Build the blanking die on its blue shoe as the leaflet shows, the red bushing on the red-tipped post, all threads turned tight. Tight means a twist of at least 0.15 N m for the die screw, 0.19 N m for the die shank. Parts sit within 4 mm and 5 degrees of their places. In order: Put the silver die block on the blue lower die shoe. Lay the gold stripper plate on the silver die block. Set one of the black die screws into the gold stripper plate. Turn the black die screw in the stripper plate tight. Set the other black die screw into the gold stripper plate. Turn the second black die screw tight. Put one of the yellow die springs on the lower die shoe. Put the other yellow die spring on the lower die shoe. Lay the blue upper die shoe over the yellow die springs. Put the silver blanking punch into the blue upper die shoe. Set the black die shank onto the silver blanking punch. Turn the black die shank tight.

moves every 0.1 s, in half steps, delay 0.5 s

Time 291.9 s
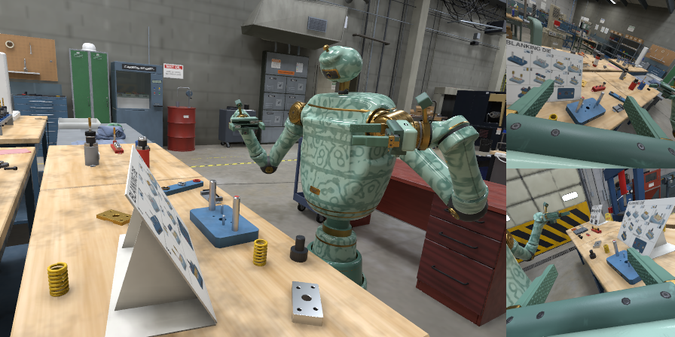C514 R493537563520506402402508481110e520591640 L554522439403507524523486596110e649569458

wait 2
R503498495502498500500
R505496488506496499500
R506496480512492497500
R508496473516490496500e454478488
R509496469520488497500e444472482
R510496465526490496500e437462484
R510498463532492496500e429448486
R506500466538496497500e427438489
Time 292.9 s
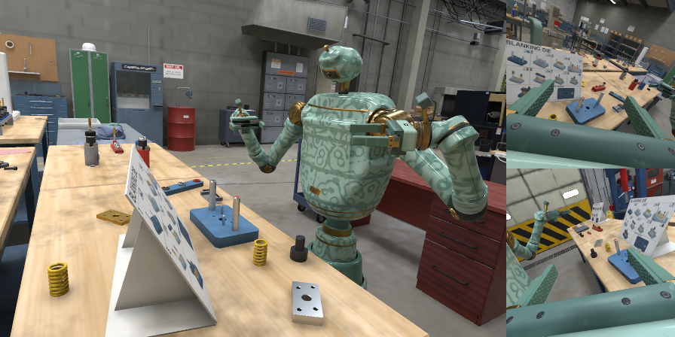C514 R493537562521508403402509480110e519590639 L554522439403507524523486596110e649569458

R501504469545500498500
R492508475548506501500
R482510484550516502500
R472510494552526502500e439402504
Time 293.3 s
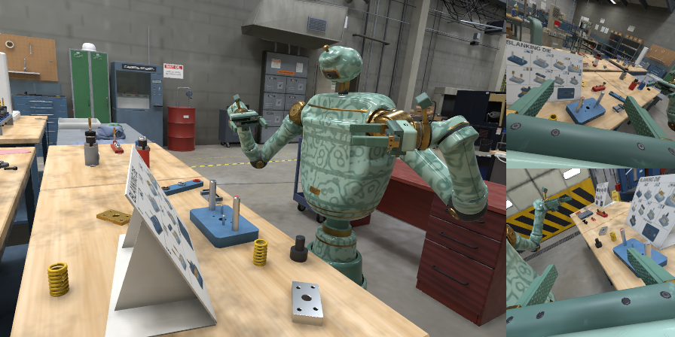C514 R495536555530524407405516474110e507584637 L554522439403507524523486596110e649569458

R460510505552534502500e447394511
R448506516548542505500e461396516
R439500527545550508500e470394520
R431494539541556509500e481398523
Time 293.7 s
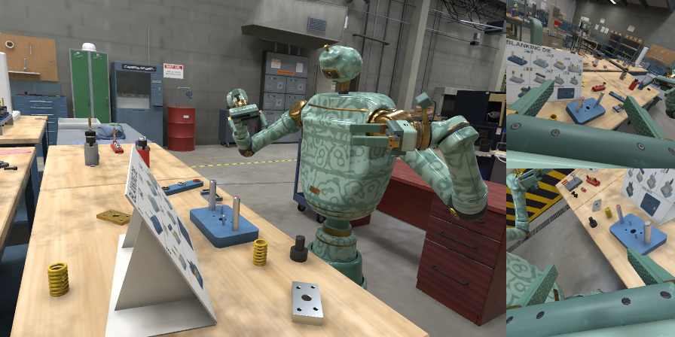C514 R495537549530548418405524479110e492570634 L554522439403507524523486596110e649569458

R430488550535560508500e490406529
R429480556527564508500e500414533
R432478561521564509500e506426534
R439474562516560508500e511430528
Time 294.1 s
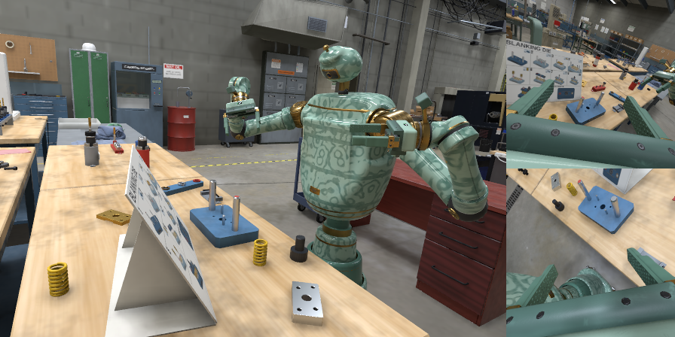C514 R486539550509578438404524516110e481549636 L554522439403507524523486596110e649569458

R445474562512554507500e513444530
R452474559508550506500e515452527
R463478552506544507500e514462523
R471480544503534505500e513470520
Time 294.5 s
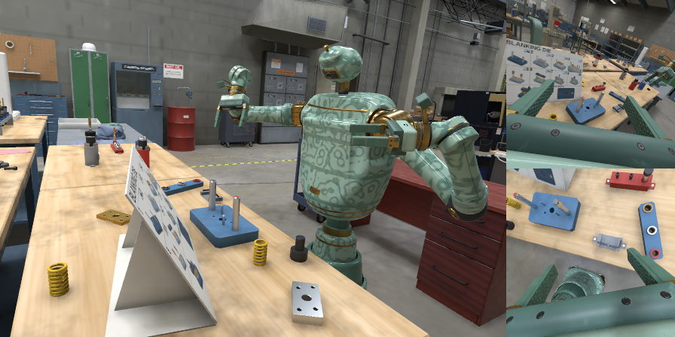C514 R471536560482590460421511560110e479529641 L554522439403507524523486596110e649569458

R481486533501524504500e510482514
R489490521500516502500e506486509
R494496510500508502500
hold
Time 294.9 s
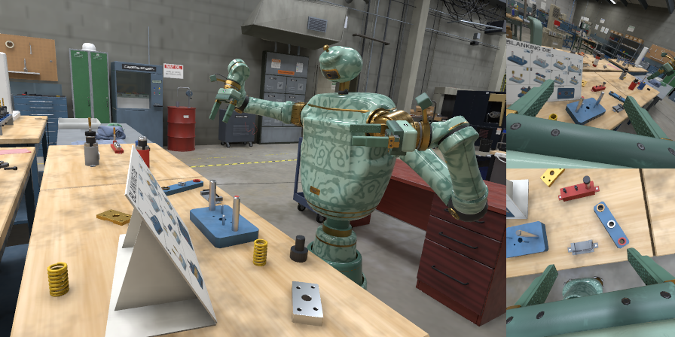C514 R460531572466591478449502586110e482517648 L554522439403507524523486596110e649569458

hold
hold
hold
B503502502
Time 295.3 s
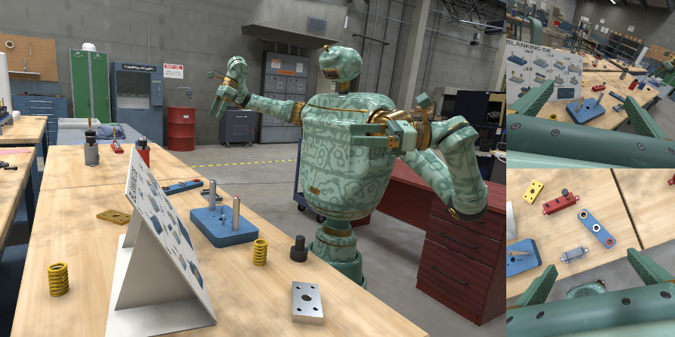C514 R456529578461591484464500593110e484513651 L554522439403507524523486596110e649569458

B508505505
L500500498 B513508508
B517511510
B522515513
B525517515
B528518517
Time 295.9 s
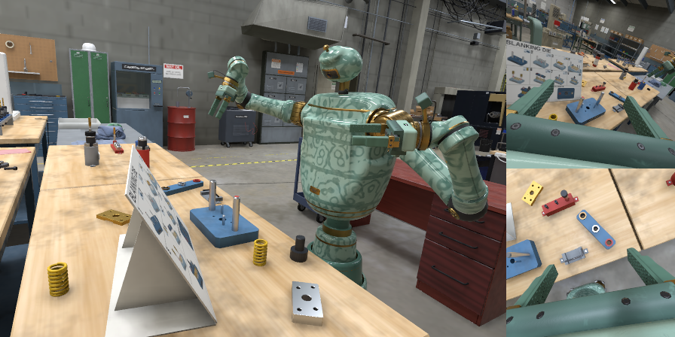C514 R456529579460591485464500593110e484512651 L554522439403507524523486596110e649569458

B529519519
B531521520
B530521519
R502498500 B529520518
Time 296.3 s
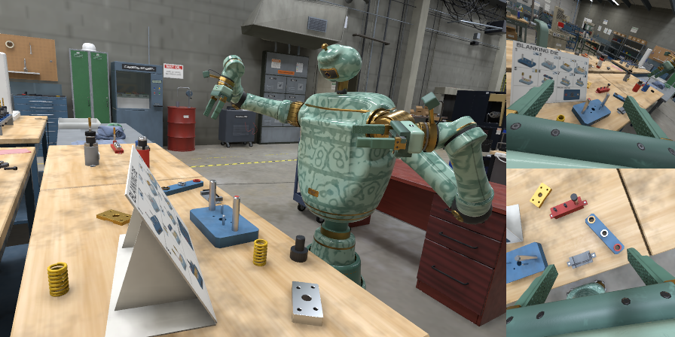C514 R453529569461591484462500592110e478512640 L554522432403507522521486597110e648569452

B528518517
B525516515
B522514513
B517511510
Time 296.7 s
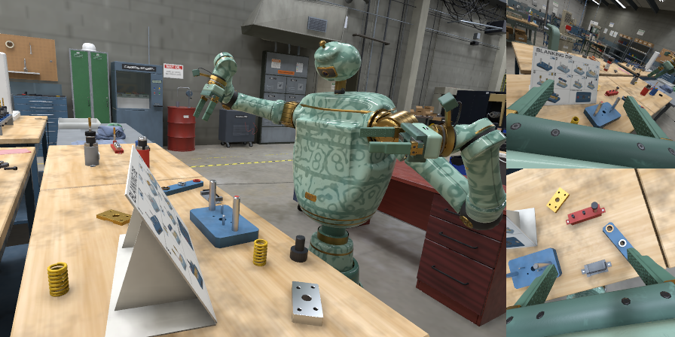C514 R446529546462591481456500590110e467512621 L555522416402507516515486598110e648569442

B512508508
B507505504
R501498504500500500500
hold
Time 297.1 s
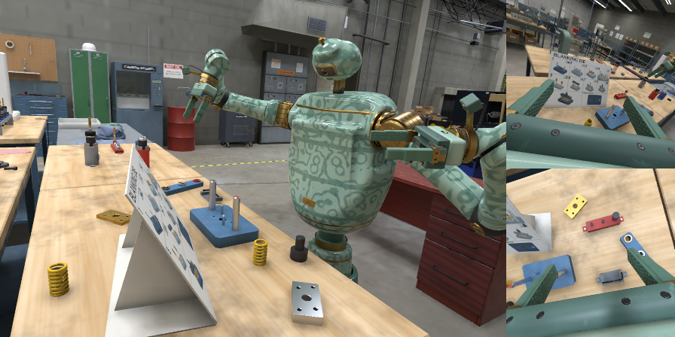C514 R441529526463591480452500588110e459512602 L556522401401507511510486598110e648569432

hold
hold
hold
hold
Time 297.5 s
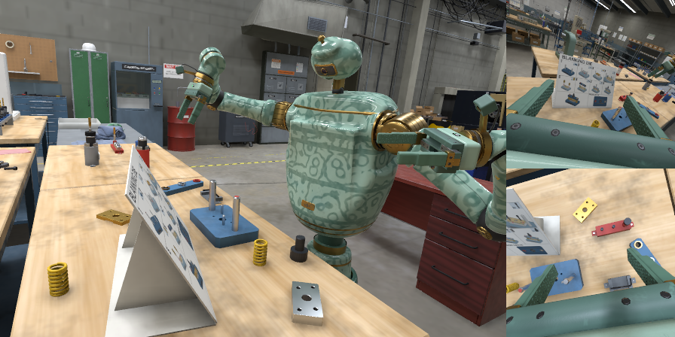C514 R439529517463591479450500587110e455512593 L557522395401507509508486599110e648569428

R500506500e500504500 L500506500e500506500
R500518500e498516500 L500518500e500518500
R498534499e496530499 L498532499e498532499
R498546499e494542499 L498544499e496544501
R498554500e492548502 L498554499e495550505
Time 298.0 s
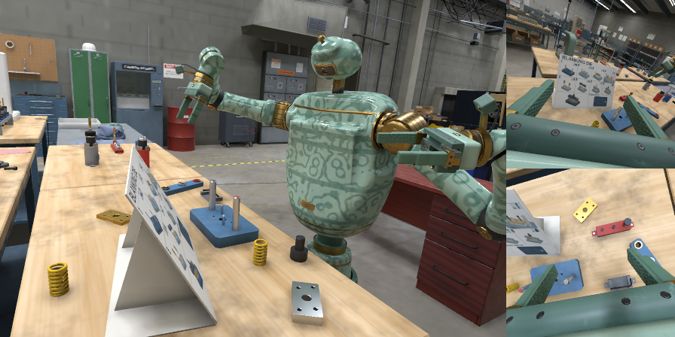C514 R439529517463591479450500587110e455512593 L557522395401507509508486599110e648569428

R500552500e492546500 L500554500e495550505
R502550500501500498500e491546498 L500550502502500500500e495550503
R500544500e491544498 L500544500e494546499
R500542500500500500500e491544498 L500542500e494546499
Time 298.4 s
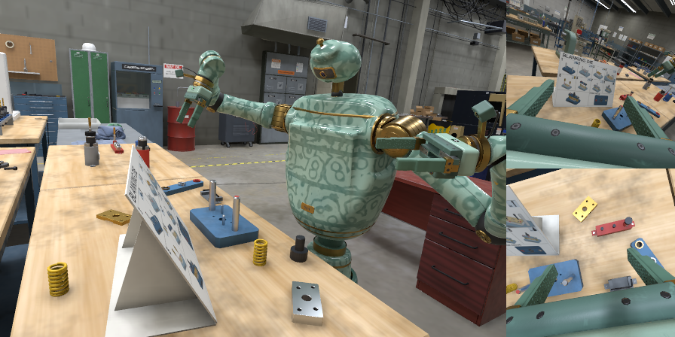C514 R439533517463591479450500587110e455515593 L557526395401507509508486599110e648572428

R500540500e492544500 L500540500e494544499
R502540501e491542498 L502540501e494544499
R500542502e491544498 L500542502e494546499
R500544500e489546498 L500544502e492548500
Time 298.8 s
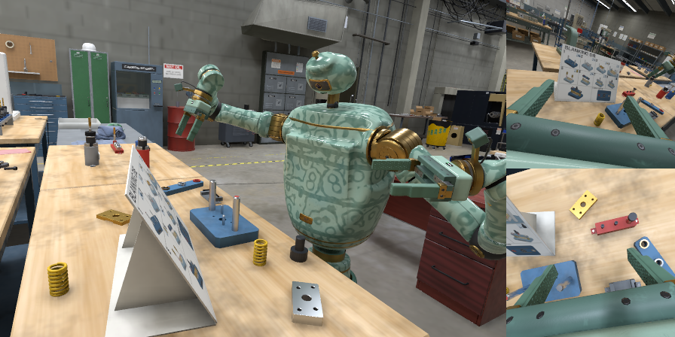C514 R438543517463591479450500587110e453525593 L557536394401507509508486599110e647583429

R500542500e489544498 L500542500e492548500
R502540501e489544498 L502540501498500500500e492546500
R503534503e489542496 L502534501e491544498
R503524503e491534496 L503524503e492540492
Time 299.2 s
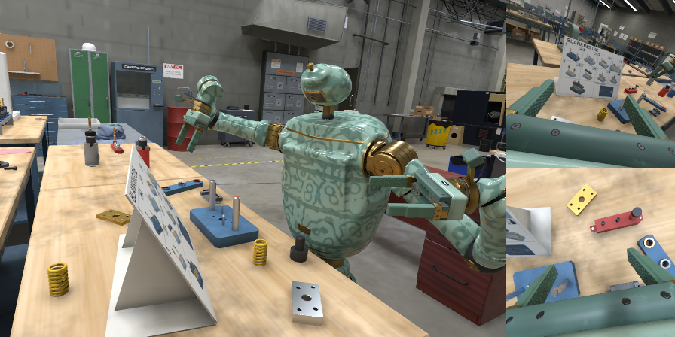C514 R438553517464591479450500587110e451534593 L557546394401507509508485599110e646592429

Re495516495 L503510503
R502502501
R502496501499500502500
hold
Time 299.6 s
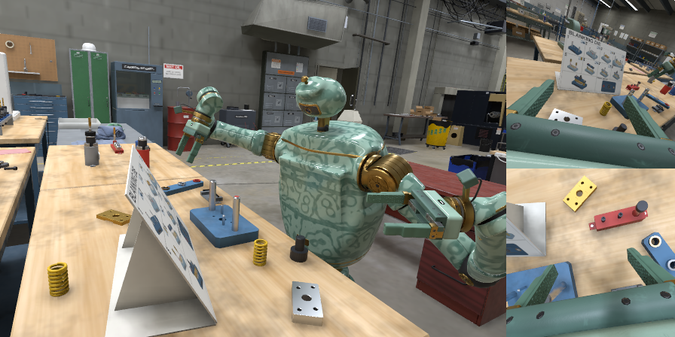C514 R438562517464591479450500587110e449544593 L557555394401507509508485599110e644602429

R500502500500500500500
hold
hold
L495502503502502500500
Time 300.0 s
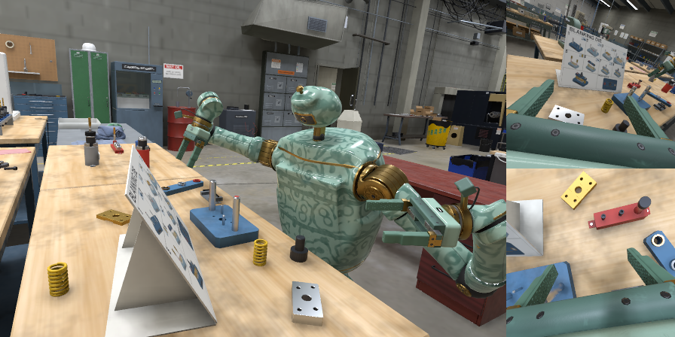C514 R439565517464591479450500587110e448548592 L557558395401507509508486599110e643608428

L487506507506506499500e487506491
L478508511509508496500e479508482
L470512513513510493500e474508477
L463514519516514490500e469506472
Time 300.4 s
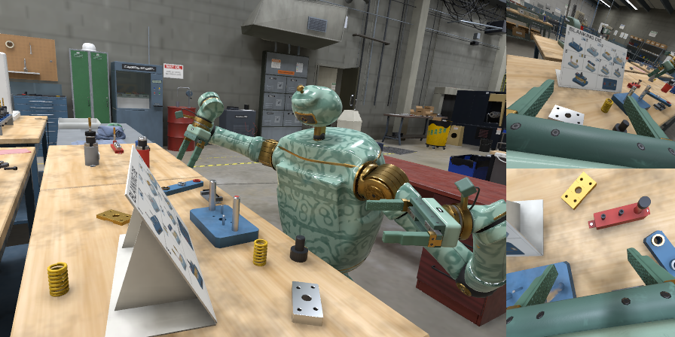C514 R439565517463591479450500587110e448548592 L557558395401507509508486599110e643607428

L458516524520516487500e461506466
L451518528521518485500e458504461
L446518533520520481500e453500458
L443518538521520475500e446494453
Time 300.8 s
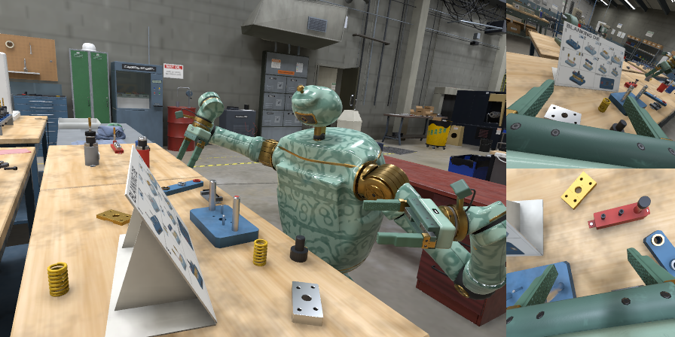C514 R439565517463591479450500587110e448548592 L555560396401508513511482598110e641608426

L444518542520518471500e443490452
L445522546518518465500e440484448
L448522547515516461500e440476448
L451522545512510456500e438468449
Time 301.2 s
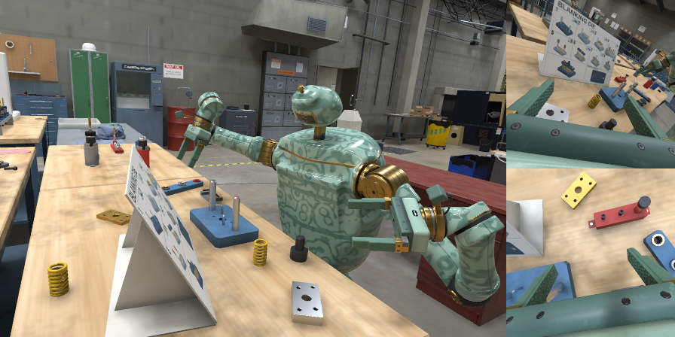C514 R439565517463591479450500587110e448548592 L546563401404514525520468593110e633610420

L459524543509506451500e441460450
L466526537506500449500e443452452
L472526529502494446500e448446455
L478526522497486445500e451438458
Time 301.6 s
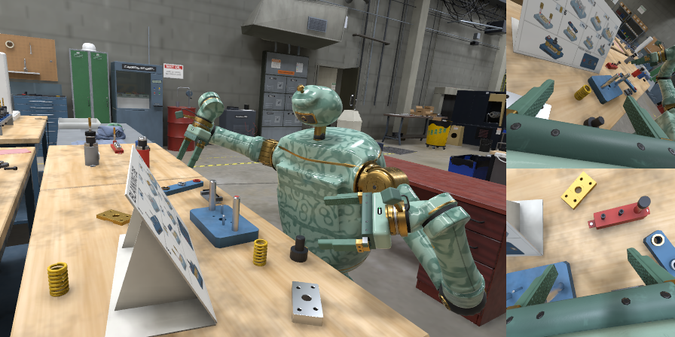C514 R439565517463591479450500587110e448548592 L534567409414529541523451584110e622608409

L487524513495478446500
L497522503492472448500
L502520491488466451500
L508518482485460454500e478428478
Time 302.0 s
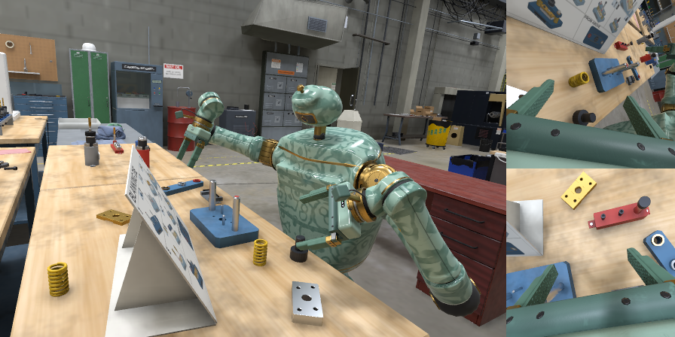C514 R439565517463591479450500587110e448548592 L525573418430553548508439579110e609600399

L512514474483454457500e485428481
L520508471483452463500e491430488
L523504466482450467500e496436491
L525500465481450472500e501440494
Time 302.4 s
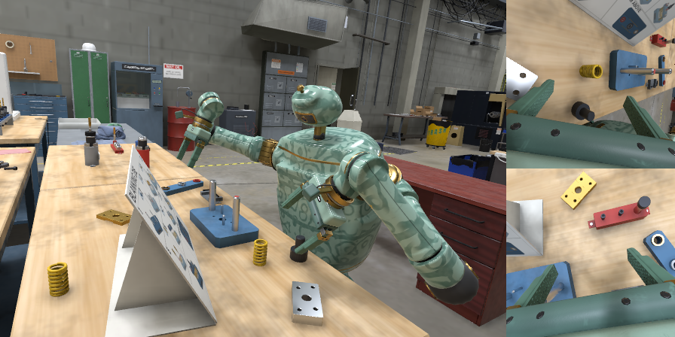C514 R439565517463591479450500587110e448548592 L522578421450578537473445579110e600586391

L526498463482450477500e503446497
L527496465483452481500e508452498
L528494469486456485500e508458500
L524492472487462489500e509462502
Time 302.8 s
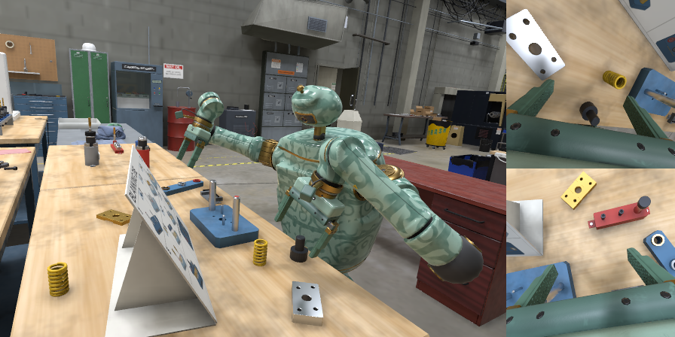C514 R439565517463591479450500587110e448548592 L524582416469594514435468569110e597572387

L523492476488466493500e509468504
L520494481490472494500
L517496484493478496500
L510496489495484495500
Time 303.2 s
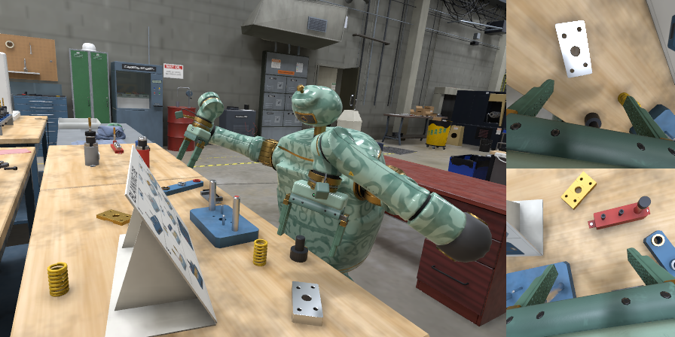C514 R439565517463591479450500587110e448548592 L529582408485599493411489543110e597560387

L507496494495490497500
hold
hold
hold
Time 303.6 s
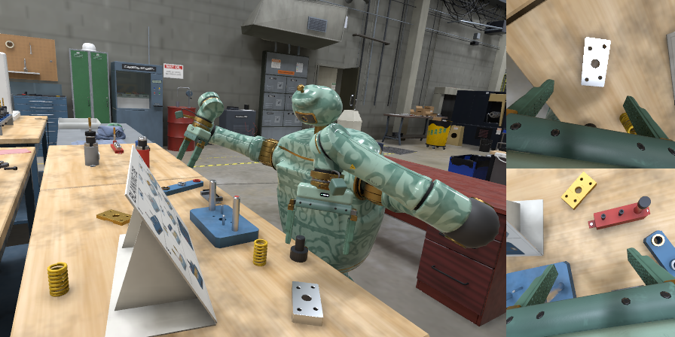C514 R439565517463591479450500587110e448548592 L534581403493598483403497522110e599554387

L493514489500500500474e500502500
L484528477e504504499
L475546463e504506499
L472554459500498502500
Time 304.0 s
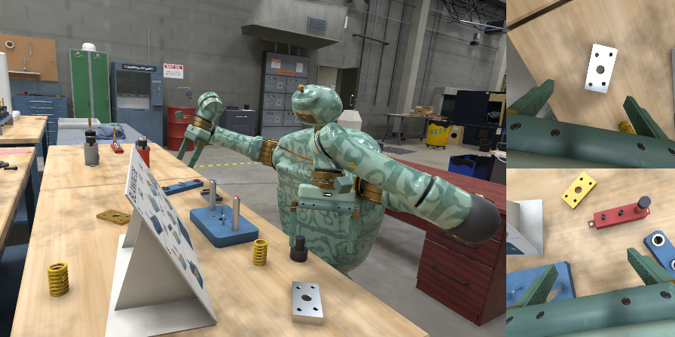C514 R439565517463591479450500587110e448548592 L536580401498598479401500512110e599552387

L480558468
L487554480
L494546491
L500538498
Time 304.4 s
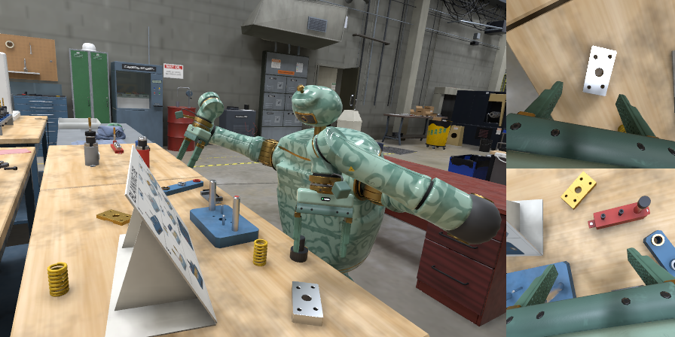C514 R439565517463591479450500587110e448548592 L534583399498598479401500512084e599553387

L502522500
hold
L500498502
hold
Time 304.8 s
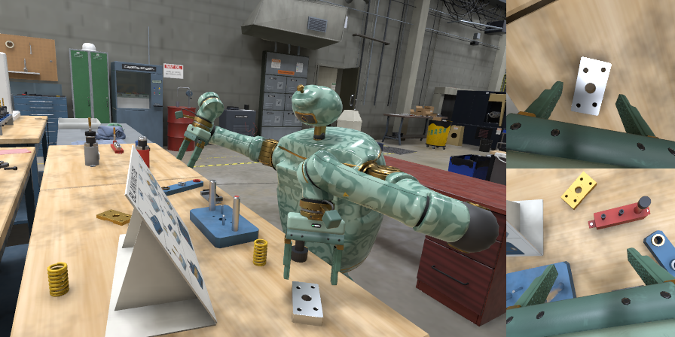C514 R439565517463591479450500587110e448548592 L530593392498598480401500511084e599557387

hold
L500500500
L500502500
L500506502
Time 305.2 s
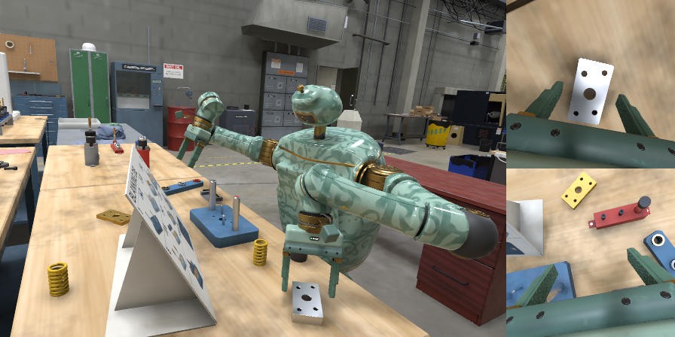C514 R439565517463591479450500587110e448548592 L529600392497598480401500511084e600560387

L500510502
L500512500
L500512500
L502510501
L502510501
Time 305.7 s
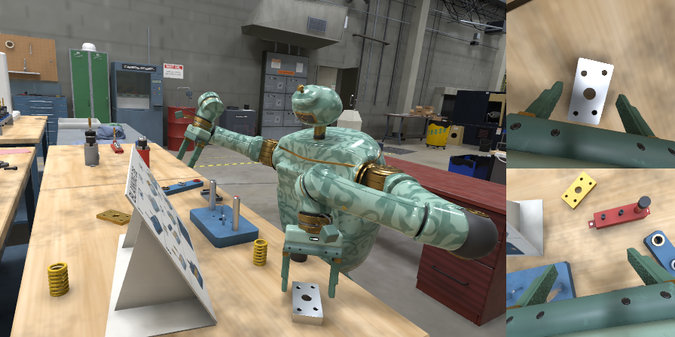C514 R439565517463591479450500587110e448548592 L529600392497598479401500511084e600560387

L500510502
L500512500
L500512500
L500510500
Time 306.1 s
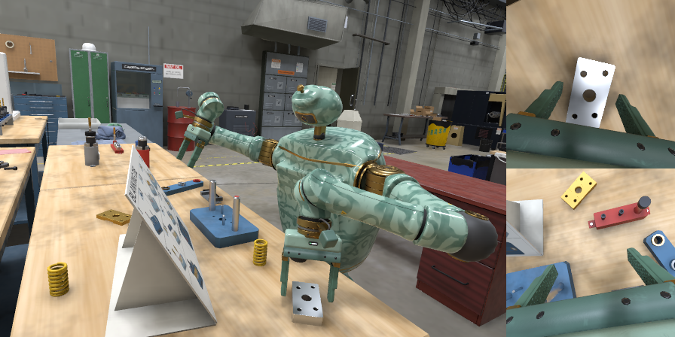C514 R439565517463591479450500587110e448548592 L529603392497598480401500511084e600561387

L500510502
L500508502500498500460
L500502500500498500460
L500498500500500500460
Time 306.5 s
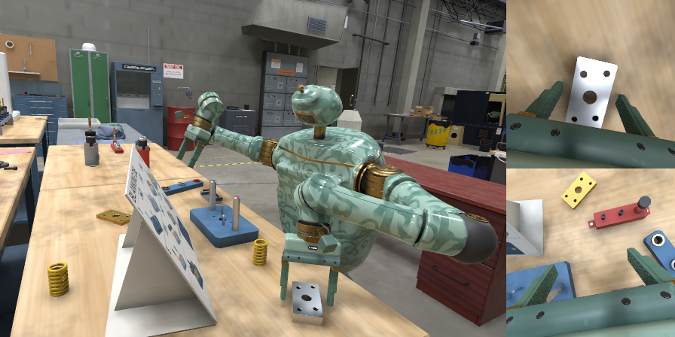C514 R439565517463591479450500587110e448548592 L529605392497598480401500511084e600562387

L500498500500500500490
L500498500500500500490
L500498500500500500490
hold
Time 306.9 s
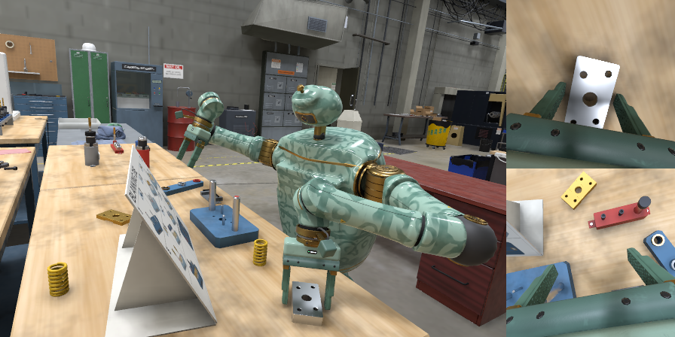C514 R439565517463591479450500587110e448548592 L529607392497598480401500511076e600563387

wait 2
L500472502500502500500
L498446507500506500500
L484422528498520500500
L471410552498536500500
L459422571500552500500
L452442583500564500500
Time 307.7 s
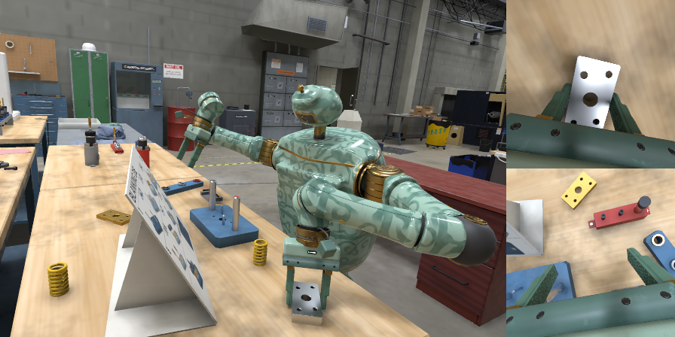C514 R439565517463591479450500587110e448548592 L529607392498598480401500510058e600563387

L448456591500570500500
L448458593500570502500
L448458593500570502500
L448460593500570500500
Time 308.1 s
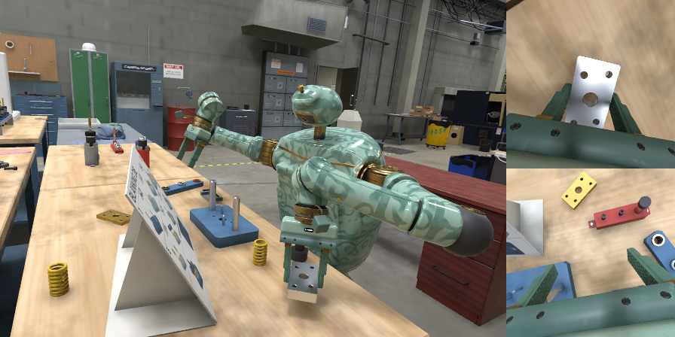C514 R439565517463591479450500587110e448548592 L526595397495598480403500524058e596557387

L450460592500570500500
L450460592500570502500
L450458594500570502500
L452460592500570502500
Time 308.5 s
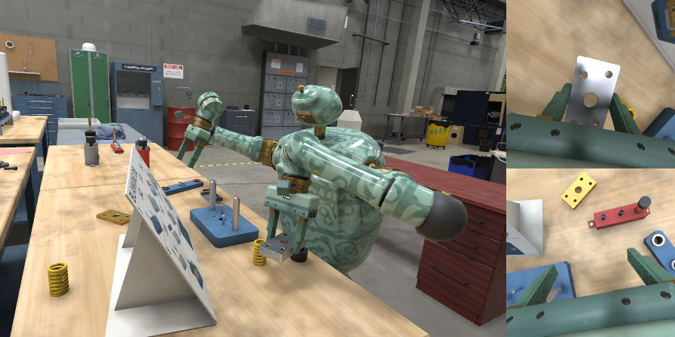C514 R439565517463591479450500587110e448548592 L516585414487598484424500565058e583551388

L452460592500570502500
L452460592500570502500
L452460592500568502500
L452460592500568502500
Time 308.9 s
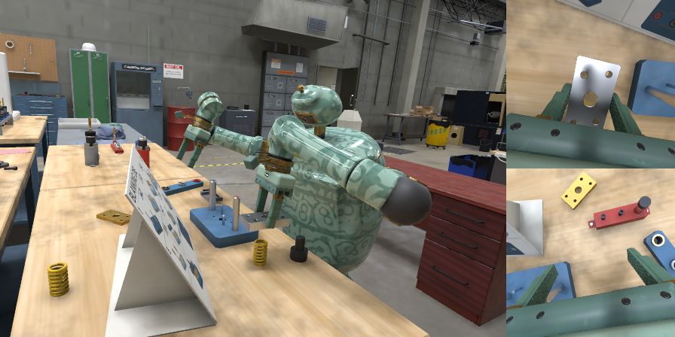C514 R439565517463591479450500587110e448548592 L505579433482598493466501594058e567546392

L454460591500570502500
L454464591500568502500
L457480586500566502500
L459498580500562502500e448502560
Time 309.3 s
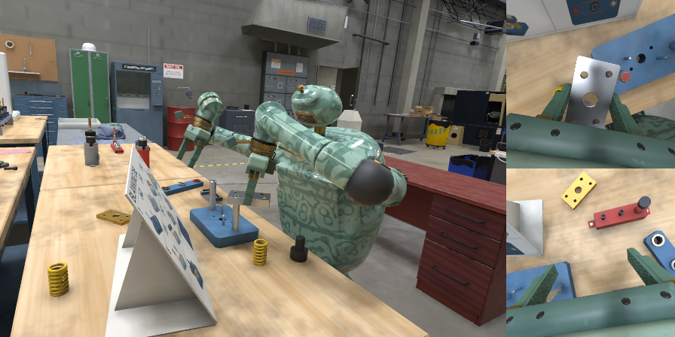C514 R439565517463591479450500587110e448548592 L495572452480598503515500599058e553540400

L470520563500548502500
L479536542500532502500
L488548526502520501500
L493552514502512500500
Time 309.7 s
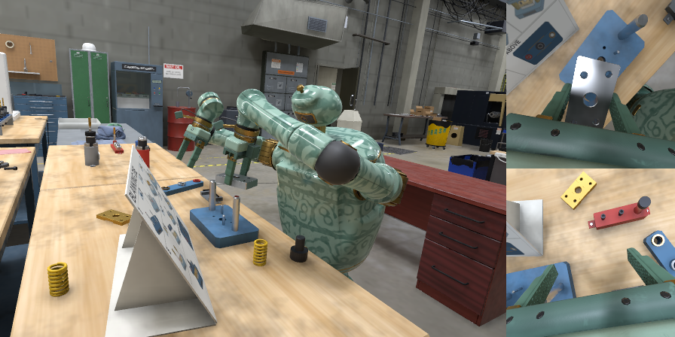C514 R439565517463591479450500587110e448548592 L485565470484598512560500580058e540534413

L498556507
L500558502
L502550500
L504540499
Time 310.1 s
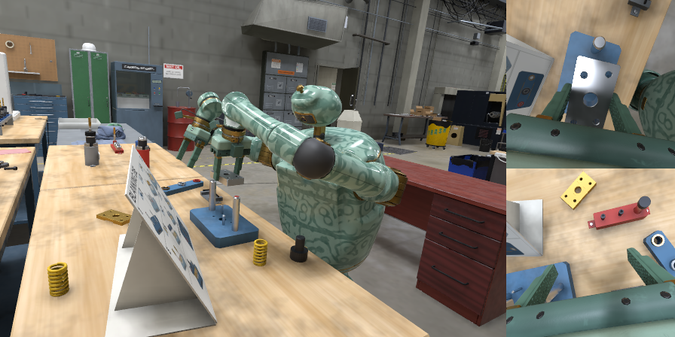C514 R439565517463591479450500587110e448548592 L478569484489598516584500554058e531536423

L504522499
hold
hold
hold
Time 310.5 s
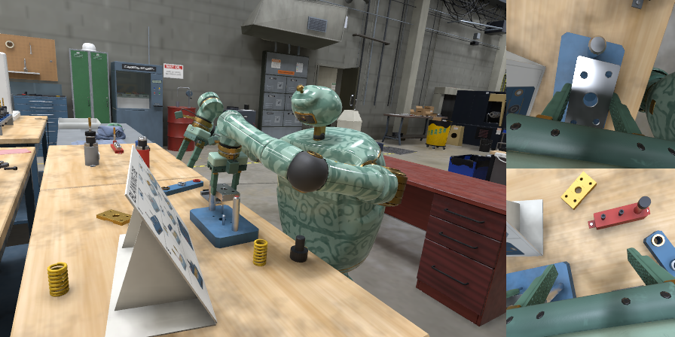C514 R439565517463591479450500587110e448548592 L477582486490598518587500549058e528544423

hold
hold
L502492501
hold
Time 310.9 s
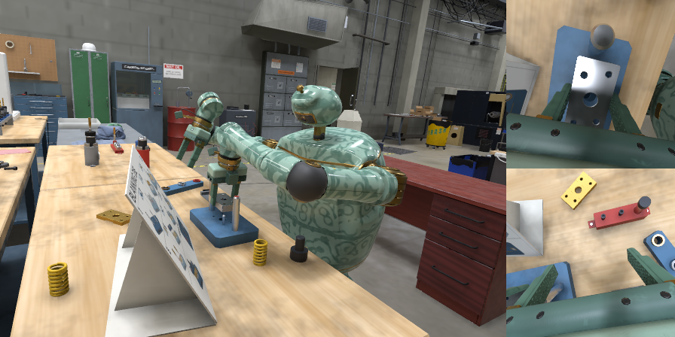C514 R439565517463591479450500587110e448548592 L477589485490598518587500549058e528549421

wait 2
L500494502500500502500
L497496503
L495498503
L493500504
L493500504502498501500
L495500503
L500502500
L500504502
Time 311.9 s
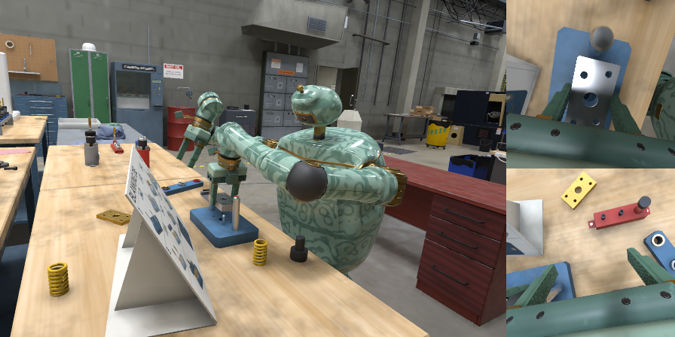C514 R439565517463591479450500587110e448548592 L476589486490598518587500549058e528549422

L502504501
L502502501
L502506501
L500510502
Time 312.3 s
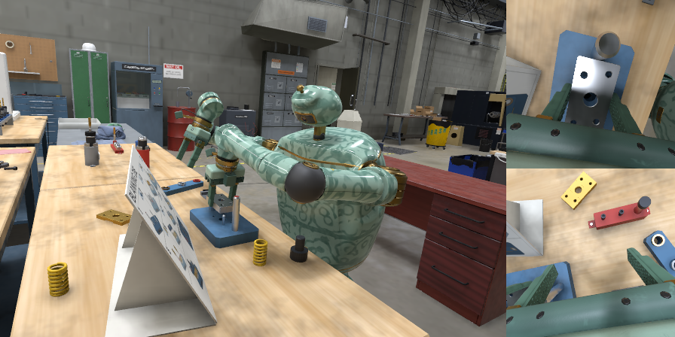C514 R439565517463591479450500587110e448548592 L475590486489598519586500550058e527550422

L502494500500500500500
L500492502
L500492502498500500500
hold
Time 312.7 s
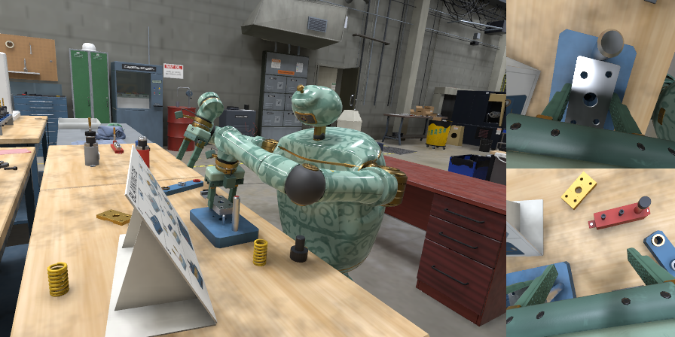C514 R439565517463591479450500587110e448548592 L475592486489597519586500550058e527551422

hold
hold
L501482504500500500500
L503472503
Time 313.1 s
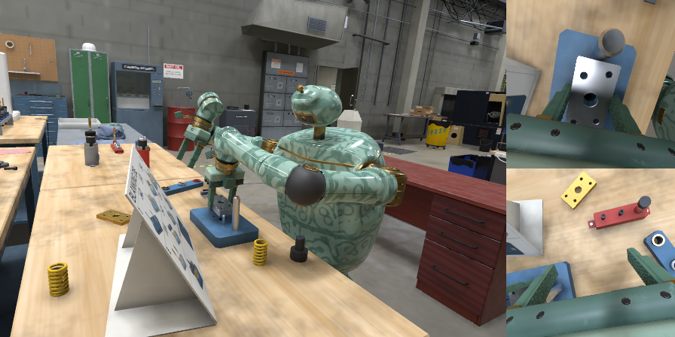C514 R439565517463591479450500587110e448548592 L475592486489597520586500550058e528551422

L503474503
hold
L500492502
hold
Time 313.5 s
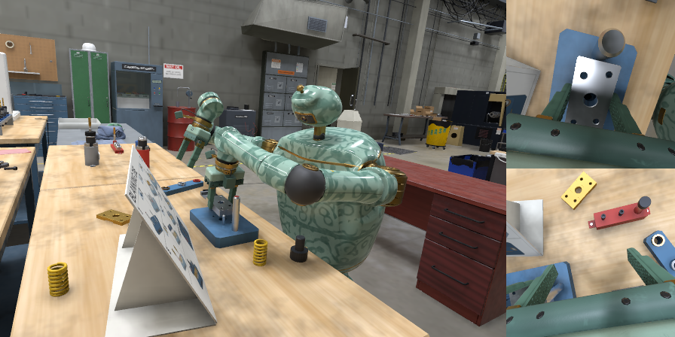C514 R439565517463591479450500587110e448548592 L475592486489598519586500550058e527551422

hold
L499496502496500499500
L497500503493500498500
L497504505495500497500
L499504504
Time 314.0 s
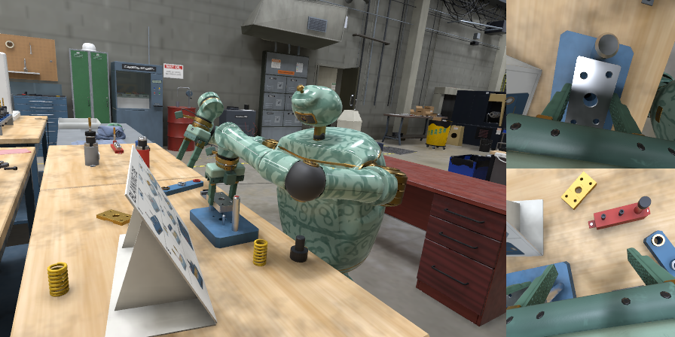C514 R439565517463591479450500587110e448548592 L475589486489598519586500550058e527549423

L499504504
L499504504
L499504504
L501506506
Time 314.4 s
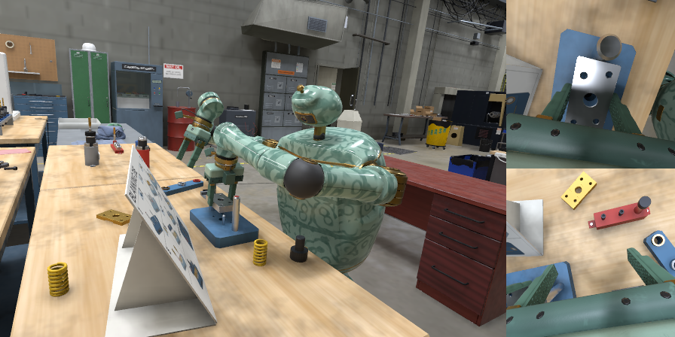C514 R439565517463591479450500587110e448548592 L474590486491598515586500550058e527548424

L501510506
L500494502
L501494504
hold
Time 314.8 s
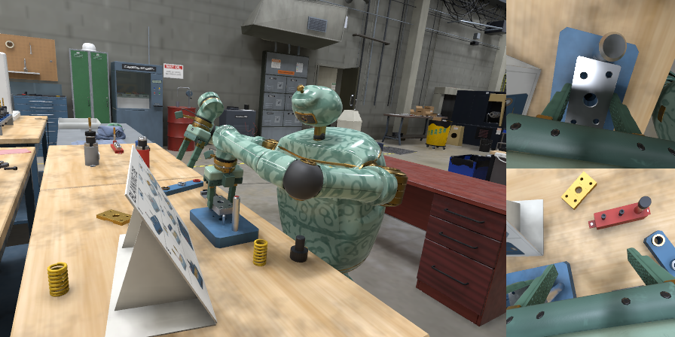C514 R439565517463591479450500587110e448548592 L474592486492598515586500550058e526548424

hold
hold
hold
L501484506
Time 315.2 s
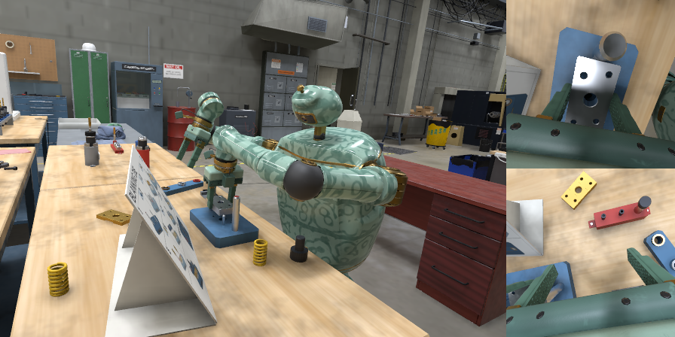C514 R439565517463591479450500587110e448548592 L474592486492598515586499550058e526549424

L501476506
hold
L499486504
hold
hold
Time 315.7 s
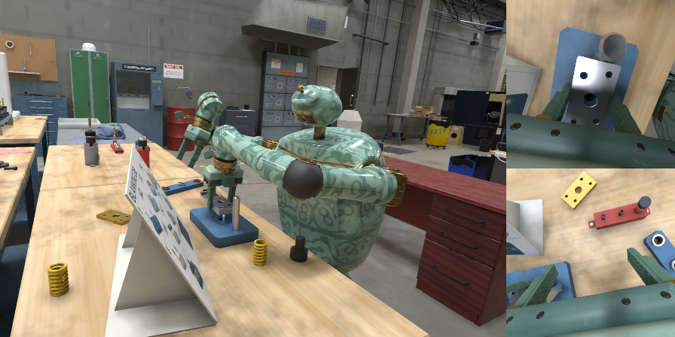C514 R439565517463591479450500587110e448548592 L474592486492599515586500551058e526548424

L499492504
L499494506503500503500
L499498506
L499502506
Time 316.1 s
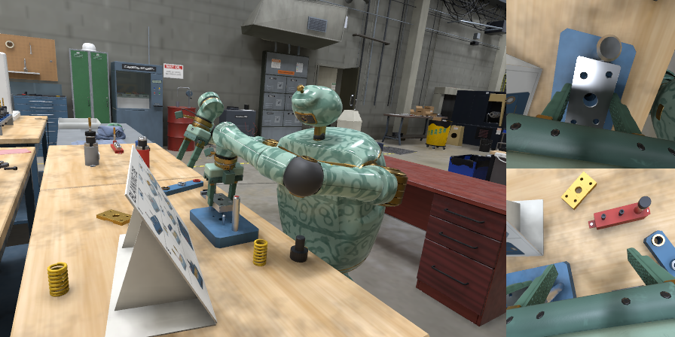C514 R439565517463591479450500587110e448548592 L475590486492599515586500550058e526547425

L498504507
L498504507
L498504507
L499508506
L499508506
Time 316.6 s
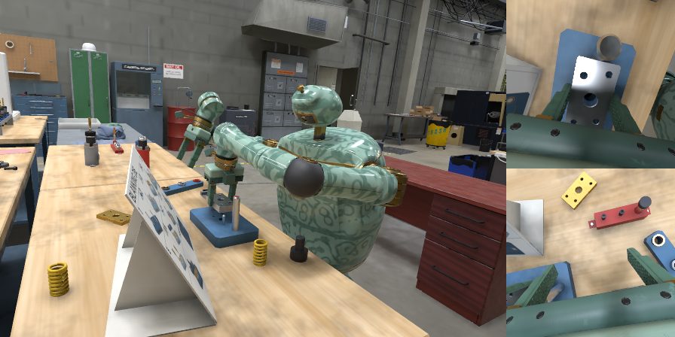C514 R439565517463591479450500587110e448548592 L475590486491598515586500550058e527547424

L500494502500500500500
L499494504
hold
hold
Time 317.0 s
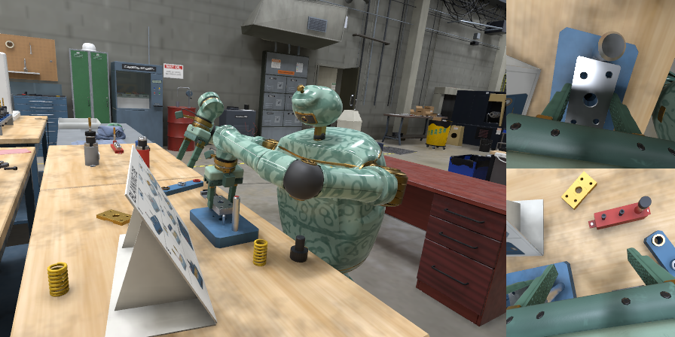C514 R439565517463591479450500587110e448548592 L475592486491598515586500550058e526548424

hold
hold
L500484508502502501500
L500476508
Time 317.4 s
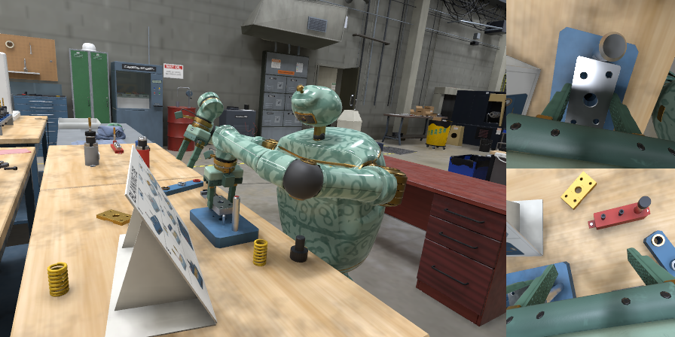C514 R439565517463591479450500587110e448548592 L474592486492598515586499550058e526548424

L499476506
L499484506
hold
hold
L498492507
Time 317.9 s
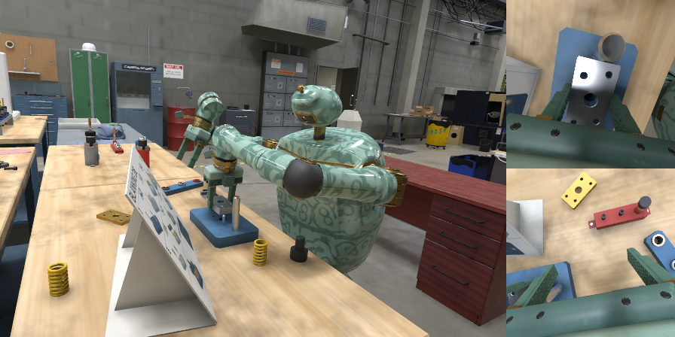C514 R439565517463591479450500587110e448548592 L474591486492599515587499550057e526548424

L496494509505500503500
L496498511
L496502511505500503500
L496504511
L496506511
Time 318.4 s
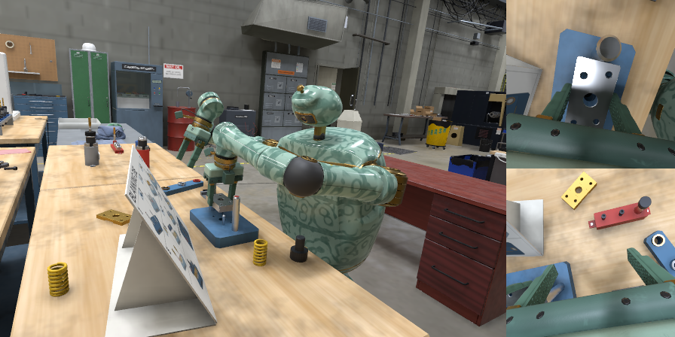C514 R439565517463591479450500587110e448548592 L475590486492598515587499550058e526547425

L501490504500500500500
hold
hold
L499492504
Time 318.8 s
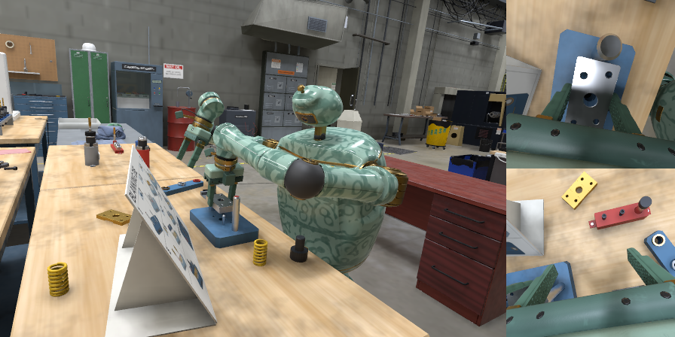C514 R439565516463591479450500587110e448548592 L475590486491598517586499550058e527548424

hold
hold
L499488504
L499484504
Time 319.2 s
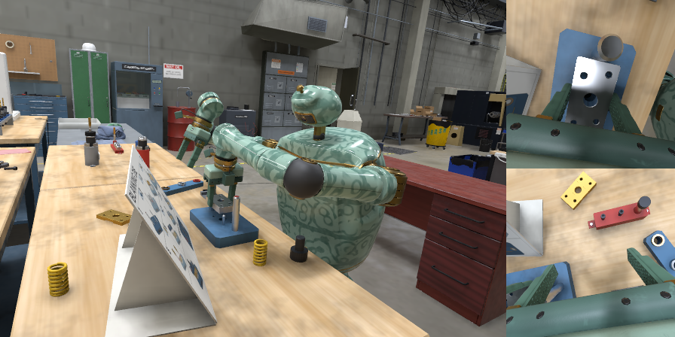C514 R439565517463591479450500587110e448548592 L474590486492598516586499550058e527548424

L501484504
hold
hold
hold
L500492502
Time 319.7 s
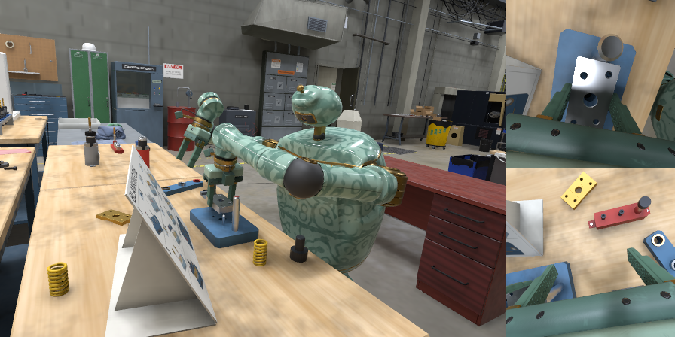C514 R439565517463591479450500587110e448548592 L474590486492598516587499550058e527548424

L504492499
L507494494
L508496490
L508496490
L508494490
L508494490
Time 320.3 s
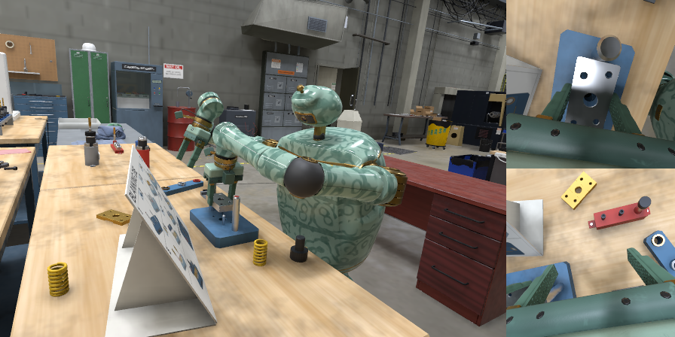C514 R439565517463591479450500587110e448548592 L474589486492598517586499550058e527547424

L508496490500500502500
L507498494
L503500497
L502502500
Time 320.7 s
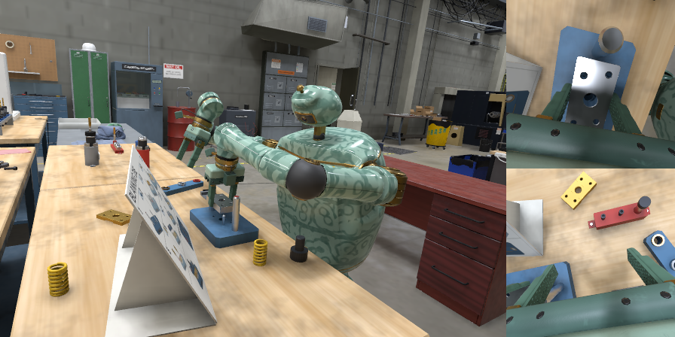C514 R439565517463591479450500587110e448548592 L475590485491598517587499550058e528548422

L502504500
L502504501
L502506501
L500508502
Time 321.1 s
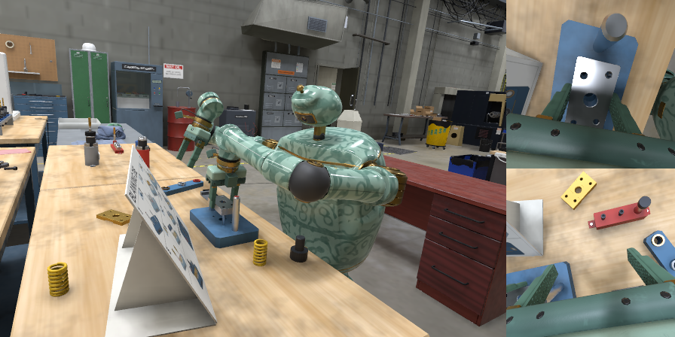C514 R439565517463591479450500587110e448548592 L477590483490598518586499550058e529548420

L499510504
L501506504
L499504504
L499506504
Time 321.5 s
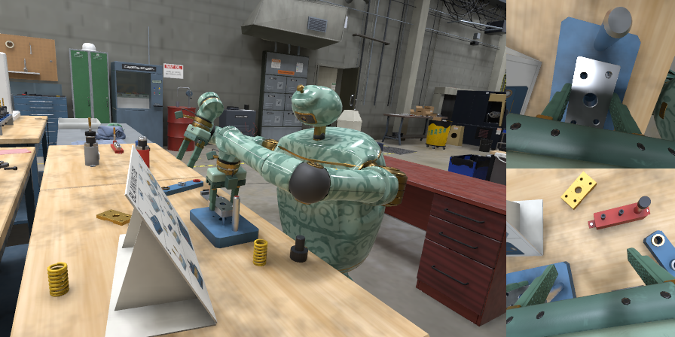C514 R439565517463591479450500587110e448548592 L477592482491598517586500550058e529549420

L499506504
L499506504
L499506504
L499506504
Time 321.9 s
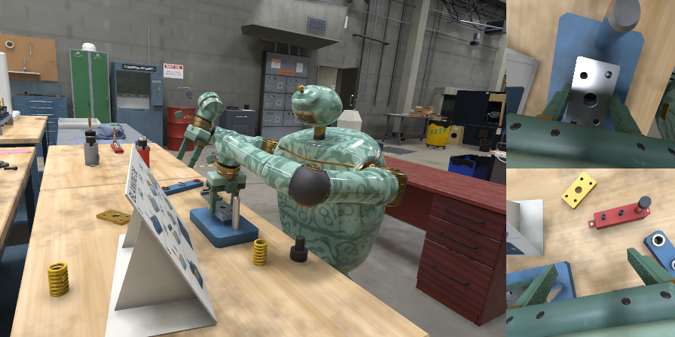C514 R439565517463591479450500587110e448548592 L477595482491598517586499550058e529551419

L499506504
L499506504
L499504504
hold
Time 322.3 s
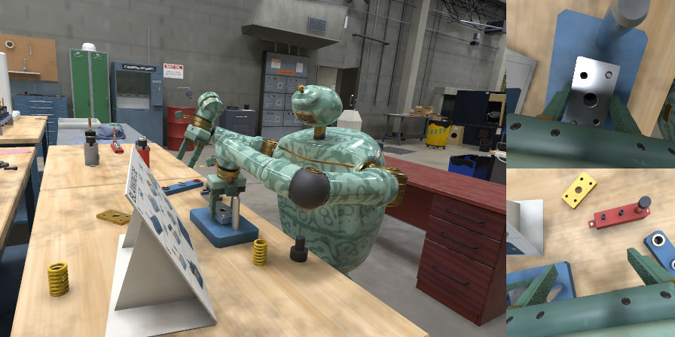C514 R439565517463591479450500587110e448548592 L477597482491598517586499550058e529552419

hold
R484508492501510498474 L499504504502500500512
R465520482501520498500 L499502504
R443532468503530495500
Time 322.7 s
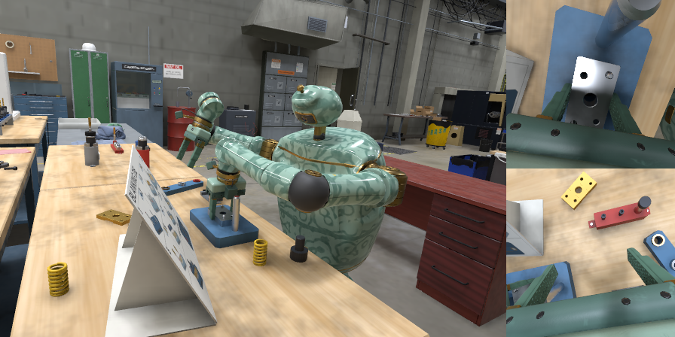C514 R439565517463591479450500587110e448548592 L477599482491598517586499550058e529554419

R431538461502538493500e483500453 L502492500
R426542456502544491500e483496445 L503470497
R421544455501546494500e485492436 L506450492500498500490
R421544453501546494500e486498431 L525446465502486501500
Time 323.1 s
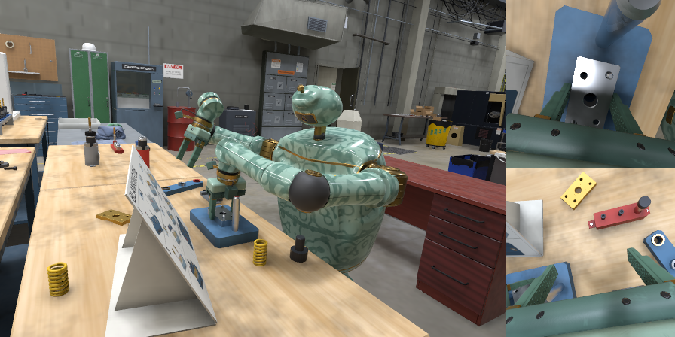C514 R438566517463591480452500588108e447548591 L477600482490598517586500550070e529554419

R420544451501546494500e488498423 L544450436503474503500
R422544451499546494500e491502420 L556470415503466503500
R420542451499546494500 L558484408502464501500
R421544453496546493500 L554492401504460501500
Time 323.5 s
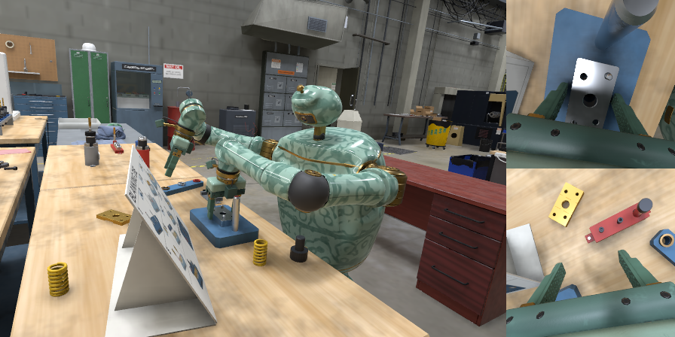C514 R424574509465593492476500597084e444548581 L477597482491598518586499550070e529553419

R427546454497544495500e505514400 L547494394504460501500
R444548464497534497500e510516422 L535494389503460503500
R461548476498522499500 L524494385503460503500
R481546488498510500500 L514494386501460504500
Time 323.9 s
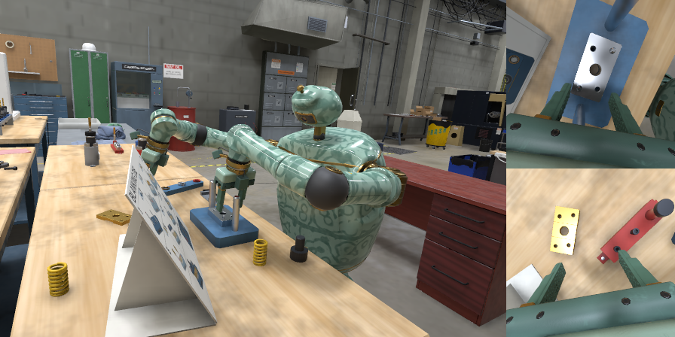C514 R408583499470595503509499600084e441548566 L484588471486597518577500563060e539549409

R493542496499504502500 L504494386501460504500
R498526499 L497494385501462504500
R500510500 L496494390500464502500
L499496410499470502500
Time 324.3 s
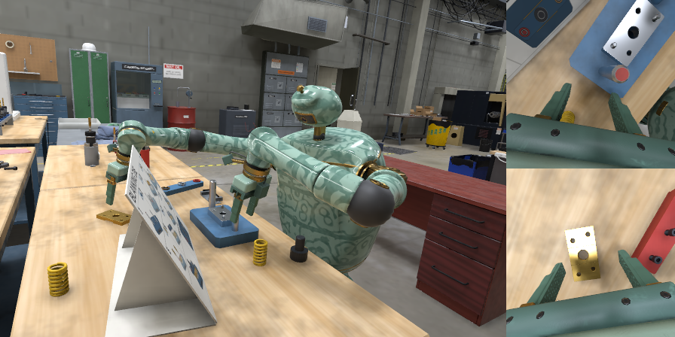C514 R393593490478597510539499592084e442550546 L493587450479596516557499582060e558551395

L499496436499478502500
L498496467
L500498490
hold
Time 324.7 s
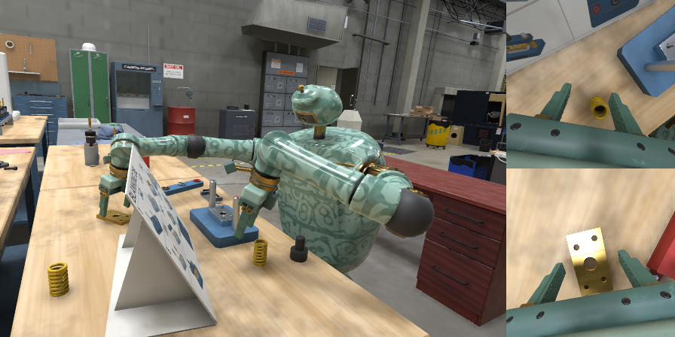C514 R390601488478597511543499590084e442555542 L494585429473596511535499594060e572552390

hold
hold
hold
hold
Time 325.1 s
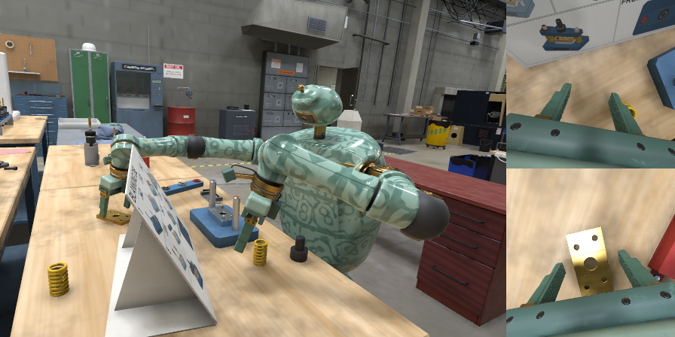C514 R390602488478597511543500590084e442555542 L494585412470595506516499599060e577552389

R502496501
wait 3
R502502500
R502506500
R501508498
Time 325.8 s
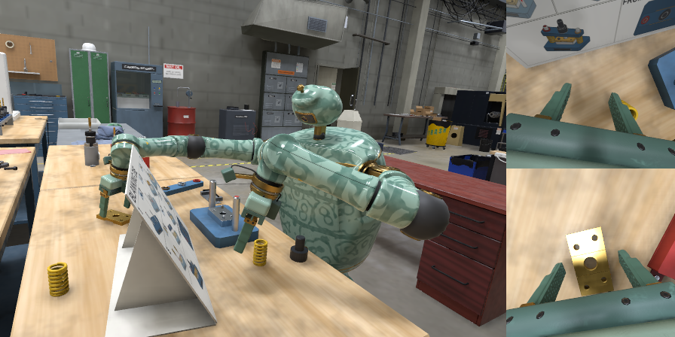C514 R390602488478597511543500590084e442555543 L494585411470595506516499599060e577552389

R501510498
R502510500
R502510500
R502510500
R501512498
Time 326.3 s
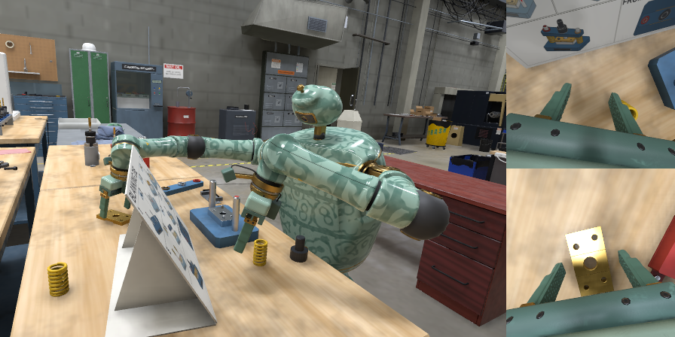C514 R390603488478597511543500590084e442556543 L494585412470595506516499599060e577552389

R501510498498500500460
R500506500498500500460
R500500502500500500460
R500498502500500500460
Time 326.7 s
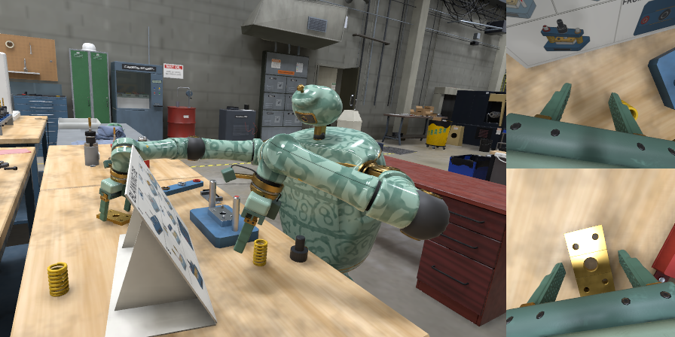C514 R390605488478597511543500590084e442557542 L494585412470595505516499599060e577552389

R500498500500500500490
R500498500500500500490
R500498500500500500490
hold
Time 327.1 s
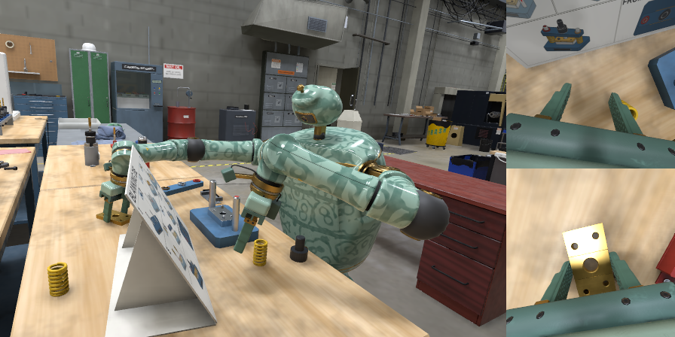C514 R391607487478597510543501590058e442558542 L494585412470595506516499599060e577552389

hold
R504474501500498500500
R511448502500492500500
R530426505500474500500
R554420512500454500500
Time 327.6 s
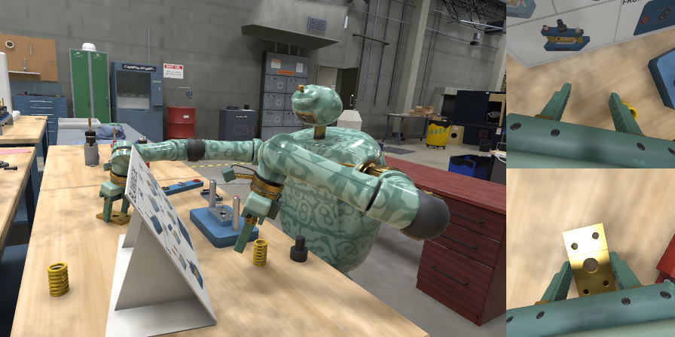C514 R390607487478597510543500590058e442558542 L494585412470595506516499599060e577552389

R572428516500440500500
R580440516500432498500
R579450514501432498500
R581448514501430498500
R584448515500432498500
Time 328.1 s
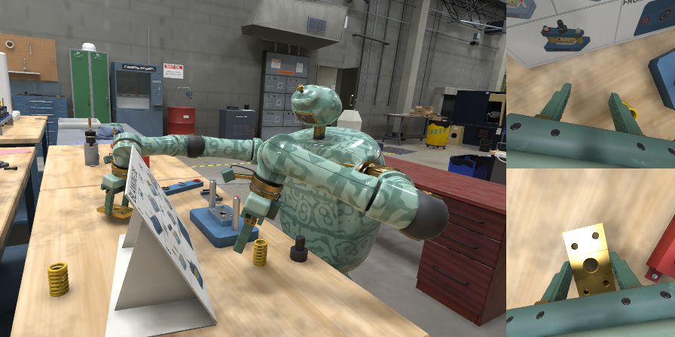C514 R393599487477597508536500593058e442554545 L493585411470595506516499599060e577552389

R584448515500432498500
R583450511500432500500
R582454507500430500500
R583458503500430498500
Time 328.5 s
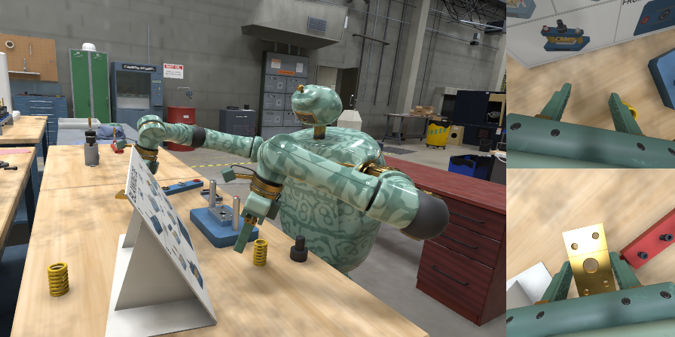C514 R408587490476597497490500600058e441547560 L493585411470595506516499599060e577552389

R584460500500432498500
R587464494500430500500
R588468489500430500500
R586474482500432500500
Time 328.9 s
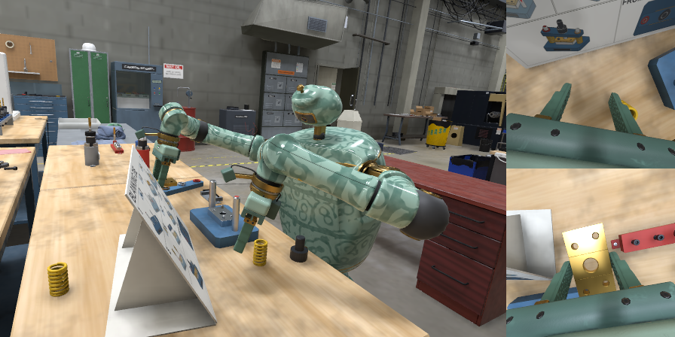C514 R423578493479597487449500586058e443543570 L494585412470595506516499599060e577552389

R587480475500430500500
R589490467500430498500
R588500463500432498500
R583516462500436498500
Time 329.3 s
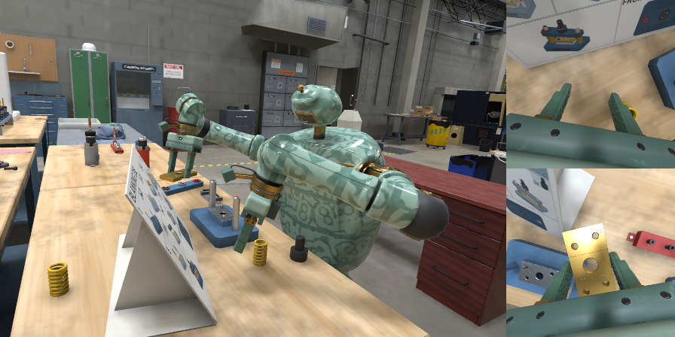C514 R442570493489597478411500546058e444540573 L494585412470595506516499599060e577552389

R574530466500442500500
R558542476500456500500
R541548484500470498500
R526554490500480498500
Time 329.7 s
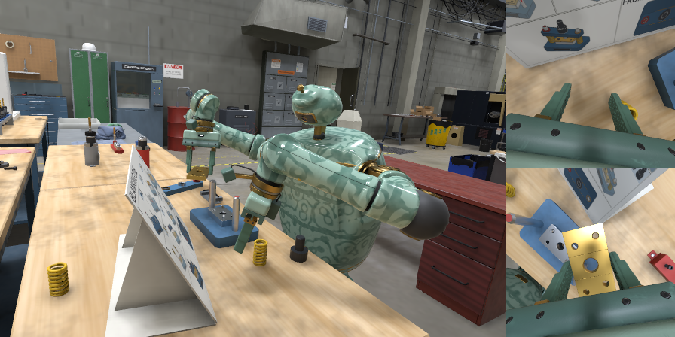C514 R459566488500597476400500498058e444538568 L494585412470595505516499599060e577552389

R517556494498488499500
R510552498498494500500
R504542499500498500500
R502522501
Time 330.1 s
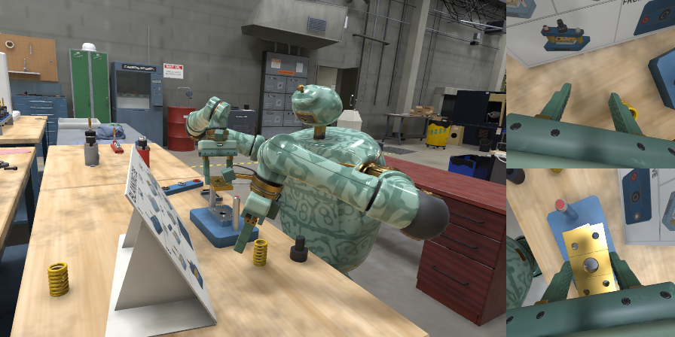C514 R474573481509597478409500459058e443540557 L494585411470595506516499599060e577552389

R502506501
hold
hold
R500498502
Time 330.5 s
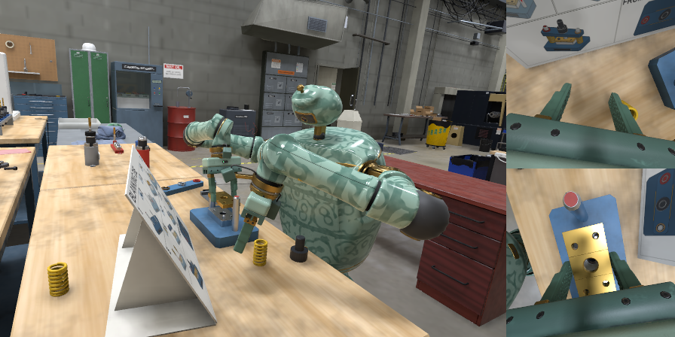C514 R478585479512597479413500450058e441547555 L494585411470595506516499599060e577552389

R499502504498500499500
R499504506496502499500
R499504506
R501504504
R500506502
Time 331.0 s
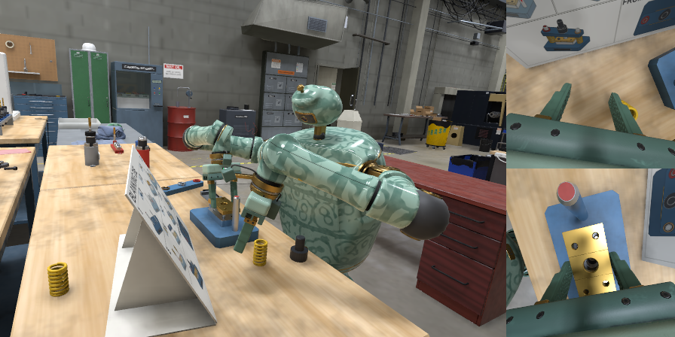C514 R478588479512597479414500450058e441549555 L494585411470595506516499599060e577552389

R502506501
R502508501
R502508501
R502508501
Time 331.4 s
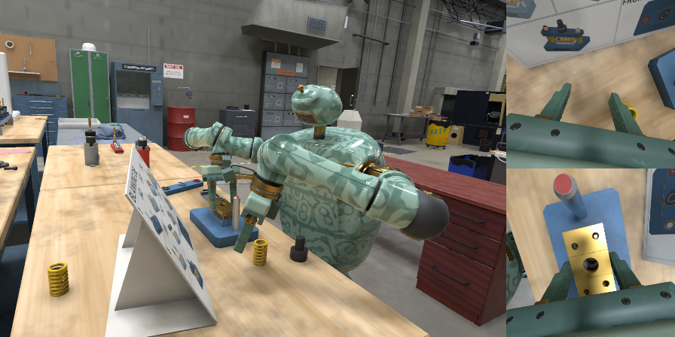C514 R478590480512597477413500451058e441551557 L494585412470595506516499599060e577552389

R502506501
hold
hold
hold
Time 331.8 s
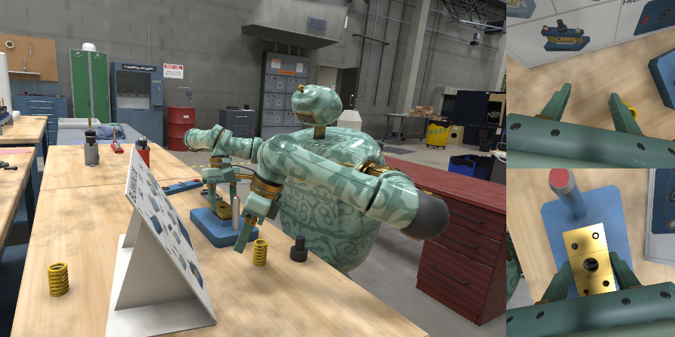C514 R478592480512597478413500450058e441552557 L494585411470595506516499599060e577552389

R502502501500500500512
R502500500
R502498500
R500492500
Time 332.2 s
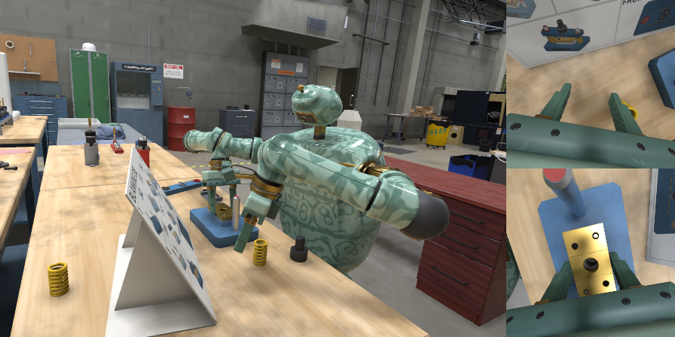C514 R478594480512597478413500450058e440553557 L494585412470595505516499599060e577552389

R499474504
R496454509500500502464
R486448536502498501500
R473456566505498503500
R462474589507496504500
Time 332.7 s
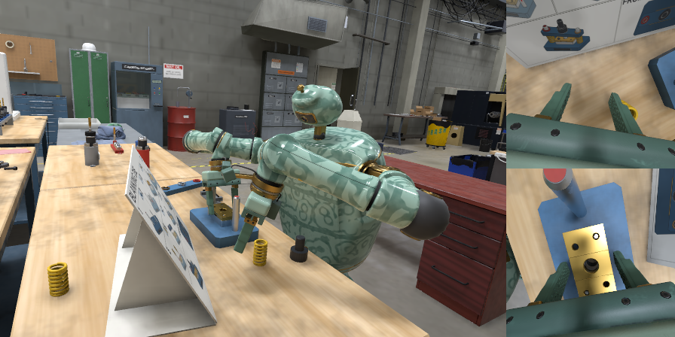C514 R478594480513597478413500450070e440553557 L494585412470595506516499599060e577552389

R453490596509496504500
R438500587511496504500
R421502574512496505500
R407500559510496506500
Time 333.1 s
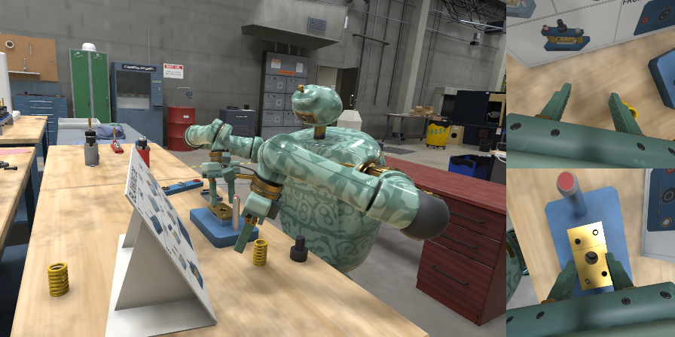C514 R477588482512597478413499450046e441549560 L494585411470595506516499599060e577552389

R402500544510496506500
R396500529512496507500
R392500522510496508500
R391500516510496506500
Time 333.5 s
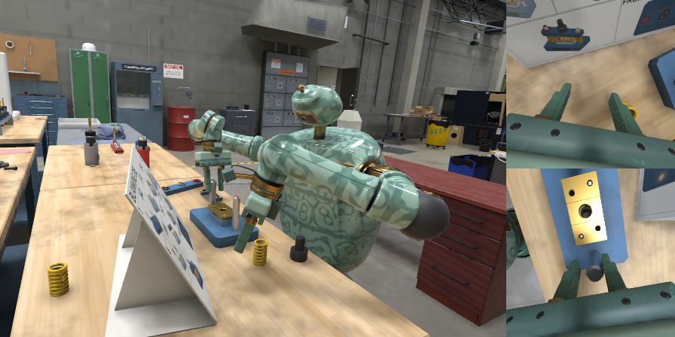C514 R466583501510598483415500448034e443547578 L494585411470595506516499599060e577552389

R390502512510496506500
R389502510508496508500
R391502509508496508500
R412514509508496506500
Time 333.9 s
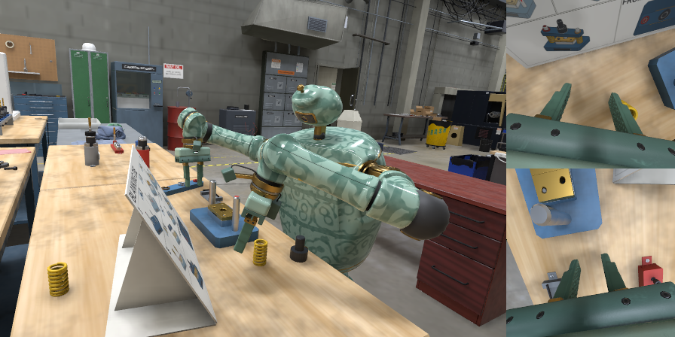C514 R449583510507599489416500445034e446546586 L494585412470595506516499599060e577552389

R436530507506498507500
R464542504503498505500
R486542501
R498526500
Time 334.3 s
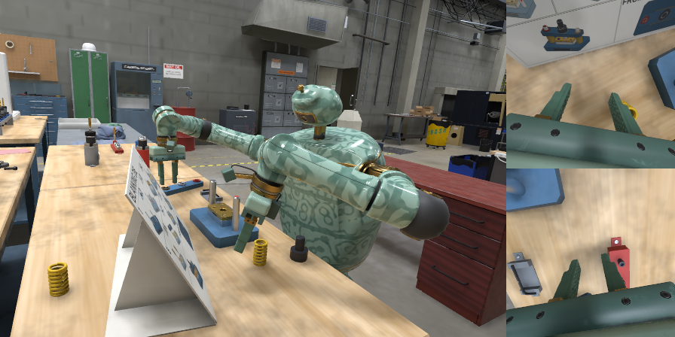C514 R424583513504600496418501443034e445544583 L494585412470595505516499599060e577552389

R500510500
hold
hold
hold
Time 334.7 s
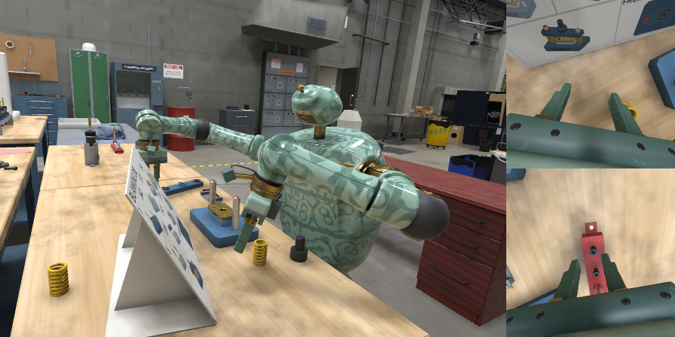C514 R410589515501600500419501441034e444544578 L494585411470595505516499599060e577552389

R502504500
R502508500
R501510498
R500510498
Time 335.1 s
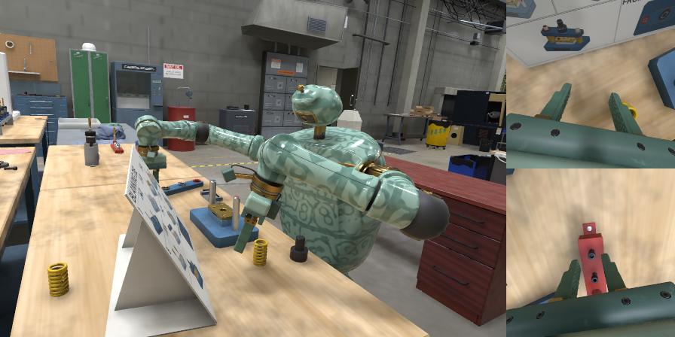C514 R409592515500600500419500441034e443546578 L494585412470595505516499599060e577552389

R501510498
R501510498
R501510498
R501508498500500500466
hold
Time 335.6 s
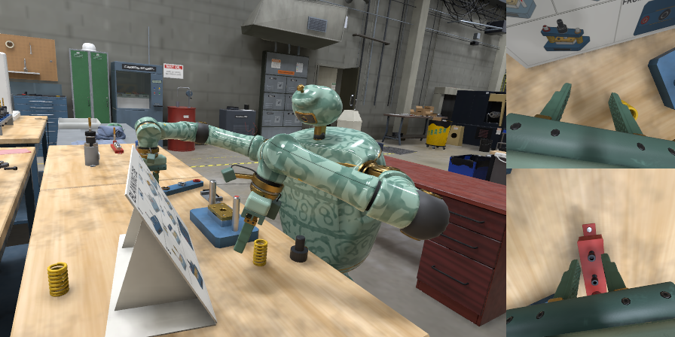C514 R409594514500600500419500441034e443547578 L494585412470595506516499599060e577552389

hold
hold
hold
hold
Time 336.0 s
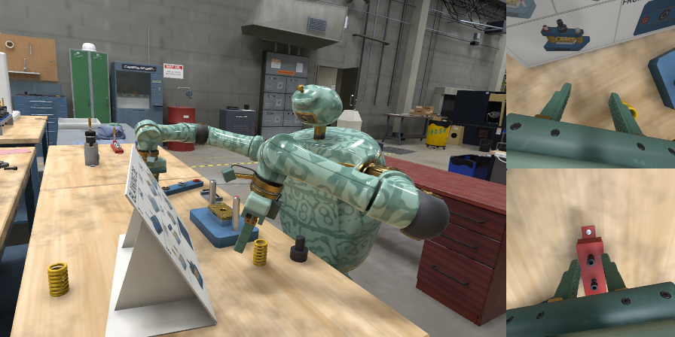C514 R409596514500600500419500441034e443548577 L494585412470595505516499599060e577552389

R500474500
R504448499500498500500
R520426491500488500500
R541422482500476500500
R568442467500460500500
R590468456500448500500
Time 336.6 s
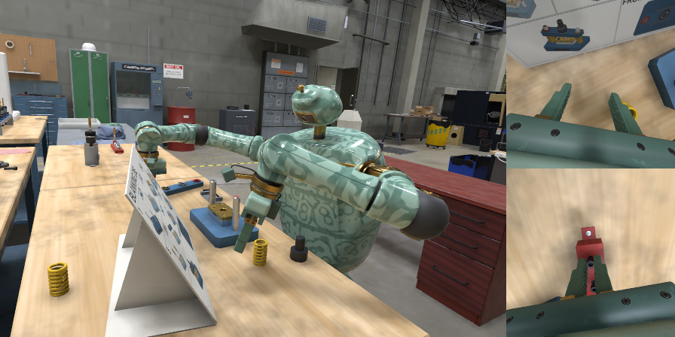C514 R409597513500600500419500441012e443548577 L494585412470595505516499599060e577552389

R599484452500442500500
R601486451500440498500
R603486451500440498500
R601486451500442498500
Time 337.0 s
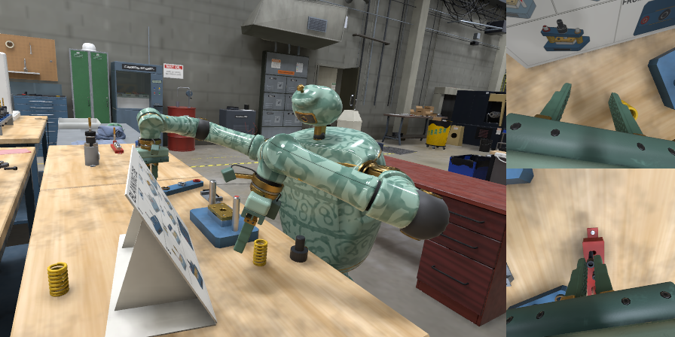C514 R412586512500600500423500436012e444542576 L494585412470595505516499599060e577552389

R601486451500440498500
R603486451500440498500
R603486449500440500500
R599488450500440500500
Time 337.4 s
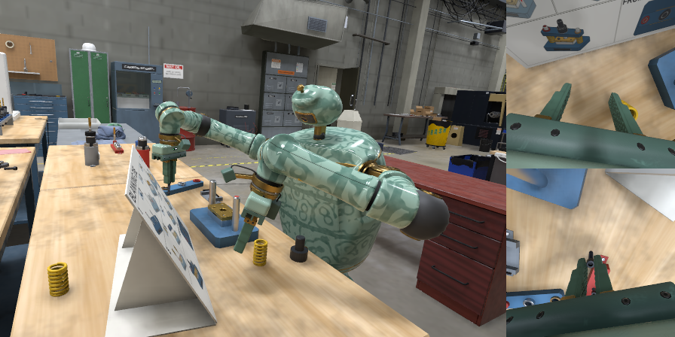C514 R432579502499600500456499410012e444538572 L494585412470595506516499599060e577552389

R603486449500440498500
R599488452500442498500
R590496456500446498500
R576508463500456498500
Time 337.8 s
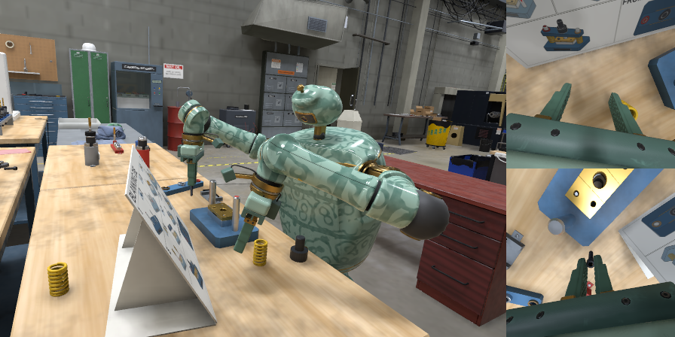C514 R453576492499600500498500400012e445534563 L494585412470595505516499599060e577552389

R548526478500472498500
R524536490498486499500
R507526496
R502510500
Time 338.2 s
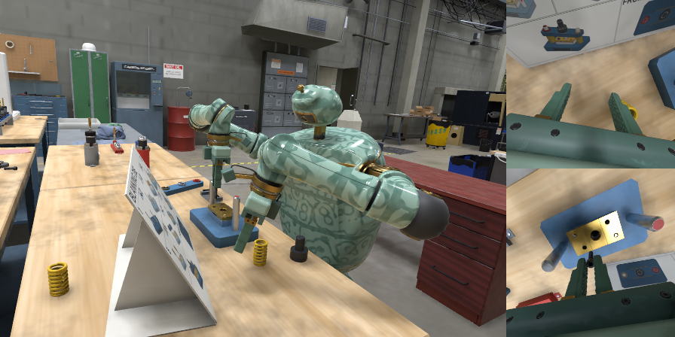C514 R474574481499600500539500408012e448530548 L494585411470595505516499599060e577552389

R502500500500500500500
hold
R500498502
R500504502502500500500
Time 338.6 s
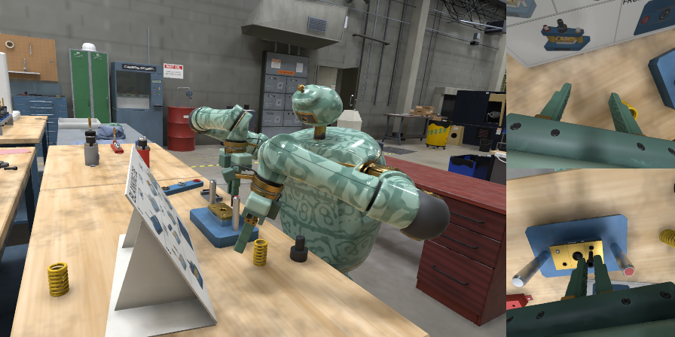C514 R485578476500600500559500419012e449531539 L494585411470595506516499599060e577552389

R500508502
R500510502502500500500
R500510502
R500510502
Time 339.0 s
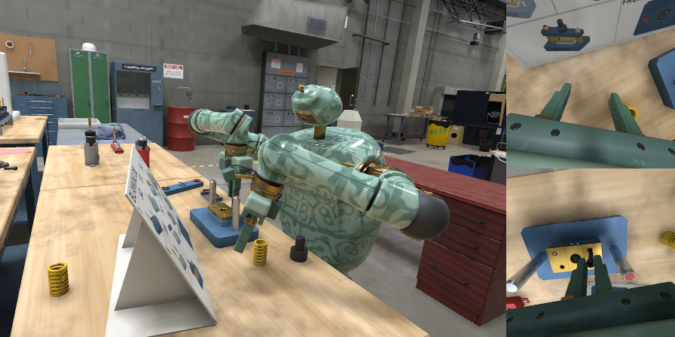C514 R485579476500600500559500419012e449532538 L494585411470595506516499599060e577552389

R500510502
R500510502
R500510500
R500510500
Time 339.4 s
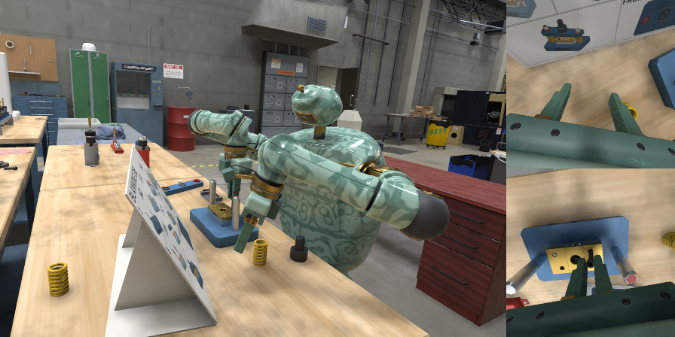C514 R485581476500600501559500419012e449532538 L494585411470595506516499599060e577552389

R502512501
R502512501
R502510501
R500510500
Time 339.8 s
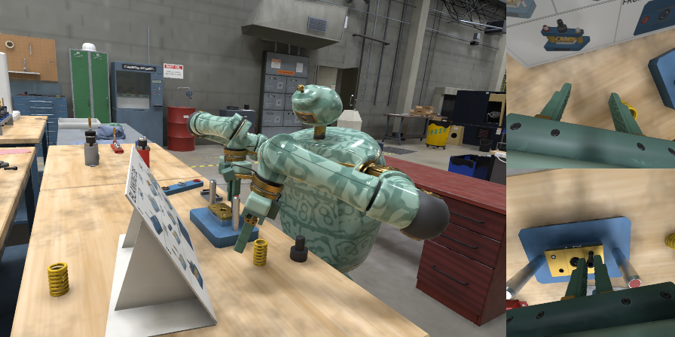C514 R485583476500600501559501419012e448534538 L494585411470595506516499599060e577552389

R500510500
R500510502
R502510501
R500512502
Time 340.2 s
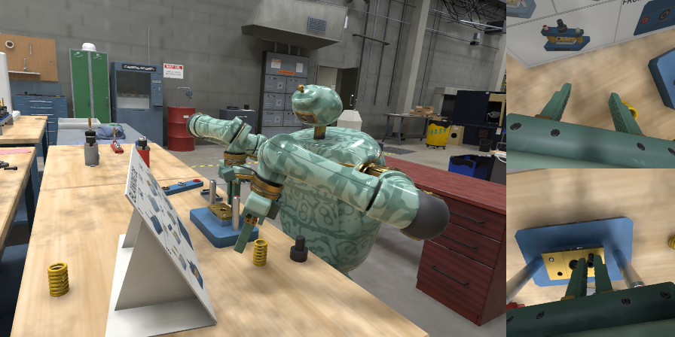C514 R485586476500600501559501419012e448535538 L494585411470595506516499599060e577552389

R500512500
R500510500
R500498502
hold
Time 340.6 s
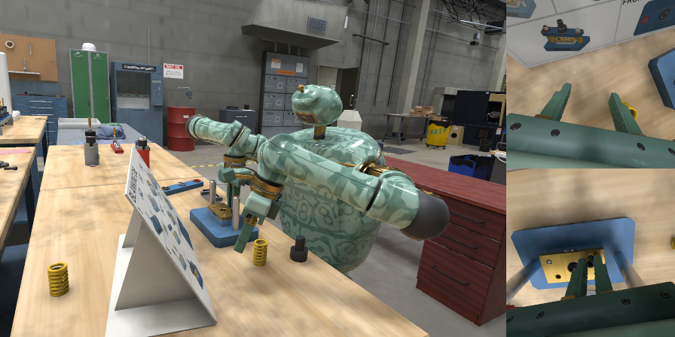C514 R485588476500600501559501419012e447537538 L494585411470595506516499599060e577552389

hold
hold
hold
hold
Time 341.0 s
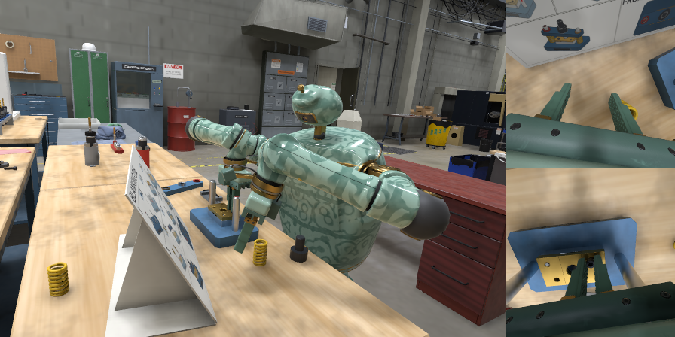C514 R485590476500600501559500419012e447538537 L494585412470595505516499599060e577552389

R502498500500514500500
R502500500498532500500
R502500500498564500500
R500500500500594500500
R500500500500608500500
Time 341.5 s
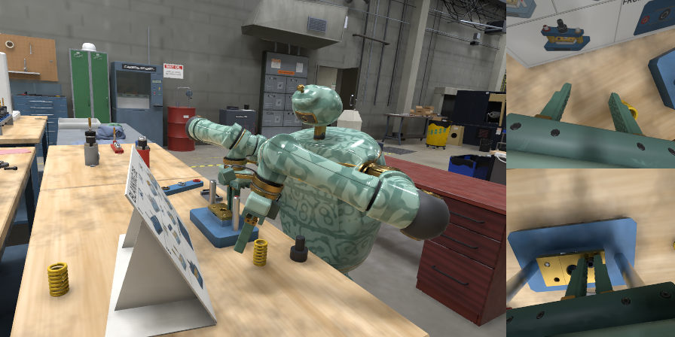C514 R485590476500600501559500419012e447538538 L494585411470595506516499599060e577552389

R500500500498610500500
R500500502499612502500
R500500502500612502500e496526493
R502500501500614500500
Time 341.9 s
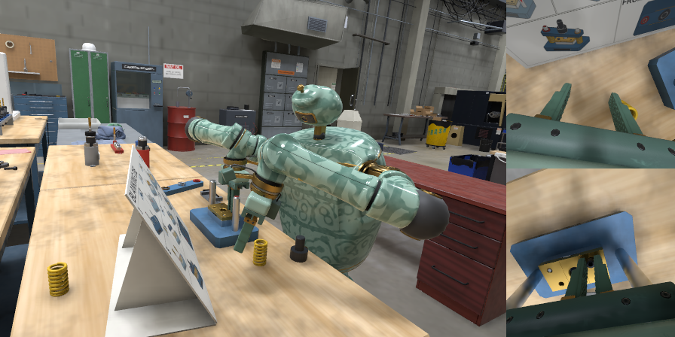C514 R485590476500600500545500411012e447539537 L494585412470595505516499599060e577552389

R502500501500612500500
R502500501500612500500
R502500501500610500500
R502500501500612500500
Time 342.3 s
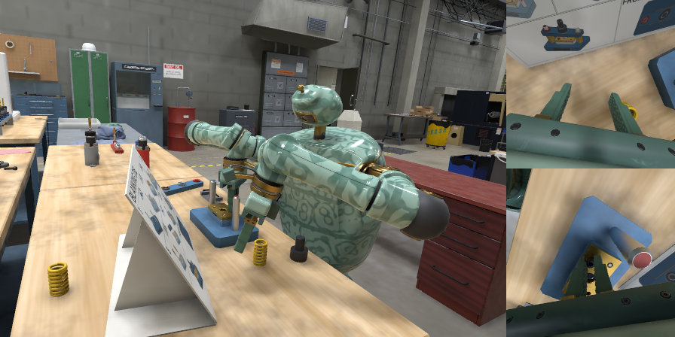C514 R485590476500600500461500408012e446542537 L494585411470595506516499599060e577552389

R502500501500612500500
R502500501500614500500e500528492
R502500501500612502500
R502500501500612502500
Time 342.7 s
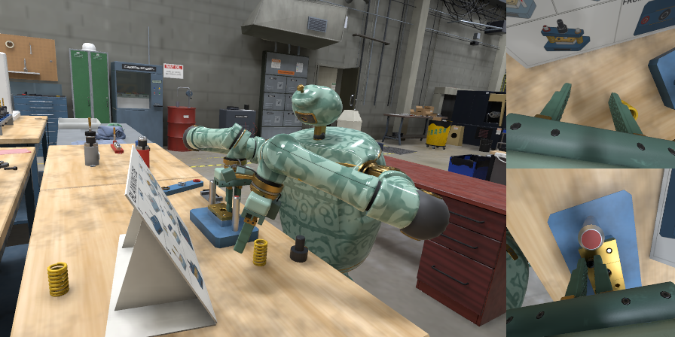C514 R485590476500600500407500464012e445547535 L494585411470595506516499599060e577552389

R502498501500612500500e502532489
R504498501500612500500
R504498501500612500500e501514496
R504500501498612500500e500500500
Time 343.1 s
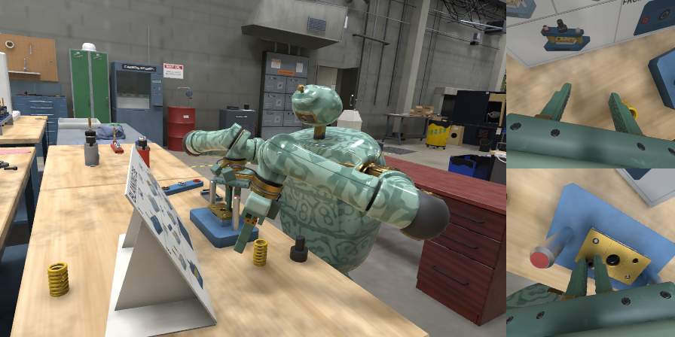C514 R485590476500600500410500543012e445552534 L494585411470595506516499599060e577552389

R504500501498610500500e499496502
R504500501500610500500
R504500501500610500500e501506498
R504498499500612500500e500500500
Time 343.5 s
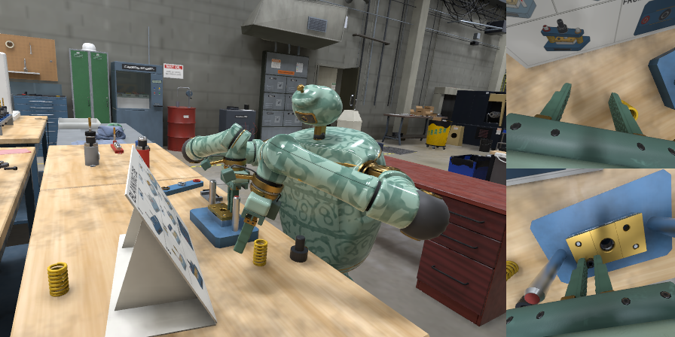C514 R485590476500600501469499595012e445558532 L494585411470595506516499599060e577552389

R504498499500604500500
R504498499500568500500
hold
hold
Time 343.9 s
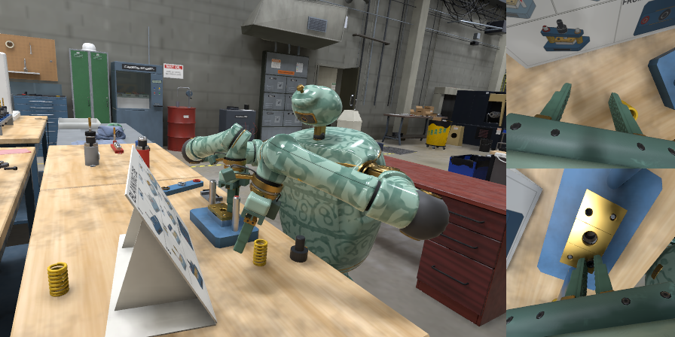C514 R485590476500600500547500588012e445558532 L494585412470595506516499599060e577552389

hold
R504498499500484498510
R504496499500462498500
R502496500500430498500
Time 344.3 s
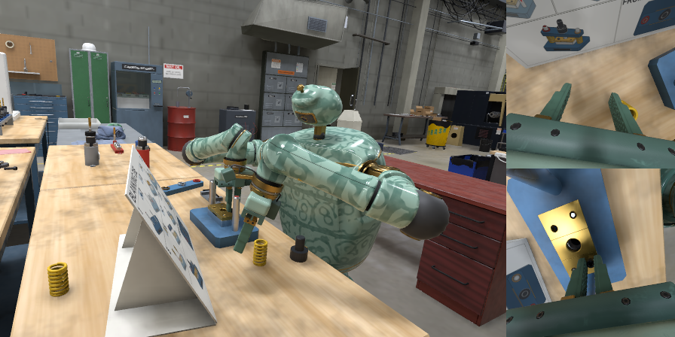C514 R485590476500600501593500538012e446559532 L494585412470595506516499599060e577552389

R500498502500402500500
R500498502498388500500
R500498502500382500500
R500498500500384500500
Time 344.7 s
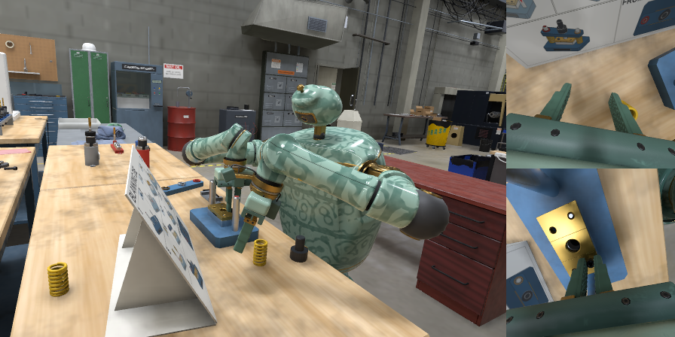C514 R485590476500600501593500537012e446559532 L494585412470595505516499599060e577552389

R500498500500384498500
R500500502500384498500
R500500502500384500500
R502498501500384500500
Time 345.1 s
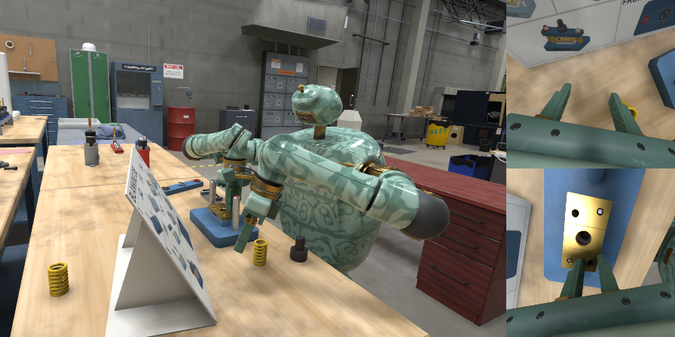C514 R485590476500600501559500580022e445554533 L494585411470595506516499599060e577552389

R502498500500384500500
R500498500500384498500
R500498500500384498500
R500498502500384500500e501486506
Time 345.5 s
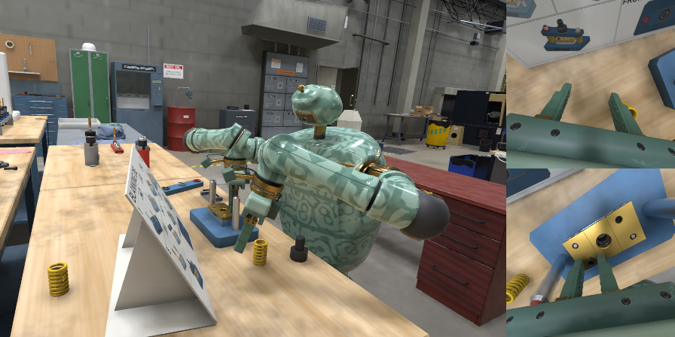C514 R485590476500600500470500595022e445548535 L494585411470595506516499599060e577552389

R500500502500384500500
R500498502500382500500
R500498500500384498500
R500498500500384498500
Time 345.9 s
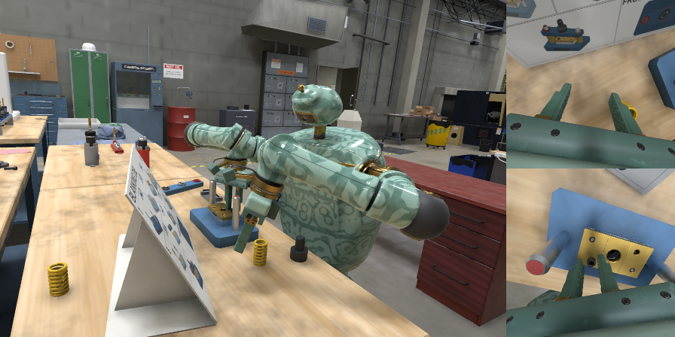C514 R485590476500600500409500542022e446542536 L494585411470595506516499599060e577552389

R500500500500384500500
R500500502500384500500
R502498501500384500500
R500498502500384500500
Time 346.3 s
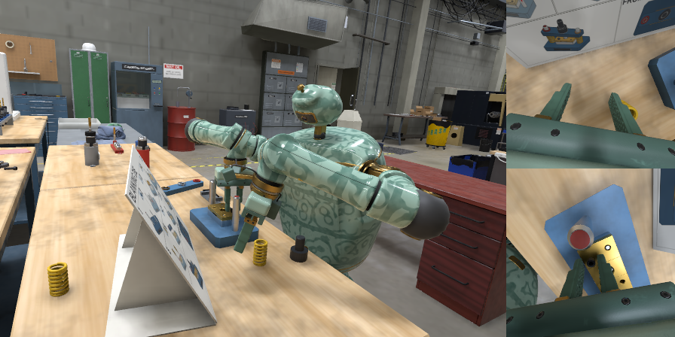C514 R485590476500600500408500460022e447539537 L494585411470595506516499599060e577552389

R502498501500384500500
R500500500501382498500
R500498500502384500500
R500498500500386500500
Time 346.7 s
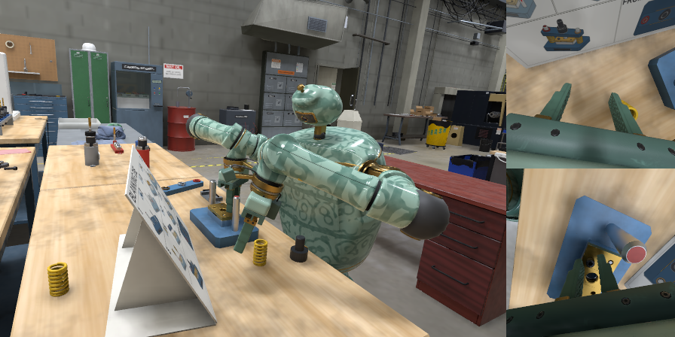C514 R485590476500600500468500405022e448535538 L494585411470595506516499599060e577552389

R502498501500396500478
R502500501500446500500
R502502501500506500500
R502502501500562500500
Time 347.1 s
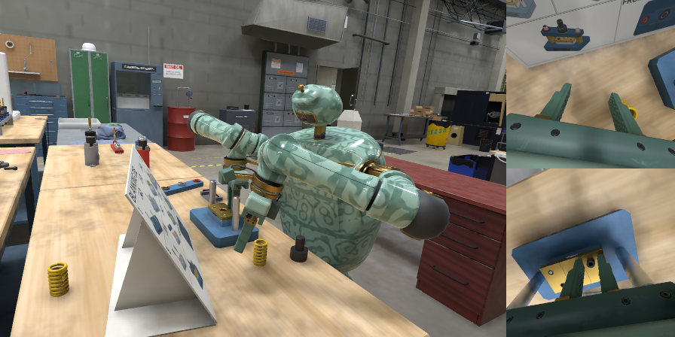C514 R485590476500600500540500408022e449532539 L494585412470595506516499599060e577552389

R502502501500598500500
R502502501500616500500e492520500
R502502501500618500500
R502502501500620500500
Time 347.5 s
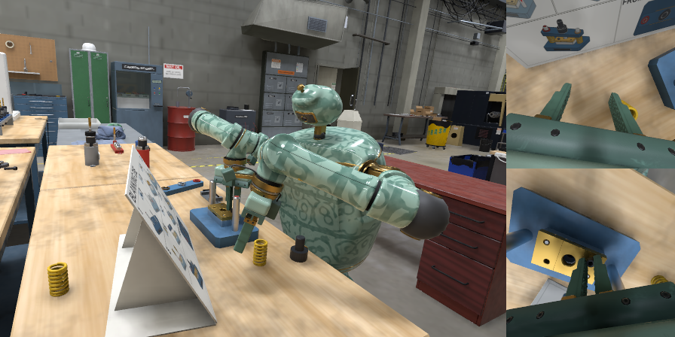C514 R485590476500600500592500462011e449530539 L494585412470595505516499599060e577552389

R502502501500618500500
R502502501500618500500
R500502502500620500500
R502502501500618500500
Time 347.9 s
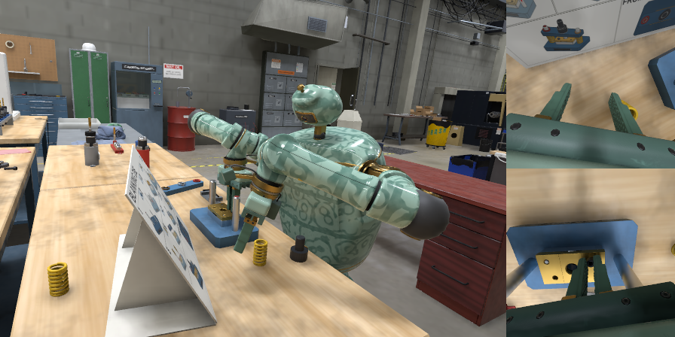C514 R485590476500600500556500417011e449532539 L494585411470595506516499599060e577552389

R502502501500618502500
R502502501500620502500
R502502501500618500500
R502502501500618500500
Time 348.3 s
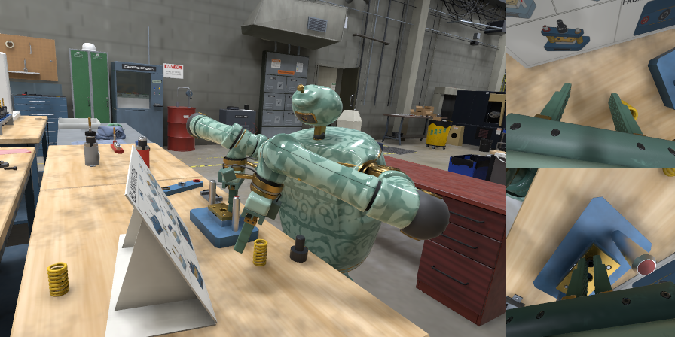C514 R485590476500600500486500401011e448535538 L494585412470595505516499599060e577552389

R502502501500618500500e495526495
R502502501500618500500
R502502501500620500500
R502502501500620500500
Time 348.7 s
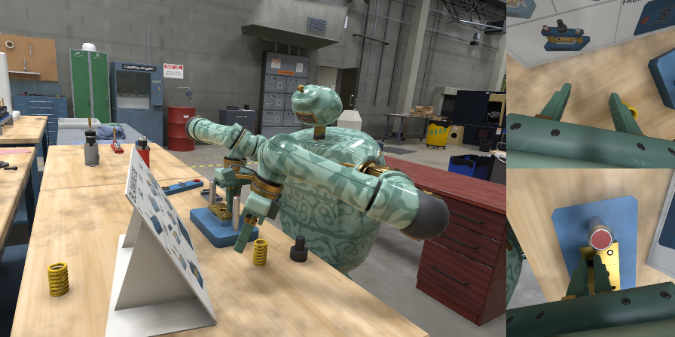C514 R485590476500600500412500453011e447538537 L494585411470595506516499599060e577552389

R502502501500618500500
R502502501500618500500
R502502501500618502500e498534490
R502502501500618502500
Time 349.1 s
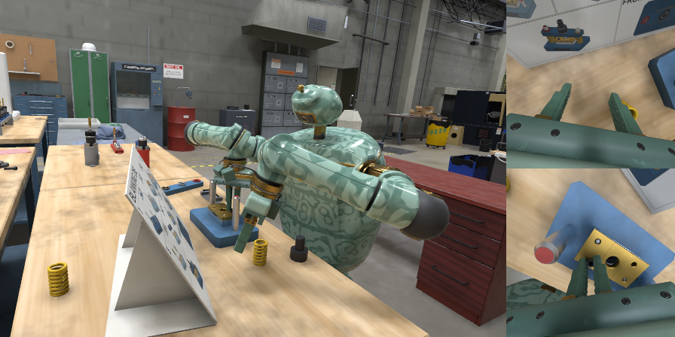C514 R485590476500600500403500524011e446542537 L494585411470595506516499599060e577552389

R504502501500620500500
R504502501500618500500
R504502501500618500500
R504502499498618500500
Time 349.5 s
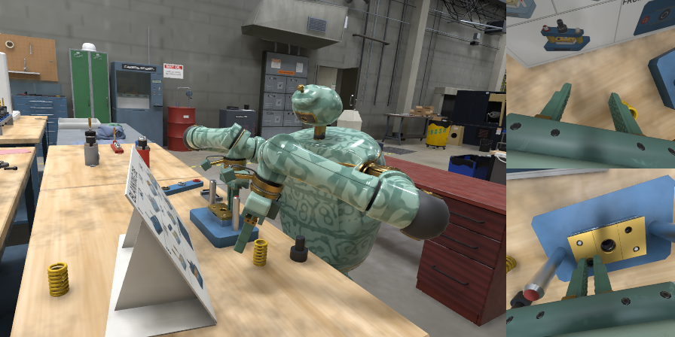C514 R485590476500600500463500593011e445547536 L494585411470595506516499599060e577552389

R502502500498610499500
R502502500498572499500
hold
hold
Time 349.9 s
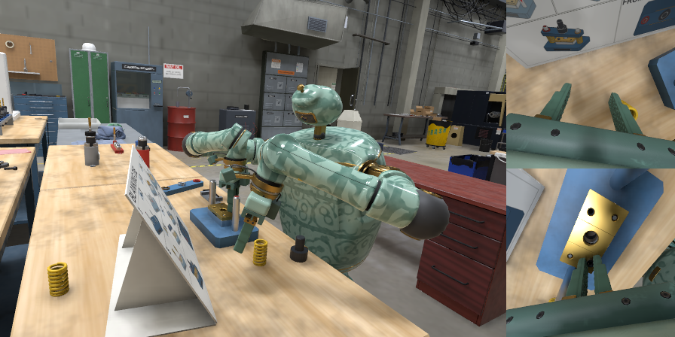C514 R485590476500600500535500594011e445553534 L494585412470595505516499599060e577552389

R502502500500502500500
R502502500500500500511
R502500500500486500500
R502500500500466500500
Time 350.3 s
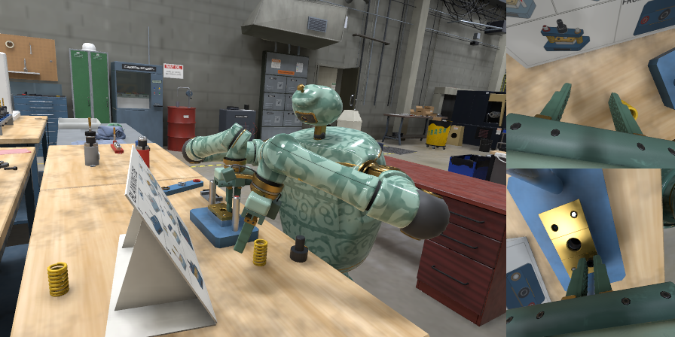C514 R485590476500600500591500542011e445558533 L494585412470595505516499599060e577552389

R502496501500434500500
R502498501500404498500
R500498502500388498500
R500498500500384500500
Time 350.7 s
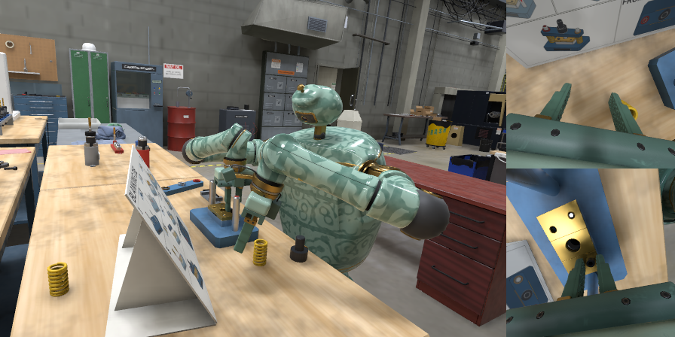C514 R485590476500600500592500538022e445558532 L494585412470595506516499599060e577552389

R500498502500384500500e501478504
R500500502500384500500
R500500502500384500500
R500498500500384500500
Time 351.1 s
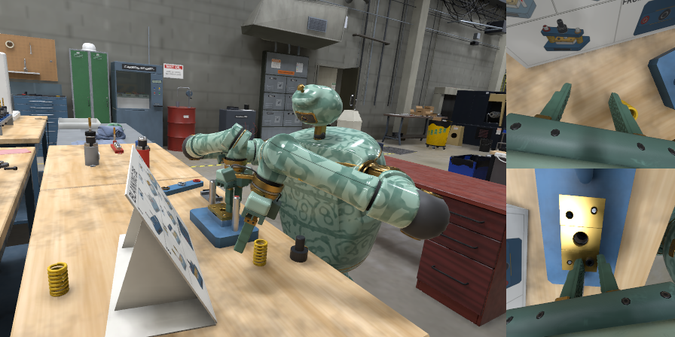C514 R485590476500600500559500580022e445555533 L494585412470595505516499599060e577552389

R502498500500384500500
R500498500500386500500
R500498502500386500500
R500498502500384498500
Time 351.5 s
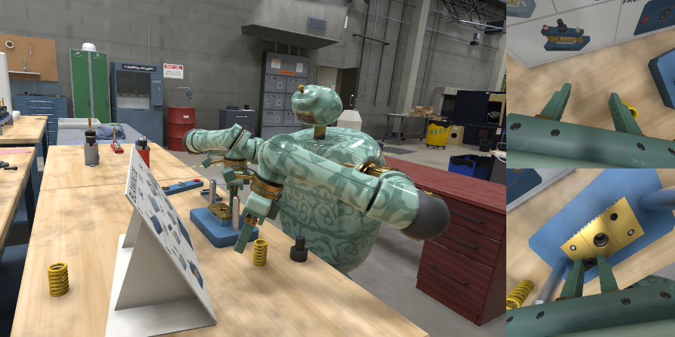C514 R485590476500600500490500600022e445550535 L494585411470595506516499599060e577552389

R500498502500384498500
R500500500500384500500
R500500500500384500500
R502498501500386500500
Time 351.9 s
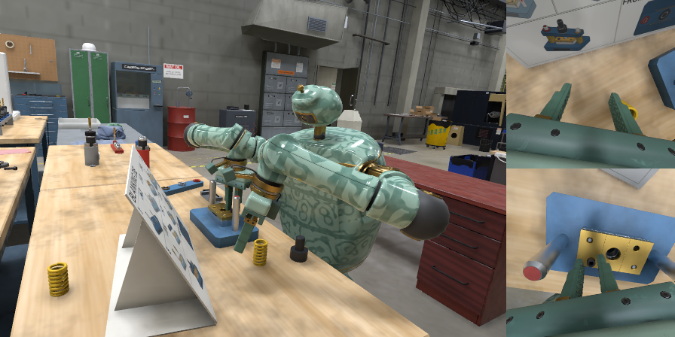C514 R485590476500600500420500559022e446544536 L494585411470595506516499599060e577552389

R500498502500386498500
R500498502500384500500
R500498500500384500500
R502500500500382500500
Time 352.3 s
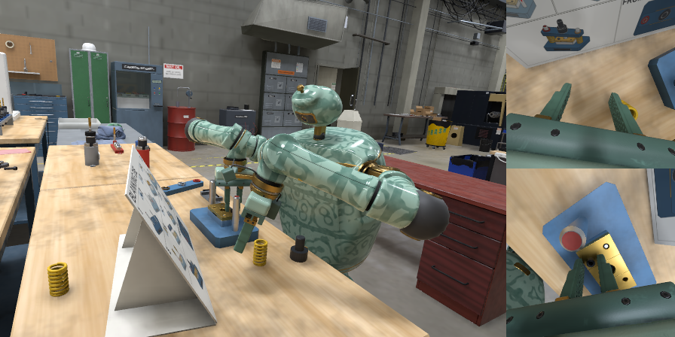C514 R485590476500600500402500480022e447539537 L494585412470595506516499599060e577552389

R502500500502384500500
R500500502502384500500e502492501
R500498502500384498500
R500498502500384498500
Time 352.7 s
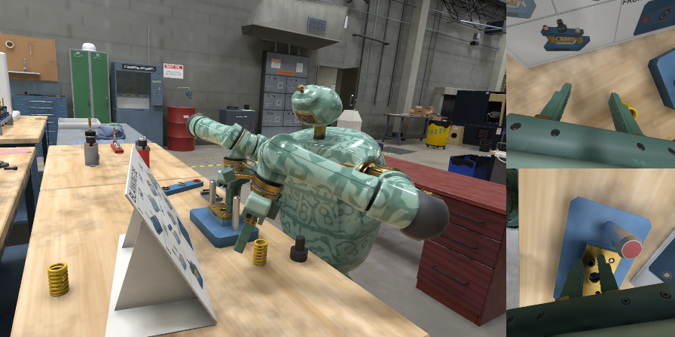C514 R485590476500600500458500409022e447536538 L494585412470595506516499599060e577552389

R500498500500384500500
R500498500500394500478
R502500501500446500500
R500502502500508500500
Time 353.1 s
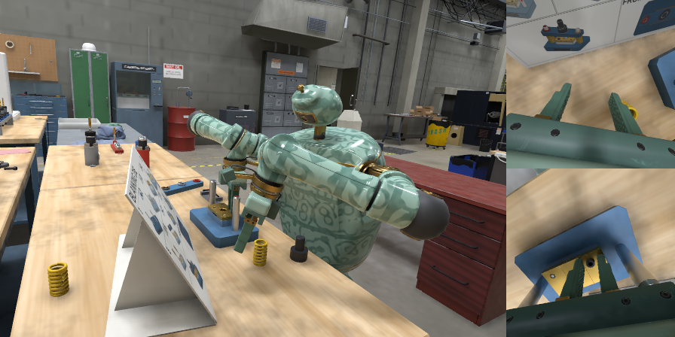C514 R485590476500600500530500405022e448533538 L494585411470595506516499599060e577552389

R502502501500564500500
R502502501500598500500
R502502501500614500500
R502502501500618500500
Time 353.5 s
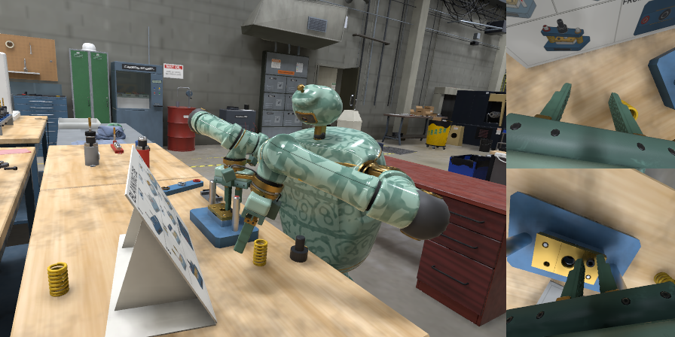C514 R485590476500600500592500461012e449531539 L494585411470595506516499599060e577552389

R502502501500618500500
R500502502500618500500
R500502502500618500500
R500502502500618500500
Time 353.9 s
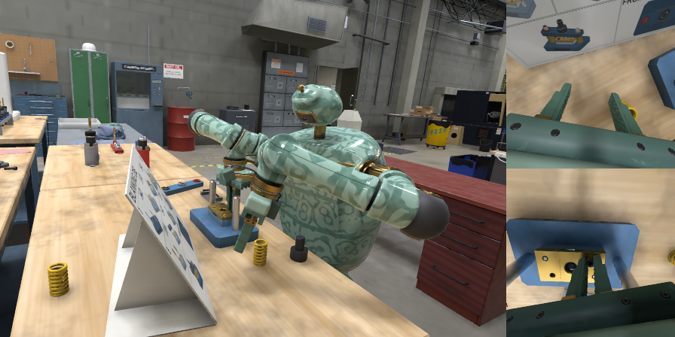C514 R485590476500600500564500423011e449532539 L494585412470595506516499599060e577552389

R502502501500618500500e494524493
R502502501500620500500
R502502501500618500500
R502502501500618500500
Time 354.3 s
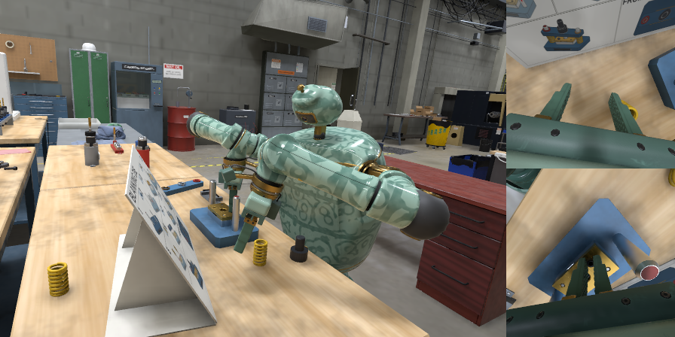C514 R485590476500600500485500401011e448534538 L494585411470595506516499599060e577552389

R502502501500618500500
R502502501500620500500
R502502501500618500500
R502502501500618500500
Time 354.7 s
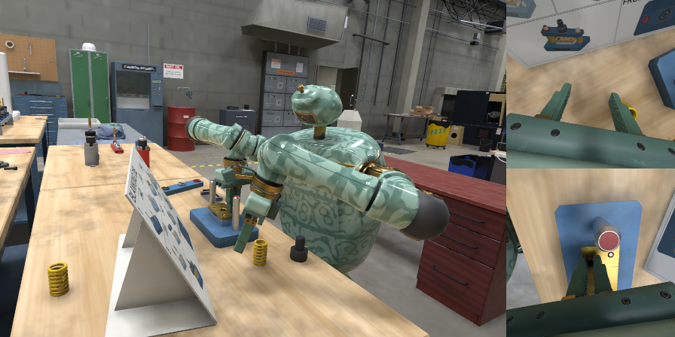C514 R485590476500600500417500445011e447538538 L494585411470595506516499599060e577552389

R502502501500618500500
R502502501500618500500
R502502501500620500500
R502502501500618500500e498532490
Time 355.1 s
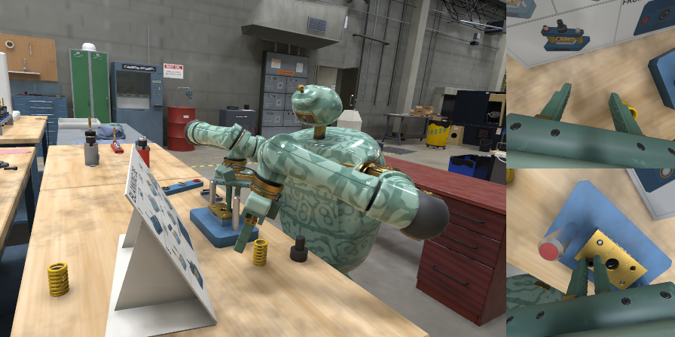C514 R485590476500600500401500515011e446541537 L494585411470595506516499599060e577552389

R502502501500618500500
R502502501500618500500
R504502501500620500500
R504502501500618500500
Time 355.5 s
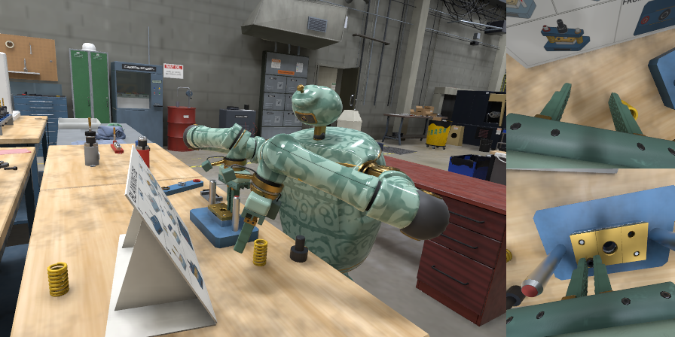C514 R485590476500600500453500589011e445545536 L494585411470595506516499599060e577552389

R504502499500618500500
R504502499500612500500
R502502500498572499500
R502502500498530499500
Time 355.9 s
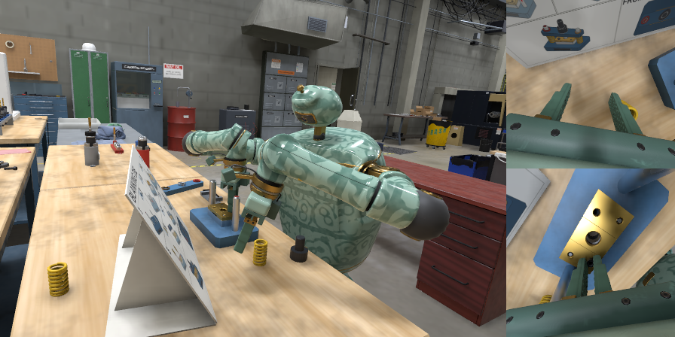C514 R485590476500600500534500594011e445551535 L494585411470595506516499599060e577552389

hold
hold
R502500500500486500511
R502500500500464500500
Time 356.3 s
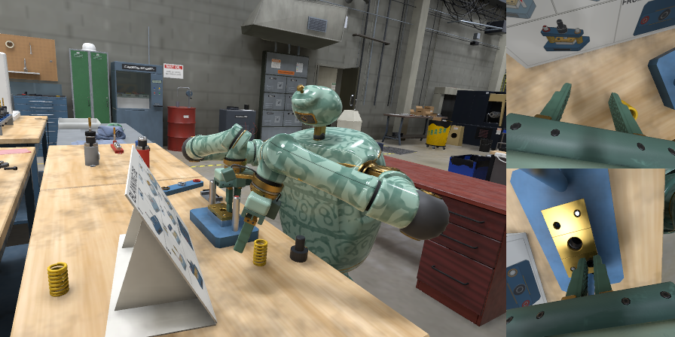C514 R485590476500600501591500542011e445556533 L494585412470595505516499599060e577552389

R502500500500432500500
R502498501500402500500e499482506
R500498502500388500500
R500498502502384500500
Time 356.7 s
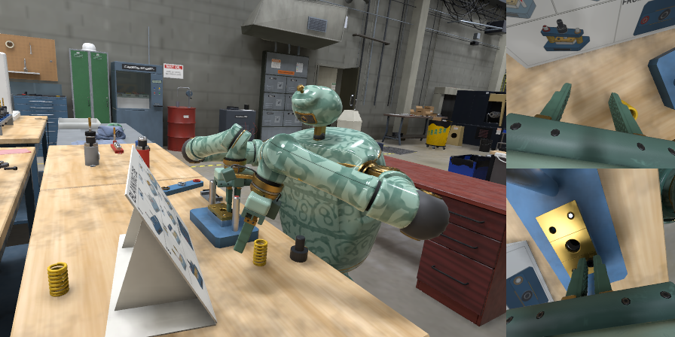C514 R485590476500600500593500537011e445557533 L494585412470595505516499599060e577552389

R500498502500384500500
R502498501500384500500
R502498501500384498500
R500498500500384498500
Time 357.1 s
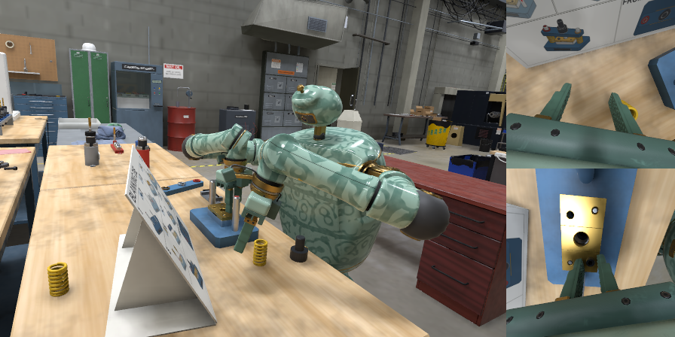C514 R485590476500600500560500580022e445554533 L494585411470595506516499599060e577552389

R500500500500384500500
R500500500500384500500
R500498502500386500500
R500498502500384500500
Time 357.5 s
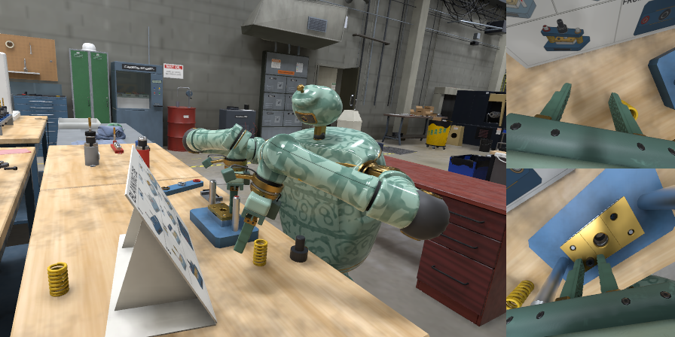C514 R485590476500600500480500598022e445549535 L494585412470595506516499599060e577552389

R500498502500384500500e502490501
R502498500500384498500
R500500500500384498500
R500498500500384500500
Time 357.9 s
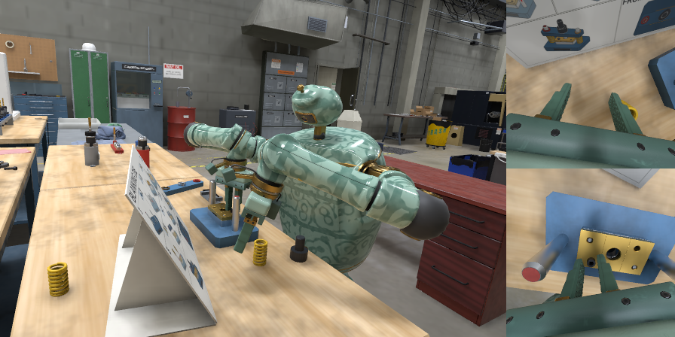C514 R485591476500600500414500551022e446543536 L494585411470595506516499599060e577552389

R500498502500384500500
R502498501500386500500
R500500502500382500500
R500500502502384500500
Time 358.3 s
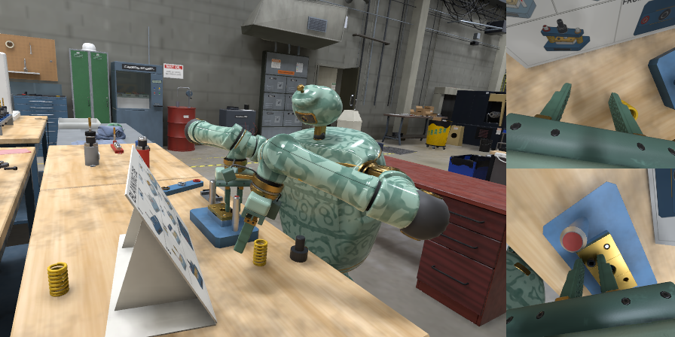C514 R485590476500600500404500470022e446540537 L494585411470595506516499599060e577552389

R500498500500386498500
R502498500500386498500
R500500502500384500500
R500498502500384500500
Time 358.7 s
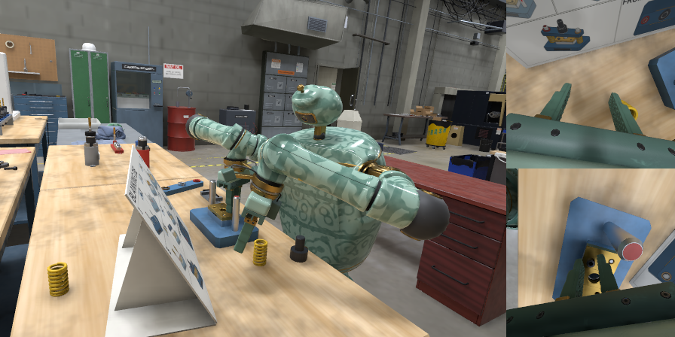C514 R485590476500600500459500409022e447536538 L494585411470595506516499599060e577552389

R500498500500384500500
R500498500500396500478
R502500501500446500500
R502502501500508500500
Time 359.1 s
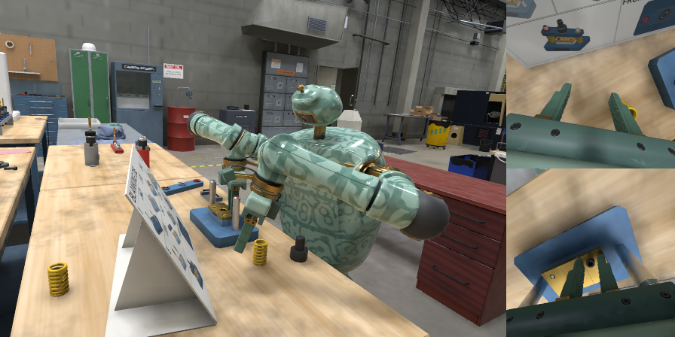C514 R485591476500600500539500408022e448533539 L494585412470595506516499599060e577552389

R502502501500564500500
R502502501500598500500
R502502501500616500500
R502502501500620500500
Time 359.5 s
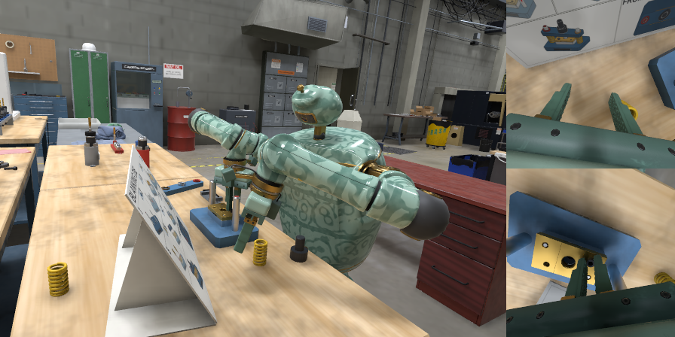C514 R485590476500600500592500461011e449531539 L494585411470595506516499599060e577552389

R502502501500620500500
R502502501500618500500
R502502501500616500500
R502502501500618500500
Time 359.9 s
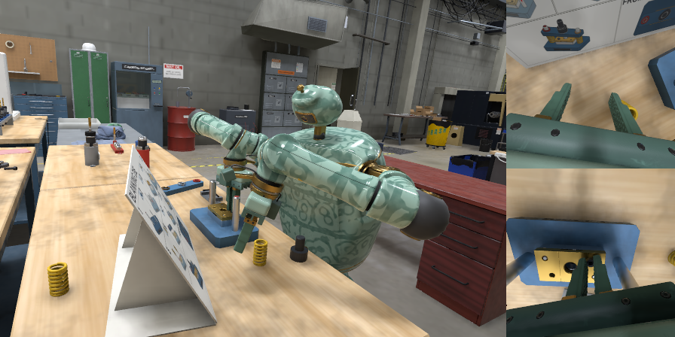C514 R485590476500600500564500423011e449532539 L494585412470595506516499599060e577552389

R502502501500620500500
R502502501500620500500e493526496
R502502501500618500500
R502502501500618500500
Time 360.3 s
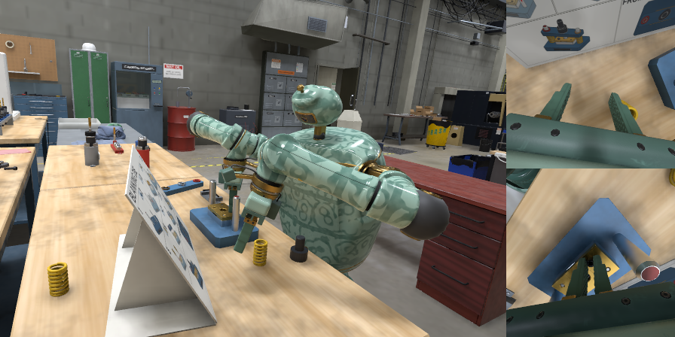C514 R485590476500600500496500400011e448534538 L494585412470595506516499599060e577552389

R502502501500618500500
R502502501500618500500
R502502501500618500500
R502502501500618500500
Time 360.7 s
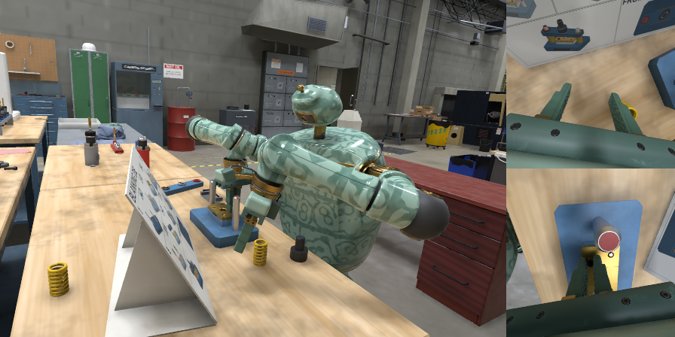C514 R485590476500600500417500445011e447537538 L494585411470595506516499599060e577552389

R502502501500618500500
R502502501500618502500
R502502501500616502500
R502502501500618500500
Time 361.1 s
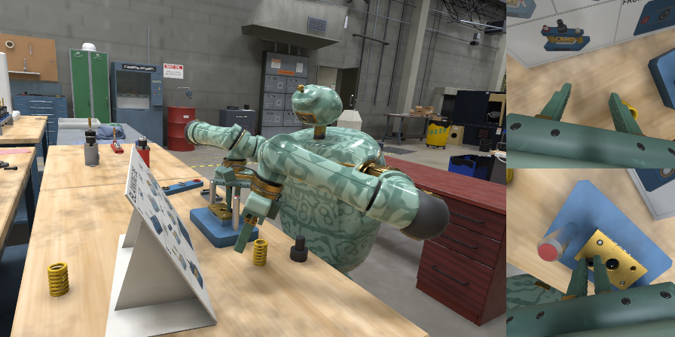C514 R485591476500600500403500525011e446541537 L494585411470595506516499599060e577552389

R502502501500618500500
R502502501500618500500e498536490
R502502501500618500500
R502502501500618500500
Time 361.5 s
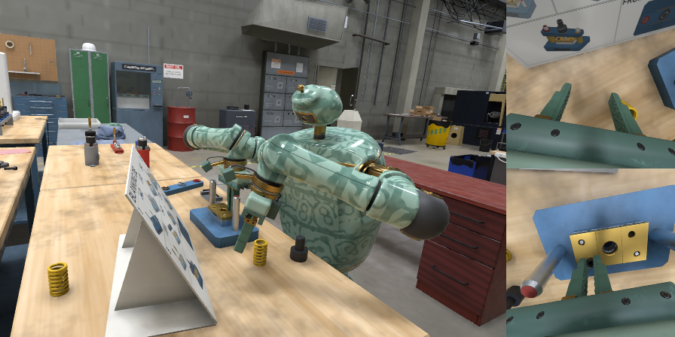C514 R485591476500600500445500583011e446545536 L494585411470595506516499599060e577552389

R502502501498618500500
R502502500498612500500
R502502500500574500500
hold
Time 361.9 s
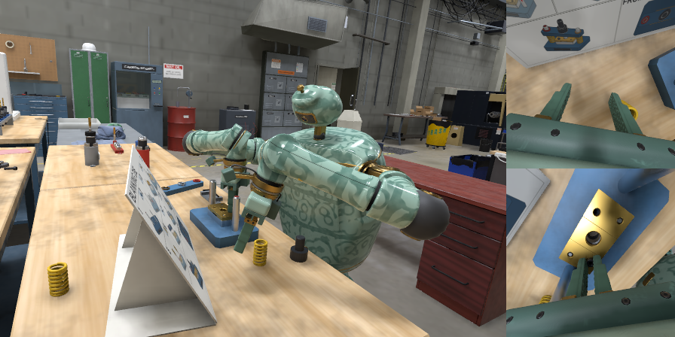C514 R485591476500600500524500597011e445550535 L494585411470595505516499599060e577552389

R502502501500506498500
hold
hold
R502500501500486500511
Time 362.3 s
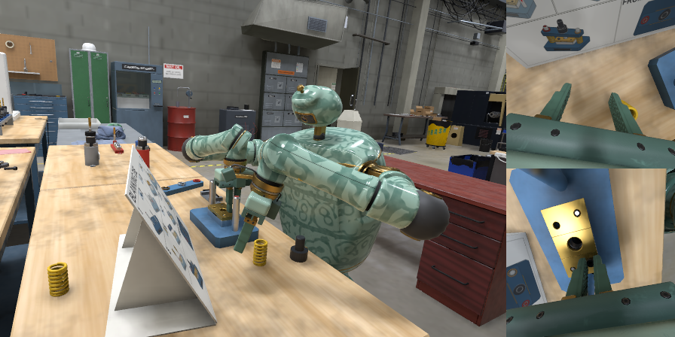C514 R485591476499600500588501548011e445556533 L494585412470595505516499599060e577552389

R502500500500466500500
R502500500500434500500
R502500501500406500500
R502500501500394500500
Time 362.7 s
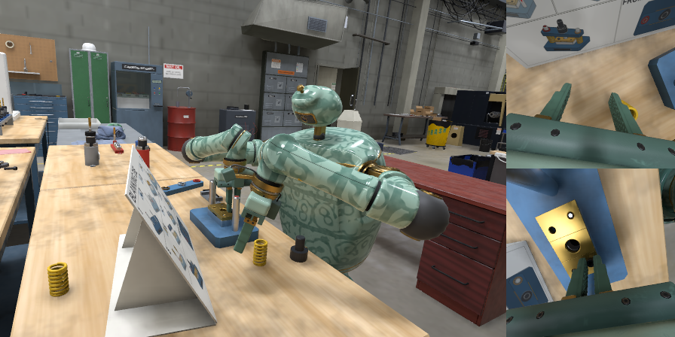C514 R485591476500600500593500537011e445557533 L494585411470595506516499599060e577552389

R502500501502388500500
R500498500500390500500
R500498500500390500500
R500498502500390500500e501482506
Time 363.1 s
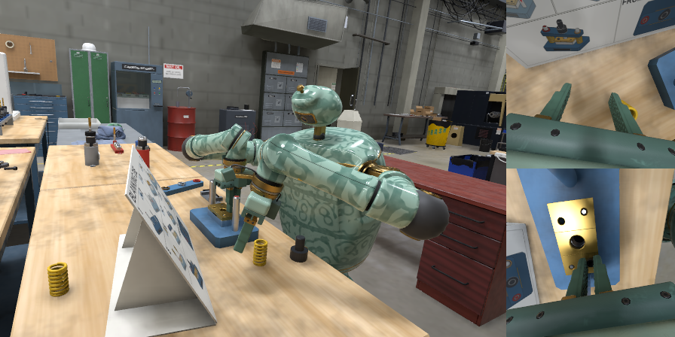C514 R485591476500600500576500565011e445555533 L494585412470595505516499599060e577552389

R500498500500390500500
R500498500500390498500
R500498502500390500500
R500498502500390500500
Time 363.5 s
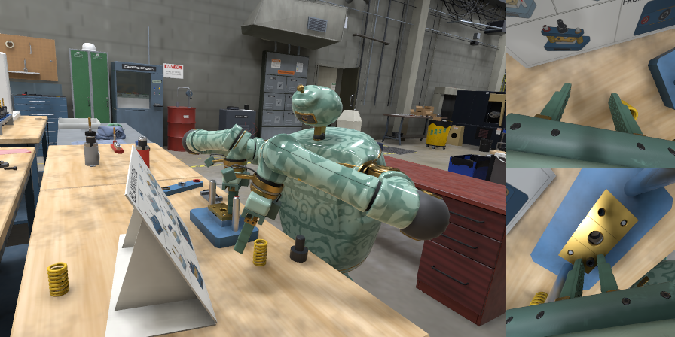C514 R485591476500600500515500599022e445550535 L494585411470595506516499599060e577552389

R502498501500392500500
R502498500500388498500
R500500500500390498500
R500500500500390500500
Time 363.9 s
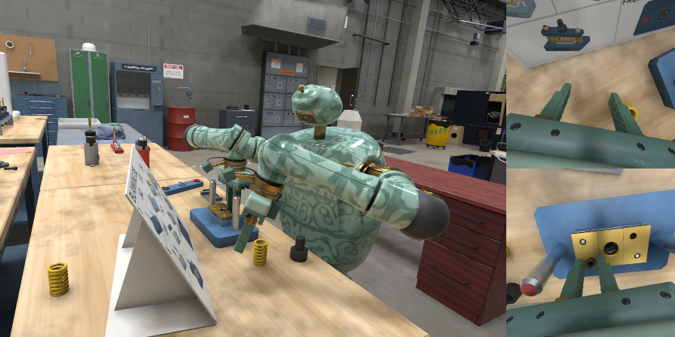C514 R485591476500600500433500574022e446545536 L494585411470595506516499599060e577552389

R500500502500388500500
R500498502500390500500
R500498502500390498500
R500498500500390498500
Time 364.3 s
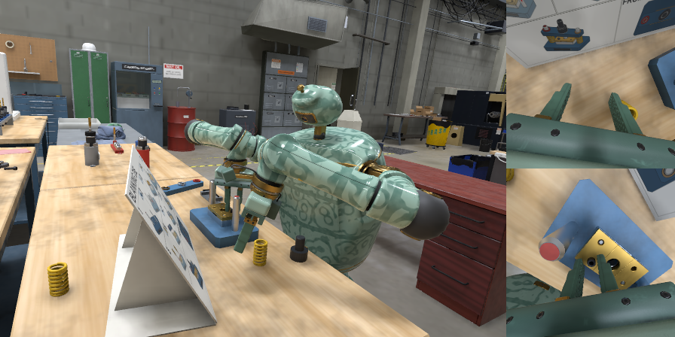C514 R485591476500600500400500504022e446541537 L494585411470595506516499599060e577552389

R500500500500390500500
R502498501500390500500
R502498501500390500500
R500498502500390500500
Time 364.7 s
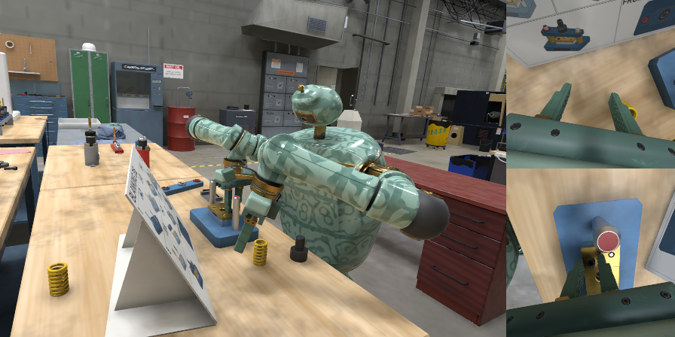C514 R485591476500600500428500431022e447537538 L494585412470595506516499599060e577552389

R500500500500398500478
R500500500500450500500
R500502500500510500500
R502500501500562500500
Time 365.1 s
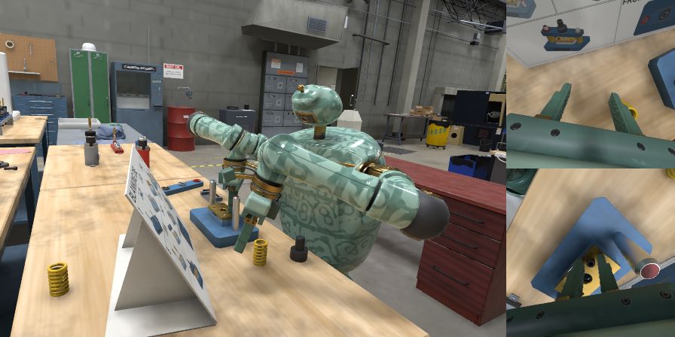C514 R485591476500600500489500401022e448534538 L494585411470595506516499599060e577552389

R502500501500596500500e495516497
R502500501500608500500
R500500502500612500500
R500500502500610500500
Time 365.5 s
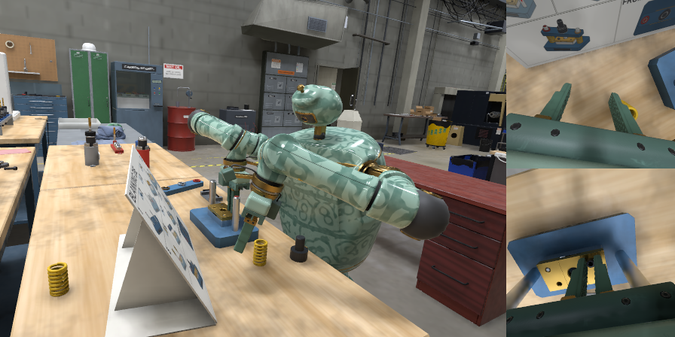C514 R485591476500600500550500413012e449532539 L494585412470595506516499599060e577552389

R502500501500610500500
R502500501500610500500
R502500501500608500500
R502500501500608500500
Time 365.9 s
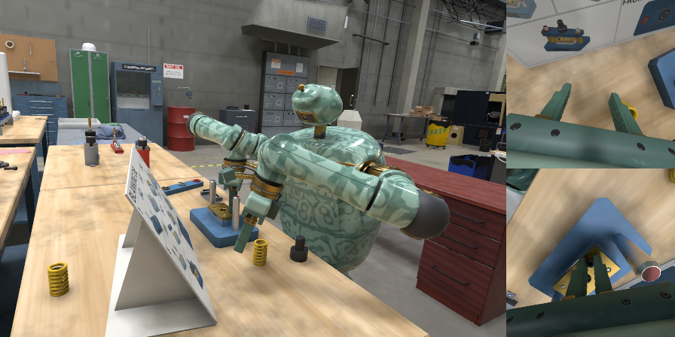C514 R485591476500600500483500401012e448534538 L494585411470595506516499599060e577552389

R502500501500610500500
R502500501500610500500
R502500501500610502500
R502500501500610502500e494528493
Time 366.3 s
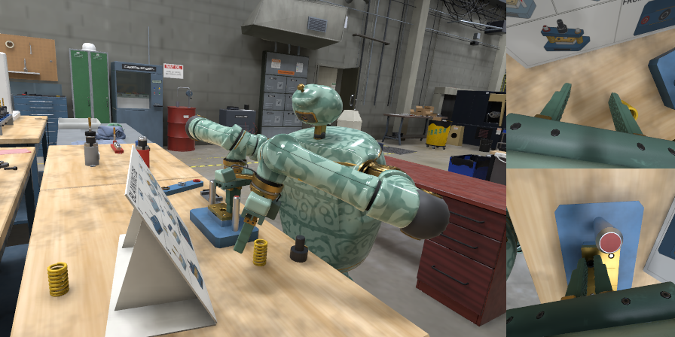C514 R485591476500600500418500443012e447537538 L494585411470595506516499599060e577552389

R502500501500612500500
R502500501500610500500
R502500501500610500500
R502500501500610500500
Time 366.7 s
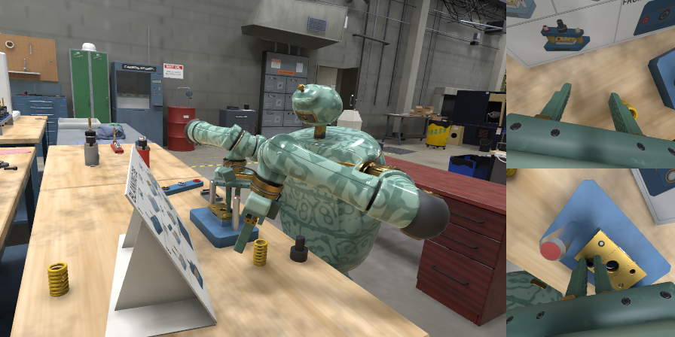C514 R485591476500600500402500518012e446540537 L494585411470595506516499599060e577552389

R502500501500610500500
R502500501500608500500
R504500501500610500500
R504500501500610500500
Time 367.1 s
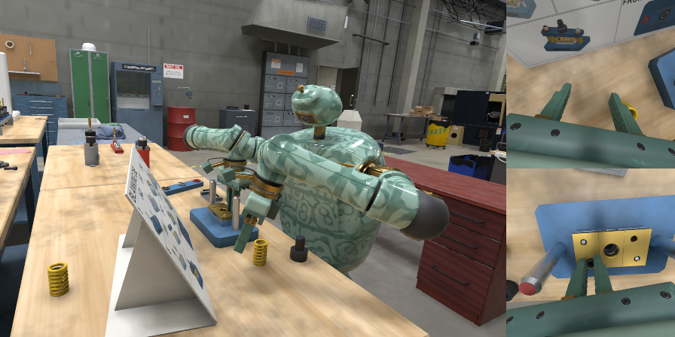C514 R485591476500600500444500583012e445545536 L494585411470595505516499599060e577552389

R504500501498610500500
R502500500498612500500
R502500500500604500500
R502500500500566498500
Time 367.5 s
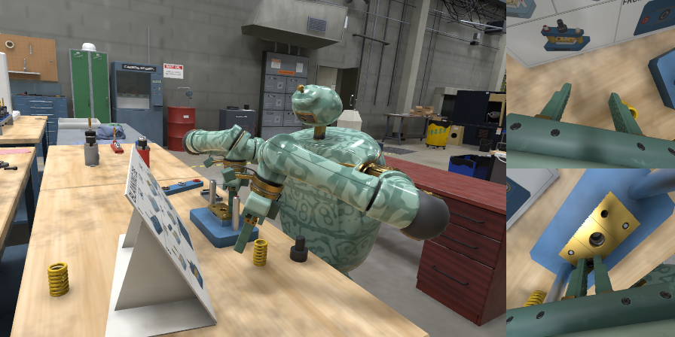C514 R485591476500600500521500598012e445550535 L494585411470595506516499599060e577552389

R502500501500526500500
hold
hold
R502500501500500500513
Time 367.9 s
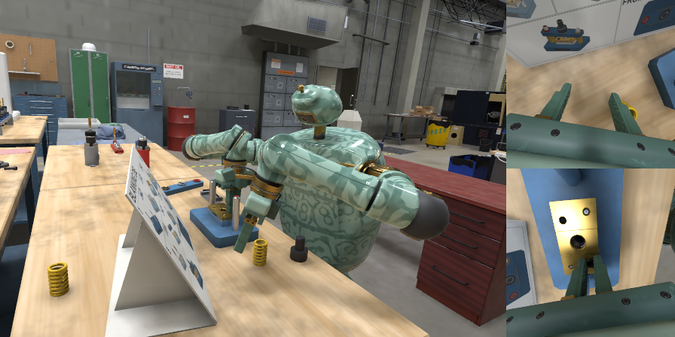C514 R485591476500600500578500562012e445555534 L494585411470595506516499599060e577552389

R502498501
R502496501
R500490500
R498472500500498500500
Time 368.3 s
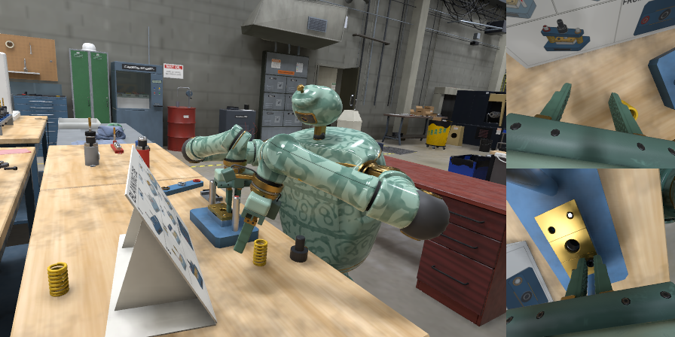C514 R485591476500600500593500536012e445557533 L494585411470595506516499599060e577552389

R493452504500492500509
R468448512500470500500
R440458523500446500500
R423478529500432500500
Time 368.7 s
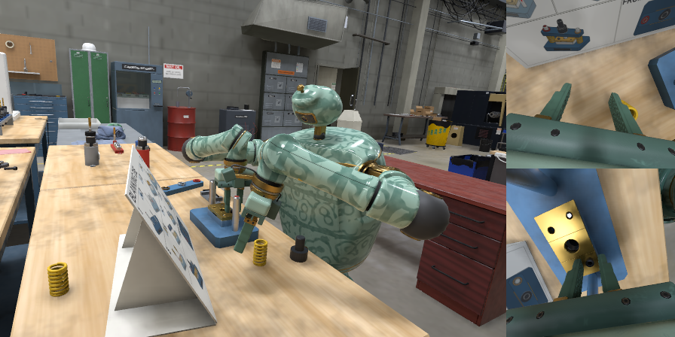C514 R485591476500600500593500536025e445557533 L494585411470595506516499599060e577552389

R419492530500426500500
R421500529502426500500
R419500530502426500500
R419500530500426500500
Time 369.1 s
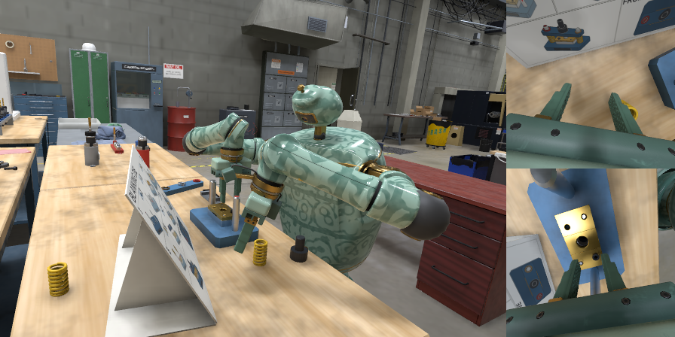C514 R480582477500600500587500549034e445550535 L494585411470595506516499599060e577552389

R419500532500426500500
R420502534500424502500
R422502535500426502500
R425500538498426500500
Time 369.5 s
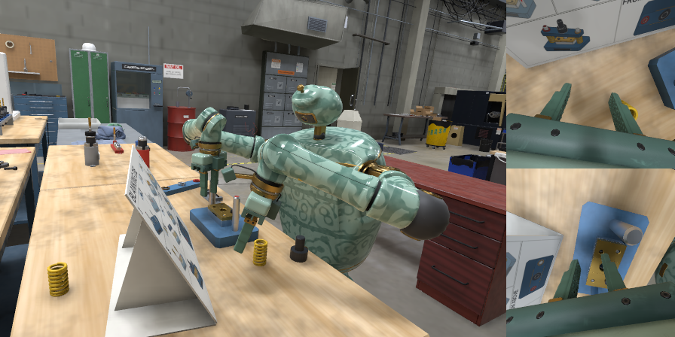C514 R464581483501600500550499586034e443544549 L494585411470595506516499599060e577552389

R426500542498424500500
R429500546500424500500
R431500545500426502500
R432500549500426502500
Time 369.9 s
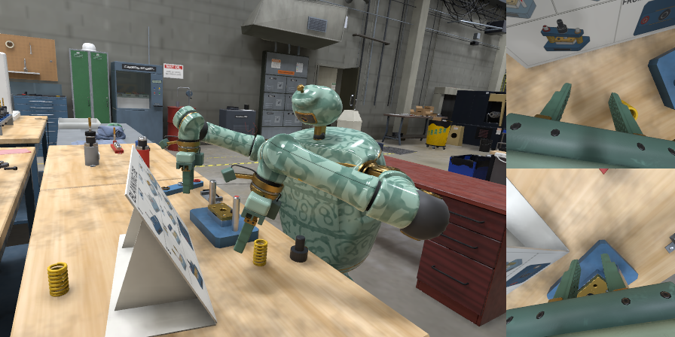C514 R446581490501600501499499600034e442541559 L494585411470595506516499599060e577552389

R435500555500426500500
R436500560500424500500
R439502562500424500500
R439502562500426502500
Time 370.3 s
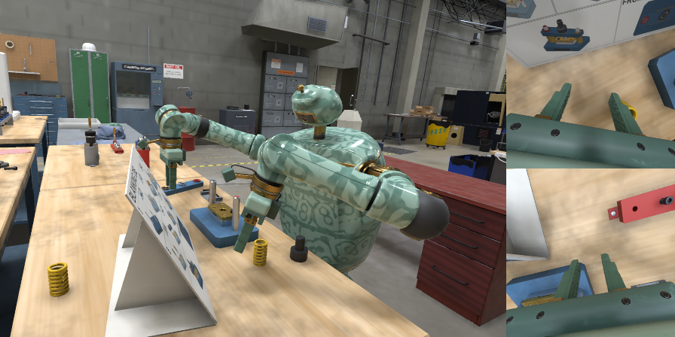C514 R431581499501600500447501585034e443539568 L494585412470595506516499599060e577552389

R441504561500426502500
R449514553500436500500
R459528543502448500500
R475540526502468500500
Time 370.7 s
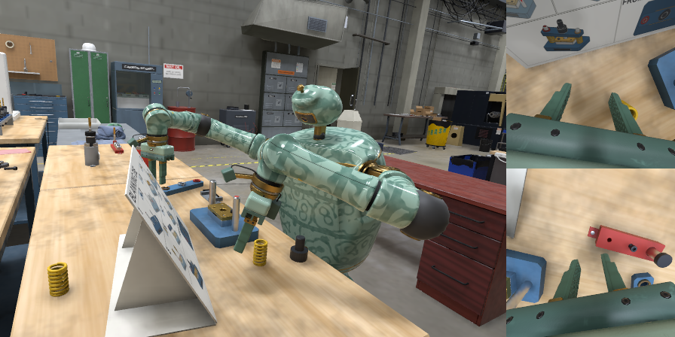C514 R417582510501600500411501546034e445538575 L494585412470595506516499599060e577552389

R490542511500486502500
R501526504
R502508501
hold
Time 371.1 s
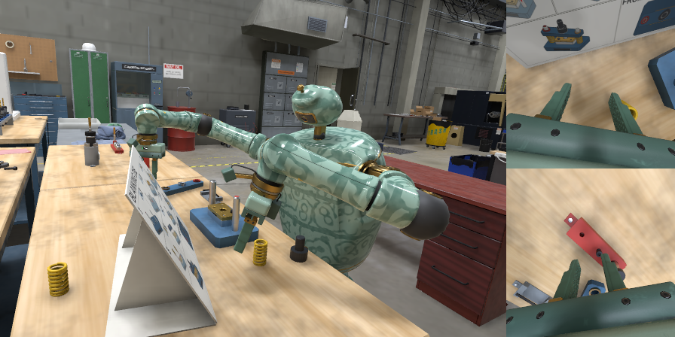C514 R405584522501600500400501499034e446538581 L494585412470595506516499599060e577552389

hold
R500500500
R500504500
R500508500
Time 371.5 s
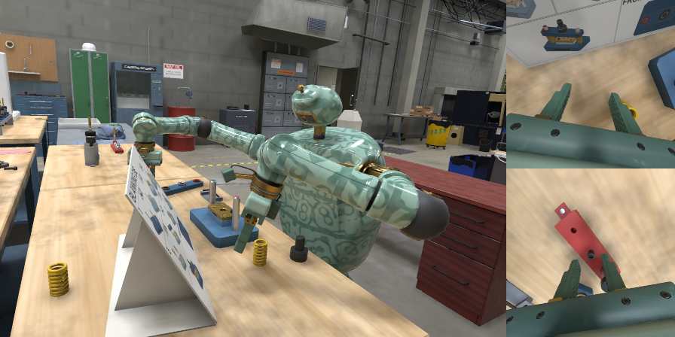C514 R403591524500600500401500489034e446542583 L494585412470595506516499599060e577552389

R502510500
R502510500
R502510500
R500510500
R500510500
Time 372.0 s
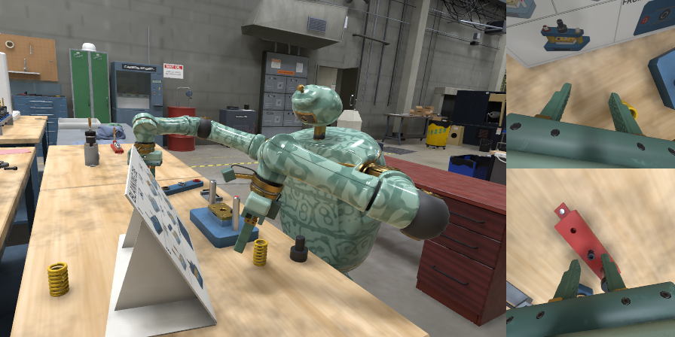C514 R403591524500600500401500489034e446542583 L494585412470595505516499599060e577552389

R500510500
R500510500
R500508500500500500466
hold
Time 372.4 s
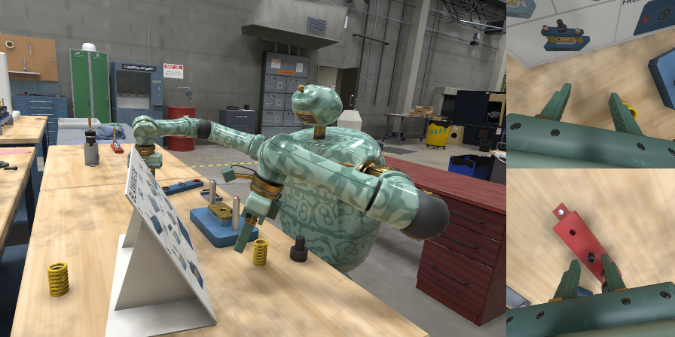C514 R403594524500600500401500489034e445543583 L494585412470595505516499599060e577552389

R502498501
hold
hold
hold
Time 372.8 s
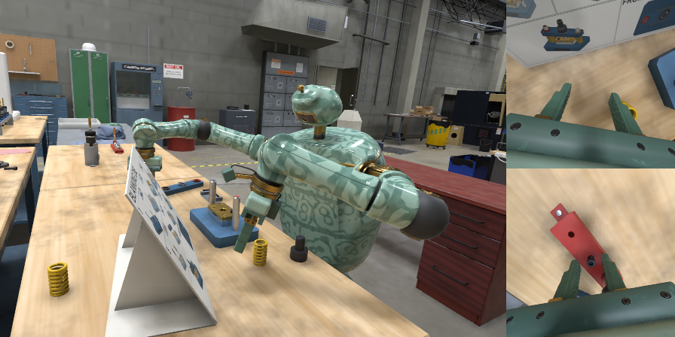C514 R403596524500600500401500489034e445544583 L494585412470595505516499599060e577552389

hold
hold
R500472500
R503444497500498500500
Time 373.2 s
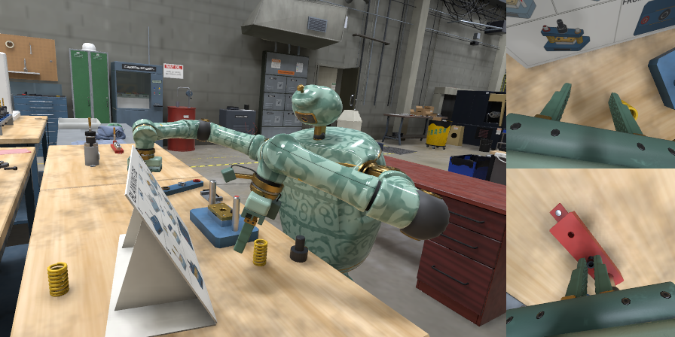C514 R403597524500600500401500489012e445544583 L494585412470595506516499599060e577552389

R522424489500484500500
R542420478500468500500
R565438464500450500500
R582466454501436498500
R591480450501430498500
R593482449500430498500
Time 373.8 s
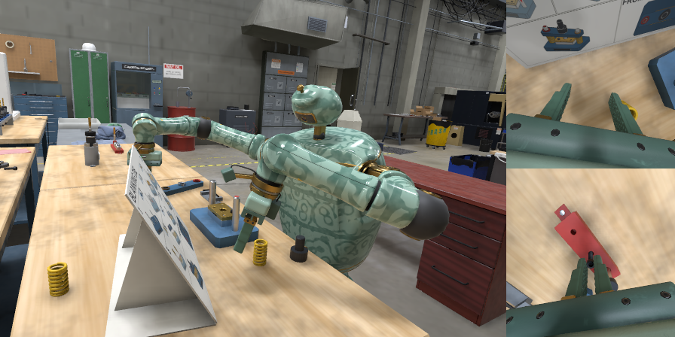C514 R403589524500600500401500488012e445542582 L494585412470595505516499599060e577552389

R595480449498428499500
R593480449500428498500
R592482447500428498500
R592482447500428498500
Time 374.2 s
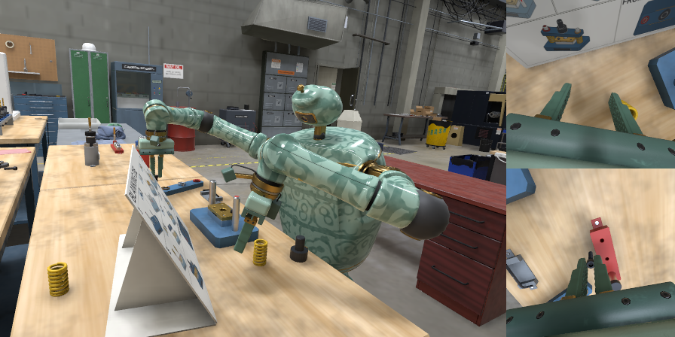C514 R417579516500600501413500451012e447535581 L494585412470595506516499599060e577552389

R593482449500428498500
R593480449500428498500
R593482449500428498500
R591488450500430498500
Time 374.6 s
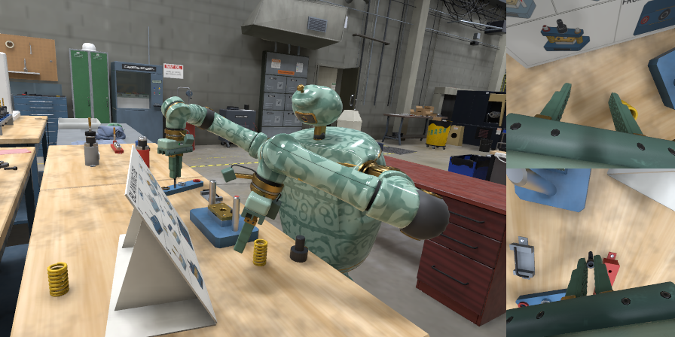C514 R436575505499600500448500415012e447531577 L494585412470595505516499599060e577552389

R576508457500442498500
R554530469500458498500
R531544484500476498500
R515544494498490499500
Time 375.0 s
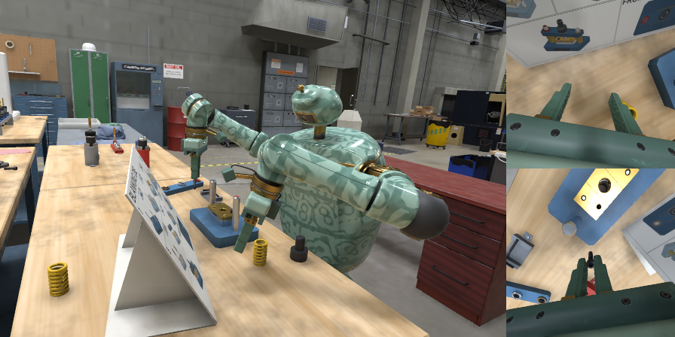C514 R455571494499600500497500400012e448527567 L494585412470595505516499599060e577552389

R506528499
R502510500
R500500500500500500500
hold
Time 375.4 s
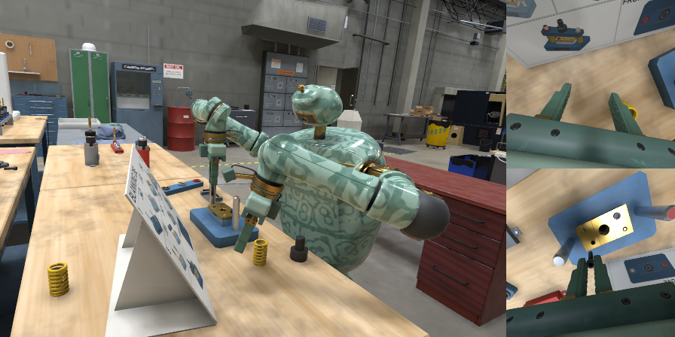C514 R469574486500600501534501406012e449525556 L494585411470595505516499599060e577552389

R500498502
hold
hold
hold
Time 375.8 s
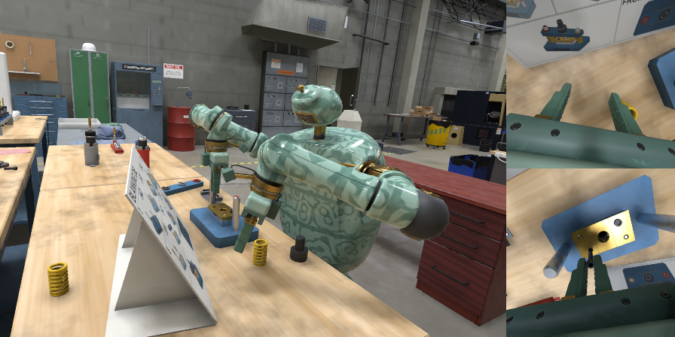C514 R470579486500600500536500407012e447528555 L494585412470595505516499599060e577552389

R500500502
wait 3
R500500500
R502506500
R502510500498500499500
R502510501
R502508501
R502510501
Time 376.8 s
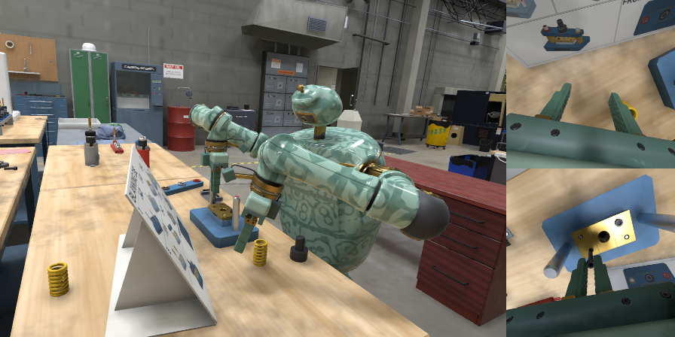C514 R470579486500600500536500407012e447528555 L494585411470595506516499599060e577552389

R502510500
R500510500
R500510502
R502512501
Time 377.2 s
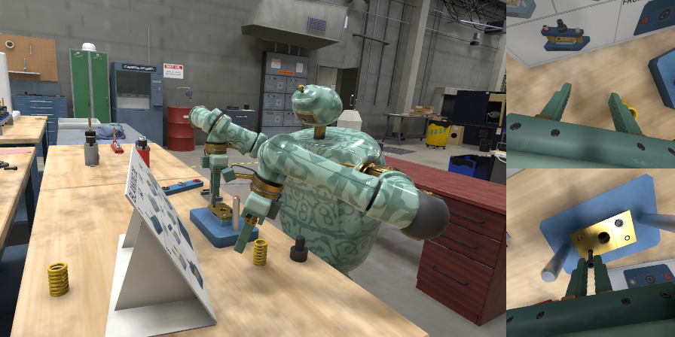C514 R470581486501600499536499407012e447529555 L494585411470595506516499599060e577552389

R502512501
R500510500
R500510500
R500510502
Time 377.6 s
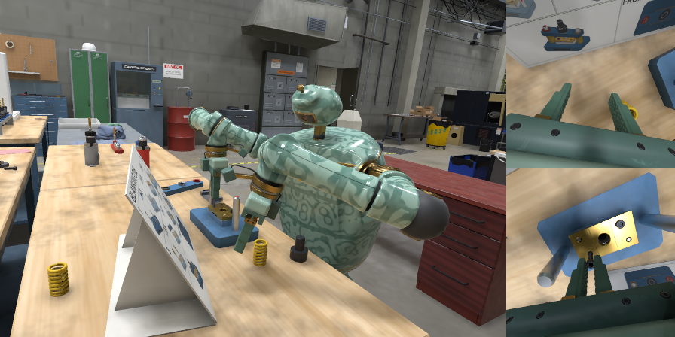C514 R470584486501600499536499407012e446531555 L494585411470595506516499599060e577552389

R502510501
R502510501
R502512500
R500512500
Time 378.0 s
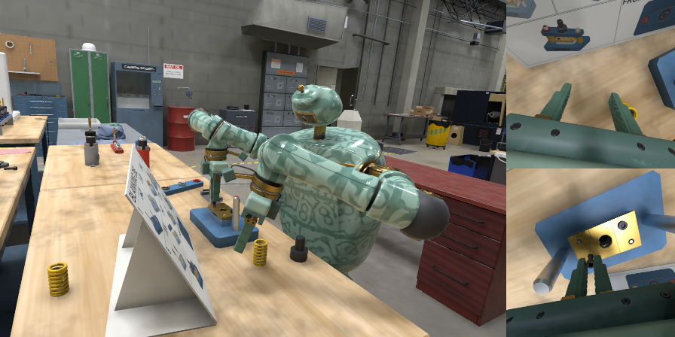C514 R470586486501600499536499407012e446532555 L494585411470595506516499599060e577552389

R500510502
R500498502
hold
hold
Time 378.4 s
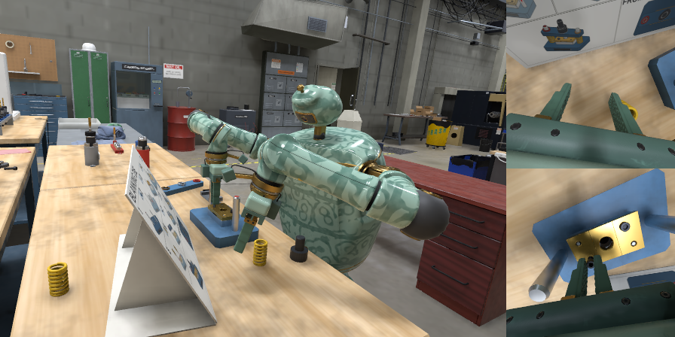C514 R470589486501600499536499407012e445533555 L494585412470595506516499599060e577552389

hold
hold
hold
R500498500500502500500
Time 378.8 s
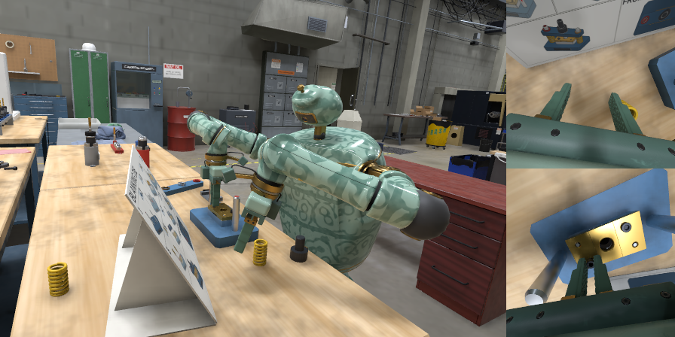C514 R470590486501600499536499407012e445534555 L494585411470595506516499599060e577552389

R500498500502514501500
R498500500502530501500
R498500500502562501500
R498500500500592502500
R498500500500606502500
R499500502500610502500
R499500502500610502500
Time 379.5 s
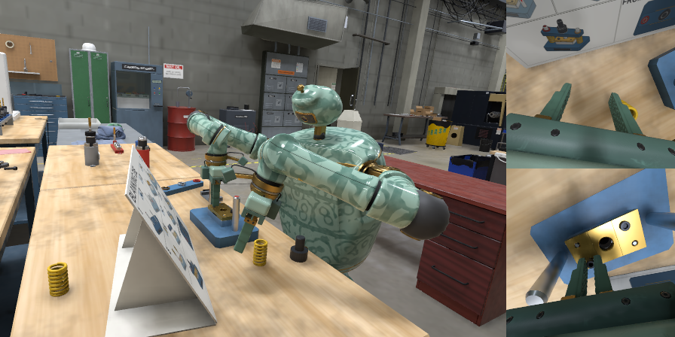C514 R470590486501600500530500405012e445534554 L494585412470595505516499599060e577552389

R499500502500610502500
R499500502500612502500
R499500504500610502500
R501500504500610502500
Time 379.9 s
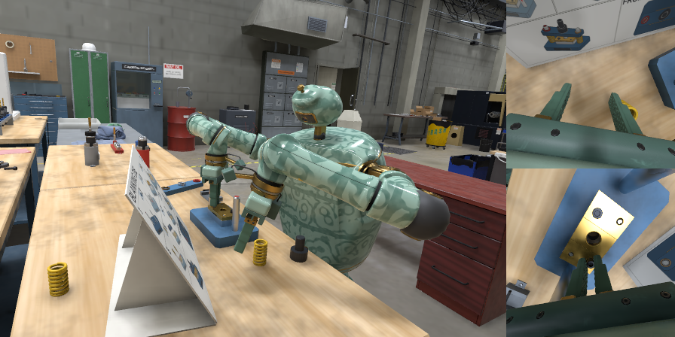C514 R470590486500600500466500406012e444535553 L494585411470595506516499599060e577552389

R501500504500610502500
R501500504500610500500
R501500504500610500500
R503500503500610500500
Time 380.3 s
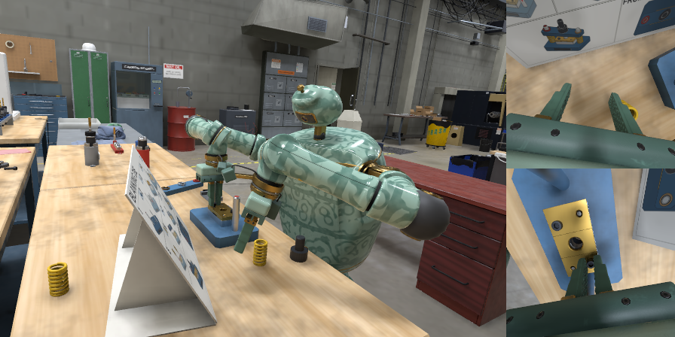C514 R470590485500600500409500458012e444538553 L494585411470595506516499599060e577552389

R503500503500612502500
R503500503500610500500
R503500503500610500500
R505500503502612500500
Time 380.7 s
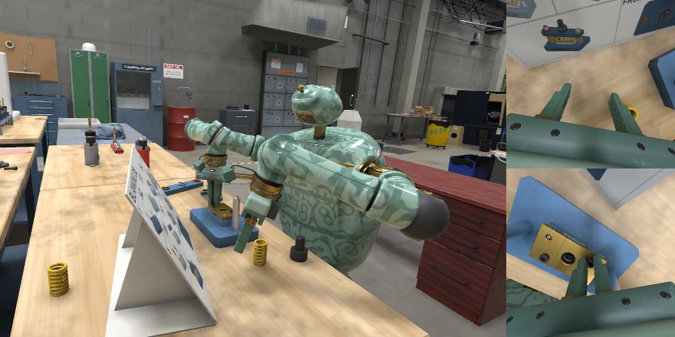C514 R470590485500600500406500534012e443541553 L494585411470595506516499599060e577552389

R505500503500610500500
R504500501500610500500
R504500501500610500500
R504500501500610500500
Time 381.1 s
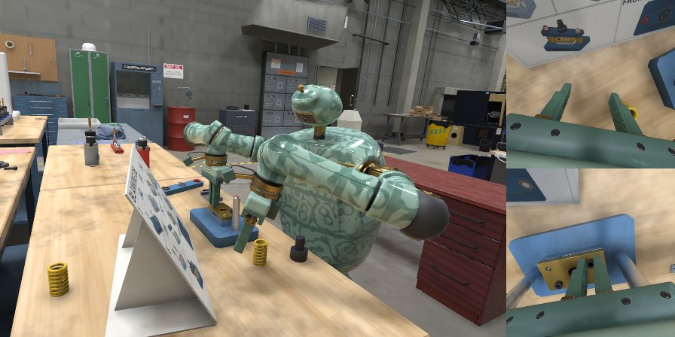C514 R469590486500600500449500586012e442545552 L494585411470595506516499599060e577552389

R504500499500610498500
R504500499498610499500
R504500499498602500500
R504500499500566500500
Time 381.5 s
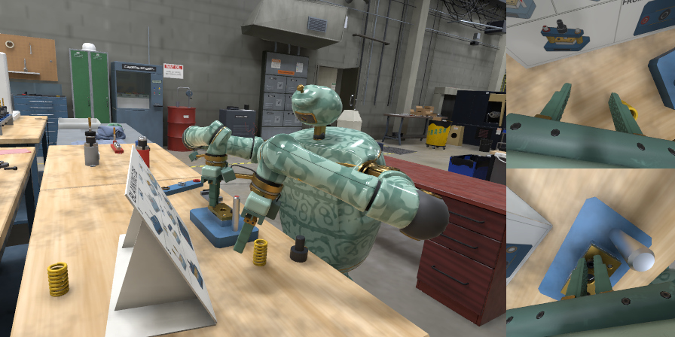C514 R469590486499600500526500597012e441549551 L494585412470595506516499599060e577552389

hold
hold
hold
R504498499500484500510
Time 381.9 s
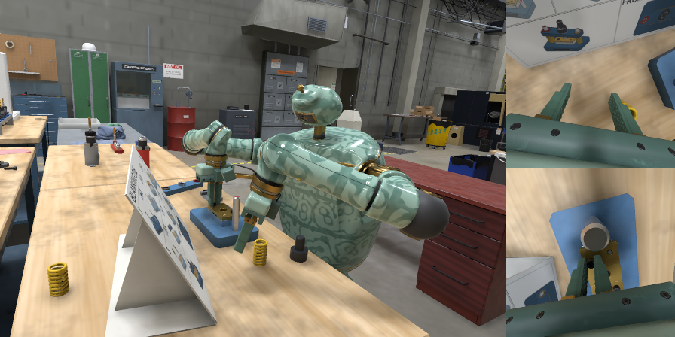C514 R470590486500600500591500541012e441553550 L494585412470595505516499599060e577552389

R504496499500464500500
R502496500500430498500
R500498500500400498500
R500500500500386498500
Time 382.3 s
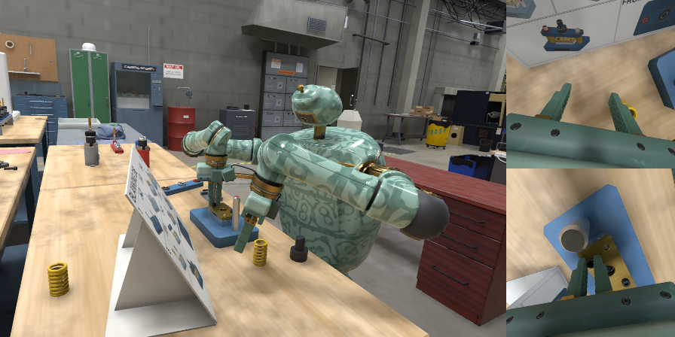C514 R470590486500600501598500522012e441555549 L494585412470595505516499599060e577552389

R500498500500384498500
R500498502500386500500
R500498502500384500500
R500498502500384500500
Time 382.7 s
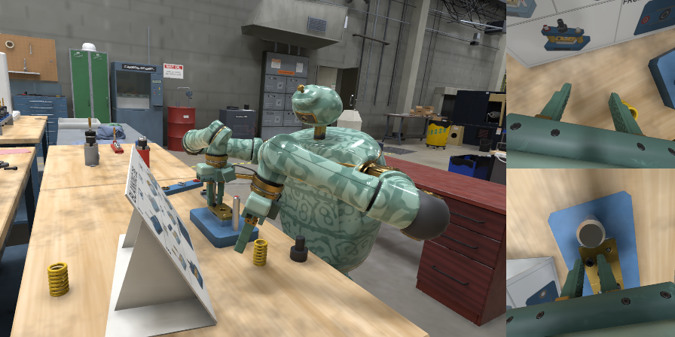C514 R470590486500600501584500555022e441553549 L494585411470595506516499599060e577552389

R500498502500382498500
R502500501500384498500
R502498500500384498500
R502498500500382500500
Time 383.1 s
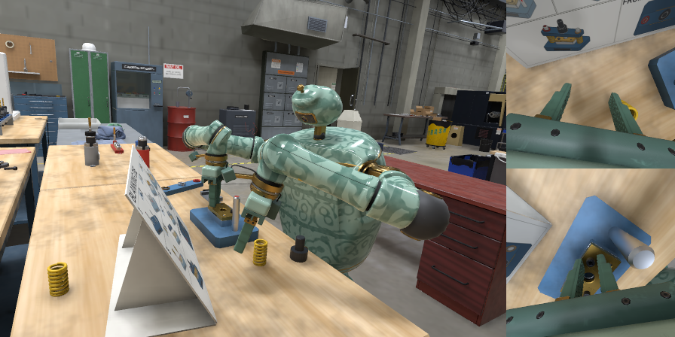C514 R470590486500600501516499599022e442548551 L494585411470595506516499599060e577552389

R500498500500384500500
R500500502500384500500
R500500502500386498500
R500498502500384498500
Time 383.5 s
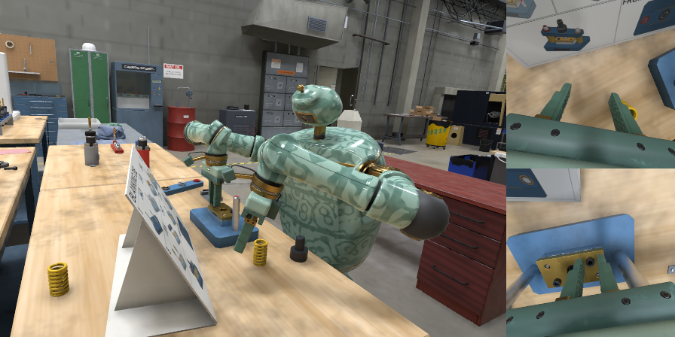C514 R470590486500600501437500578022e442544552 L494585412470595506516499599060e577552389

R500498500500384498500
R502498500500386500500
R502498500500384500500
R500498502500384500500
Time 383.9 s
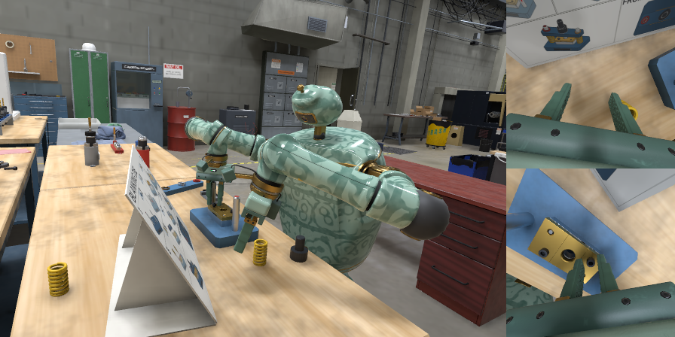C514 R470590486500600501400500505022e443540553 L494585412470595506516499599060e577552389

R500500502500386498500
R500500502500384498500
R500500500502384500500
R500498500500384500500
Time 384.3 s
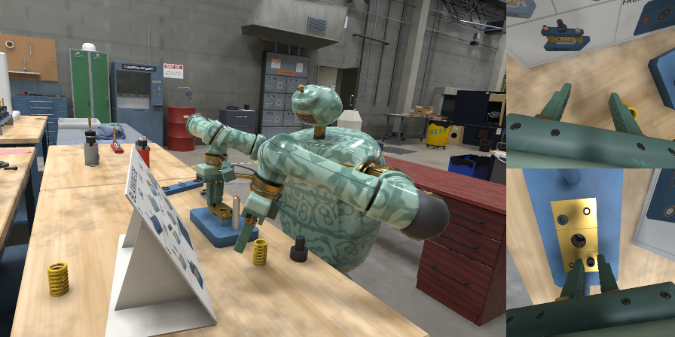C514 R470590486500600500422500437022e444537553 L494585412470595506516499599060e577552389

R502498500500386500500
R502498501500382500500
R500498502500394500478
R500500502500446500500
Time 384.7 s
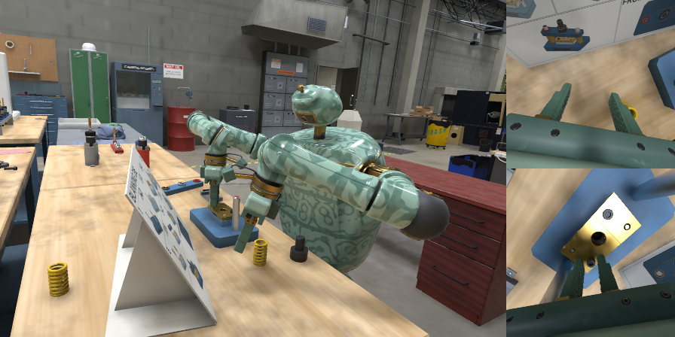C514 R470590486500600500494500400022e445534554 L494585412470595506516499599060e577552389

R500502502500508500500
R500502502502564500500
R500502502500598500500
R500502500500616500500
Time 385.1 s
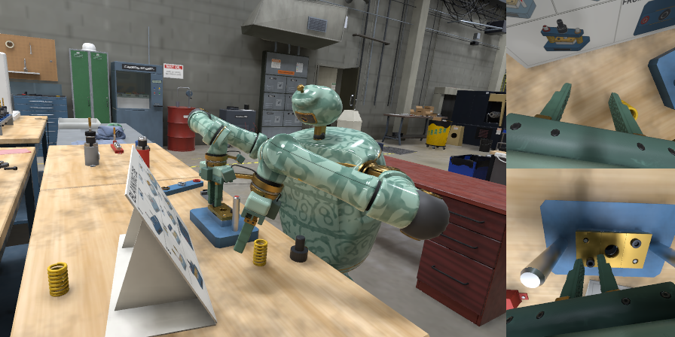C514 R470590486500600500577500437022e446532554 L494585412470595506516499599060e577552389

R500502500500618500500
R500502500500618502500
R500502502500618502500
R500502502500618502500
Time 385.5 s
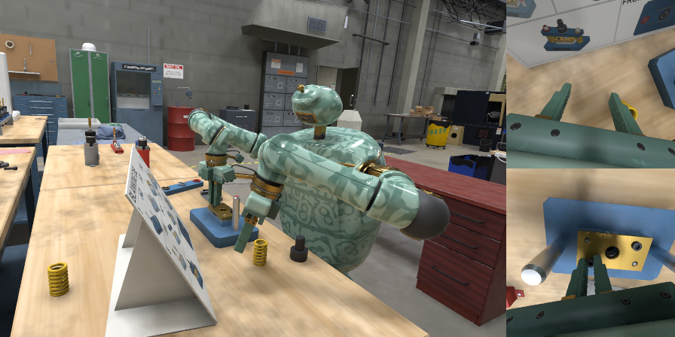C514 R470590486500600500575500433011e446532554 L494585412470595505516499599060e577552389

R500502502500618500500
R500502502500616500500
R500502502500618502500
R500502502500618502500
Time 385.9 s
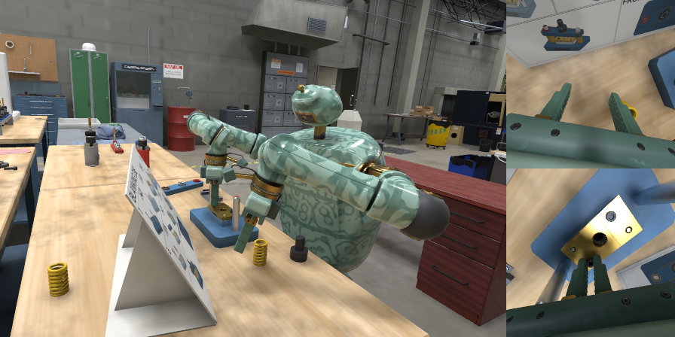C514 R470590486500600501491501400011e445534554 L494585411470595506516499599060e577552389

R500502502500616502500
R501502504500618500500
R501502504500618500500
R503502503500620502500
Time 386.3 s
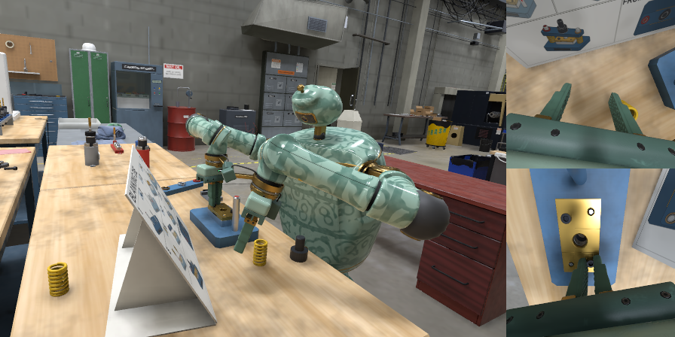C514 R470590486500600500420501440011e444537553 L494585411470595506516499599060e577552389

R503502503500618502500
R503502503500618502500
R503502503500618500500
R502502501500620500500
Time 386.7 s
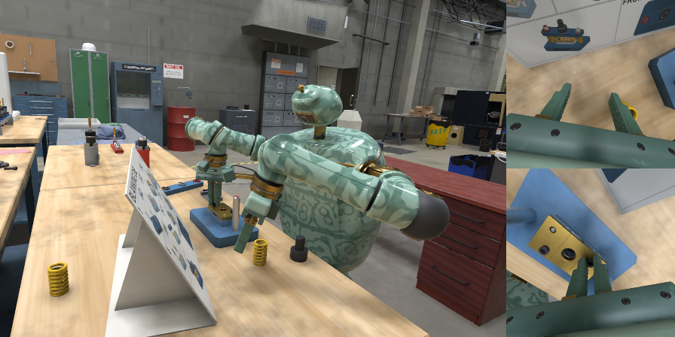C514 R470590486500600500402500519011e443540553 L494585411470595506516499599060e577552389

R502502501500618500500
R504502501500618500500
R504502501500616500500
R504502501500618500500
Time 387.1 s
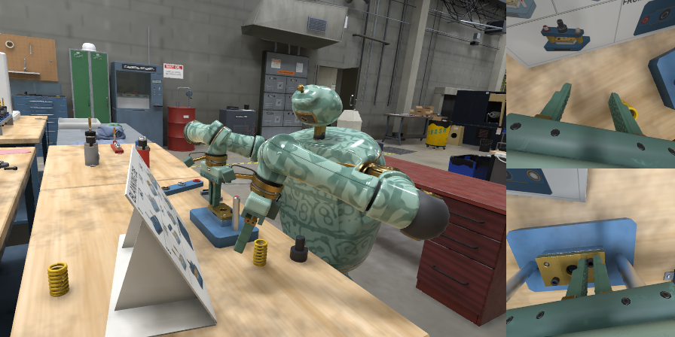C514 R470590486500600500439500579011e442543552 L494585411470595506516499599060e577552389

R504502501500618500500
R504502501500618500500
R504502499500610500500
R502502500498572500500
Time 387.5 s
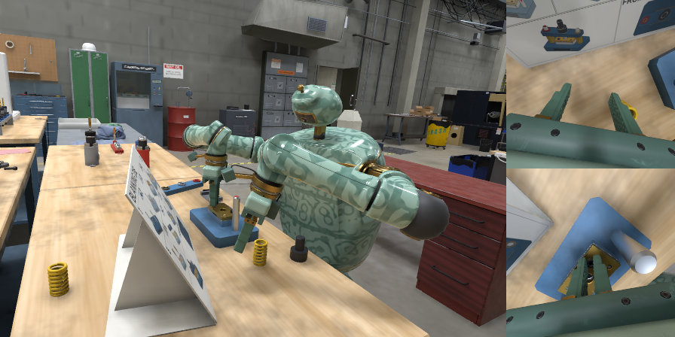C514 R470590486500600500529500596011e442548551 L494585412470595505516499599060e577552389

R502502500498530499500
hold
hold
R502500500500486500511
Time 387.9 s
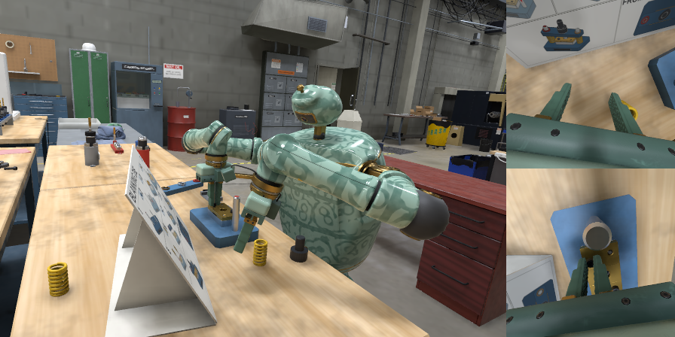C514 R470590486500600501590500543011e441552550 L494585412470595505516499599060e577552389

R502500500500464500500
R502500500500430500500
R502498501500402500500
R502498501500388500500
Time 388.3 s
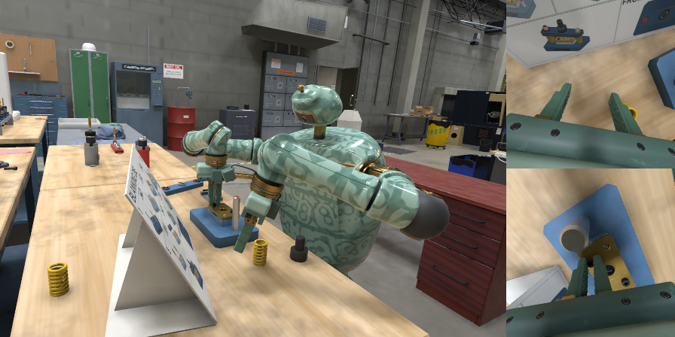C514 R470590486500600500597500523011e441555550 L494585412470595505516499599060e577552389

R500498502500386500500
R500498500501386498500
R500498500501384498500
R500498500500386500500
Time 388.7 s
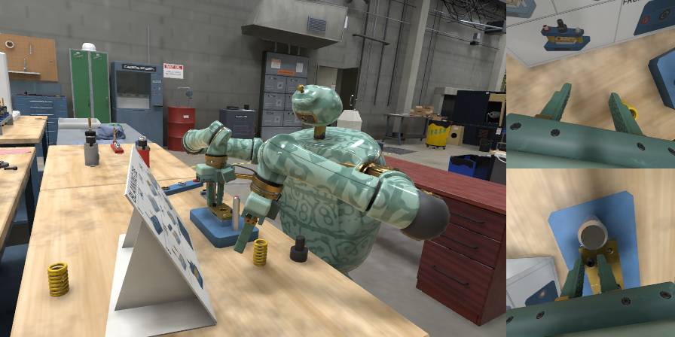C514 R470590486500600500583500556022e441553550 L494585411470595506516499599060e577552389

R500498502498384500500
R500498502500384500500
R502498501500384498500
R502500500500384498500
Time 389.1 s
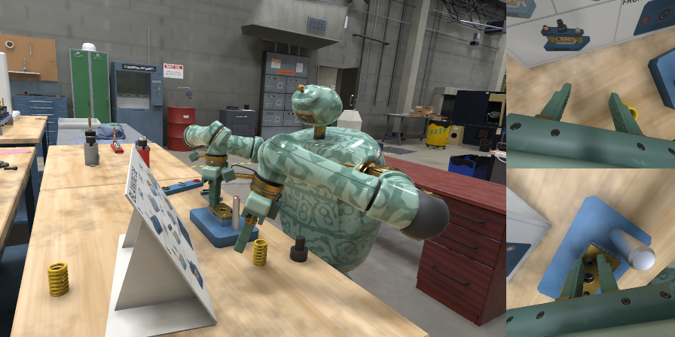C514 R470590486500600501525499597022e442548551 L494585412470595505516499599060e577552389

R500500500500384500500
R500498502500384500500
R500498502500384500500
R500498502500384498500
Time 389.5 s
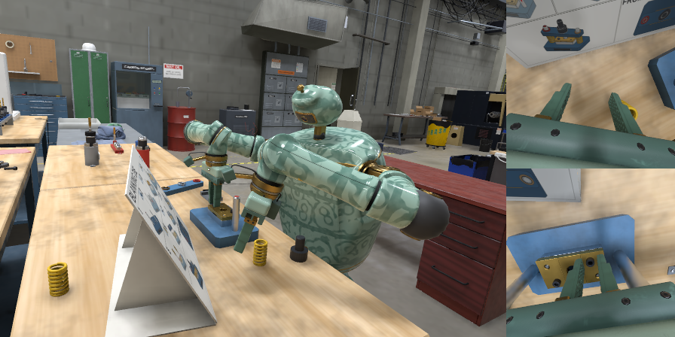C514 R470590486500600500446500584022e442543552 L494585412470595505516499599060e577552389

R500498500500384498500
R502500500500384500500
R502500500500386500500
R502498501500382500500
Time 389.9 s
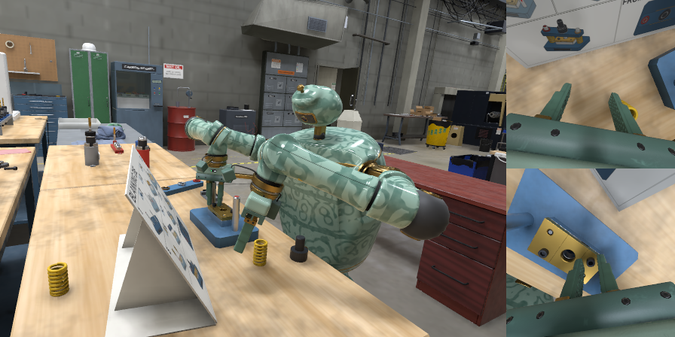C514 R470590486500600500400500505022e443539553 L494585411470595506516499599060e577552389

R500498502500382498500
R500500502501384498500
R500498500502386500500
R500498500500386500500
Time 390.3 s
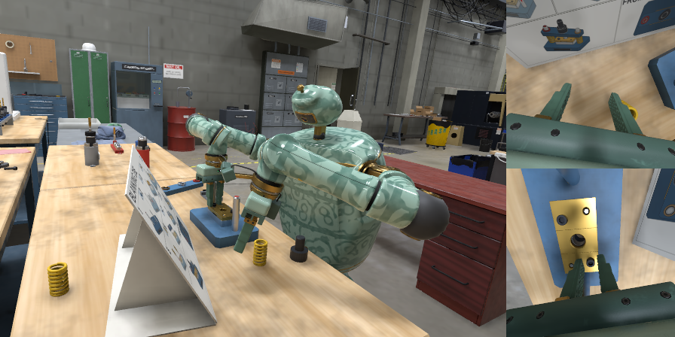C514 R470590486500600500429500430022e444536553 L494585412470595506516499599060e577552389

R500498502500386500500
R500498502500384498500
R502500500500394500478
R502502500500446500500
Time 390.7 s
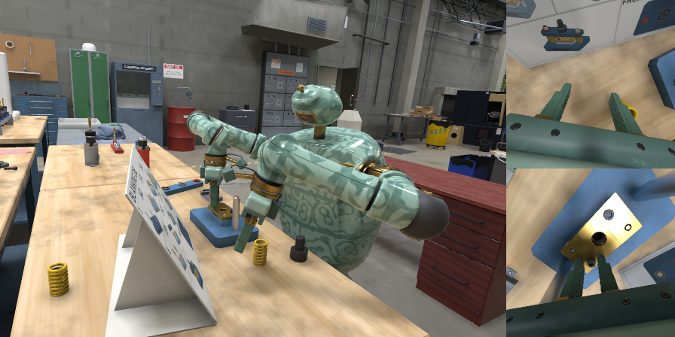C514 R470590486500600501506501400022e445534554 L494585412470595505516499599060e577552389

R500502502500508500500
R500500502500564500500
R500500502500598500500
R500498500500614500500
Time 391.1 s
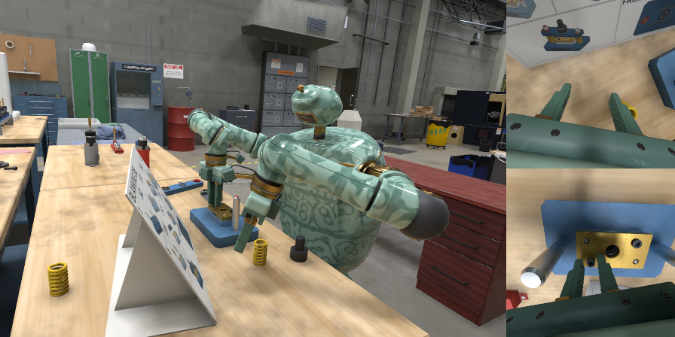C514 R470590486500600500577500436022e446532554 L494585412470595505516499599060e577552389

R500498502500616502500
R500498502500616502500
R500498502500616500500
R500498502498618500500
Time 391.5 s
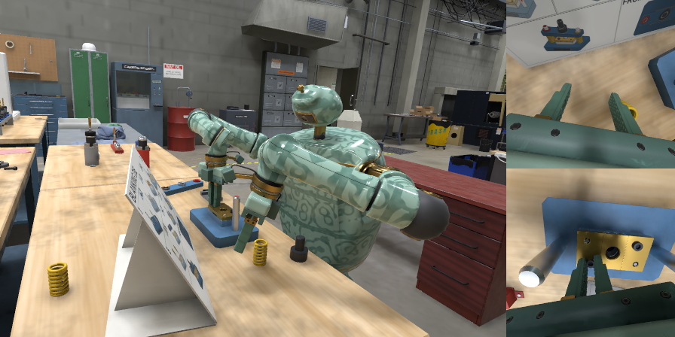C514 R470590486500600500567500426012e446532554 L494585411470595506516499599060e577552389

R500498502500618502500
R500498502500616502500
R500498502500616502500
R500498502500616502500
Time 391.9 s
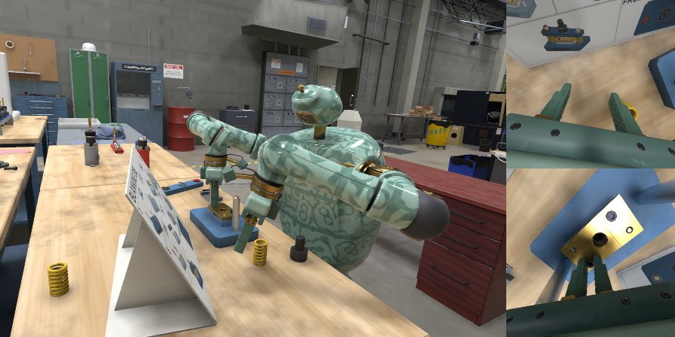C514 R470591486500600501491501400012e445534554 L494585411470595506516499599060e577552389

R500498502500614502500
R500500502500616502500
R500500502500616500500
R502500501500616500500
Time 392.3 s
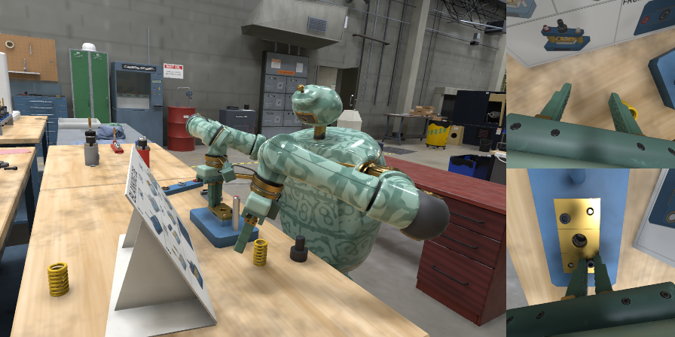C514 R470591486500600500419500441012e444537553 L494585411470595506516499599060e577552389

R502500501500616502500
R502498501500616502500
R502498501500616502500
R502498501500616500500
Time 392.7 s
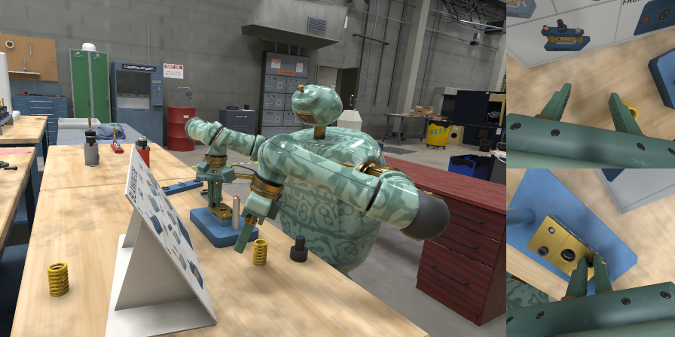C514 R470591486500600500400500509012e443540553 L494585411470595506516499599060e577552389

R502498501500616500500
R502498501500616500500
R502498501500616502500
R502498501500616502500
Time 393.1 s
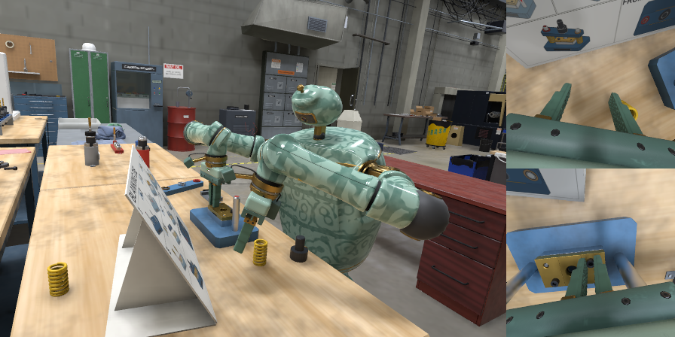C514 R470591486500600500449500586012e442544552 L494585411470595506516499599060e577552389

R502498501498614500500
R502498500498616500500
R502498500500610500500
R502498500500568500500
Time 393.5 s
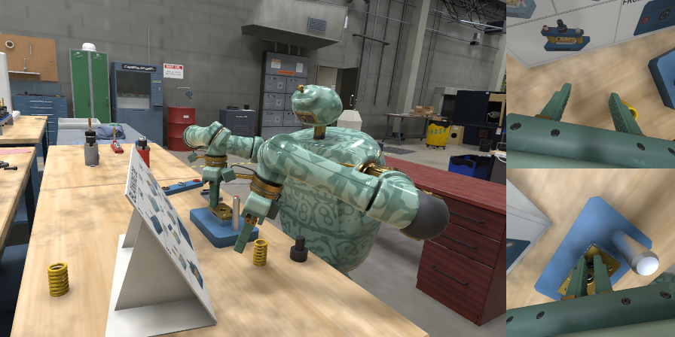C514 R470591486500600500530500595012e442548551 L494585411470595506516499599060e577552389

hold
R502498500498504500500
hold
R502498500500500500500
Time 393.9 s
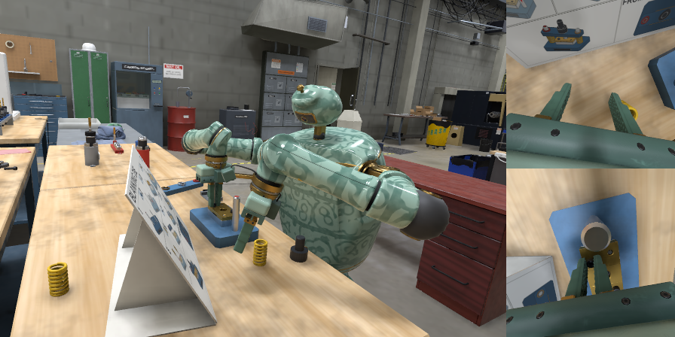C514 R470591486500600500586500551012e441553550 L494585412470595506516499599060e577552389

hold
R502498500500496500510
R502498500500484500500
R502496501500466498500
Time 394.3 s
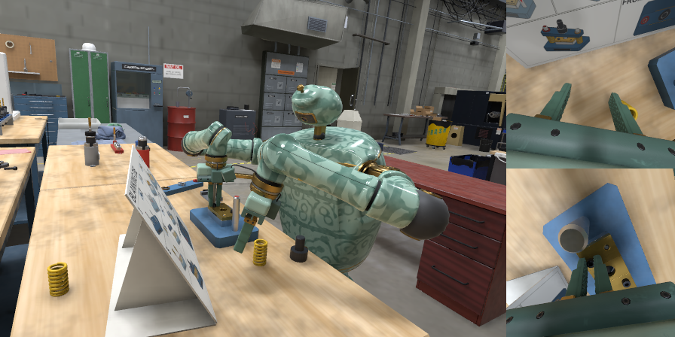C514 R470591486500600500598500522012e441554549 L494585412470595505516499599060e577552389

R502498501500432498500
R500498502500402500500
R500498502500388500500
R500498500500384500500
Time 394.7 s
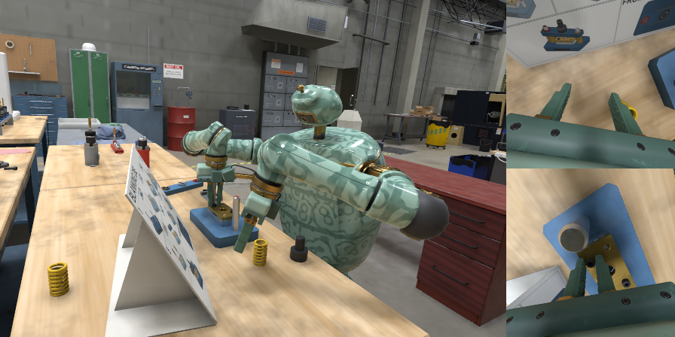C514 R470591486500600501597500524022e441554549 L494585412470595505516499599060e577552389

R500500500500384498500
R500498502500386498500
R500498502500386500500
R502498501500384500500
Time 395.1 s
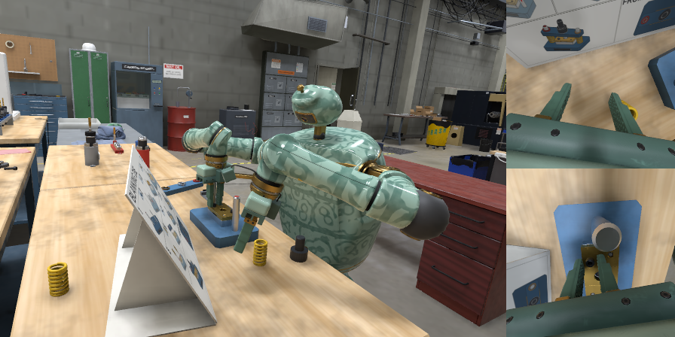C514 R470590486500600501571500571022e441551550 L494585412470595506516499599060e577552389

R502500500500384500500
R500498500500384500500
R500498502500382500500
R500498502500384498500
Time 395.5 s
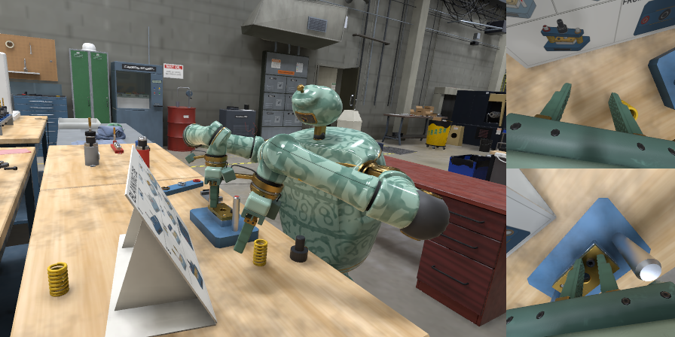C514 R470590486501600500505500600022e442546552 L494585411470595506516499599060e577552389

R502498501500386498500
R500498500500384500500
R500500500500384500500
R502500500500386498500
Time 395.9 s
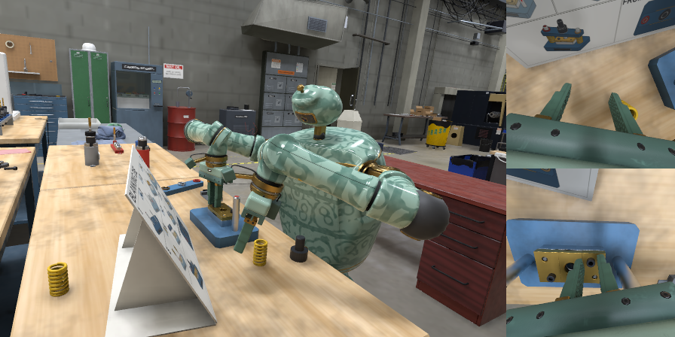C514 R470590486500600500422499562022e443542552 L494585411470595506516499599060e577552389

R502498501500384498500
R500498502500384500500
R500498502500384500500
R500498500500384500500
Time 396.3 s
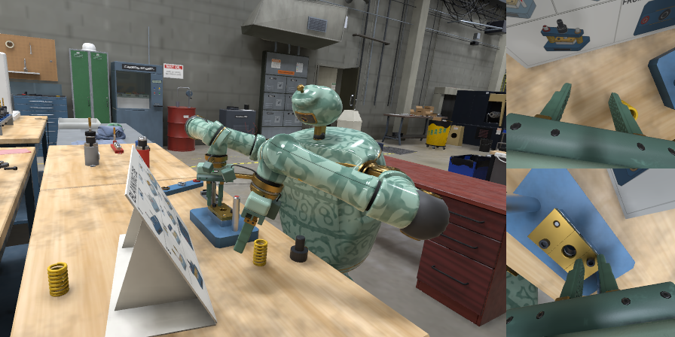C514 R470590486500600500400500494022e444539553 L494585412470595506516499599060e577552389

R500500502500384500500
R500500502502382500500
R500498500502382500500
R502498500500384498500
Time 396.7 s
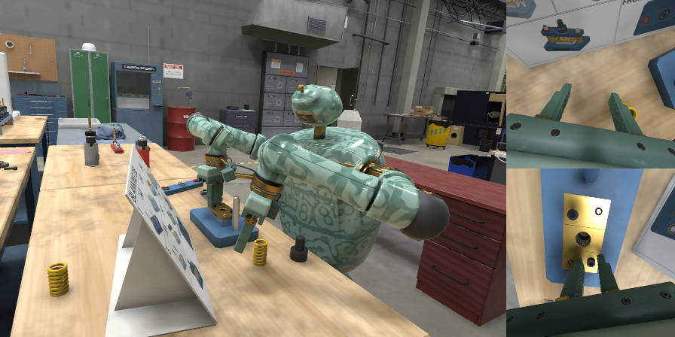C514 R470590486500600500437500423022e444536554 L494585412470595506516499599060e577552389

R502498501500384498500
R500498502500394500478
R500500502500446500500
R500502500500508500500
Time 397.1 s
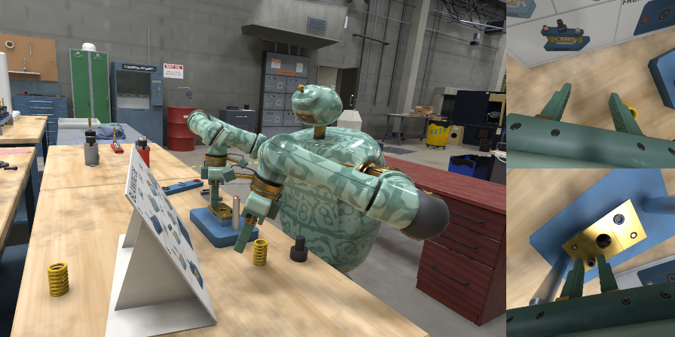C514 R470591486500600501526501403022e445533554 L494585412470595505516499599060e577552389

R500502500500564500500
R500502500500600502500
R500502502500616500500
R500502502500616500500
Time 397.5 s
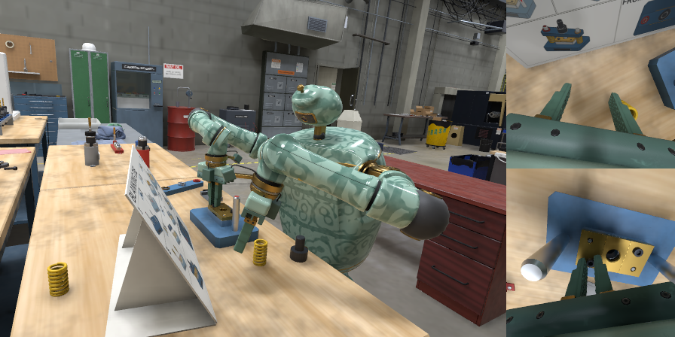C514 R470590486500600500586500448012e446531554 L494585412470595506516499599060e577552389

R500502502500616500500
R500502502500620502500
R500502502500620502500
R500502502500618500500
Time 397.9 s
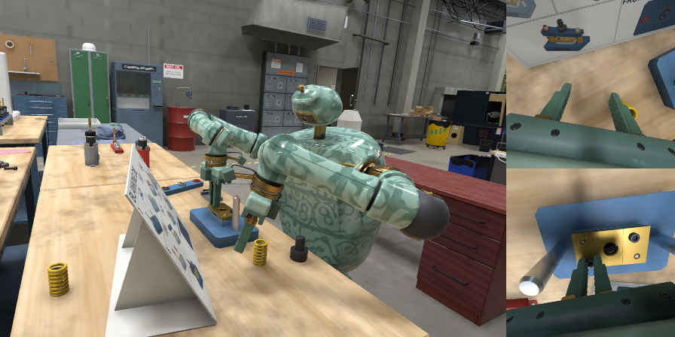C514 R470590486500600500560500420011e446532554 L494585412470595505516499599060e577552389

R500502502500618500500
R500502502500618500500
R500502502500620502500
R500502502500618502500
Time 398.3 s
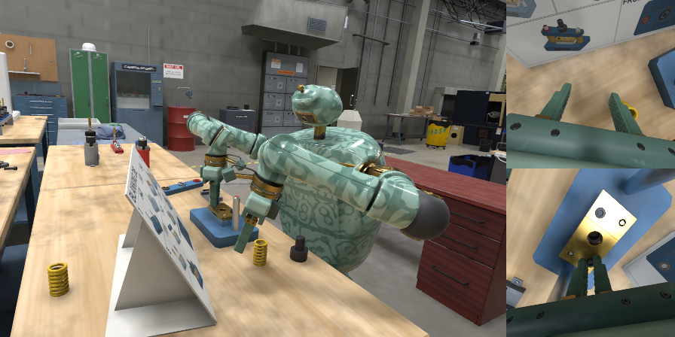C514 R470590486500600500481500402011e445535554 L494585411470595506516499599060e577552389

R500502502500616502500
R502502501500616500500
R502502501500618500500
R502502501500620500500
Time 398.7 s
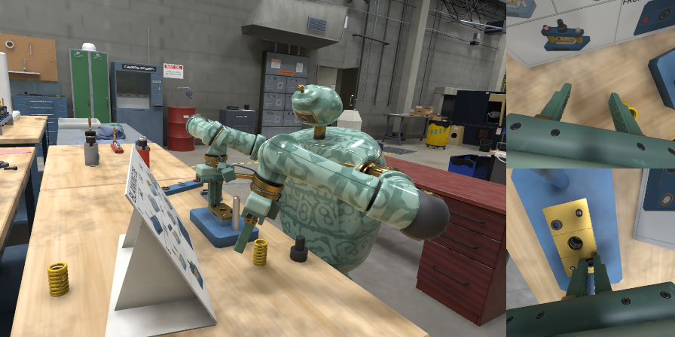C514 R470590486500600500409500458011e444538553 L494585411470595506516499599060e577552389

R502502501500620500500
R502502501500618502500
R502502501500618502500
R502502501500620500500
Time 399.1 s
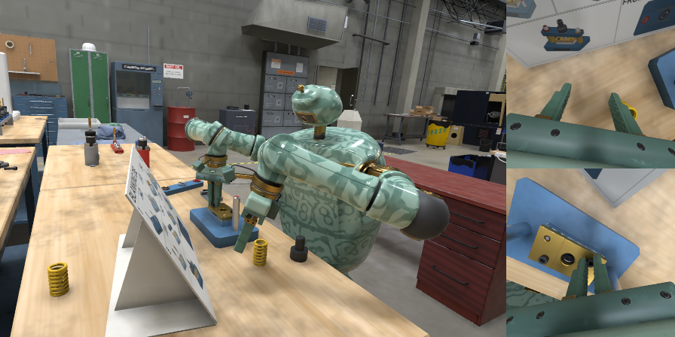C514 R470590486500600500408500538011e443541553 L494585412470595506516499599060e577552389

R502502501500618500500
R502502501500616500500
R502502501500616500500
R502502501500618500500
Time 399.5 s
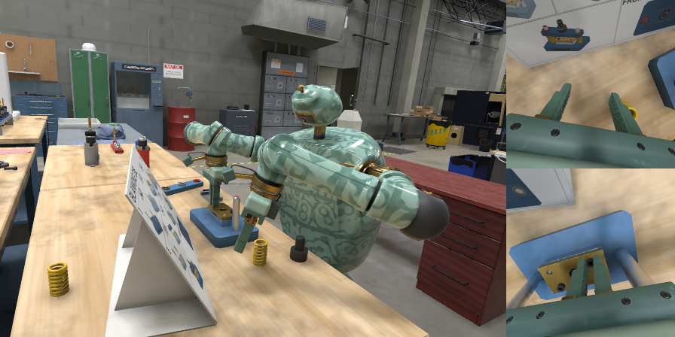C514 R470591486500600500467500594011e442544552 L494585412470595506516499599060e577552389

R502502500500618500500
R502502500500610500500
R502502500500570500500
R502502500500528500500
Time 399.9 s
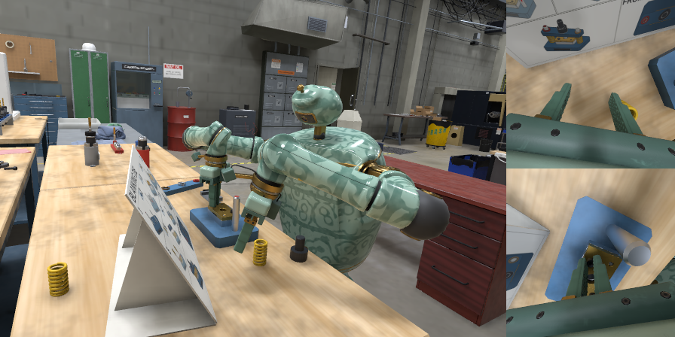C514 R470591486500600500548500588011e442549551 L494585411470595506516499599060e577552389

hold
hold
R502500500500486500511
R502500500500466500500
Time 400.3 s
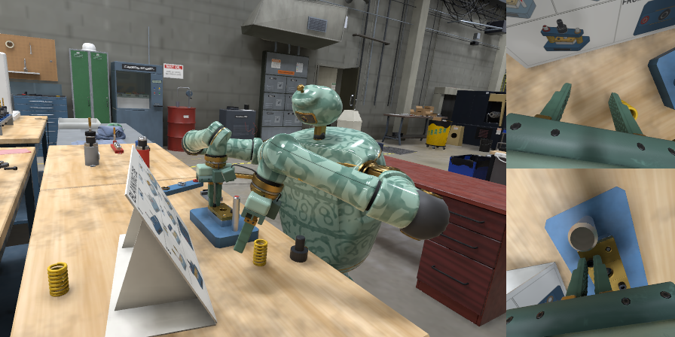C514 R470591486500600501596500528011e441554550 L494585412470595505516499599060e577552389

R502500500500434500500
R502498501500406500500
R500498502500390498500
R500498502500386498500
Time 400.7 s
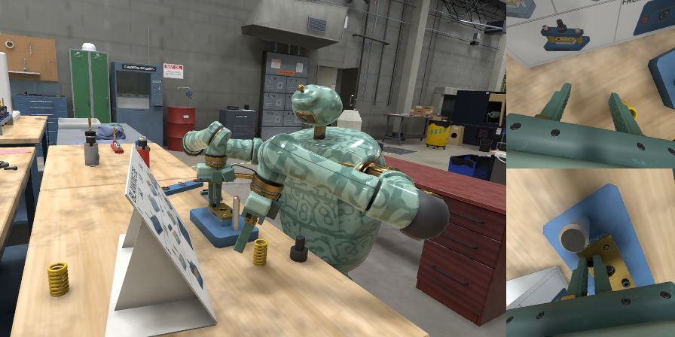C514 R470591486500600501597500523011e441554550 L494585412470595505516499599060e577552389

R500498500500386500500
R502498501500388500500
R502498501500388498500
R500498502500388498500
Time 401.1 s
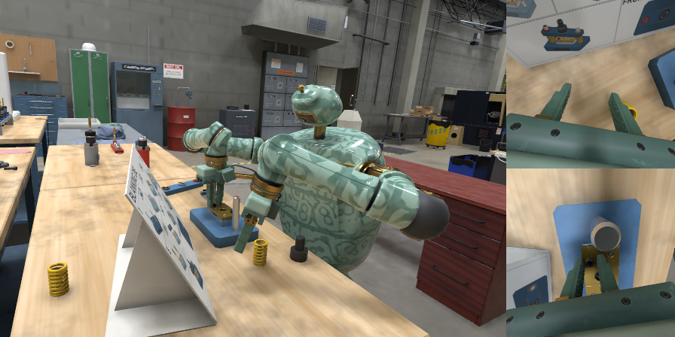C514 R470591486500600501572499570022e441551550 L494585411470595506516499599060e577552389

R500500500500388500500
R500498500500386500500
R500498500500386500500
R500498502500386498500
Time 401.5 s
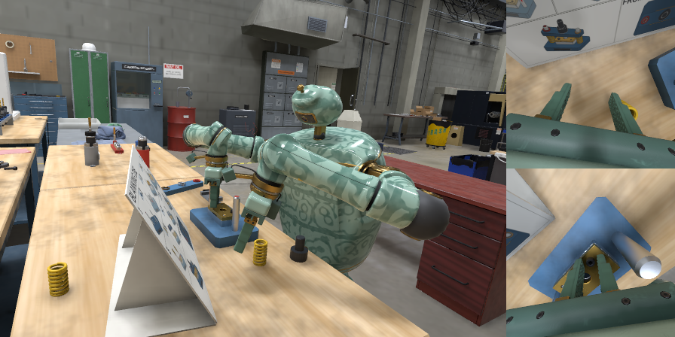C514 R470591486500600501498499600022e442546551 L494585411470595506516499599060e577552389

R502500501500388498500
R500500502500386498500
R500500500500388500500
R500498500500386500500
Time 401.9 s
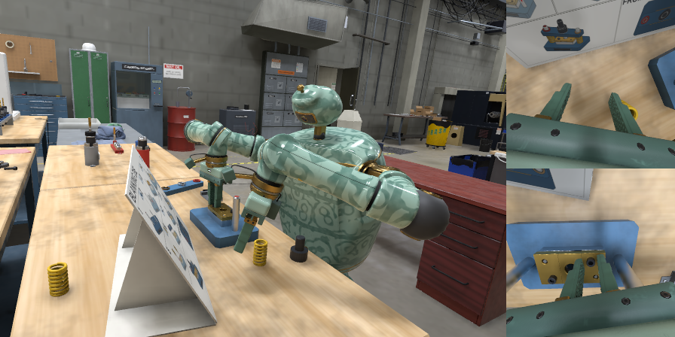C514 R470591486500600501426499567022e443542552 L494585411470595506516499599060e577552389

R502498501500386500500
R502498501500388498500
R500498502500388498500
R500498500500386498500
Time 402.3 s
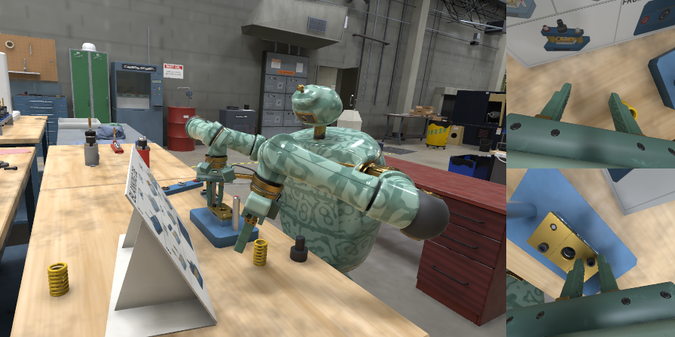C514 R470591486500600501400500503022e443539553 L494585412470595506516499599060e577552389

R500498500500388500500
R502500500500388500500
R500500500500386500500
R500500502502396500478
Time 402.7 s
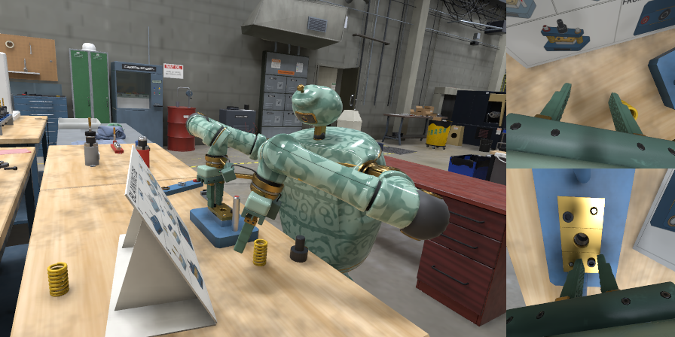C514 R470591486500600500438500422022e444536553 L494585412470595506516499599060e577552389

R500500502500446500500
R502500500500508500500
R500500502500562500500
R500500502500596500500
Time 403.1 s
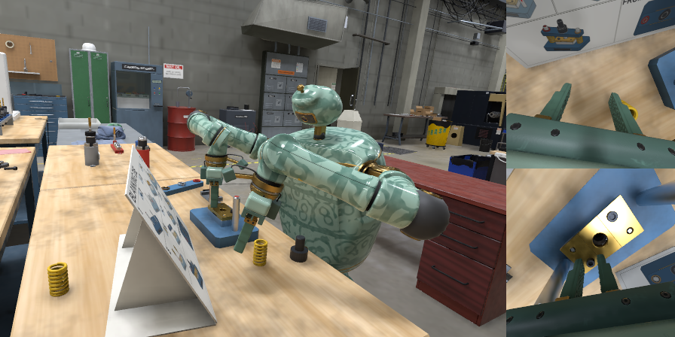C514 R470591486500600500513500401022e445534554 L494585411470595506516499599060e577552389

R500500502500612500500
R500500502500614500500
R500500502500614502500
R500500502500614502500
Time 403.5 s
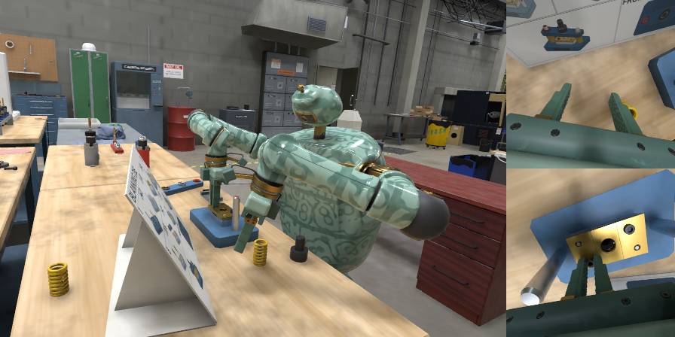C514 R470591486500600500537500407012e445533554 L494585412470595505516499599060e577552389

R500500502500612502500
R500500502499614502500
R500500502499612502500
R502500501500614500500
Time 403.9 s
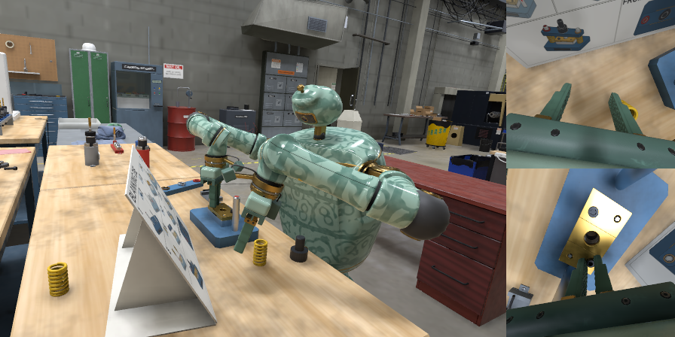C514 R470591486500600500460500409012e445535554 L494585411470595506516499599060e577552389

R502500501500612500500
R502500501500614500500
R502500501500612500500
R502500501500612500500
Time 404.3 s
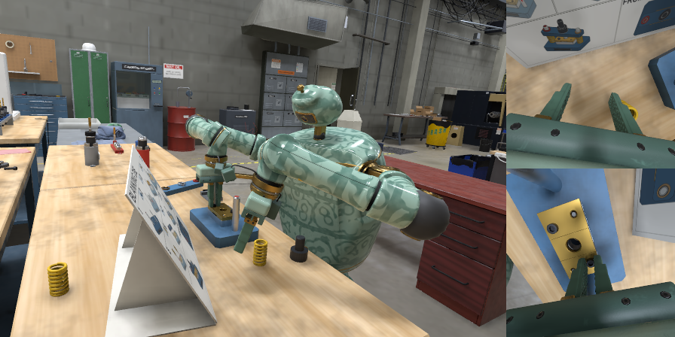C514 R470591486500600500406500467012e444538553 L494585411470595506516499599060e577552389

R502500501500612500500
R502500501500612502500
R502500501500614502500
R502500501500614500500
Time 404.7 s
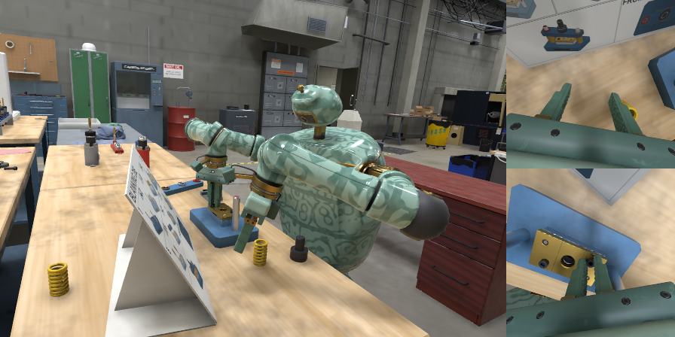C514 R470591486500600500411500546012e443541553 L494585411470595506516499599060e577552389

R502500501500614500500
R502500501500614500500
R502500501500612500500
R502500501498612500500
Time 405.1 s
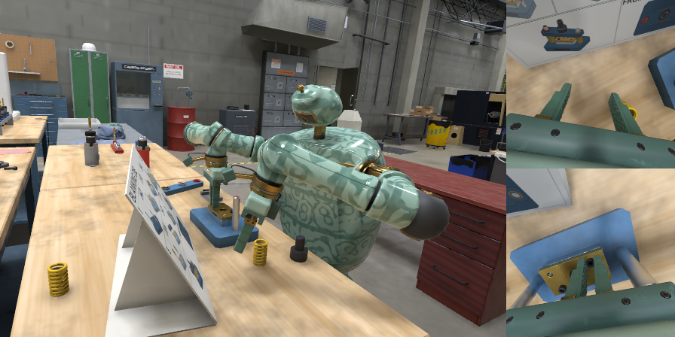C514 R470591486500600500462500592012e442545552 L494585411470595506516499599060e577552389

R502500501498612500500
R502500501500606500500
R502500500500568500500
hold
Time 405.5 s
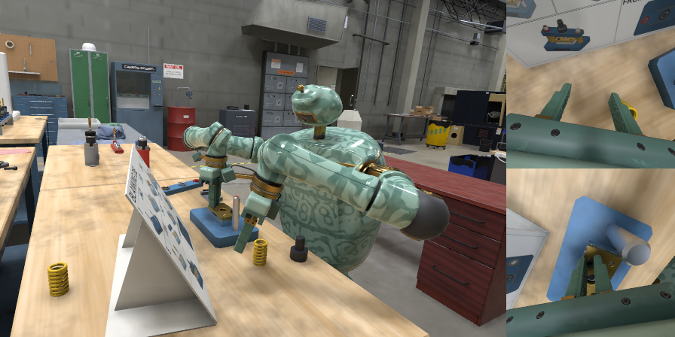C514 R470591486500600501552500586012e442549551 L494585411470595506516499599060e577552389

R502500501500504500500
hold
R502500501500500500513
hold
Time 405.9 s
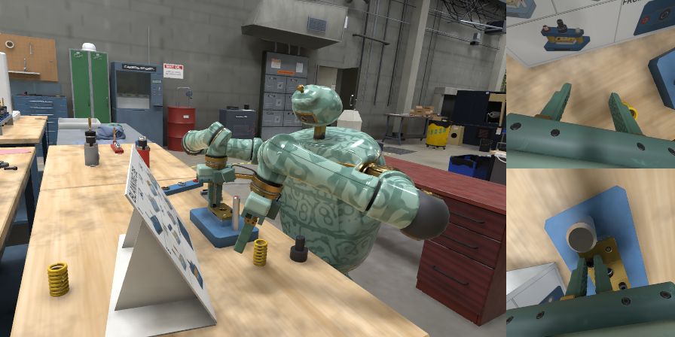C514 R470591486500600500594500534012e441554550 L494585411470595506516499599060e577552389

R502498501
R500494500
R500490500
R500470502
R501446504502496500500
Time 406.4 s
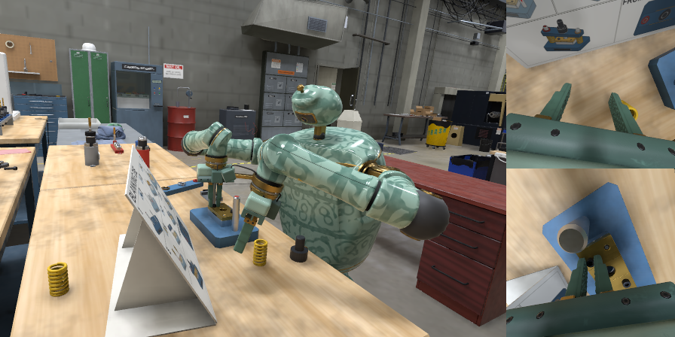C514 R470591486500600500597500522017e441554550 L494585411470595506516499599060e577552389

R498422517506480501500
R495412532511460504515
R493428547516442508500
R492452553519434510500
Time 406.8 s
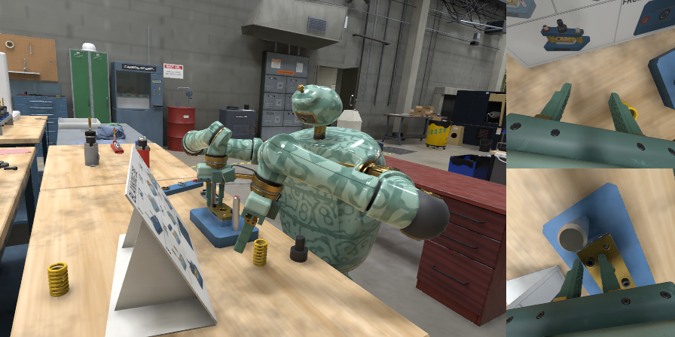C514 R470590486500600500597500523025e441554550 L494585412470595506516499599060e577552389

R491476556519430512500
R488486554518426514500
R488496552514428517500
R488502552511428520500
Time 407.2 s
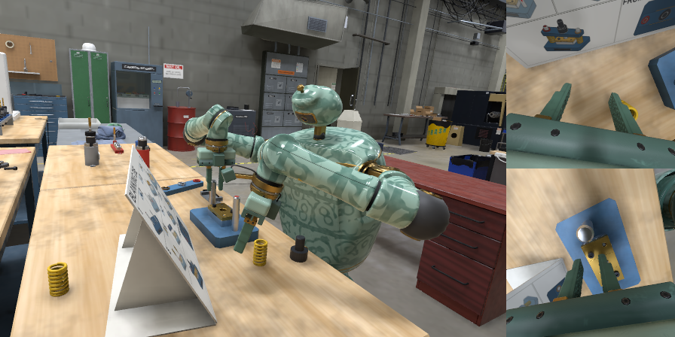C514 R469576489498600504593500536033e443542551 L494585411470595506516499599060e577552389

R487506550509428520500
R484508543507426521500
R473508525503430522500
R458508506501430522500
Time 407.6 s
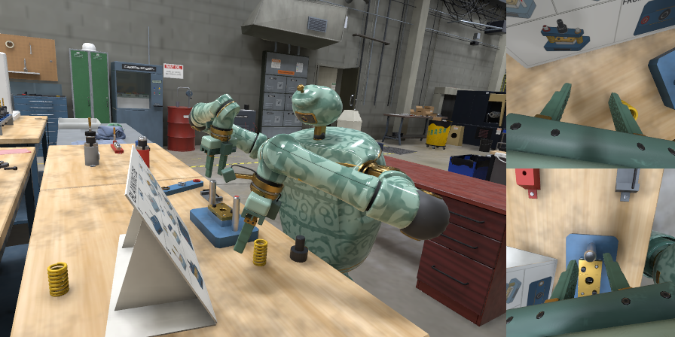C514 R468570499487598512569500572040e446529558 L494585411470595506516499599060e577552389

R436510491499430521500
R418510485494430520500
R408510503492430518500
R408508530490432519500
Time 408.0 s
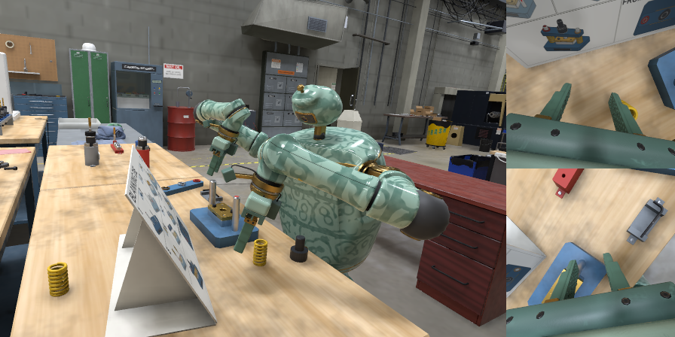C514 R464571510465594506517500599040e449526570 L494585412470595506516499599060e577552389

R426506561488438517500
R448506582487444513500
R480506597486446511500
R508508603484442510500
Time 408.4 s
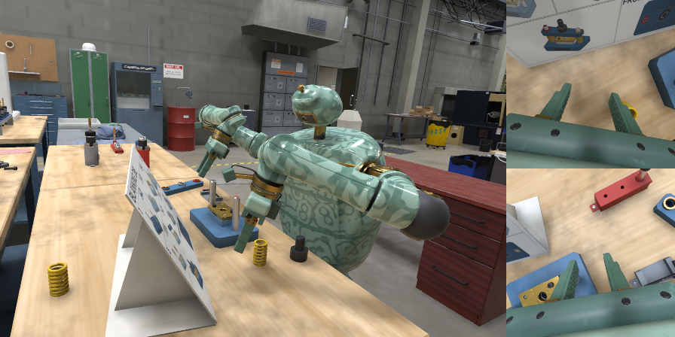C514 R454573510455588487472500596040e449533585 L494585411470595506516499599060e577552389

R543508595481438509500e631598582
R570508578481434509500e620590554
R593510552479430505500e600578530
R601514534478428501500e577562514
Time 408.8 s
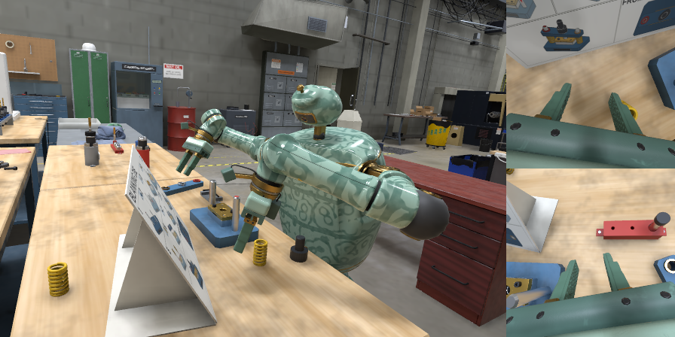C514 R436575520458580457428500570040e460552613 L494585412470595506516499599060e577552389

R590522526479428499500e553540506
R574532526479428497500e533524502
R550542529482434494500
R526550533486446493500
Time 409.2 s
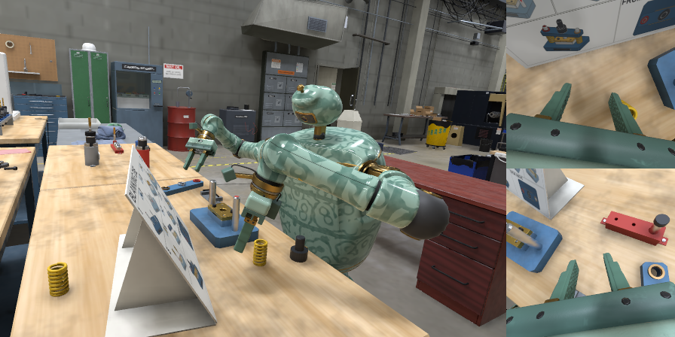C514 R443576539477570433405500532040e487573631 L494585412470595506516499599060e577552389

R513556528492462494500
R507560519495474495500e494490501
R505556511497486497500e500500500
R503548505e504504499
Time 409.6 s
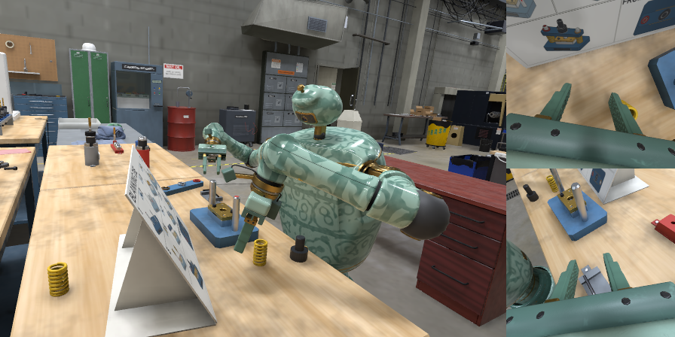C514 R461581545514558420402499482040e500583633 L494585412470595506516499599060e577552389

R502530501502498500500
hold
hold
hold
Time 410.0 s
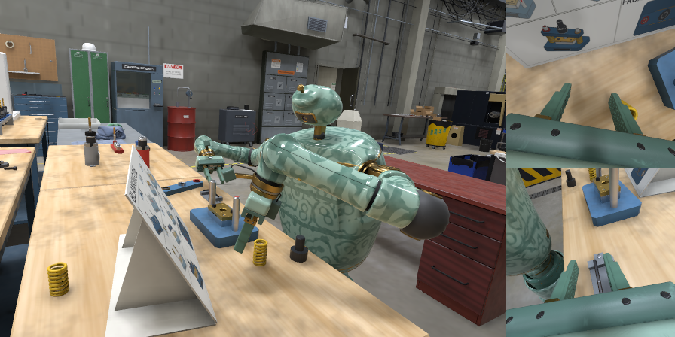C514 R465592551539550423411500455040e501581634 L494585412470595505516499599060e577552389

R494482510
R486468518500502502500
R479472524
R479486524498502500500
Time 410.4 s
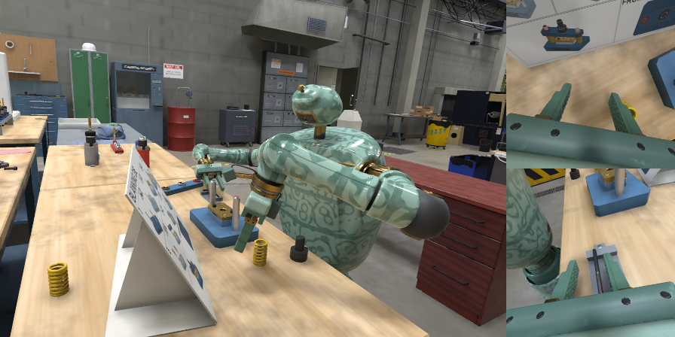C514 R465599551542550424412501452040e501582634 L494585412470595505516499599060e577552389

R485508516
R496524507e504506499
R500520502e504508499
R500508500
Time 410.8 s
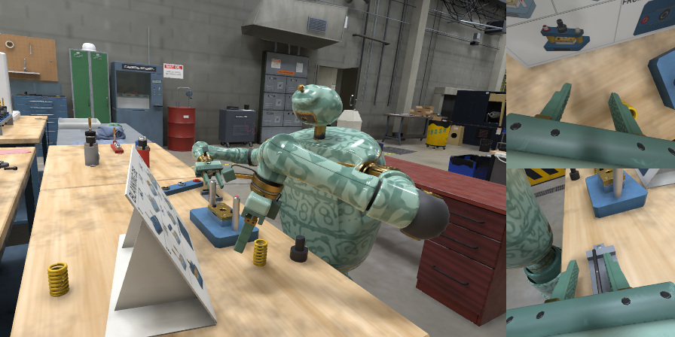C514 R464597553542550424412501452040e501581634 L494585412470595505516499599060e577552389

hold
hold
hold
R502504500
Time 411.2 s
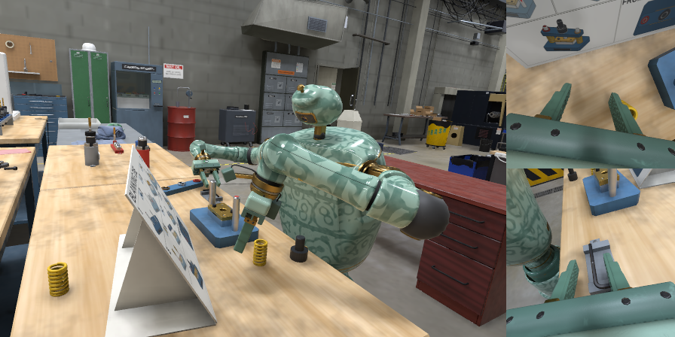C514 R460597556540550423412500453040e500580634 L494585412470595506516499599060e577552389

R502508500
R502510500
R502510500
R502512500
R502512500
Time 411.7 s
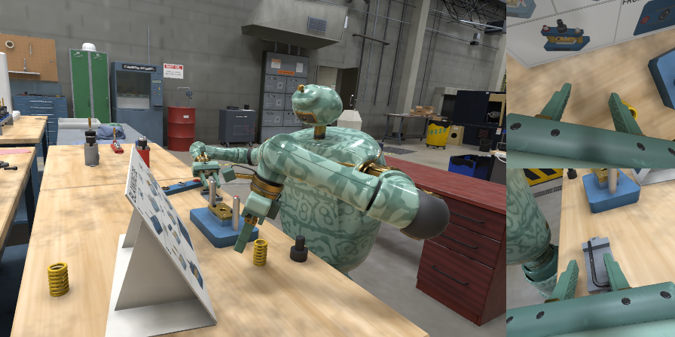C514 R460598556540550423412500453040e500580634 L494585412470595505516499599060e577552389

R501512498
R501510498
R502510500500500500460
R502506500
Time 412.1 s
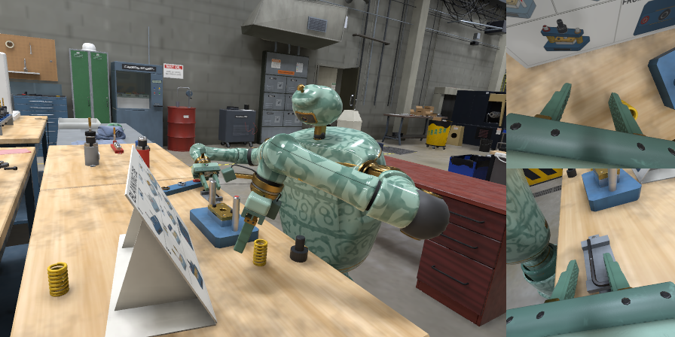C514 R460600556540550423412500453040e501580634 L494585412470595505516499599060e577552389

hold
R500498500
hold
hold
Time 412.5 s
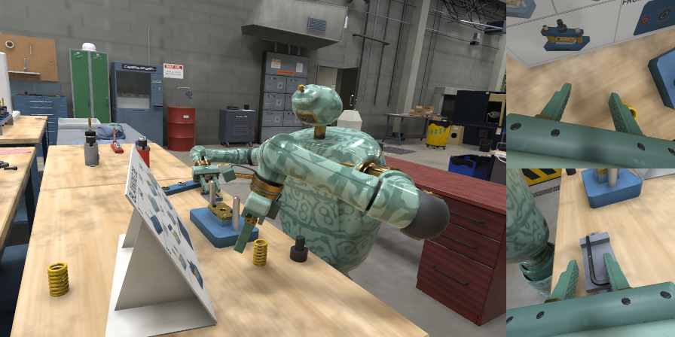C514 R461602556540550423412500453040e501581634 L494585412470595505516499599060e577552389

R502476500502500501500
R504452493505500503500e494498499
R511440469514502509500e476496493
R515444443526502514500e455484492
R518454422538502520500e424464485
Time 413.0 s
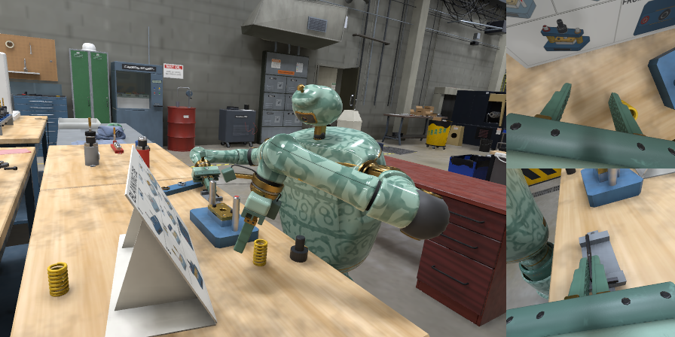C514 R461603556540550423412500453006e501581634 L494585412470595505516499599060e577552389

R516466414542502521500e396442469
R511470409542504523500e377422449
R509472407542504523500
R515472408540502521500
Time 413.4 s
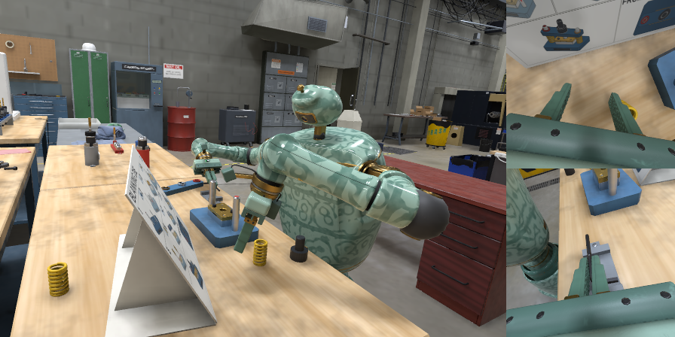C514 R462596553539555426411500454006e499580634 L494585412470595505516499599060e577552389

R524472410540502521500
R536472417540504521500e409380359
R543470422542504521500e433374341
R541468420544502520500e460376324
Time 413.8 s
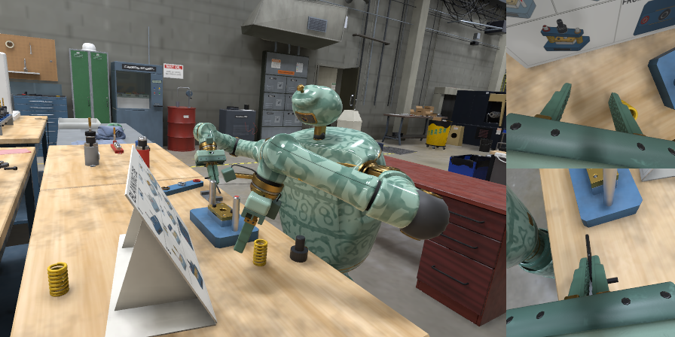C514 R465587533526582449410500456006e478568627 L494585412470595505516499599060e577552389

R536466417544502520500e490386313
R531464414546502522500
R529462415544502522500
R527462415544502520500
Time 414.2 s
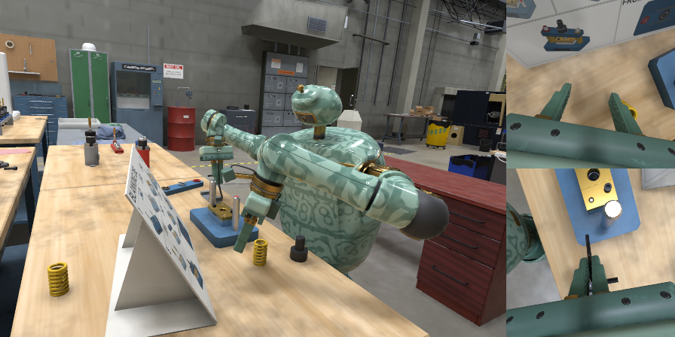C514 R471582515511596476409500458006e454545603 L494585412470595505516499599060e577552389

R527464415544502520500
R525472422542502519500
R523484431535502516500
R516508455523502511500
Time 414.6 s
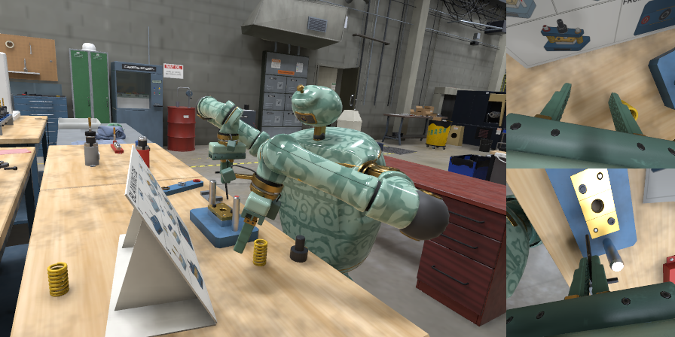C514 R478575498497600509409501459006e451520565 L494585411470595505516499599060e577552389

R507528480512500505500
R499524496
hold
R502500501
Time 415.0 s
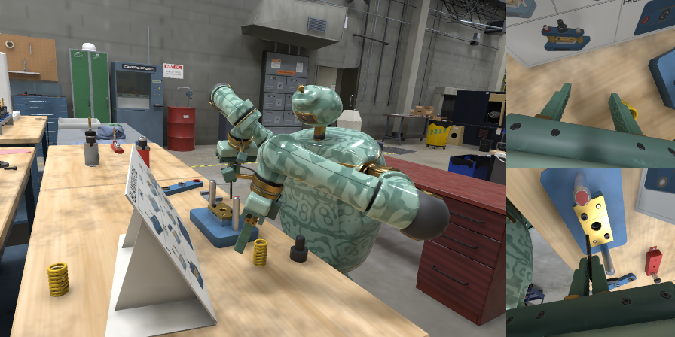C514 R483568481485591539408501461006e468508531 L494585411470595505516499599060e577552389

hold
hold
R500504502502484501500
R502510501502468501500
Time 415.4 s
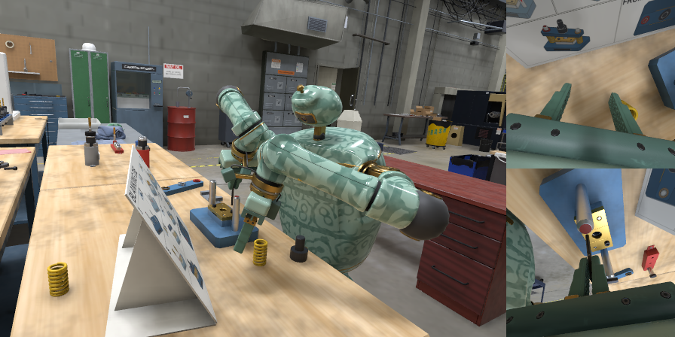C514 R484572476482586547408501462006e476509519 L493585412470595505516499599060e577552389

R504514501502460501500
R502512500500462500500
R500508500500462500500
R500504500500464500500
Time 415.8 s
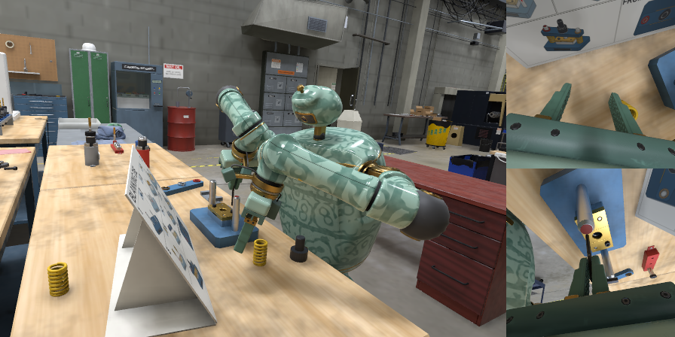C514 R485572476481587546408501461006e476509519 L494585411470595506516499599060e577552389

R500502500500478500500
R500500502500492500500
hold
hold
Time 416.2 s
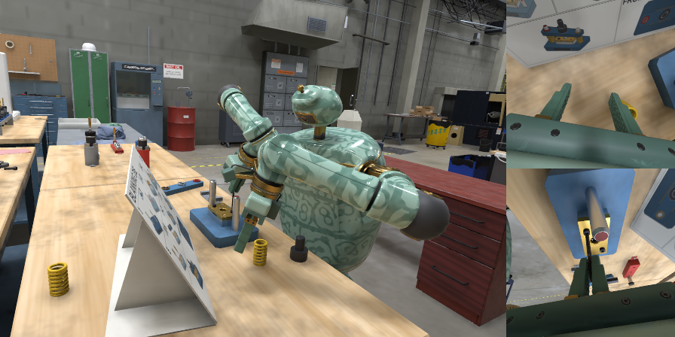C514 R485575476468586540422501437006e477509519 L494585411470595506516499599060e577552389

hold
R502500500
R502500500500502500500
R500500502500510500500
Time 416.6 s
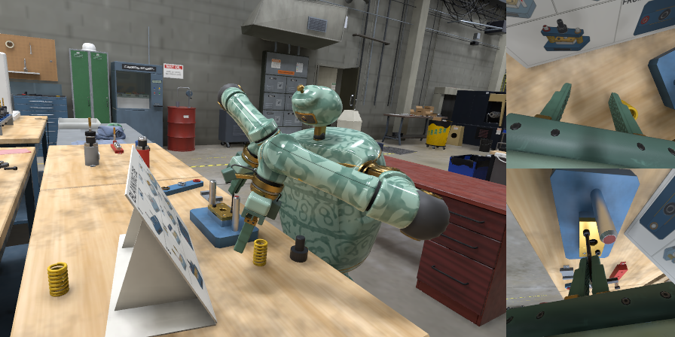C514 R485575476463586536432501427006e477508520 L494585411470595506516499599060e577552389

R500500502500520500500
R500502502500526500500
R500500502500528500500
R500500502498526500500
R498500500498526500500
R500500500500526500500
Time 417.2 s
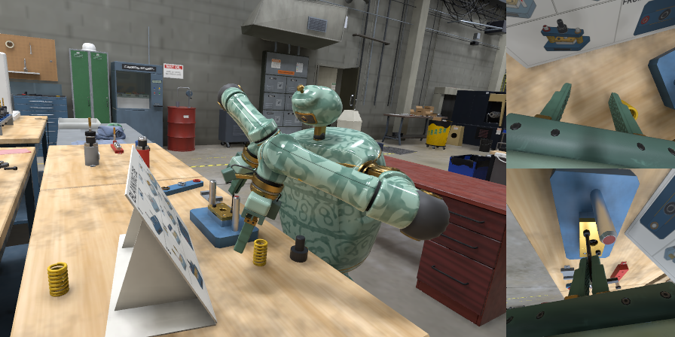C514 R485575476464586537429501429006e477508520 L494585411470595506516499599060e577552389

R504502499500526500500
R506502501500526500500
R505500505500526500500
R499500504498528500500
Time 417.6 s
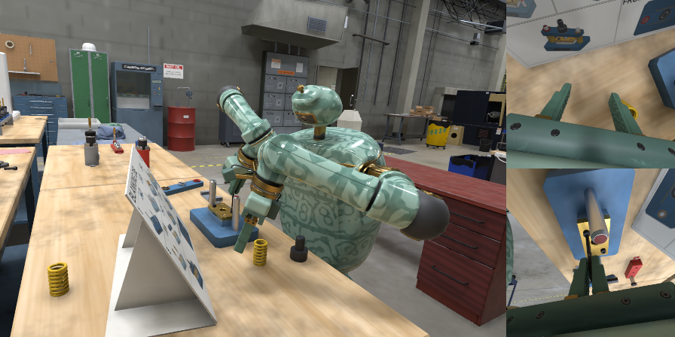C514 R485576476472586543417501444006e476510518 L494585411470595506516499599060e577552389

R497500503500526500500
R498500500500526500500
R501500498500526500500
R504502499500526500500
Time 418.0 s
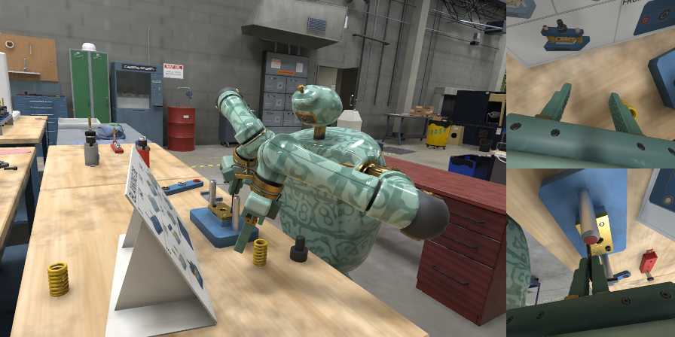C514 R485576476480586548408501460006e476511517 L494585412470595505516499599060e577552389

R503502503500526500500
R501500504498526500500
R499500504498526500500
R499500502500526500500
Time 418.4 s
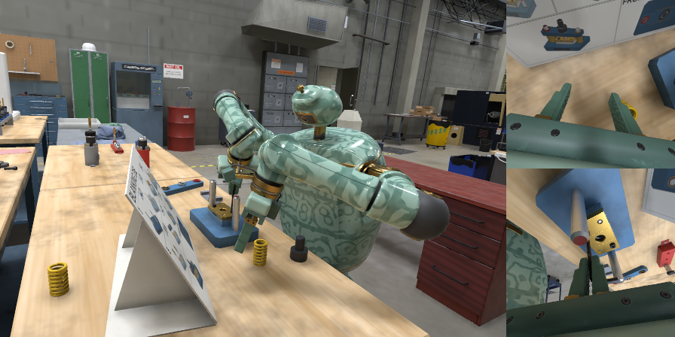C514 R485576476490586550402501479006e473513517 L494585412470595505516499599060e577552389

R500500500500526502500
R502500500500526502500
R502502501500526500500
R503502503500526500500
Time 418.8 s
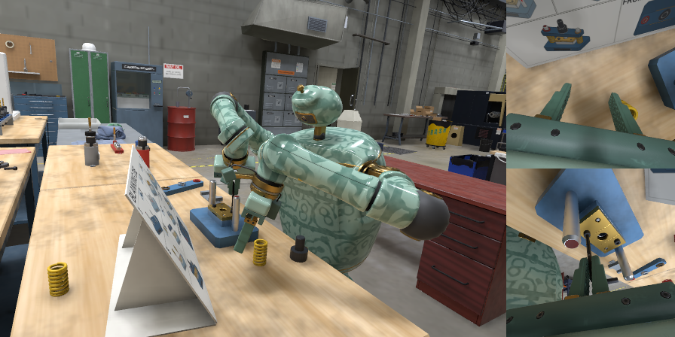C514 R485576476498586551400501496006e471515518 L494585411470595506516499599060e577552389

R501500504500526500500
R499500502500526500500
R498502500500526500500
R500502500500520502500
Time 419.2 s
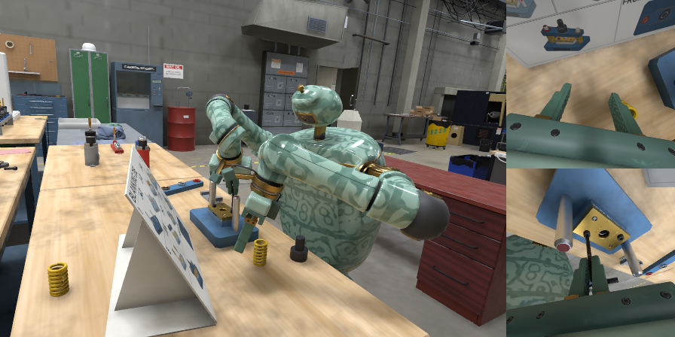C514 R485576476509586550401501517006e468517519 L494585411470595506516499599060e577552389

R500502500500512502500
R502500500500508502500
R502500500500508500500
R502502500498508500500
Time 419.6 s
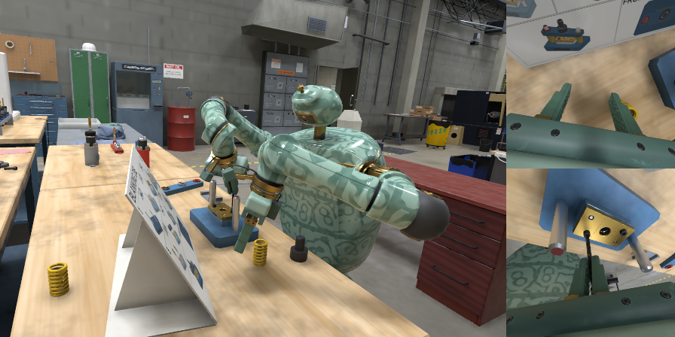C514 R485576476519586547406501535006e465519521 L494585411470595506516499599060e577553389

R502502500498508500500
R502500501498508500500
R502500501500508500500
R503500503500508500500
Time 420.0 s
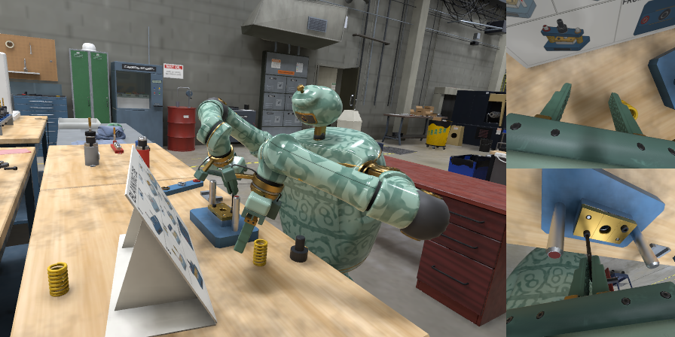C514 R485576476524586546411500546006e463520522 L494585411470595506516499599060e577552389

R503500503500510500500
R503500503500510498500
R501500504500510498500
R499502504500514500500
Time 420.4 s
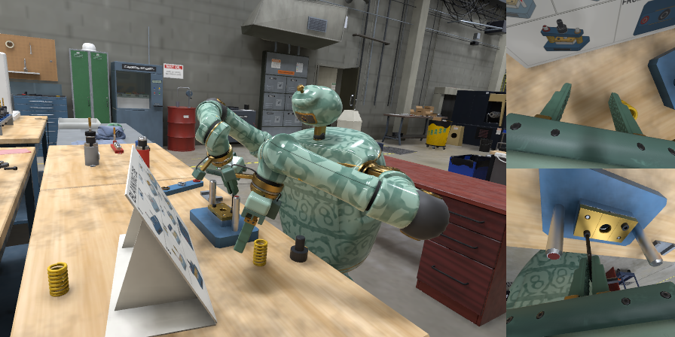C514 R485576476526586544414500551006e462521524 L494585412470595505516499599060e577552389

R499502502500522500500
R500502498502526500500
R501500498502526500500
R504502501500526502500
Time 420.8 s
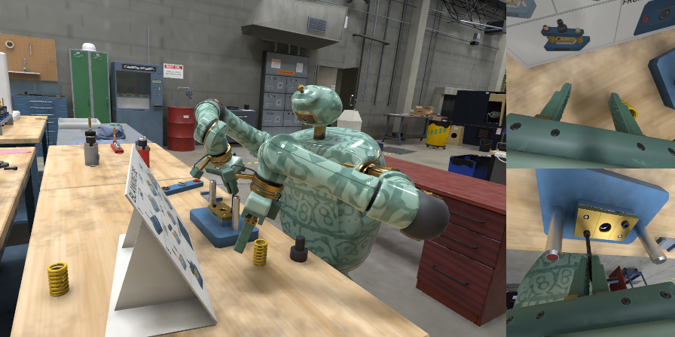C514 R485575476529586542417500556006e460521525 L494585411470595506516499599060e577552389

R505502503499526502500
R503500503500520500500
R501500504501512498500
R501502504501508498500
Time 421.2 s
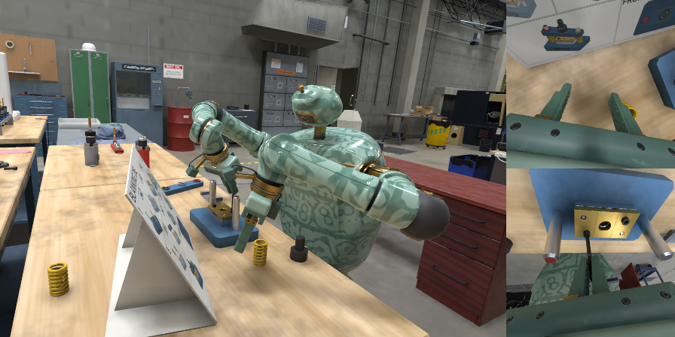C514 R485575476534586537425502566006e458523528 L494585411470595506516499599060e577552389

R501502504500508500500
R501500504500508500500
R499500502502510500500
R500502500502516500500
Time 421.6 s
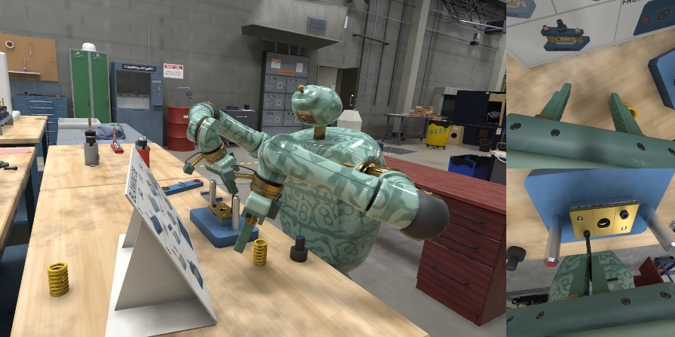C514 R485575476540587530440501580006e455525532 L494585412470595506516499599060e577552389

R501502498500522502500
R504500499500526502500
R504498501500526500500
R503500503500526500500
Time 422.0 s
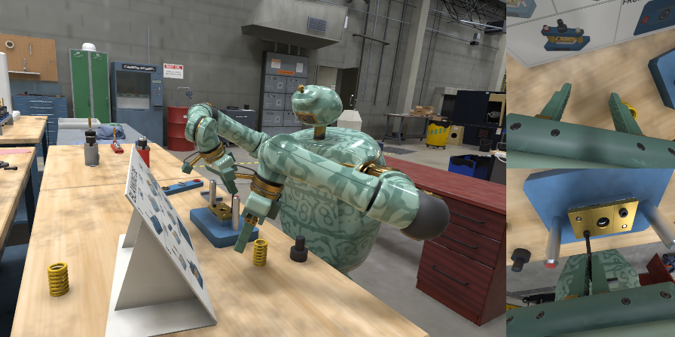C514 R485575476543586527445502583006e454525534 L494585411470595506516499599060e577552389

R501500506500526500500
R499500502500528500500
R498500499502526500500
R497502497502516500500
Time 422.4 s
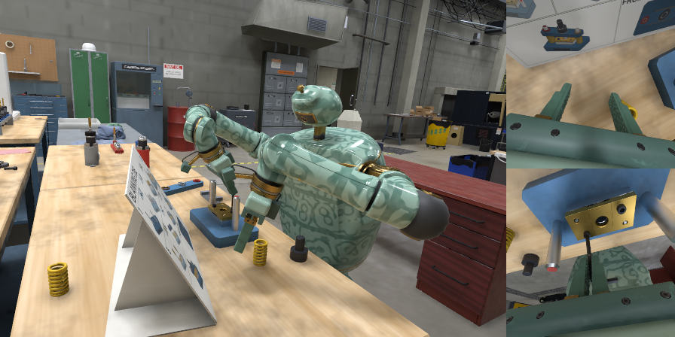C514 R485576476546586522455501589006e452527536 L494585412470595506516499599060e577552389

hold
R500500502498496500500
hold
hold
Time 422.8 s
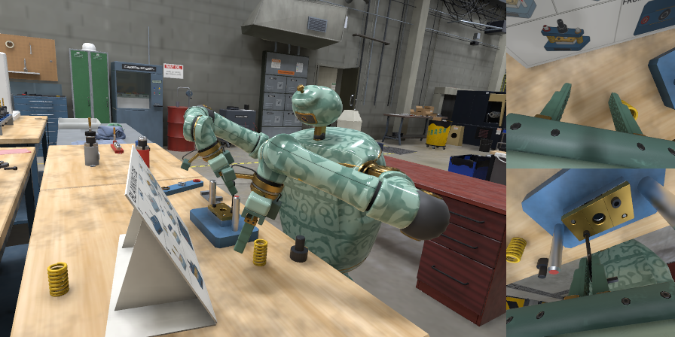C514 R486576476549586511476502597006e449528542 L494585411470595506516499599060e577552389

hold
hold
R500500500500502502500
R500502500
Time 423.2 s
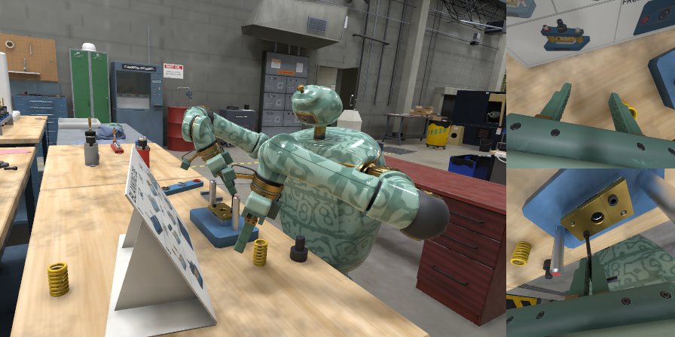C514 R485576476551586509481501598006e449529543 L494585412470595506516499599060e577552389

R500506500500492500500
R500508500500482500500
R500506500500490500500
R500502502500506502500
R500502502500518502500
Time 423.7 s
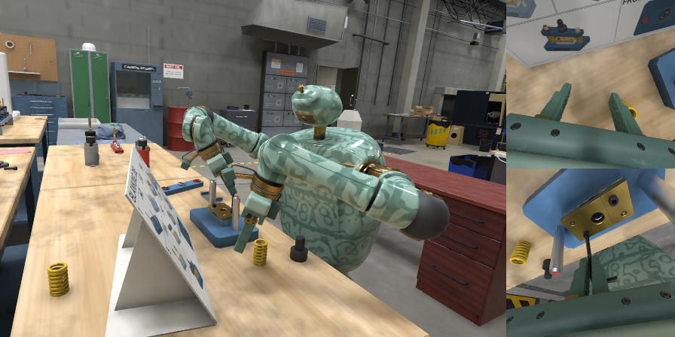C514 R485576476551586509481501598006e449529543 L494585412470595505516499599060e577552389

R500502502500526500500
R500502500500528500500
R500502502500530502500
R500502502500530502500
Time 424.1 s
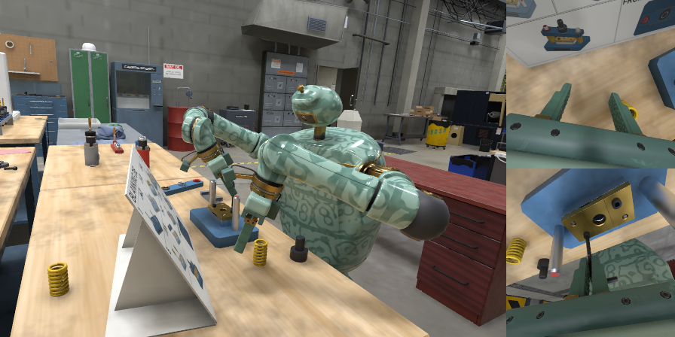C514 R485577476550586513474501597006e449529541 L494585411470595506516499599060e577552389

R500502502500530502500
R502502501500522502500
R502502501500516502500
R502502501500512502500
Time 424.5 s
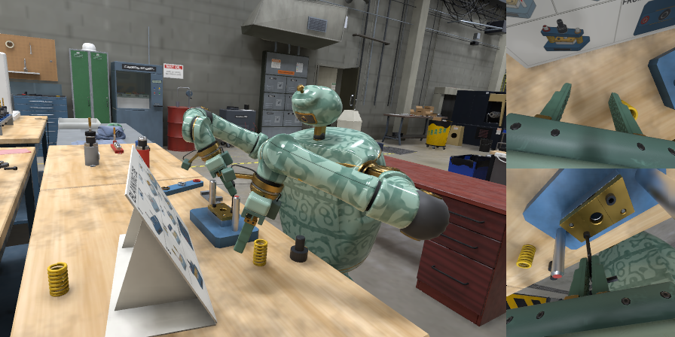C514 R485577476552586503492501600006e448530545 L494585412470595506516499599060e577552389

R502502501500512502500
R502502501499512502500
R502502501499512502500
R502502501500512502500
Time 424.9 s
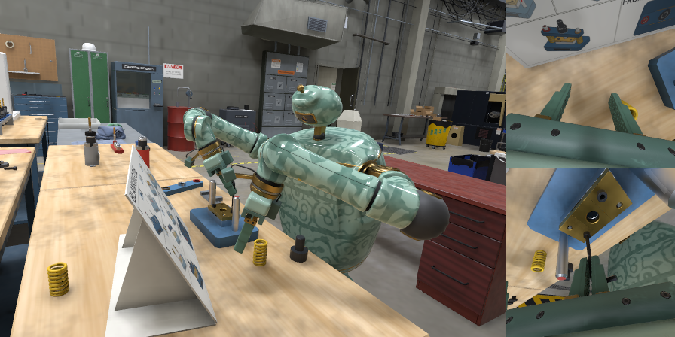C514 R485577476551586494509501600006e447531550 L494585412470595506516499599060e577553389

R502502501500512502500
R502502501500512502500
R502498501500500500500
hold
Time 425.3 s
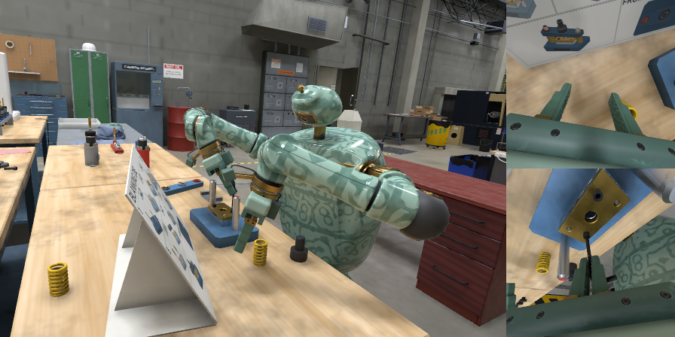C514 R485577476551586491516501599006e446531552 L494585412470595506516499599060e577552389

hold
R500498502
hold
R500498502500498502500
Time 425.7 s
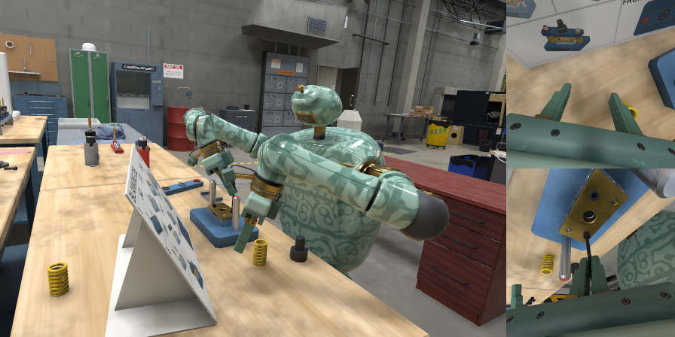C514 R485577476550586488522501597006e446531554 L494585411470595506516499599060e577552389

R500498502500486502500
R500498502500472500500
R500498500500466500500
R500498502500468500500
R500496502500480502500
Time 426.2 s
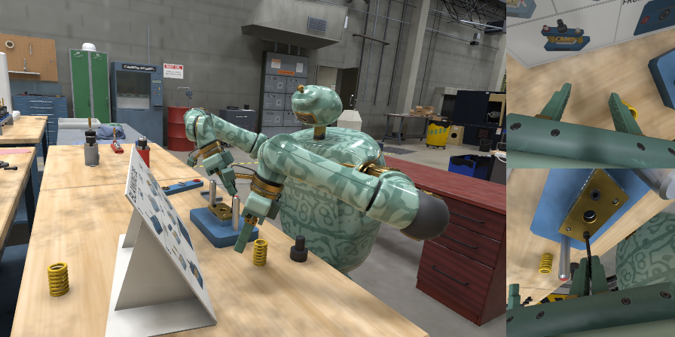C514 R486577476551585489520501598006e446531554 L494585411470595506516499599060e577552389

R500492500500492502500
R500486500
R499480502500498500500
R496484507500480500500
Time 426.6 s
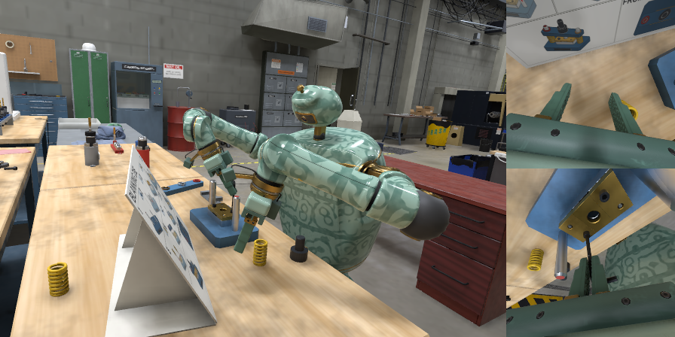C514 R486576476552585497503501600006e447531549 L494585411470595505516499599060e577552389

R492492510500460500500
R491498513500442500500
R488498517502434500500
R486496518501430498500
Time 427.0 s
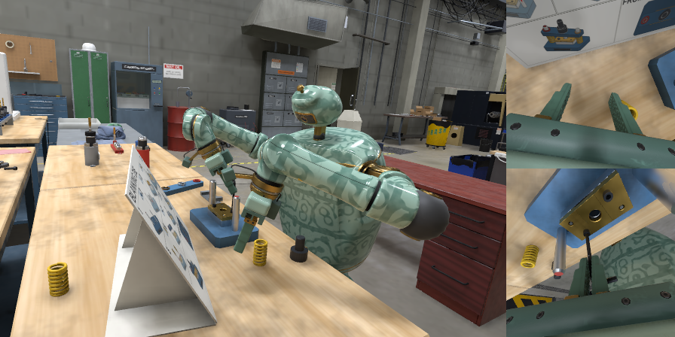C514 R486575476552586502494501600006e448530546 L494585412470595505516499599060e577552389

R484496518501428498500
R481496517502428500500
R481496517502428501500
R481496515504428499500
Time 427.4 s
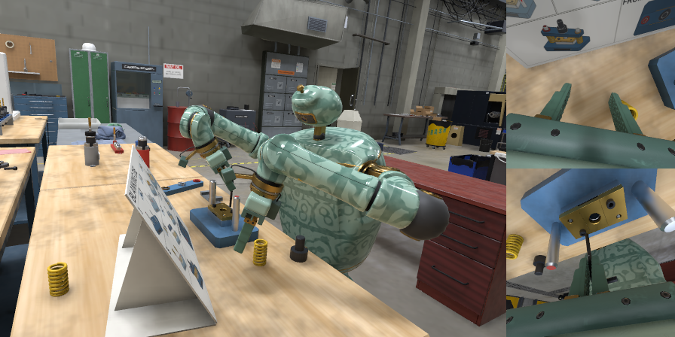C514 R484573478550585515469501595006e450528542 L494585411470595505516499599060e577552389

R479496513504428499500
R479496513502428500500
R479494513502428500500
R478494511502430500500
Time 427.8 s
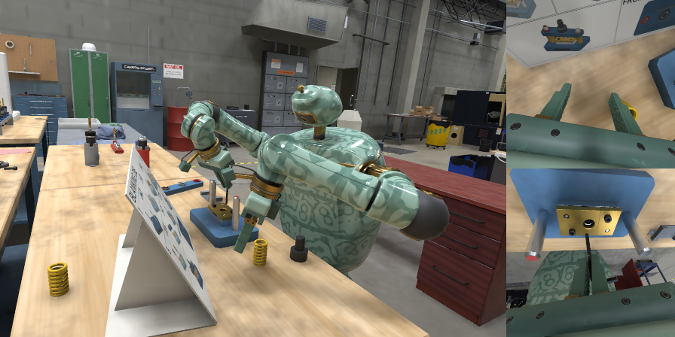C514 R480573481537585538427501568006e455523533 L494585411470595505516499599060e577552389

R479496507502430500500
R481496507502438501500
R485496506502450501500
R493498504500470500500
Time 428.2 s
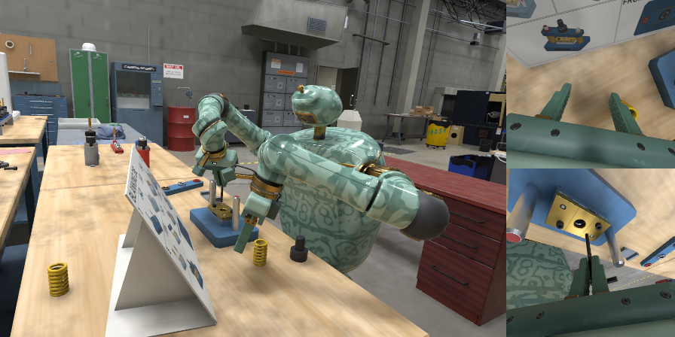C514 R475572484510584554401501517006e464516526 L494585411470595506516499599060e577552389

R498498500500488500500
hold
hold
R500504500502484500500
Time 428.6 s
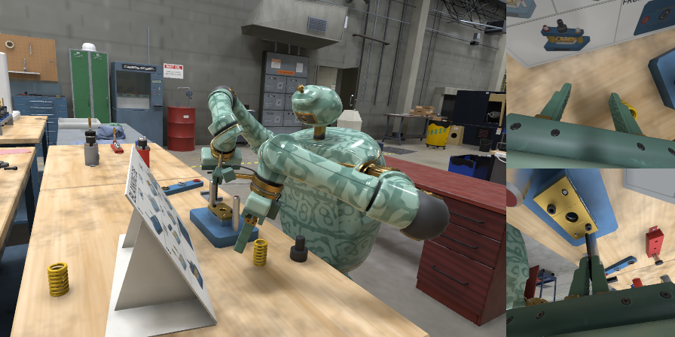C514 R471572486486583554403501475006e470510526 L494585411470595506516499599060e577552389

R500510498504468501500
R501514498504462501500
R502512500502462501500
R500508502500462500500
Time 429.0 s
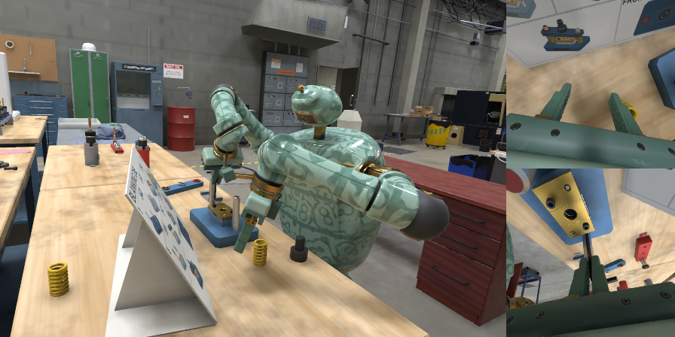C514 R470571486479582552408500462006e471509526 L494585411470595506516499599060e577552389

R500504502500464500500
R502502500500478500500
hold
hold
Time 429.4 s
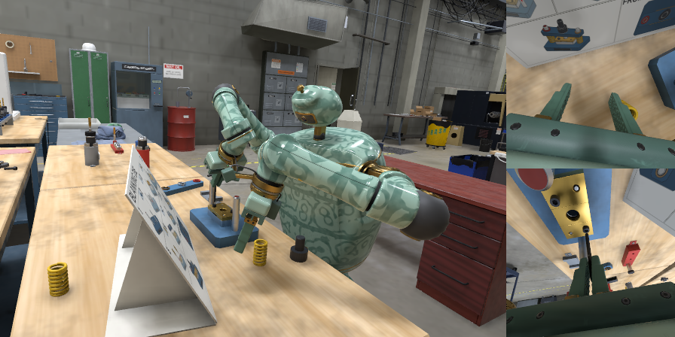C514 R470574485467581549418501443006e472508526 L494585411470595506516499599060e577552389

hold
hold
R500500502
hold
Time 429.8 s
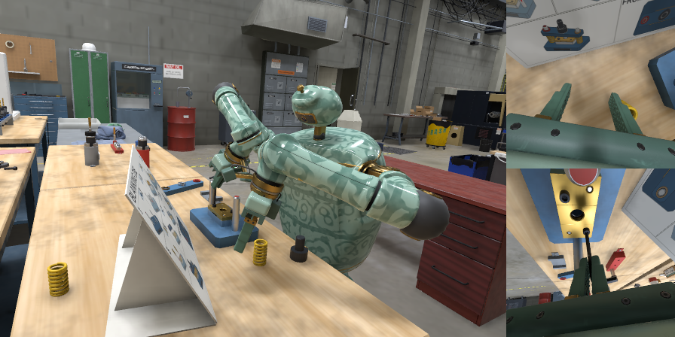C514 R470575485458581541431501427006e472507528 L494585412470595506516499599060e577552389

R500500502500510500500
R500500502500520500500
R500500502500526500500
R502500501500528500500
R500500502500526500500
R498500500500526500500
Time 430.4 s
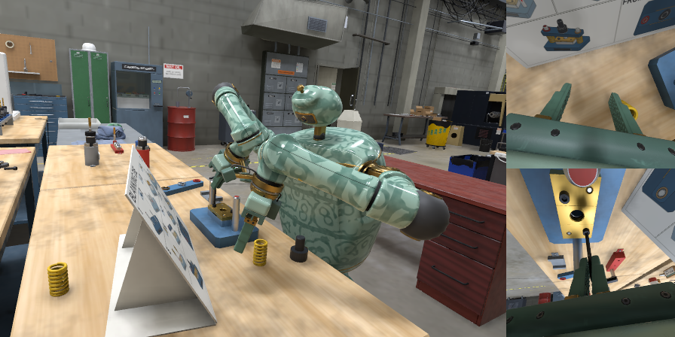C514 R470575485458581541431501428006e471507528 L494585411470595506516499599060e577552389

R500500498500526500500
R503500497498526500500
R504500501498526500500
R503500505500528500500
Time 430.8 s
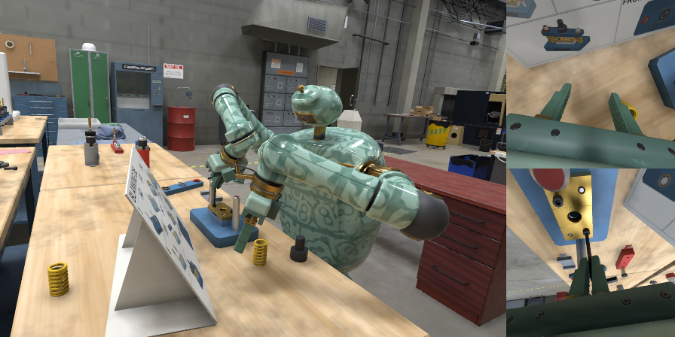C514 R470575486466581548420501440006e471508526 L494585411470595505516499599060e577552389

R499502506500528500500
R497500503500526500500
R496500499500526500500
R501500496500526500500
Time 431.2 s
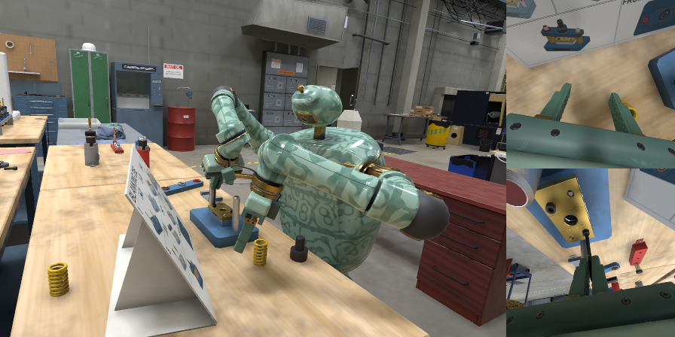C514 R470575485475581553410501456006e471510524 L494585411470595505516499599060e577552389

R504500499500526500500
R505502503499524502500
R501502504498526500500
R499500502500526498500
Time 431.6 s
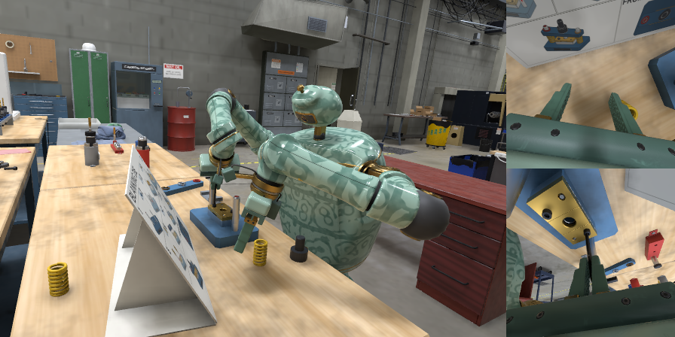C514 R470576486487581557403502475006e469512524 L494585411470595505516499599060e577552389

R498500500500526498500
R500500500500526500500
R502500500500526502500
R504500501500526502500
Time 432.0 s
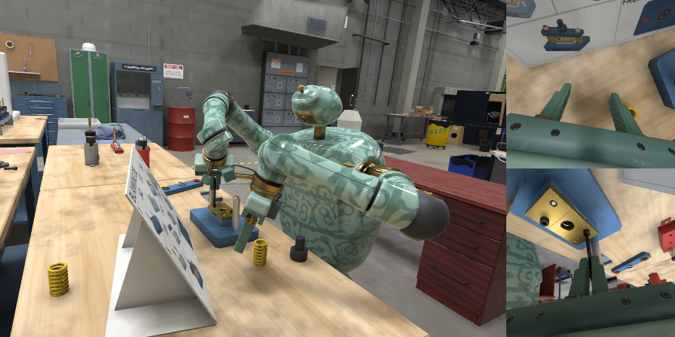C514 R470576486497581559400501493006e467514524 L494585411470595506516499599060e577552389

R502500501500526500500
R500498502500500500500
hold
R502498500
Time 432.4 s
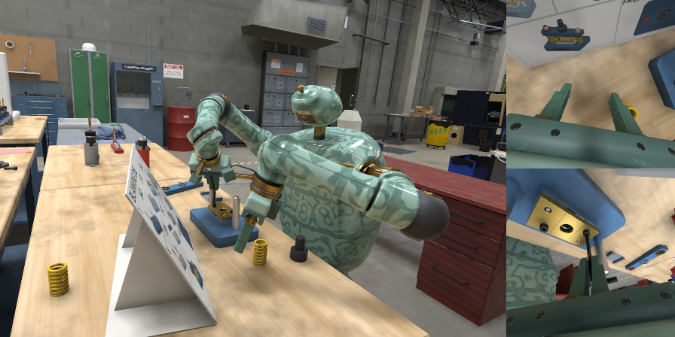C514 R470576486509581558401502512006e465516524 L494585411470595506516499599060e577552389

hold
hold
hold
R502500500500502500500
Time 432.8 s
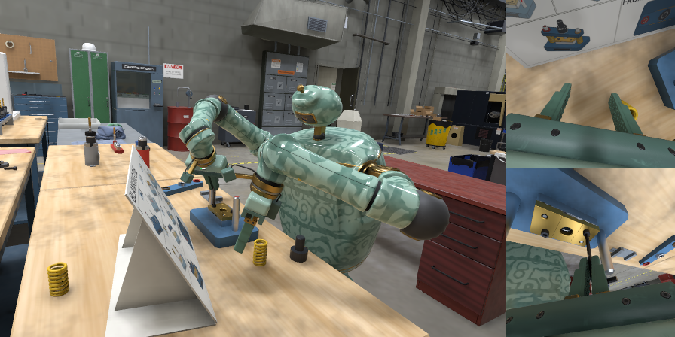C514 R470576486516581557403502525006e463517525 L494585412470595505516499599060e577552389

R502502500
R500504500498492500500
R500504502498482500500
R502502500498490500500
R502500500500504500500
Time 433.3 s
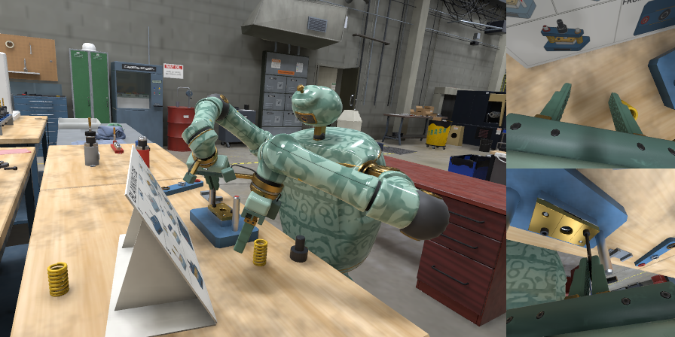C514 R470576485514581557402501522006e464517525 L494585412470595506516499599060e577552389

R500500500500518500500
R500500500500526500500
R500500500498530500500
R500500500498530500500
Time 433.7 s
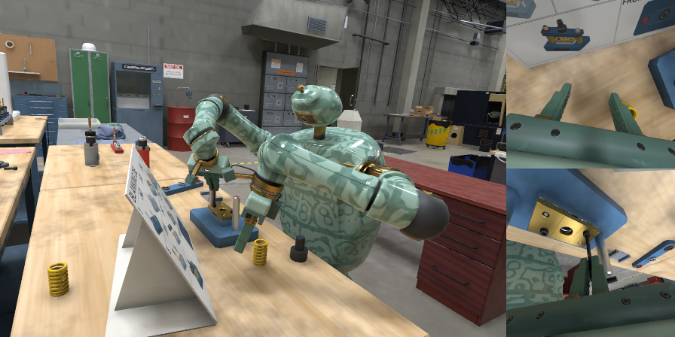C514 R470577486511581558401501517006e464517525 L494585412470595505516499599060e577552389

R500500500500530498500
R500500500500530498500
R500500500498522500500
R500500500498516500500
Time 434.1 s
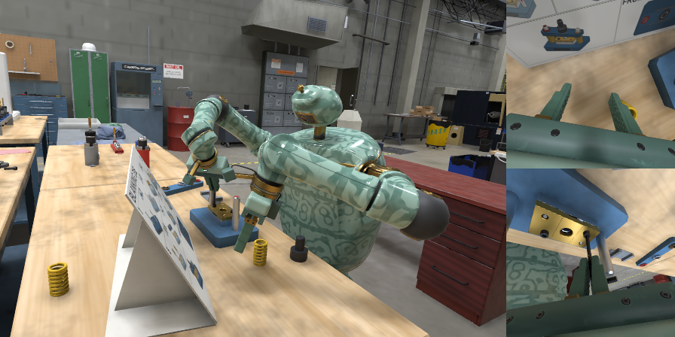C514 R470577486516581557403501526006e463518525 L494585412470595505516499599060e577552389

R500500498498512500500
R500500498498512500500
R500500498498512500500
R500500500500498500500
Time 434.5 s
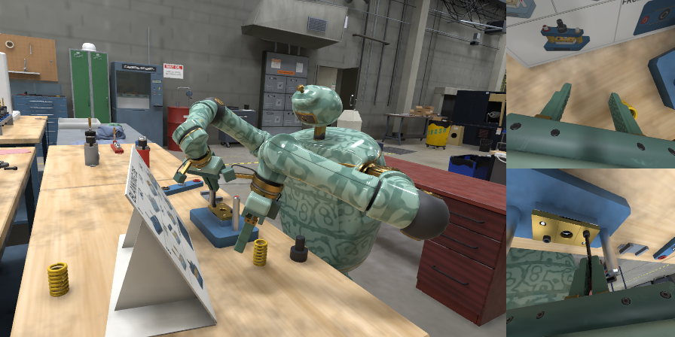C514 R470577486527580553411501545006e460520528 L494585412470595505516499599060e577552389

hold
hold
hold
hold
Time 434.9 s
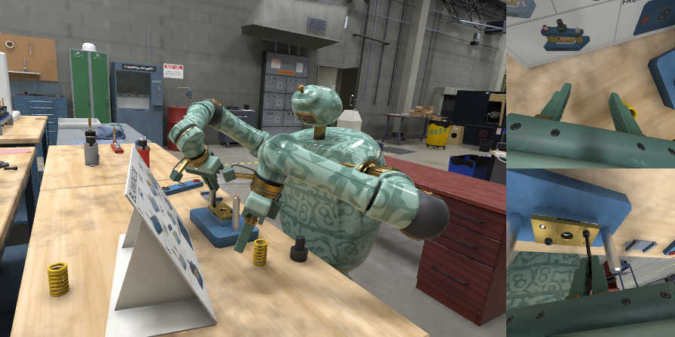C514 R470577486531581550415501552006e458522530 L494585412470595505516499599060e577552389

R500498500500484500500
R500498500500470500500
R500498500499464502500
R500498500499466502500
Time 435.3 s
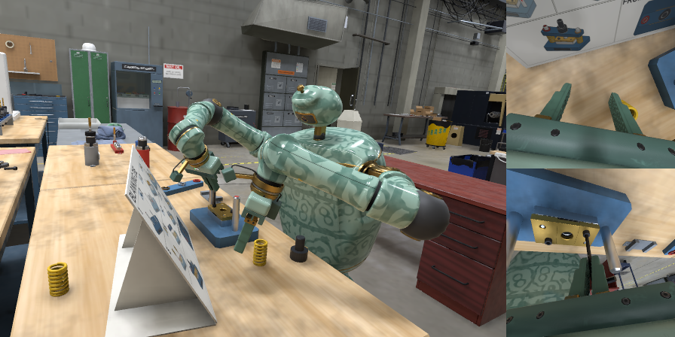C514 R470577486531580551414501551006e458521529 L494585411470595506516499599060e577552389

R500494498498480500500
R500490498
R501484498
R502472500
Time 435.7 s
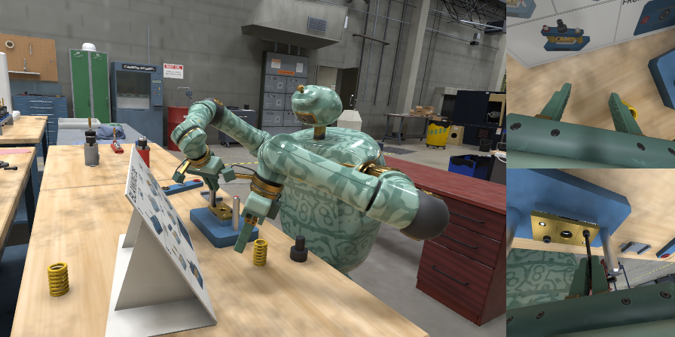C514 R470577486526580554409501542006e460520528 L494585411470595505516499599060e577552389

R502456501499498502500
R505452511496496501500
R511466538481490505500
R521490569463482509500
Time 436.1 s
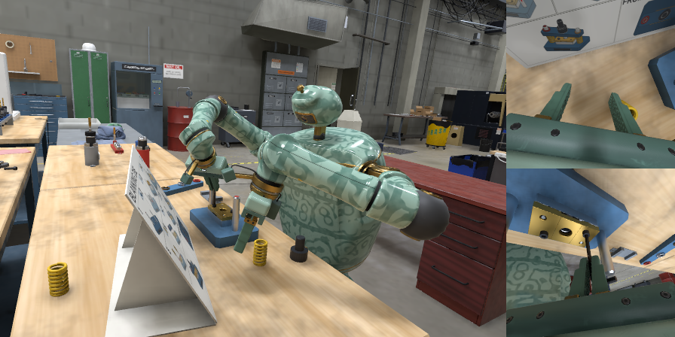C514 R470577486517581557404501528006e462518526 L494585411470595506516499599060e577553389

R525512587453478509500
R528526592448478506500
R530534590447478502500
R524534585449476502500
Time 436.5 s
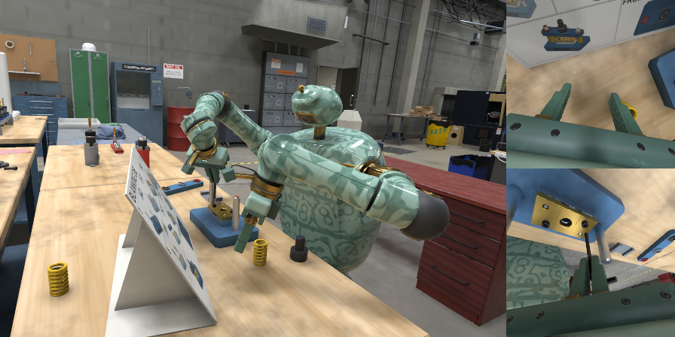C514 R470570486516581556404500527006e465513527 L494585411470595506516499599060e577552389

R496534571447474500500
R465534553446474496500
R439532547452476495500
R429528554458480496500
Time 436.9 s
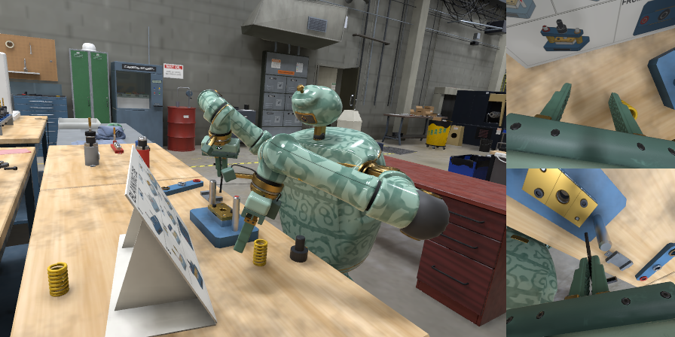C514 R475571503503596529401500512006e455515556 L494585412470595506516499599060e577552389

R439522570464482496500
R458522584464484494500
R485524594463482492500
R508528593460480489500e626632579
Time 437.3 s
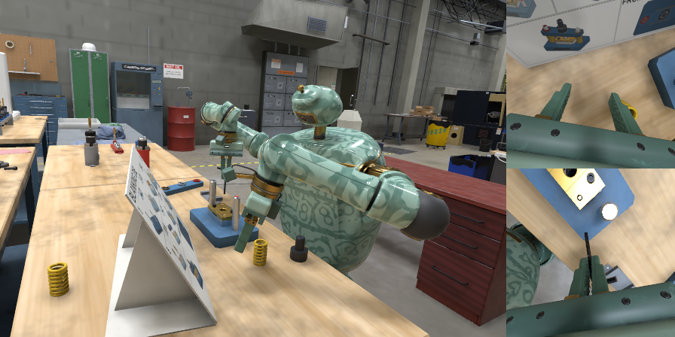C514 R474578517501600491400500494006e452531590 L494585412470595506516499599060e577553389

R525532580456476486500
R528536567450474481500
R505536556454476480500e588558516
R481536550460478481500e547528505
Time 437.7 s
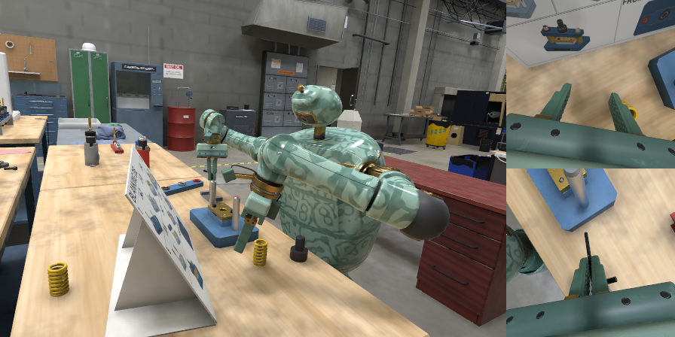C514 R462583528507594466402500481006e466557618 L494585411470595506516499599060e577553389

R473536535474484488500e517510502
R482536521486492493500
R494534510
R499532502500498498500
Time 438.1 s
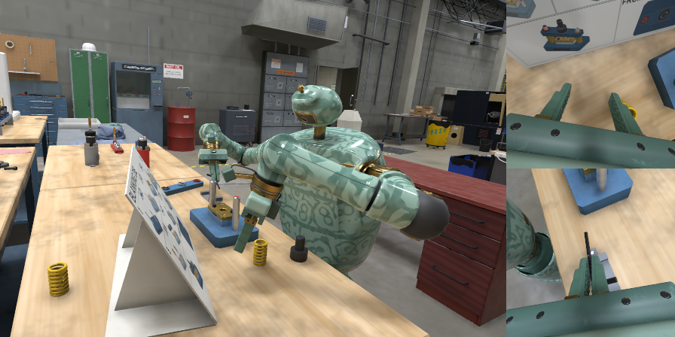C514 R465590548523575438407499464006e493582631 L494585412470595506516499599060e577553389

R500520502
R500506500500500500500
hold
hold
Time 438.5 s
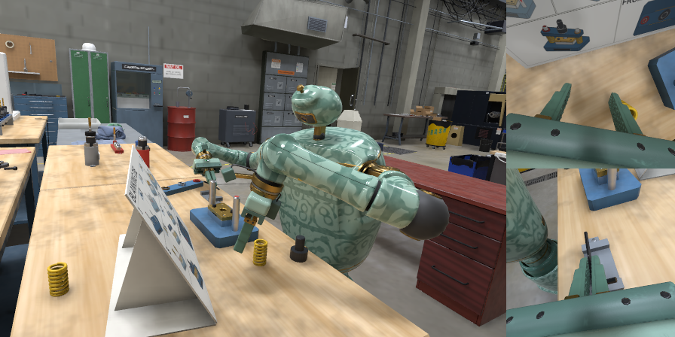C514 R461597555537557427411499454006e499586632 L494585412470595506516499599060e577553389

hold
R500502502
R500504502
R500506500
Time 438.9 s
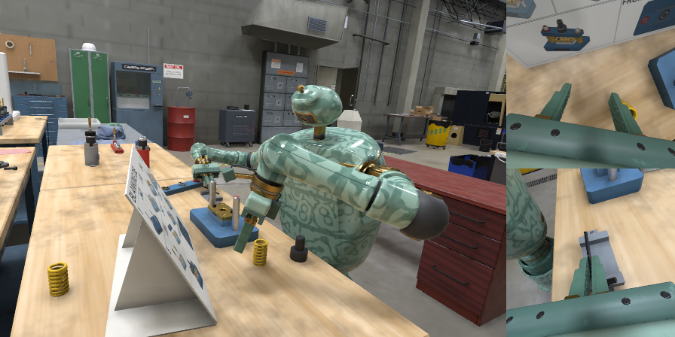C514 R460602556539556427412500453006e500586632 L494585412470595505516499599060e577552389

R500506500
hold
R500500500
hold
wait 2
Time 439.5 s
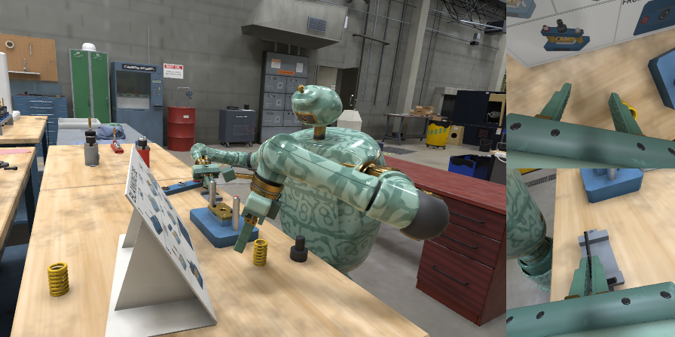C514 R460603556538556427412500453006e500586632 L494585412470595505516499599060e577552389

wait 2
R502498501500500500520 L511496520
R502496501 L525492543
L539486569
R500492500 L544486582500498500500
R498472500 L540502575
R492454502500504500540 L533518560500500500500
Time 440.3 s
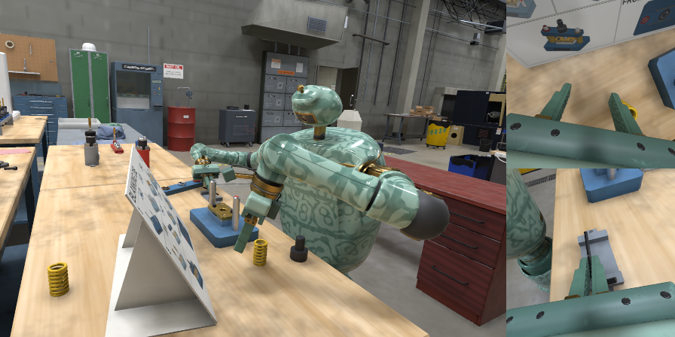C514 R460603556538557427412500453006e500586632 L494585412470595505516499599060e577552389

R463448509500514500500 L520534534
R430452519498526500500e478496495 L508538515
R406468527498534499500e476498493 L501528504
R394484529498540499500e476496493
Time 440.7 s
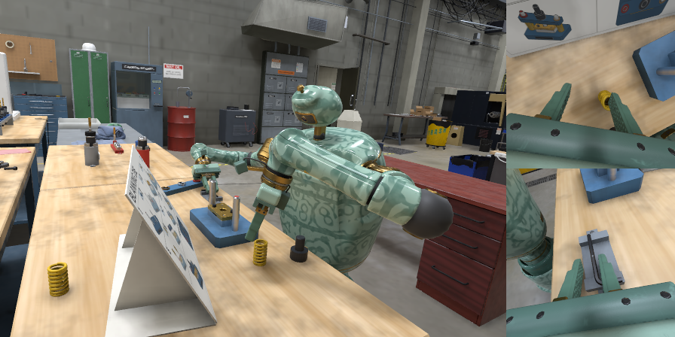C514 R460602556538557427412500453026e500586633 L499583422469595505516500599060e578552388

R392492532498542500500e478498493
R390494532498542500500e478496493
R389494533498542500500e473492492
R387496535498542500500e471492490
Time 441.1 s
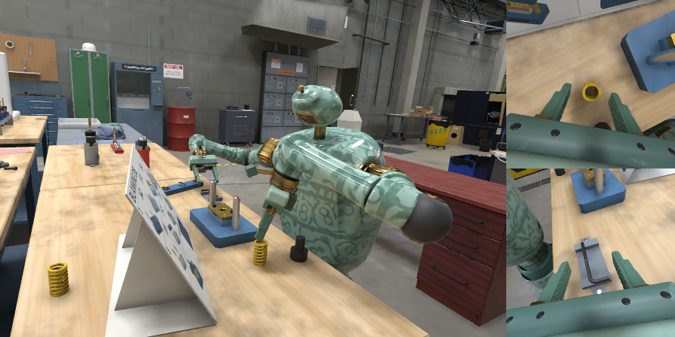C514 R455593557533557425409500459066e497583632 L505587432469595504515500599060e578554388

R389494535499542502500
R389494537499542502500e474476494
R388494537499544502500
R388494539499544502500
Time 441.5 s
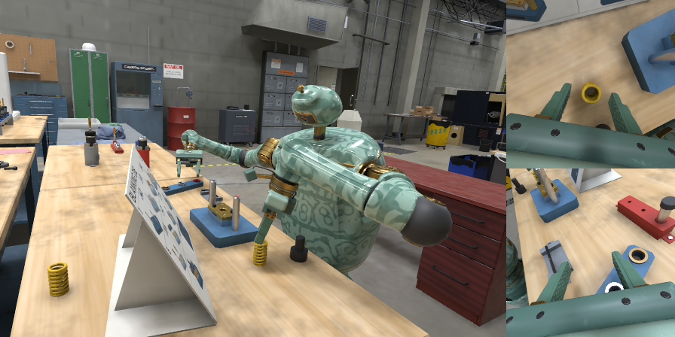C514 R431589564509555417401500489066e491582631 L505590432469595505515500599060e578555388

R388494539499544502500
R386494539499544502500
R388494539499544502500
R390494541499542504500
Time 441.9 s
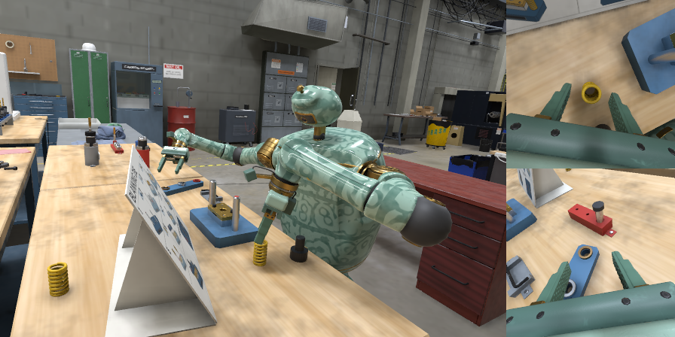C514 R408588571485553417402500518066e485579629 L505590432469595505515500599060e578555388

R391494542501542504500
R399494541500540502500
R418494534500534502500
R444496524500524502500
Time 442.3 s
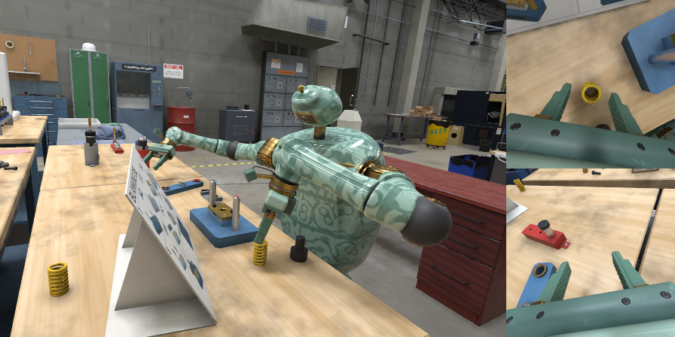C514 R384587579461552424411501546066e477572626 L505590432469595505515500599060e578555388

R470500513500514502500
hold
R499500502
hold
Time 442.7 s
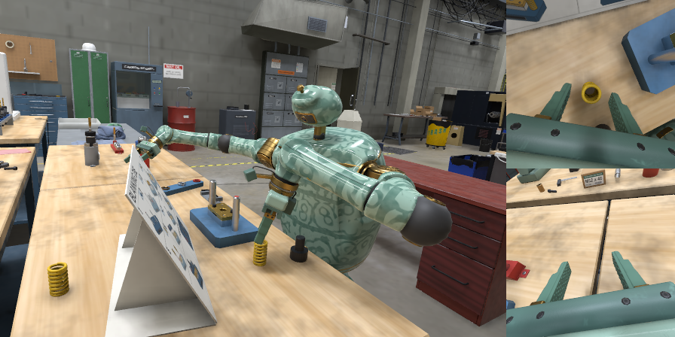C514 R362585587441551437428501569066e467563620 L505590432469595505515500599060e578555388

hold
L500504502
L500508502
L502512501
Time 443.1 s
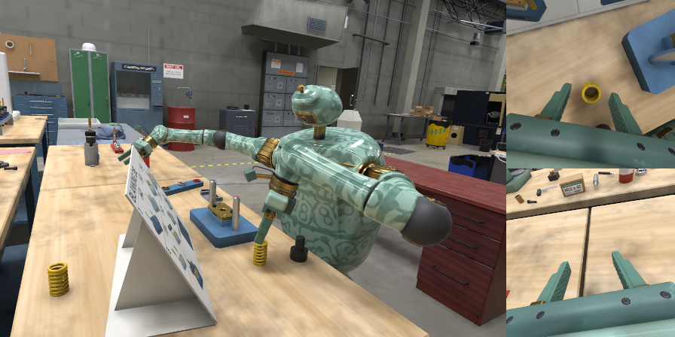C514 R355585590434550444436500577066e463559616 L505590432469595505515500599060e578555388

L502510501
L500510502
L500510502
L500512502
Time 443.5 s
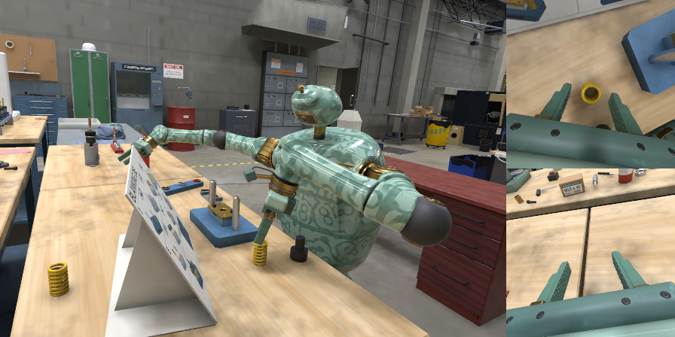C514 R355585590434550445436500577066e463559616 L505590432469595505515500599060e578555388

L500512500
L500512502
L502510501
L502510501
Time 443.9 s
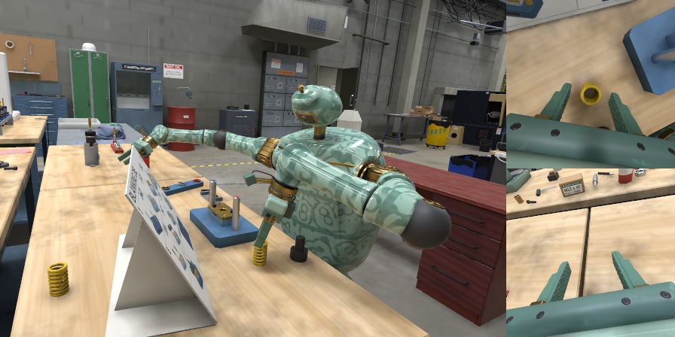C514 R355585590434550445436500577066e464559616 L505593433469595505515500599060e578557388

L502510501
L500512502
L500510502500500500460
L500506500498500500460
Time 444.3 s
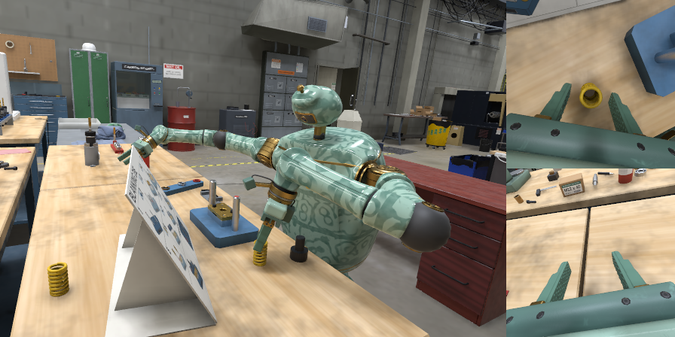C514 R355585590434550445436500577066e464559616 L505595433469595505515500599060e578558388

L500500500498500500460
L500498500500500500490
L500498500500500500490
L500498500500500500490
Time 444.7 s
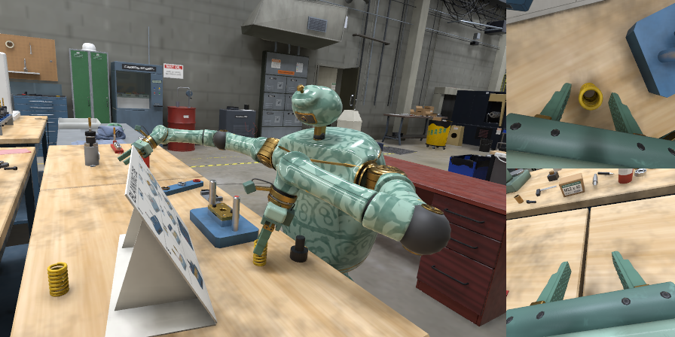C514 R355585590434550445436500577066e464559616 L505597433469595505515500599060e579559388

hold
hold
hold
L500478502
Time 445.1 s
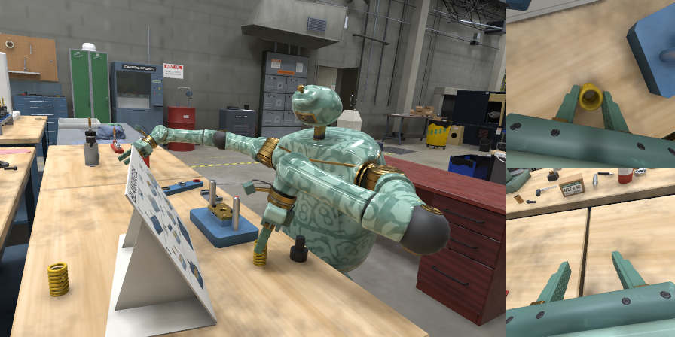C514 R355585590434550445436500577066e464559616 L505598433470595505515500599035e578560388

L499454504
L492430518500498500500
L481420533500496500500
L472418548500494500500
L466424557500492500500
L465426562500492500500
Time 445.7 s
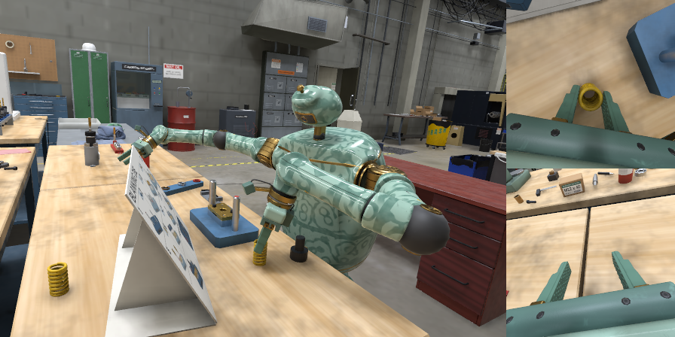C514 R355585590434550445436500577066e463559616 L505597433470595505515500599035e578559388

L466428564500492502500
L464426564500492502500
L465430562500492502500
L467440559500494500500
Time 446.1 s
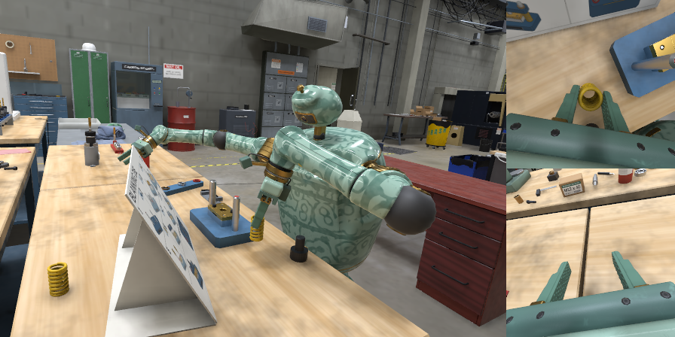C514 R355585590434550445436500577066e464559616 L502584438470595504513500599035e570550391

L469456553500494500500
L479490534500496502500
L491520514
L500522502
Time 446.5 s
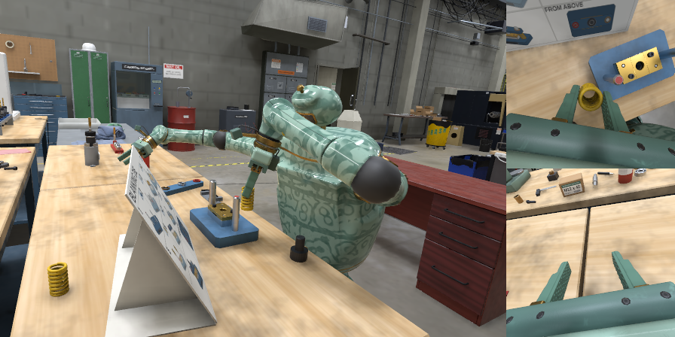C514 R355585590434550445436500577066e464559616 L494567452470595502507500600035e555538400

hold
L502498501
hold
L500500500
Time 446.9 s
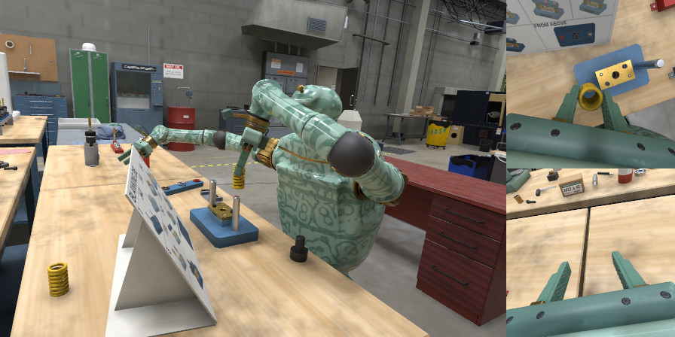C514 R354585590434550445436500577066e464559616 L488558462470595500502501600035e547530409

L500506500500500498500
L502512501
L502516501
L502520500
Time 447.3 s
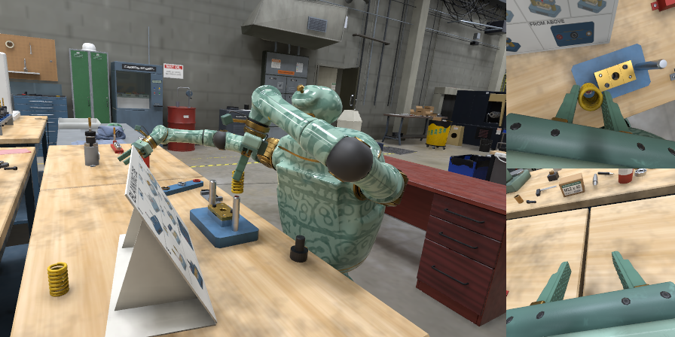C514 R355585590434550445436500577066e463559616 L487561463469595500502500600035e546532408

L500526500
L500534500
L502548500
L502560500
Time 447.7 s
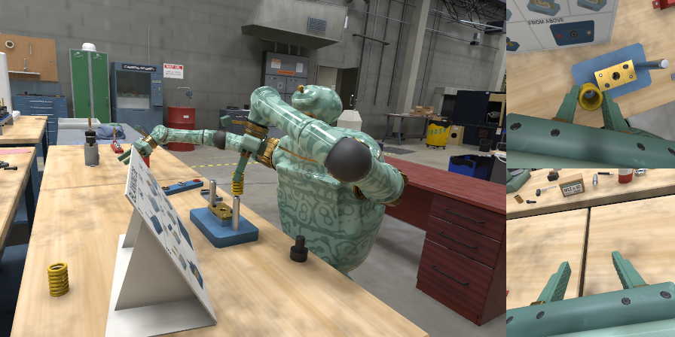C514 R355585590434550445436500577066e464559616 L487562463470595500502500600035e546533408

L502566500
L502566501
L502558501
L502546500e497538495
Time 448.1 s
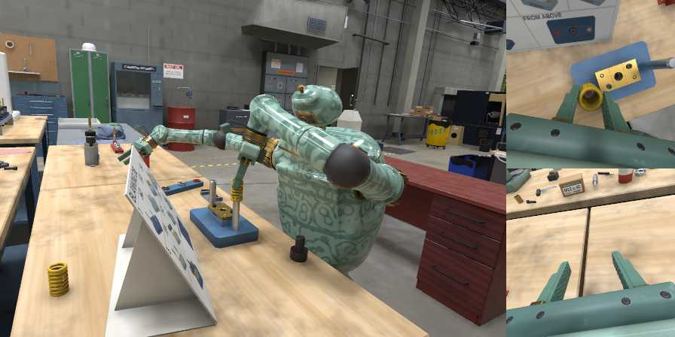C514 R355585590434550445436500577066e463559616 L487568463470595500502501600035e545536407

L502532500
L502522500
L500512500
L500504500
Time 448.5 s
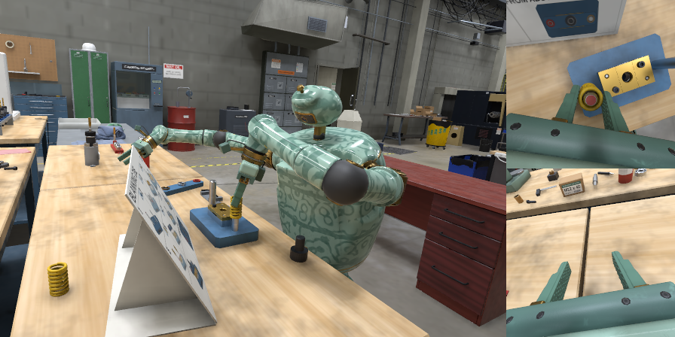C514 R355585590434550445436500577066e463559616 L487582463470595500502500600035e544545405

hold
hold
L500502500500500500512
hold
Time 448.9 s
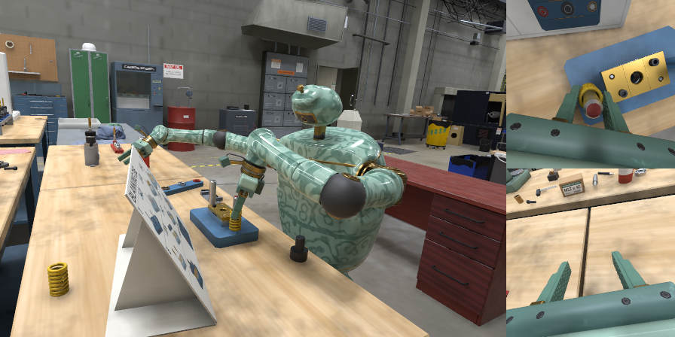C514 R355585590434550445436500577066e463559616 L487590463470595500502500600035e544551404

L500500500
L502490501
L502470501
L506446499500498500500
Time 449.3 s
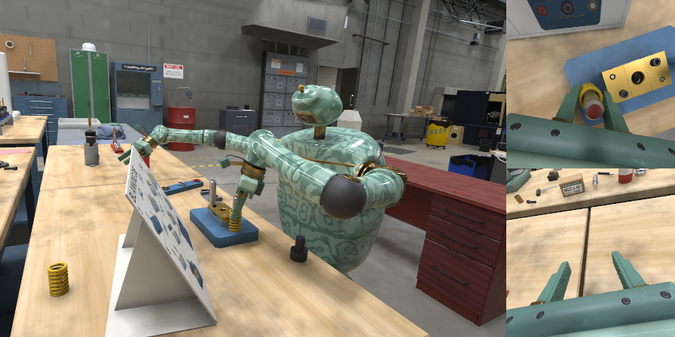C514 R355585590434550445436500577066e463559616 L487590463470595500502500600035e544551404

L516422488500496500500
L529412475500492500519
L549422455500488500500
L566446441500482500500
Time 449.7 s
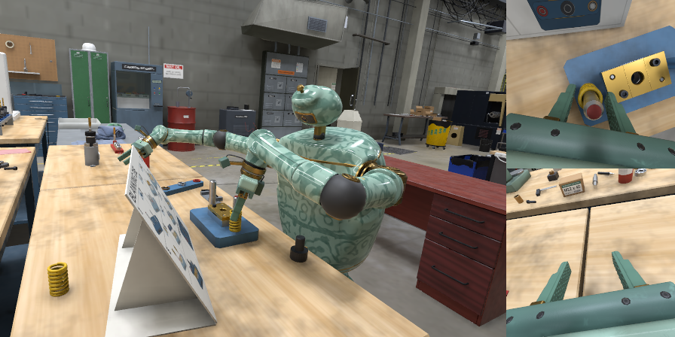C514 R355585590434550445436500577066e463559616 L487589463470595500502500600047e544551404

L578470430500480500500
L583488427500478500500
L585498424500478500500
L586500422498476500500
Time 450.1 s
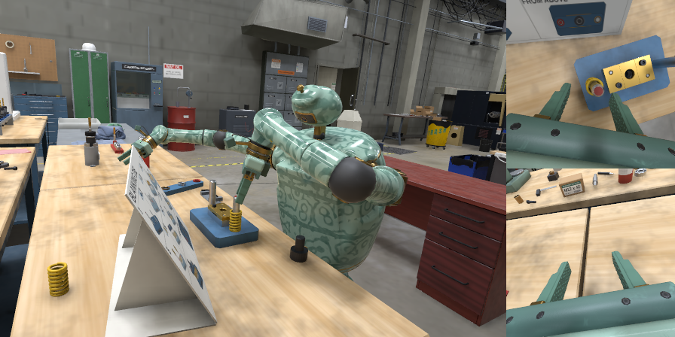C514 R355585590434550445436500577066e464559616 L491574459469595499498500600066e547542403

L586500422498476500500
L586500422498476500500
L584502422500478500500
L584500420500478500500
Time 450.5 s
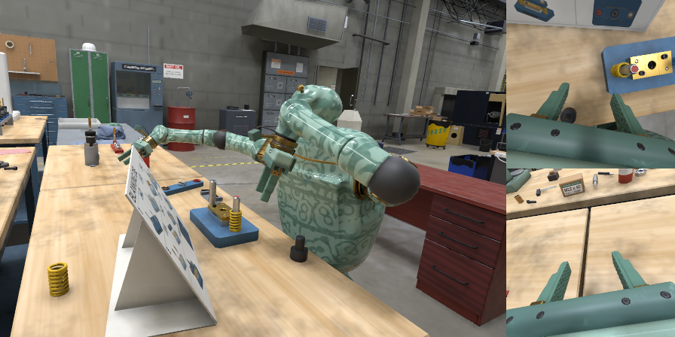C514 R355585590434550444436500577066e463559616 L507568445469595495484500599066e564538395

L584500420498476500500
L584500420498476500500
L585502424498478499500
L584502429500478498500
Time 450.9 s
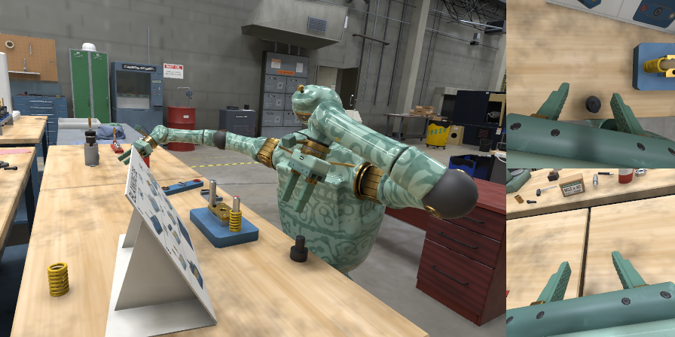C514 R355585590434550444436500577066e463559616 L522568431469594490470500595066e588542389

L569500444500482498500
L549500464498488500500
L527500483498494499500
hold
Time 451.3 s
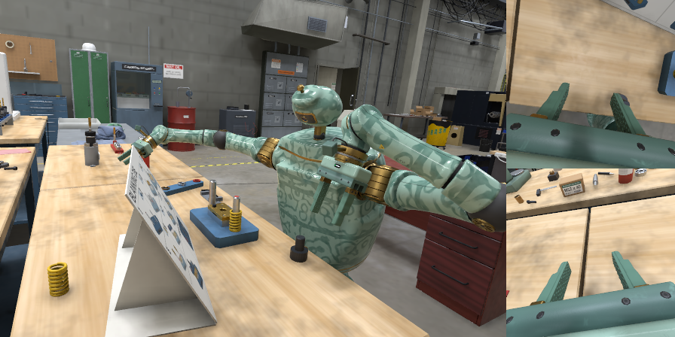C514 R355585590434550444436500577066e463559616 L539568414469594485455499589066e613547390

hold
hold
hold
L502500500
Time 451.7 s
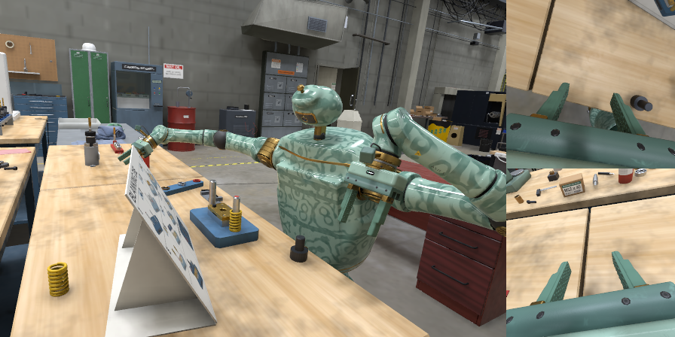C514 R355585590434550445436500577066e464559616 L553568402471594481444499583066e629552396

B500499502
B499497509
B497494519
B495491529
B494488538
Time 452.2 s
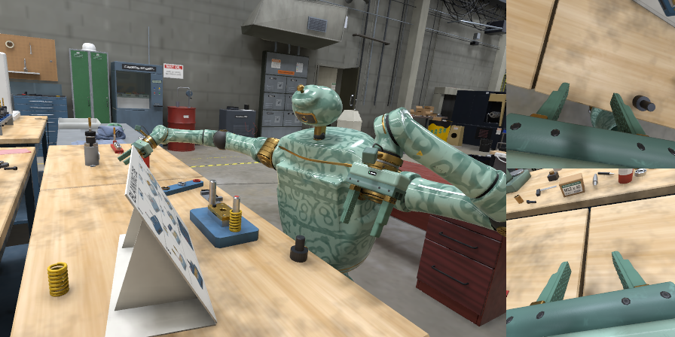C514 R355585590434550445436500577066e463559616 L554568402472594480444500583066e630553396

B493484547
B492481556
B491479564
B490477570
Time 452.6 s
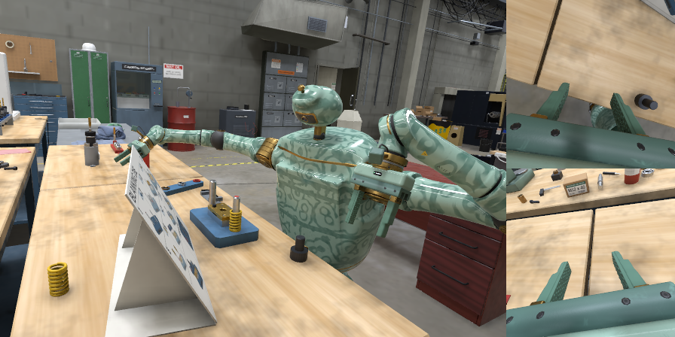C514 R352585584436550442433500574066e461559615 L558568403473594479440500580066e633553399

B489475576
B488474580
B488473583
B489472584
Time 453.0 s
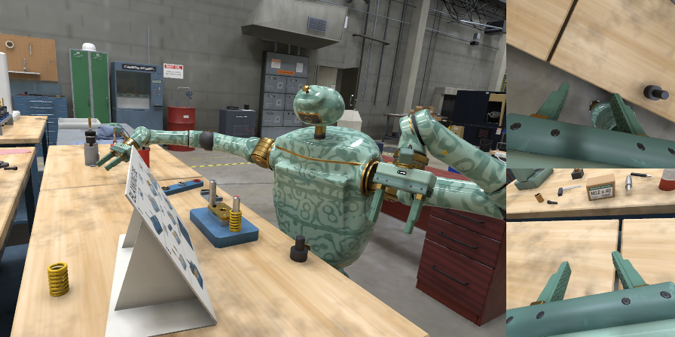C514 R345585558445550434423500564066e449559605 L575568409476594476430501571066e648553414

B489472585
B488472584
B488473581
B489475577
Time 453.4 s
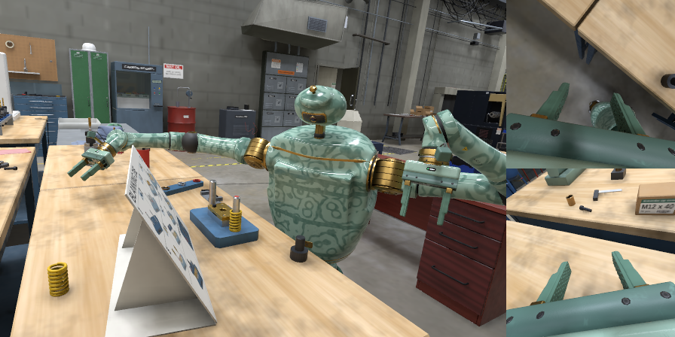C514 R341585517461550423411500546066e433559587 L598568422482594471416500554066e668553443

B490476572
B491478567
B491480560
B492483553
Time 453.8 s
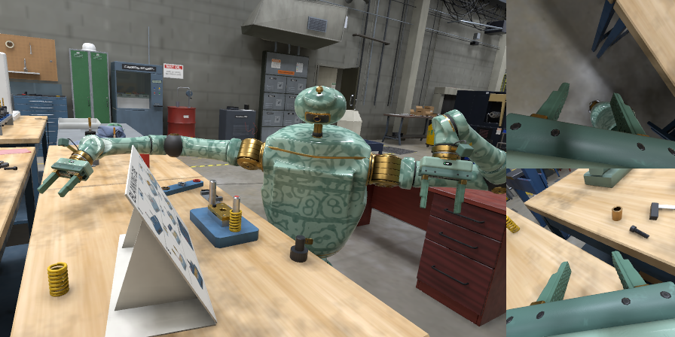C514 R348585472481550416403500523066e420559562 L620568442490594468405500532066e683553479

B493486543
B495489534
B497492524
L500500500 B498496513
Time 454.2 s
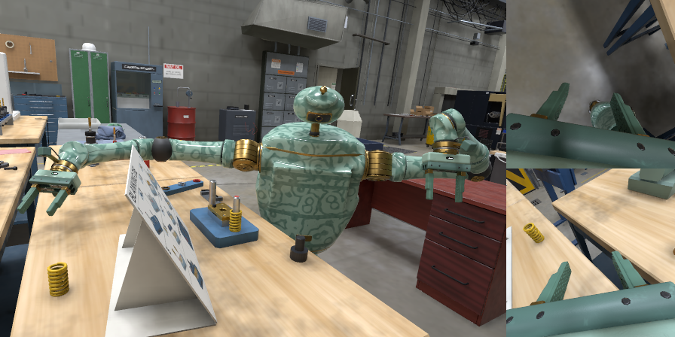C514 R361585436498550414400500502066e414559538 L634568462496594466401500512066e688553512

hold
hold
hold
hold
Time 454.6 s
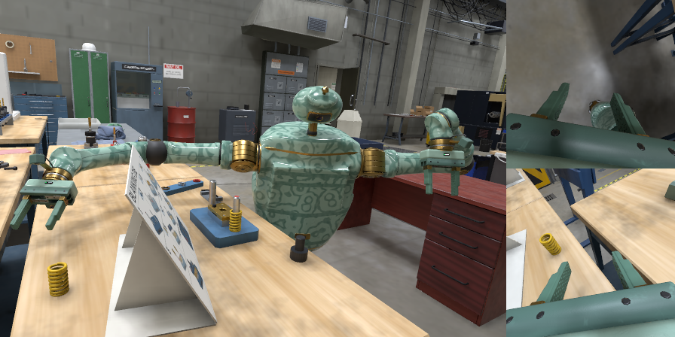C514 R372585417508550414400500491066e412559523 L640568476500594466400500500066e688553534

R517502486502496500500
R534506469502492501500
R545510456502488501500
R550512453504486501500
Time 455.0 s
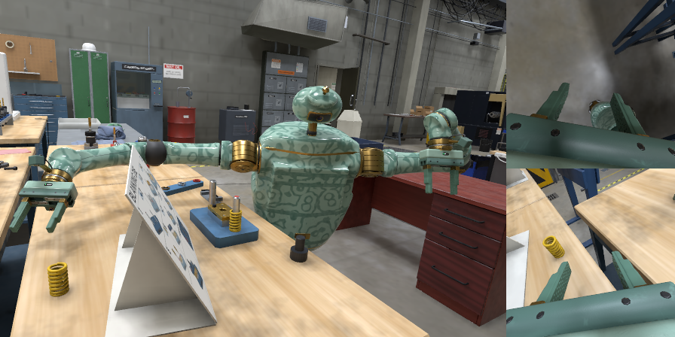C514 R374585415509550414401500489066e412559521 L641568477501594466400500498066e687553537

R554512452504486501500e516492453
R552510453504488501500e518498457
R546508460502488500500e515498459
R537506466502490500500
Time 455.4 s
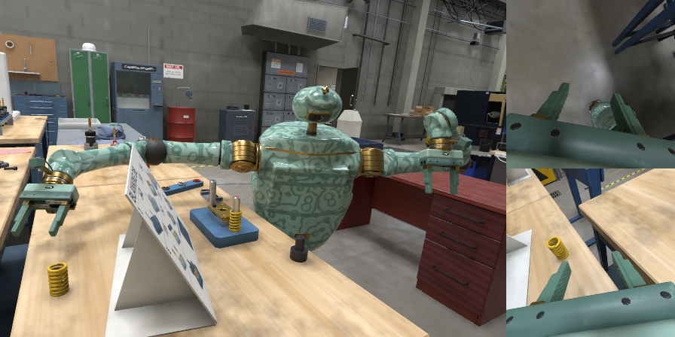C514 R377586412512551415401500486066e413557518 L641568477501594466400501499066e687553537

R520504481
hold
R500498502
hold
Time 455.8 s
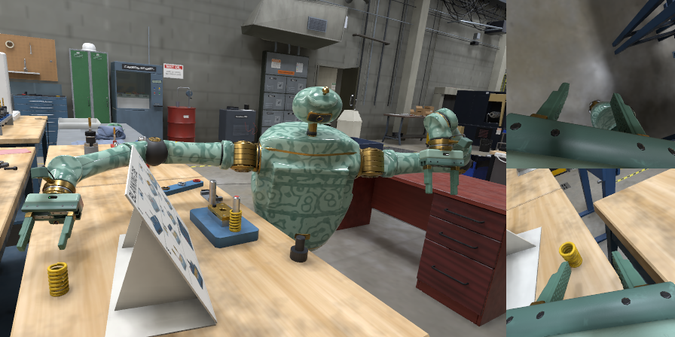C514 R388588402519554418403500477066e416555509 L641568477501594466400501499066e687553537

hold
hold
hold
R512504499500496500500
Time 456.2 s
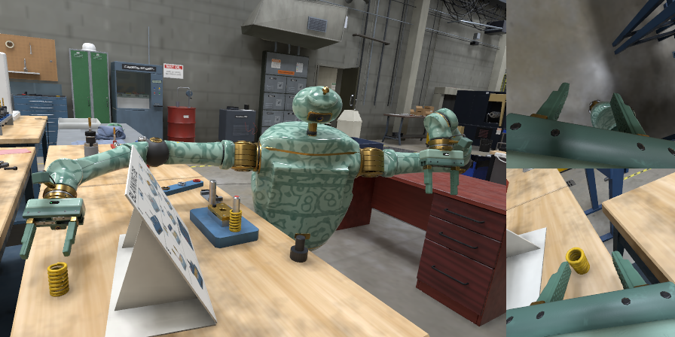C514 R393590397523554419404500473066e418555504 L641568477501594466400500499066e687553537

R524510496500492500500
R529512493500492500500
R527512492500492500500
R522514491
R516514488500496500500
R513512487
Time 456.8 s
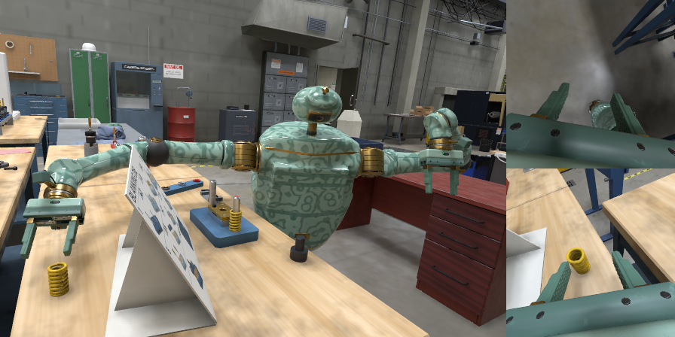C514 R394590397524554419404500472066e418555504 L641568477501594466400500499066e687553537

R511512485
R510512483
R508510484498500500460
R504506491500500500460
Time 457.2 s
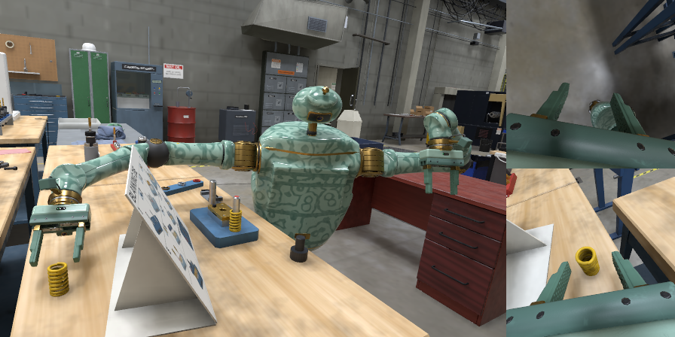C514 R399593395528555421406500467066e418556502 L641568477501594466400500499066e687553537

R501500498500500500460
R500496502500500502466
hold
hold
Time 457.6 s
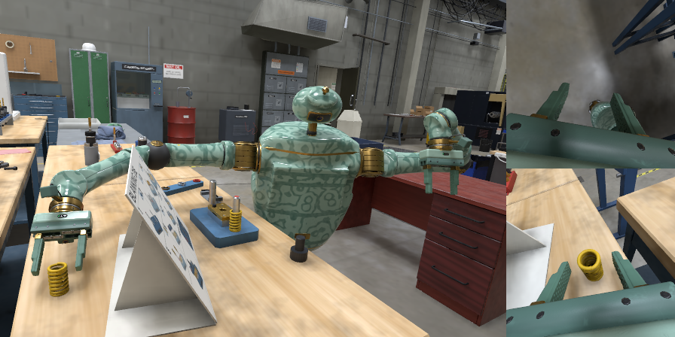C514 R402596392529554421406500466066e420557499 L641568477501594466400500499066e687553537

hold
hold
hold
hold
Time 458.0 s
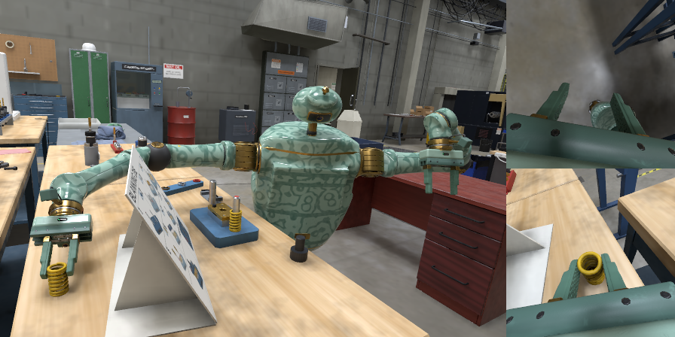C514 R402596391528555421406500466034e421557497 L641568477501594466400501499066e687553537

hold
R502498500
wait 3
R488486509500502498500
R477472518500506498500
R469458524500508500500
R466450529498508500500
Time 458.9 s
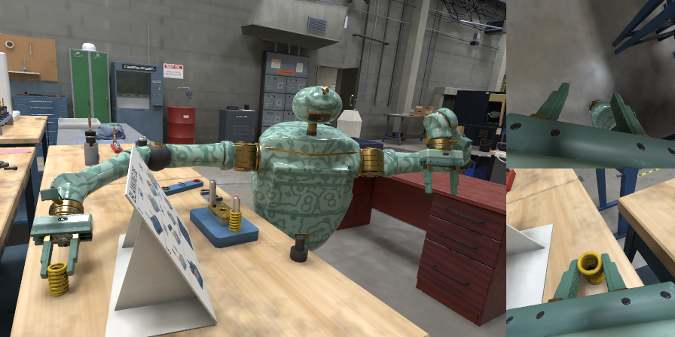C514 R402596391528555421406499466034e421557497 L641568477501594466400501499066e687553537

R461440536498508500500
R456432541500510500500
R455426546500510500500
R455426546500510500500
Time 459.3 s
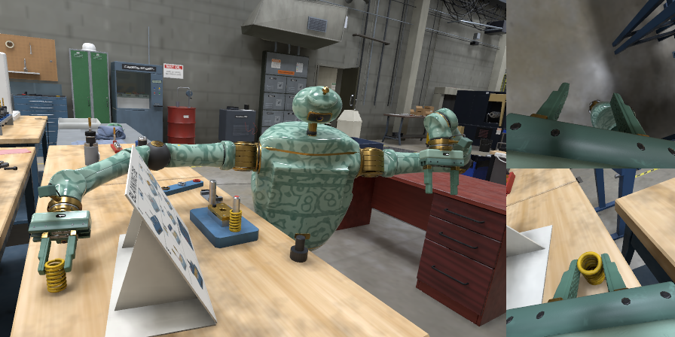C514 R400594392527554421405500468034e420556499 L641568477501594466400500499066e687553537

R460434540500510500500
R467444533500508500500
R482466519
R494486508500502498500
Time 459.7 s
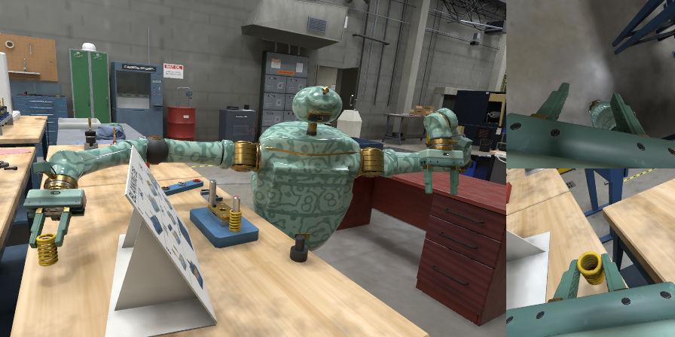C514 R392582399522554419403500474034e417553506 L641568477501594466400500499066e687553537

hold
R500498500
hold
hold
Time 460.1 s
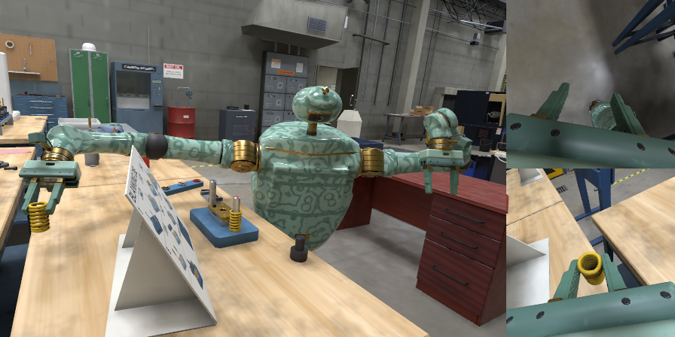C514 R384569408516554418402500480034e415551512 L641568477501594466400500499066e687553537

hold
B501502496
B503507487
B505512476
B507517466
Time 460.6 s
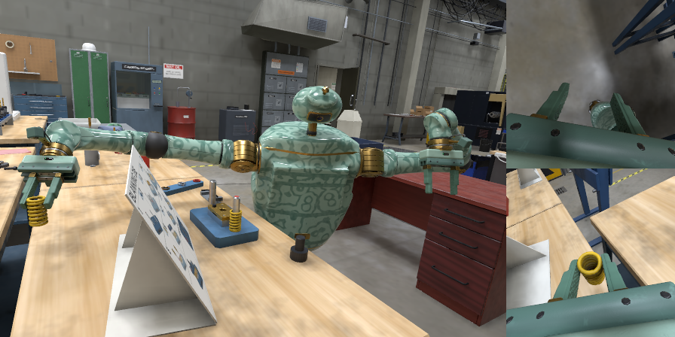C514 R383567408516554418402500481034e415551512 L641568477501594466400500499066e687553537

B509521458
B511525449
B513529441
B516534432
B517536428
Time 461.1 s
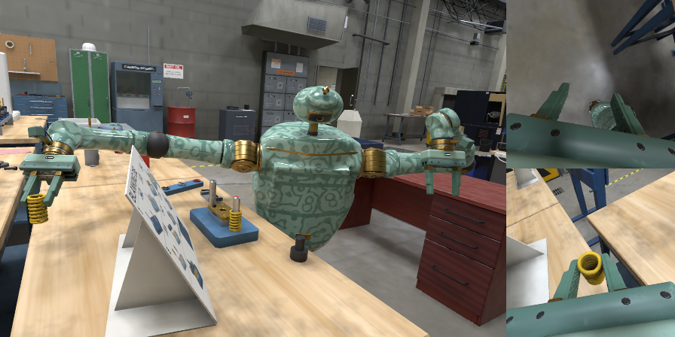C514 R380567413513554417401500485034e416551516 L640568473500594466400501502066e689553531

B518538423
B519539419
B520541416
B520542416
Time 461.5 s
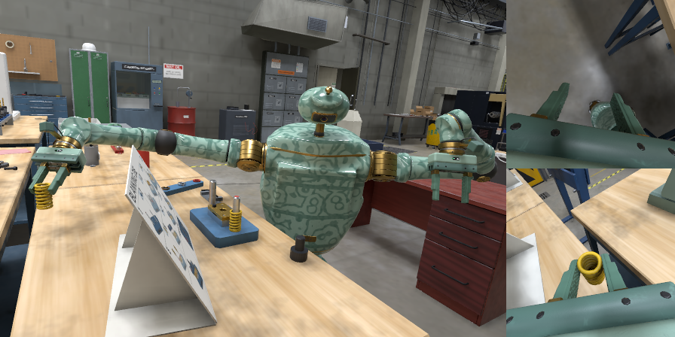C514 R370568435501554416400500499034e420551532 L636568457495594466401501517066e693553507

B520542416
B519540417
B519539419
B518537424
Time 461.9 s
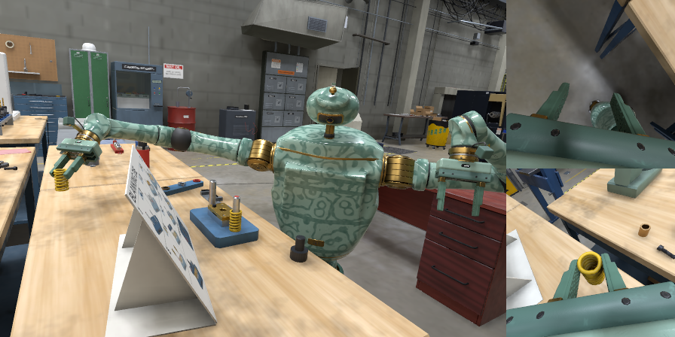C514 R361567471482554418402500521034e431551553 L625568433488594468407501538066e691553470

B517536428
B515532435
B513529442
B511525451
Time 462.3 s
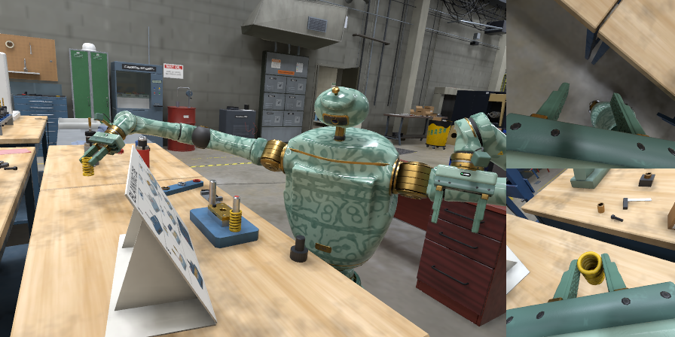C514 R360567506465554423409500541034e448551574 L610568413481594472418500557066e681553430

B509521459
B506515469
B504511478
B502505489
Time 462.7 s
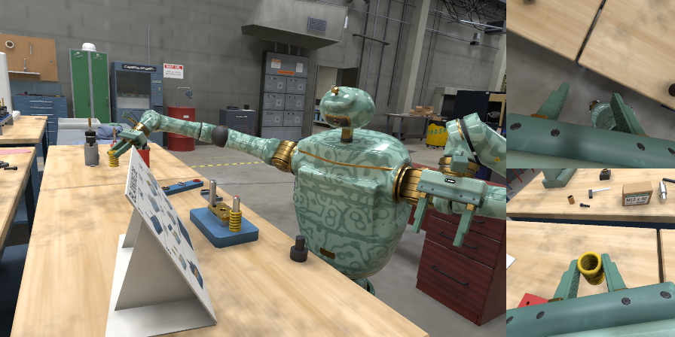C514 R367567544448554434421500562034e467551588 L588568394475594477433500575066e664553399

hold
hold
hold
hold
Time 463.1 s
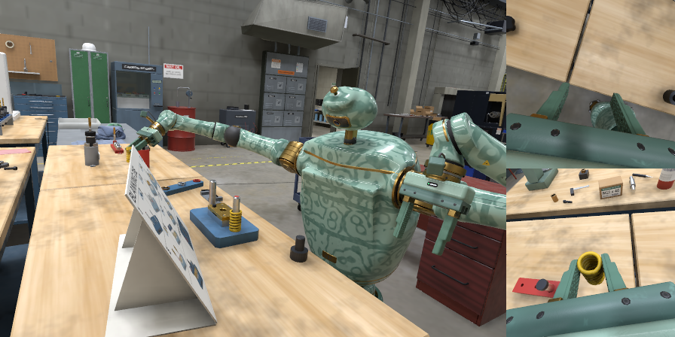C514 R375567563440554441430500571034e479551595 L576568387472594480443500582066e651553382

R521496485500494500500
R542494467500486500500
R566490449500478500500
R580488438500472500500
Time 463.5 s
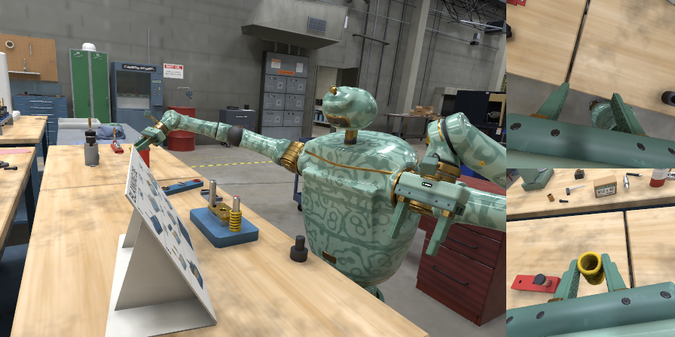C514 R376567567439554442431500573034e481551596 L573568387472594481445501583066e649553380

R588486430498470500500
R590486429498470499500
R594486428500468498500
R594486430500468500500
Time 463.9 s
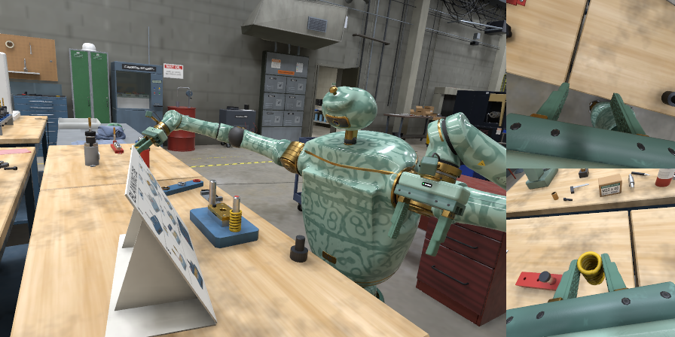C514 R380567563442554440428500570034e483552598 L573568387472594481445501583066e649553380

R592488431500468500500
R592488431498468499500
R594488428500468498500
R592488431500470500500
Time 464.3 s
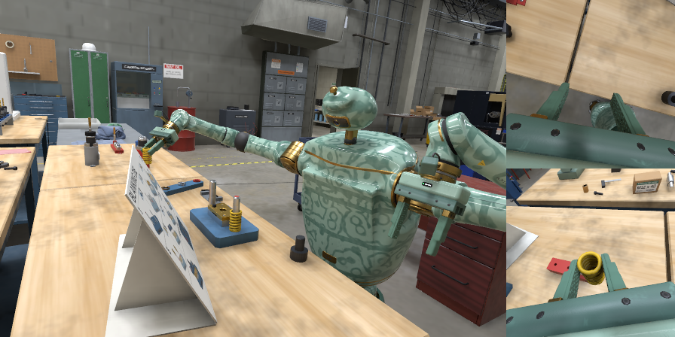C514 R397565550454554430416500555034e489559605 L574568387472594481445501583066e649553380

R592486431500468500500
R593486433498468499500
R595488432498468499500
R593488433500468500500
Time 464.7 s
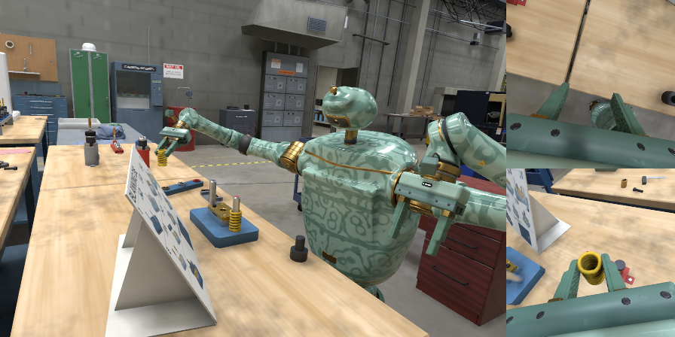C514 R416563535471554421406500535034e492562607 L574568387472594481445501583066e649553380

R591488433500470500500
R593488433500470498500
R591488435500470498500
R585490441498470500500
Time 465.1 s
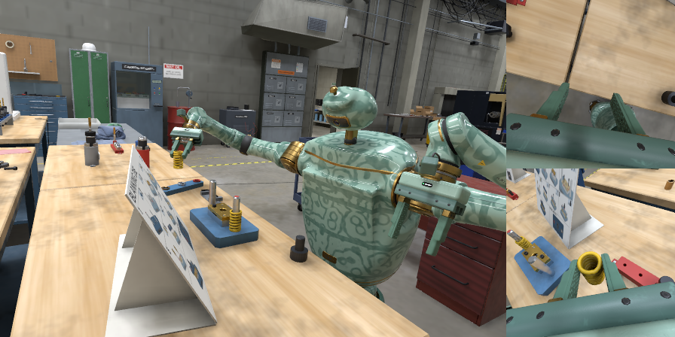C514 R434560521488555417401500514034e492562607 L574568387472594481445501583066e649553380

R564504456498478500500
R541514472500486498500
R520512487
R507504496
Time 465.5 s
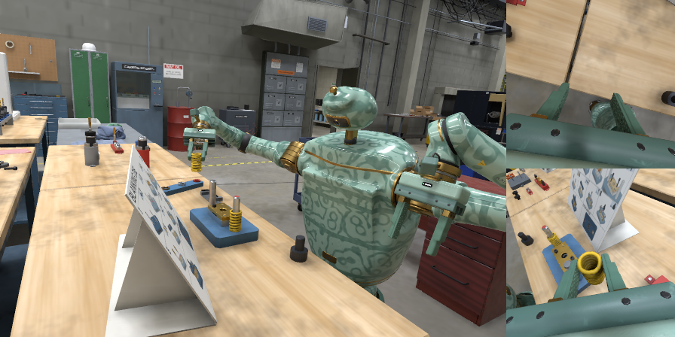C514 R453559507506555417400500493034e490559605 L574568387472594481445501583066e649553380

hold
hold
R500498502
hold
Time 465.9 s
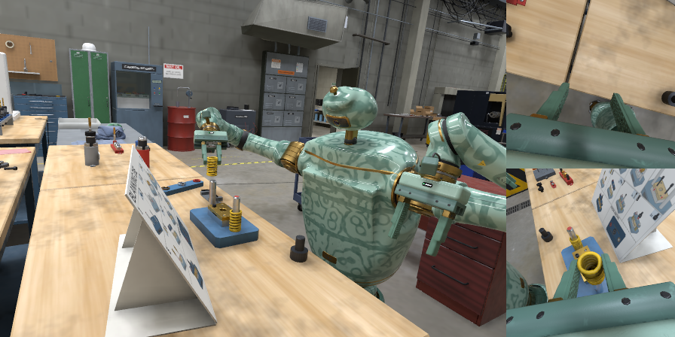C514 R466559498518555418402499478034e486556602 L574568387472594481445501583066e649553380

R500500502499500502500
R501506504
R501510504
R501510504
R500510502500500502500
R500510502
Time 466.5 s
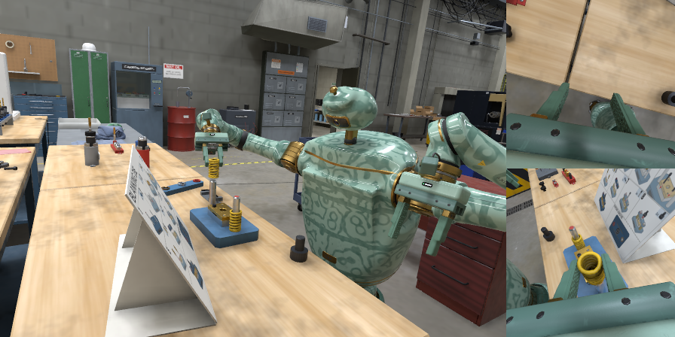C514 R467560497520555419403500477034e486556602 L574568387472594481445500583066e649553380

R502510500
R502510500
R500510502
R500512500
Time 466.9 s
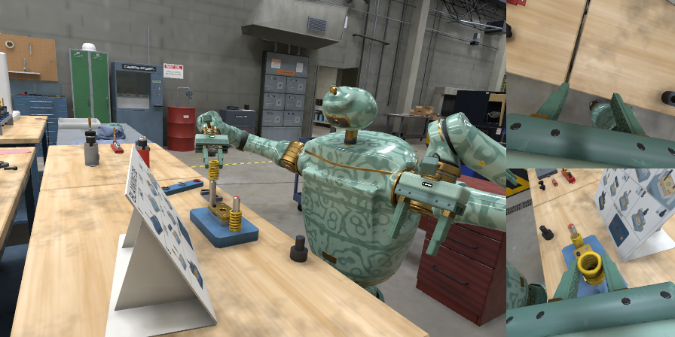C514 R467562497519554418403499477034e487557603 L574568387472594481445500583066e649553380

R502510500
R502510500
R502510500
R502506500
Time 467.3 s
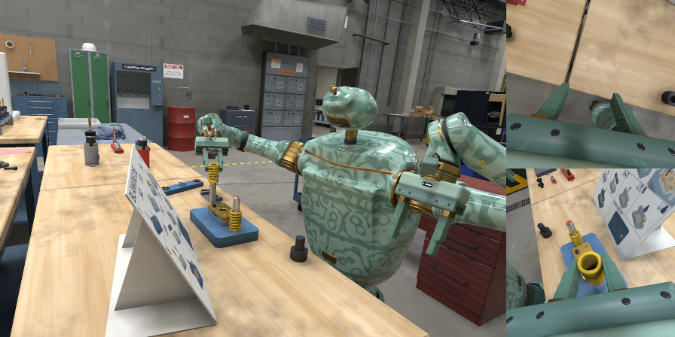C514 R467564497518555419403498477034e488557604 L574568387472594481445500583066e649553380

hold
hold
R502526500
R502554500
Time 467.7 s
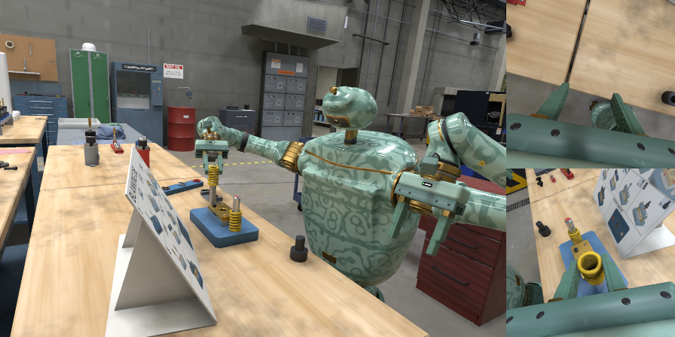C514 R467567497519555418403498477034e488558604 L574568387472594481445500583066e649553380

R502568500
R502568500
R504560499
R504546499
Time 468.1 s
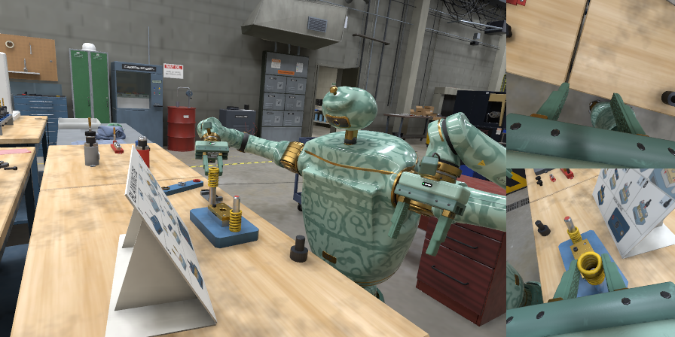C514 R467568497518555419403498477034e488558604 L574568387472594481445500583066e649553380

R504532499500498500500
R504522499
R504514499
R504508499
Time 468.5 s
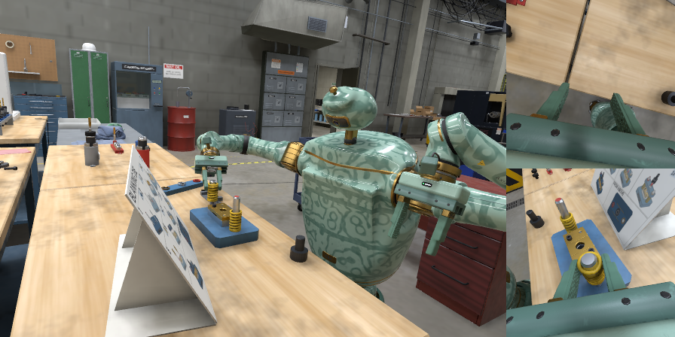C514 R467582497518554418403498477034e490561606 L573568387472594481445501583066e649553380

hold
hold
R504502499502500500513
R504500499
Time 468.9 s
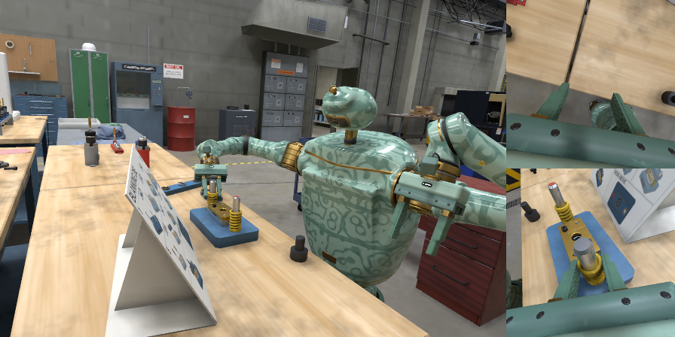C514 R467589497519554418403498477034e490562606 L573568387472594481445501583066e649553380

hold
R500492500
R499472502
R494454510500502502533
R480454536509512502500
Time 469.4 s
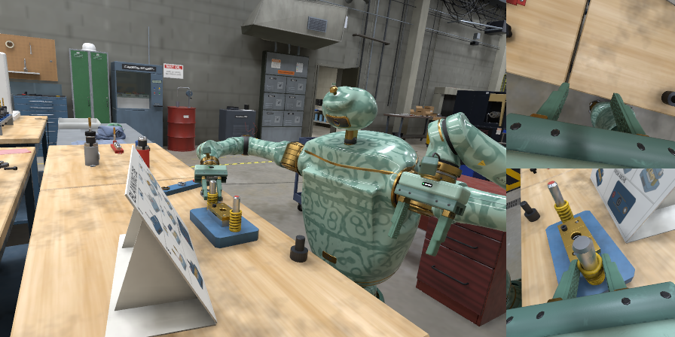C514 R467589497519554418403498477035e490562606 L574568387472594481445501583066e649553380

R462468565515522503500
R448488584521530501500
R442506594523534501500e538524522
R443516598525534500500e531524517
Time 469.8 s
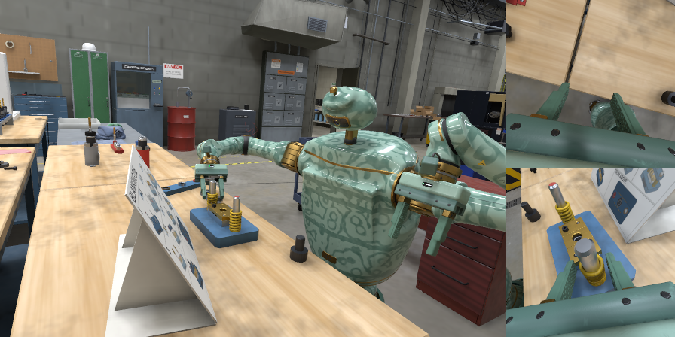C514 R467588497519555419403499476047e490561606 L574568387472594481445500583066e649553380

R444516600527534500500
R444516600526534498500
R444516600526534496500
R444516602525534494500
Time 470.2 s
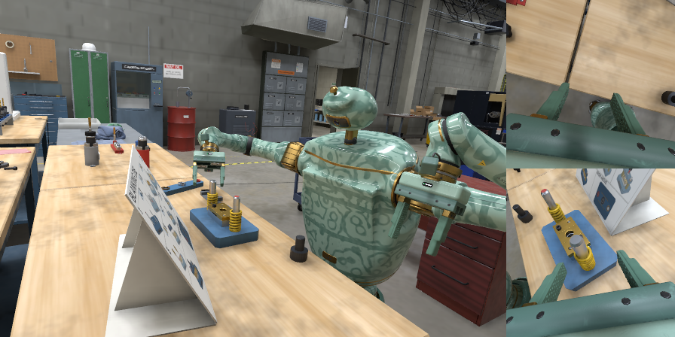C514 R460580509507562422401499490080e496563610 L574568387472594481445500583066e649553380

R446516601525534494500e506498501
R446516603525534492500e500496500
R446516603524534490500e496494499
R448516603524534488500
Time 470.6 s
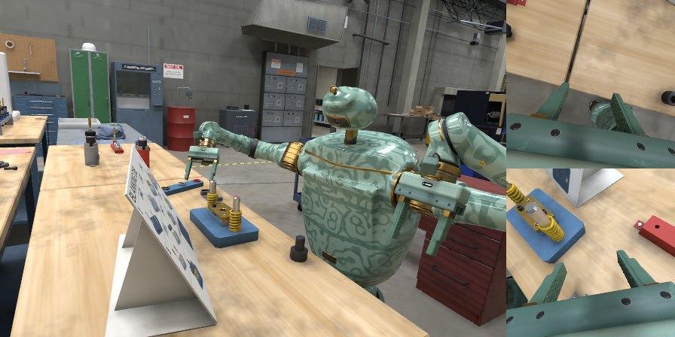C514 R450583526492573432401499511080e502567614 L574568387472594481445500583066e649553380

R451518598524532488500
R459526580519526491500
R473538558513520493500
R485544530507510496500
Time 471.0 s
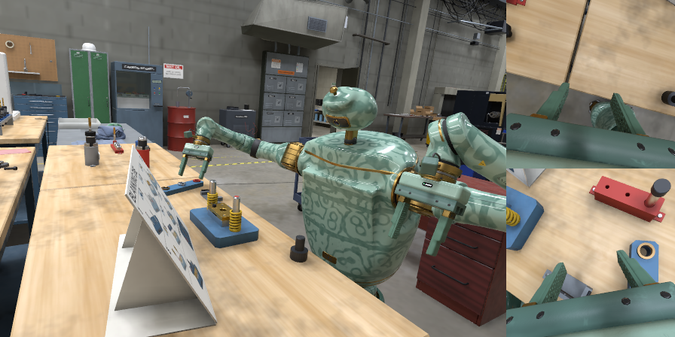C514 R437586550480585451407500537080e504566615 L574568387472594481445500583066e649553380

R495542512506504499500
R499528502
hold
hold
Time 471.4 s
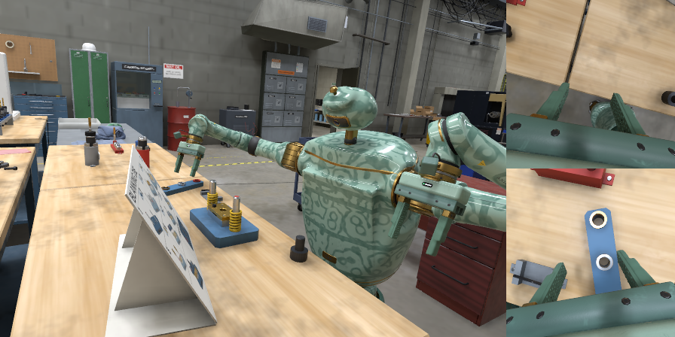C514 R428589567479592467417501555080e502563614 L574568387472594481445500583066e649553380

hold
hold
hold
R501500504
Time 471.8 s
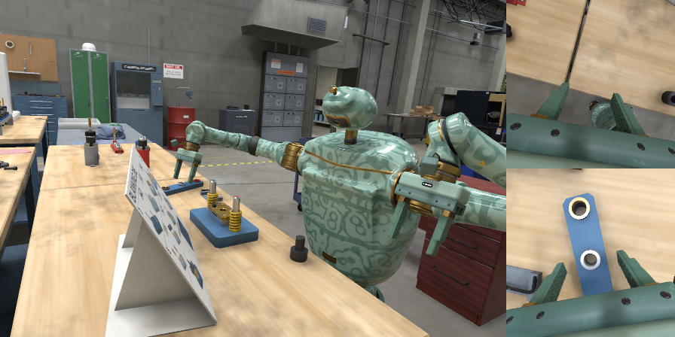C514 R425598573479594473421500561080e502564614 L574568387472594481445500583066e649553380

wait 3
R501500498
R498500492
R498500490498500500500
R498504492
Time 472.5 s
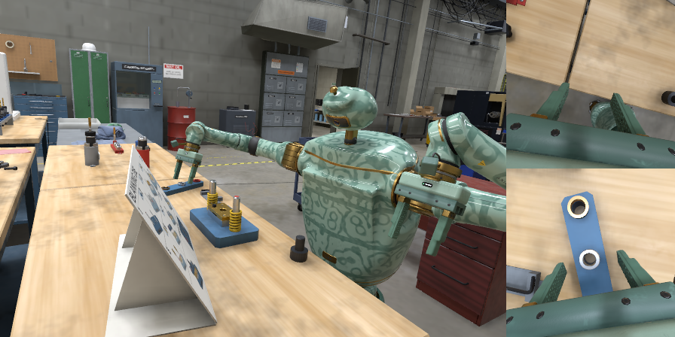C514 R425599573479594473421500561080e502564614 L574568387472594481445500583066e649553380

R501508498
R500510500
R500510500
R500512500
R502512501
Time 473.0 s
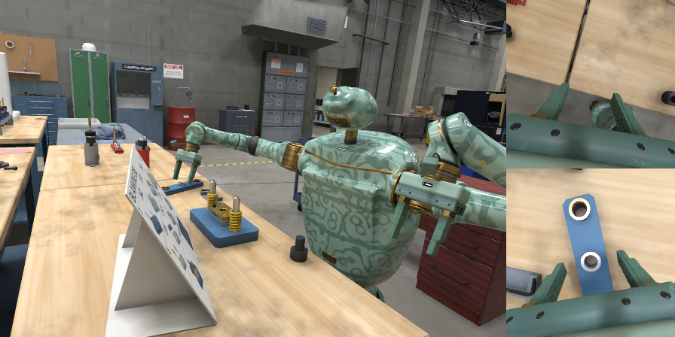C514 R425599572479594473421500561080e502563614 L574568387472594481445500583066e649553380

R502510501
R500510500
R500510500
R500510500e500506502
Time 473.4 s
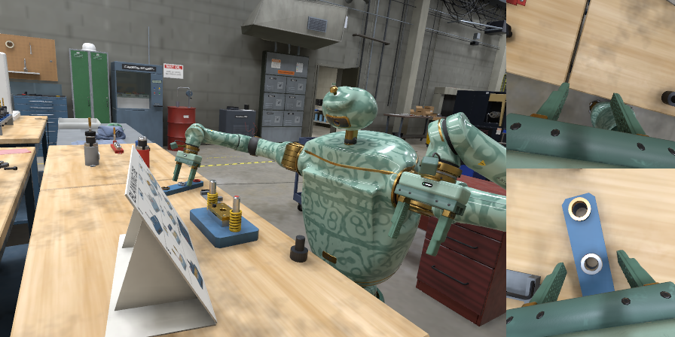C514 R425601572479594472421500561080e502564614 L574568387472594481445500583066e649553380

R502512501e502508501
R500512500500500500460e502506501
R500508500500500500460e500502502
R500500500500500500460e500500502
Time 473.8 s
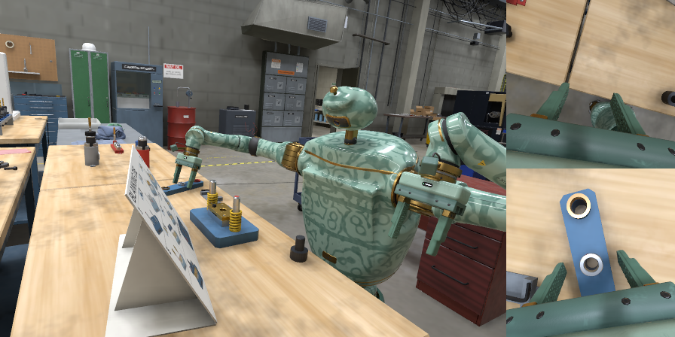C514 R425604572479594472421500561080e503564614 L574568387472594481445500583066e649553380

R502498500500500500490e500500502
R502498500500500500490e500500502
R502498500500500500490e500502500
hold
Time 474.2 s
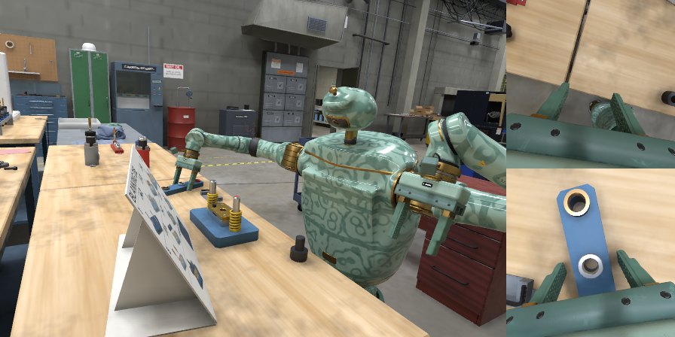C514 R425606572479594472421500561069e503565614 L574568387472594481445500583066e649553380

hold
hold
R503474497500502500500
R508448492500506500500
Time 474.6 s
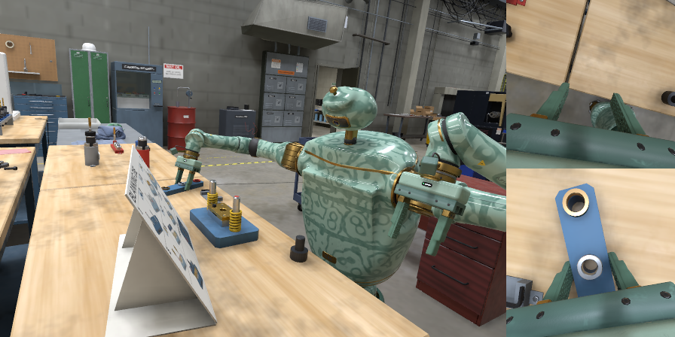C514 R425606572479594472421500561054e503565614 L574568387472594481445501583066e649553380

R521426468499520502500
R542412443499536502500
R554422425499546502500
R558436416499552504500
R560452416499552502500
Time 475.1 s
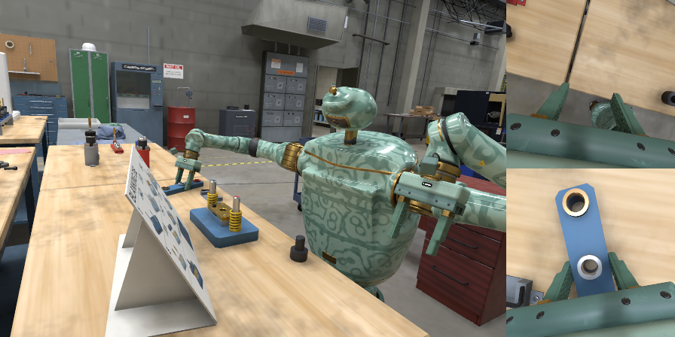C514 R425606572479594473421501561054e503565614 L573568387472594481445501583066e649553380

R558462416497552503500
R561450418499552502500
R563446417499552502500
R563446417499550502500
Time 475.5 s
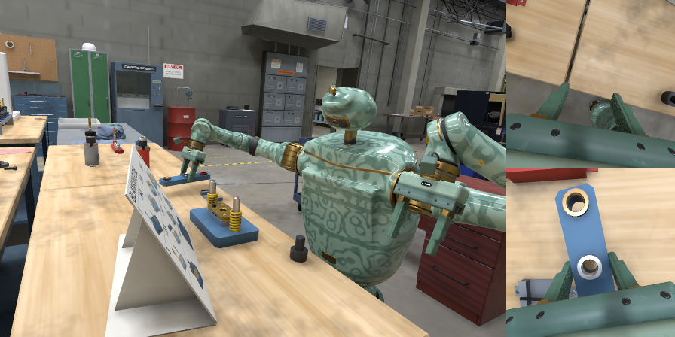C514 R432593562474594479438500579054e502564614 L573568387472594481445501583066e649553380

R563454417499552502500e427454425 Le500502500
R562452415499552502500e429440410
R563450417499552502500e438428404
R566452416499552502500e452414394
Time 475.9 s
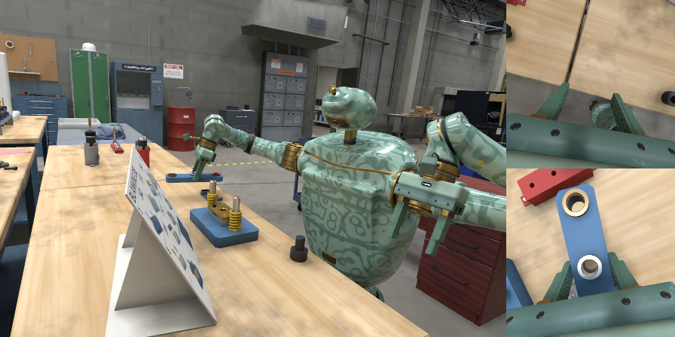C514 R444587545467594492474499597054e495560609 L573568387472594481445501583066e649553380

R566452416499552502500e466414391 Le502496501
R567452418499554502500e477416386
R566452416499554502500e489420385
R565452419500552502500e503424390
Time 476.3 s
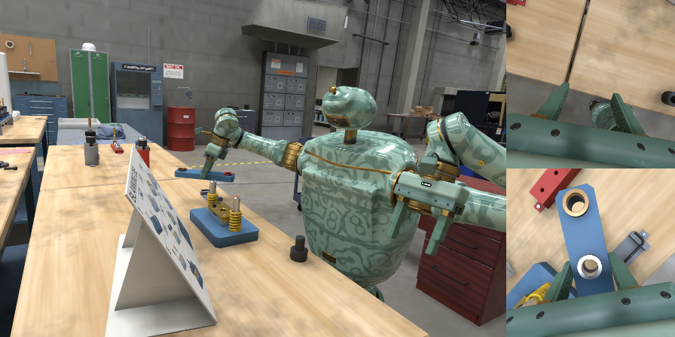C514 R455580531466594503508499600054e479551594 L573568387472594481445501583066e649553380

R566454416500552502500e513430390
R562464424499548502500e519446405
R556478433499542502500e519460417
R535502459498526500500e510484448
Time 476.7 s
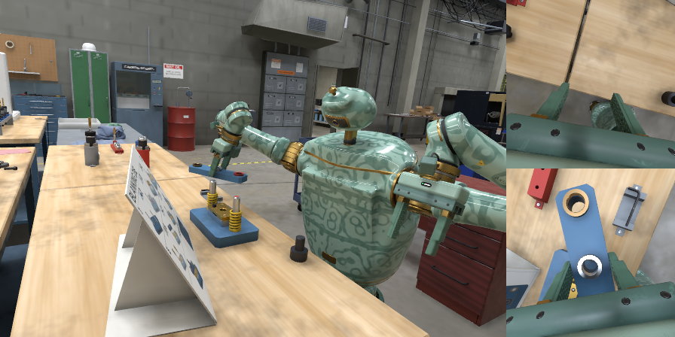C514 R470571511471594518551500586054e471535571 L573568387472594481445501583066e649553380

R518518479500512500500e496506476
R507516494500504500500e496508491
R504498499e501496498
Re504492501
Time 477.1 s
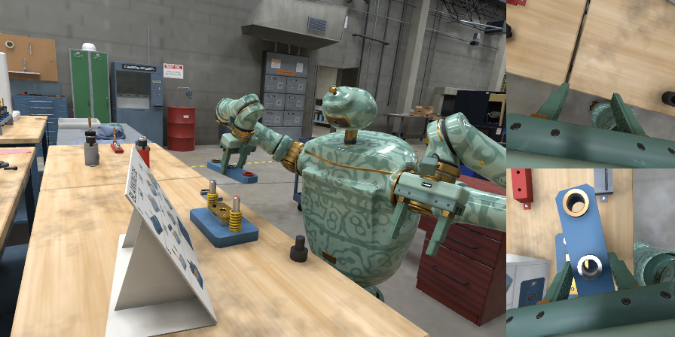C514 R481565497478594527577499564054e472522548 L573568386472594481445501583066e649553380

Re504492501
Re502496500
Re504492499
Re504490501
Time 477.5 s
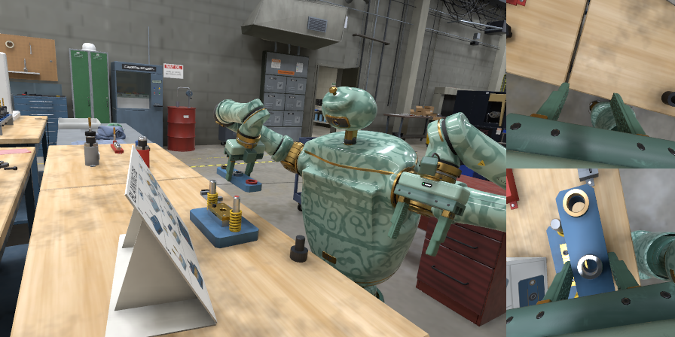C514 R487569489483594530587500550054e472523541 L573568387472594481445501583066e649553380

hold
hold
R491492490
R479492480
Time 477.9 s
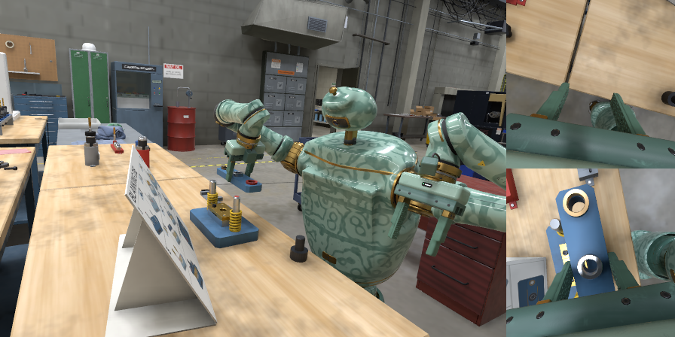C514 R487569489483594530586500550054e472523541 L573568386472594481445500583066e649553380

R466492471
R462492470500502502500
R469492472
R479494480
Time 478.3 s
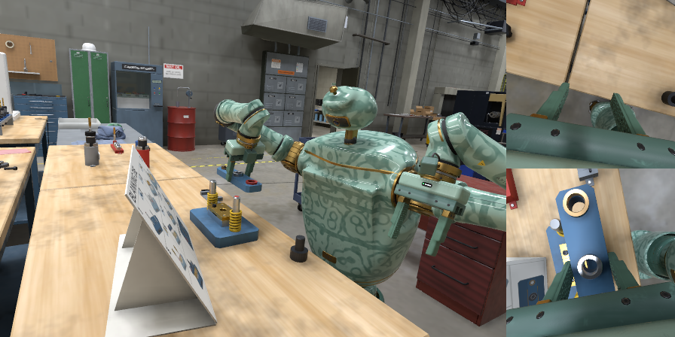C514 R487569489483594530587500550054e472523541 L573568387472594481445500583066e649553380

R491496490
R500498498
R502500501
R504502501
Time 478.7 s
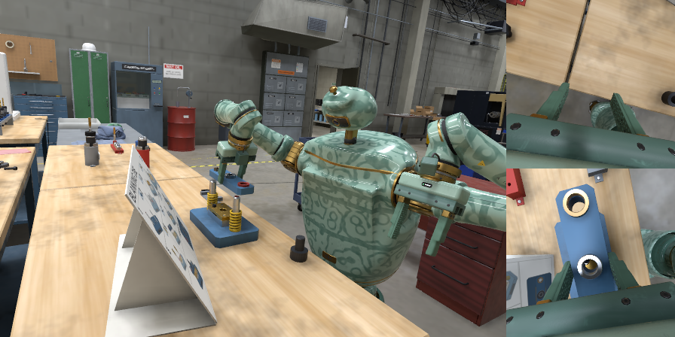C514 R481570485483594530587500550054e472522538 L573568386472594481445501583066e649553380

R504502499
R504502499
R502506500
R502510500
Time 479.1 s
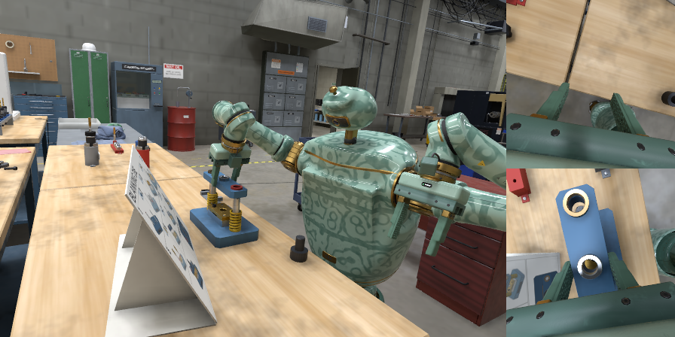C514 R477571481483594530587500549054e472523536 L573568386472594481445501583066e649553380

R502512500
R502514500
R502514500
R502514500
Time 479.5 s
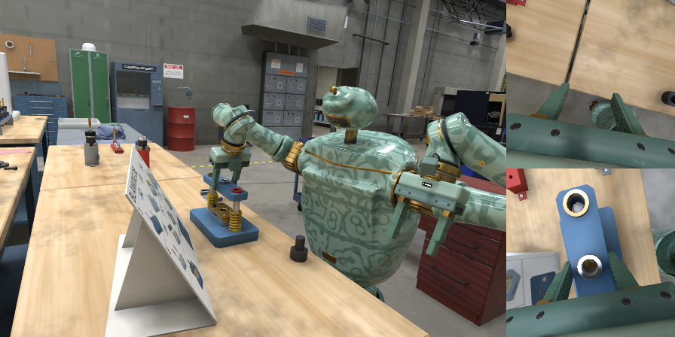C514 R477574481483594530587500550054e471525536 L573568387472594481445500583066e649553380

R502508500
R502504500
R502500500
R502498500
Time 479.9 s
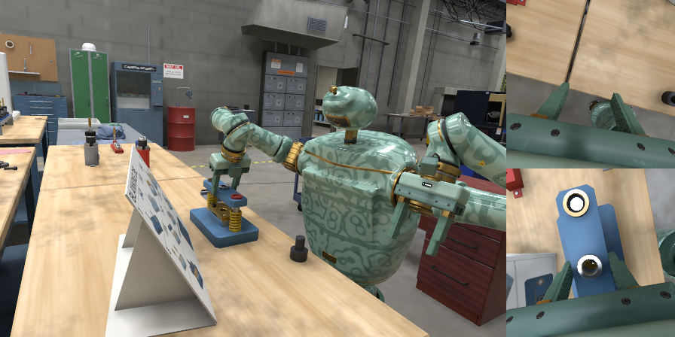C514 R477578481483594530587500550054e470528535 L573568387472594481445500583066e649553380

hold
hold
R500512502500502500512
hold
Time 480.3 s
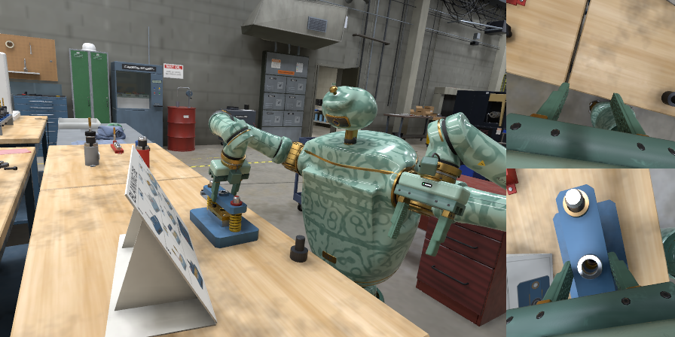C514 R477583481483594530587500550054e468531535 L573568387472594481445500583066e649553380

hold
R500496502
R501472504
R495448505500498500484
R472436519500488500500
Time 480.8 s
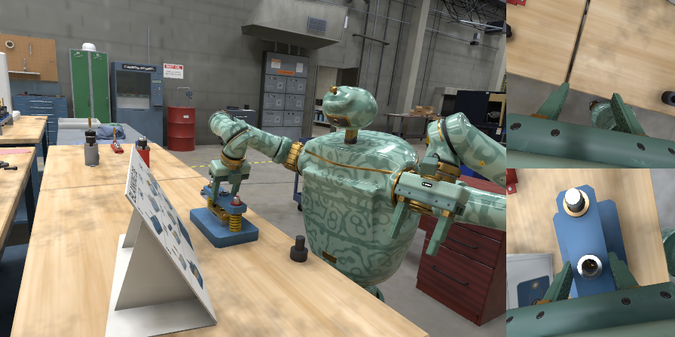C514 R477583481483594529587500550056e468531535 L574568387472594481445500583066e649552380

R447438537500478498500
R424460553498470499500
R412488560498464499500
R406504562498460499500
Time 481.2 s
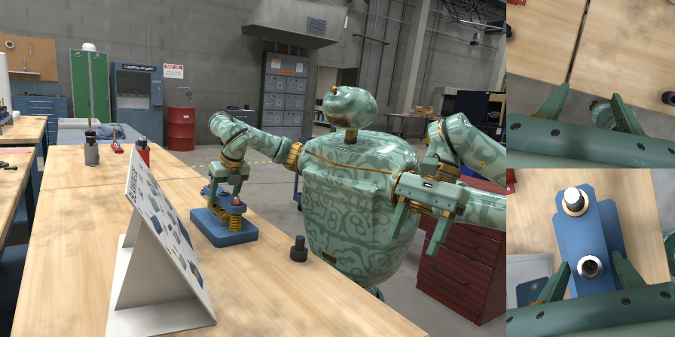C514 R477583482483594530587500549066e468531535 L574568387472594481445500583066e649553380

R406506563497460497500
R406506563497460497500
R406506563500462498500
R406508563500462498500
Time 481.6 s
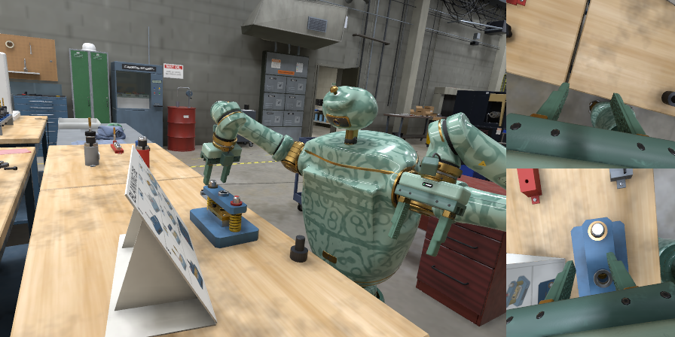C514 R467571488480595526580500560050e471524546 L574568387472594481445500583066e649553380

R406508563498460499500
R408506563498460499500
R406506563500460498500
R408506561500462498500
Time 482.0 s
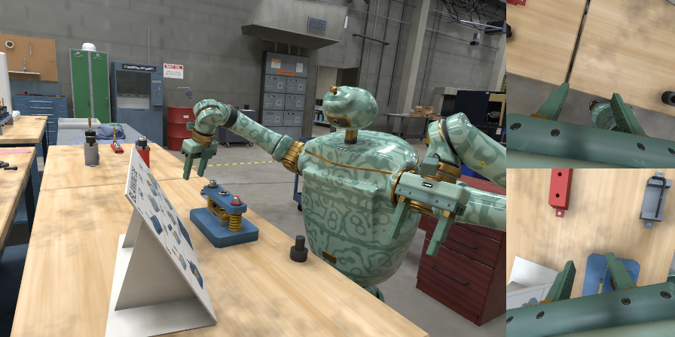C514 R448572501477596518560500580050e471527562 L574568387472594481445500583066e649553380

R406508563500462498500
R406508563501462498500
R410510561501462498500
R426518551500468498500
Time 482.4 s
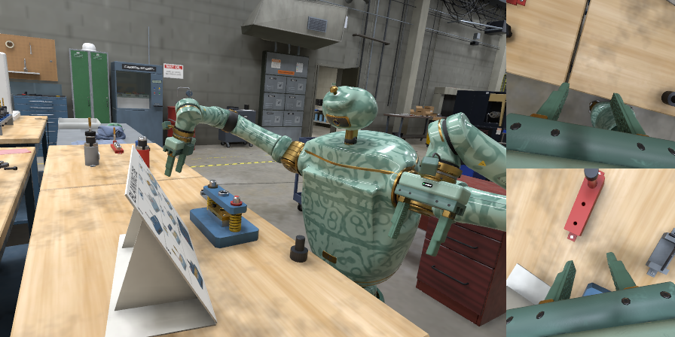C514 R428574514475596509535500594050e473533573 L574568387472594481445500583066e649553380

R444532540500476500500
R468542522500486500500
R486544510
R498528500
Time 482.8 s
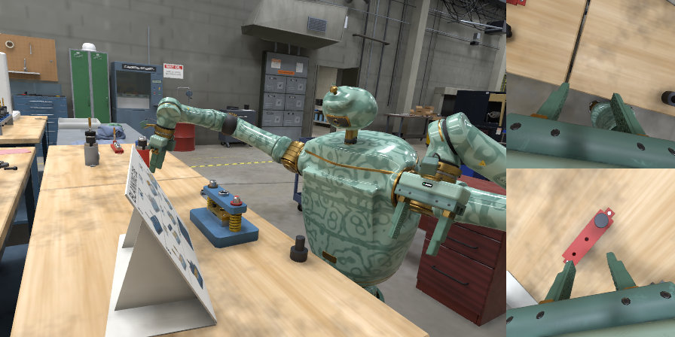C514 R409576527476597502508500600050e472536576 L574568387472594481445500583066e649553380

R500510500
hold
hold
hold
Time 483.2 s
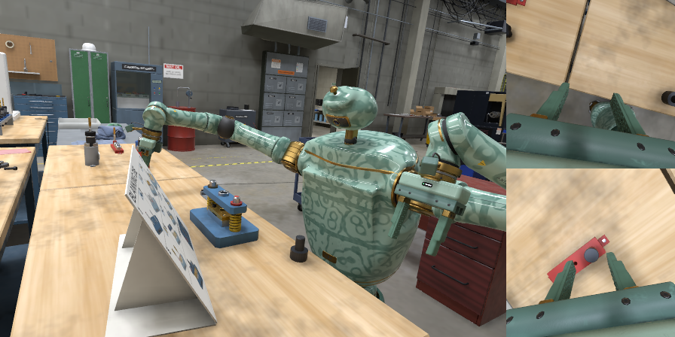C514 R397580535478597498491500600050e470539573 L574568387472594481445500583066e649553380

R502502500
R502508500
R500512500
R500510500
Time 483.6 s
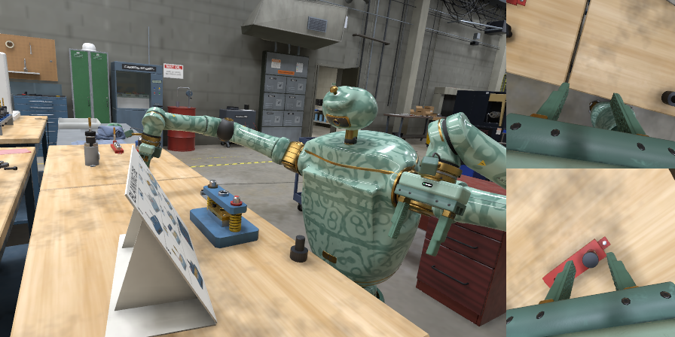C514 R396585535478597498490500599050e470541574 L574568387472594481445500583066e649553380

R500510500
R500510500
R500510500
R502510500
R502508500500500502460
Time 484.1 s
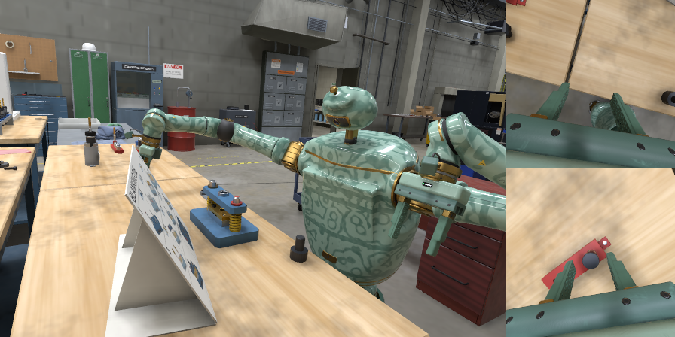C514 R396587535478597498490500599050e470542574 L574568387472594481445500583066e649553380

R500502502500500502460
R500498502500500500460
R500498502500500500490
R500498500500500500490
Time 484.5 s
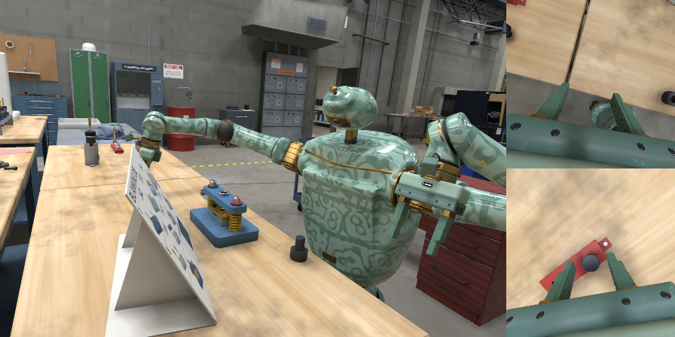C514 R396589535478597498490500599050e470543574 L574568387472594481445500583066e649553380

R500498500500500500490
hold
hold
hold
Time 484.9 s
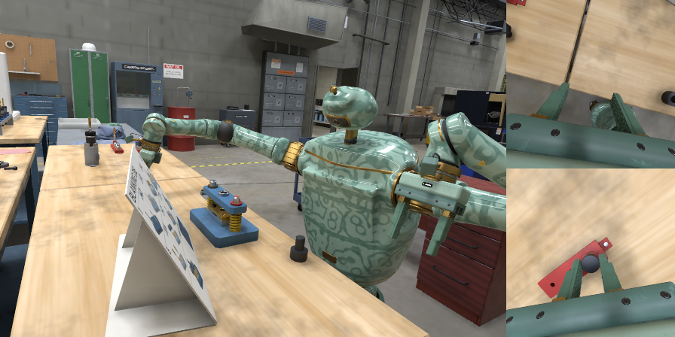C514 R396590535477597498490500599027e470544575 L574568387472594481445500583066e649553380

R502472501
R504444499
R518420488500496500500e508462492
R539416474500492500500e512458499
R564432458500486500500e518466514
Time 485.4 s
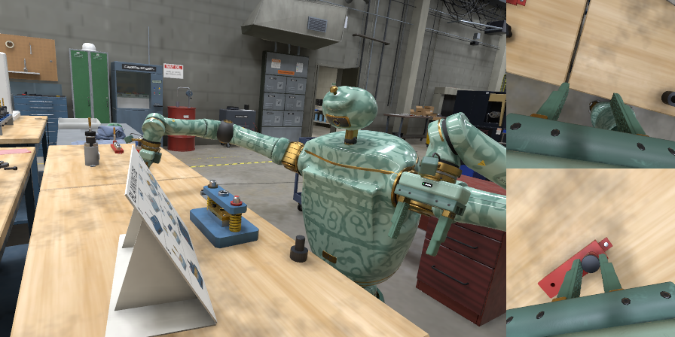C514 R396590535478597498490500599027e470543574 L574568387472594481445500583066e649553380

R584454445500480500500
R592468439500478500500
R594472438500478498500
R596470436500478498500
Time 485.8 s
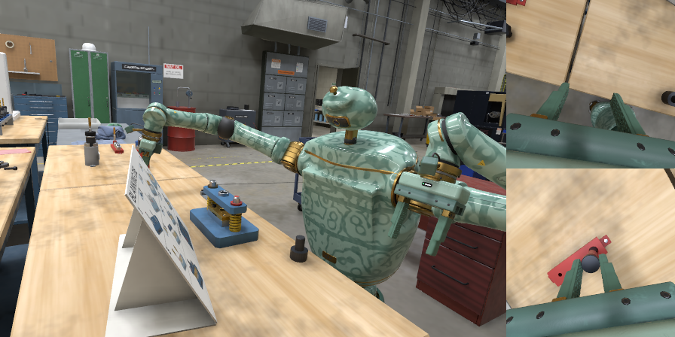C514 R398579533478597497488500599027e470539574 L574568387472594481445501583066e649553380

R598470436500478498500
R596470436500478498500
R596472438500478498500
R596472436500478498500
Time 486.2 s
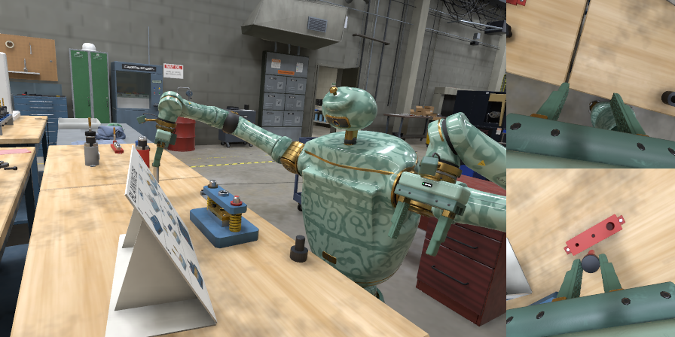C514 R413570524477597495476499597027e474534577 L574568387472594481445500583066e649553380

R596472436500478498500
R596470436500478500500e503468468
R596470438500478500500e504466464
R596470438500478498500e504466458
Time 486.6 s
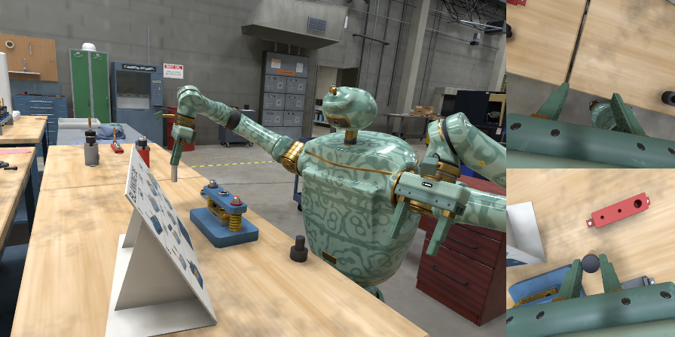C514 R432564511478597492462499592027e475531577 L574568387472594481445501583066e649553380

R596472438500478498500e503468452
R587482442500480498500e501476452
R578494448498482499500e500482457
R552516467498488499500
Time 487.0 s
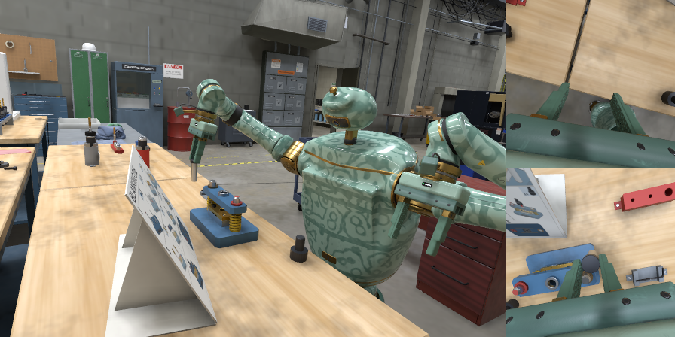C514 R454558496480597489446499584027e475525572 L574568387472594481445501583066e649553380

R525530484
R509526496500496500500
R502510500500498500500
hold
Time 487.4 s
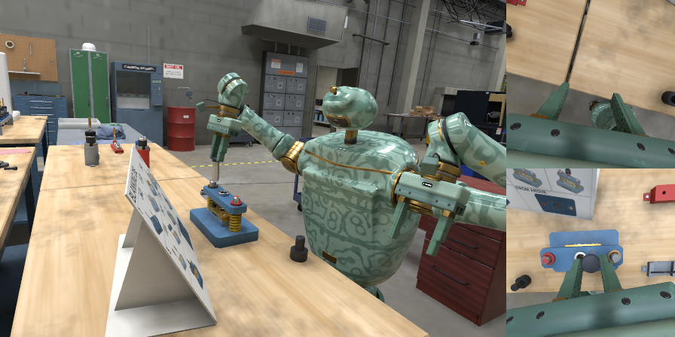C514 R472554484482597486434499575027e476519563 L574568387472594481445501583066e649553380

hold
R502498501
R502502501501500498500
R502506501501500496500
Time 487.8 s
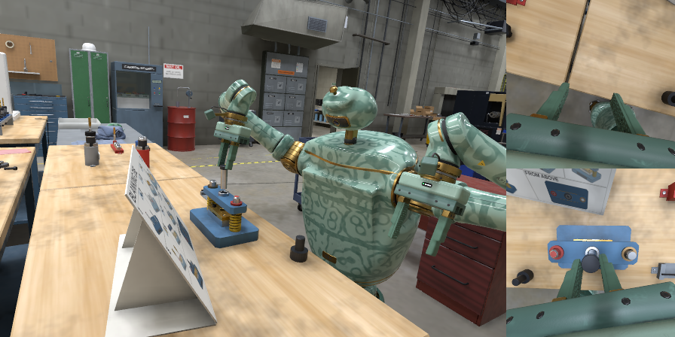C514 R477558480483597485431499573027e475519559 L573568387472594481445501583066e649553380

R502508501501500496500
R502510501
R502510501
R502510501
R500510502
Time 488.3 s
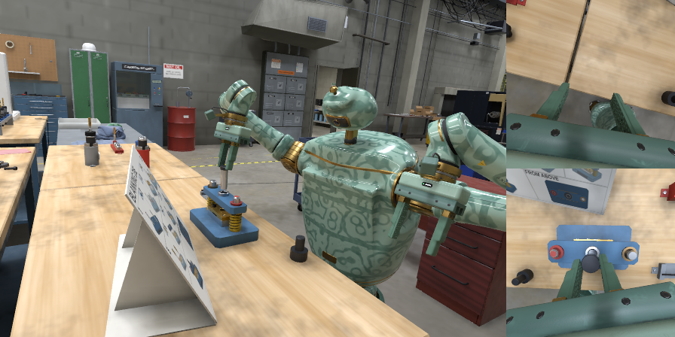C514 R477559480484598485431500572027e475520559 L574568387472594481445500583066e649553380

R500498500
R500498500
hold
hold
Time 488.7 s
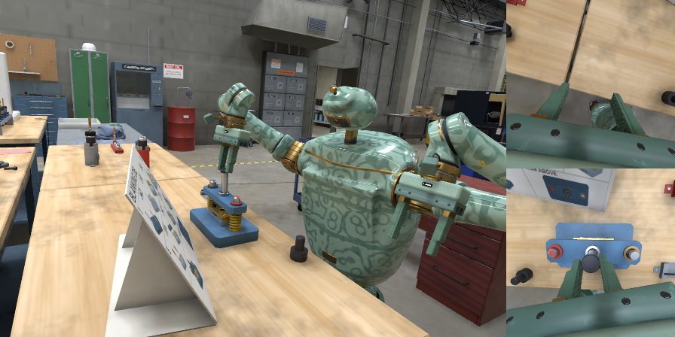C514 R477561480486598485431501572027e474521559 L574568387472594481445500583066e649553380

hold
hold
hold
R500498502498500500500
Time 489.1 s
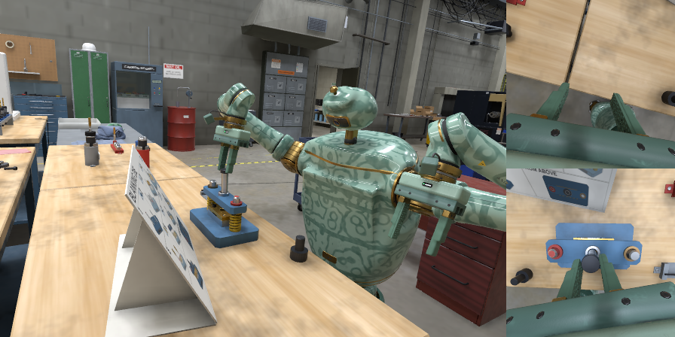C514 R477561480486598485431501572027e474521559 L574568387472594481445500583066e649553380

R500496502
R500500502498500500500
R500506500
R500510500
R502512501
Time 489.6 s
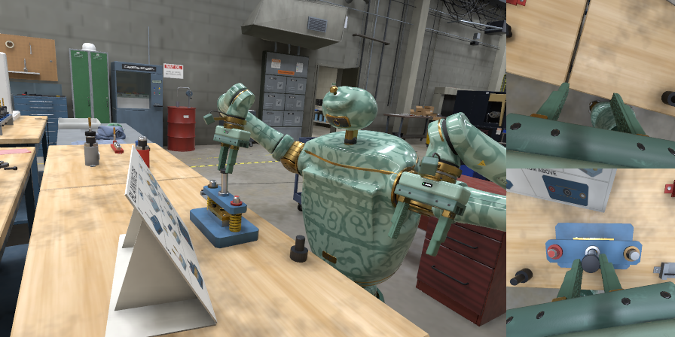C514 R477561480486598486431501572027e474521559 L574568387472594481445500583066e649553380

R502510501
R502508501
R502508501
R502510500
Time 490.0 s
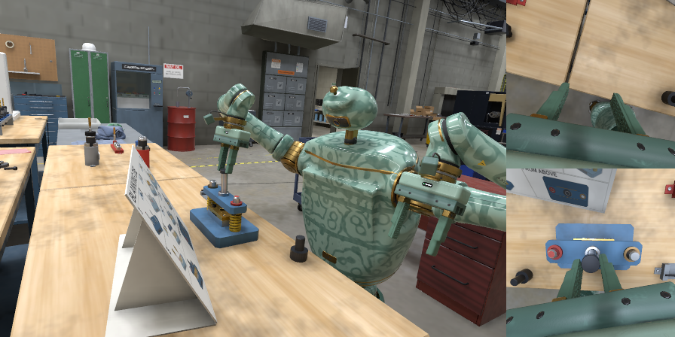C514 R477562481485598485431501572027e474522559 L574568387472594481445500583066e649553380

R502510500
R502510501
R502510501
R502510501
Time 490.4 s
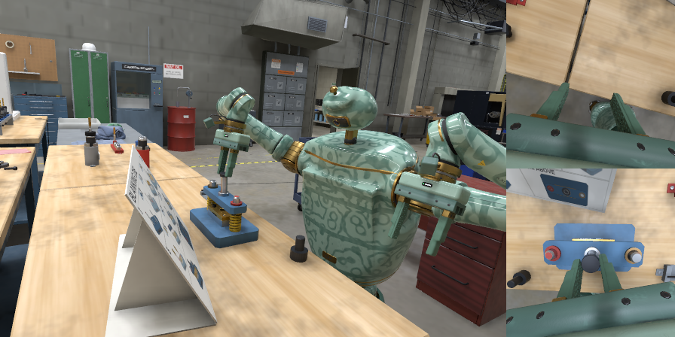C514 R477564481485598484431501572027e473523560 L574568387472594481445500583066e649553380

R502510500
R502510500
R502510500
R502510501
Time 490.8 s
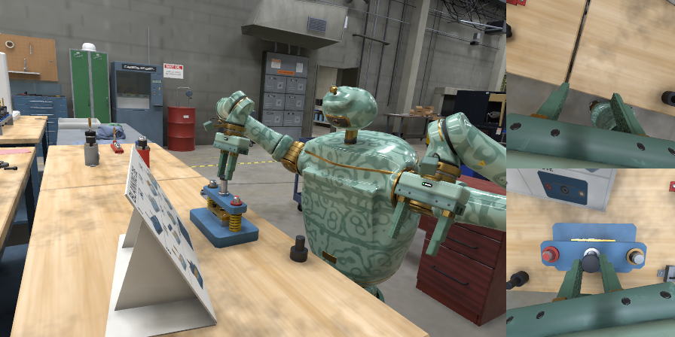C514 R477566481485598485431501572027e472524560 L574568387472594481445500583066e649553380

R502510501
R502510501
R502510500
R502510500
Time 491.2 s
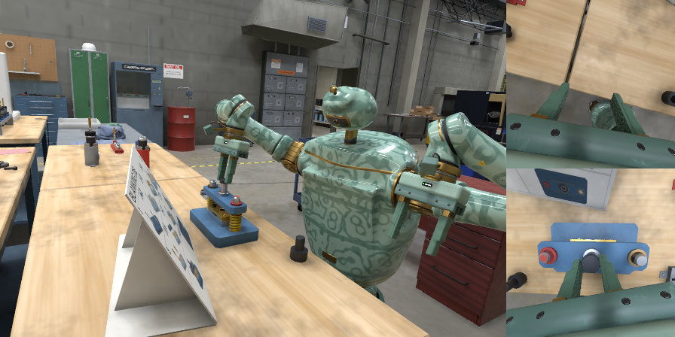C514 R477569481485598485431501572027e472525559 L574568387472594481445500583066e649553380

R502508501
R502508501
R502510501
R502510500
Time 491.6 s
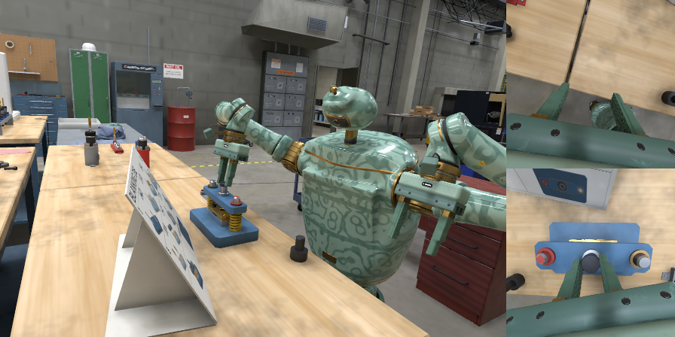C514 R477572481485598484431501572027e471526560 L574568387472594481445500583066e649553380

R502510500
R502510501
R502506501
hold
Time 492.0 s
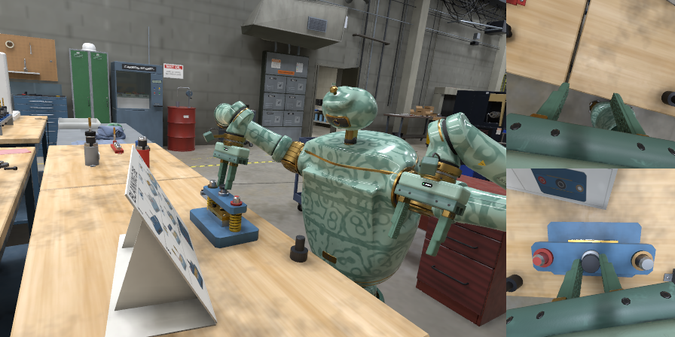C514 R477574481485598485431501572027e471528560 L574568387472594481445500583066e649553380

hold
R502502500500500500513
hold
R502498500
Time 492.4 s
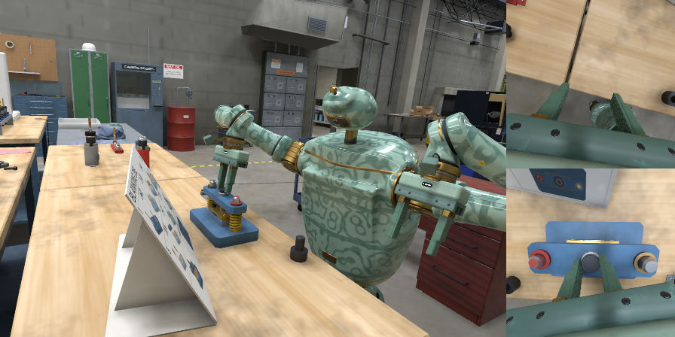C514 R477577481485598485431501572027e470529560 L574568387472594481445500583066e649553380

R500492502
R502472501
R509454496500496498528
R535454475503484497500
R562472457505470497500
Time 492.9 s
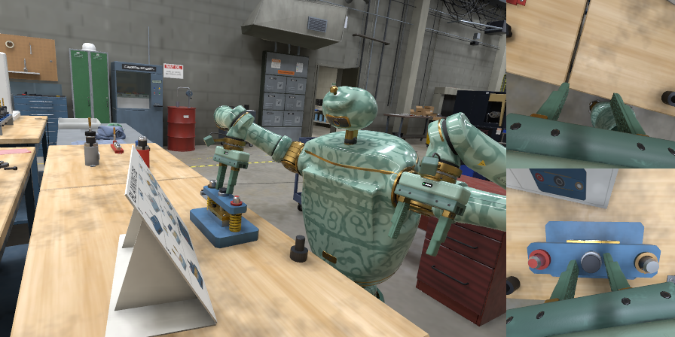C514 R477577480485598485431501572040e470529559 L574568387472594481445500583066e649553380

R581494444507462496500
R588510438509458494500
R590518437509458494500e511486407
R588522440509458494500
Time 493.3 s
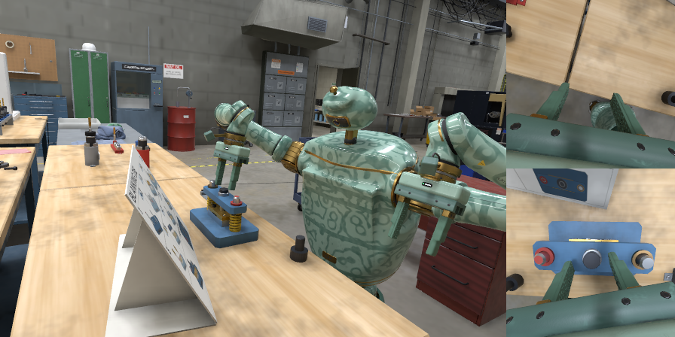C514 R478572480485598484430501572068e471527559 L574568387472594481445500583066e649553380

R590520439507456496500
R590522439507456496500
R590522437510456498500
R587522440510458498500
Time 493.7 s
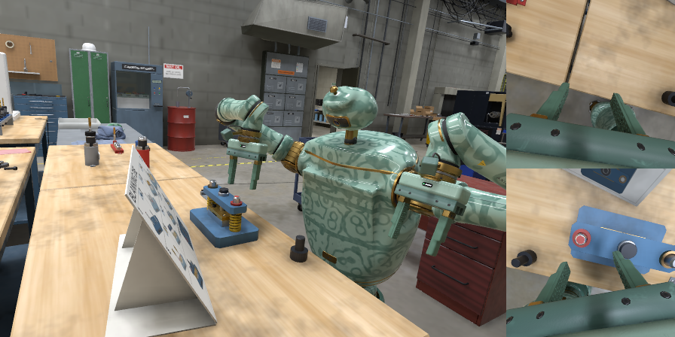C514 R491569471491599486417500556068e472522544 L574568387472594481445501583066e649553380

R581526444508460498500
R573534452506466499500
R551546465504476499500
R530552480502486500500
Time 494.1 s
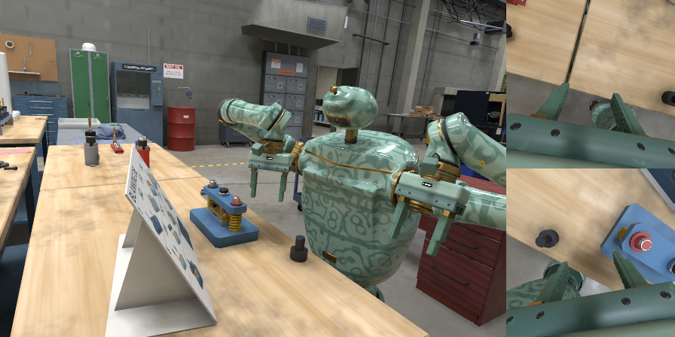C514 R509573458497600491404500528068e477520524 L574568387472594481445501583066e649552380

R512552491500492500500
R505546497
R502528500
hold
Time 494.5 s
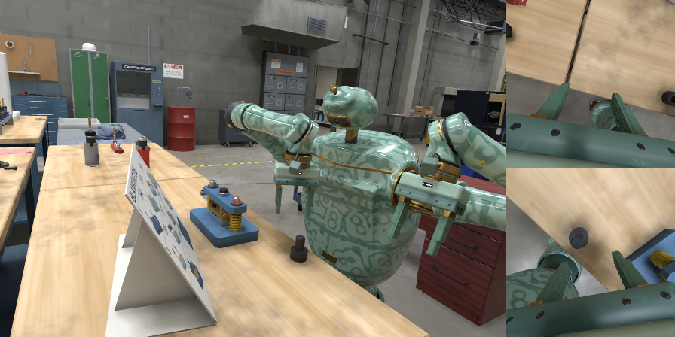C514 R526578446500600498400500499068e486522505 L574568387472594481445501583066e649552380

hold
hold
hold
R500504502
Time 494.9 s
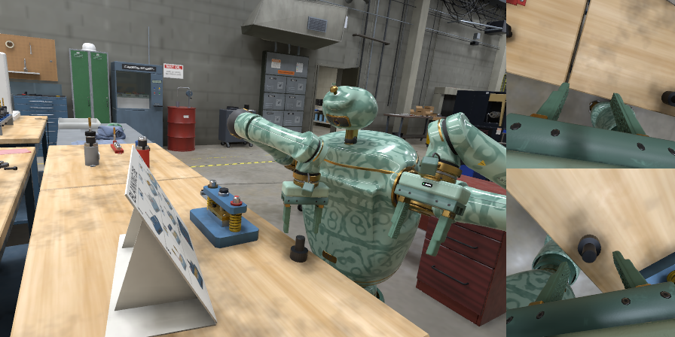C514 R532589442500600500401500489068e487527499 L574568387472594481445501583066e649552380

R500508502
R500510500
R502512500
R502512500
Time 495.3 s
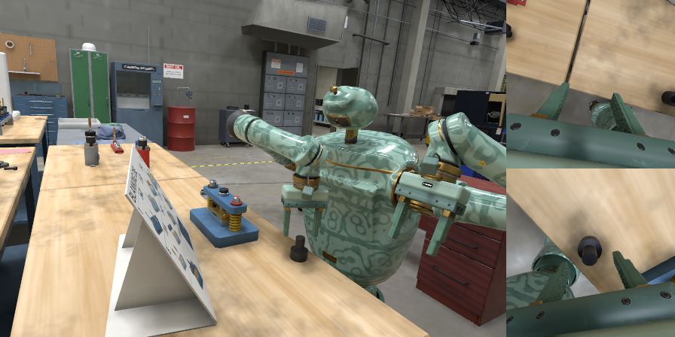C514 R532591442500600500401500489068e487528498 L574568387472594481445500583066e650552380

R500510500
R500510500
R502510501
R502510501
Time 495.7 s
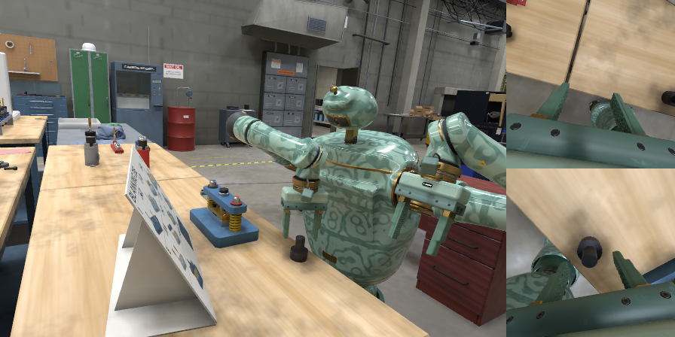C514 R532593442500600500401500489068e487529498 L574568387472594481445500583066e649552380

R500512500
R500512500
R502510500
R502510501
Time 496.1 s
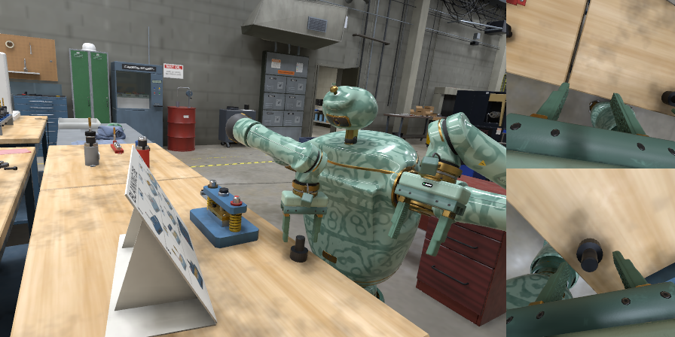C514 R532596442500600500401500489068e487530498 L574568387472594481445500583066e649552380

R500512502
R500512502
R500510500
R502510500
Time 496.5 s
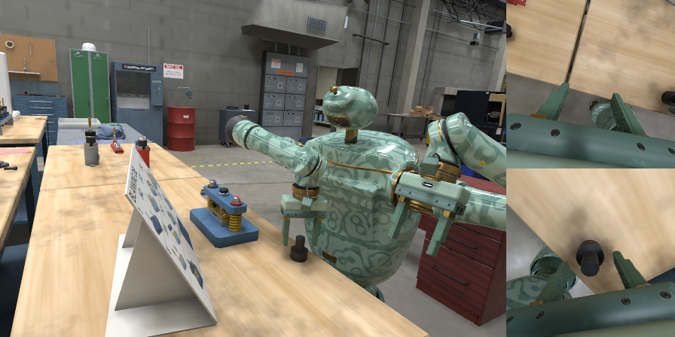C514 R532598442500600500401500489068e486532497 L574568387472594481445500583066e649552380

R502510500
R502512501
R500512502
R500510500
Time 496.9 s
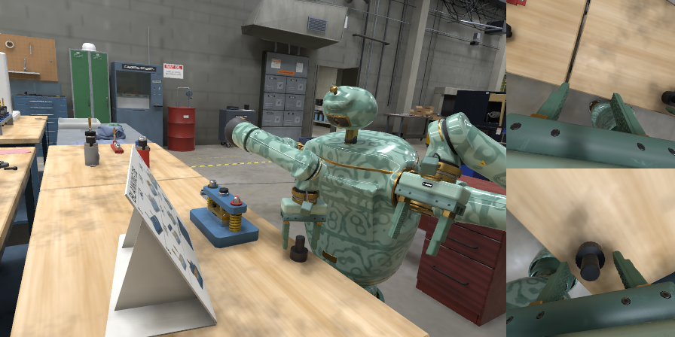C514 R532601442500600500401500489068e486533496 L574568387472594481445500583066e649552380

R500510500
R502510500500500500460
R502504501500500500460
R500498502500500500460
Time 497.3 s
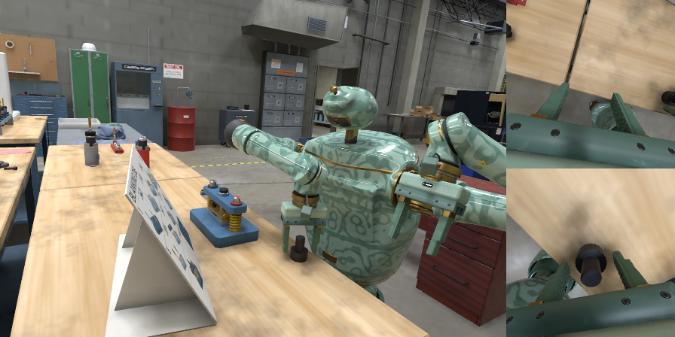C514 R532603442500600500401500489068e486535496 L574568387472594481445500583066e649552380

R500498502500500500490
R500498500500500500490
R500498500500500500490
hold
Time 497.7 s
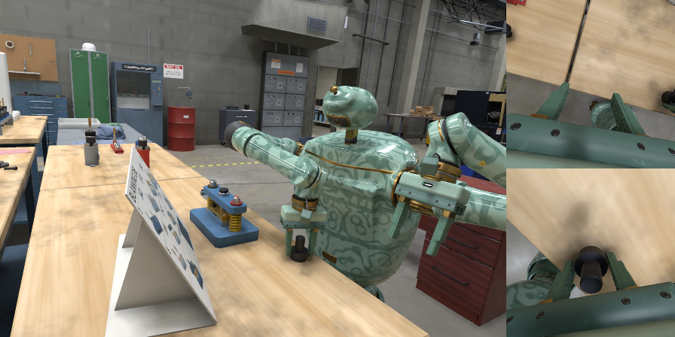C514 R532605442500600500401500489046e486536495 L574568387472594481445500583066e649552380

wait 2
R500476502
R497450503500498500500
R488422509500490500500
R477408518500480500500
R459408528500464500500
R444420540500450500500
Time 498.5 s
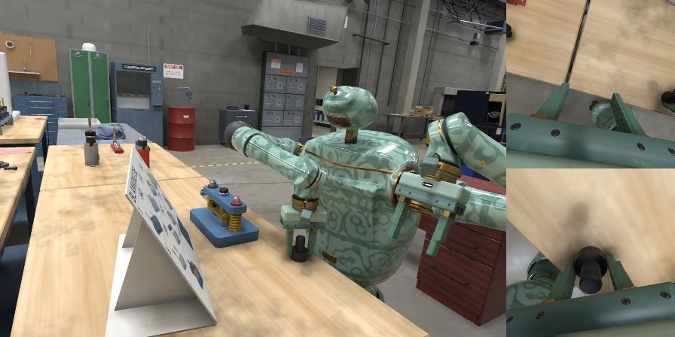C514 R532605442500600500401500489047e486536495 L574568387472594481445500583066e649552380

R433438549500440500500
R428454552500436500500
R426464553502436501500
R425466555502434501500
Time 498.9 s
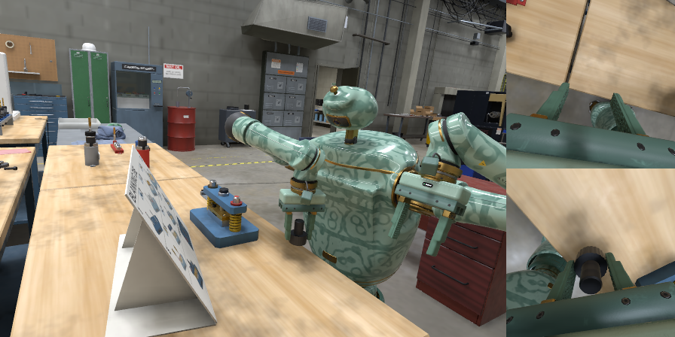C514 R530592444500600500402500482047e486528500 L574568386472594481445500583066e649552380

R427468554502434500500
R427468554500434500500
R426468553500434500500
R427468554502432501500
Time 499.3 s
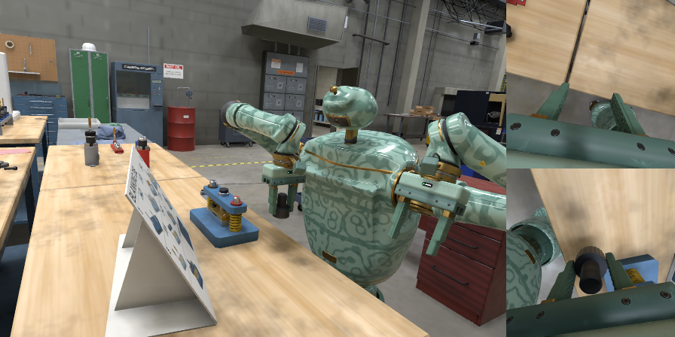C514 R517578453500600499416500445047e480521515 L574568387472594481445500583066e650552380

R427468554502434501500
R426470553500434502500
R430480550500438500500
R441494545502446500500
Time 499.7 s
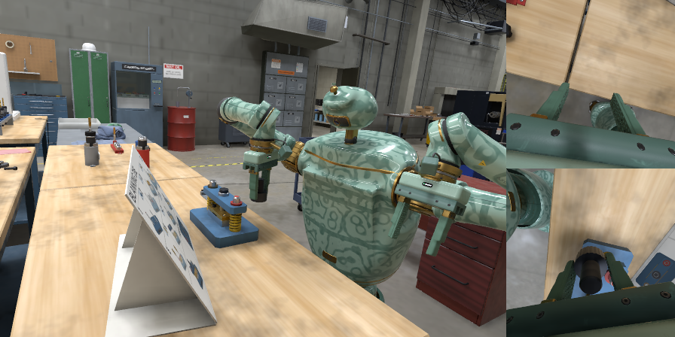C514 R504573462501600499446500416047e475519531 L574568387472594481445500583066e650552380

R462514530502466501500
R482528512500484502500
R495524503
hold
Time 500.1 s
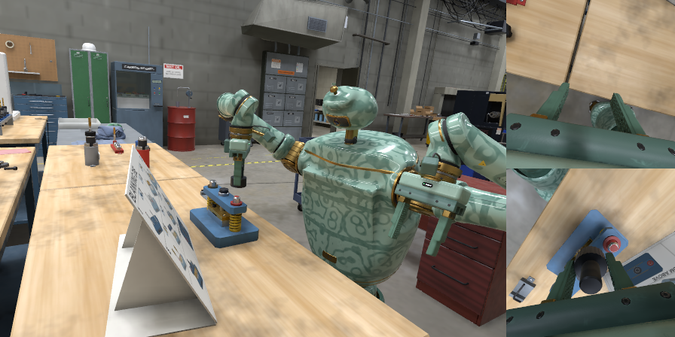C514 R489567473500600499490499400047e474518546 L574568387472594481445500583066e650552380

hold
hold
R500500500
R498504500
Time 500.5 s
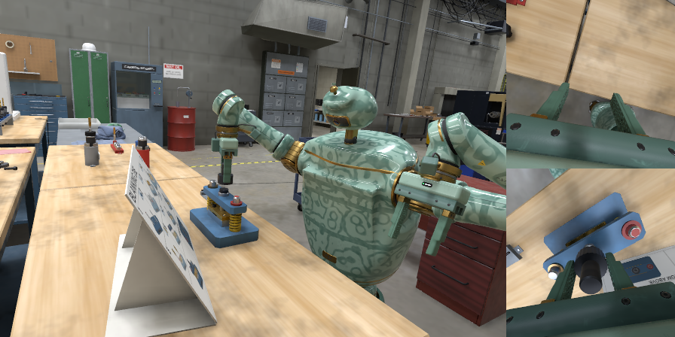C514 R478568481500600500523500403047e473521553 L574568387472594481445500583066e650552380

R499508502
R500508502
R500510502
R502510501
R502510501
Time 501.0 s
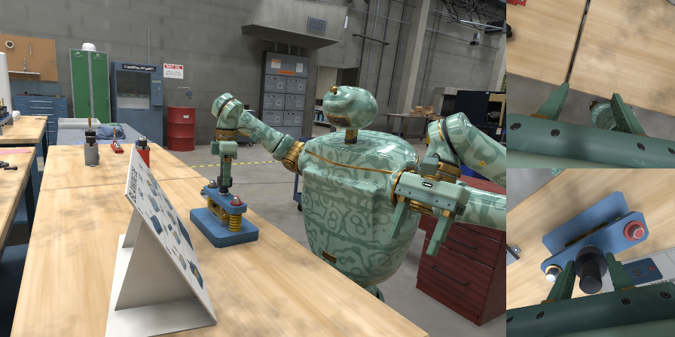C514 R478570481500600500523500403047e473521553 L574568387472594481445500583066e649552380

R502508500
R500508500
R500508502
R500508502
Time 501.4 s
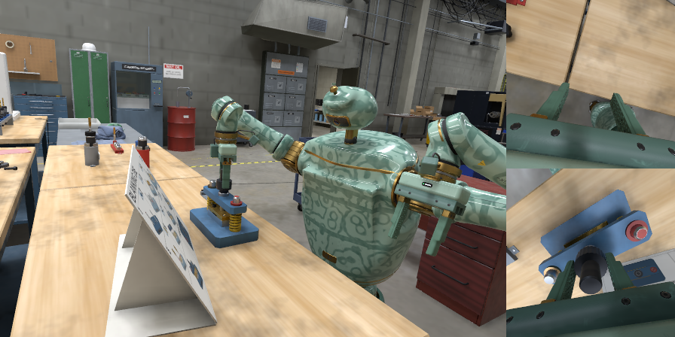C514 R477572481500600500523500403047e472523553 L574568387472594481445500583066e649552380

R502506501
hold
R500498502
hold
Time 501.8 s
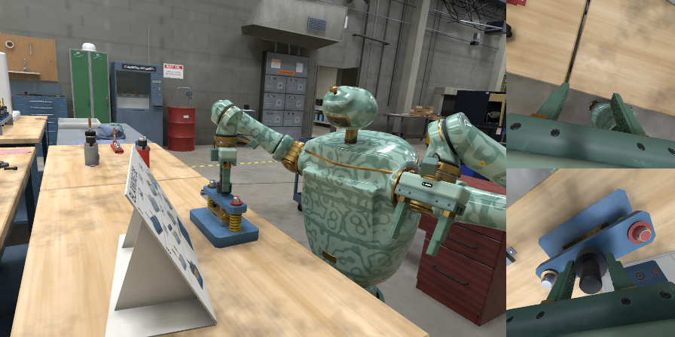C514 R477575481500600500523500403047e471524553 L574568387472594481445500583066e649552380

hold
hold
hold
hold
R502498501500514502500
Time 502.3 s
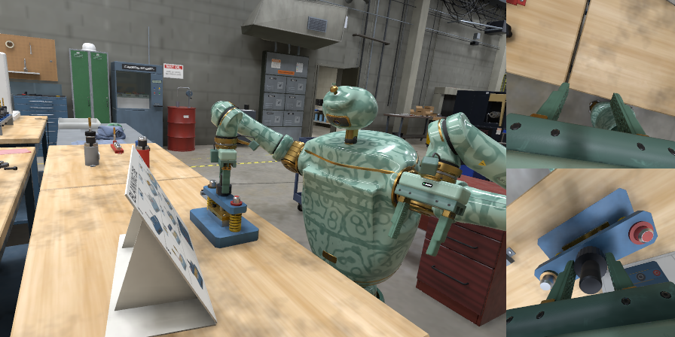C514 R477576481500600500523500403047e471524553 L574568387472594481445500583066e650552380

R502498500500532502500
R502498500500564500500
R502498501500594500500
R502498501500610500500
R502498501500612500500
R502498501500614500500
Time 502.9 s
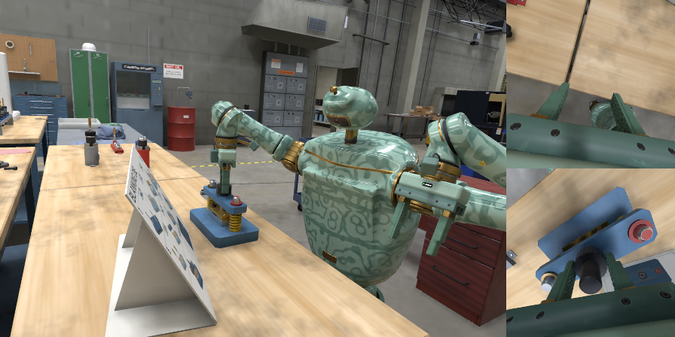C514 R477576481499600499517500401047e471524553 L574568387472594481445500583066e649552380

R502498501500614500500
R502498501498614500500
R502498501498614500500e500502498
R502498500499614502500
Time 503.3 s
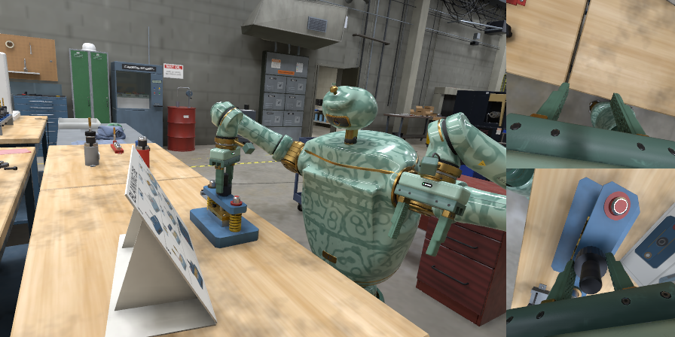C514 R477576481499600500461500408047e471525553 L574568387472594481445500583066e649552380

R502498500500614502500
R502498501500612502500
R502498501500612502500
R502498501500612502500
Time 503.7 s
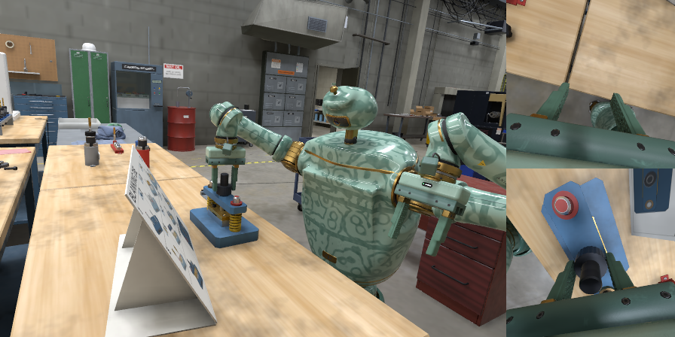C514 R477576481500600500406500466047e470527553 L574568387472594481445500583066e649552380

R502498500500614502500
R502498500500614502500
R502498501500614502500
R502498501500614502500e498504500
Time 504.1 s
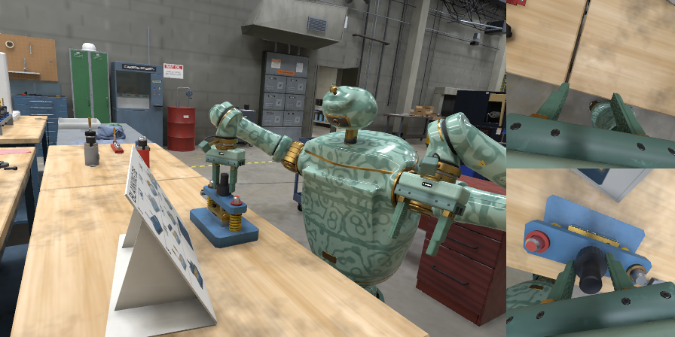C514 R477576481500600500416500554047e469528552 L573568387472594481445500583066e649552380

R502498501500614500500
R502498500500612500500
R502498500498614500500
R502498500498616500500
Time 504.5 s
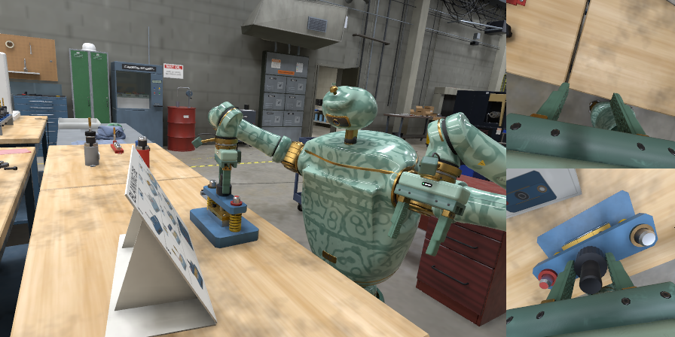C514 R477576481500600500482500598047e468530552 L573568387472594481445501583066e649552380

R502498500498612500500
R502498500498612500500
R502498500499606502500
R502498500499568502500
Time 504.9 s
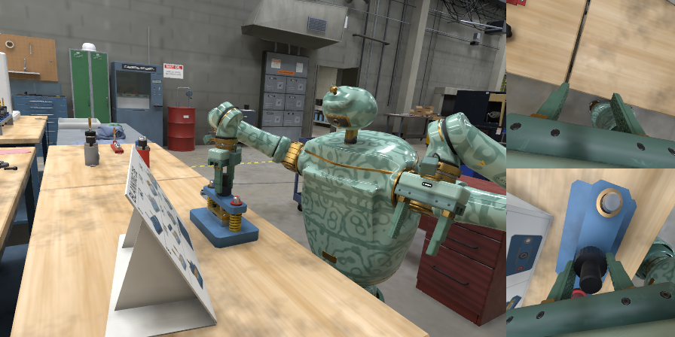C514 R477576481500600500560500580047e468532552 L574568387472594481445500583066e649552380

hold
R502498500500504500500
hold
hold
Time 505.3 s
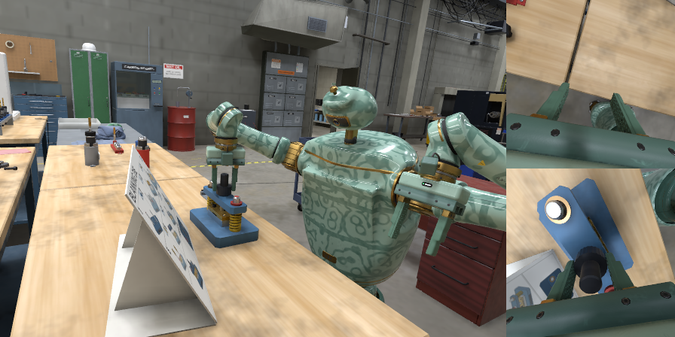C514 R477576481500600500598500521047e466535551 L573568387472594481445500583066e649552380

R502498500500484502511
R502496500500462502500
R502498500500428500500
R500498502500402500500
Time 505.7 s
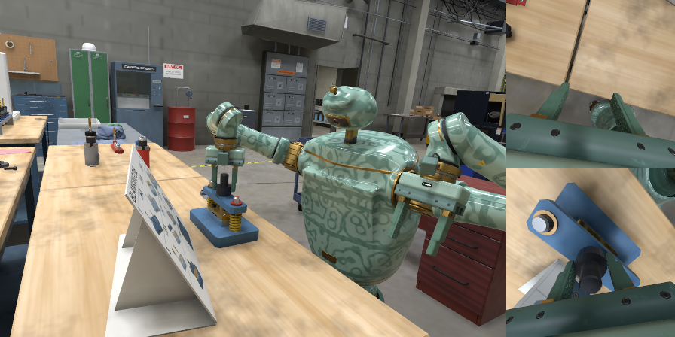C514 R477576481500600500600500491047e466536551 L573568387472594481445500583066e649552380

R499500502500388500500e508480506
R500498502500384500500
R502498500500384500500
R502500500502384500500
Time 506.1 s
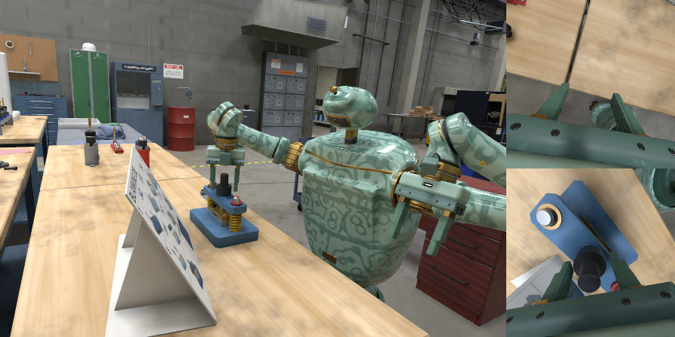C514 R478576481499600500600501509058e466535550 L574568387472594481445500583066e649552380

R500500500502384500500
R500498502500382500500
R500498502500382498500
R500498502500384500500
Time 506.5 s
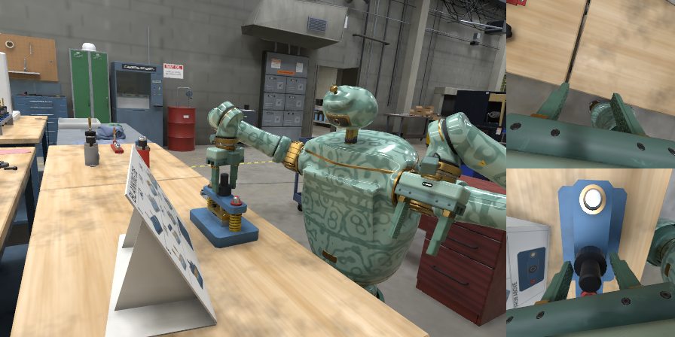C514 R477576481499600500571500571058e468532552 L574568387472594481445500583066e650552380

R500498500500384500500
R500498500500384500500
R500500502502386500500
R502500501502386500500
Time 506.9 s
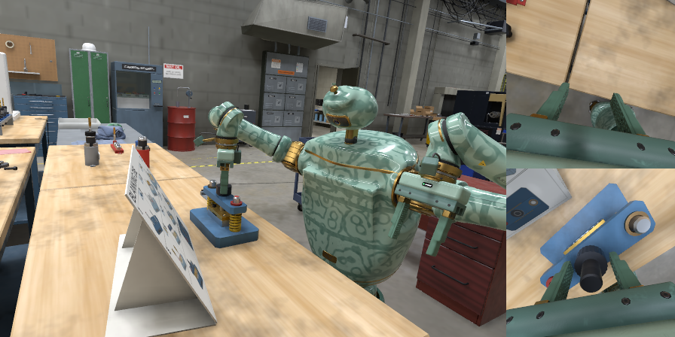C514 R477576481499600500484500599058e468530552 L574568387472594481445500583066e650552380

R502500500500382500500
R500498500500382500500
R500498502500384500500
R500498502502384500500
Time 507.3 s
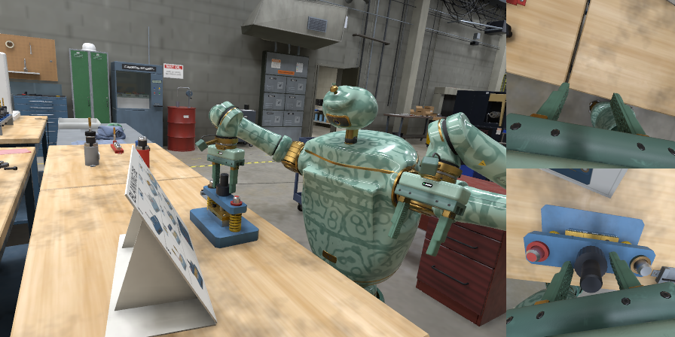C514 R477576481500600500416500555058e469528552 L574568387472594481445500583066e650552380

R500500502501384498500
R500498500501384498500
R500498500500384500500
R500498500500384500500
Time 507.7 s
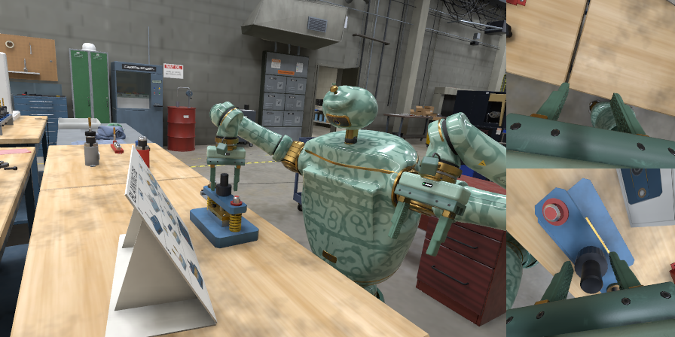C514 R477576481499600500403499474058e470527552 L574568387472594481445500583066e650552380

R502500501500382500500
R502500501502384500500e506488501
R500500502502384500500
R500498500502394500460
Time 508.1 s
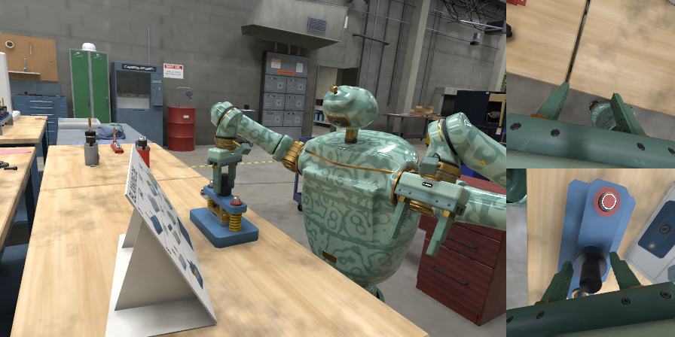C514 R477576481500600500454500411058e470526553 L574568387472594481445500583066e650552380

R500500500500446500460
R500500500500506500460
R500502500500564500490
R500502500498598500490
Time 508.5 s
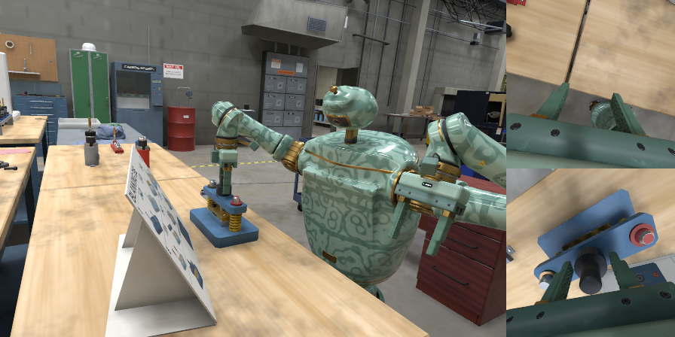C514 R478576481499600500535500407058e471524553 L574568387472594481445500583066e650552380

R500502500498614500490
R500502500498616500500
R500502500498616500500
R500502500498618500500e499502504
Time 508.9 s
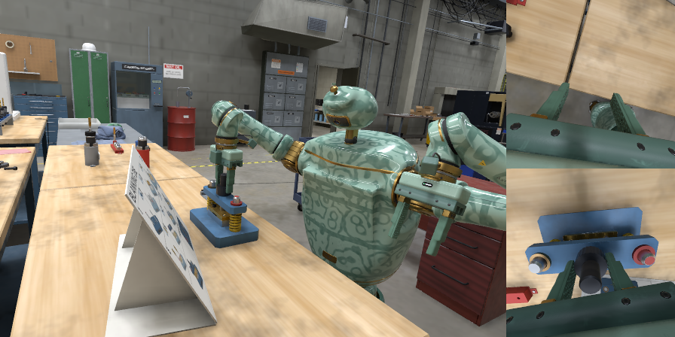C514 R477576481499600500562501421046e472524553 L574568387472594481445500583066e649552380

R500502500498618500500
R500502502499618502500
R500502502499616502500
R500502502499616502500
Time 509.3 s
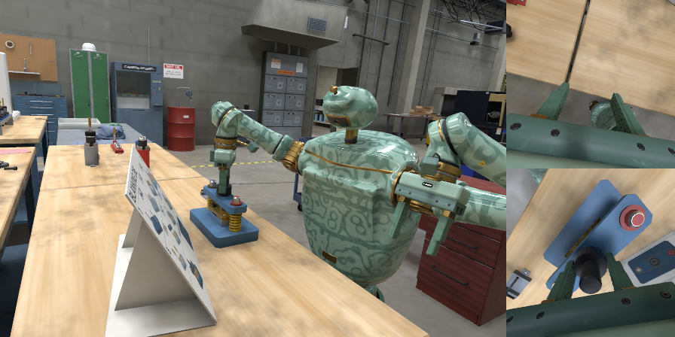C514 R477576481500600501481501402046e471525552 L574568387472594481445500583066e650552380

R500502502499618502500
R500502502499618502500
R500502502500618502500
R500502502500618502500
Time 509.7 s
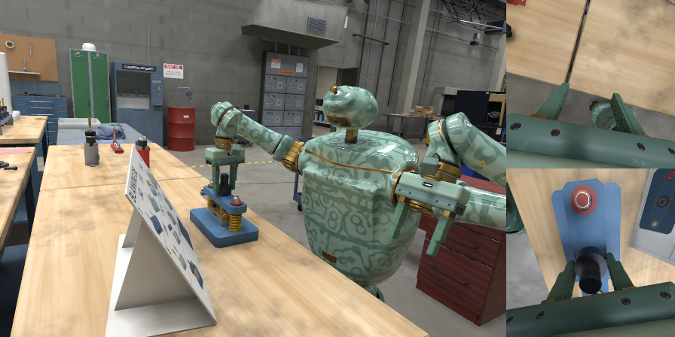C514 R477576481500600500414500448046e470526552 L574568387472594481445500583066e650552380

R500502502501616504500
R502502501503618503500
R502502501502618501500e500500498
R502502501502616501500
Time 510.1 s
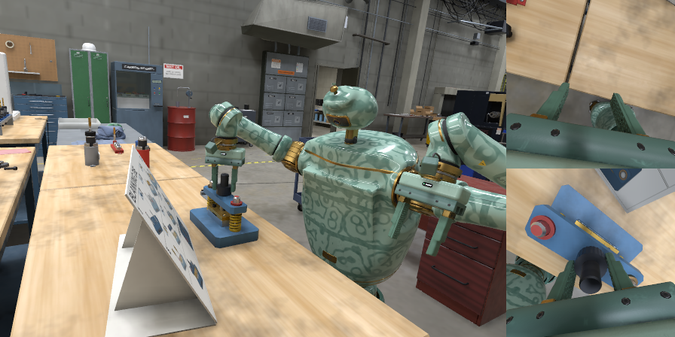C514 R477576481501600499404501530046e469528553 L574568387472594481445500583066e650552380

R502502501502616501500
R502502501500616500500
R502502501500616500500
R504502501500616500500
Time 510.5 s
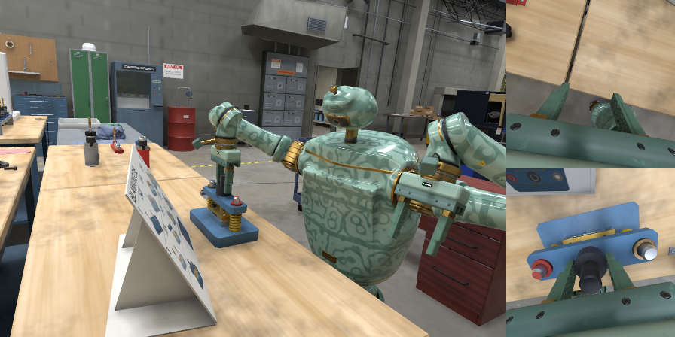C514 R477576481500600499458501591046e468530553 L574568387472594481445500583066e650552380

R504502499500618500500
R502502500500616500500
R502502500498616500500
R502502500498610500500
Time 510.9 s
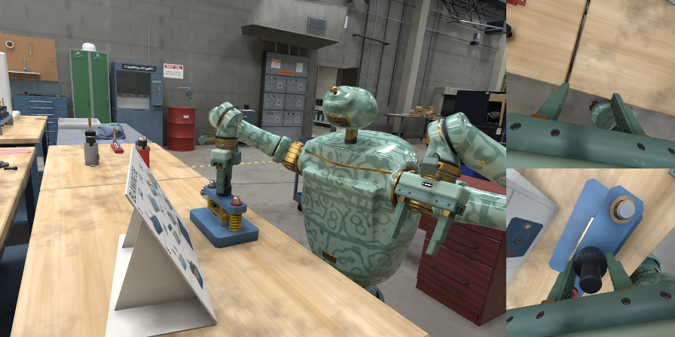C514 R477576481499600500539501592046e468531552 L574568387472594481445500583066e649552380

R502502500498572500500
hold
hold
hold
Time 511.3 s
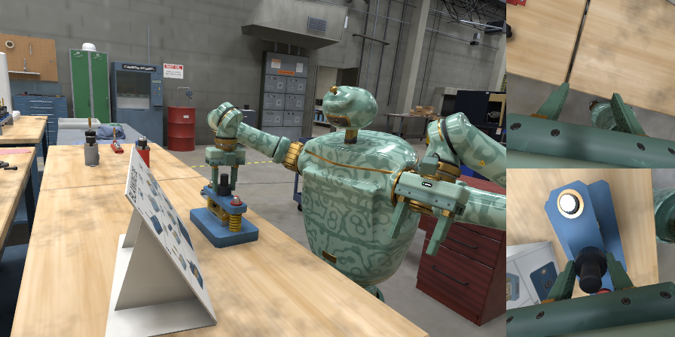C514 R477576481500600500594500533046e467534551 L574568387472594481445500583066e649552380

R502500500500486500512
R502498500500464500500
R502498500500430500500
R500498500500402500500
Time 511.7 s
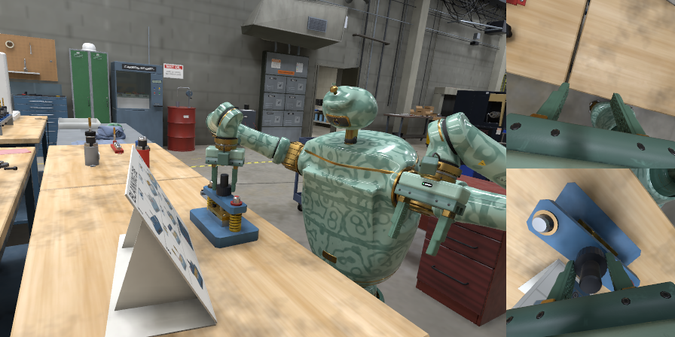C514 R477576481500600500600500492046e466536551 L574568387472594481445500583066e649552380

R500498500500388500500
R500498502500384500500
R500498502500384500500
R500500502500384500500
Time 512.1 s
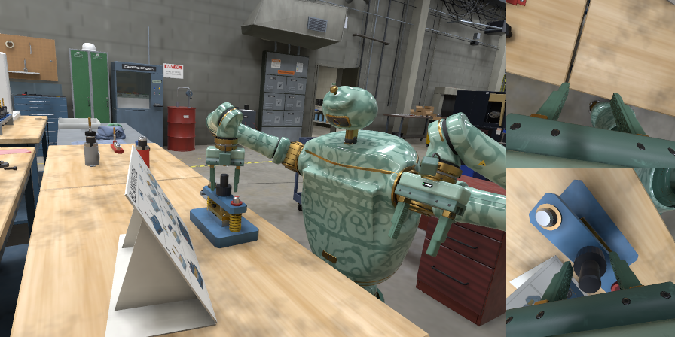C514 R478576481500600500600500509058e466536551 L574568386472594481445500583066e650552380

R500500500500384500500e507482504
R500498500500384500500
R502498500500384500500
R502500501500384500500
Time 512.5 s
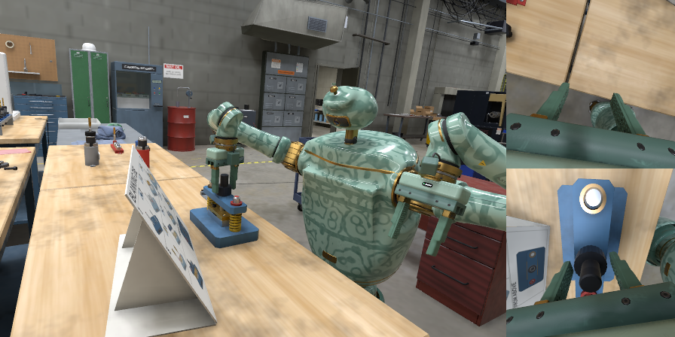C514 R477576481500600500563500578058e467533551 L574568387472594481445500583066e649552380

R500500502500384500500
R500498502500386500500
R500498500500384500500
R500498500500384500500
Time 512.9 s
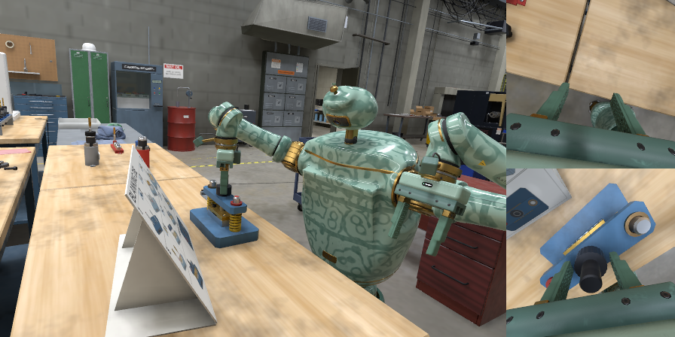C514 R477576481500600500485500599058e468530552 L574568387472594481445500583066e650552380

R500500500502384500500
R502498501502384500500
R502498501500386500500
R500500502500384500500
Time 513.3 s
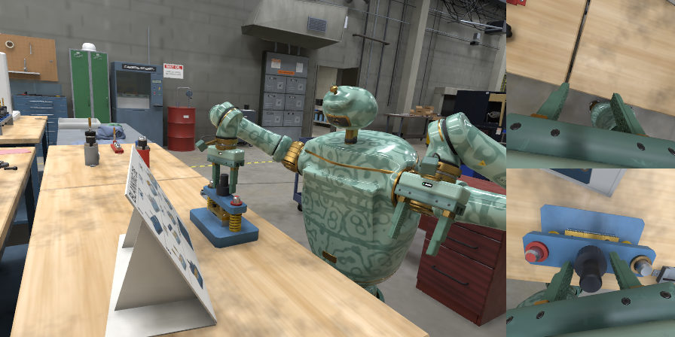C514 R477576481500600500416500554058e469528553 L574568387472594481445500583066e650552380

R500500500500384500500
R500498500502384500500
R500498500502386500500
R500500502501384498500
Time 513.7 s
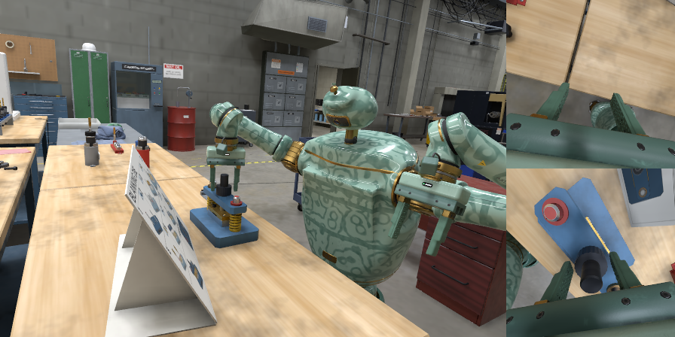C514 R478576481500600500403500474058e470527552 L574568387472594481445500583066e650552380

R500500502500384498500
R500498500500386500500
R502498500500386500500e506488501
R502500501502394500460
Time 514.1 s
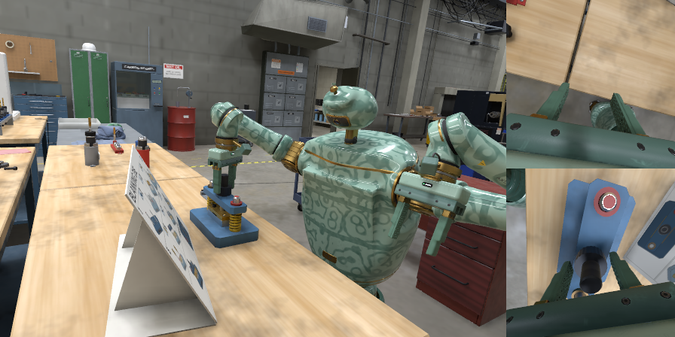C514 R477576481499600500455500411058e470526553 L574568387472594481445500583066e650552380

R500500502502444500460
R500502502500508500460
R500502500500564500490
R500502500500598500490
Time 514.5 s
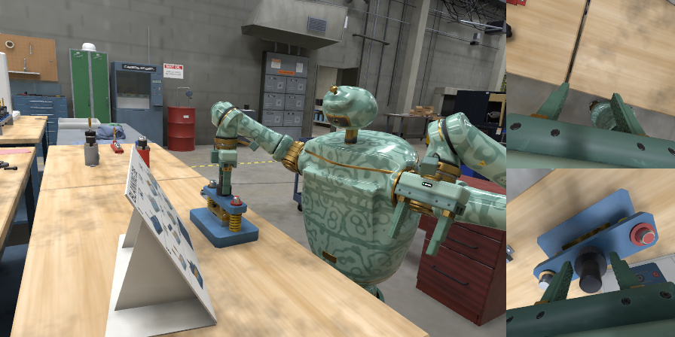C514 R477576481499600500535500406058e471525553 L574568387472594481445500583066e650552380

R500502500498616500490
R500502500498618500500
R500502500498618500500
R500502500498618500500
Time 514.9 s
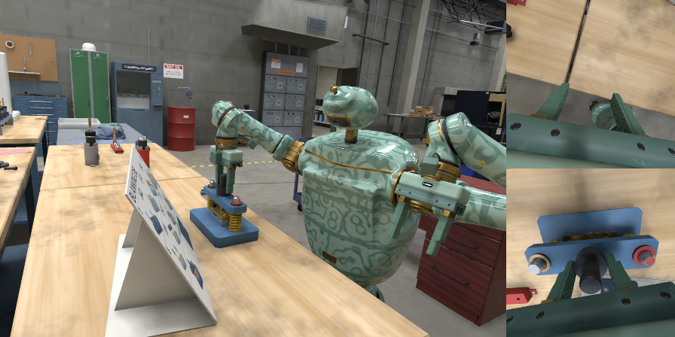C514 R478576481500600500562500421047e472524553 L574568387472594481445500583066e649552380

R500502502499618502500e498504500
R500502502499618502500
R500502502499618502500
R500502502498616500500
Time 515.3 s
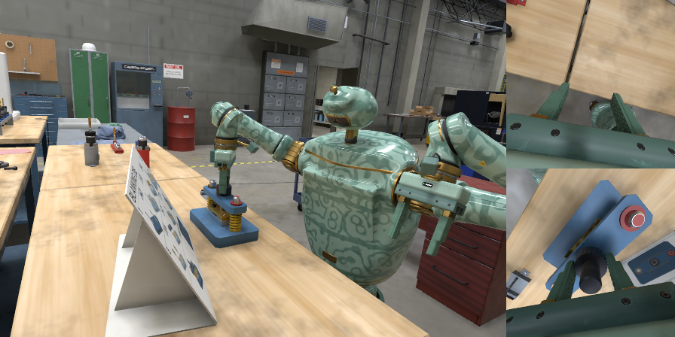C514 R478576481500600500481500402047e471525553 L574568387472594481445500583066e650552380

R500502502498618500500
R500502502500618502500
R500502502500618502500e500500500
R500502502500618502500
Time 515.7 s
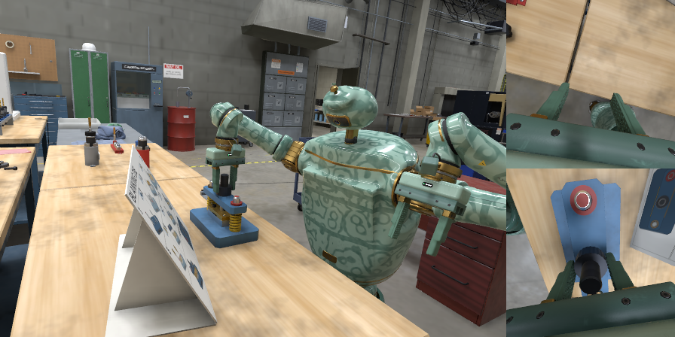C514 R478576481500600500420500440047e470526552 L574568387472594481445500583066e650552380

R502502501500618502500
R502502501500618502500
R502502501500618502500
R502502501500618502500
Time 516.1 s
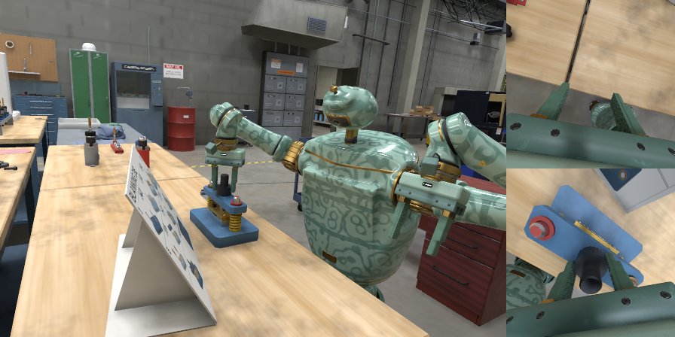C514 R477576481500600500402500519047e469528552 L574568387472594481445500583066e650552380

R502502501500618500500
R504502501500618500500
R504502501500618500500
R504502499500618500500
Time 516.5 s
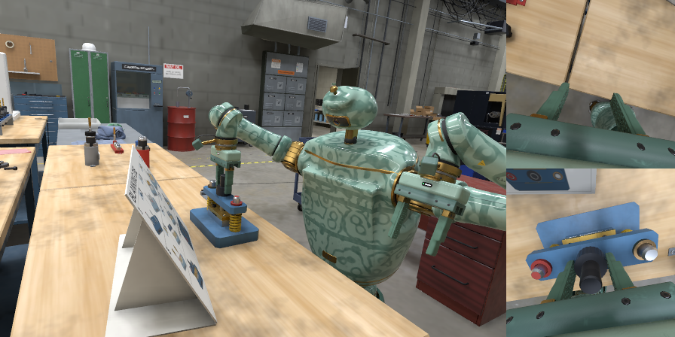C514 R477576481500600499457500590047e469529552 L574568387472594481445500583066e649552380

R504502499500618500500
R504502499498618500500
R502502500498616500500
R502502500498608500500e498508499
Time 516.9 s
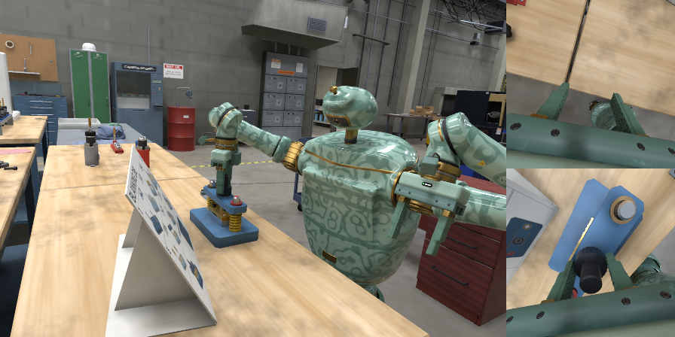C514 R477576481499600500539500592047e468531552 L574568387472594481445500583066e649552380

R502500500498572500500
R502500500498530500500
hold
hold
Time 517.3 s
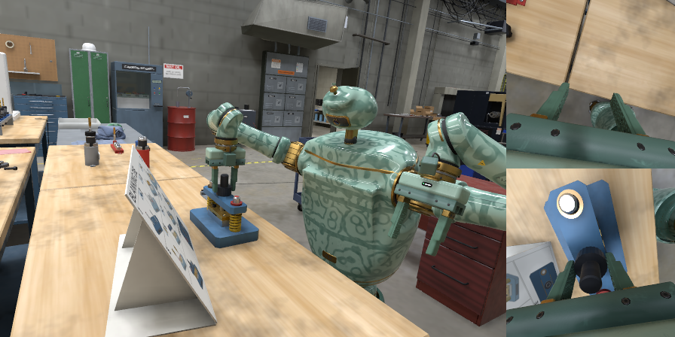C514 R477576481500600500594500533047e467534551 L574568387472594481445500583066e649552380

R502500500500486502511
R502498500500464502500
R502498500500430500500
R500498500500402498500
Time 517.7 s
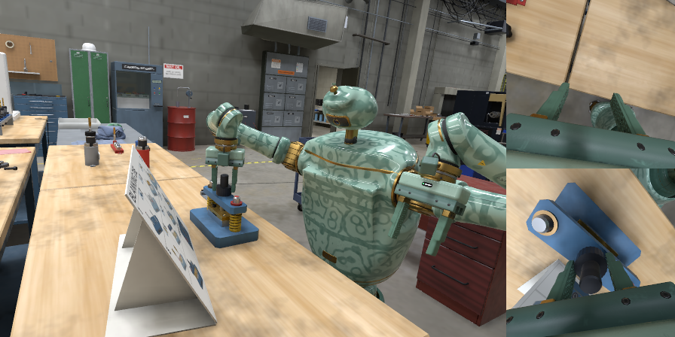C514 R477576481500600500600500492047e466535551 L574568387472594481445500583066e650552380

R500498500500390500500
R500498500500384500500
R502500501500384500500
R500500502500382500500
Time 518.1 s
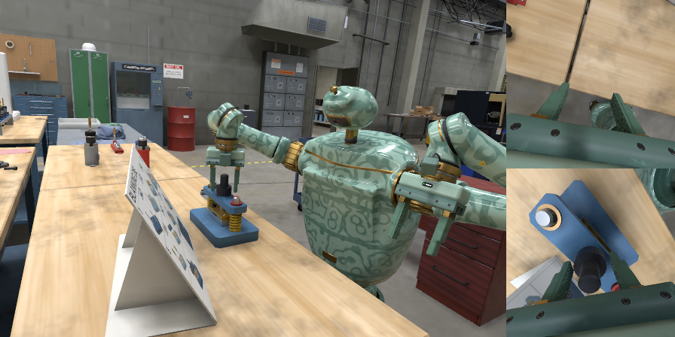C514 R478576481499600500600501509058e467535551 L574568386472594481445500583066e650552380

R500498502500384500500
R500498500502386500500
R500498500502384500500
R500500500500384500500
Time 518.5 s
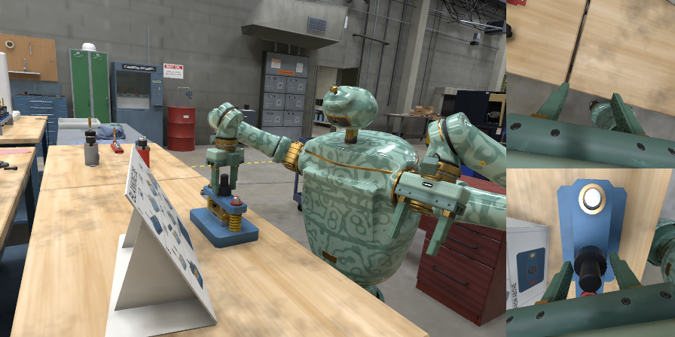C514 R478576481500600500563500578058e467533552 L574568387472594481445500583066e650552380

R502500501500384500500
R500500502500384500500
R500498500500384500500
R500498500500384500500
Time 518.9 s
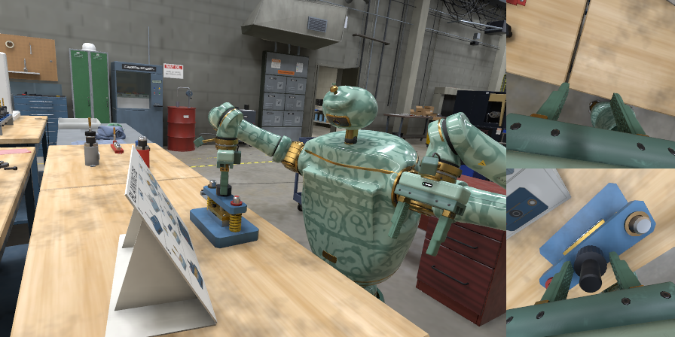C514 R477576481500600500495500600058e468531552 L574568387472594481445500583066e650552380

R502498501502382500500
R502498501502384500500
R500498500500384500500
R500500500500384498500e506488501
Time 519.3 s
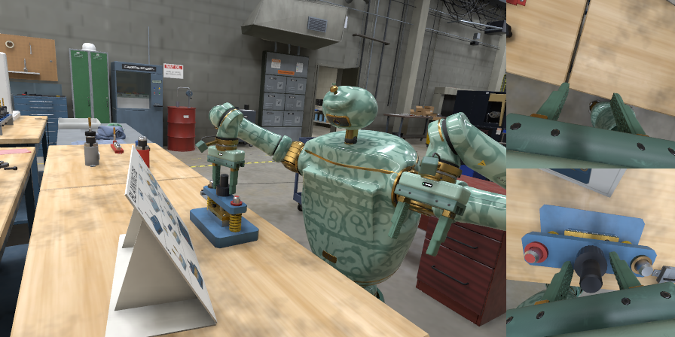C514 R477576481499600500416499555058e469529552 L574568387472594481445500583066e650552380

R500500502501384498500
R500498502502382500500
R500498500500384500500
R500500500500386500500
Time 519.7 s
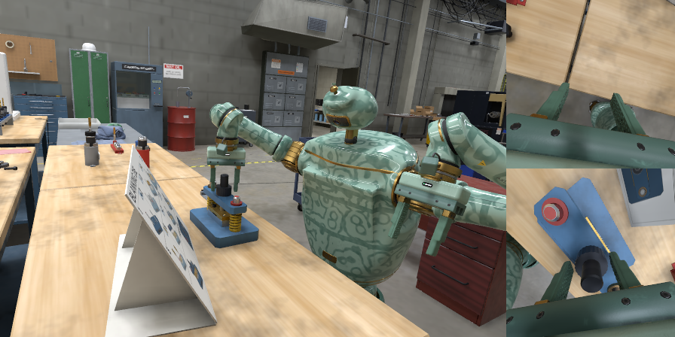C514 R478576481499600500403499474058e470527552 L574568387472594481445500583066e650552380

R500500502500386500500
R500498502502386500500
R500498500502384500500
R502500500502394500460
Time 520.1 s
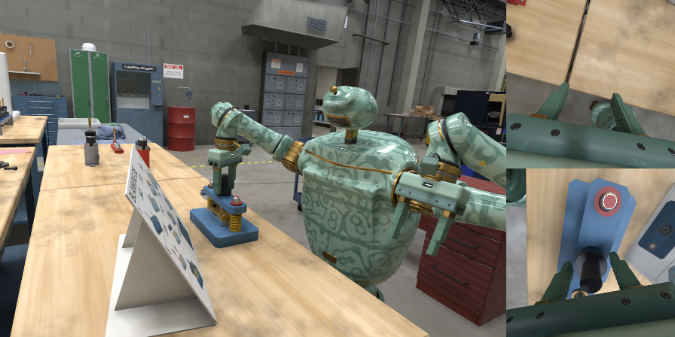C514 R477576481500600500455500411058e471525553 L574568387472594481445500583066e649552380

R502502500500446500460
R500502502500506500460
R500502500500564500490
R502502500498598500490
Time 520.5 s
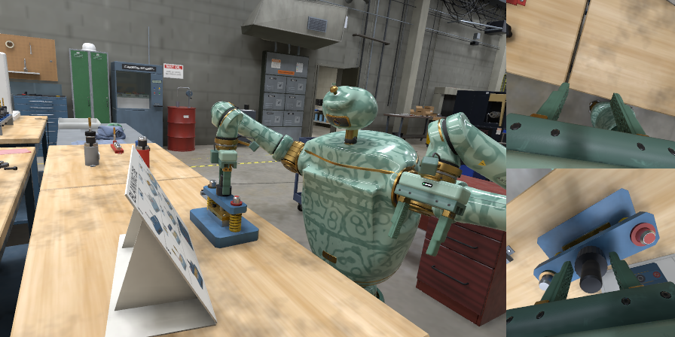C514 R477576481499600500535500406058e471524553 L574568387472594481445500583066e649552380

R502502500498616500490e499502502
R500502502498618500500
R500502502498618500500
R500502500498618500500
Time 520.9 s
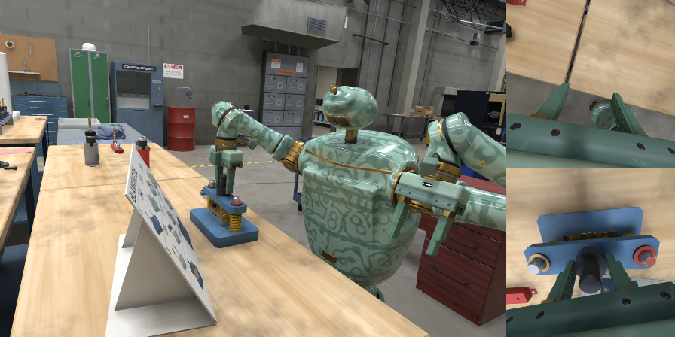C514 R477576481499600500558501418046e471524553 L574568387472594481445500583066e649552380

R500502500498620500500
R500502500499618502500
R500502502499618502500
R500502502497620503500
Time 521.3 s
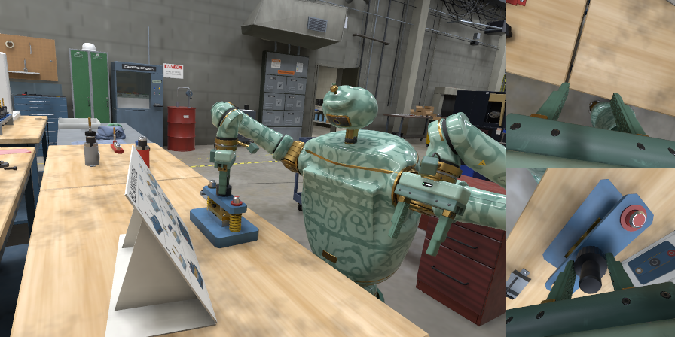C514 R477576481499600501492501400046e471524553 L574568387472594481445500583066e650552380

R500502500499618502500e499504502
R500502500499618502500
R500502502500616502500
R500502502501618504500
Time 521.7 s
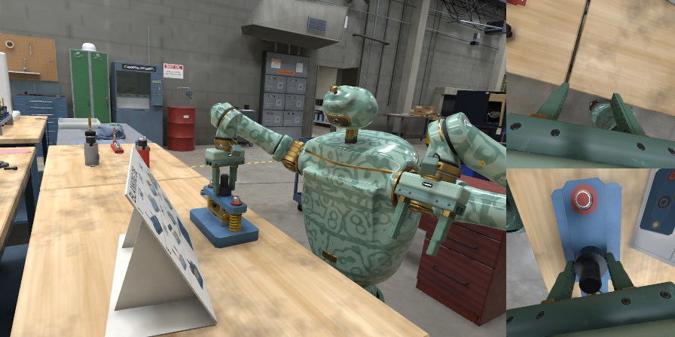C514 R477576481500600501414501448046e470526552 L574568387472594481445500583066e650552380

R502502501501618504500
R502502501501618504500
R502502501500616502500
R502502501502618500500
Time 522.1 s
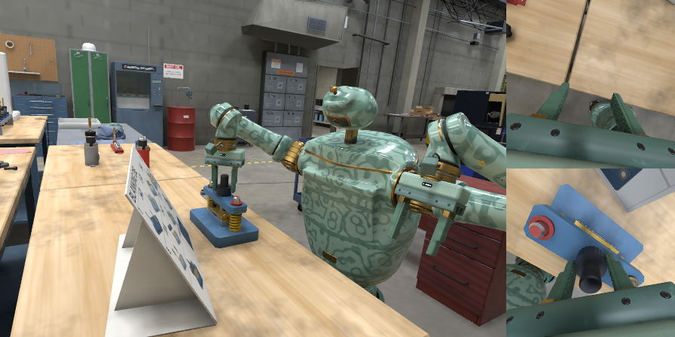C514 R477576481501600500404501529046e470528553 L574568387472594481445500583066e649552380

R502502501502618500500
R502502501500618500500e498506499
R502502501500618500500
R502502501500616500500
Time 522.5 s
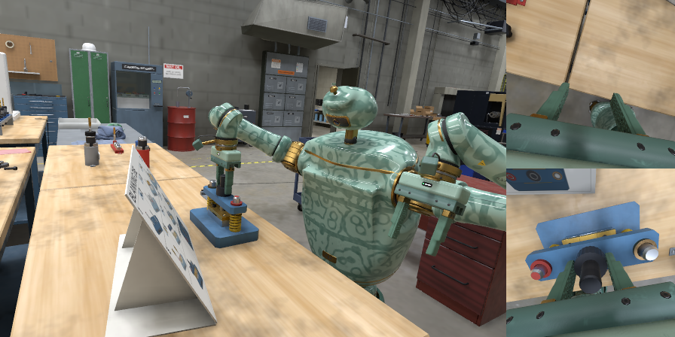C514 R477577481500600499458501591046e469530553 L574568387472594481445500583066e649552380

R502502500500618500500
R502502500500616500500
R502502500500618500500
R502502500498612500500
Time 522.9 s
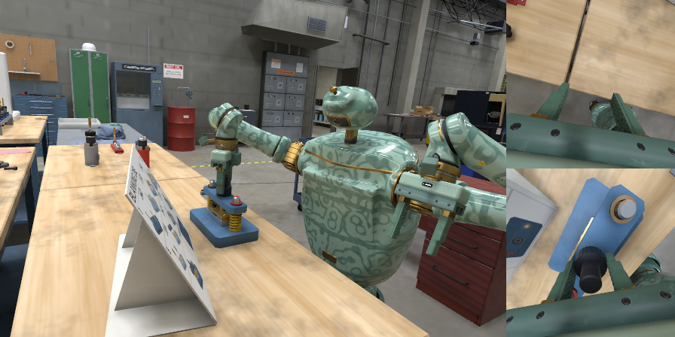C514 R477577481499600500539501592046e468532552 L574568387472594481445500583066e649552380

R502502500498572500500
hold
R502500500500506502500
hold
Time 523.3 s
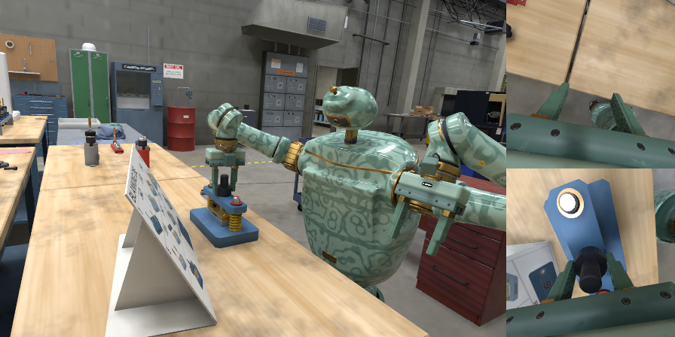C514 R477577481500600500590500543046e467534551 L574568387472594481445500583066e649553380

hold
R502500500500484500512
R502498500500464500500
R502498500500434502500
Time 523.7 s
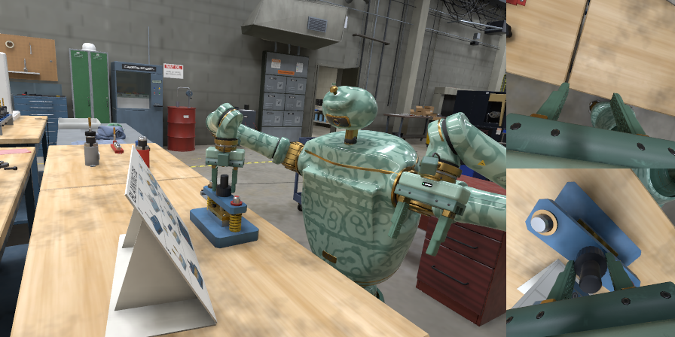C514 R477577481500600500600500492046e466536551 L574568387472594481445500583066e649552380

R500498502500408502500
R500498502500394500500
R500500500500392500500
R500498500500390500500
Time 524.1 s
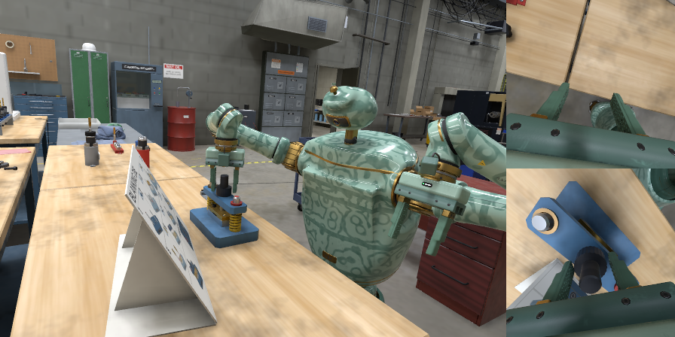C514 R477577481500600500600500499058e466536551 L574568387472594481445500583066e649553380

R500500502502392500500
R500498502502392500500e506484501
R500498500500392500500
R502498500500390500500
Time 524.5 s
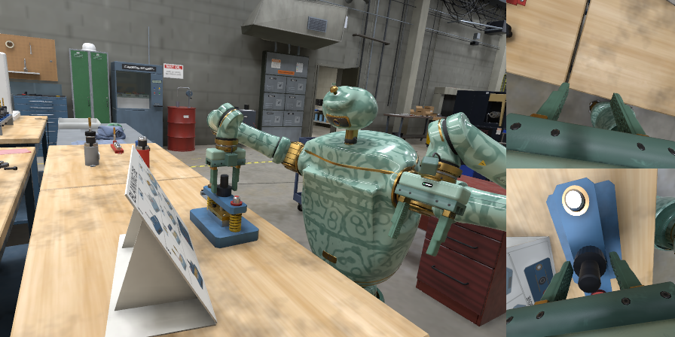C514 R478577481500600500580500560058e467534551 L574568387472594481445500583066e649552380

R500500502500390500500
R500500500500392500500
R500500502500392500500
R502498501502392500500
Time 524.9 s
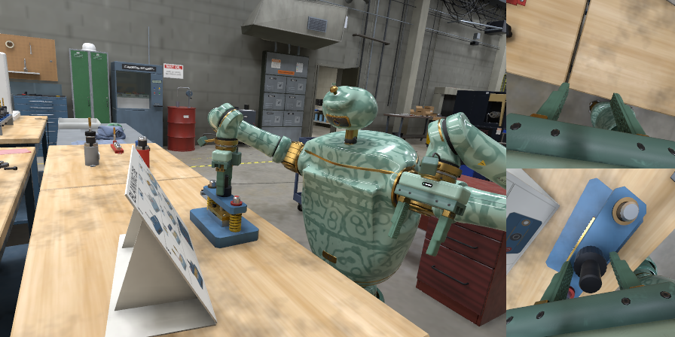C514 R477577481500600500524500597058e468531552 L574568387472594481445500583066e649552380

R502498500502392500500
R500498500500390500500
R500500500500392498500
R500498502500394498500
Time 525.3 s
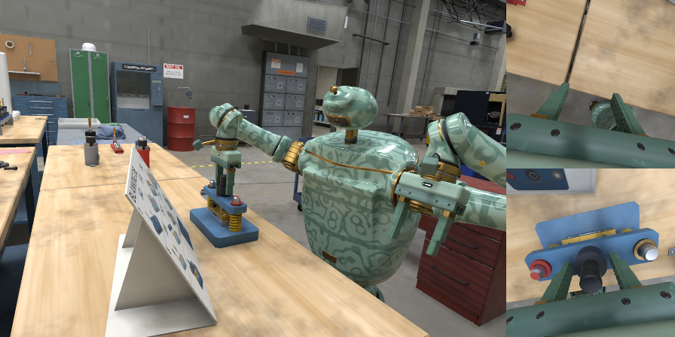C514 R477577481499600500440500580058e469530552 L574568387472594481445500583066e649552380

R500498502500390500500
R500500502500392500500e507486502
R500500500502392500500
R500498500502392500500
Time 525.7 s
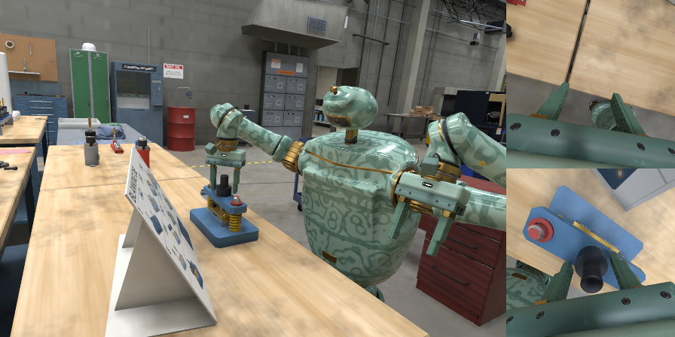C514 R478577481499600500403499523058e469528552 L574568387472594481445500583066e649552380

R502498500500392500500
R500500502500392500500
R500500502500400500460
R500500502500450500460
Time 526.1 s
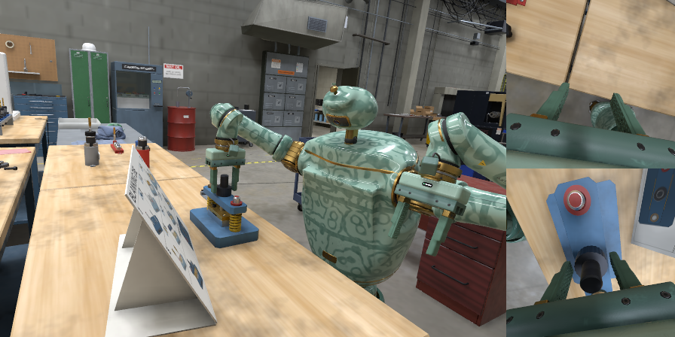C514 R477577481500600500415500448058e470526553 L574568387472594481445500583066e650552380

R500500500500508500460
R502502501500562500490
R502502501500596500490
R500502500500612500490
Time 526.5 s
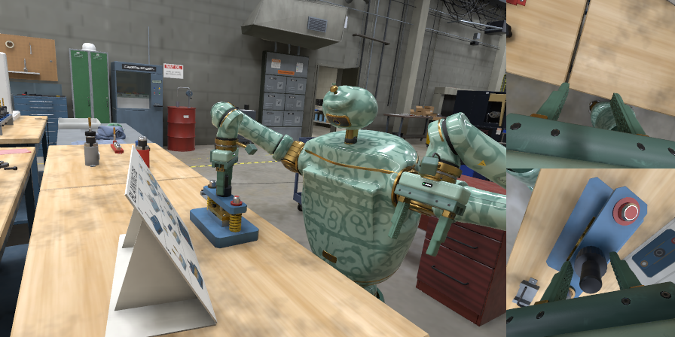C514 R477577481499600500485500401058e471525553 L574568387472594481445500583066e650552380

R500502502500614500500
R502502501498614500500
R502502501498614500500e499504502
R500502500498614500500
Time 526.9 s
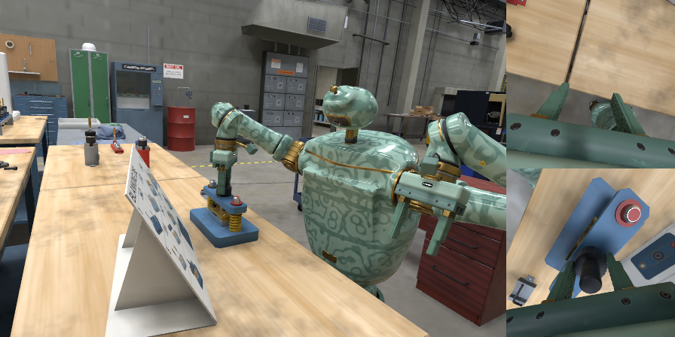C514 R477577481499600500471500404046e471525553 L574568387472594481445500583066e650552380

R500502500500616502500
R502502501500614502500
R502502501500614502500
R502502501500614502500
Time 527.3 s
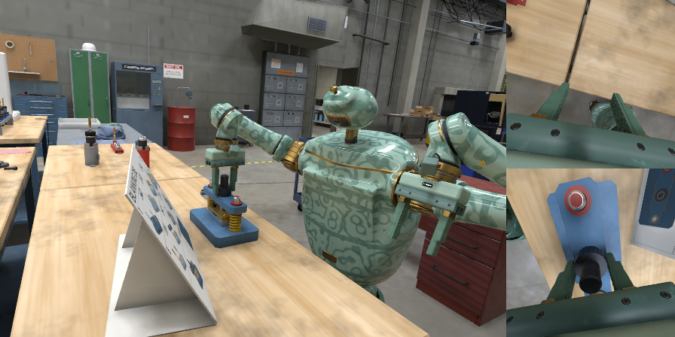C514 R477577481500600500411500455046e470527553 L574568387472594481445500583066e650552380

R502502501500614502500
R502502501500616502500
R502502501500614502500e498504500
R502502501500614502500
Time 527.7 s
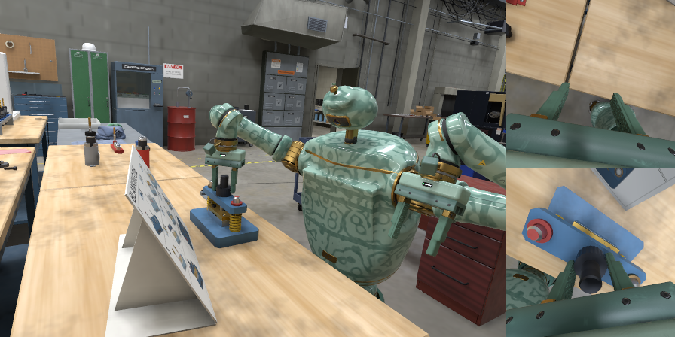C514 R477577481500600500406500535046e469528553 L574568387472594481445500583066e650552380

R502502501500614500500
R502502501500614500500
R502502500500614500500
R502502500500616500500
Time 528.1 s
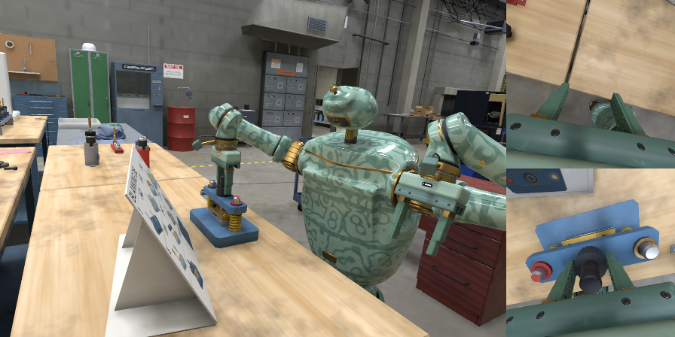C514 R477577481500600500461500592046e468530552 L574568387472594481445500583066e650552380

R502502500498612500500
R502500500498594500500
R502500500500576500500
R500500502500566500500
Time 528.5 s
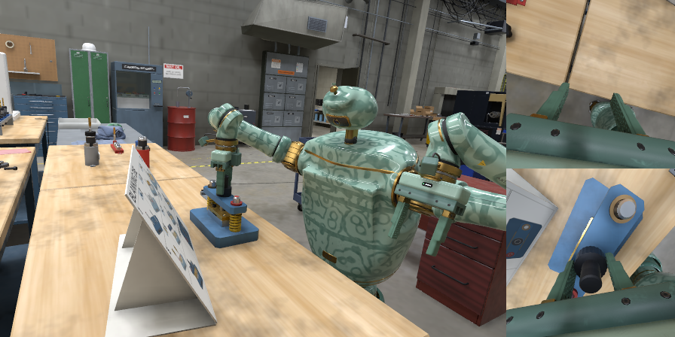C514 R477577481499600500540500592046e468531552 L574568387472594481445500583066e650552380

R500500502498562500500
R500500502500560498500e500500502
R502500501500558500500
R502500500500538500500
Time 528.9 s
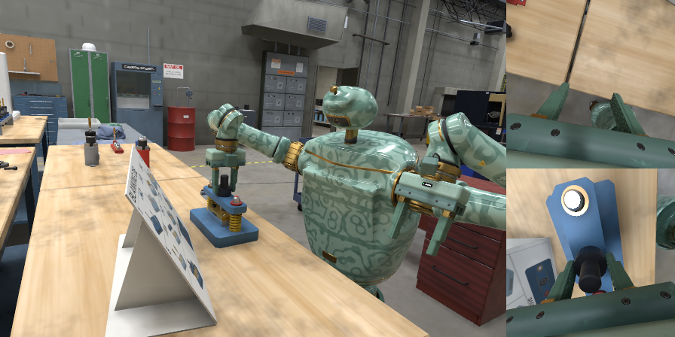C514 R477577481499600500590501544047e467534551 L574568387472594481445500583066e650552380

hold
R502500501500504500500
hold
hold
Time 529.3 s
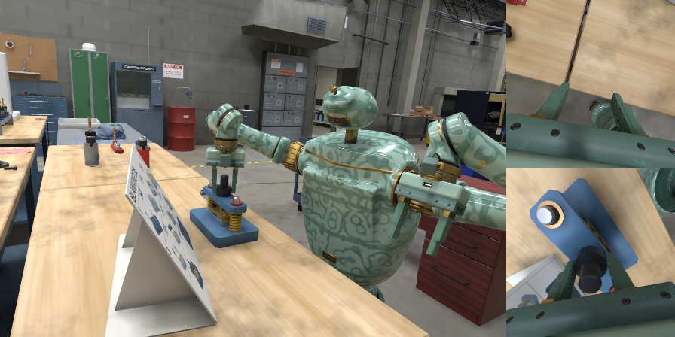C514 R477577481500600500600500503047e467535551 L574568387472594481445500583066e650552380

R502498501500486500512
R502498501500468500500
R500498502500444500500
R500498502500428500500
R500498502500418500500
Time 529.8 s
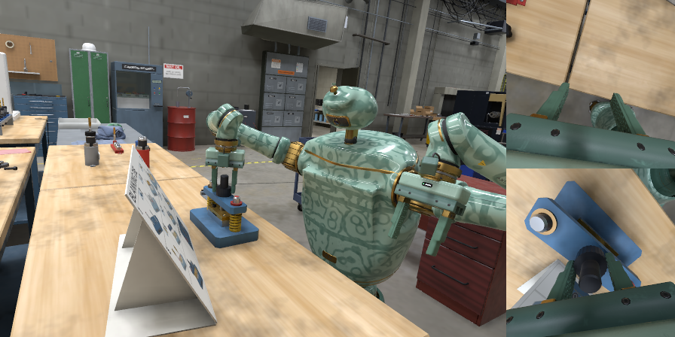C514 R477577481500600500600500492046e467535551 L574568387472594481445500583066e649552380

R500498500500418500500
R500498500502418500500
R502500500502426500460
R502500501500466500460
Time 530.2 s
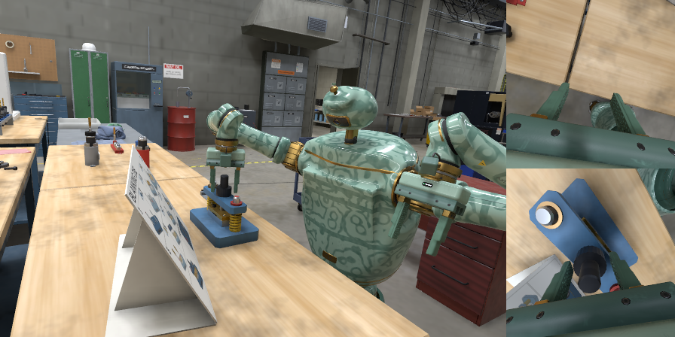C514 R477577481500600500599500513058e467534551 L574568387472594481445500583066e649552380

R500502502498514500460
R500502502498548500490
R500502502500566500490
R500500502500568500490
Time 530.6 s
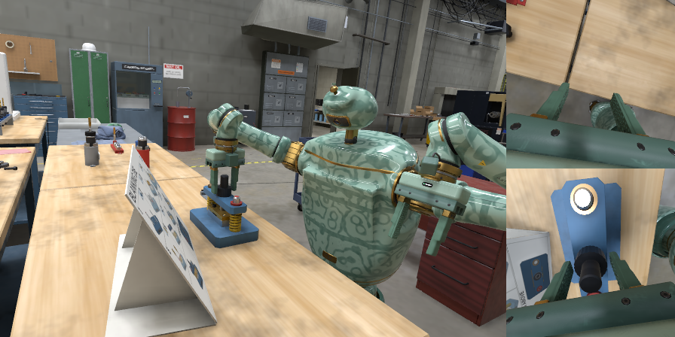C514 R477577481500600500575500566058e467533552 L574568387472594481445500583066e650552380

R500500502500564500500
R500500502500564500500
R500500502500564500500
R502500501499564502500
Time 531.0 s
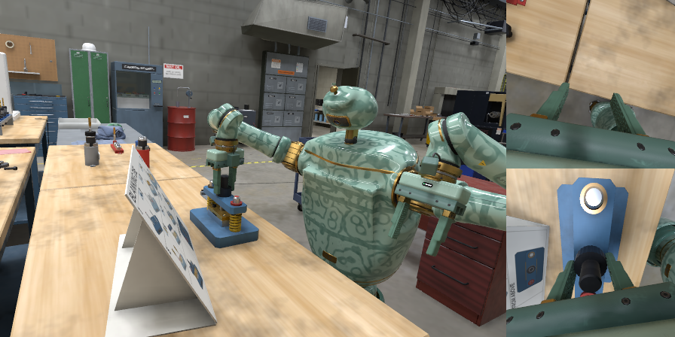C514 R478577481500600500574500568047e467533552 L574568387472594481445500583066e650552380

R502500501500558500500
R502500501500538500500
R503500503500516500500
hold
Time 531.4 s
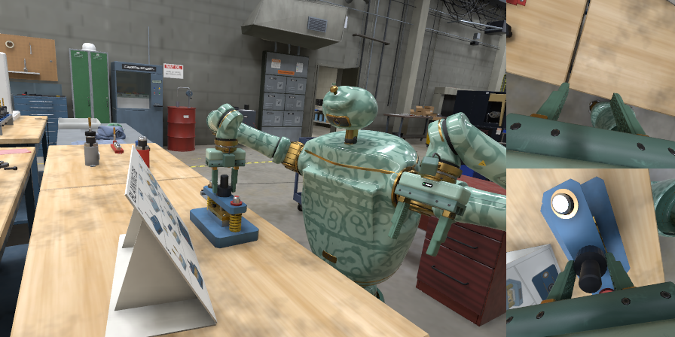C514 R477577481500600500596500530047e467535551 L574568387472594481445500583066e650552380

R502500501
R502500501500498500512
R502498501500486500500
R500496502502466500500
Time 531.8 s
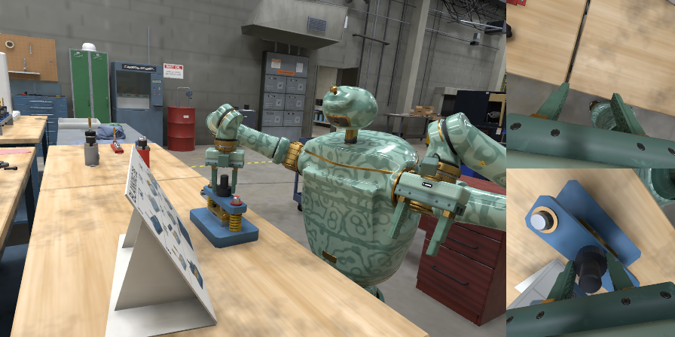C514 R477577481500600500600500495046e466536551 L574568386472594481445500583066e649552380

R500496502502432500500
R500498500500402500500
R500500500500388500500
R500500502500386500500e507482504
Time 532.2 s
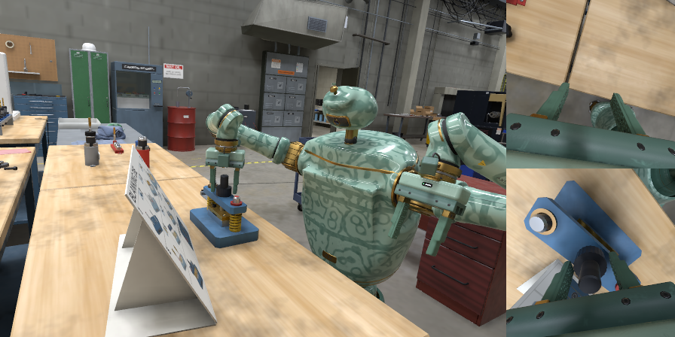C514 R477577481500600500600500492057e466536551 L574568387472594481445500583066e649552380

R500498502500384500500
R502498501500382500500
R502498500500384500500
R500500500502394500460
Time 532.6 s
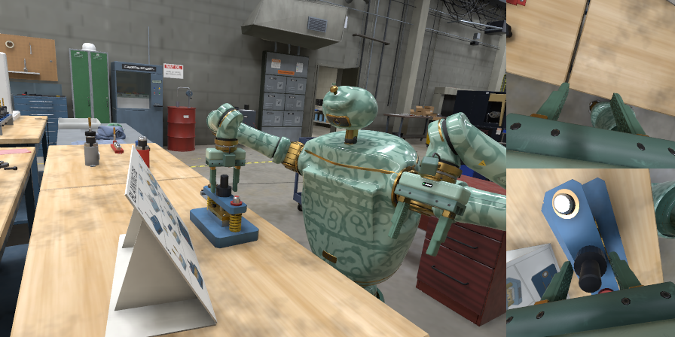C514 R477577481500600500593500536058e467534551 L574568387472594481445500583066e650552380

R500500500500446500460
R500500500500506500460
R502500500500556500490
R502500500498584500490
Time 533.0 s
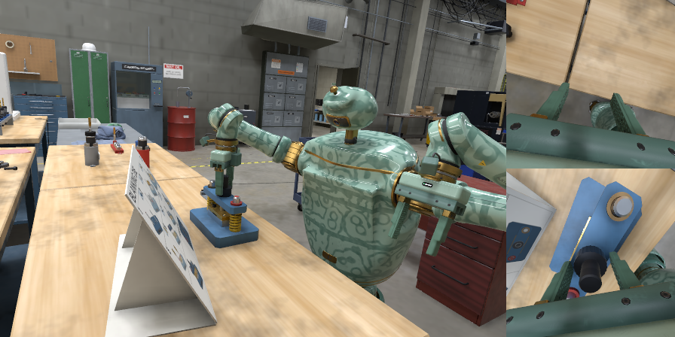C514 R477577481500600500535500593058e468531552 L574568387472594481445500583066e649553380

R502500500498598500490
R502500500500602500500
R500500500500600502500
R502500500500598500500e498506499
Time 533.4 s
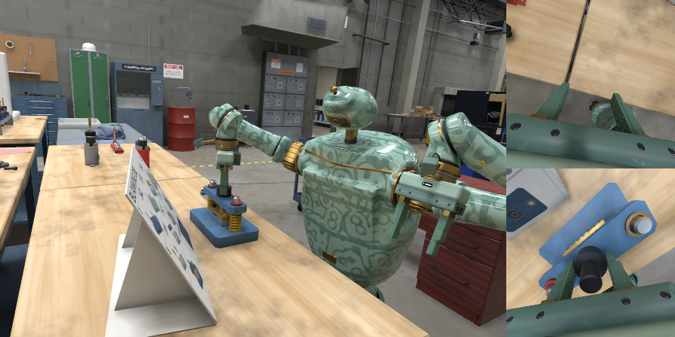C514 R477577481500600500500500600047e468531552 L574568387472594481445500583066e649552380

R500500500500588500500
R500500502498570500500
R500500502498564500500
R500500502500562500500
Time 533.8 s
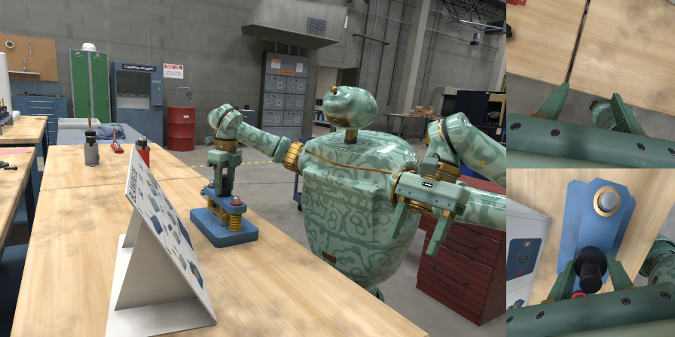C514 R477577481500600500561500579047e467533552 L574568387472594481445500583066e649553380

R502500501500562502500
R502500501500558502500
R502500501500536500500
R502500501500516498500
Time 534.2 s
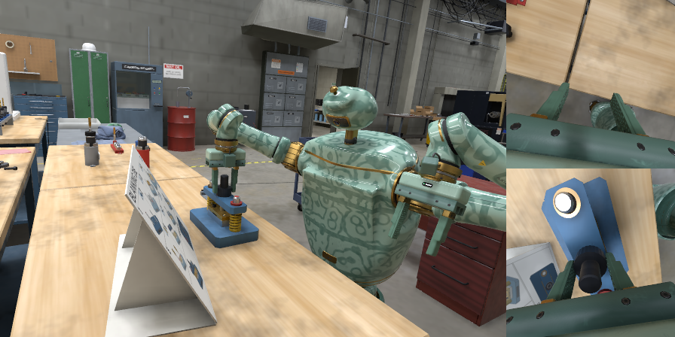C514 R477577481500600500594500534047e467534551 L574568387472594481445500583066e649553380

hold
hold
R502498501500486500512
R502498501500464500500
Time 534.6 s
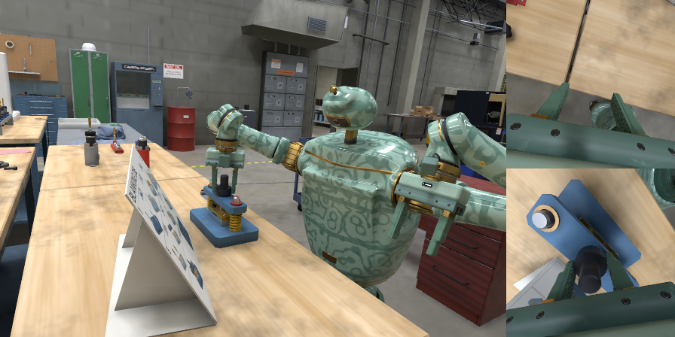C514 R477577481499600500600501494047e466535551 L574568386472594481445500583066e649553380

R500496502500430500500
R500498502502404500500
R500500500502390500500
R500498500500388500500
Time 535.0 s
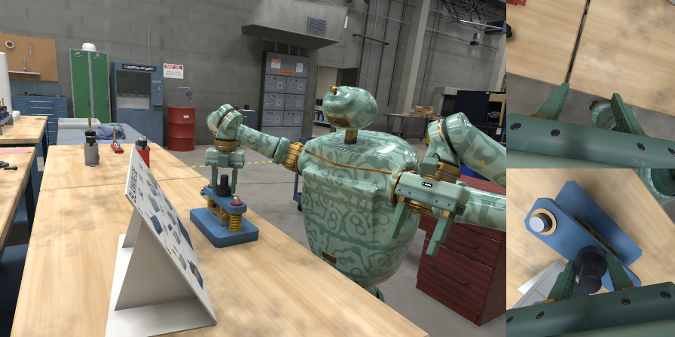C514 R477577481499600500600501492046e466536551 L574568387472594481445500583066e649553380

R500498502500388500500
R502498501500386500500
R500500500502388500500
R500500500502386500500e506484501
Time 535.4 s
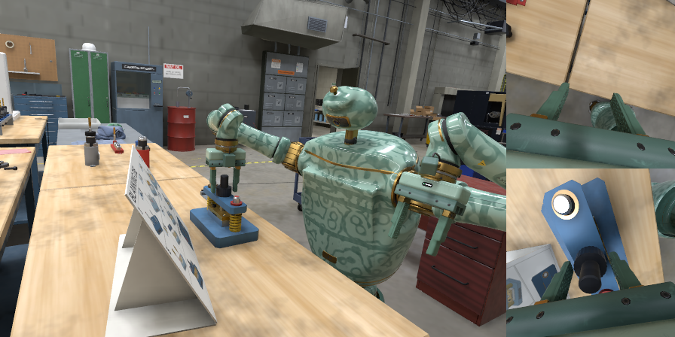C514 R478577481500600500589500545058e467534551 L574568387472594481445500583066e649553380

R500498502500388500500
R502498501500386500500
R502500501502386500500
R500500500500396500460
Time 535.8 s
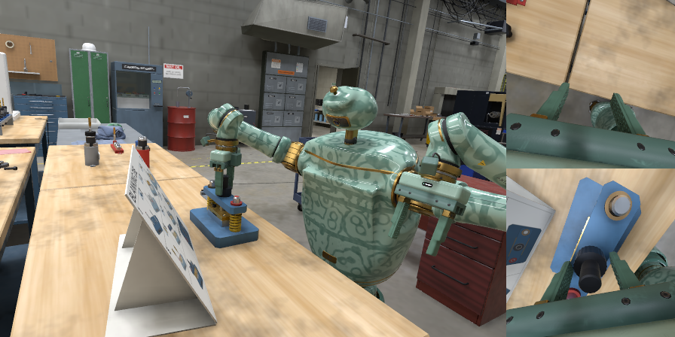C514 R477577481499600500528500596058e468532552 L574568387472594481445500583066e649553380

R500500500500446500460
R502500500500508500460
R502500500500558500490
R500502500500588500490
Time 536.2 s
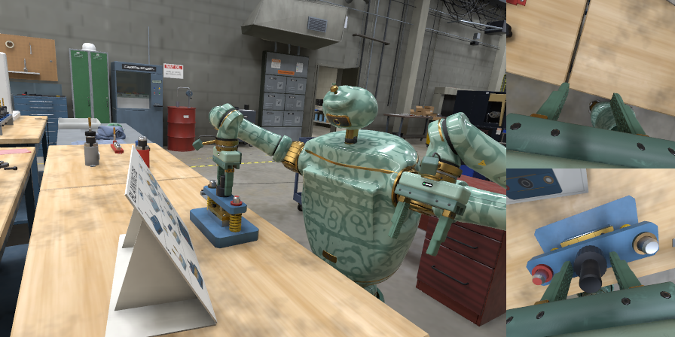C514 R478577481499600500458500591058e469529552 L574568387472594481445500583066e650552380

R502500501500600500490
R502500501500606500500
R502500500498608500500e499504502
R500500500500606502500
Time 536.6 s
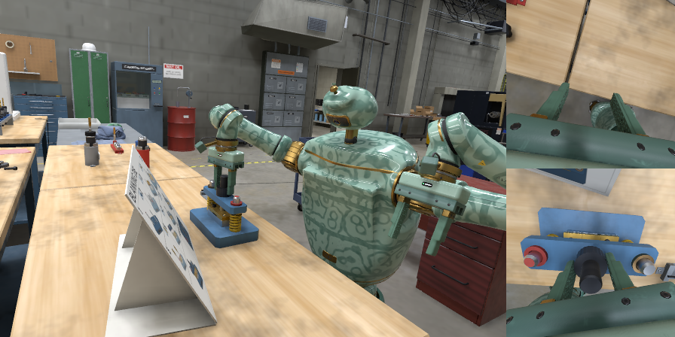C514 R477577481500600500430500571047e469529552 L574568387472594481445500583066e650552380

R500500500500606502500
R500500500500606500500
R500500500500606500500
R500500500500602500500
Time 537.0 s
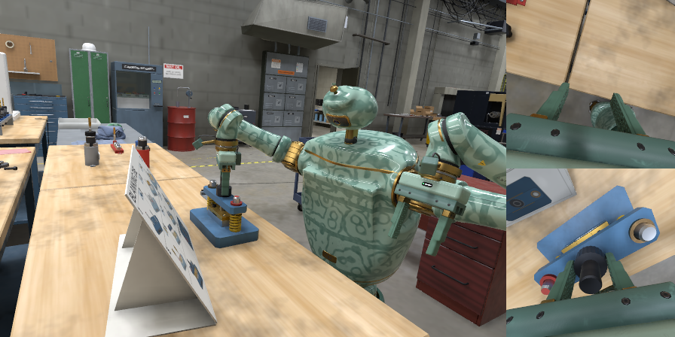C514 R477577481500600500491500600047e468531552 L574568387472594481445500583066e650552380

R502500500498588500500
R500500502498572500500
R500500502500564500500
R500498502500560500500
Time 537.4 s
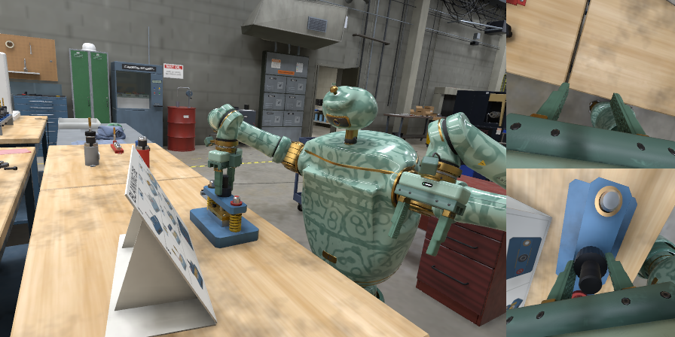C514 R477577481500600500561500579047e468532552 L574568387472594481445500583066e649553380

R500498502500562500500
R502500501500558500500
R502500501499540502500
hold
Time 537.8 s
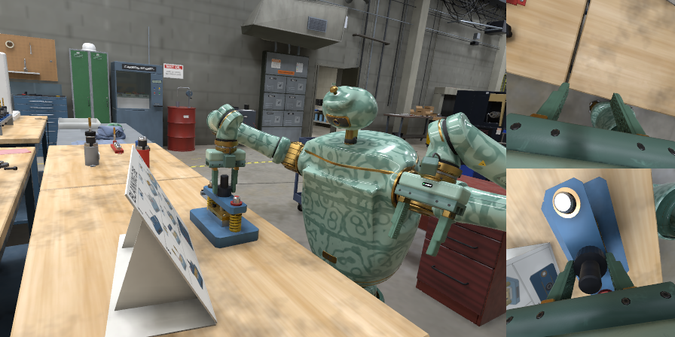C514 R477577481500600500594500534047e467534551 L574568387472594481445500583066e649552380

hold
hold
R502498501500486500512
R502496501502464500500
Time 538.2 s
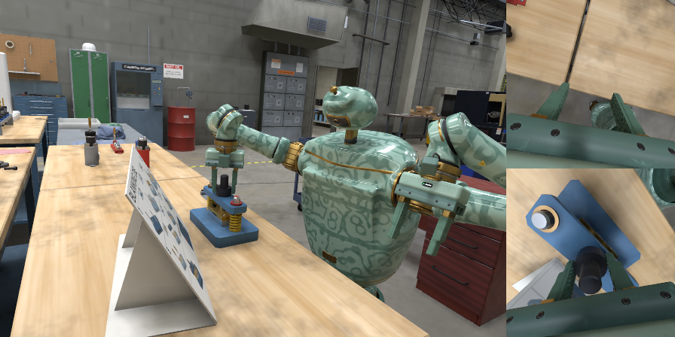C514 R477577481500600500600500494046e466536551 L574568387472594481445500583066e649552380

R500496502502432500500
R500498500500406500500
R500500500500392500500
R502500501500386500500e507482504
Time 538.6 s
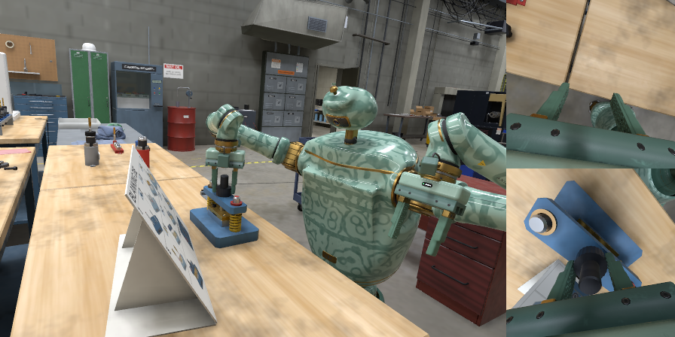C514 R477577481499600500600501492046e466536551 L574568387472594481445500583066e649552380

R500498502502388500500
R500498502502388500500
R500498500500388500500
R500500500500386500500
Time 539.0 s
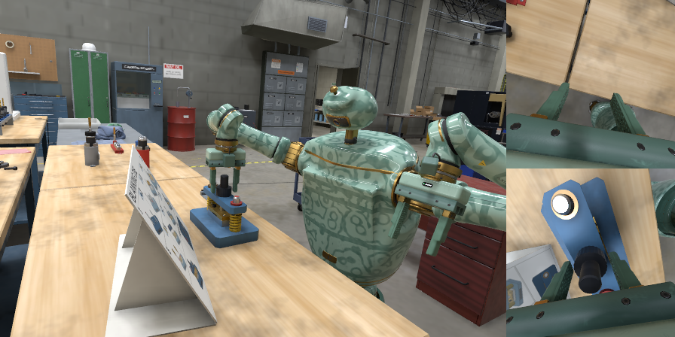C514 R477577481499600500590501544058e467534551 L574568387472594481445500583066e649552380

R502498500500388500500
R502498500502388500500
R500500502502388500500
R500500502500386500500
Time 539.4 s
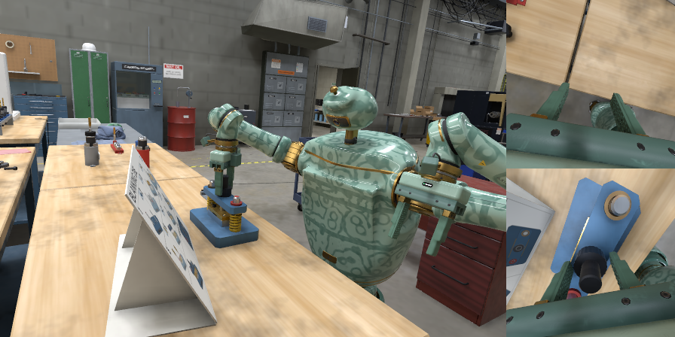C514 R477577481499600500529500596058e468531552 L574568387472594481445500583066e649553380

R500498502500386498500
R500498500501388498500
R500500500500390500500
R502500500500398500460
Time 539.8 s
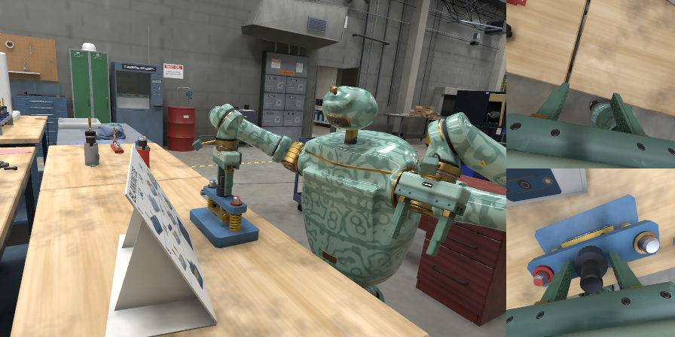C514 R478577481499600500460500592058e469530552 L574568387472594481445500583066e649553380

R500500502500448500460
R500500502500508500460
R500502502500558500490e500500500
R500502502500590500490
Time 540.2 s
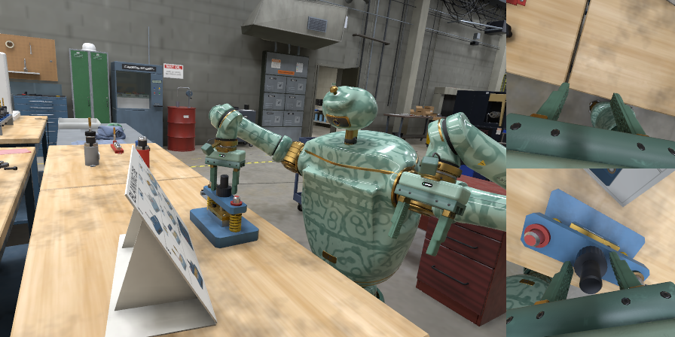C514 R477577481500600500403500524058e469528552 L574568387472594481445500583066e649553380

R502500500498604500490
R502500500498608500500
R500500500500606502500
R502500501500608500500
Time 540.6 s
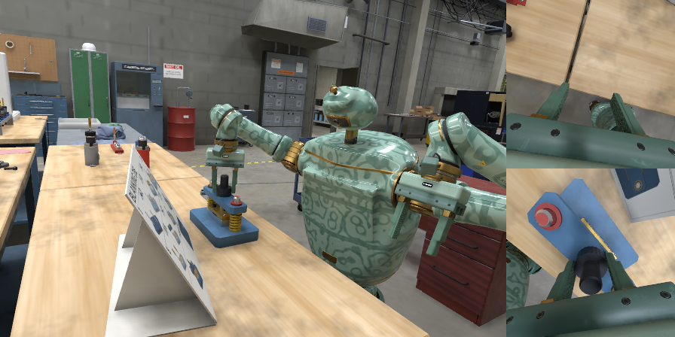C514 R477577481500600500400500501047e469528553 L574568387472594481445500583066e649553380

R502500501500608500500
R502500501500608502500
R502500500500610500500e498504500
R502500500500608500500
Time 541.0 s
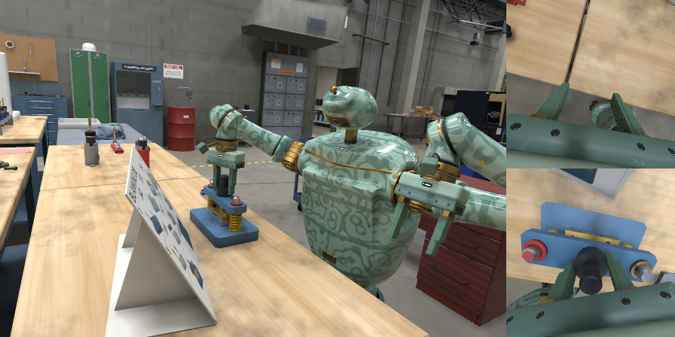C514 R477577481499600499424500565047e469529553 L574568387472594481445500583066e649552380

R502500501502606501500
R500500502500608502500
R500500500498610500500
R499500502500604500500
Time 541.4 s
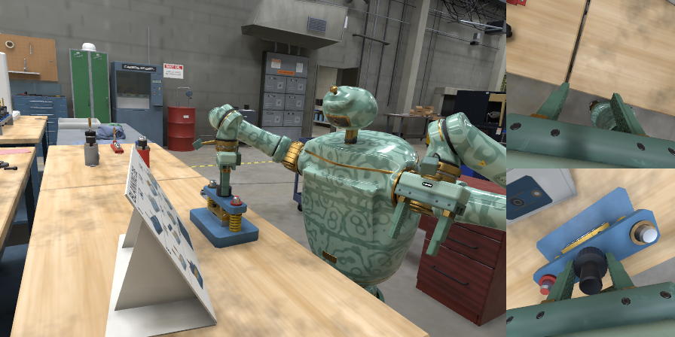C514 R477578481499600500480500598047e468531552 L574568387472594481445500583066e649552380

R500498502500590500500
R502498500500572500500
R502498500500564500500
R500498502500562500500
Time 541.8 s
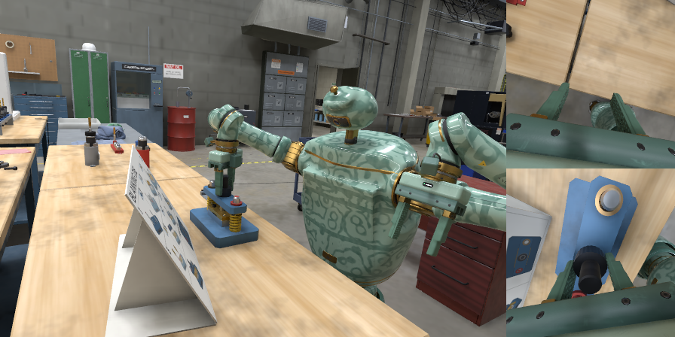C514 R478578481499600500560501580047e468532552 L574568386472594481445500583066e649552380

R500500502498560500500
R502500501500558500500
R502500501500538500500
hold
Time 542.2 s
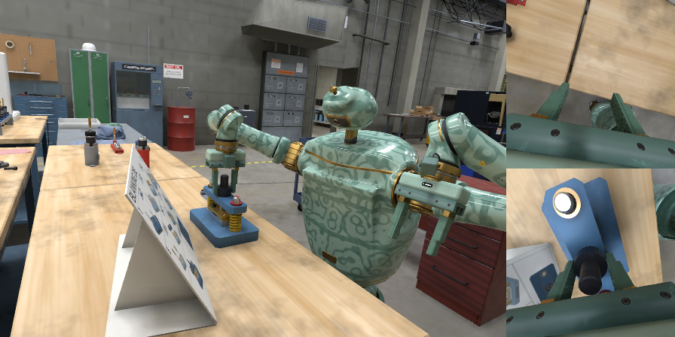C514 R477578481500600500594500533046e467534551 L574568386472594481445500583066e649552380

hold
hold
R502498501500502500512
R502496501
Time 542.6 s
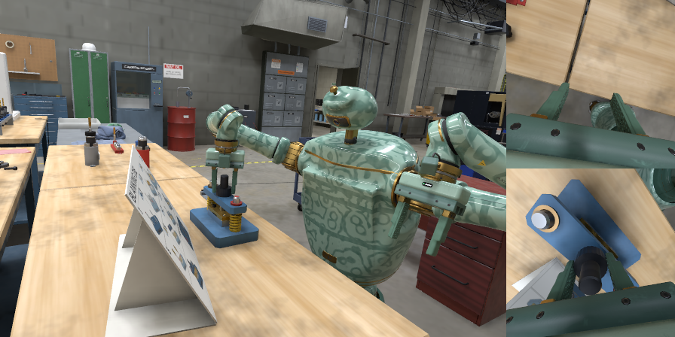C514 R477578481499600500600501498047e466536551 L574568387472594481445500583066e649552380

R502494501500500500500
R500492500
R499472502
R496454509502494500540
R483452539506474501540
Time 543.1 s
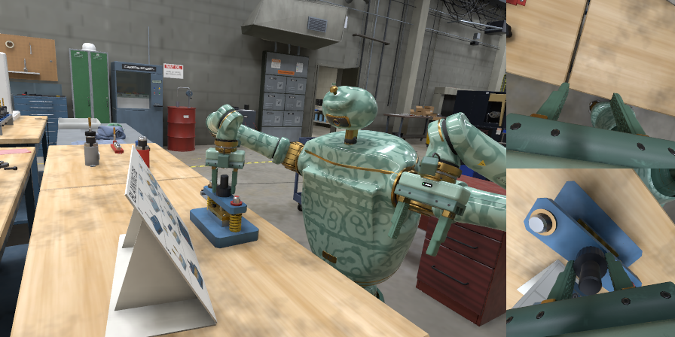C514 R477578481500600500600500491051e466536551 L574568387472594481445500583066e649552380

R466466572513454501522
R453486596517442502500
R448504603517436504500
R446512603518434506500
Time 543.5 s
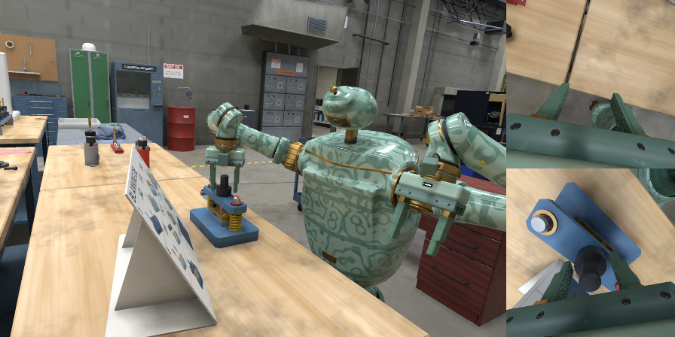C514 R477575481500600500600500491058e467535551 L574568387472594481445500583066e649553380

R446512603518432508500
R446512601519434510500
R444512602517432512500
R445512597514434515500e528544584
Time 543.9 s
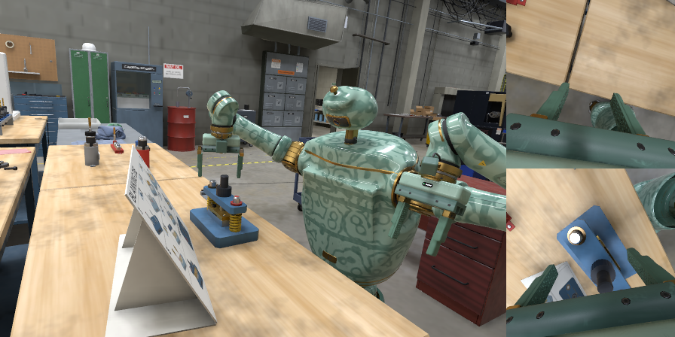C514 R471568493498600507598501519110e470529560 L574568387472594481445500583066e649552380

R450510590512438516500e527560580
R459508571509452512500e523556560
R473506550508466508500e516546541
R486502526505484505500
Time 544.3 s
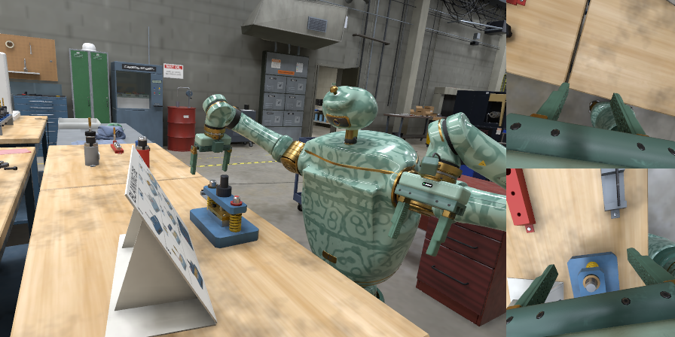C514 R462570512489598514582501557110e475530577 L574568387472594481445500583066e649553380

hold
hold
hold
hold
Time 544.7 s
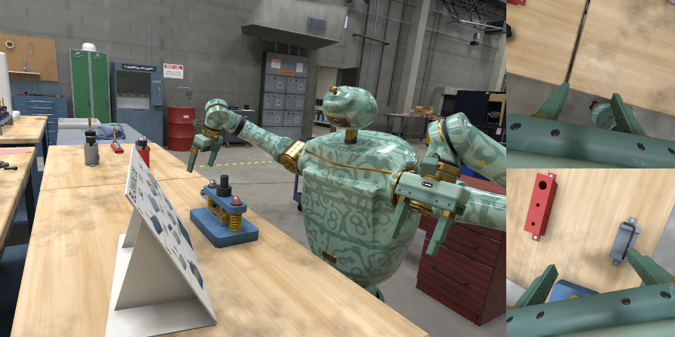C514 R450573532472595513546501589110e481540593 L574568387472594481445500583066e649553380

hold
hold
hold
hold
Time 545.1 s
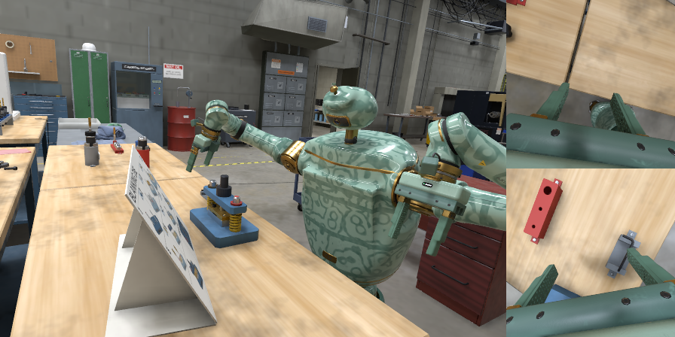C514 R448573536469594513539500592110e482543595 L574568387472594481445500583066e650552380

hold
hold
hold
hold
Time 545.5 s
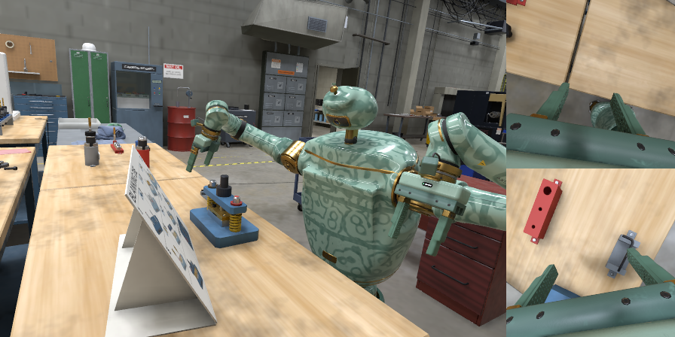C514 R448573536469594513539500592110e482543595 L574568387472594481445500583066e650552380

hold
hold
hold
hold
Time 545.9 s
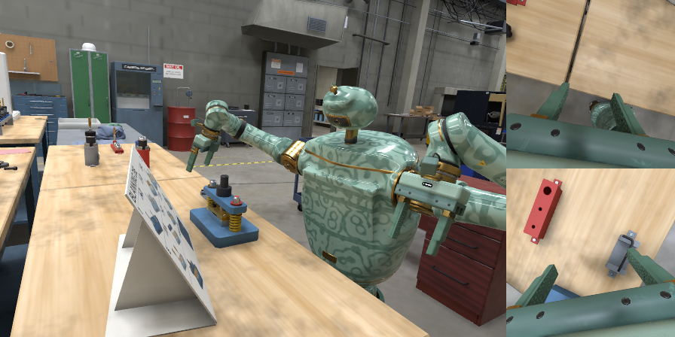C514 R448573536469594513539500592110e482543595 L574568387472594481445500583066e650552380

done
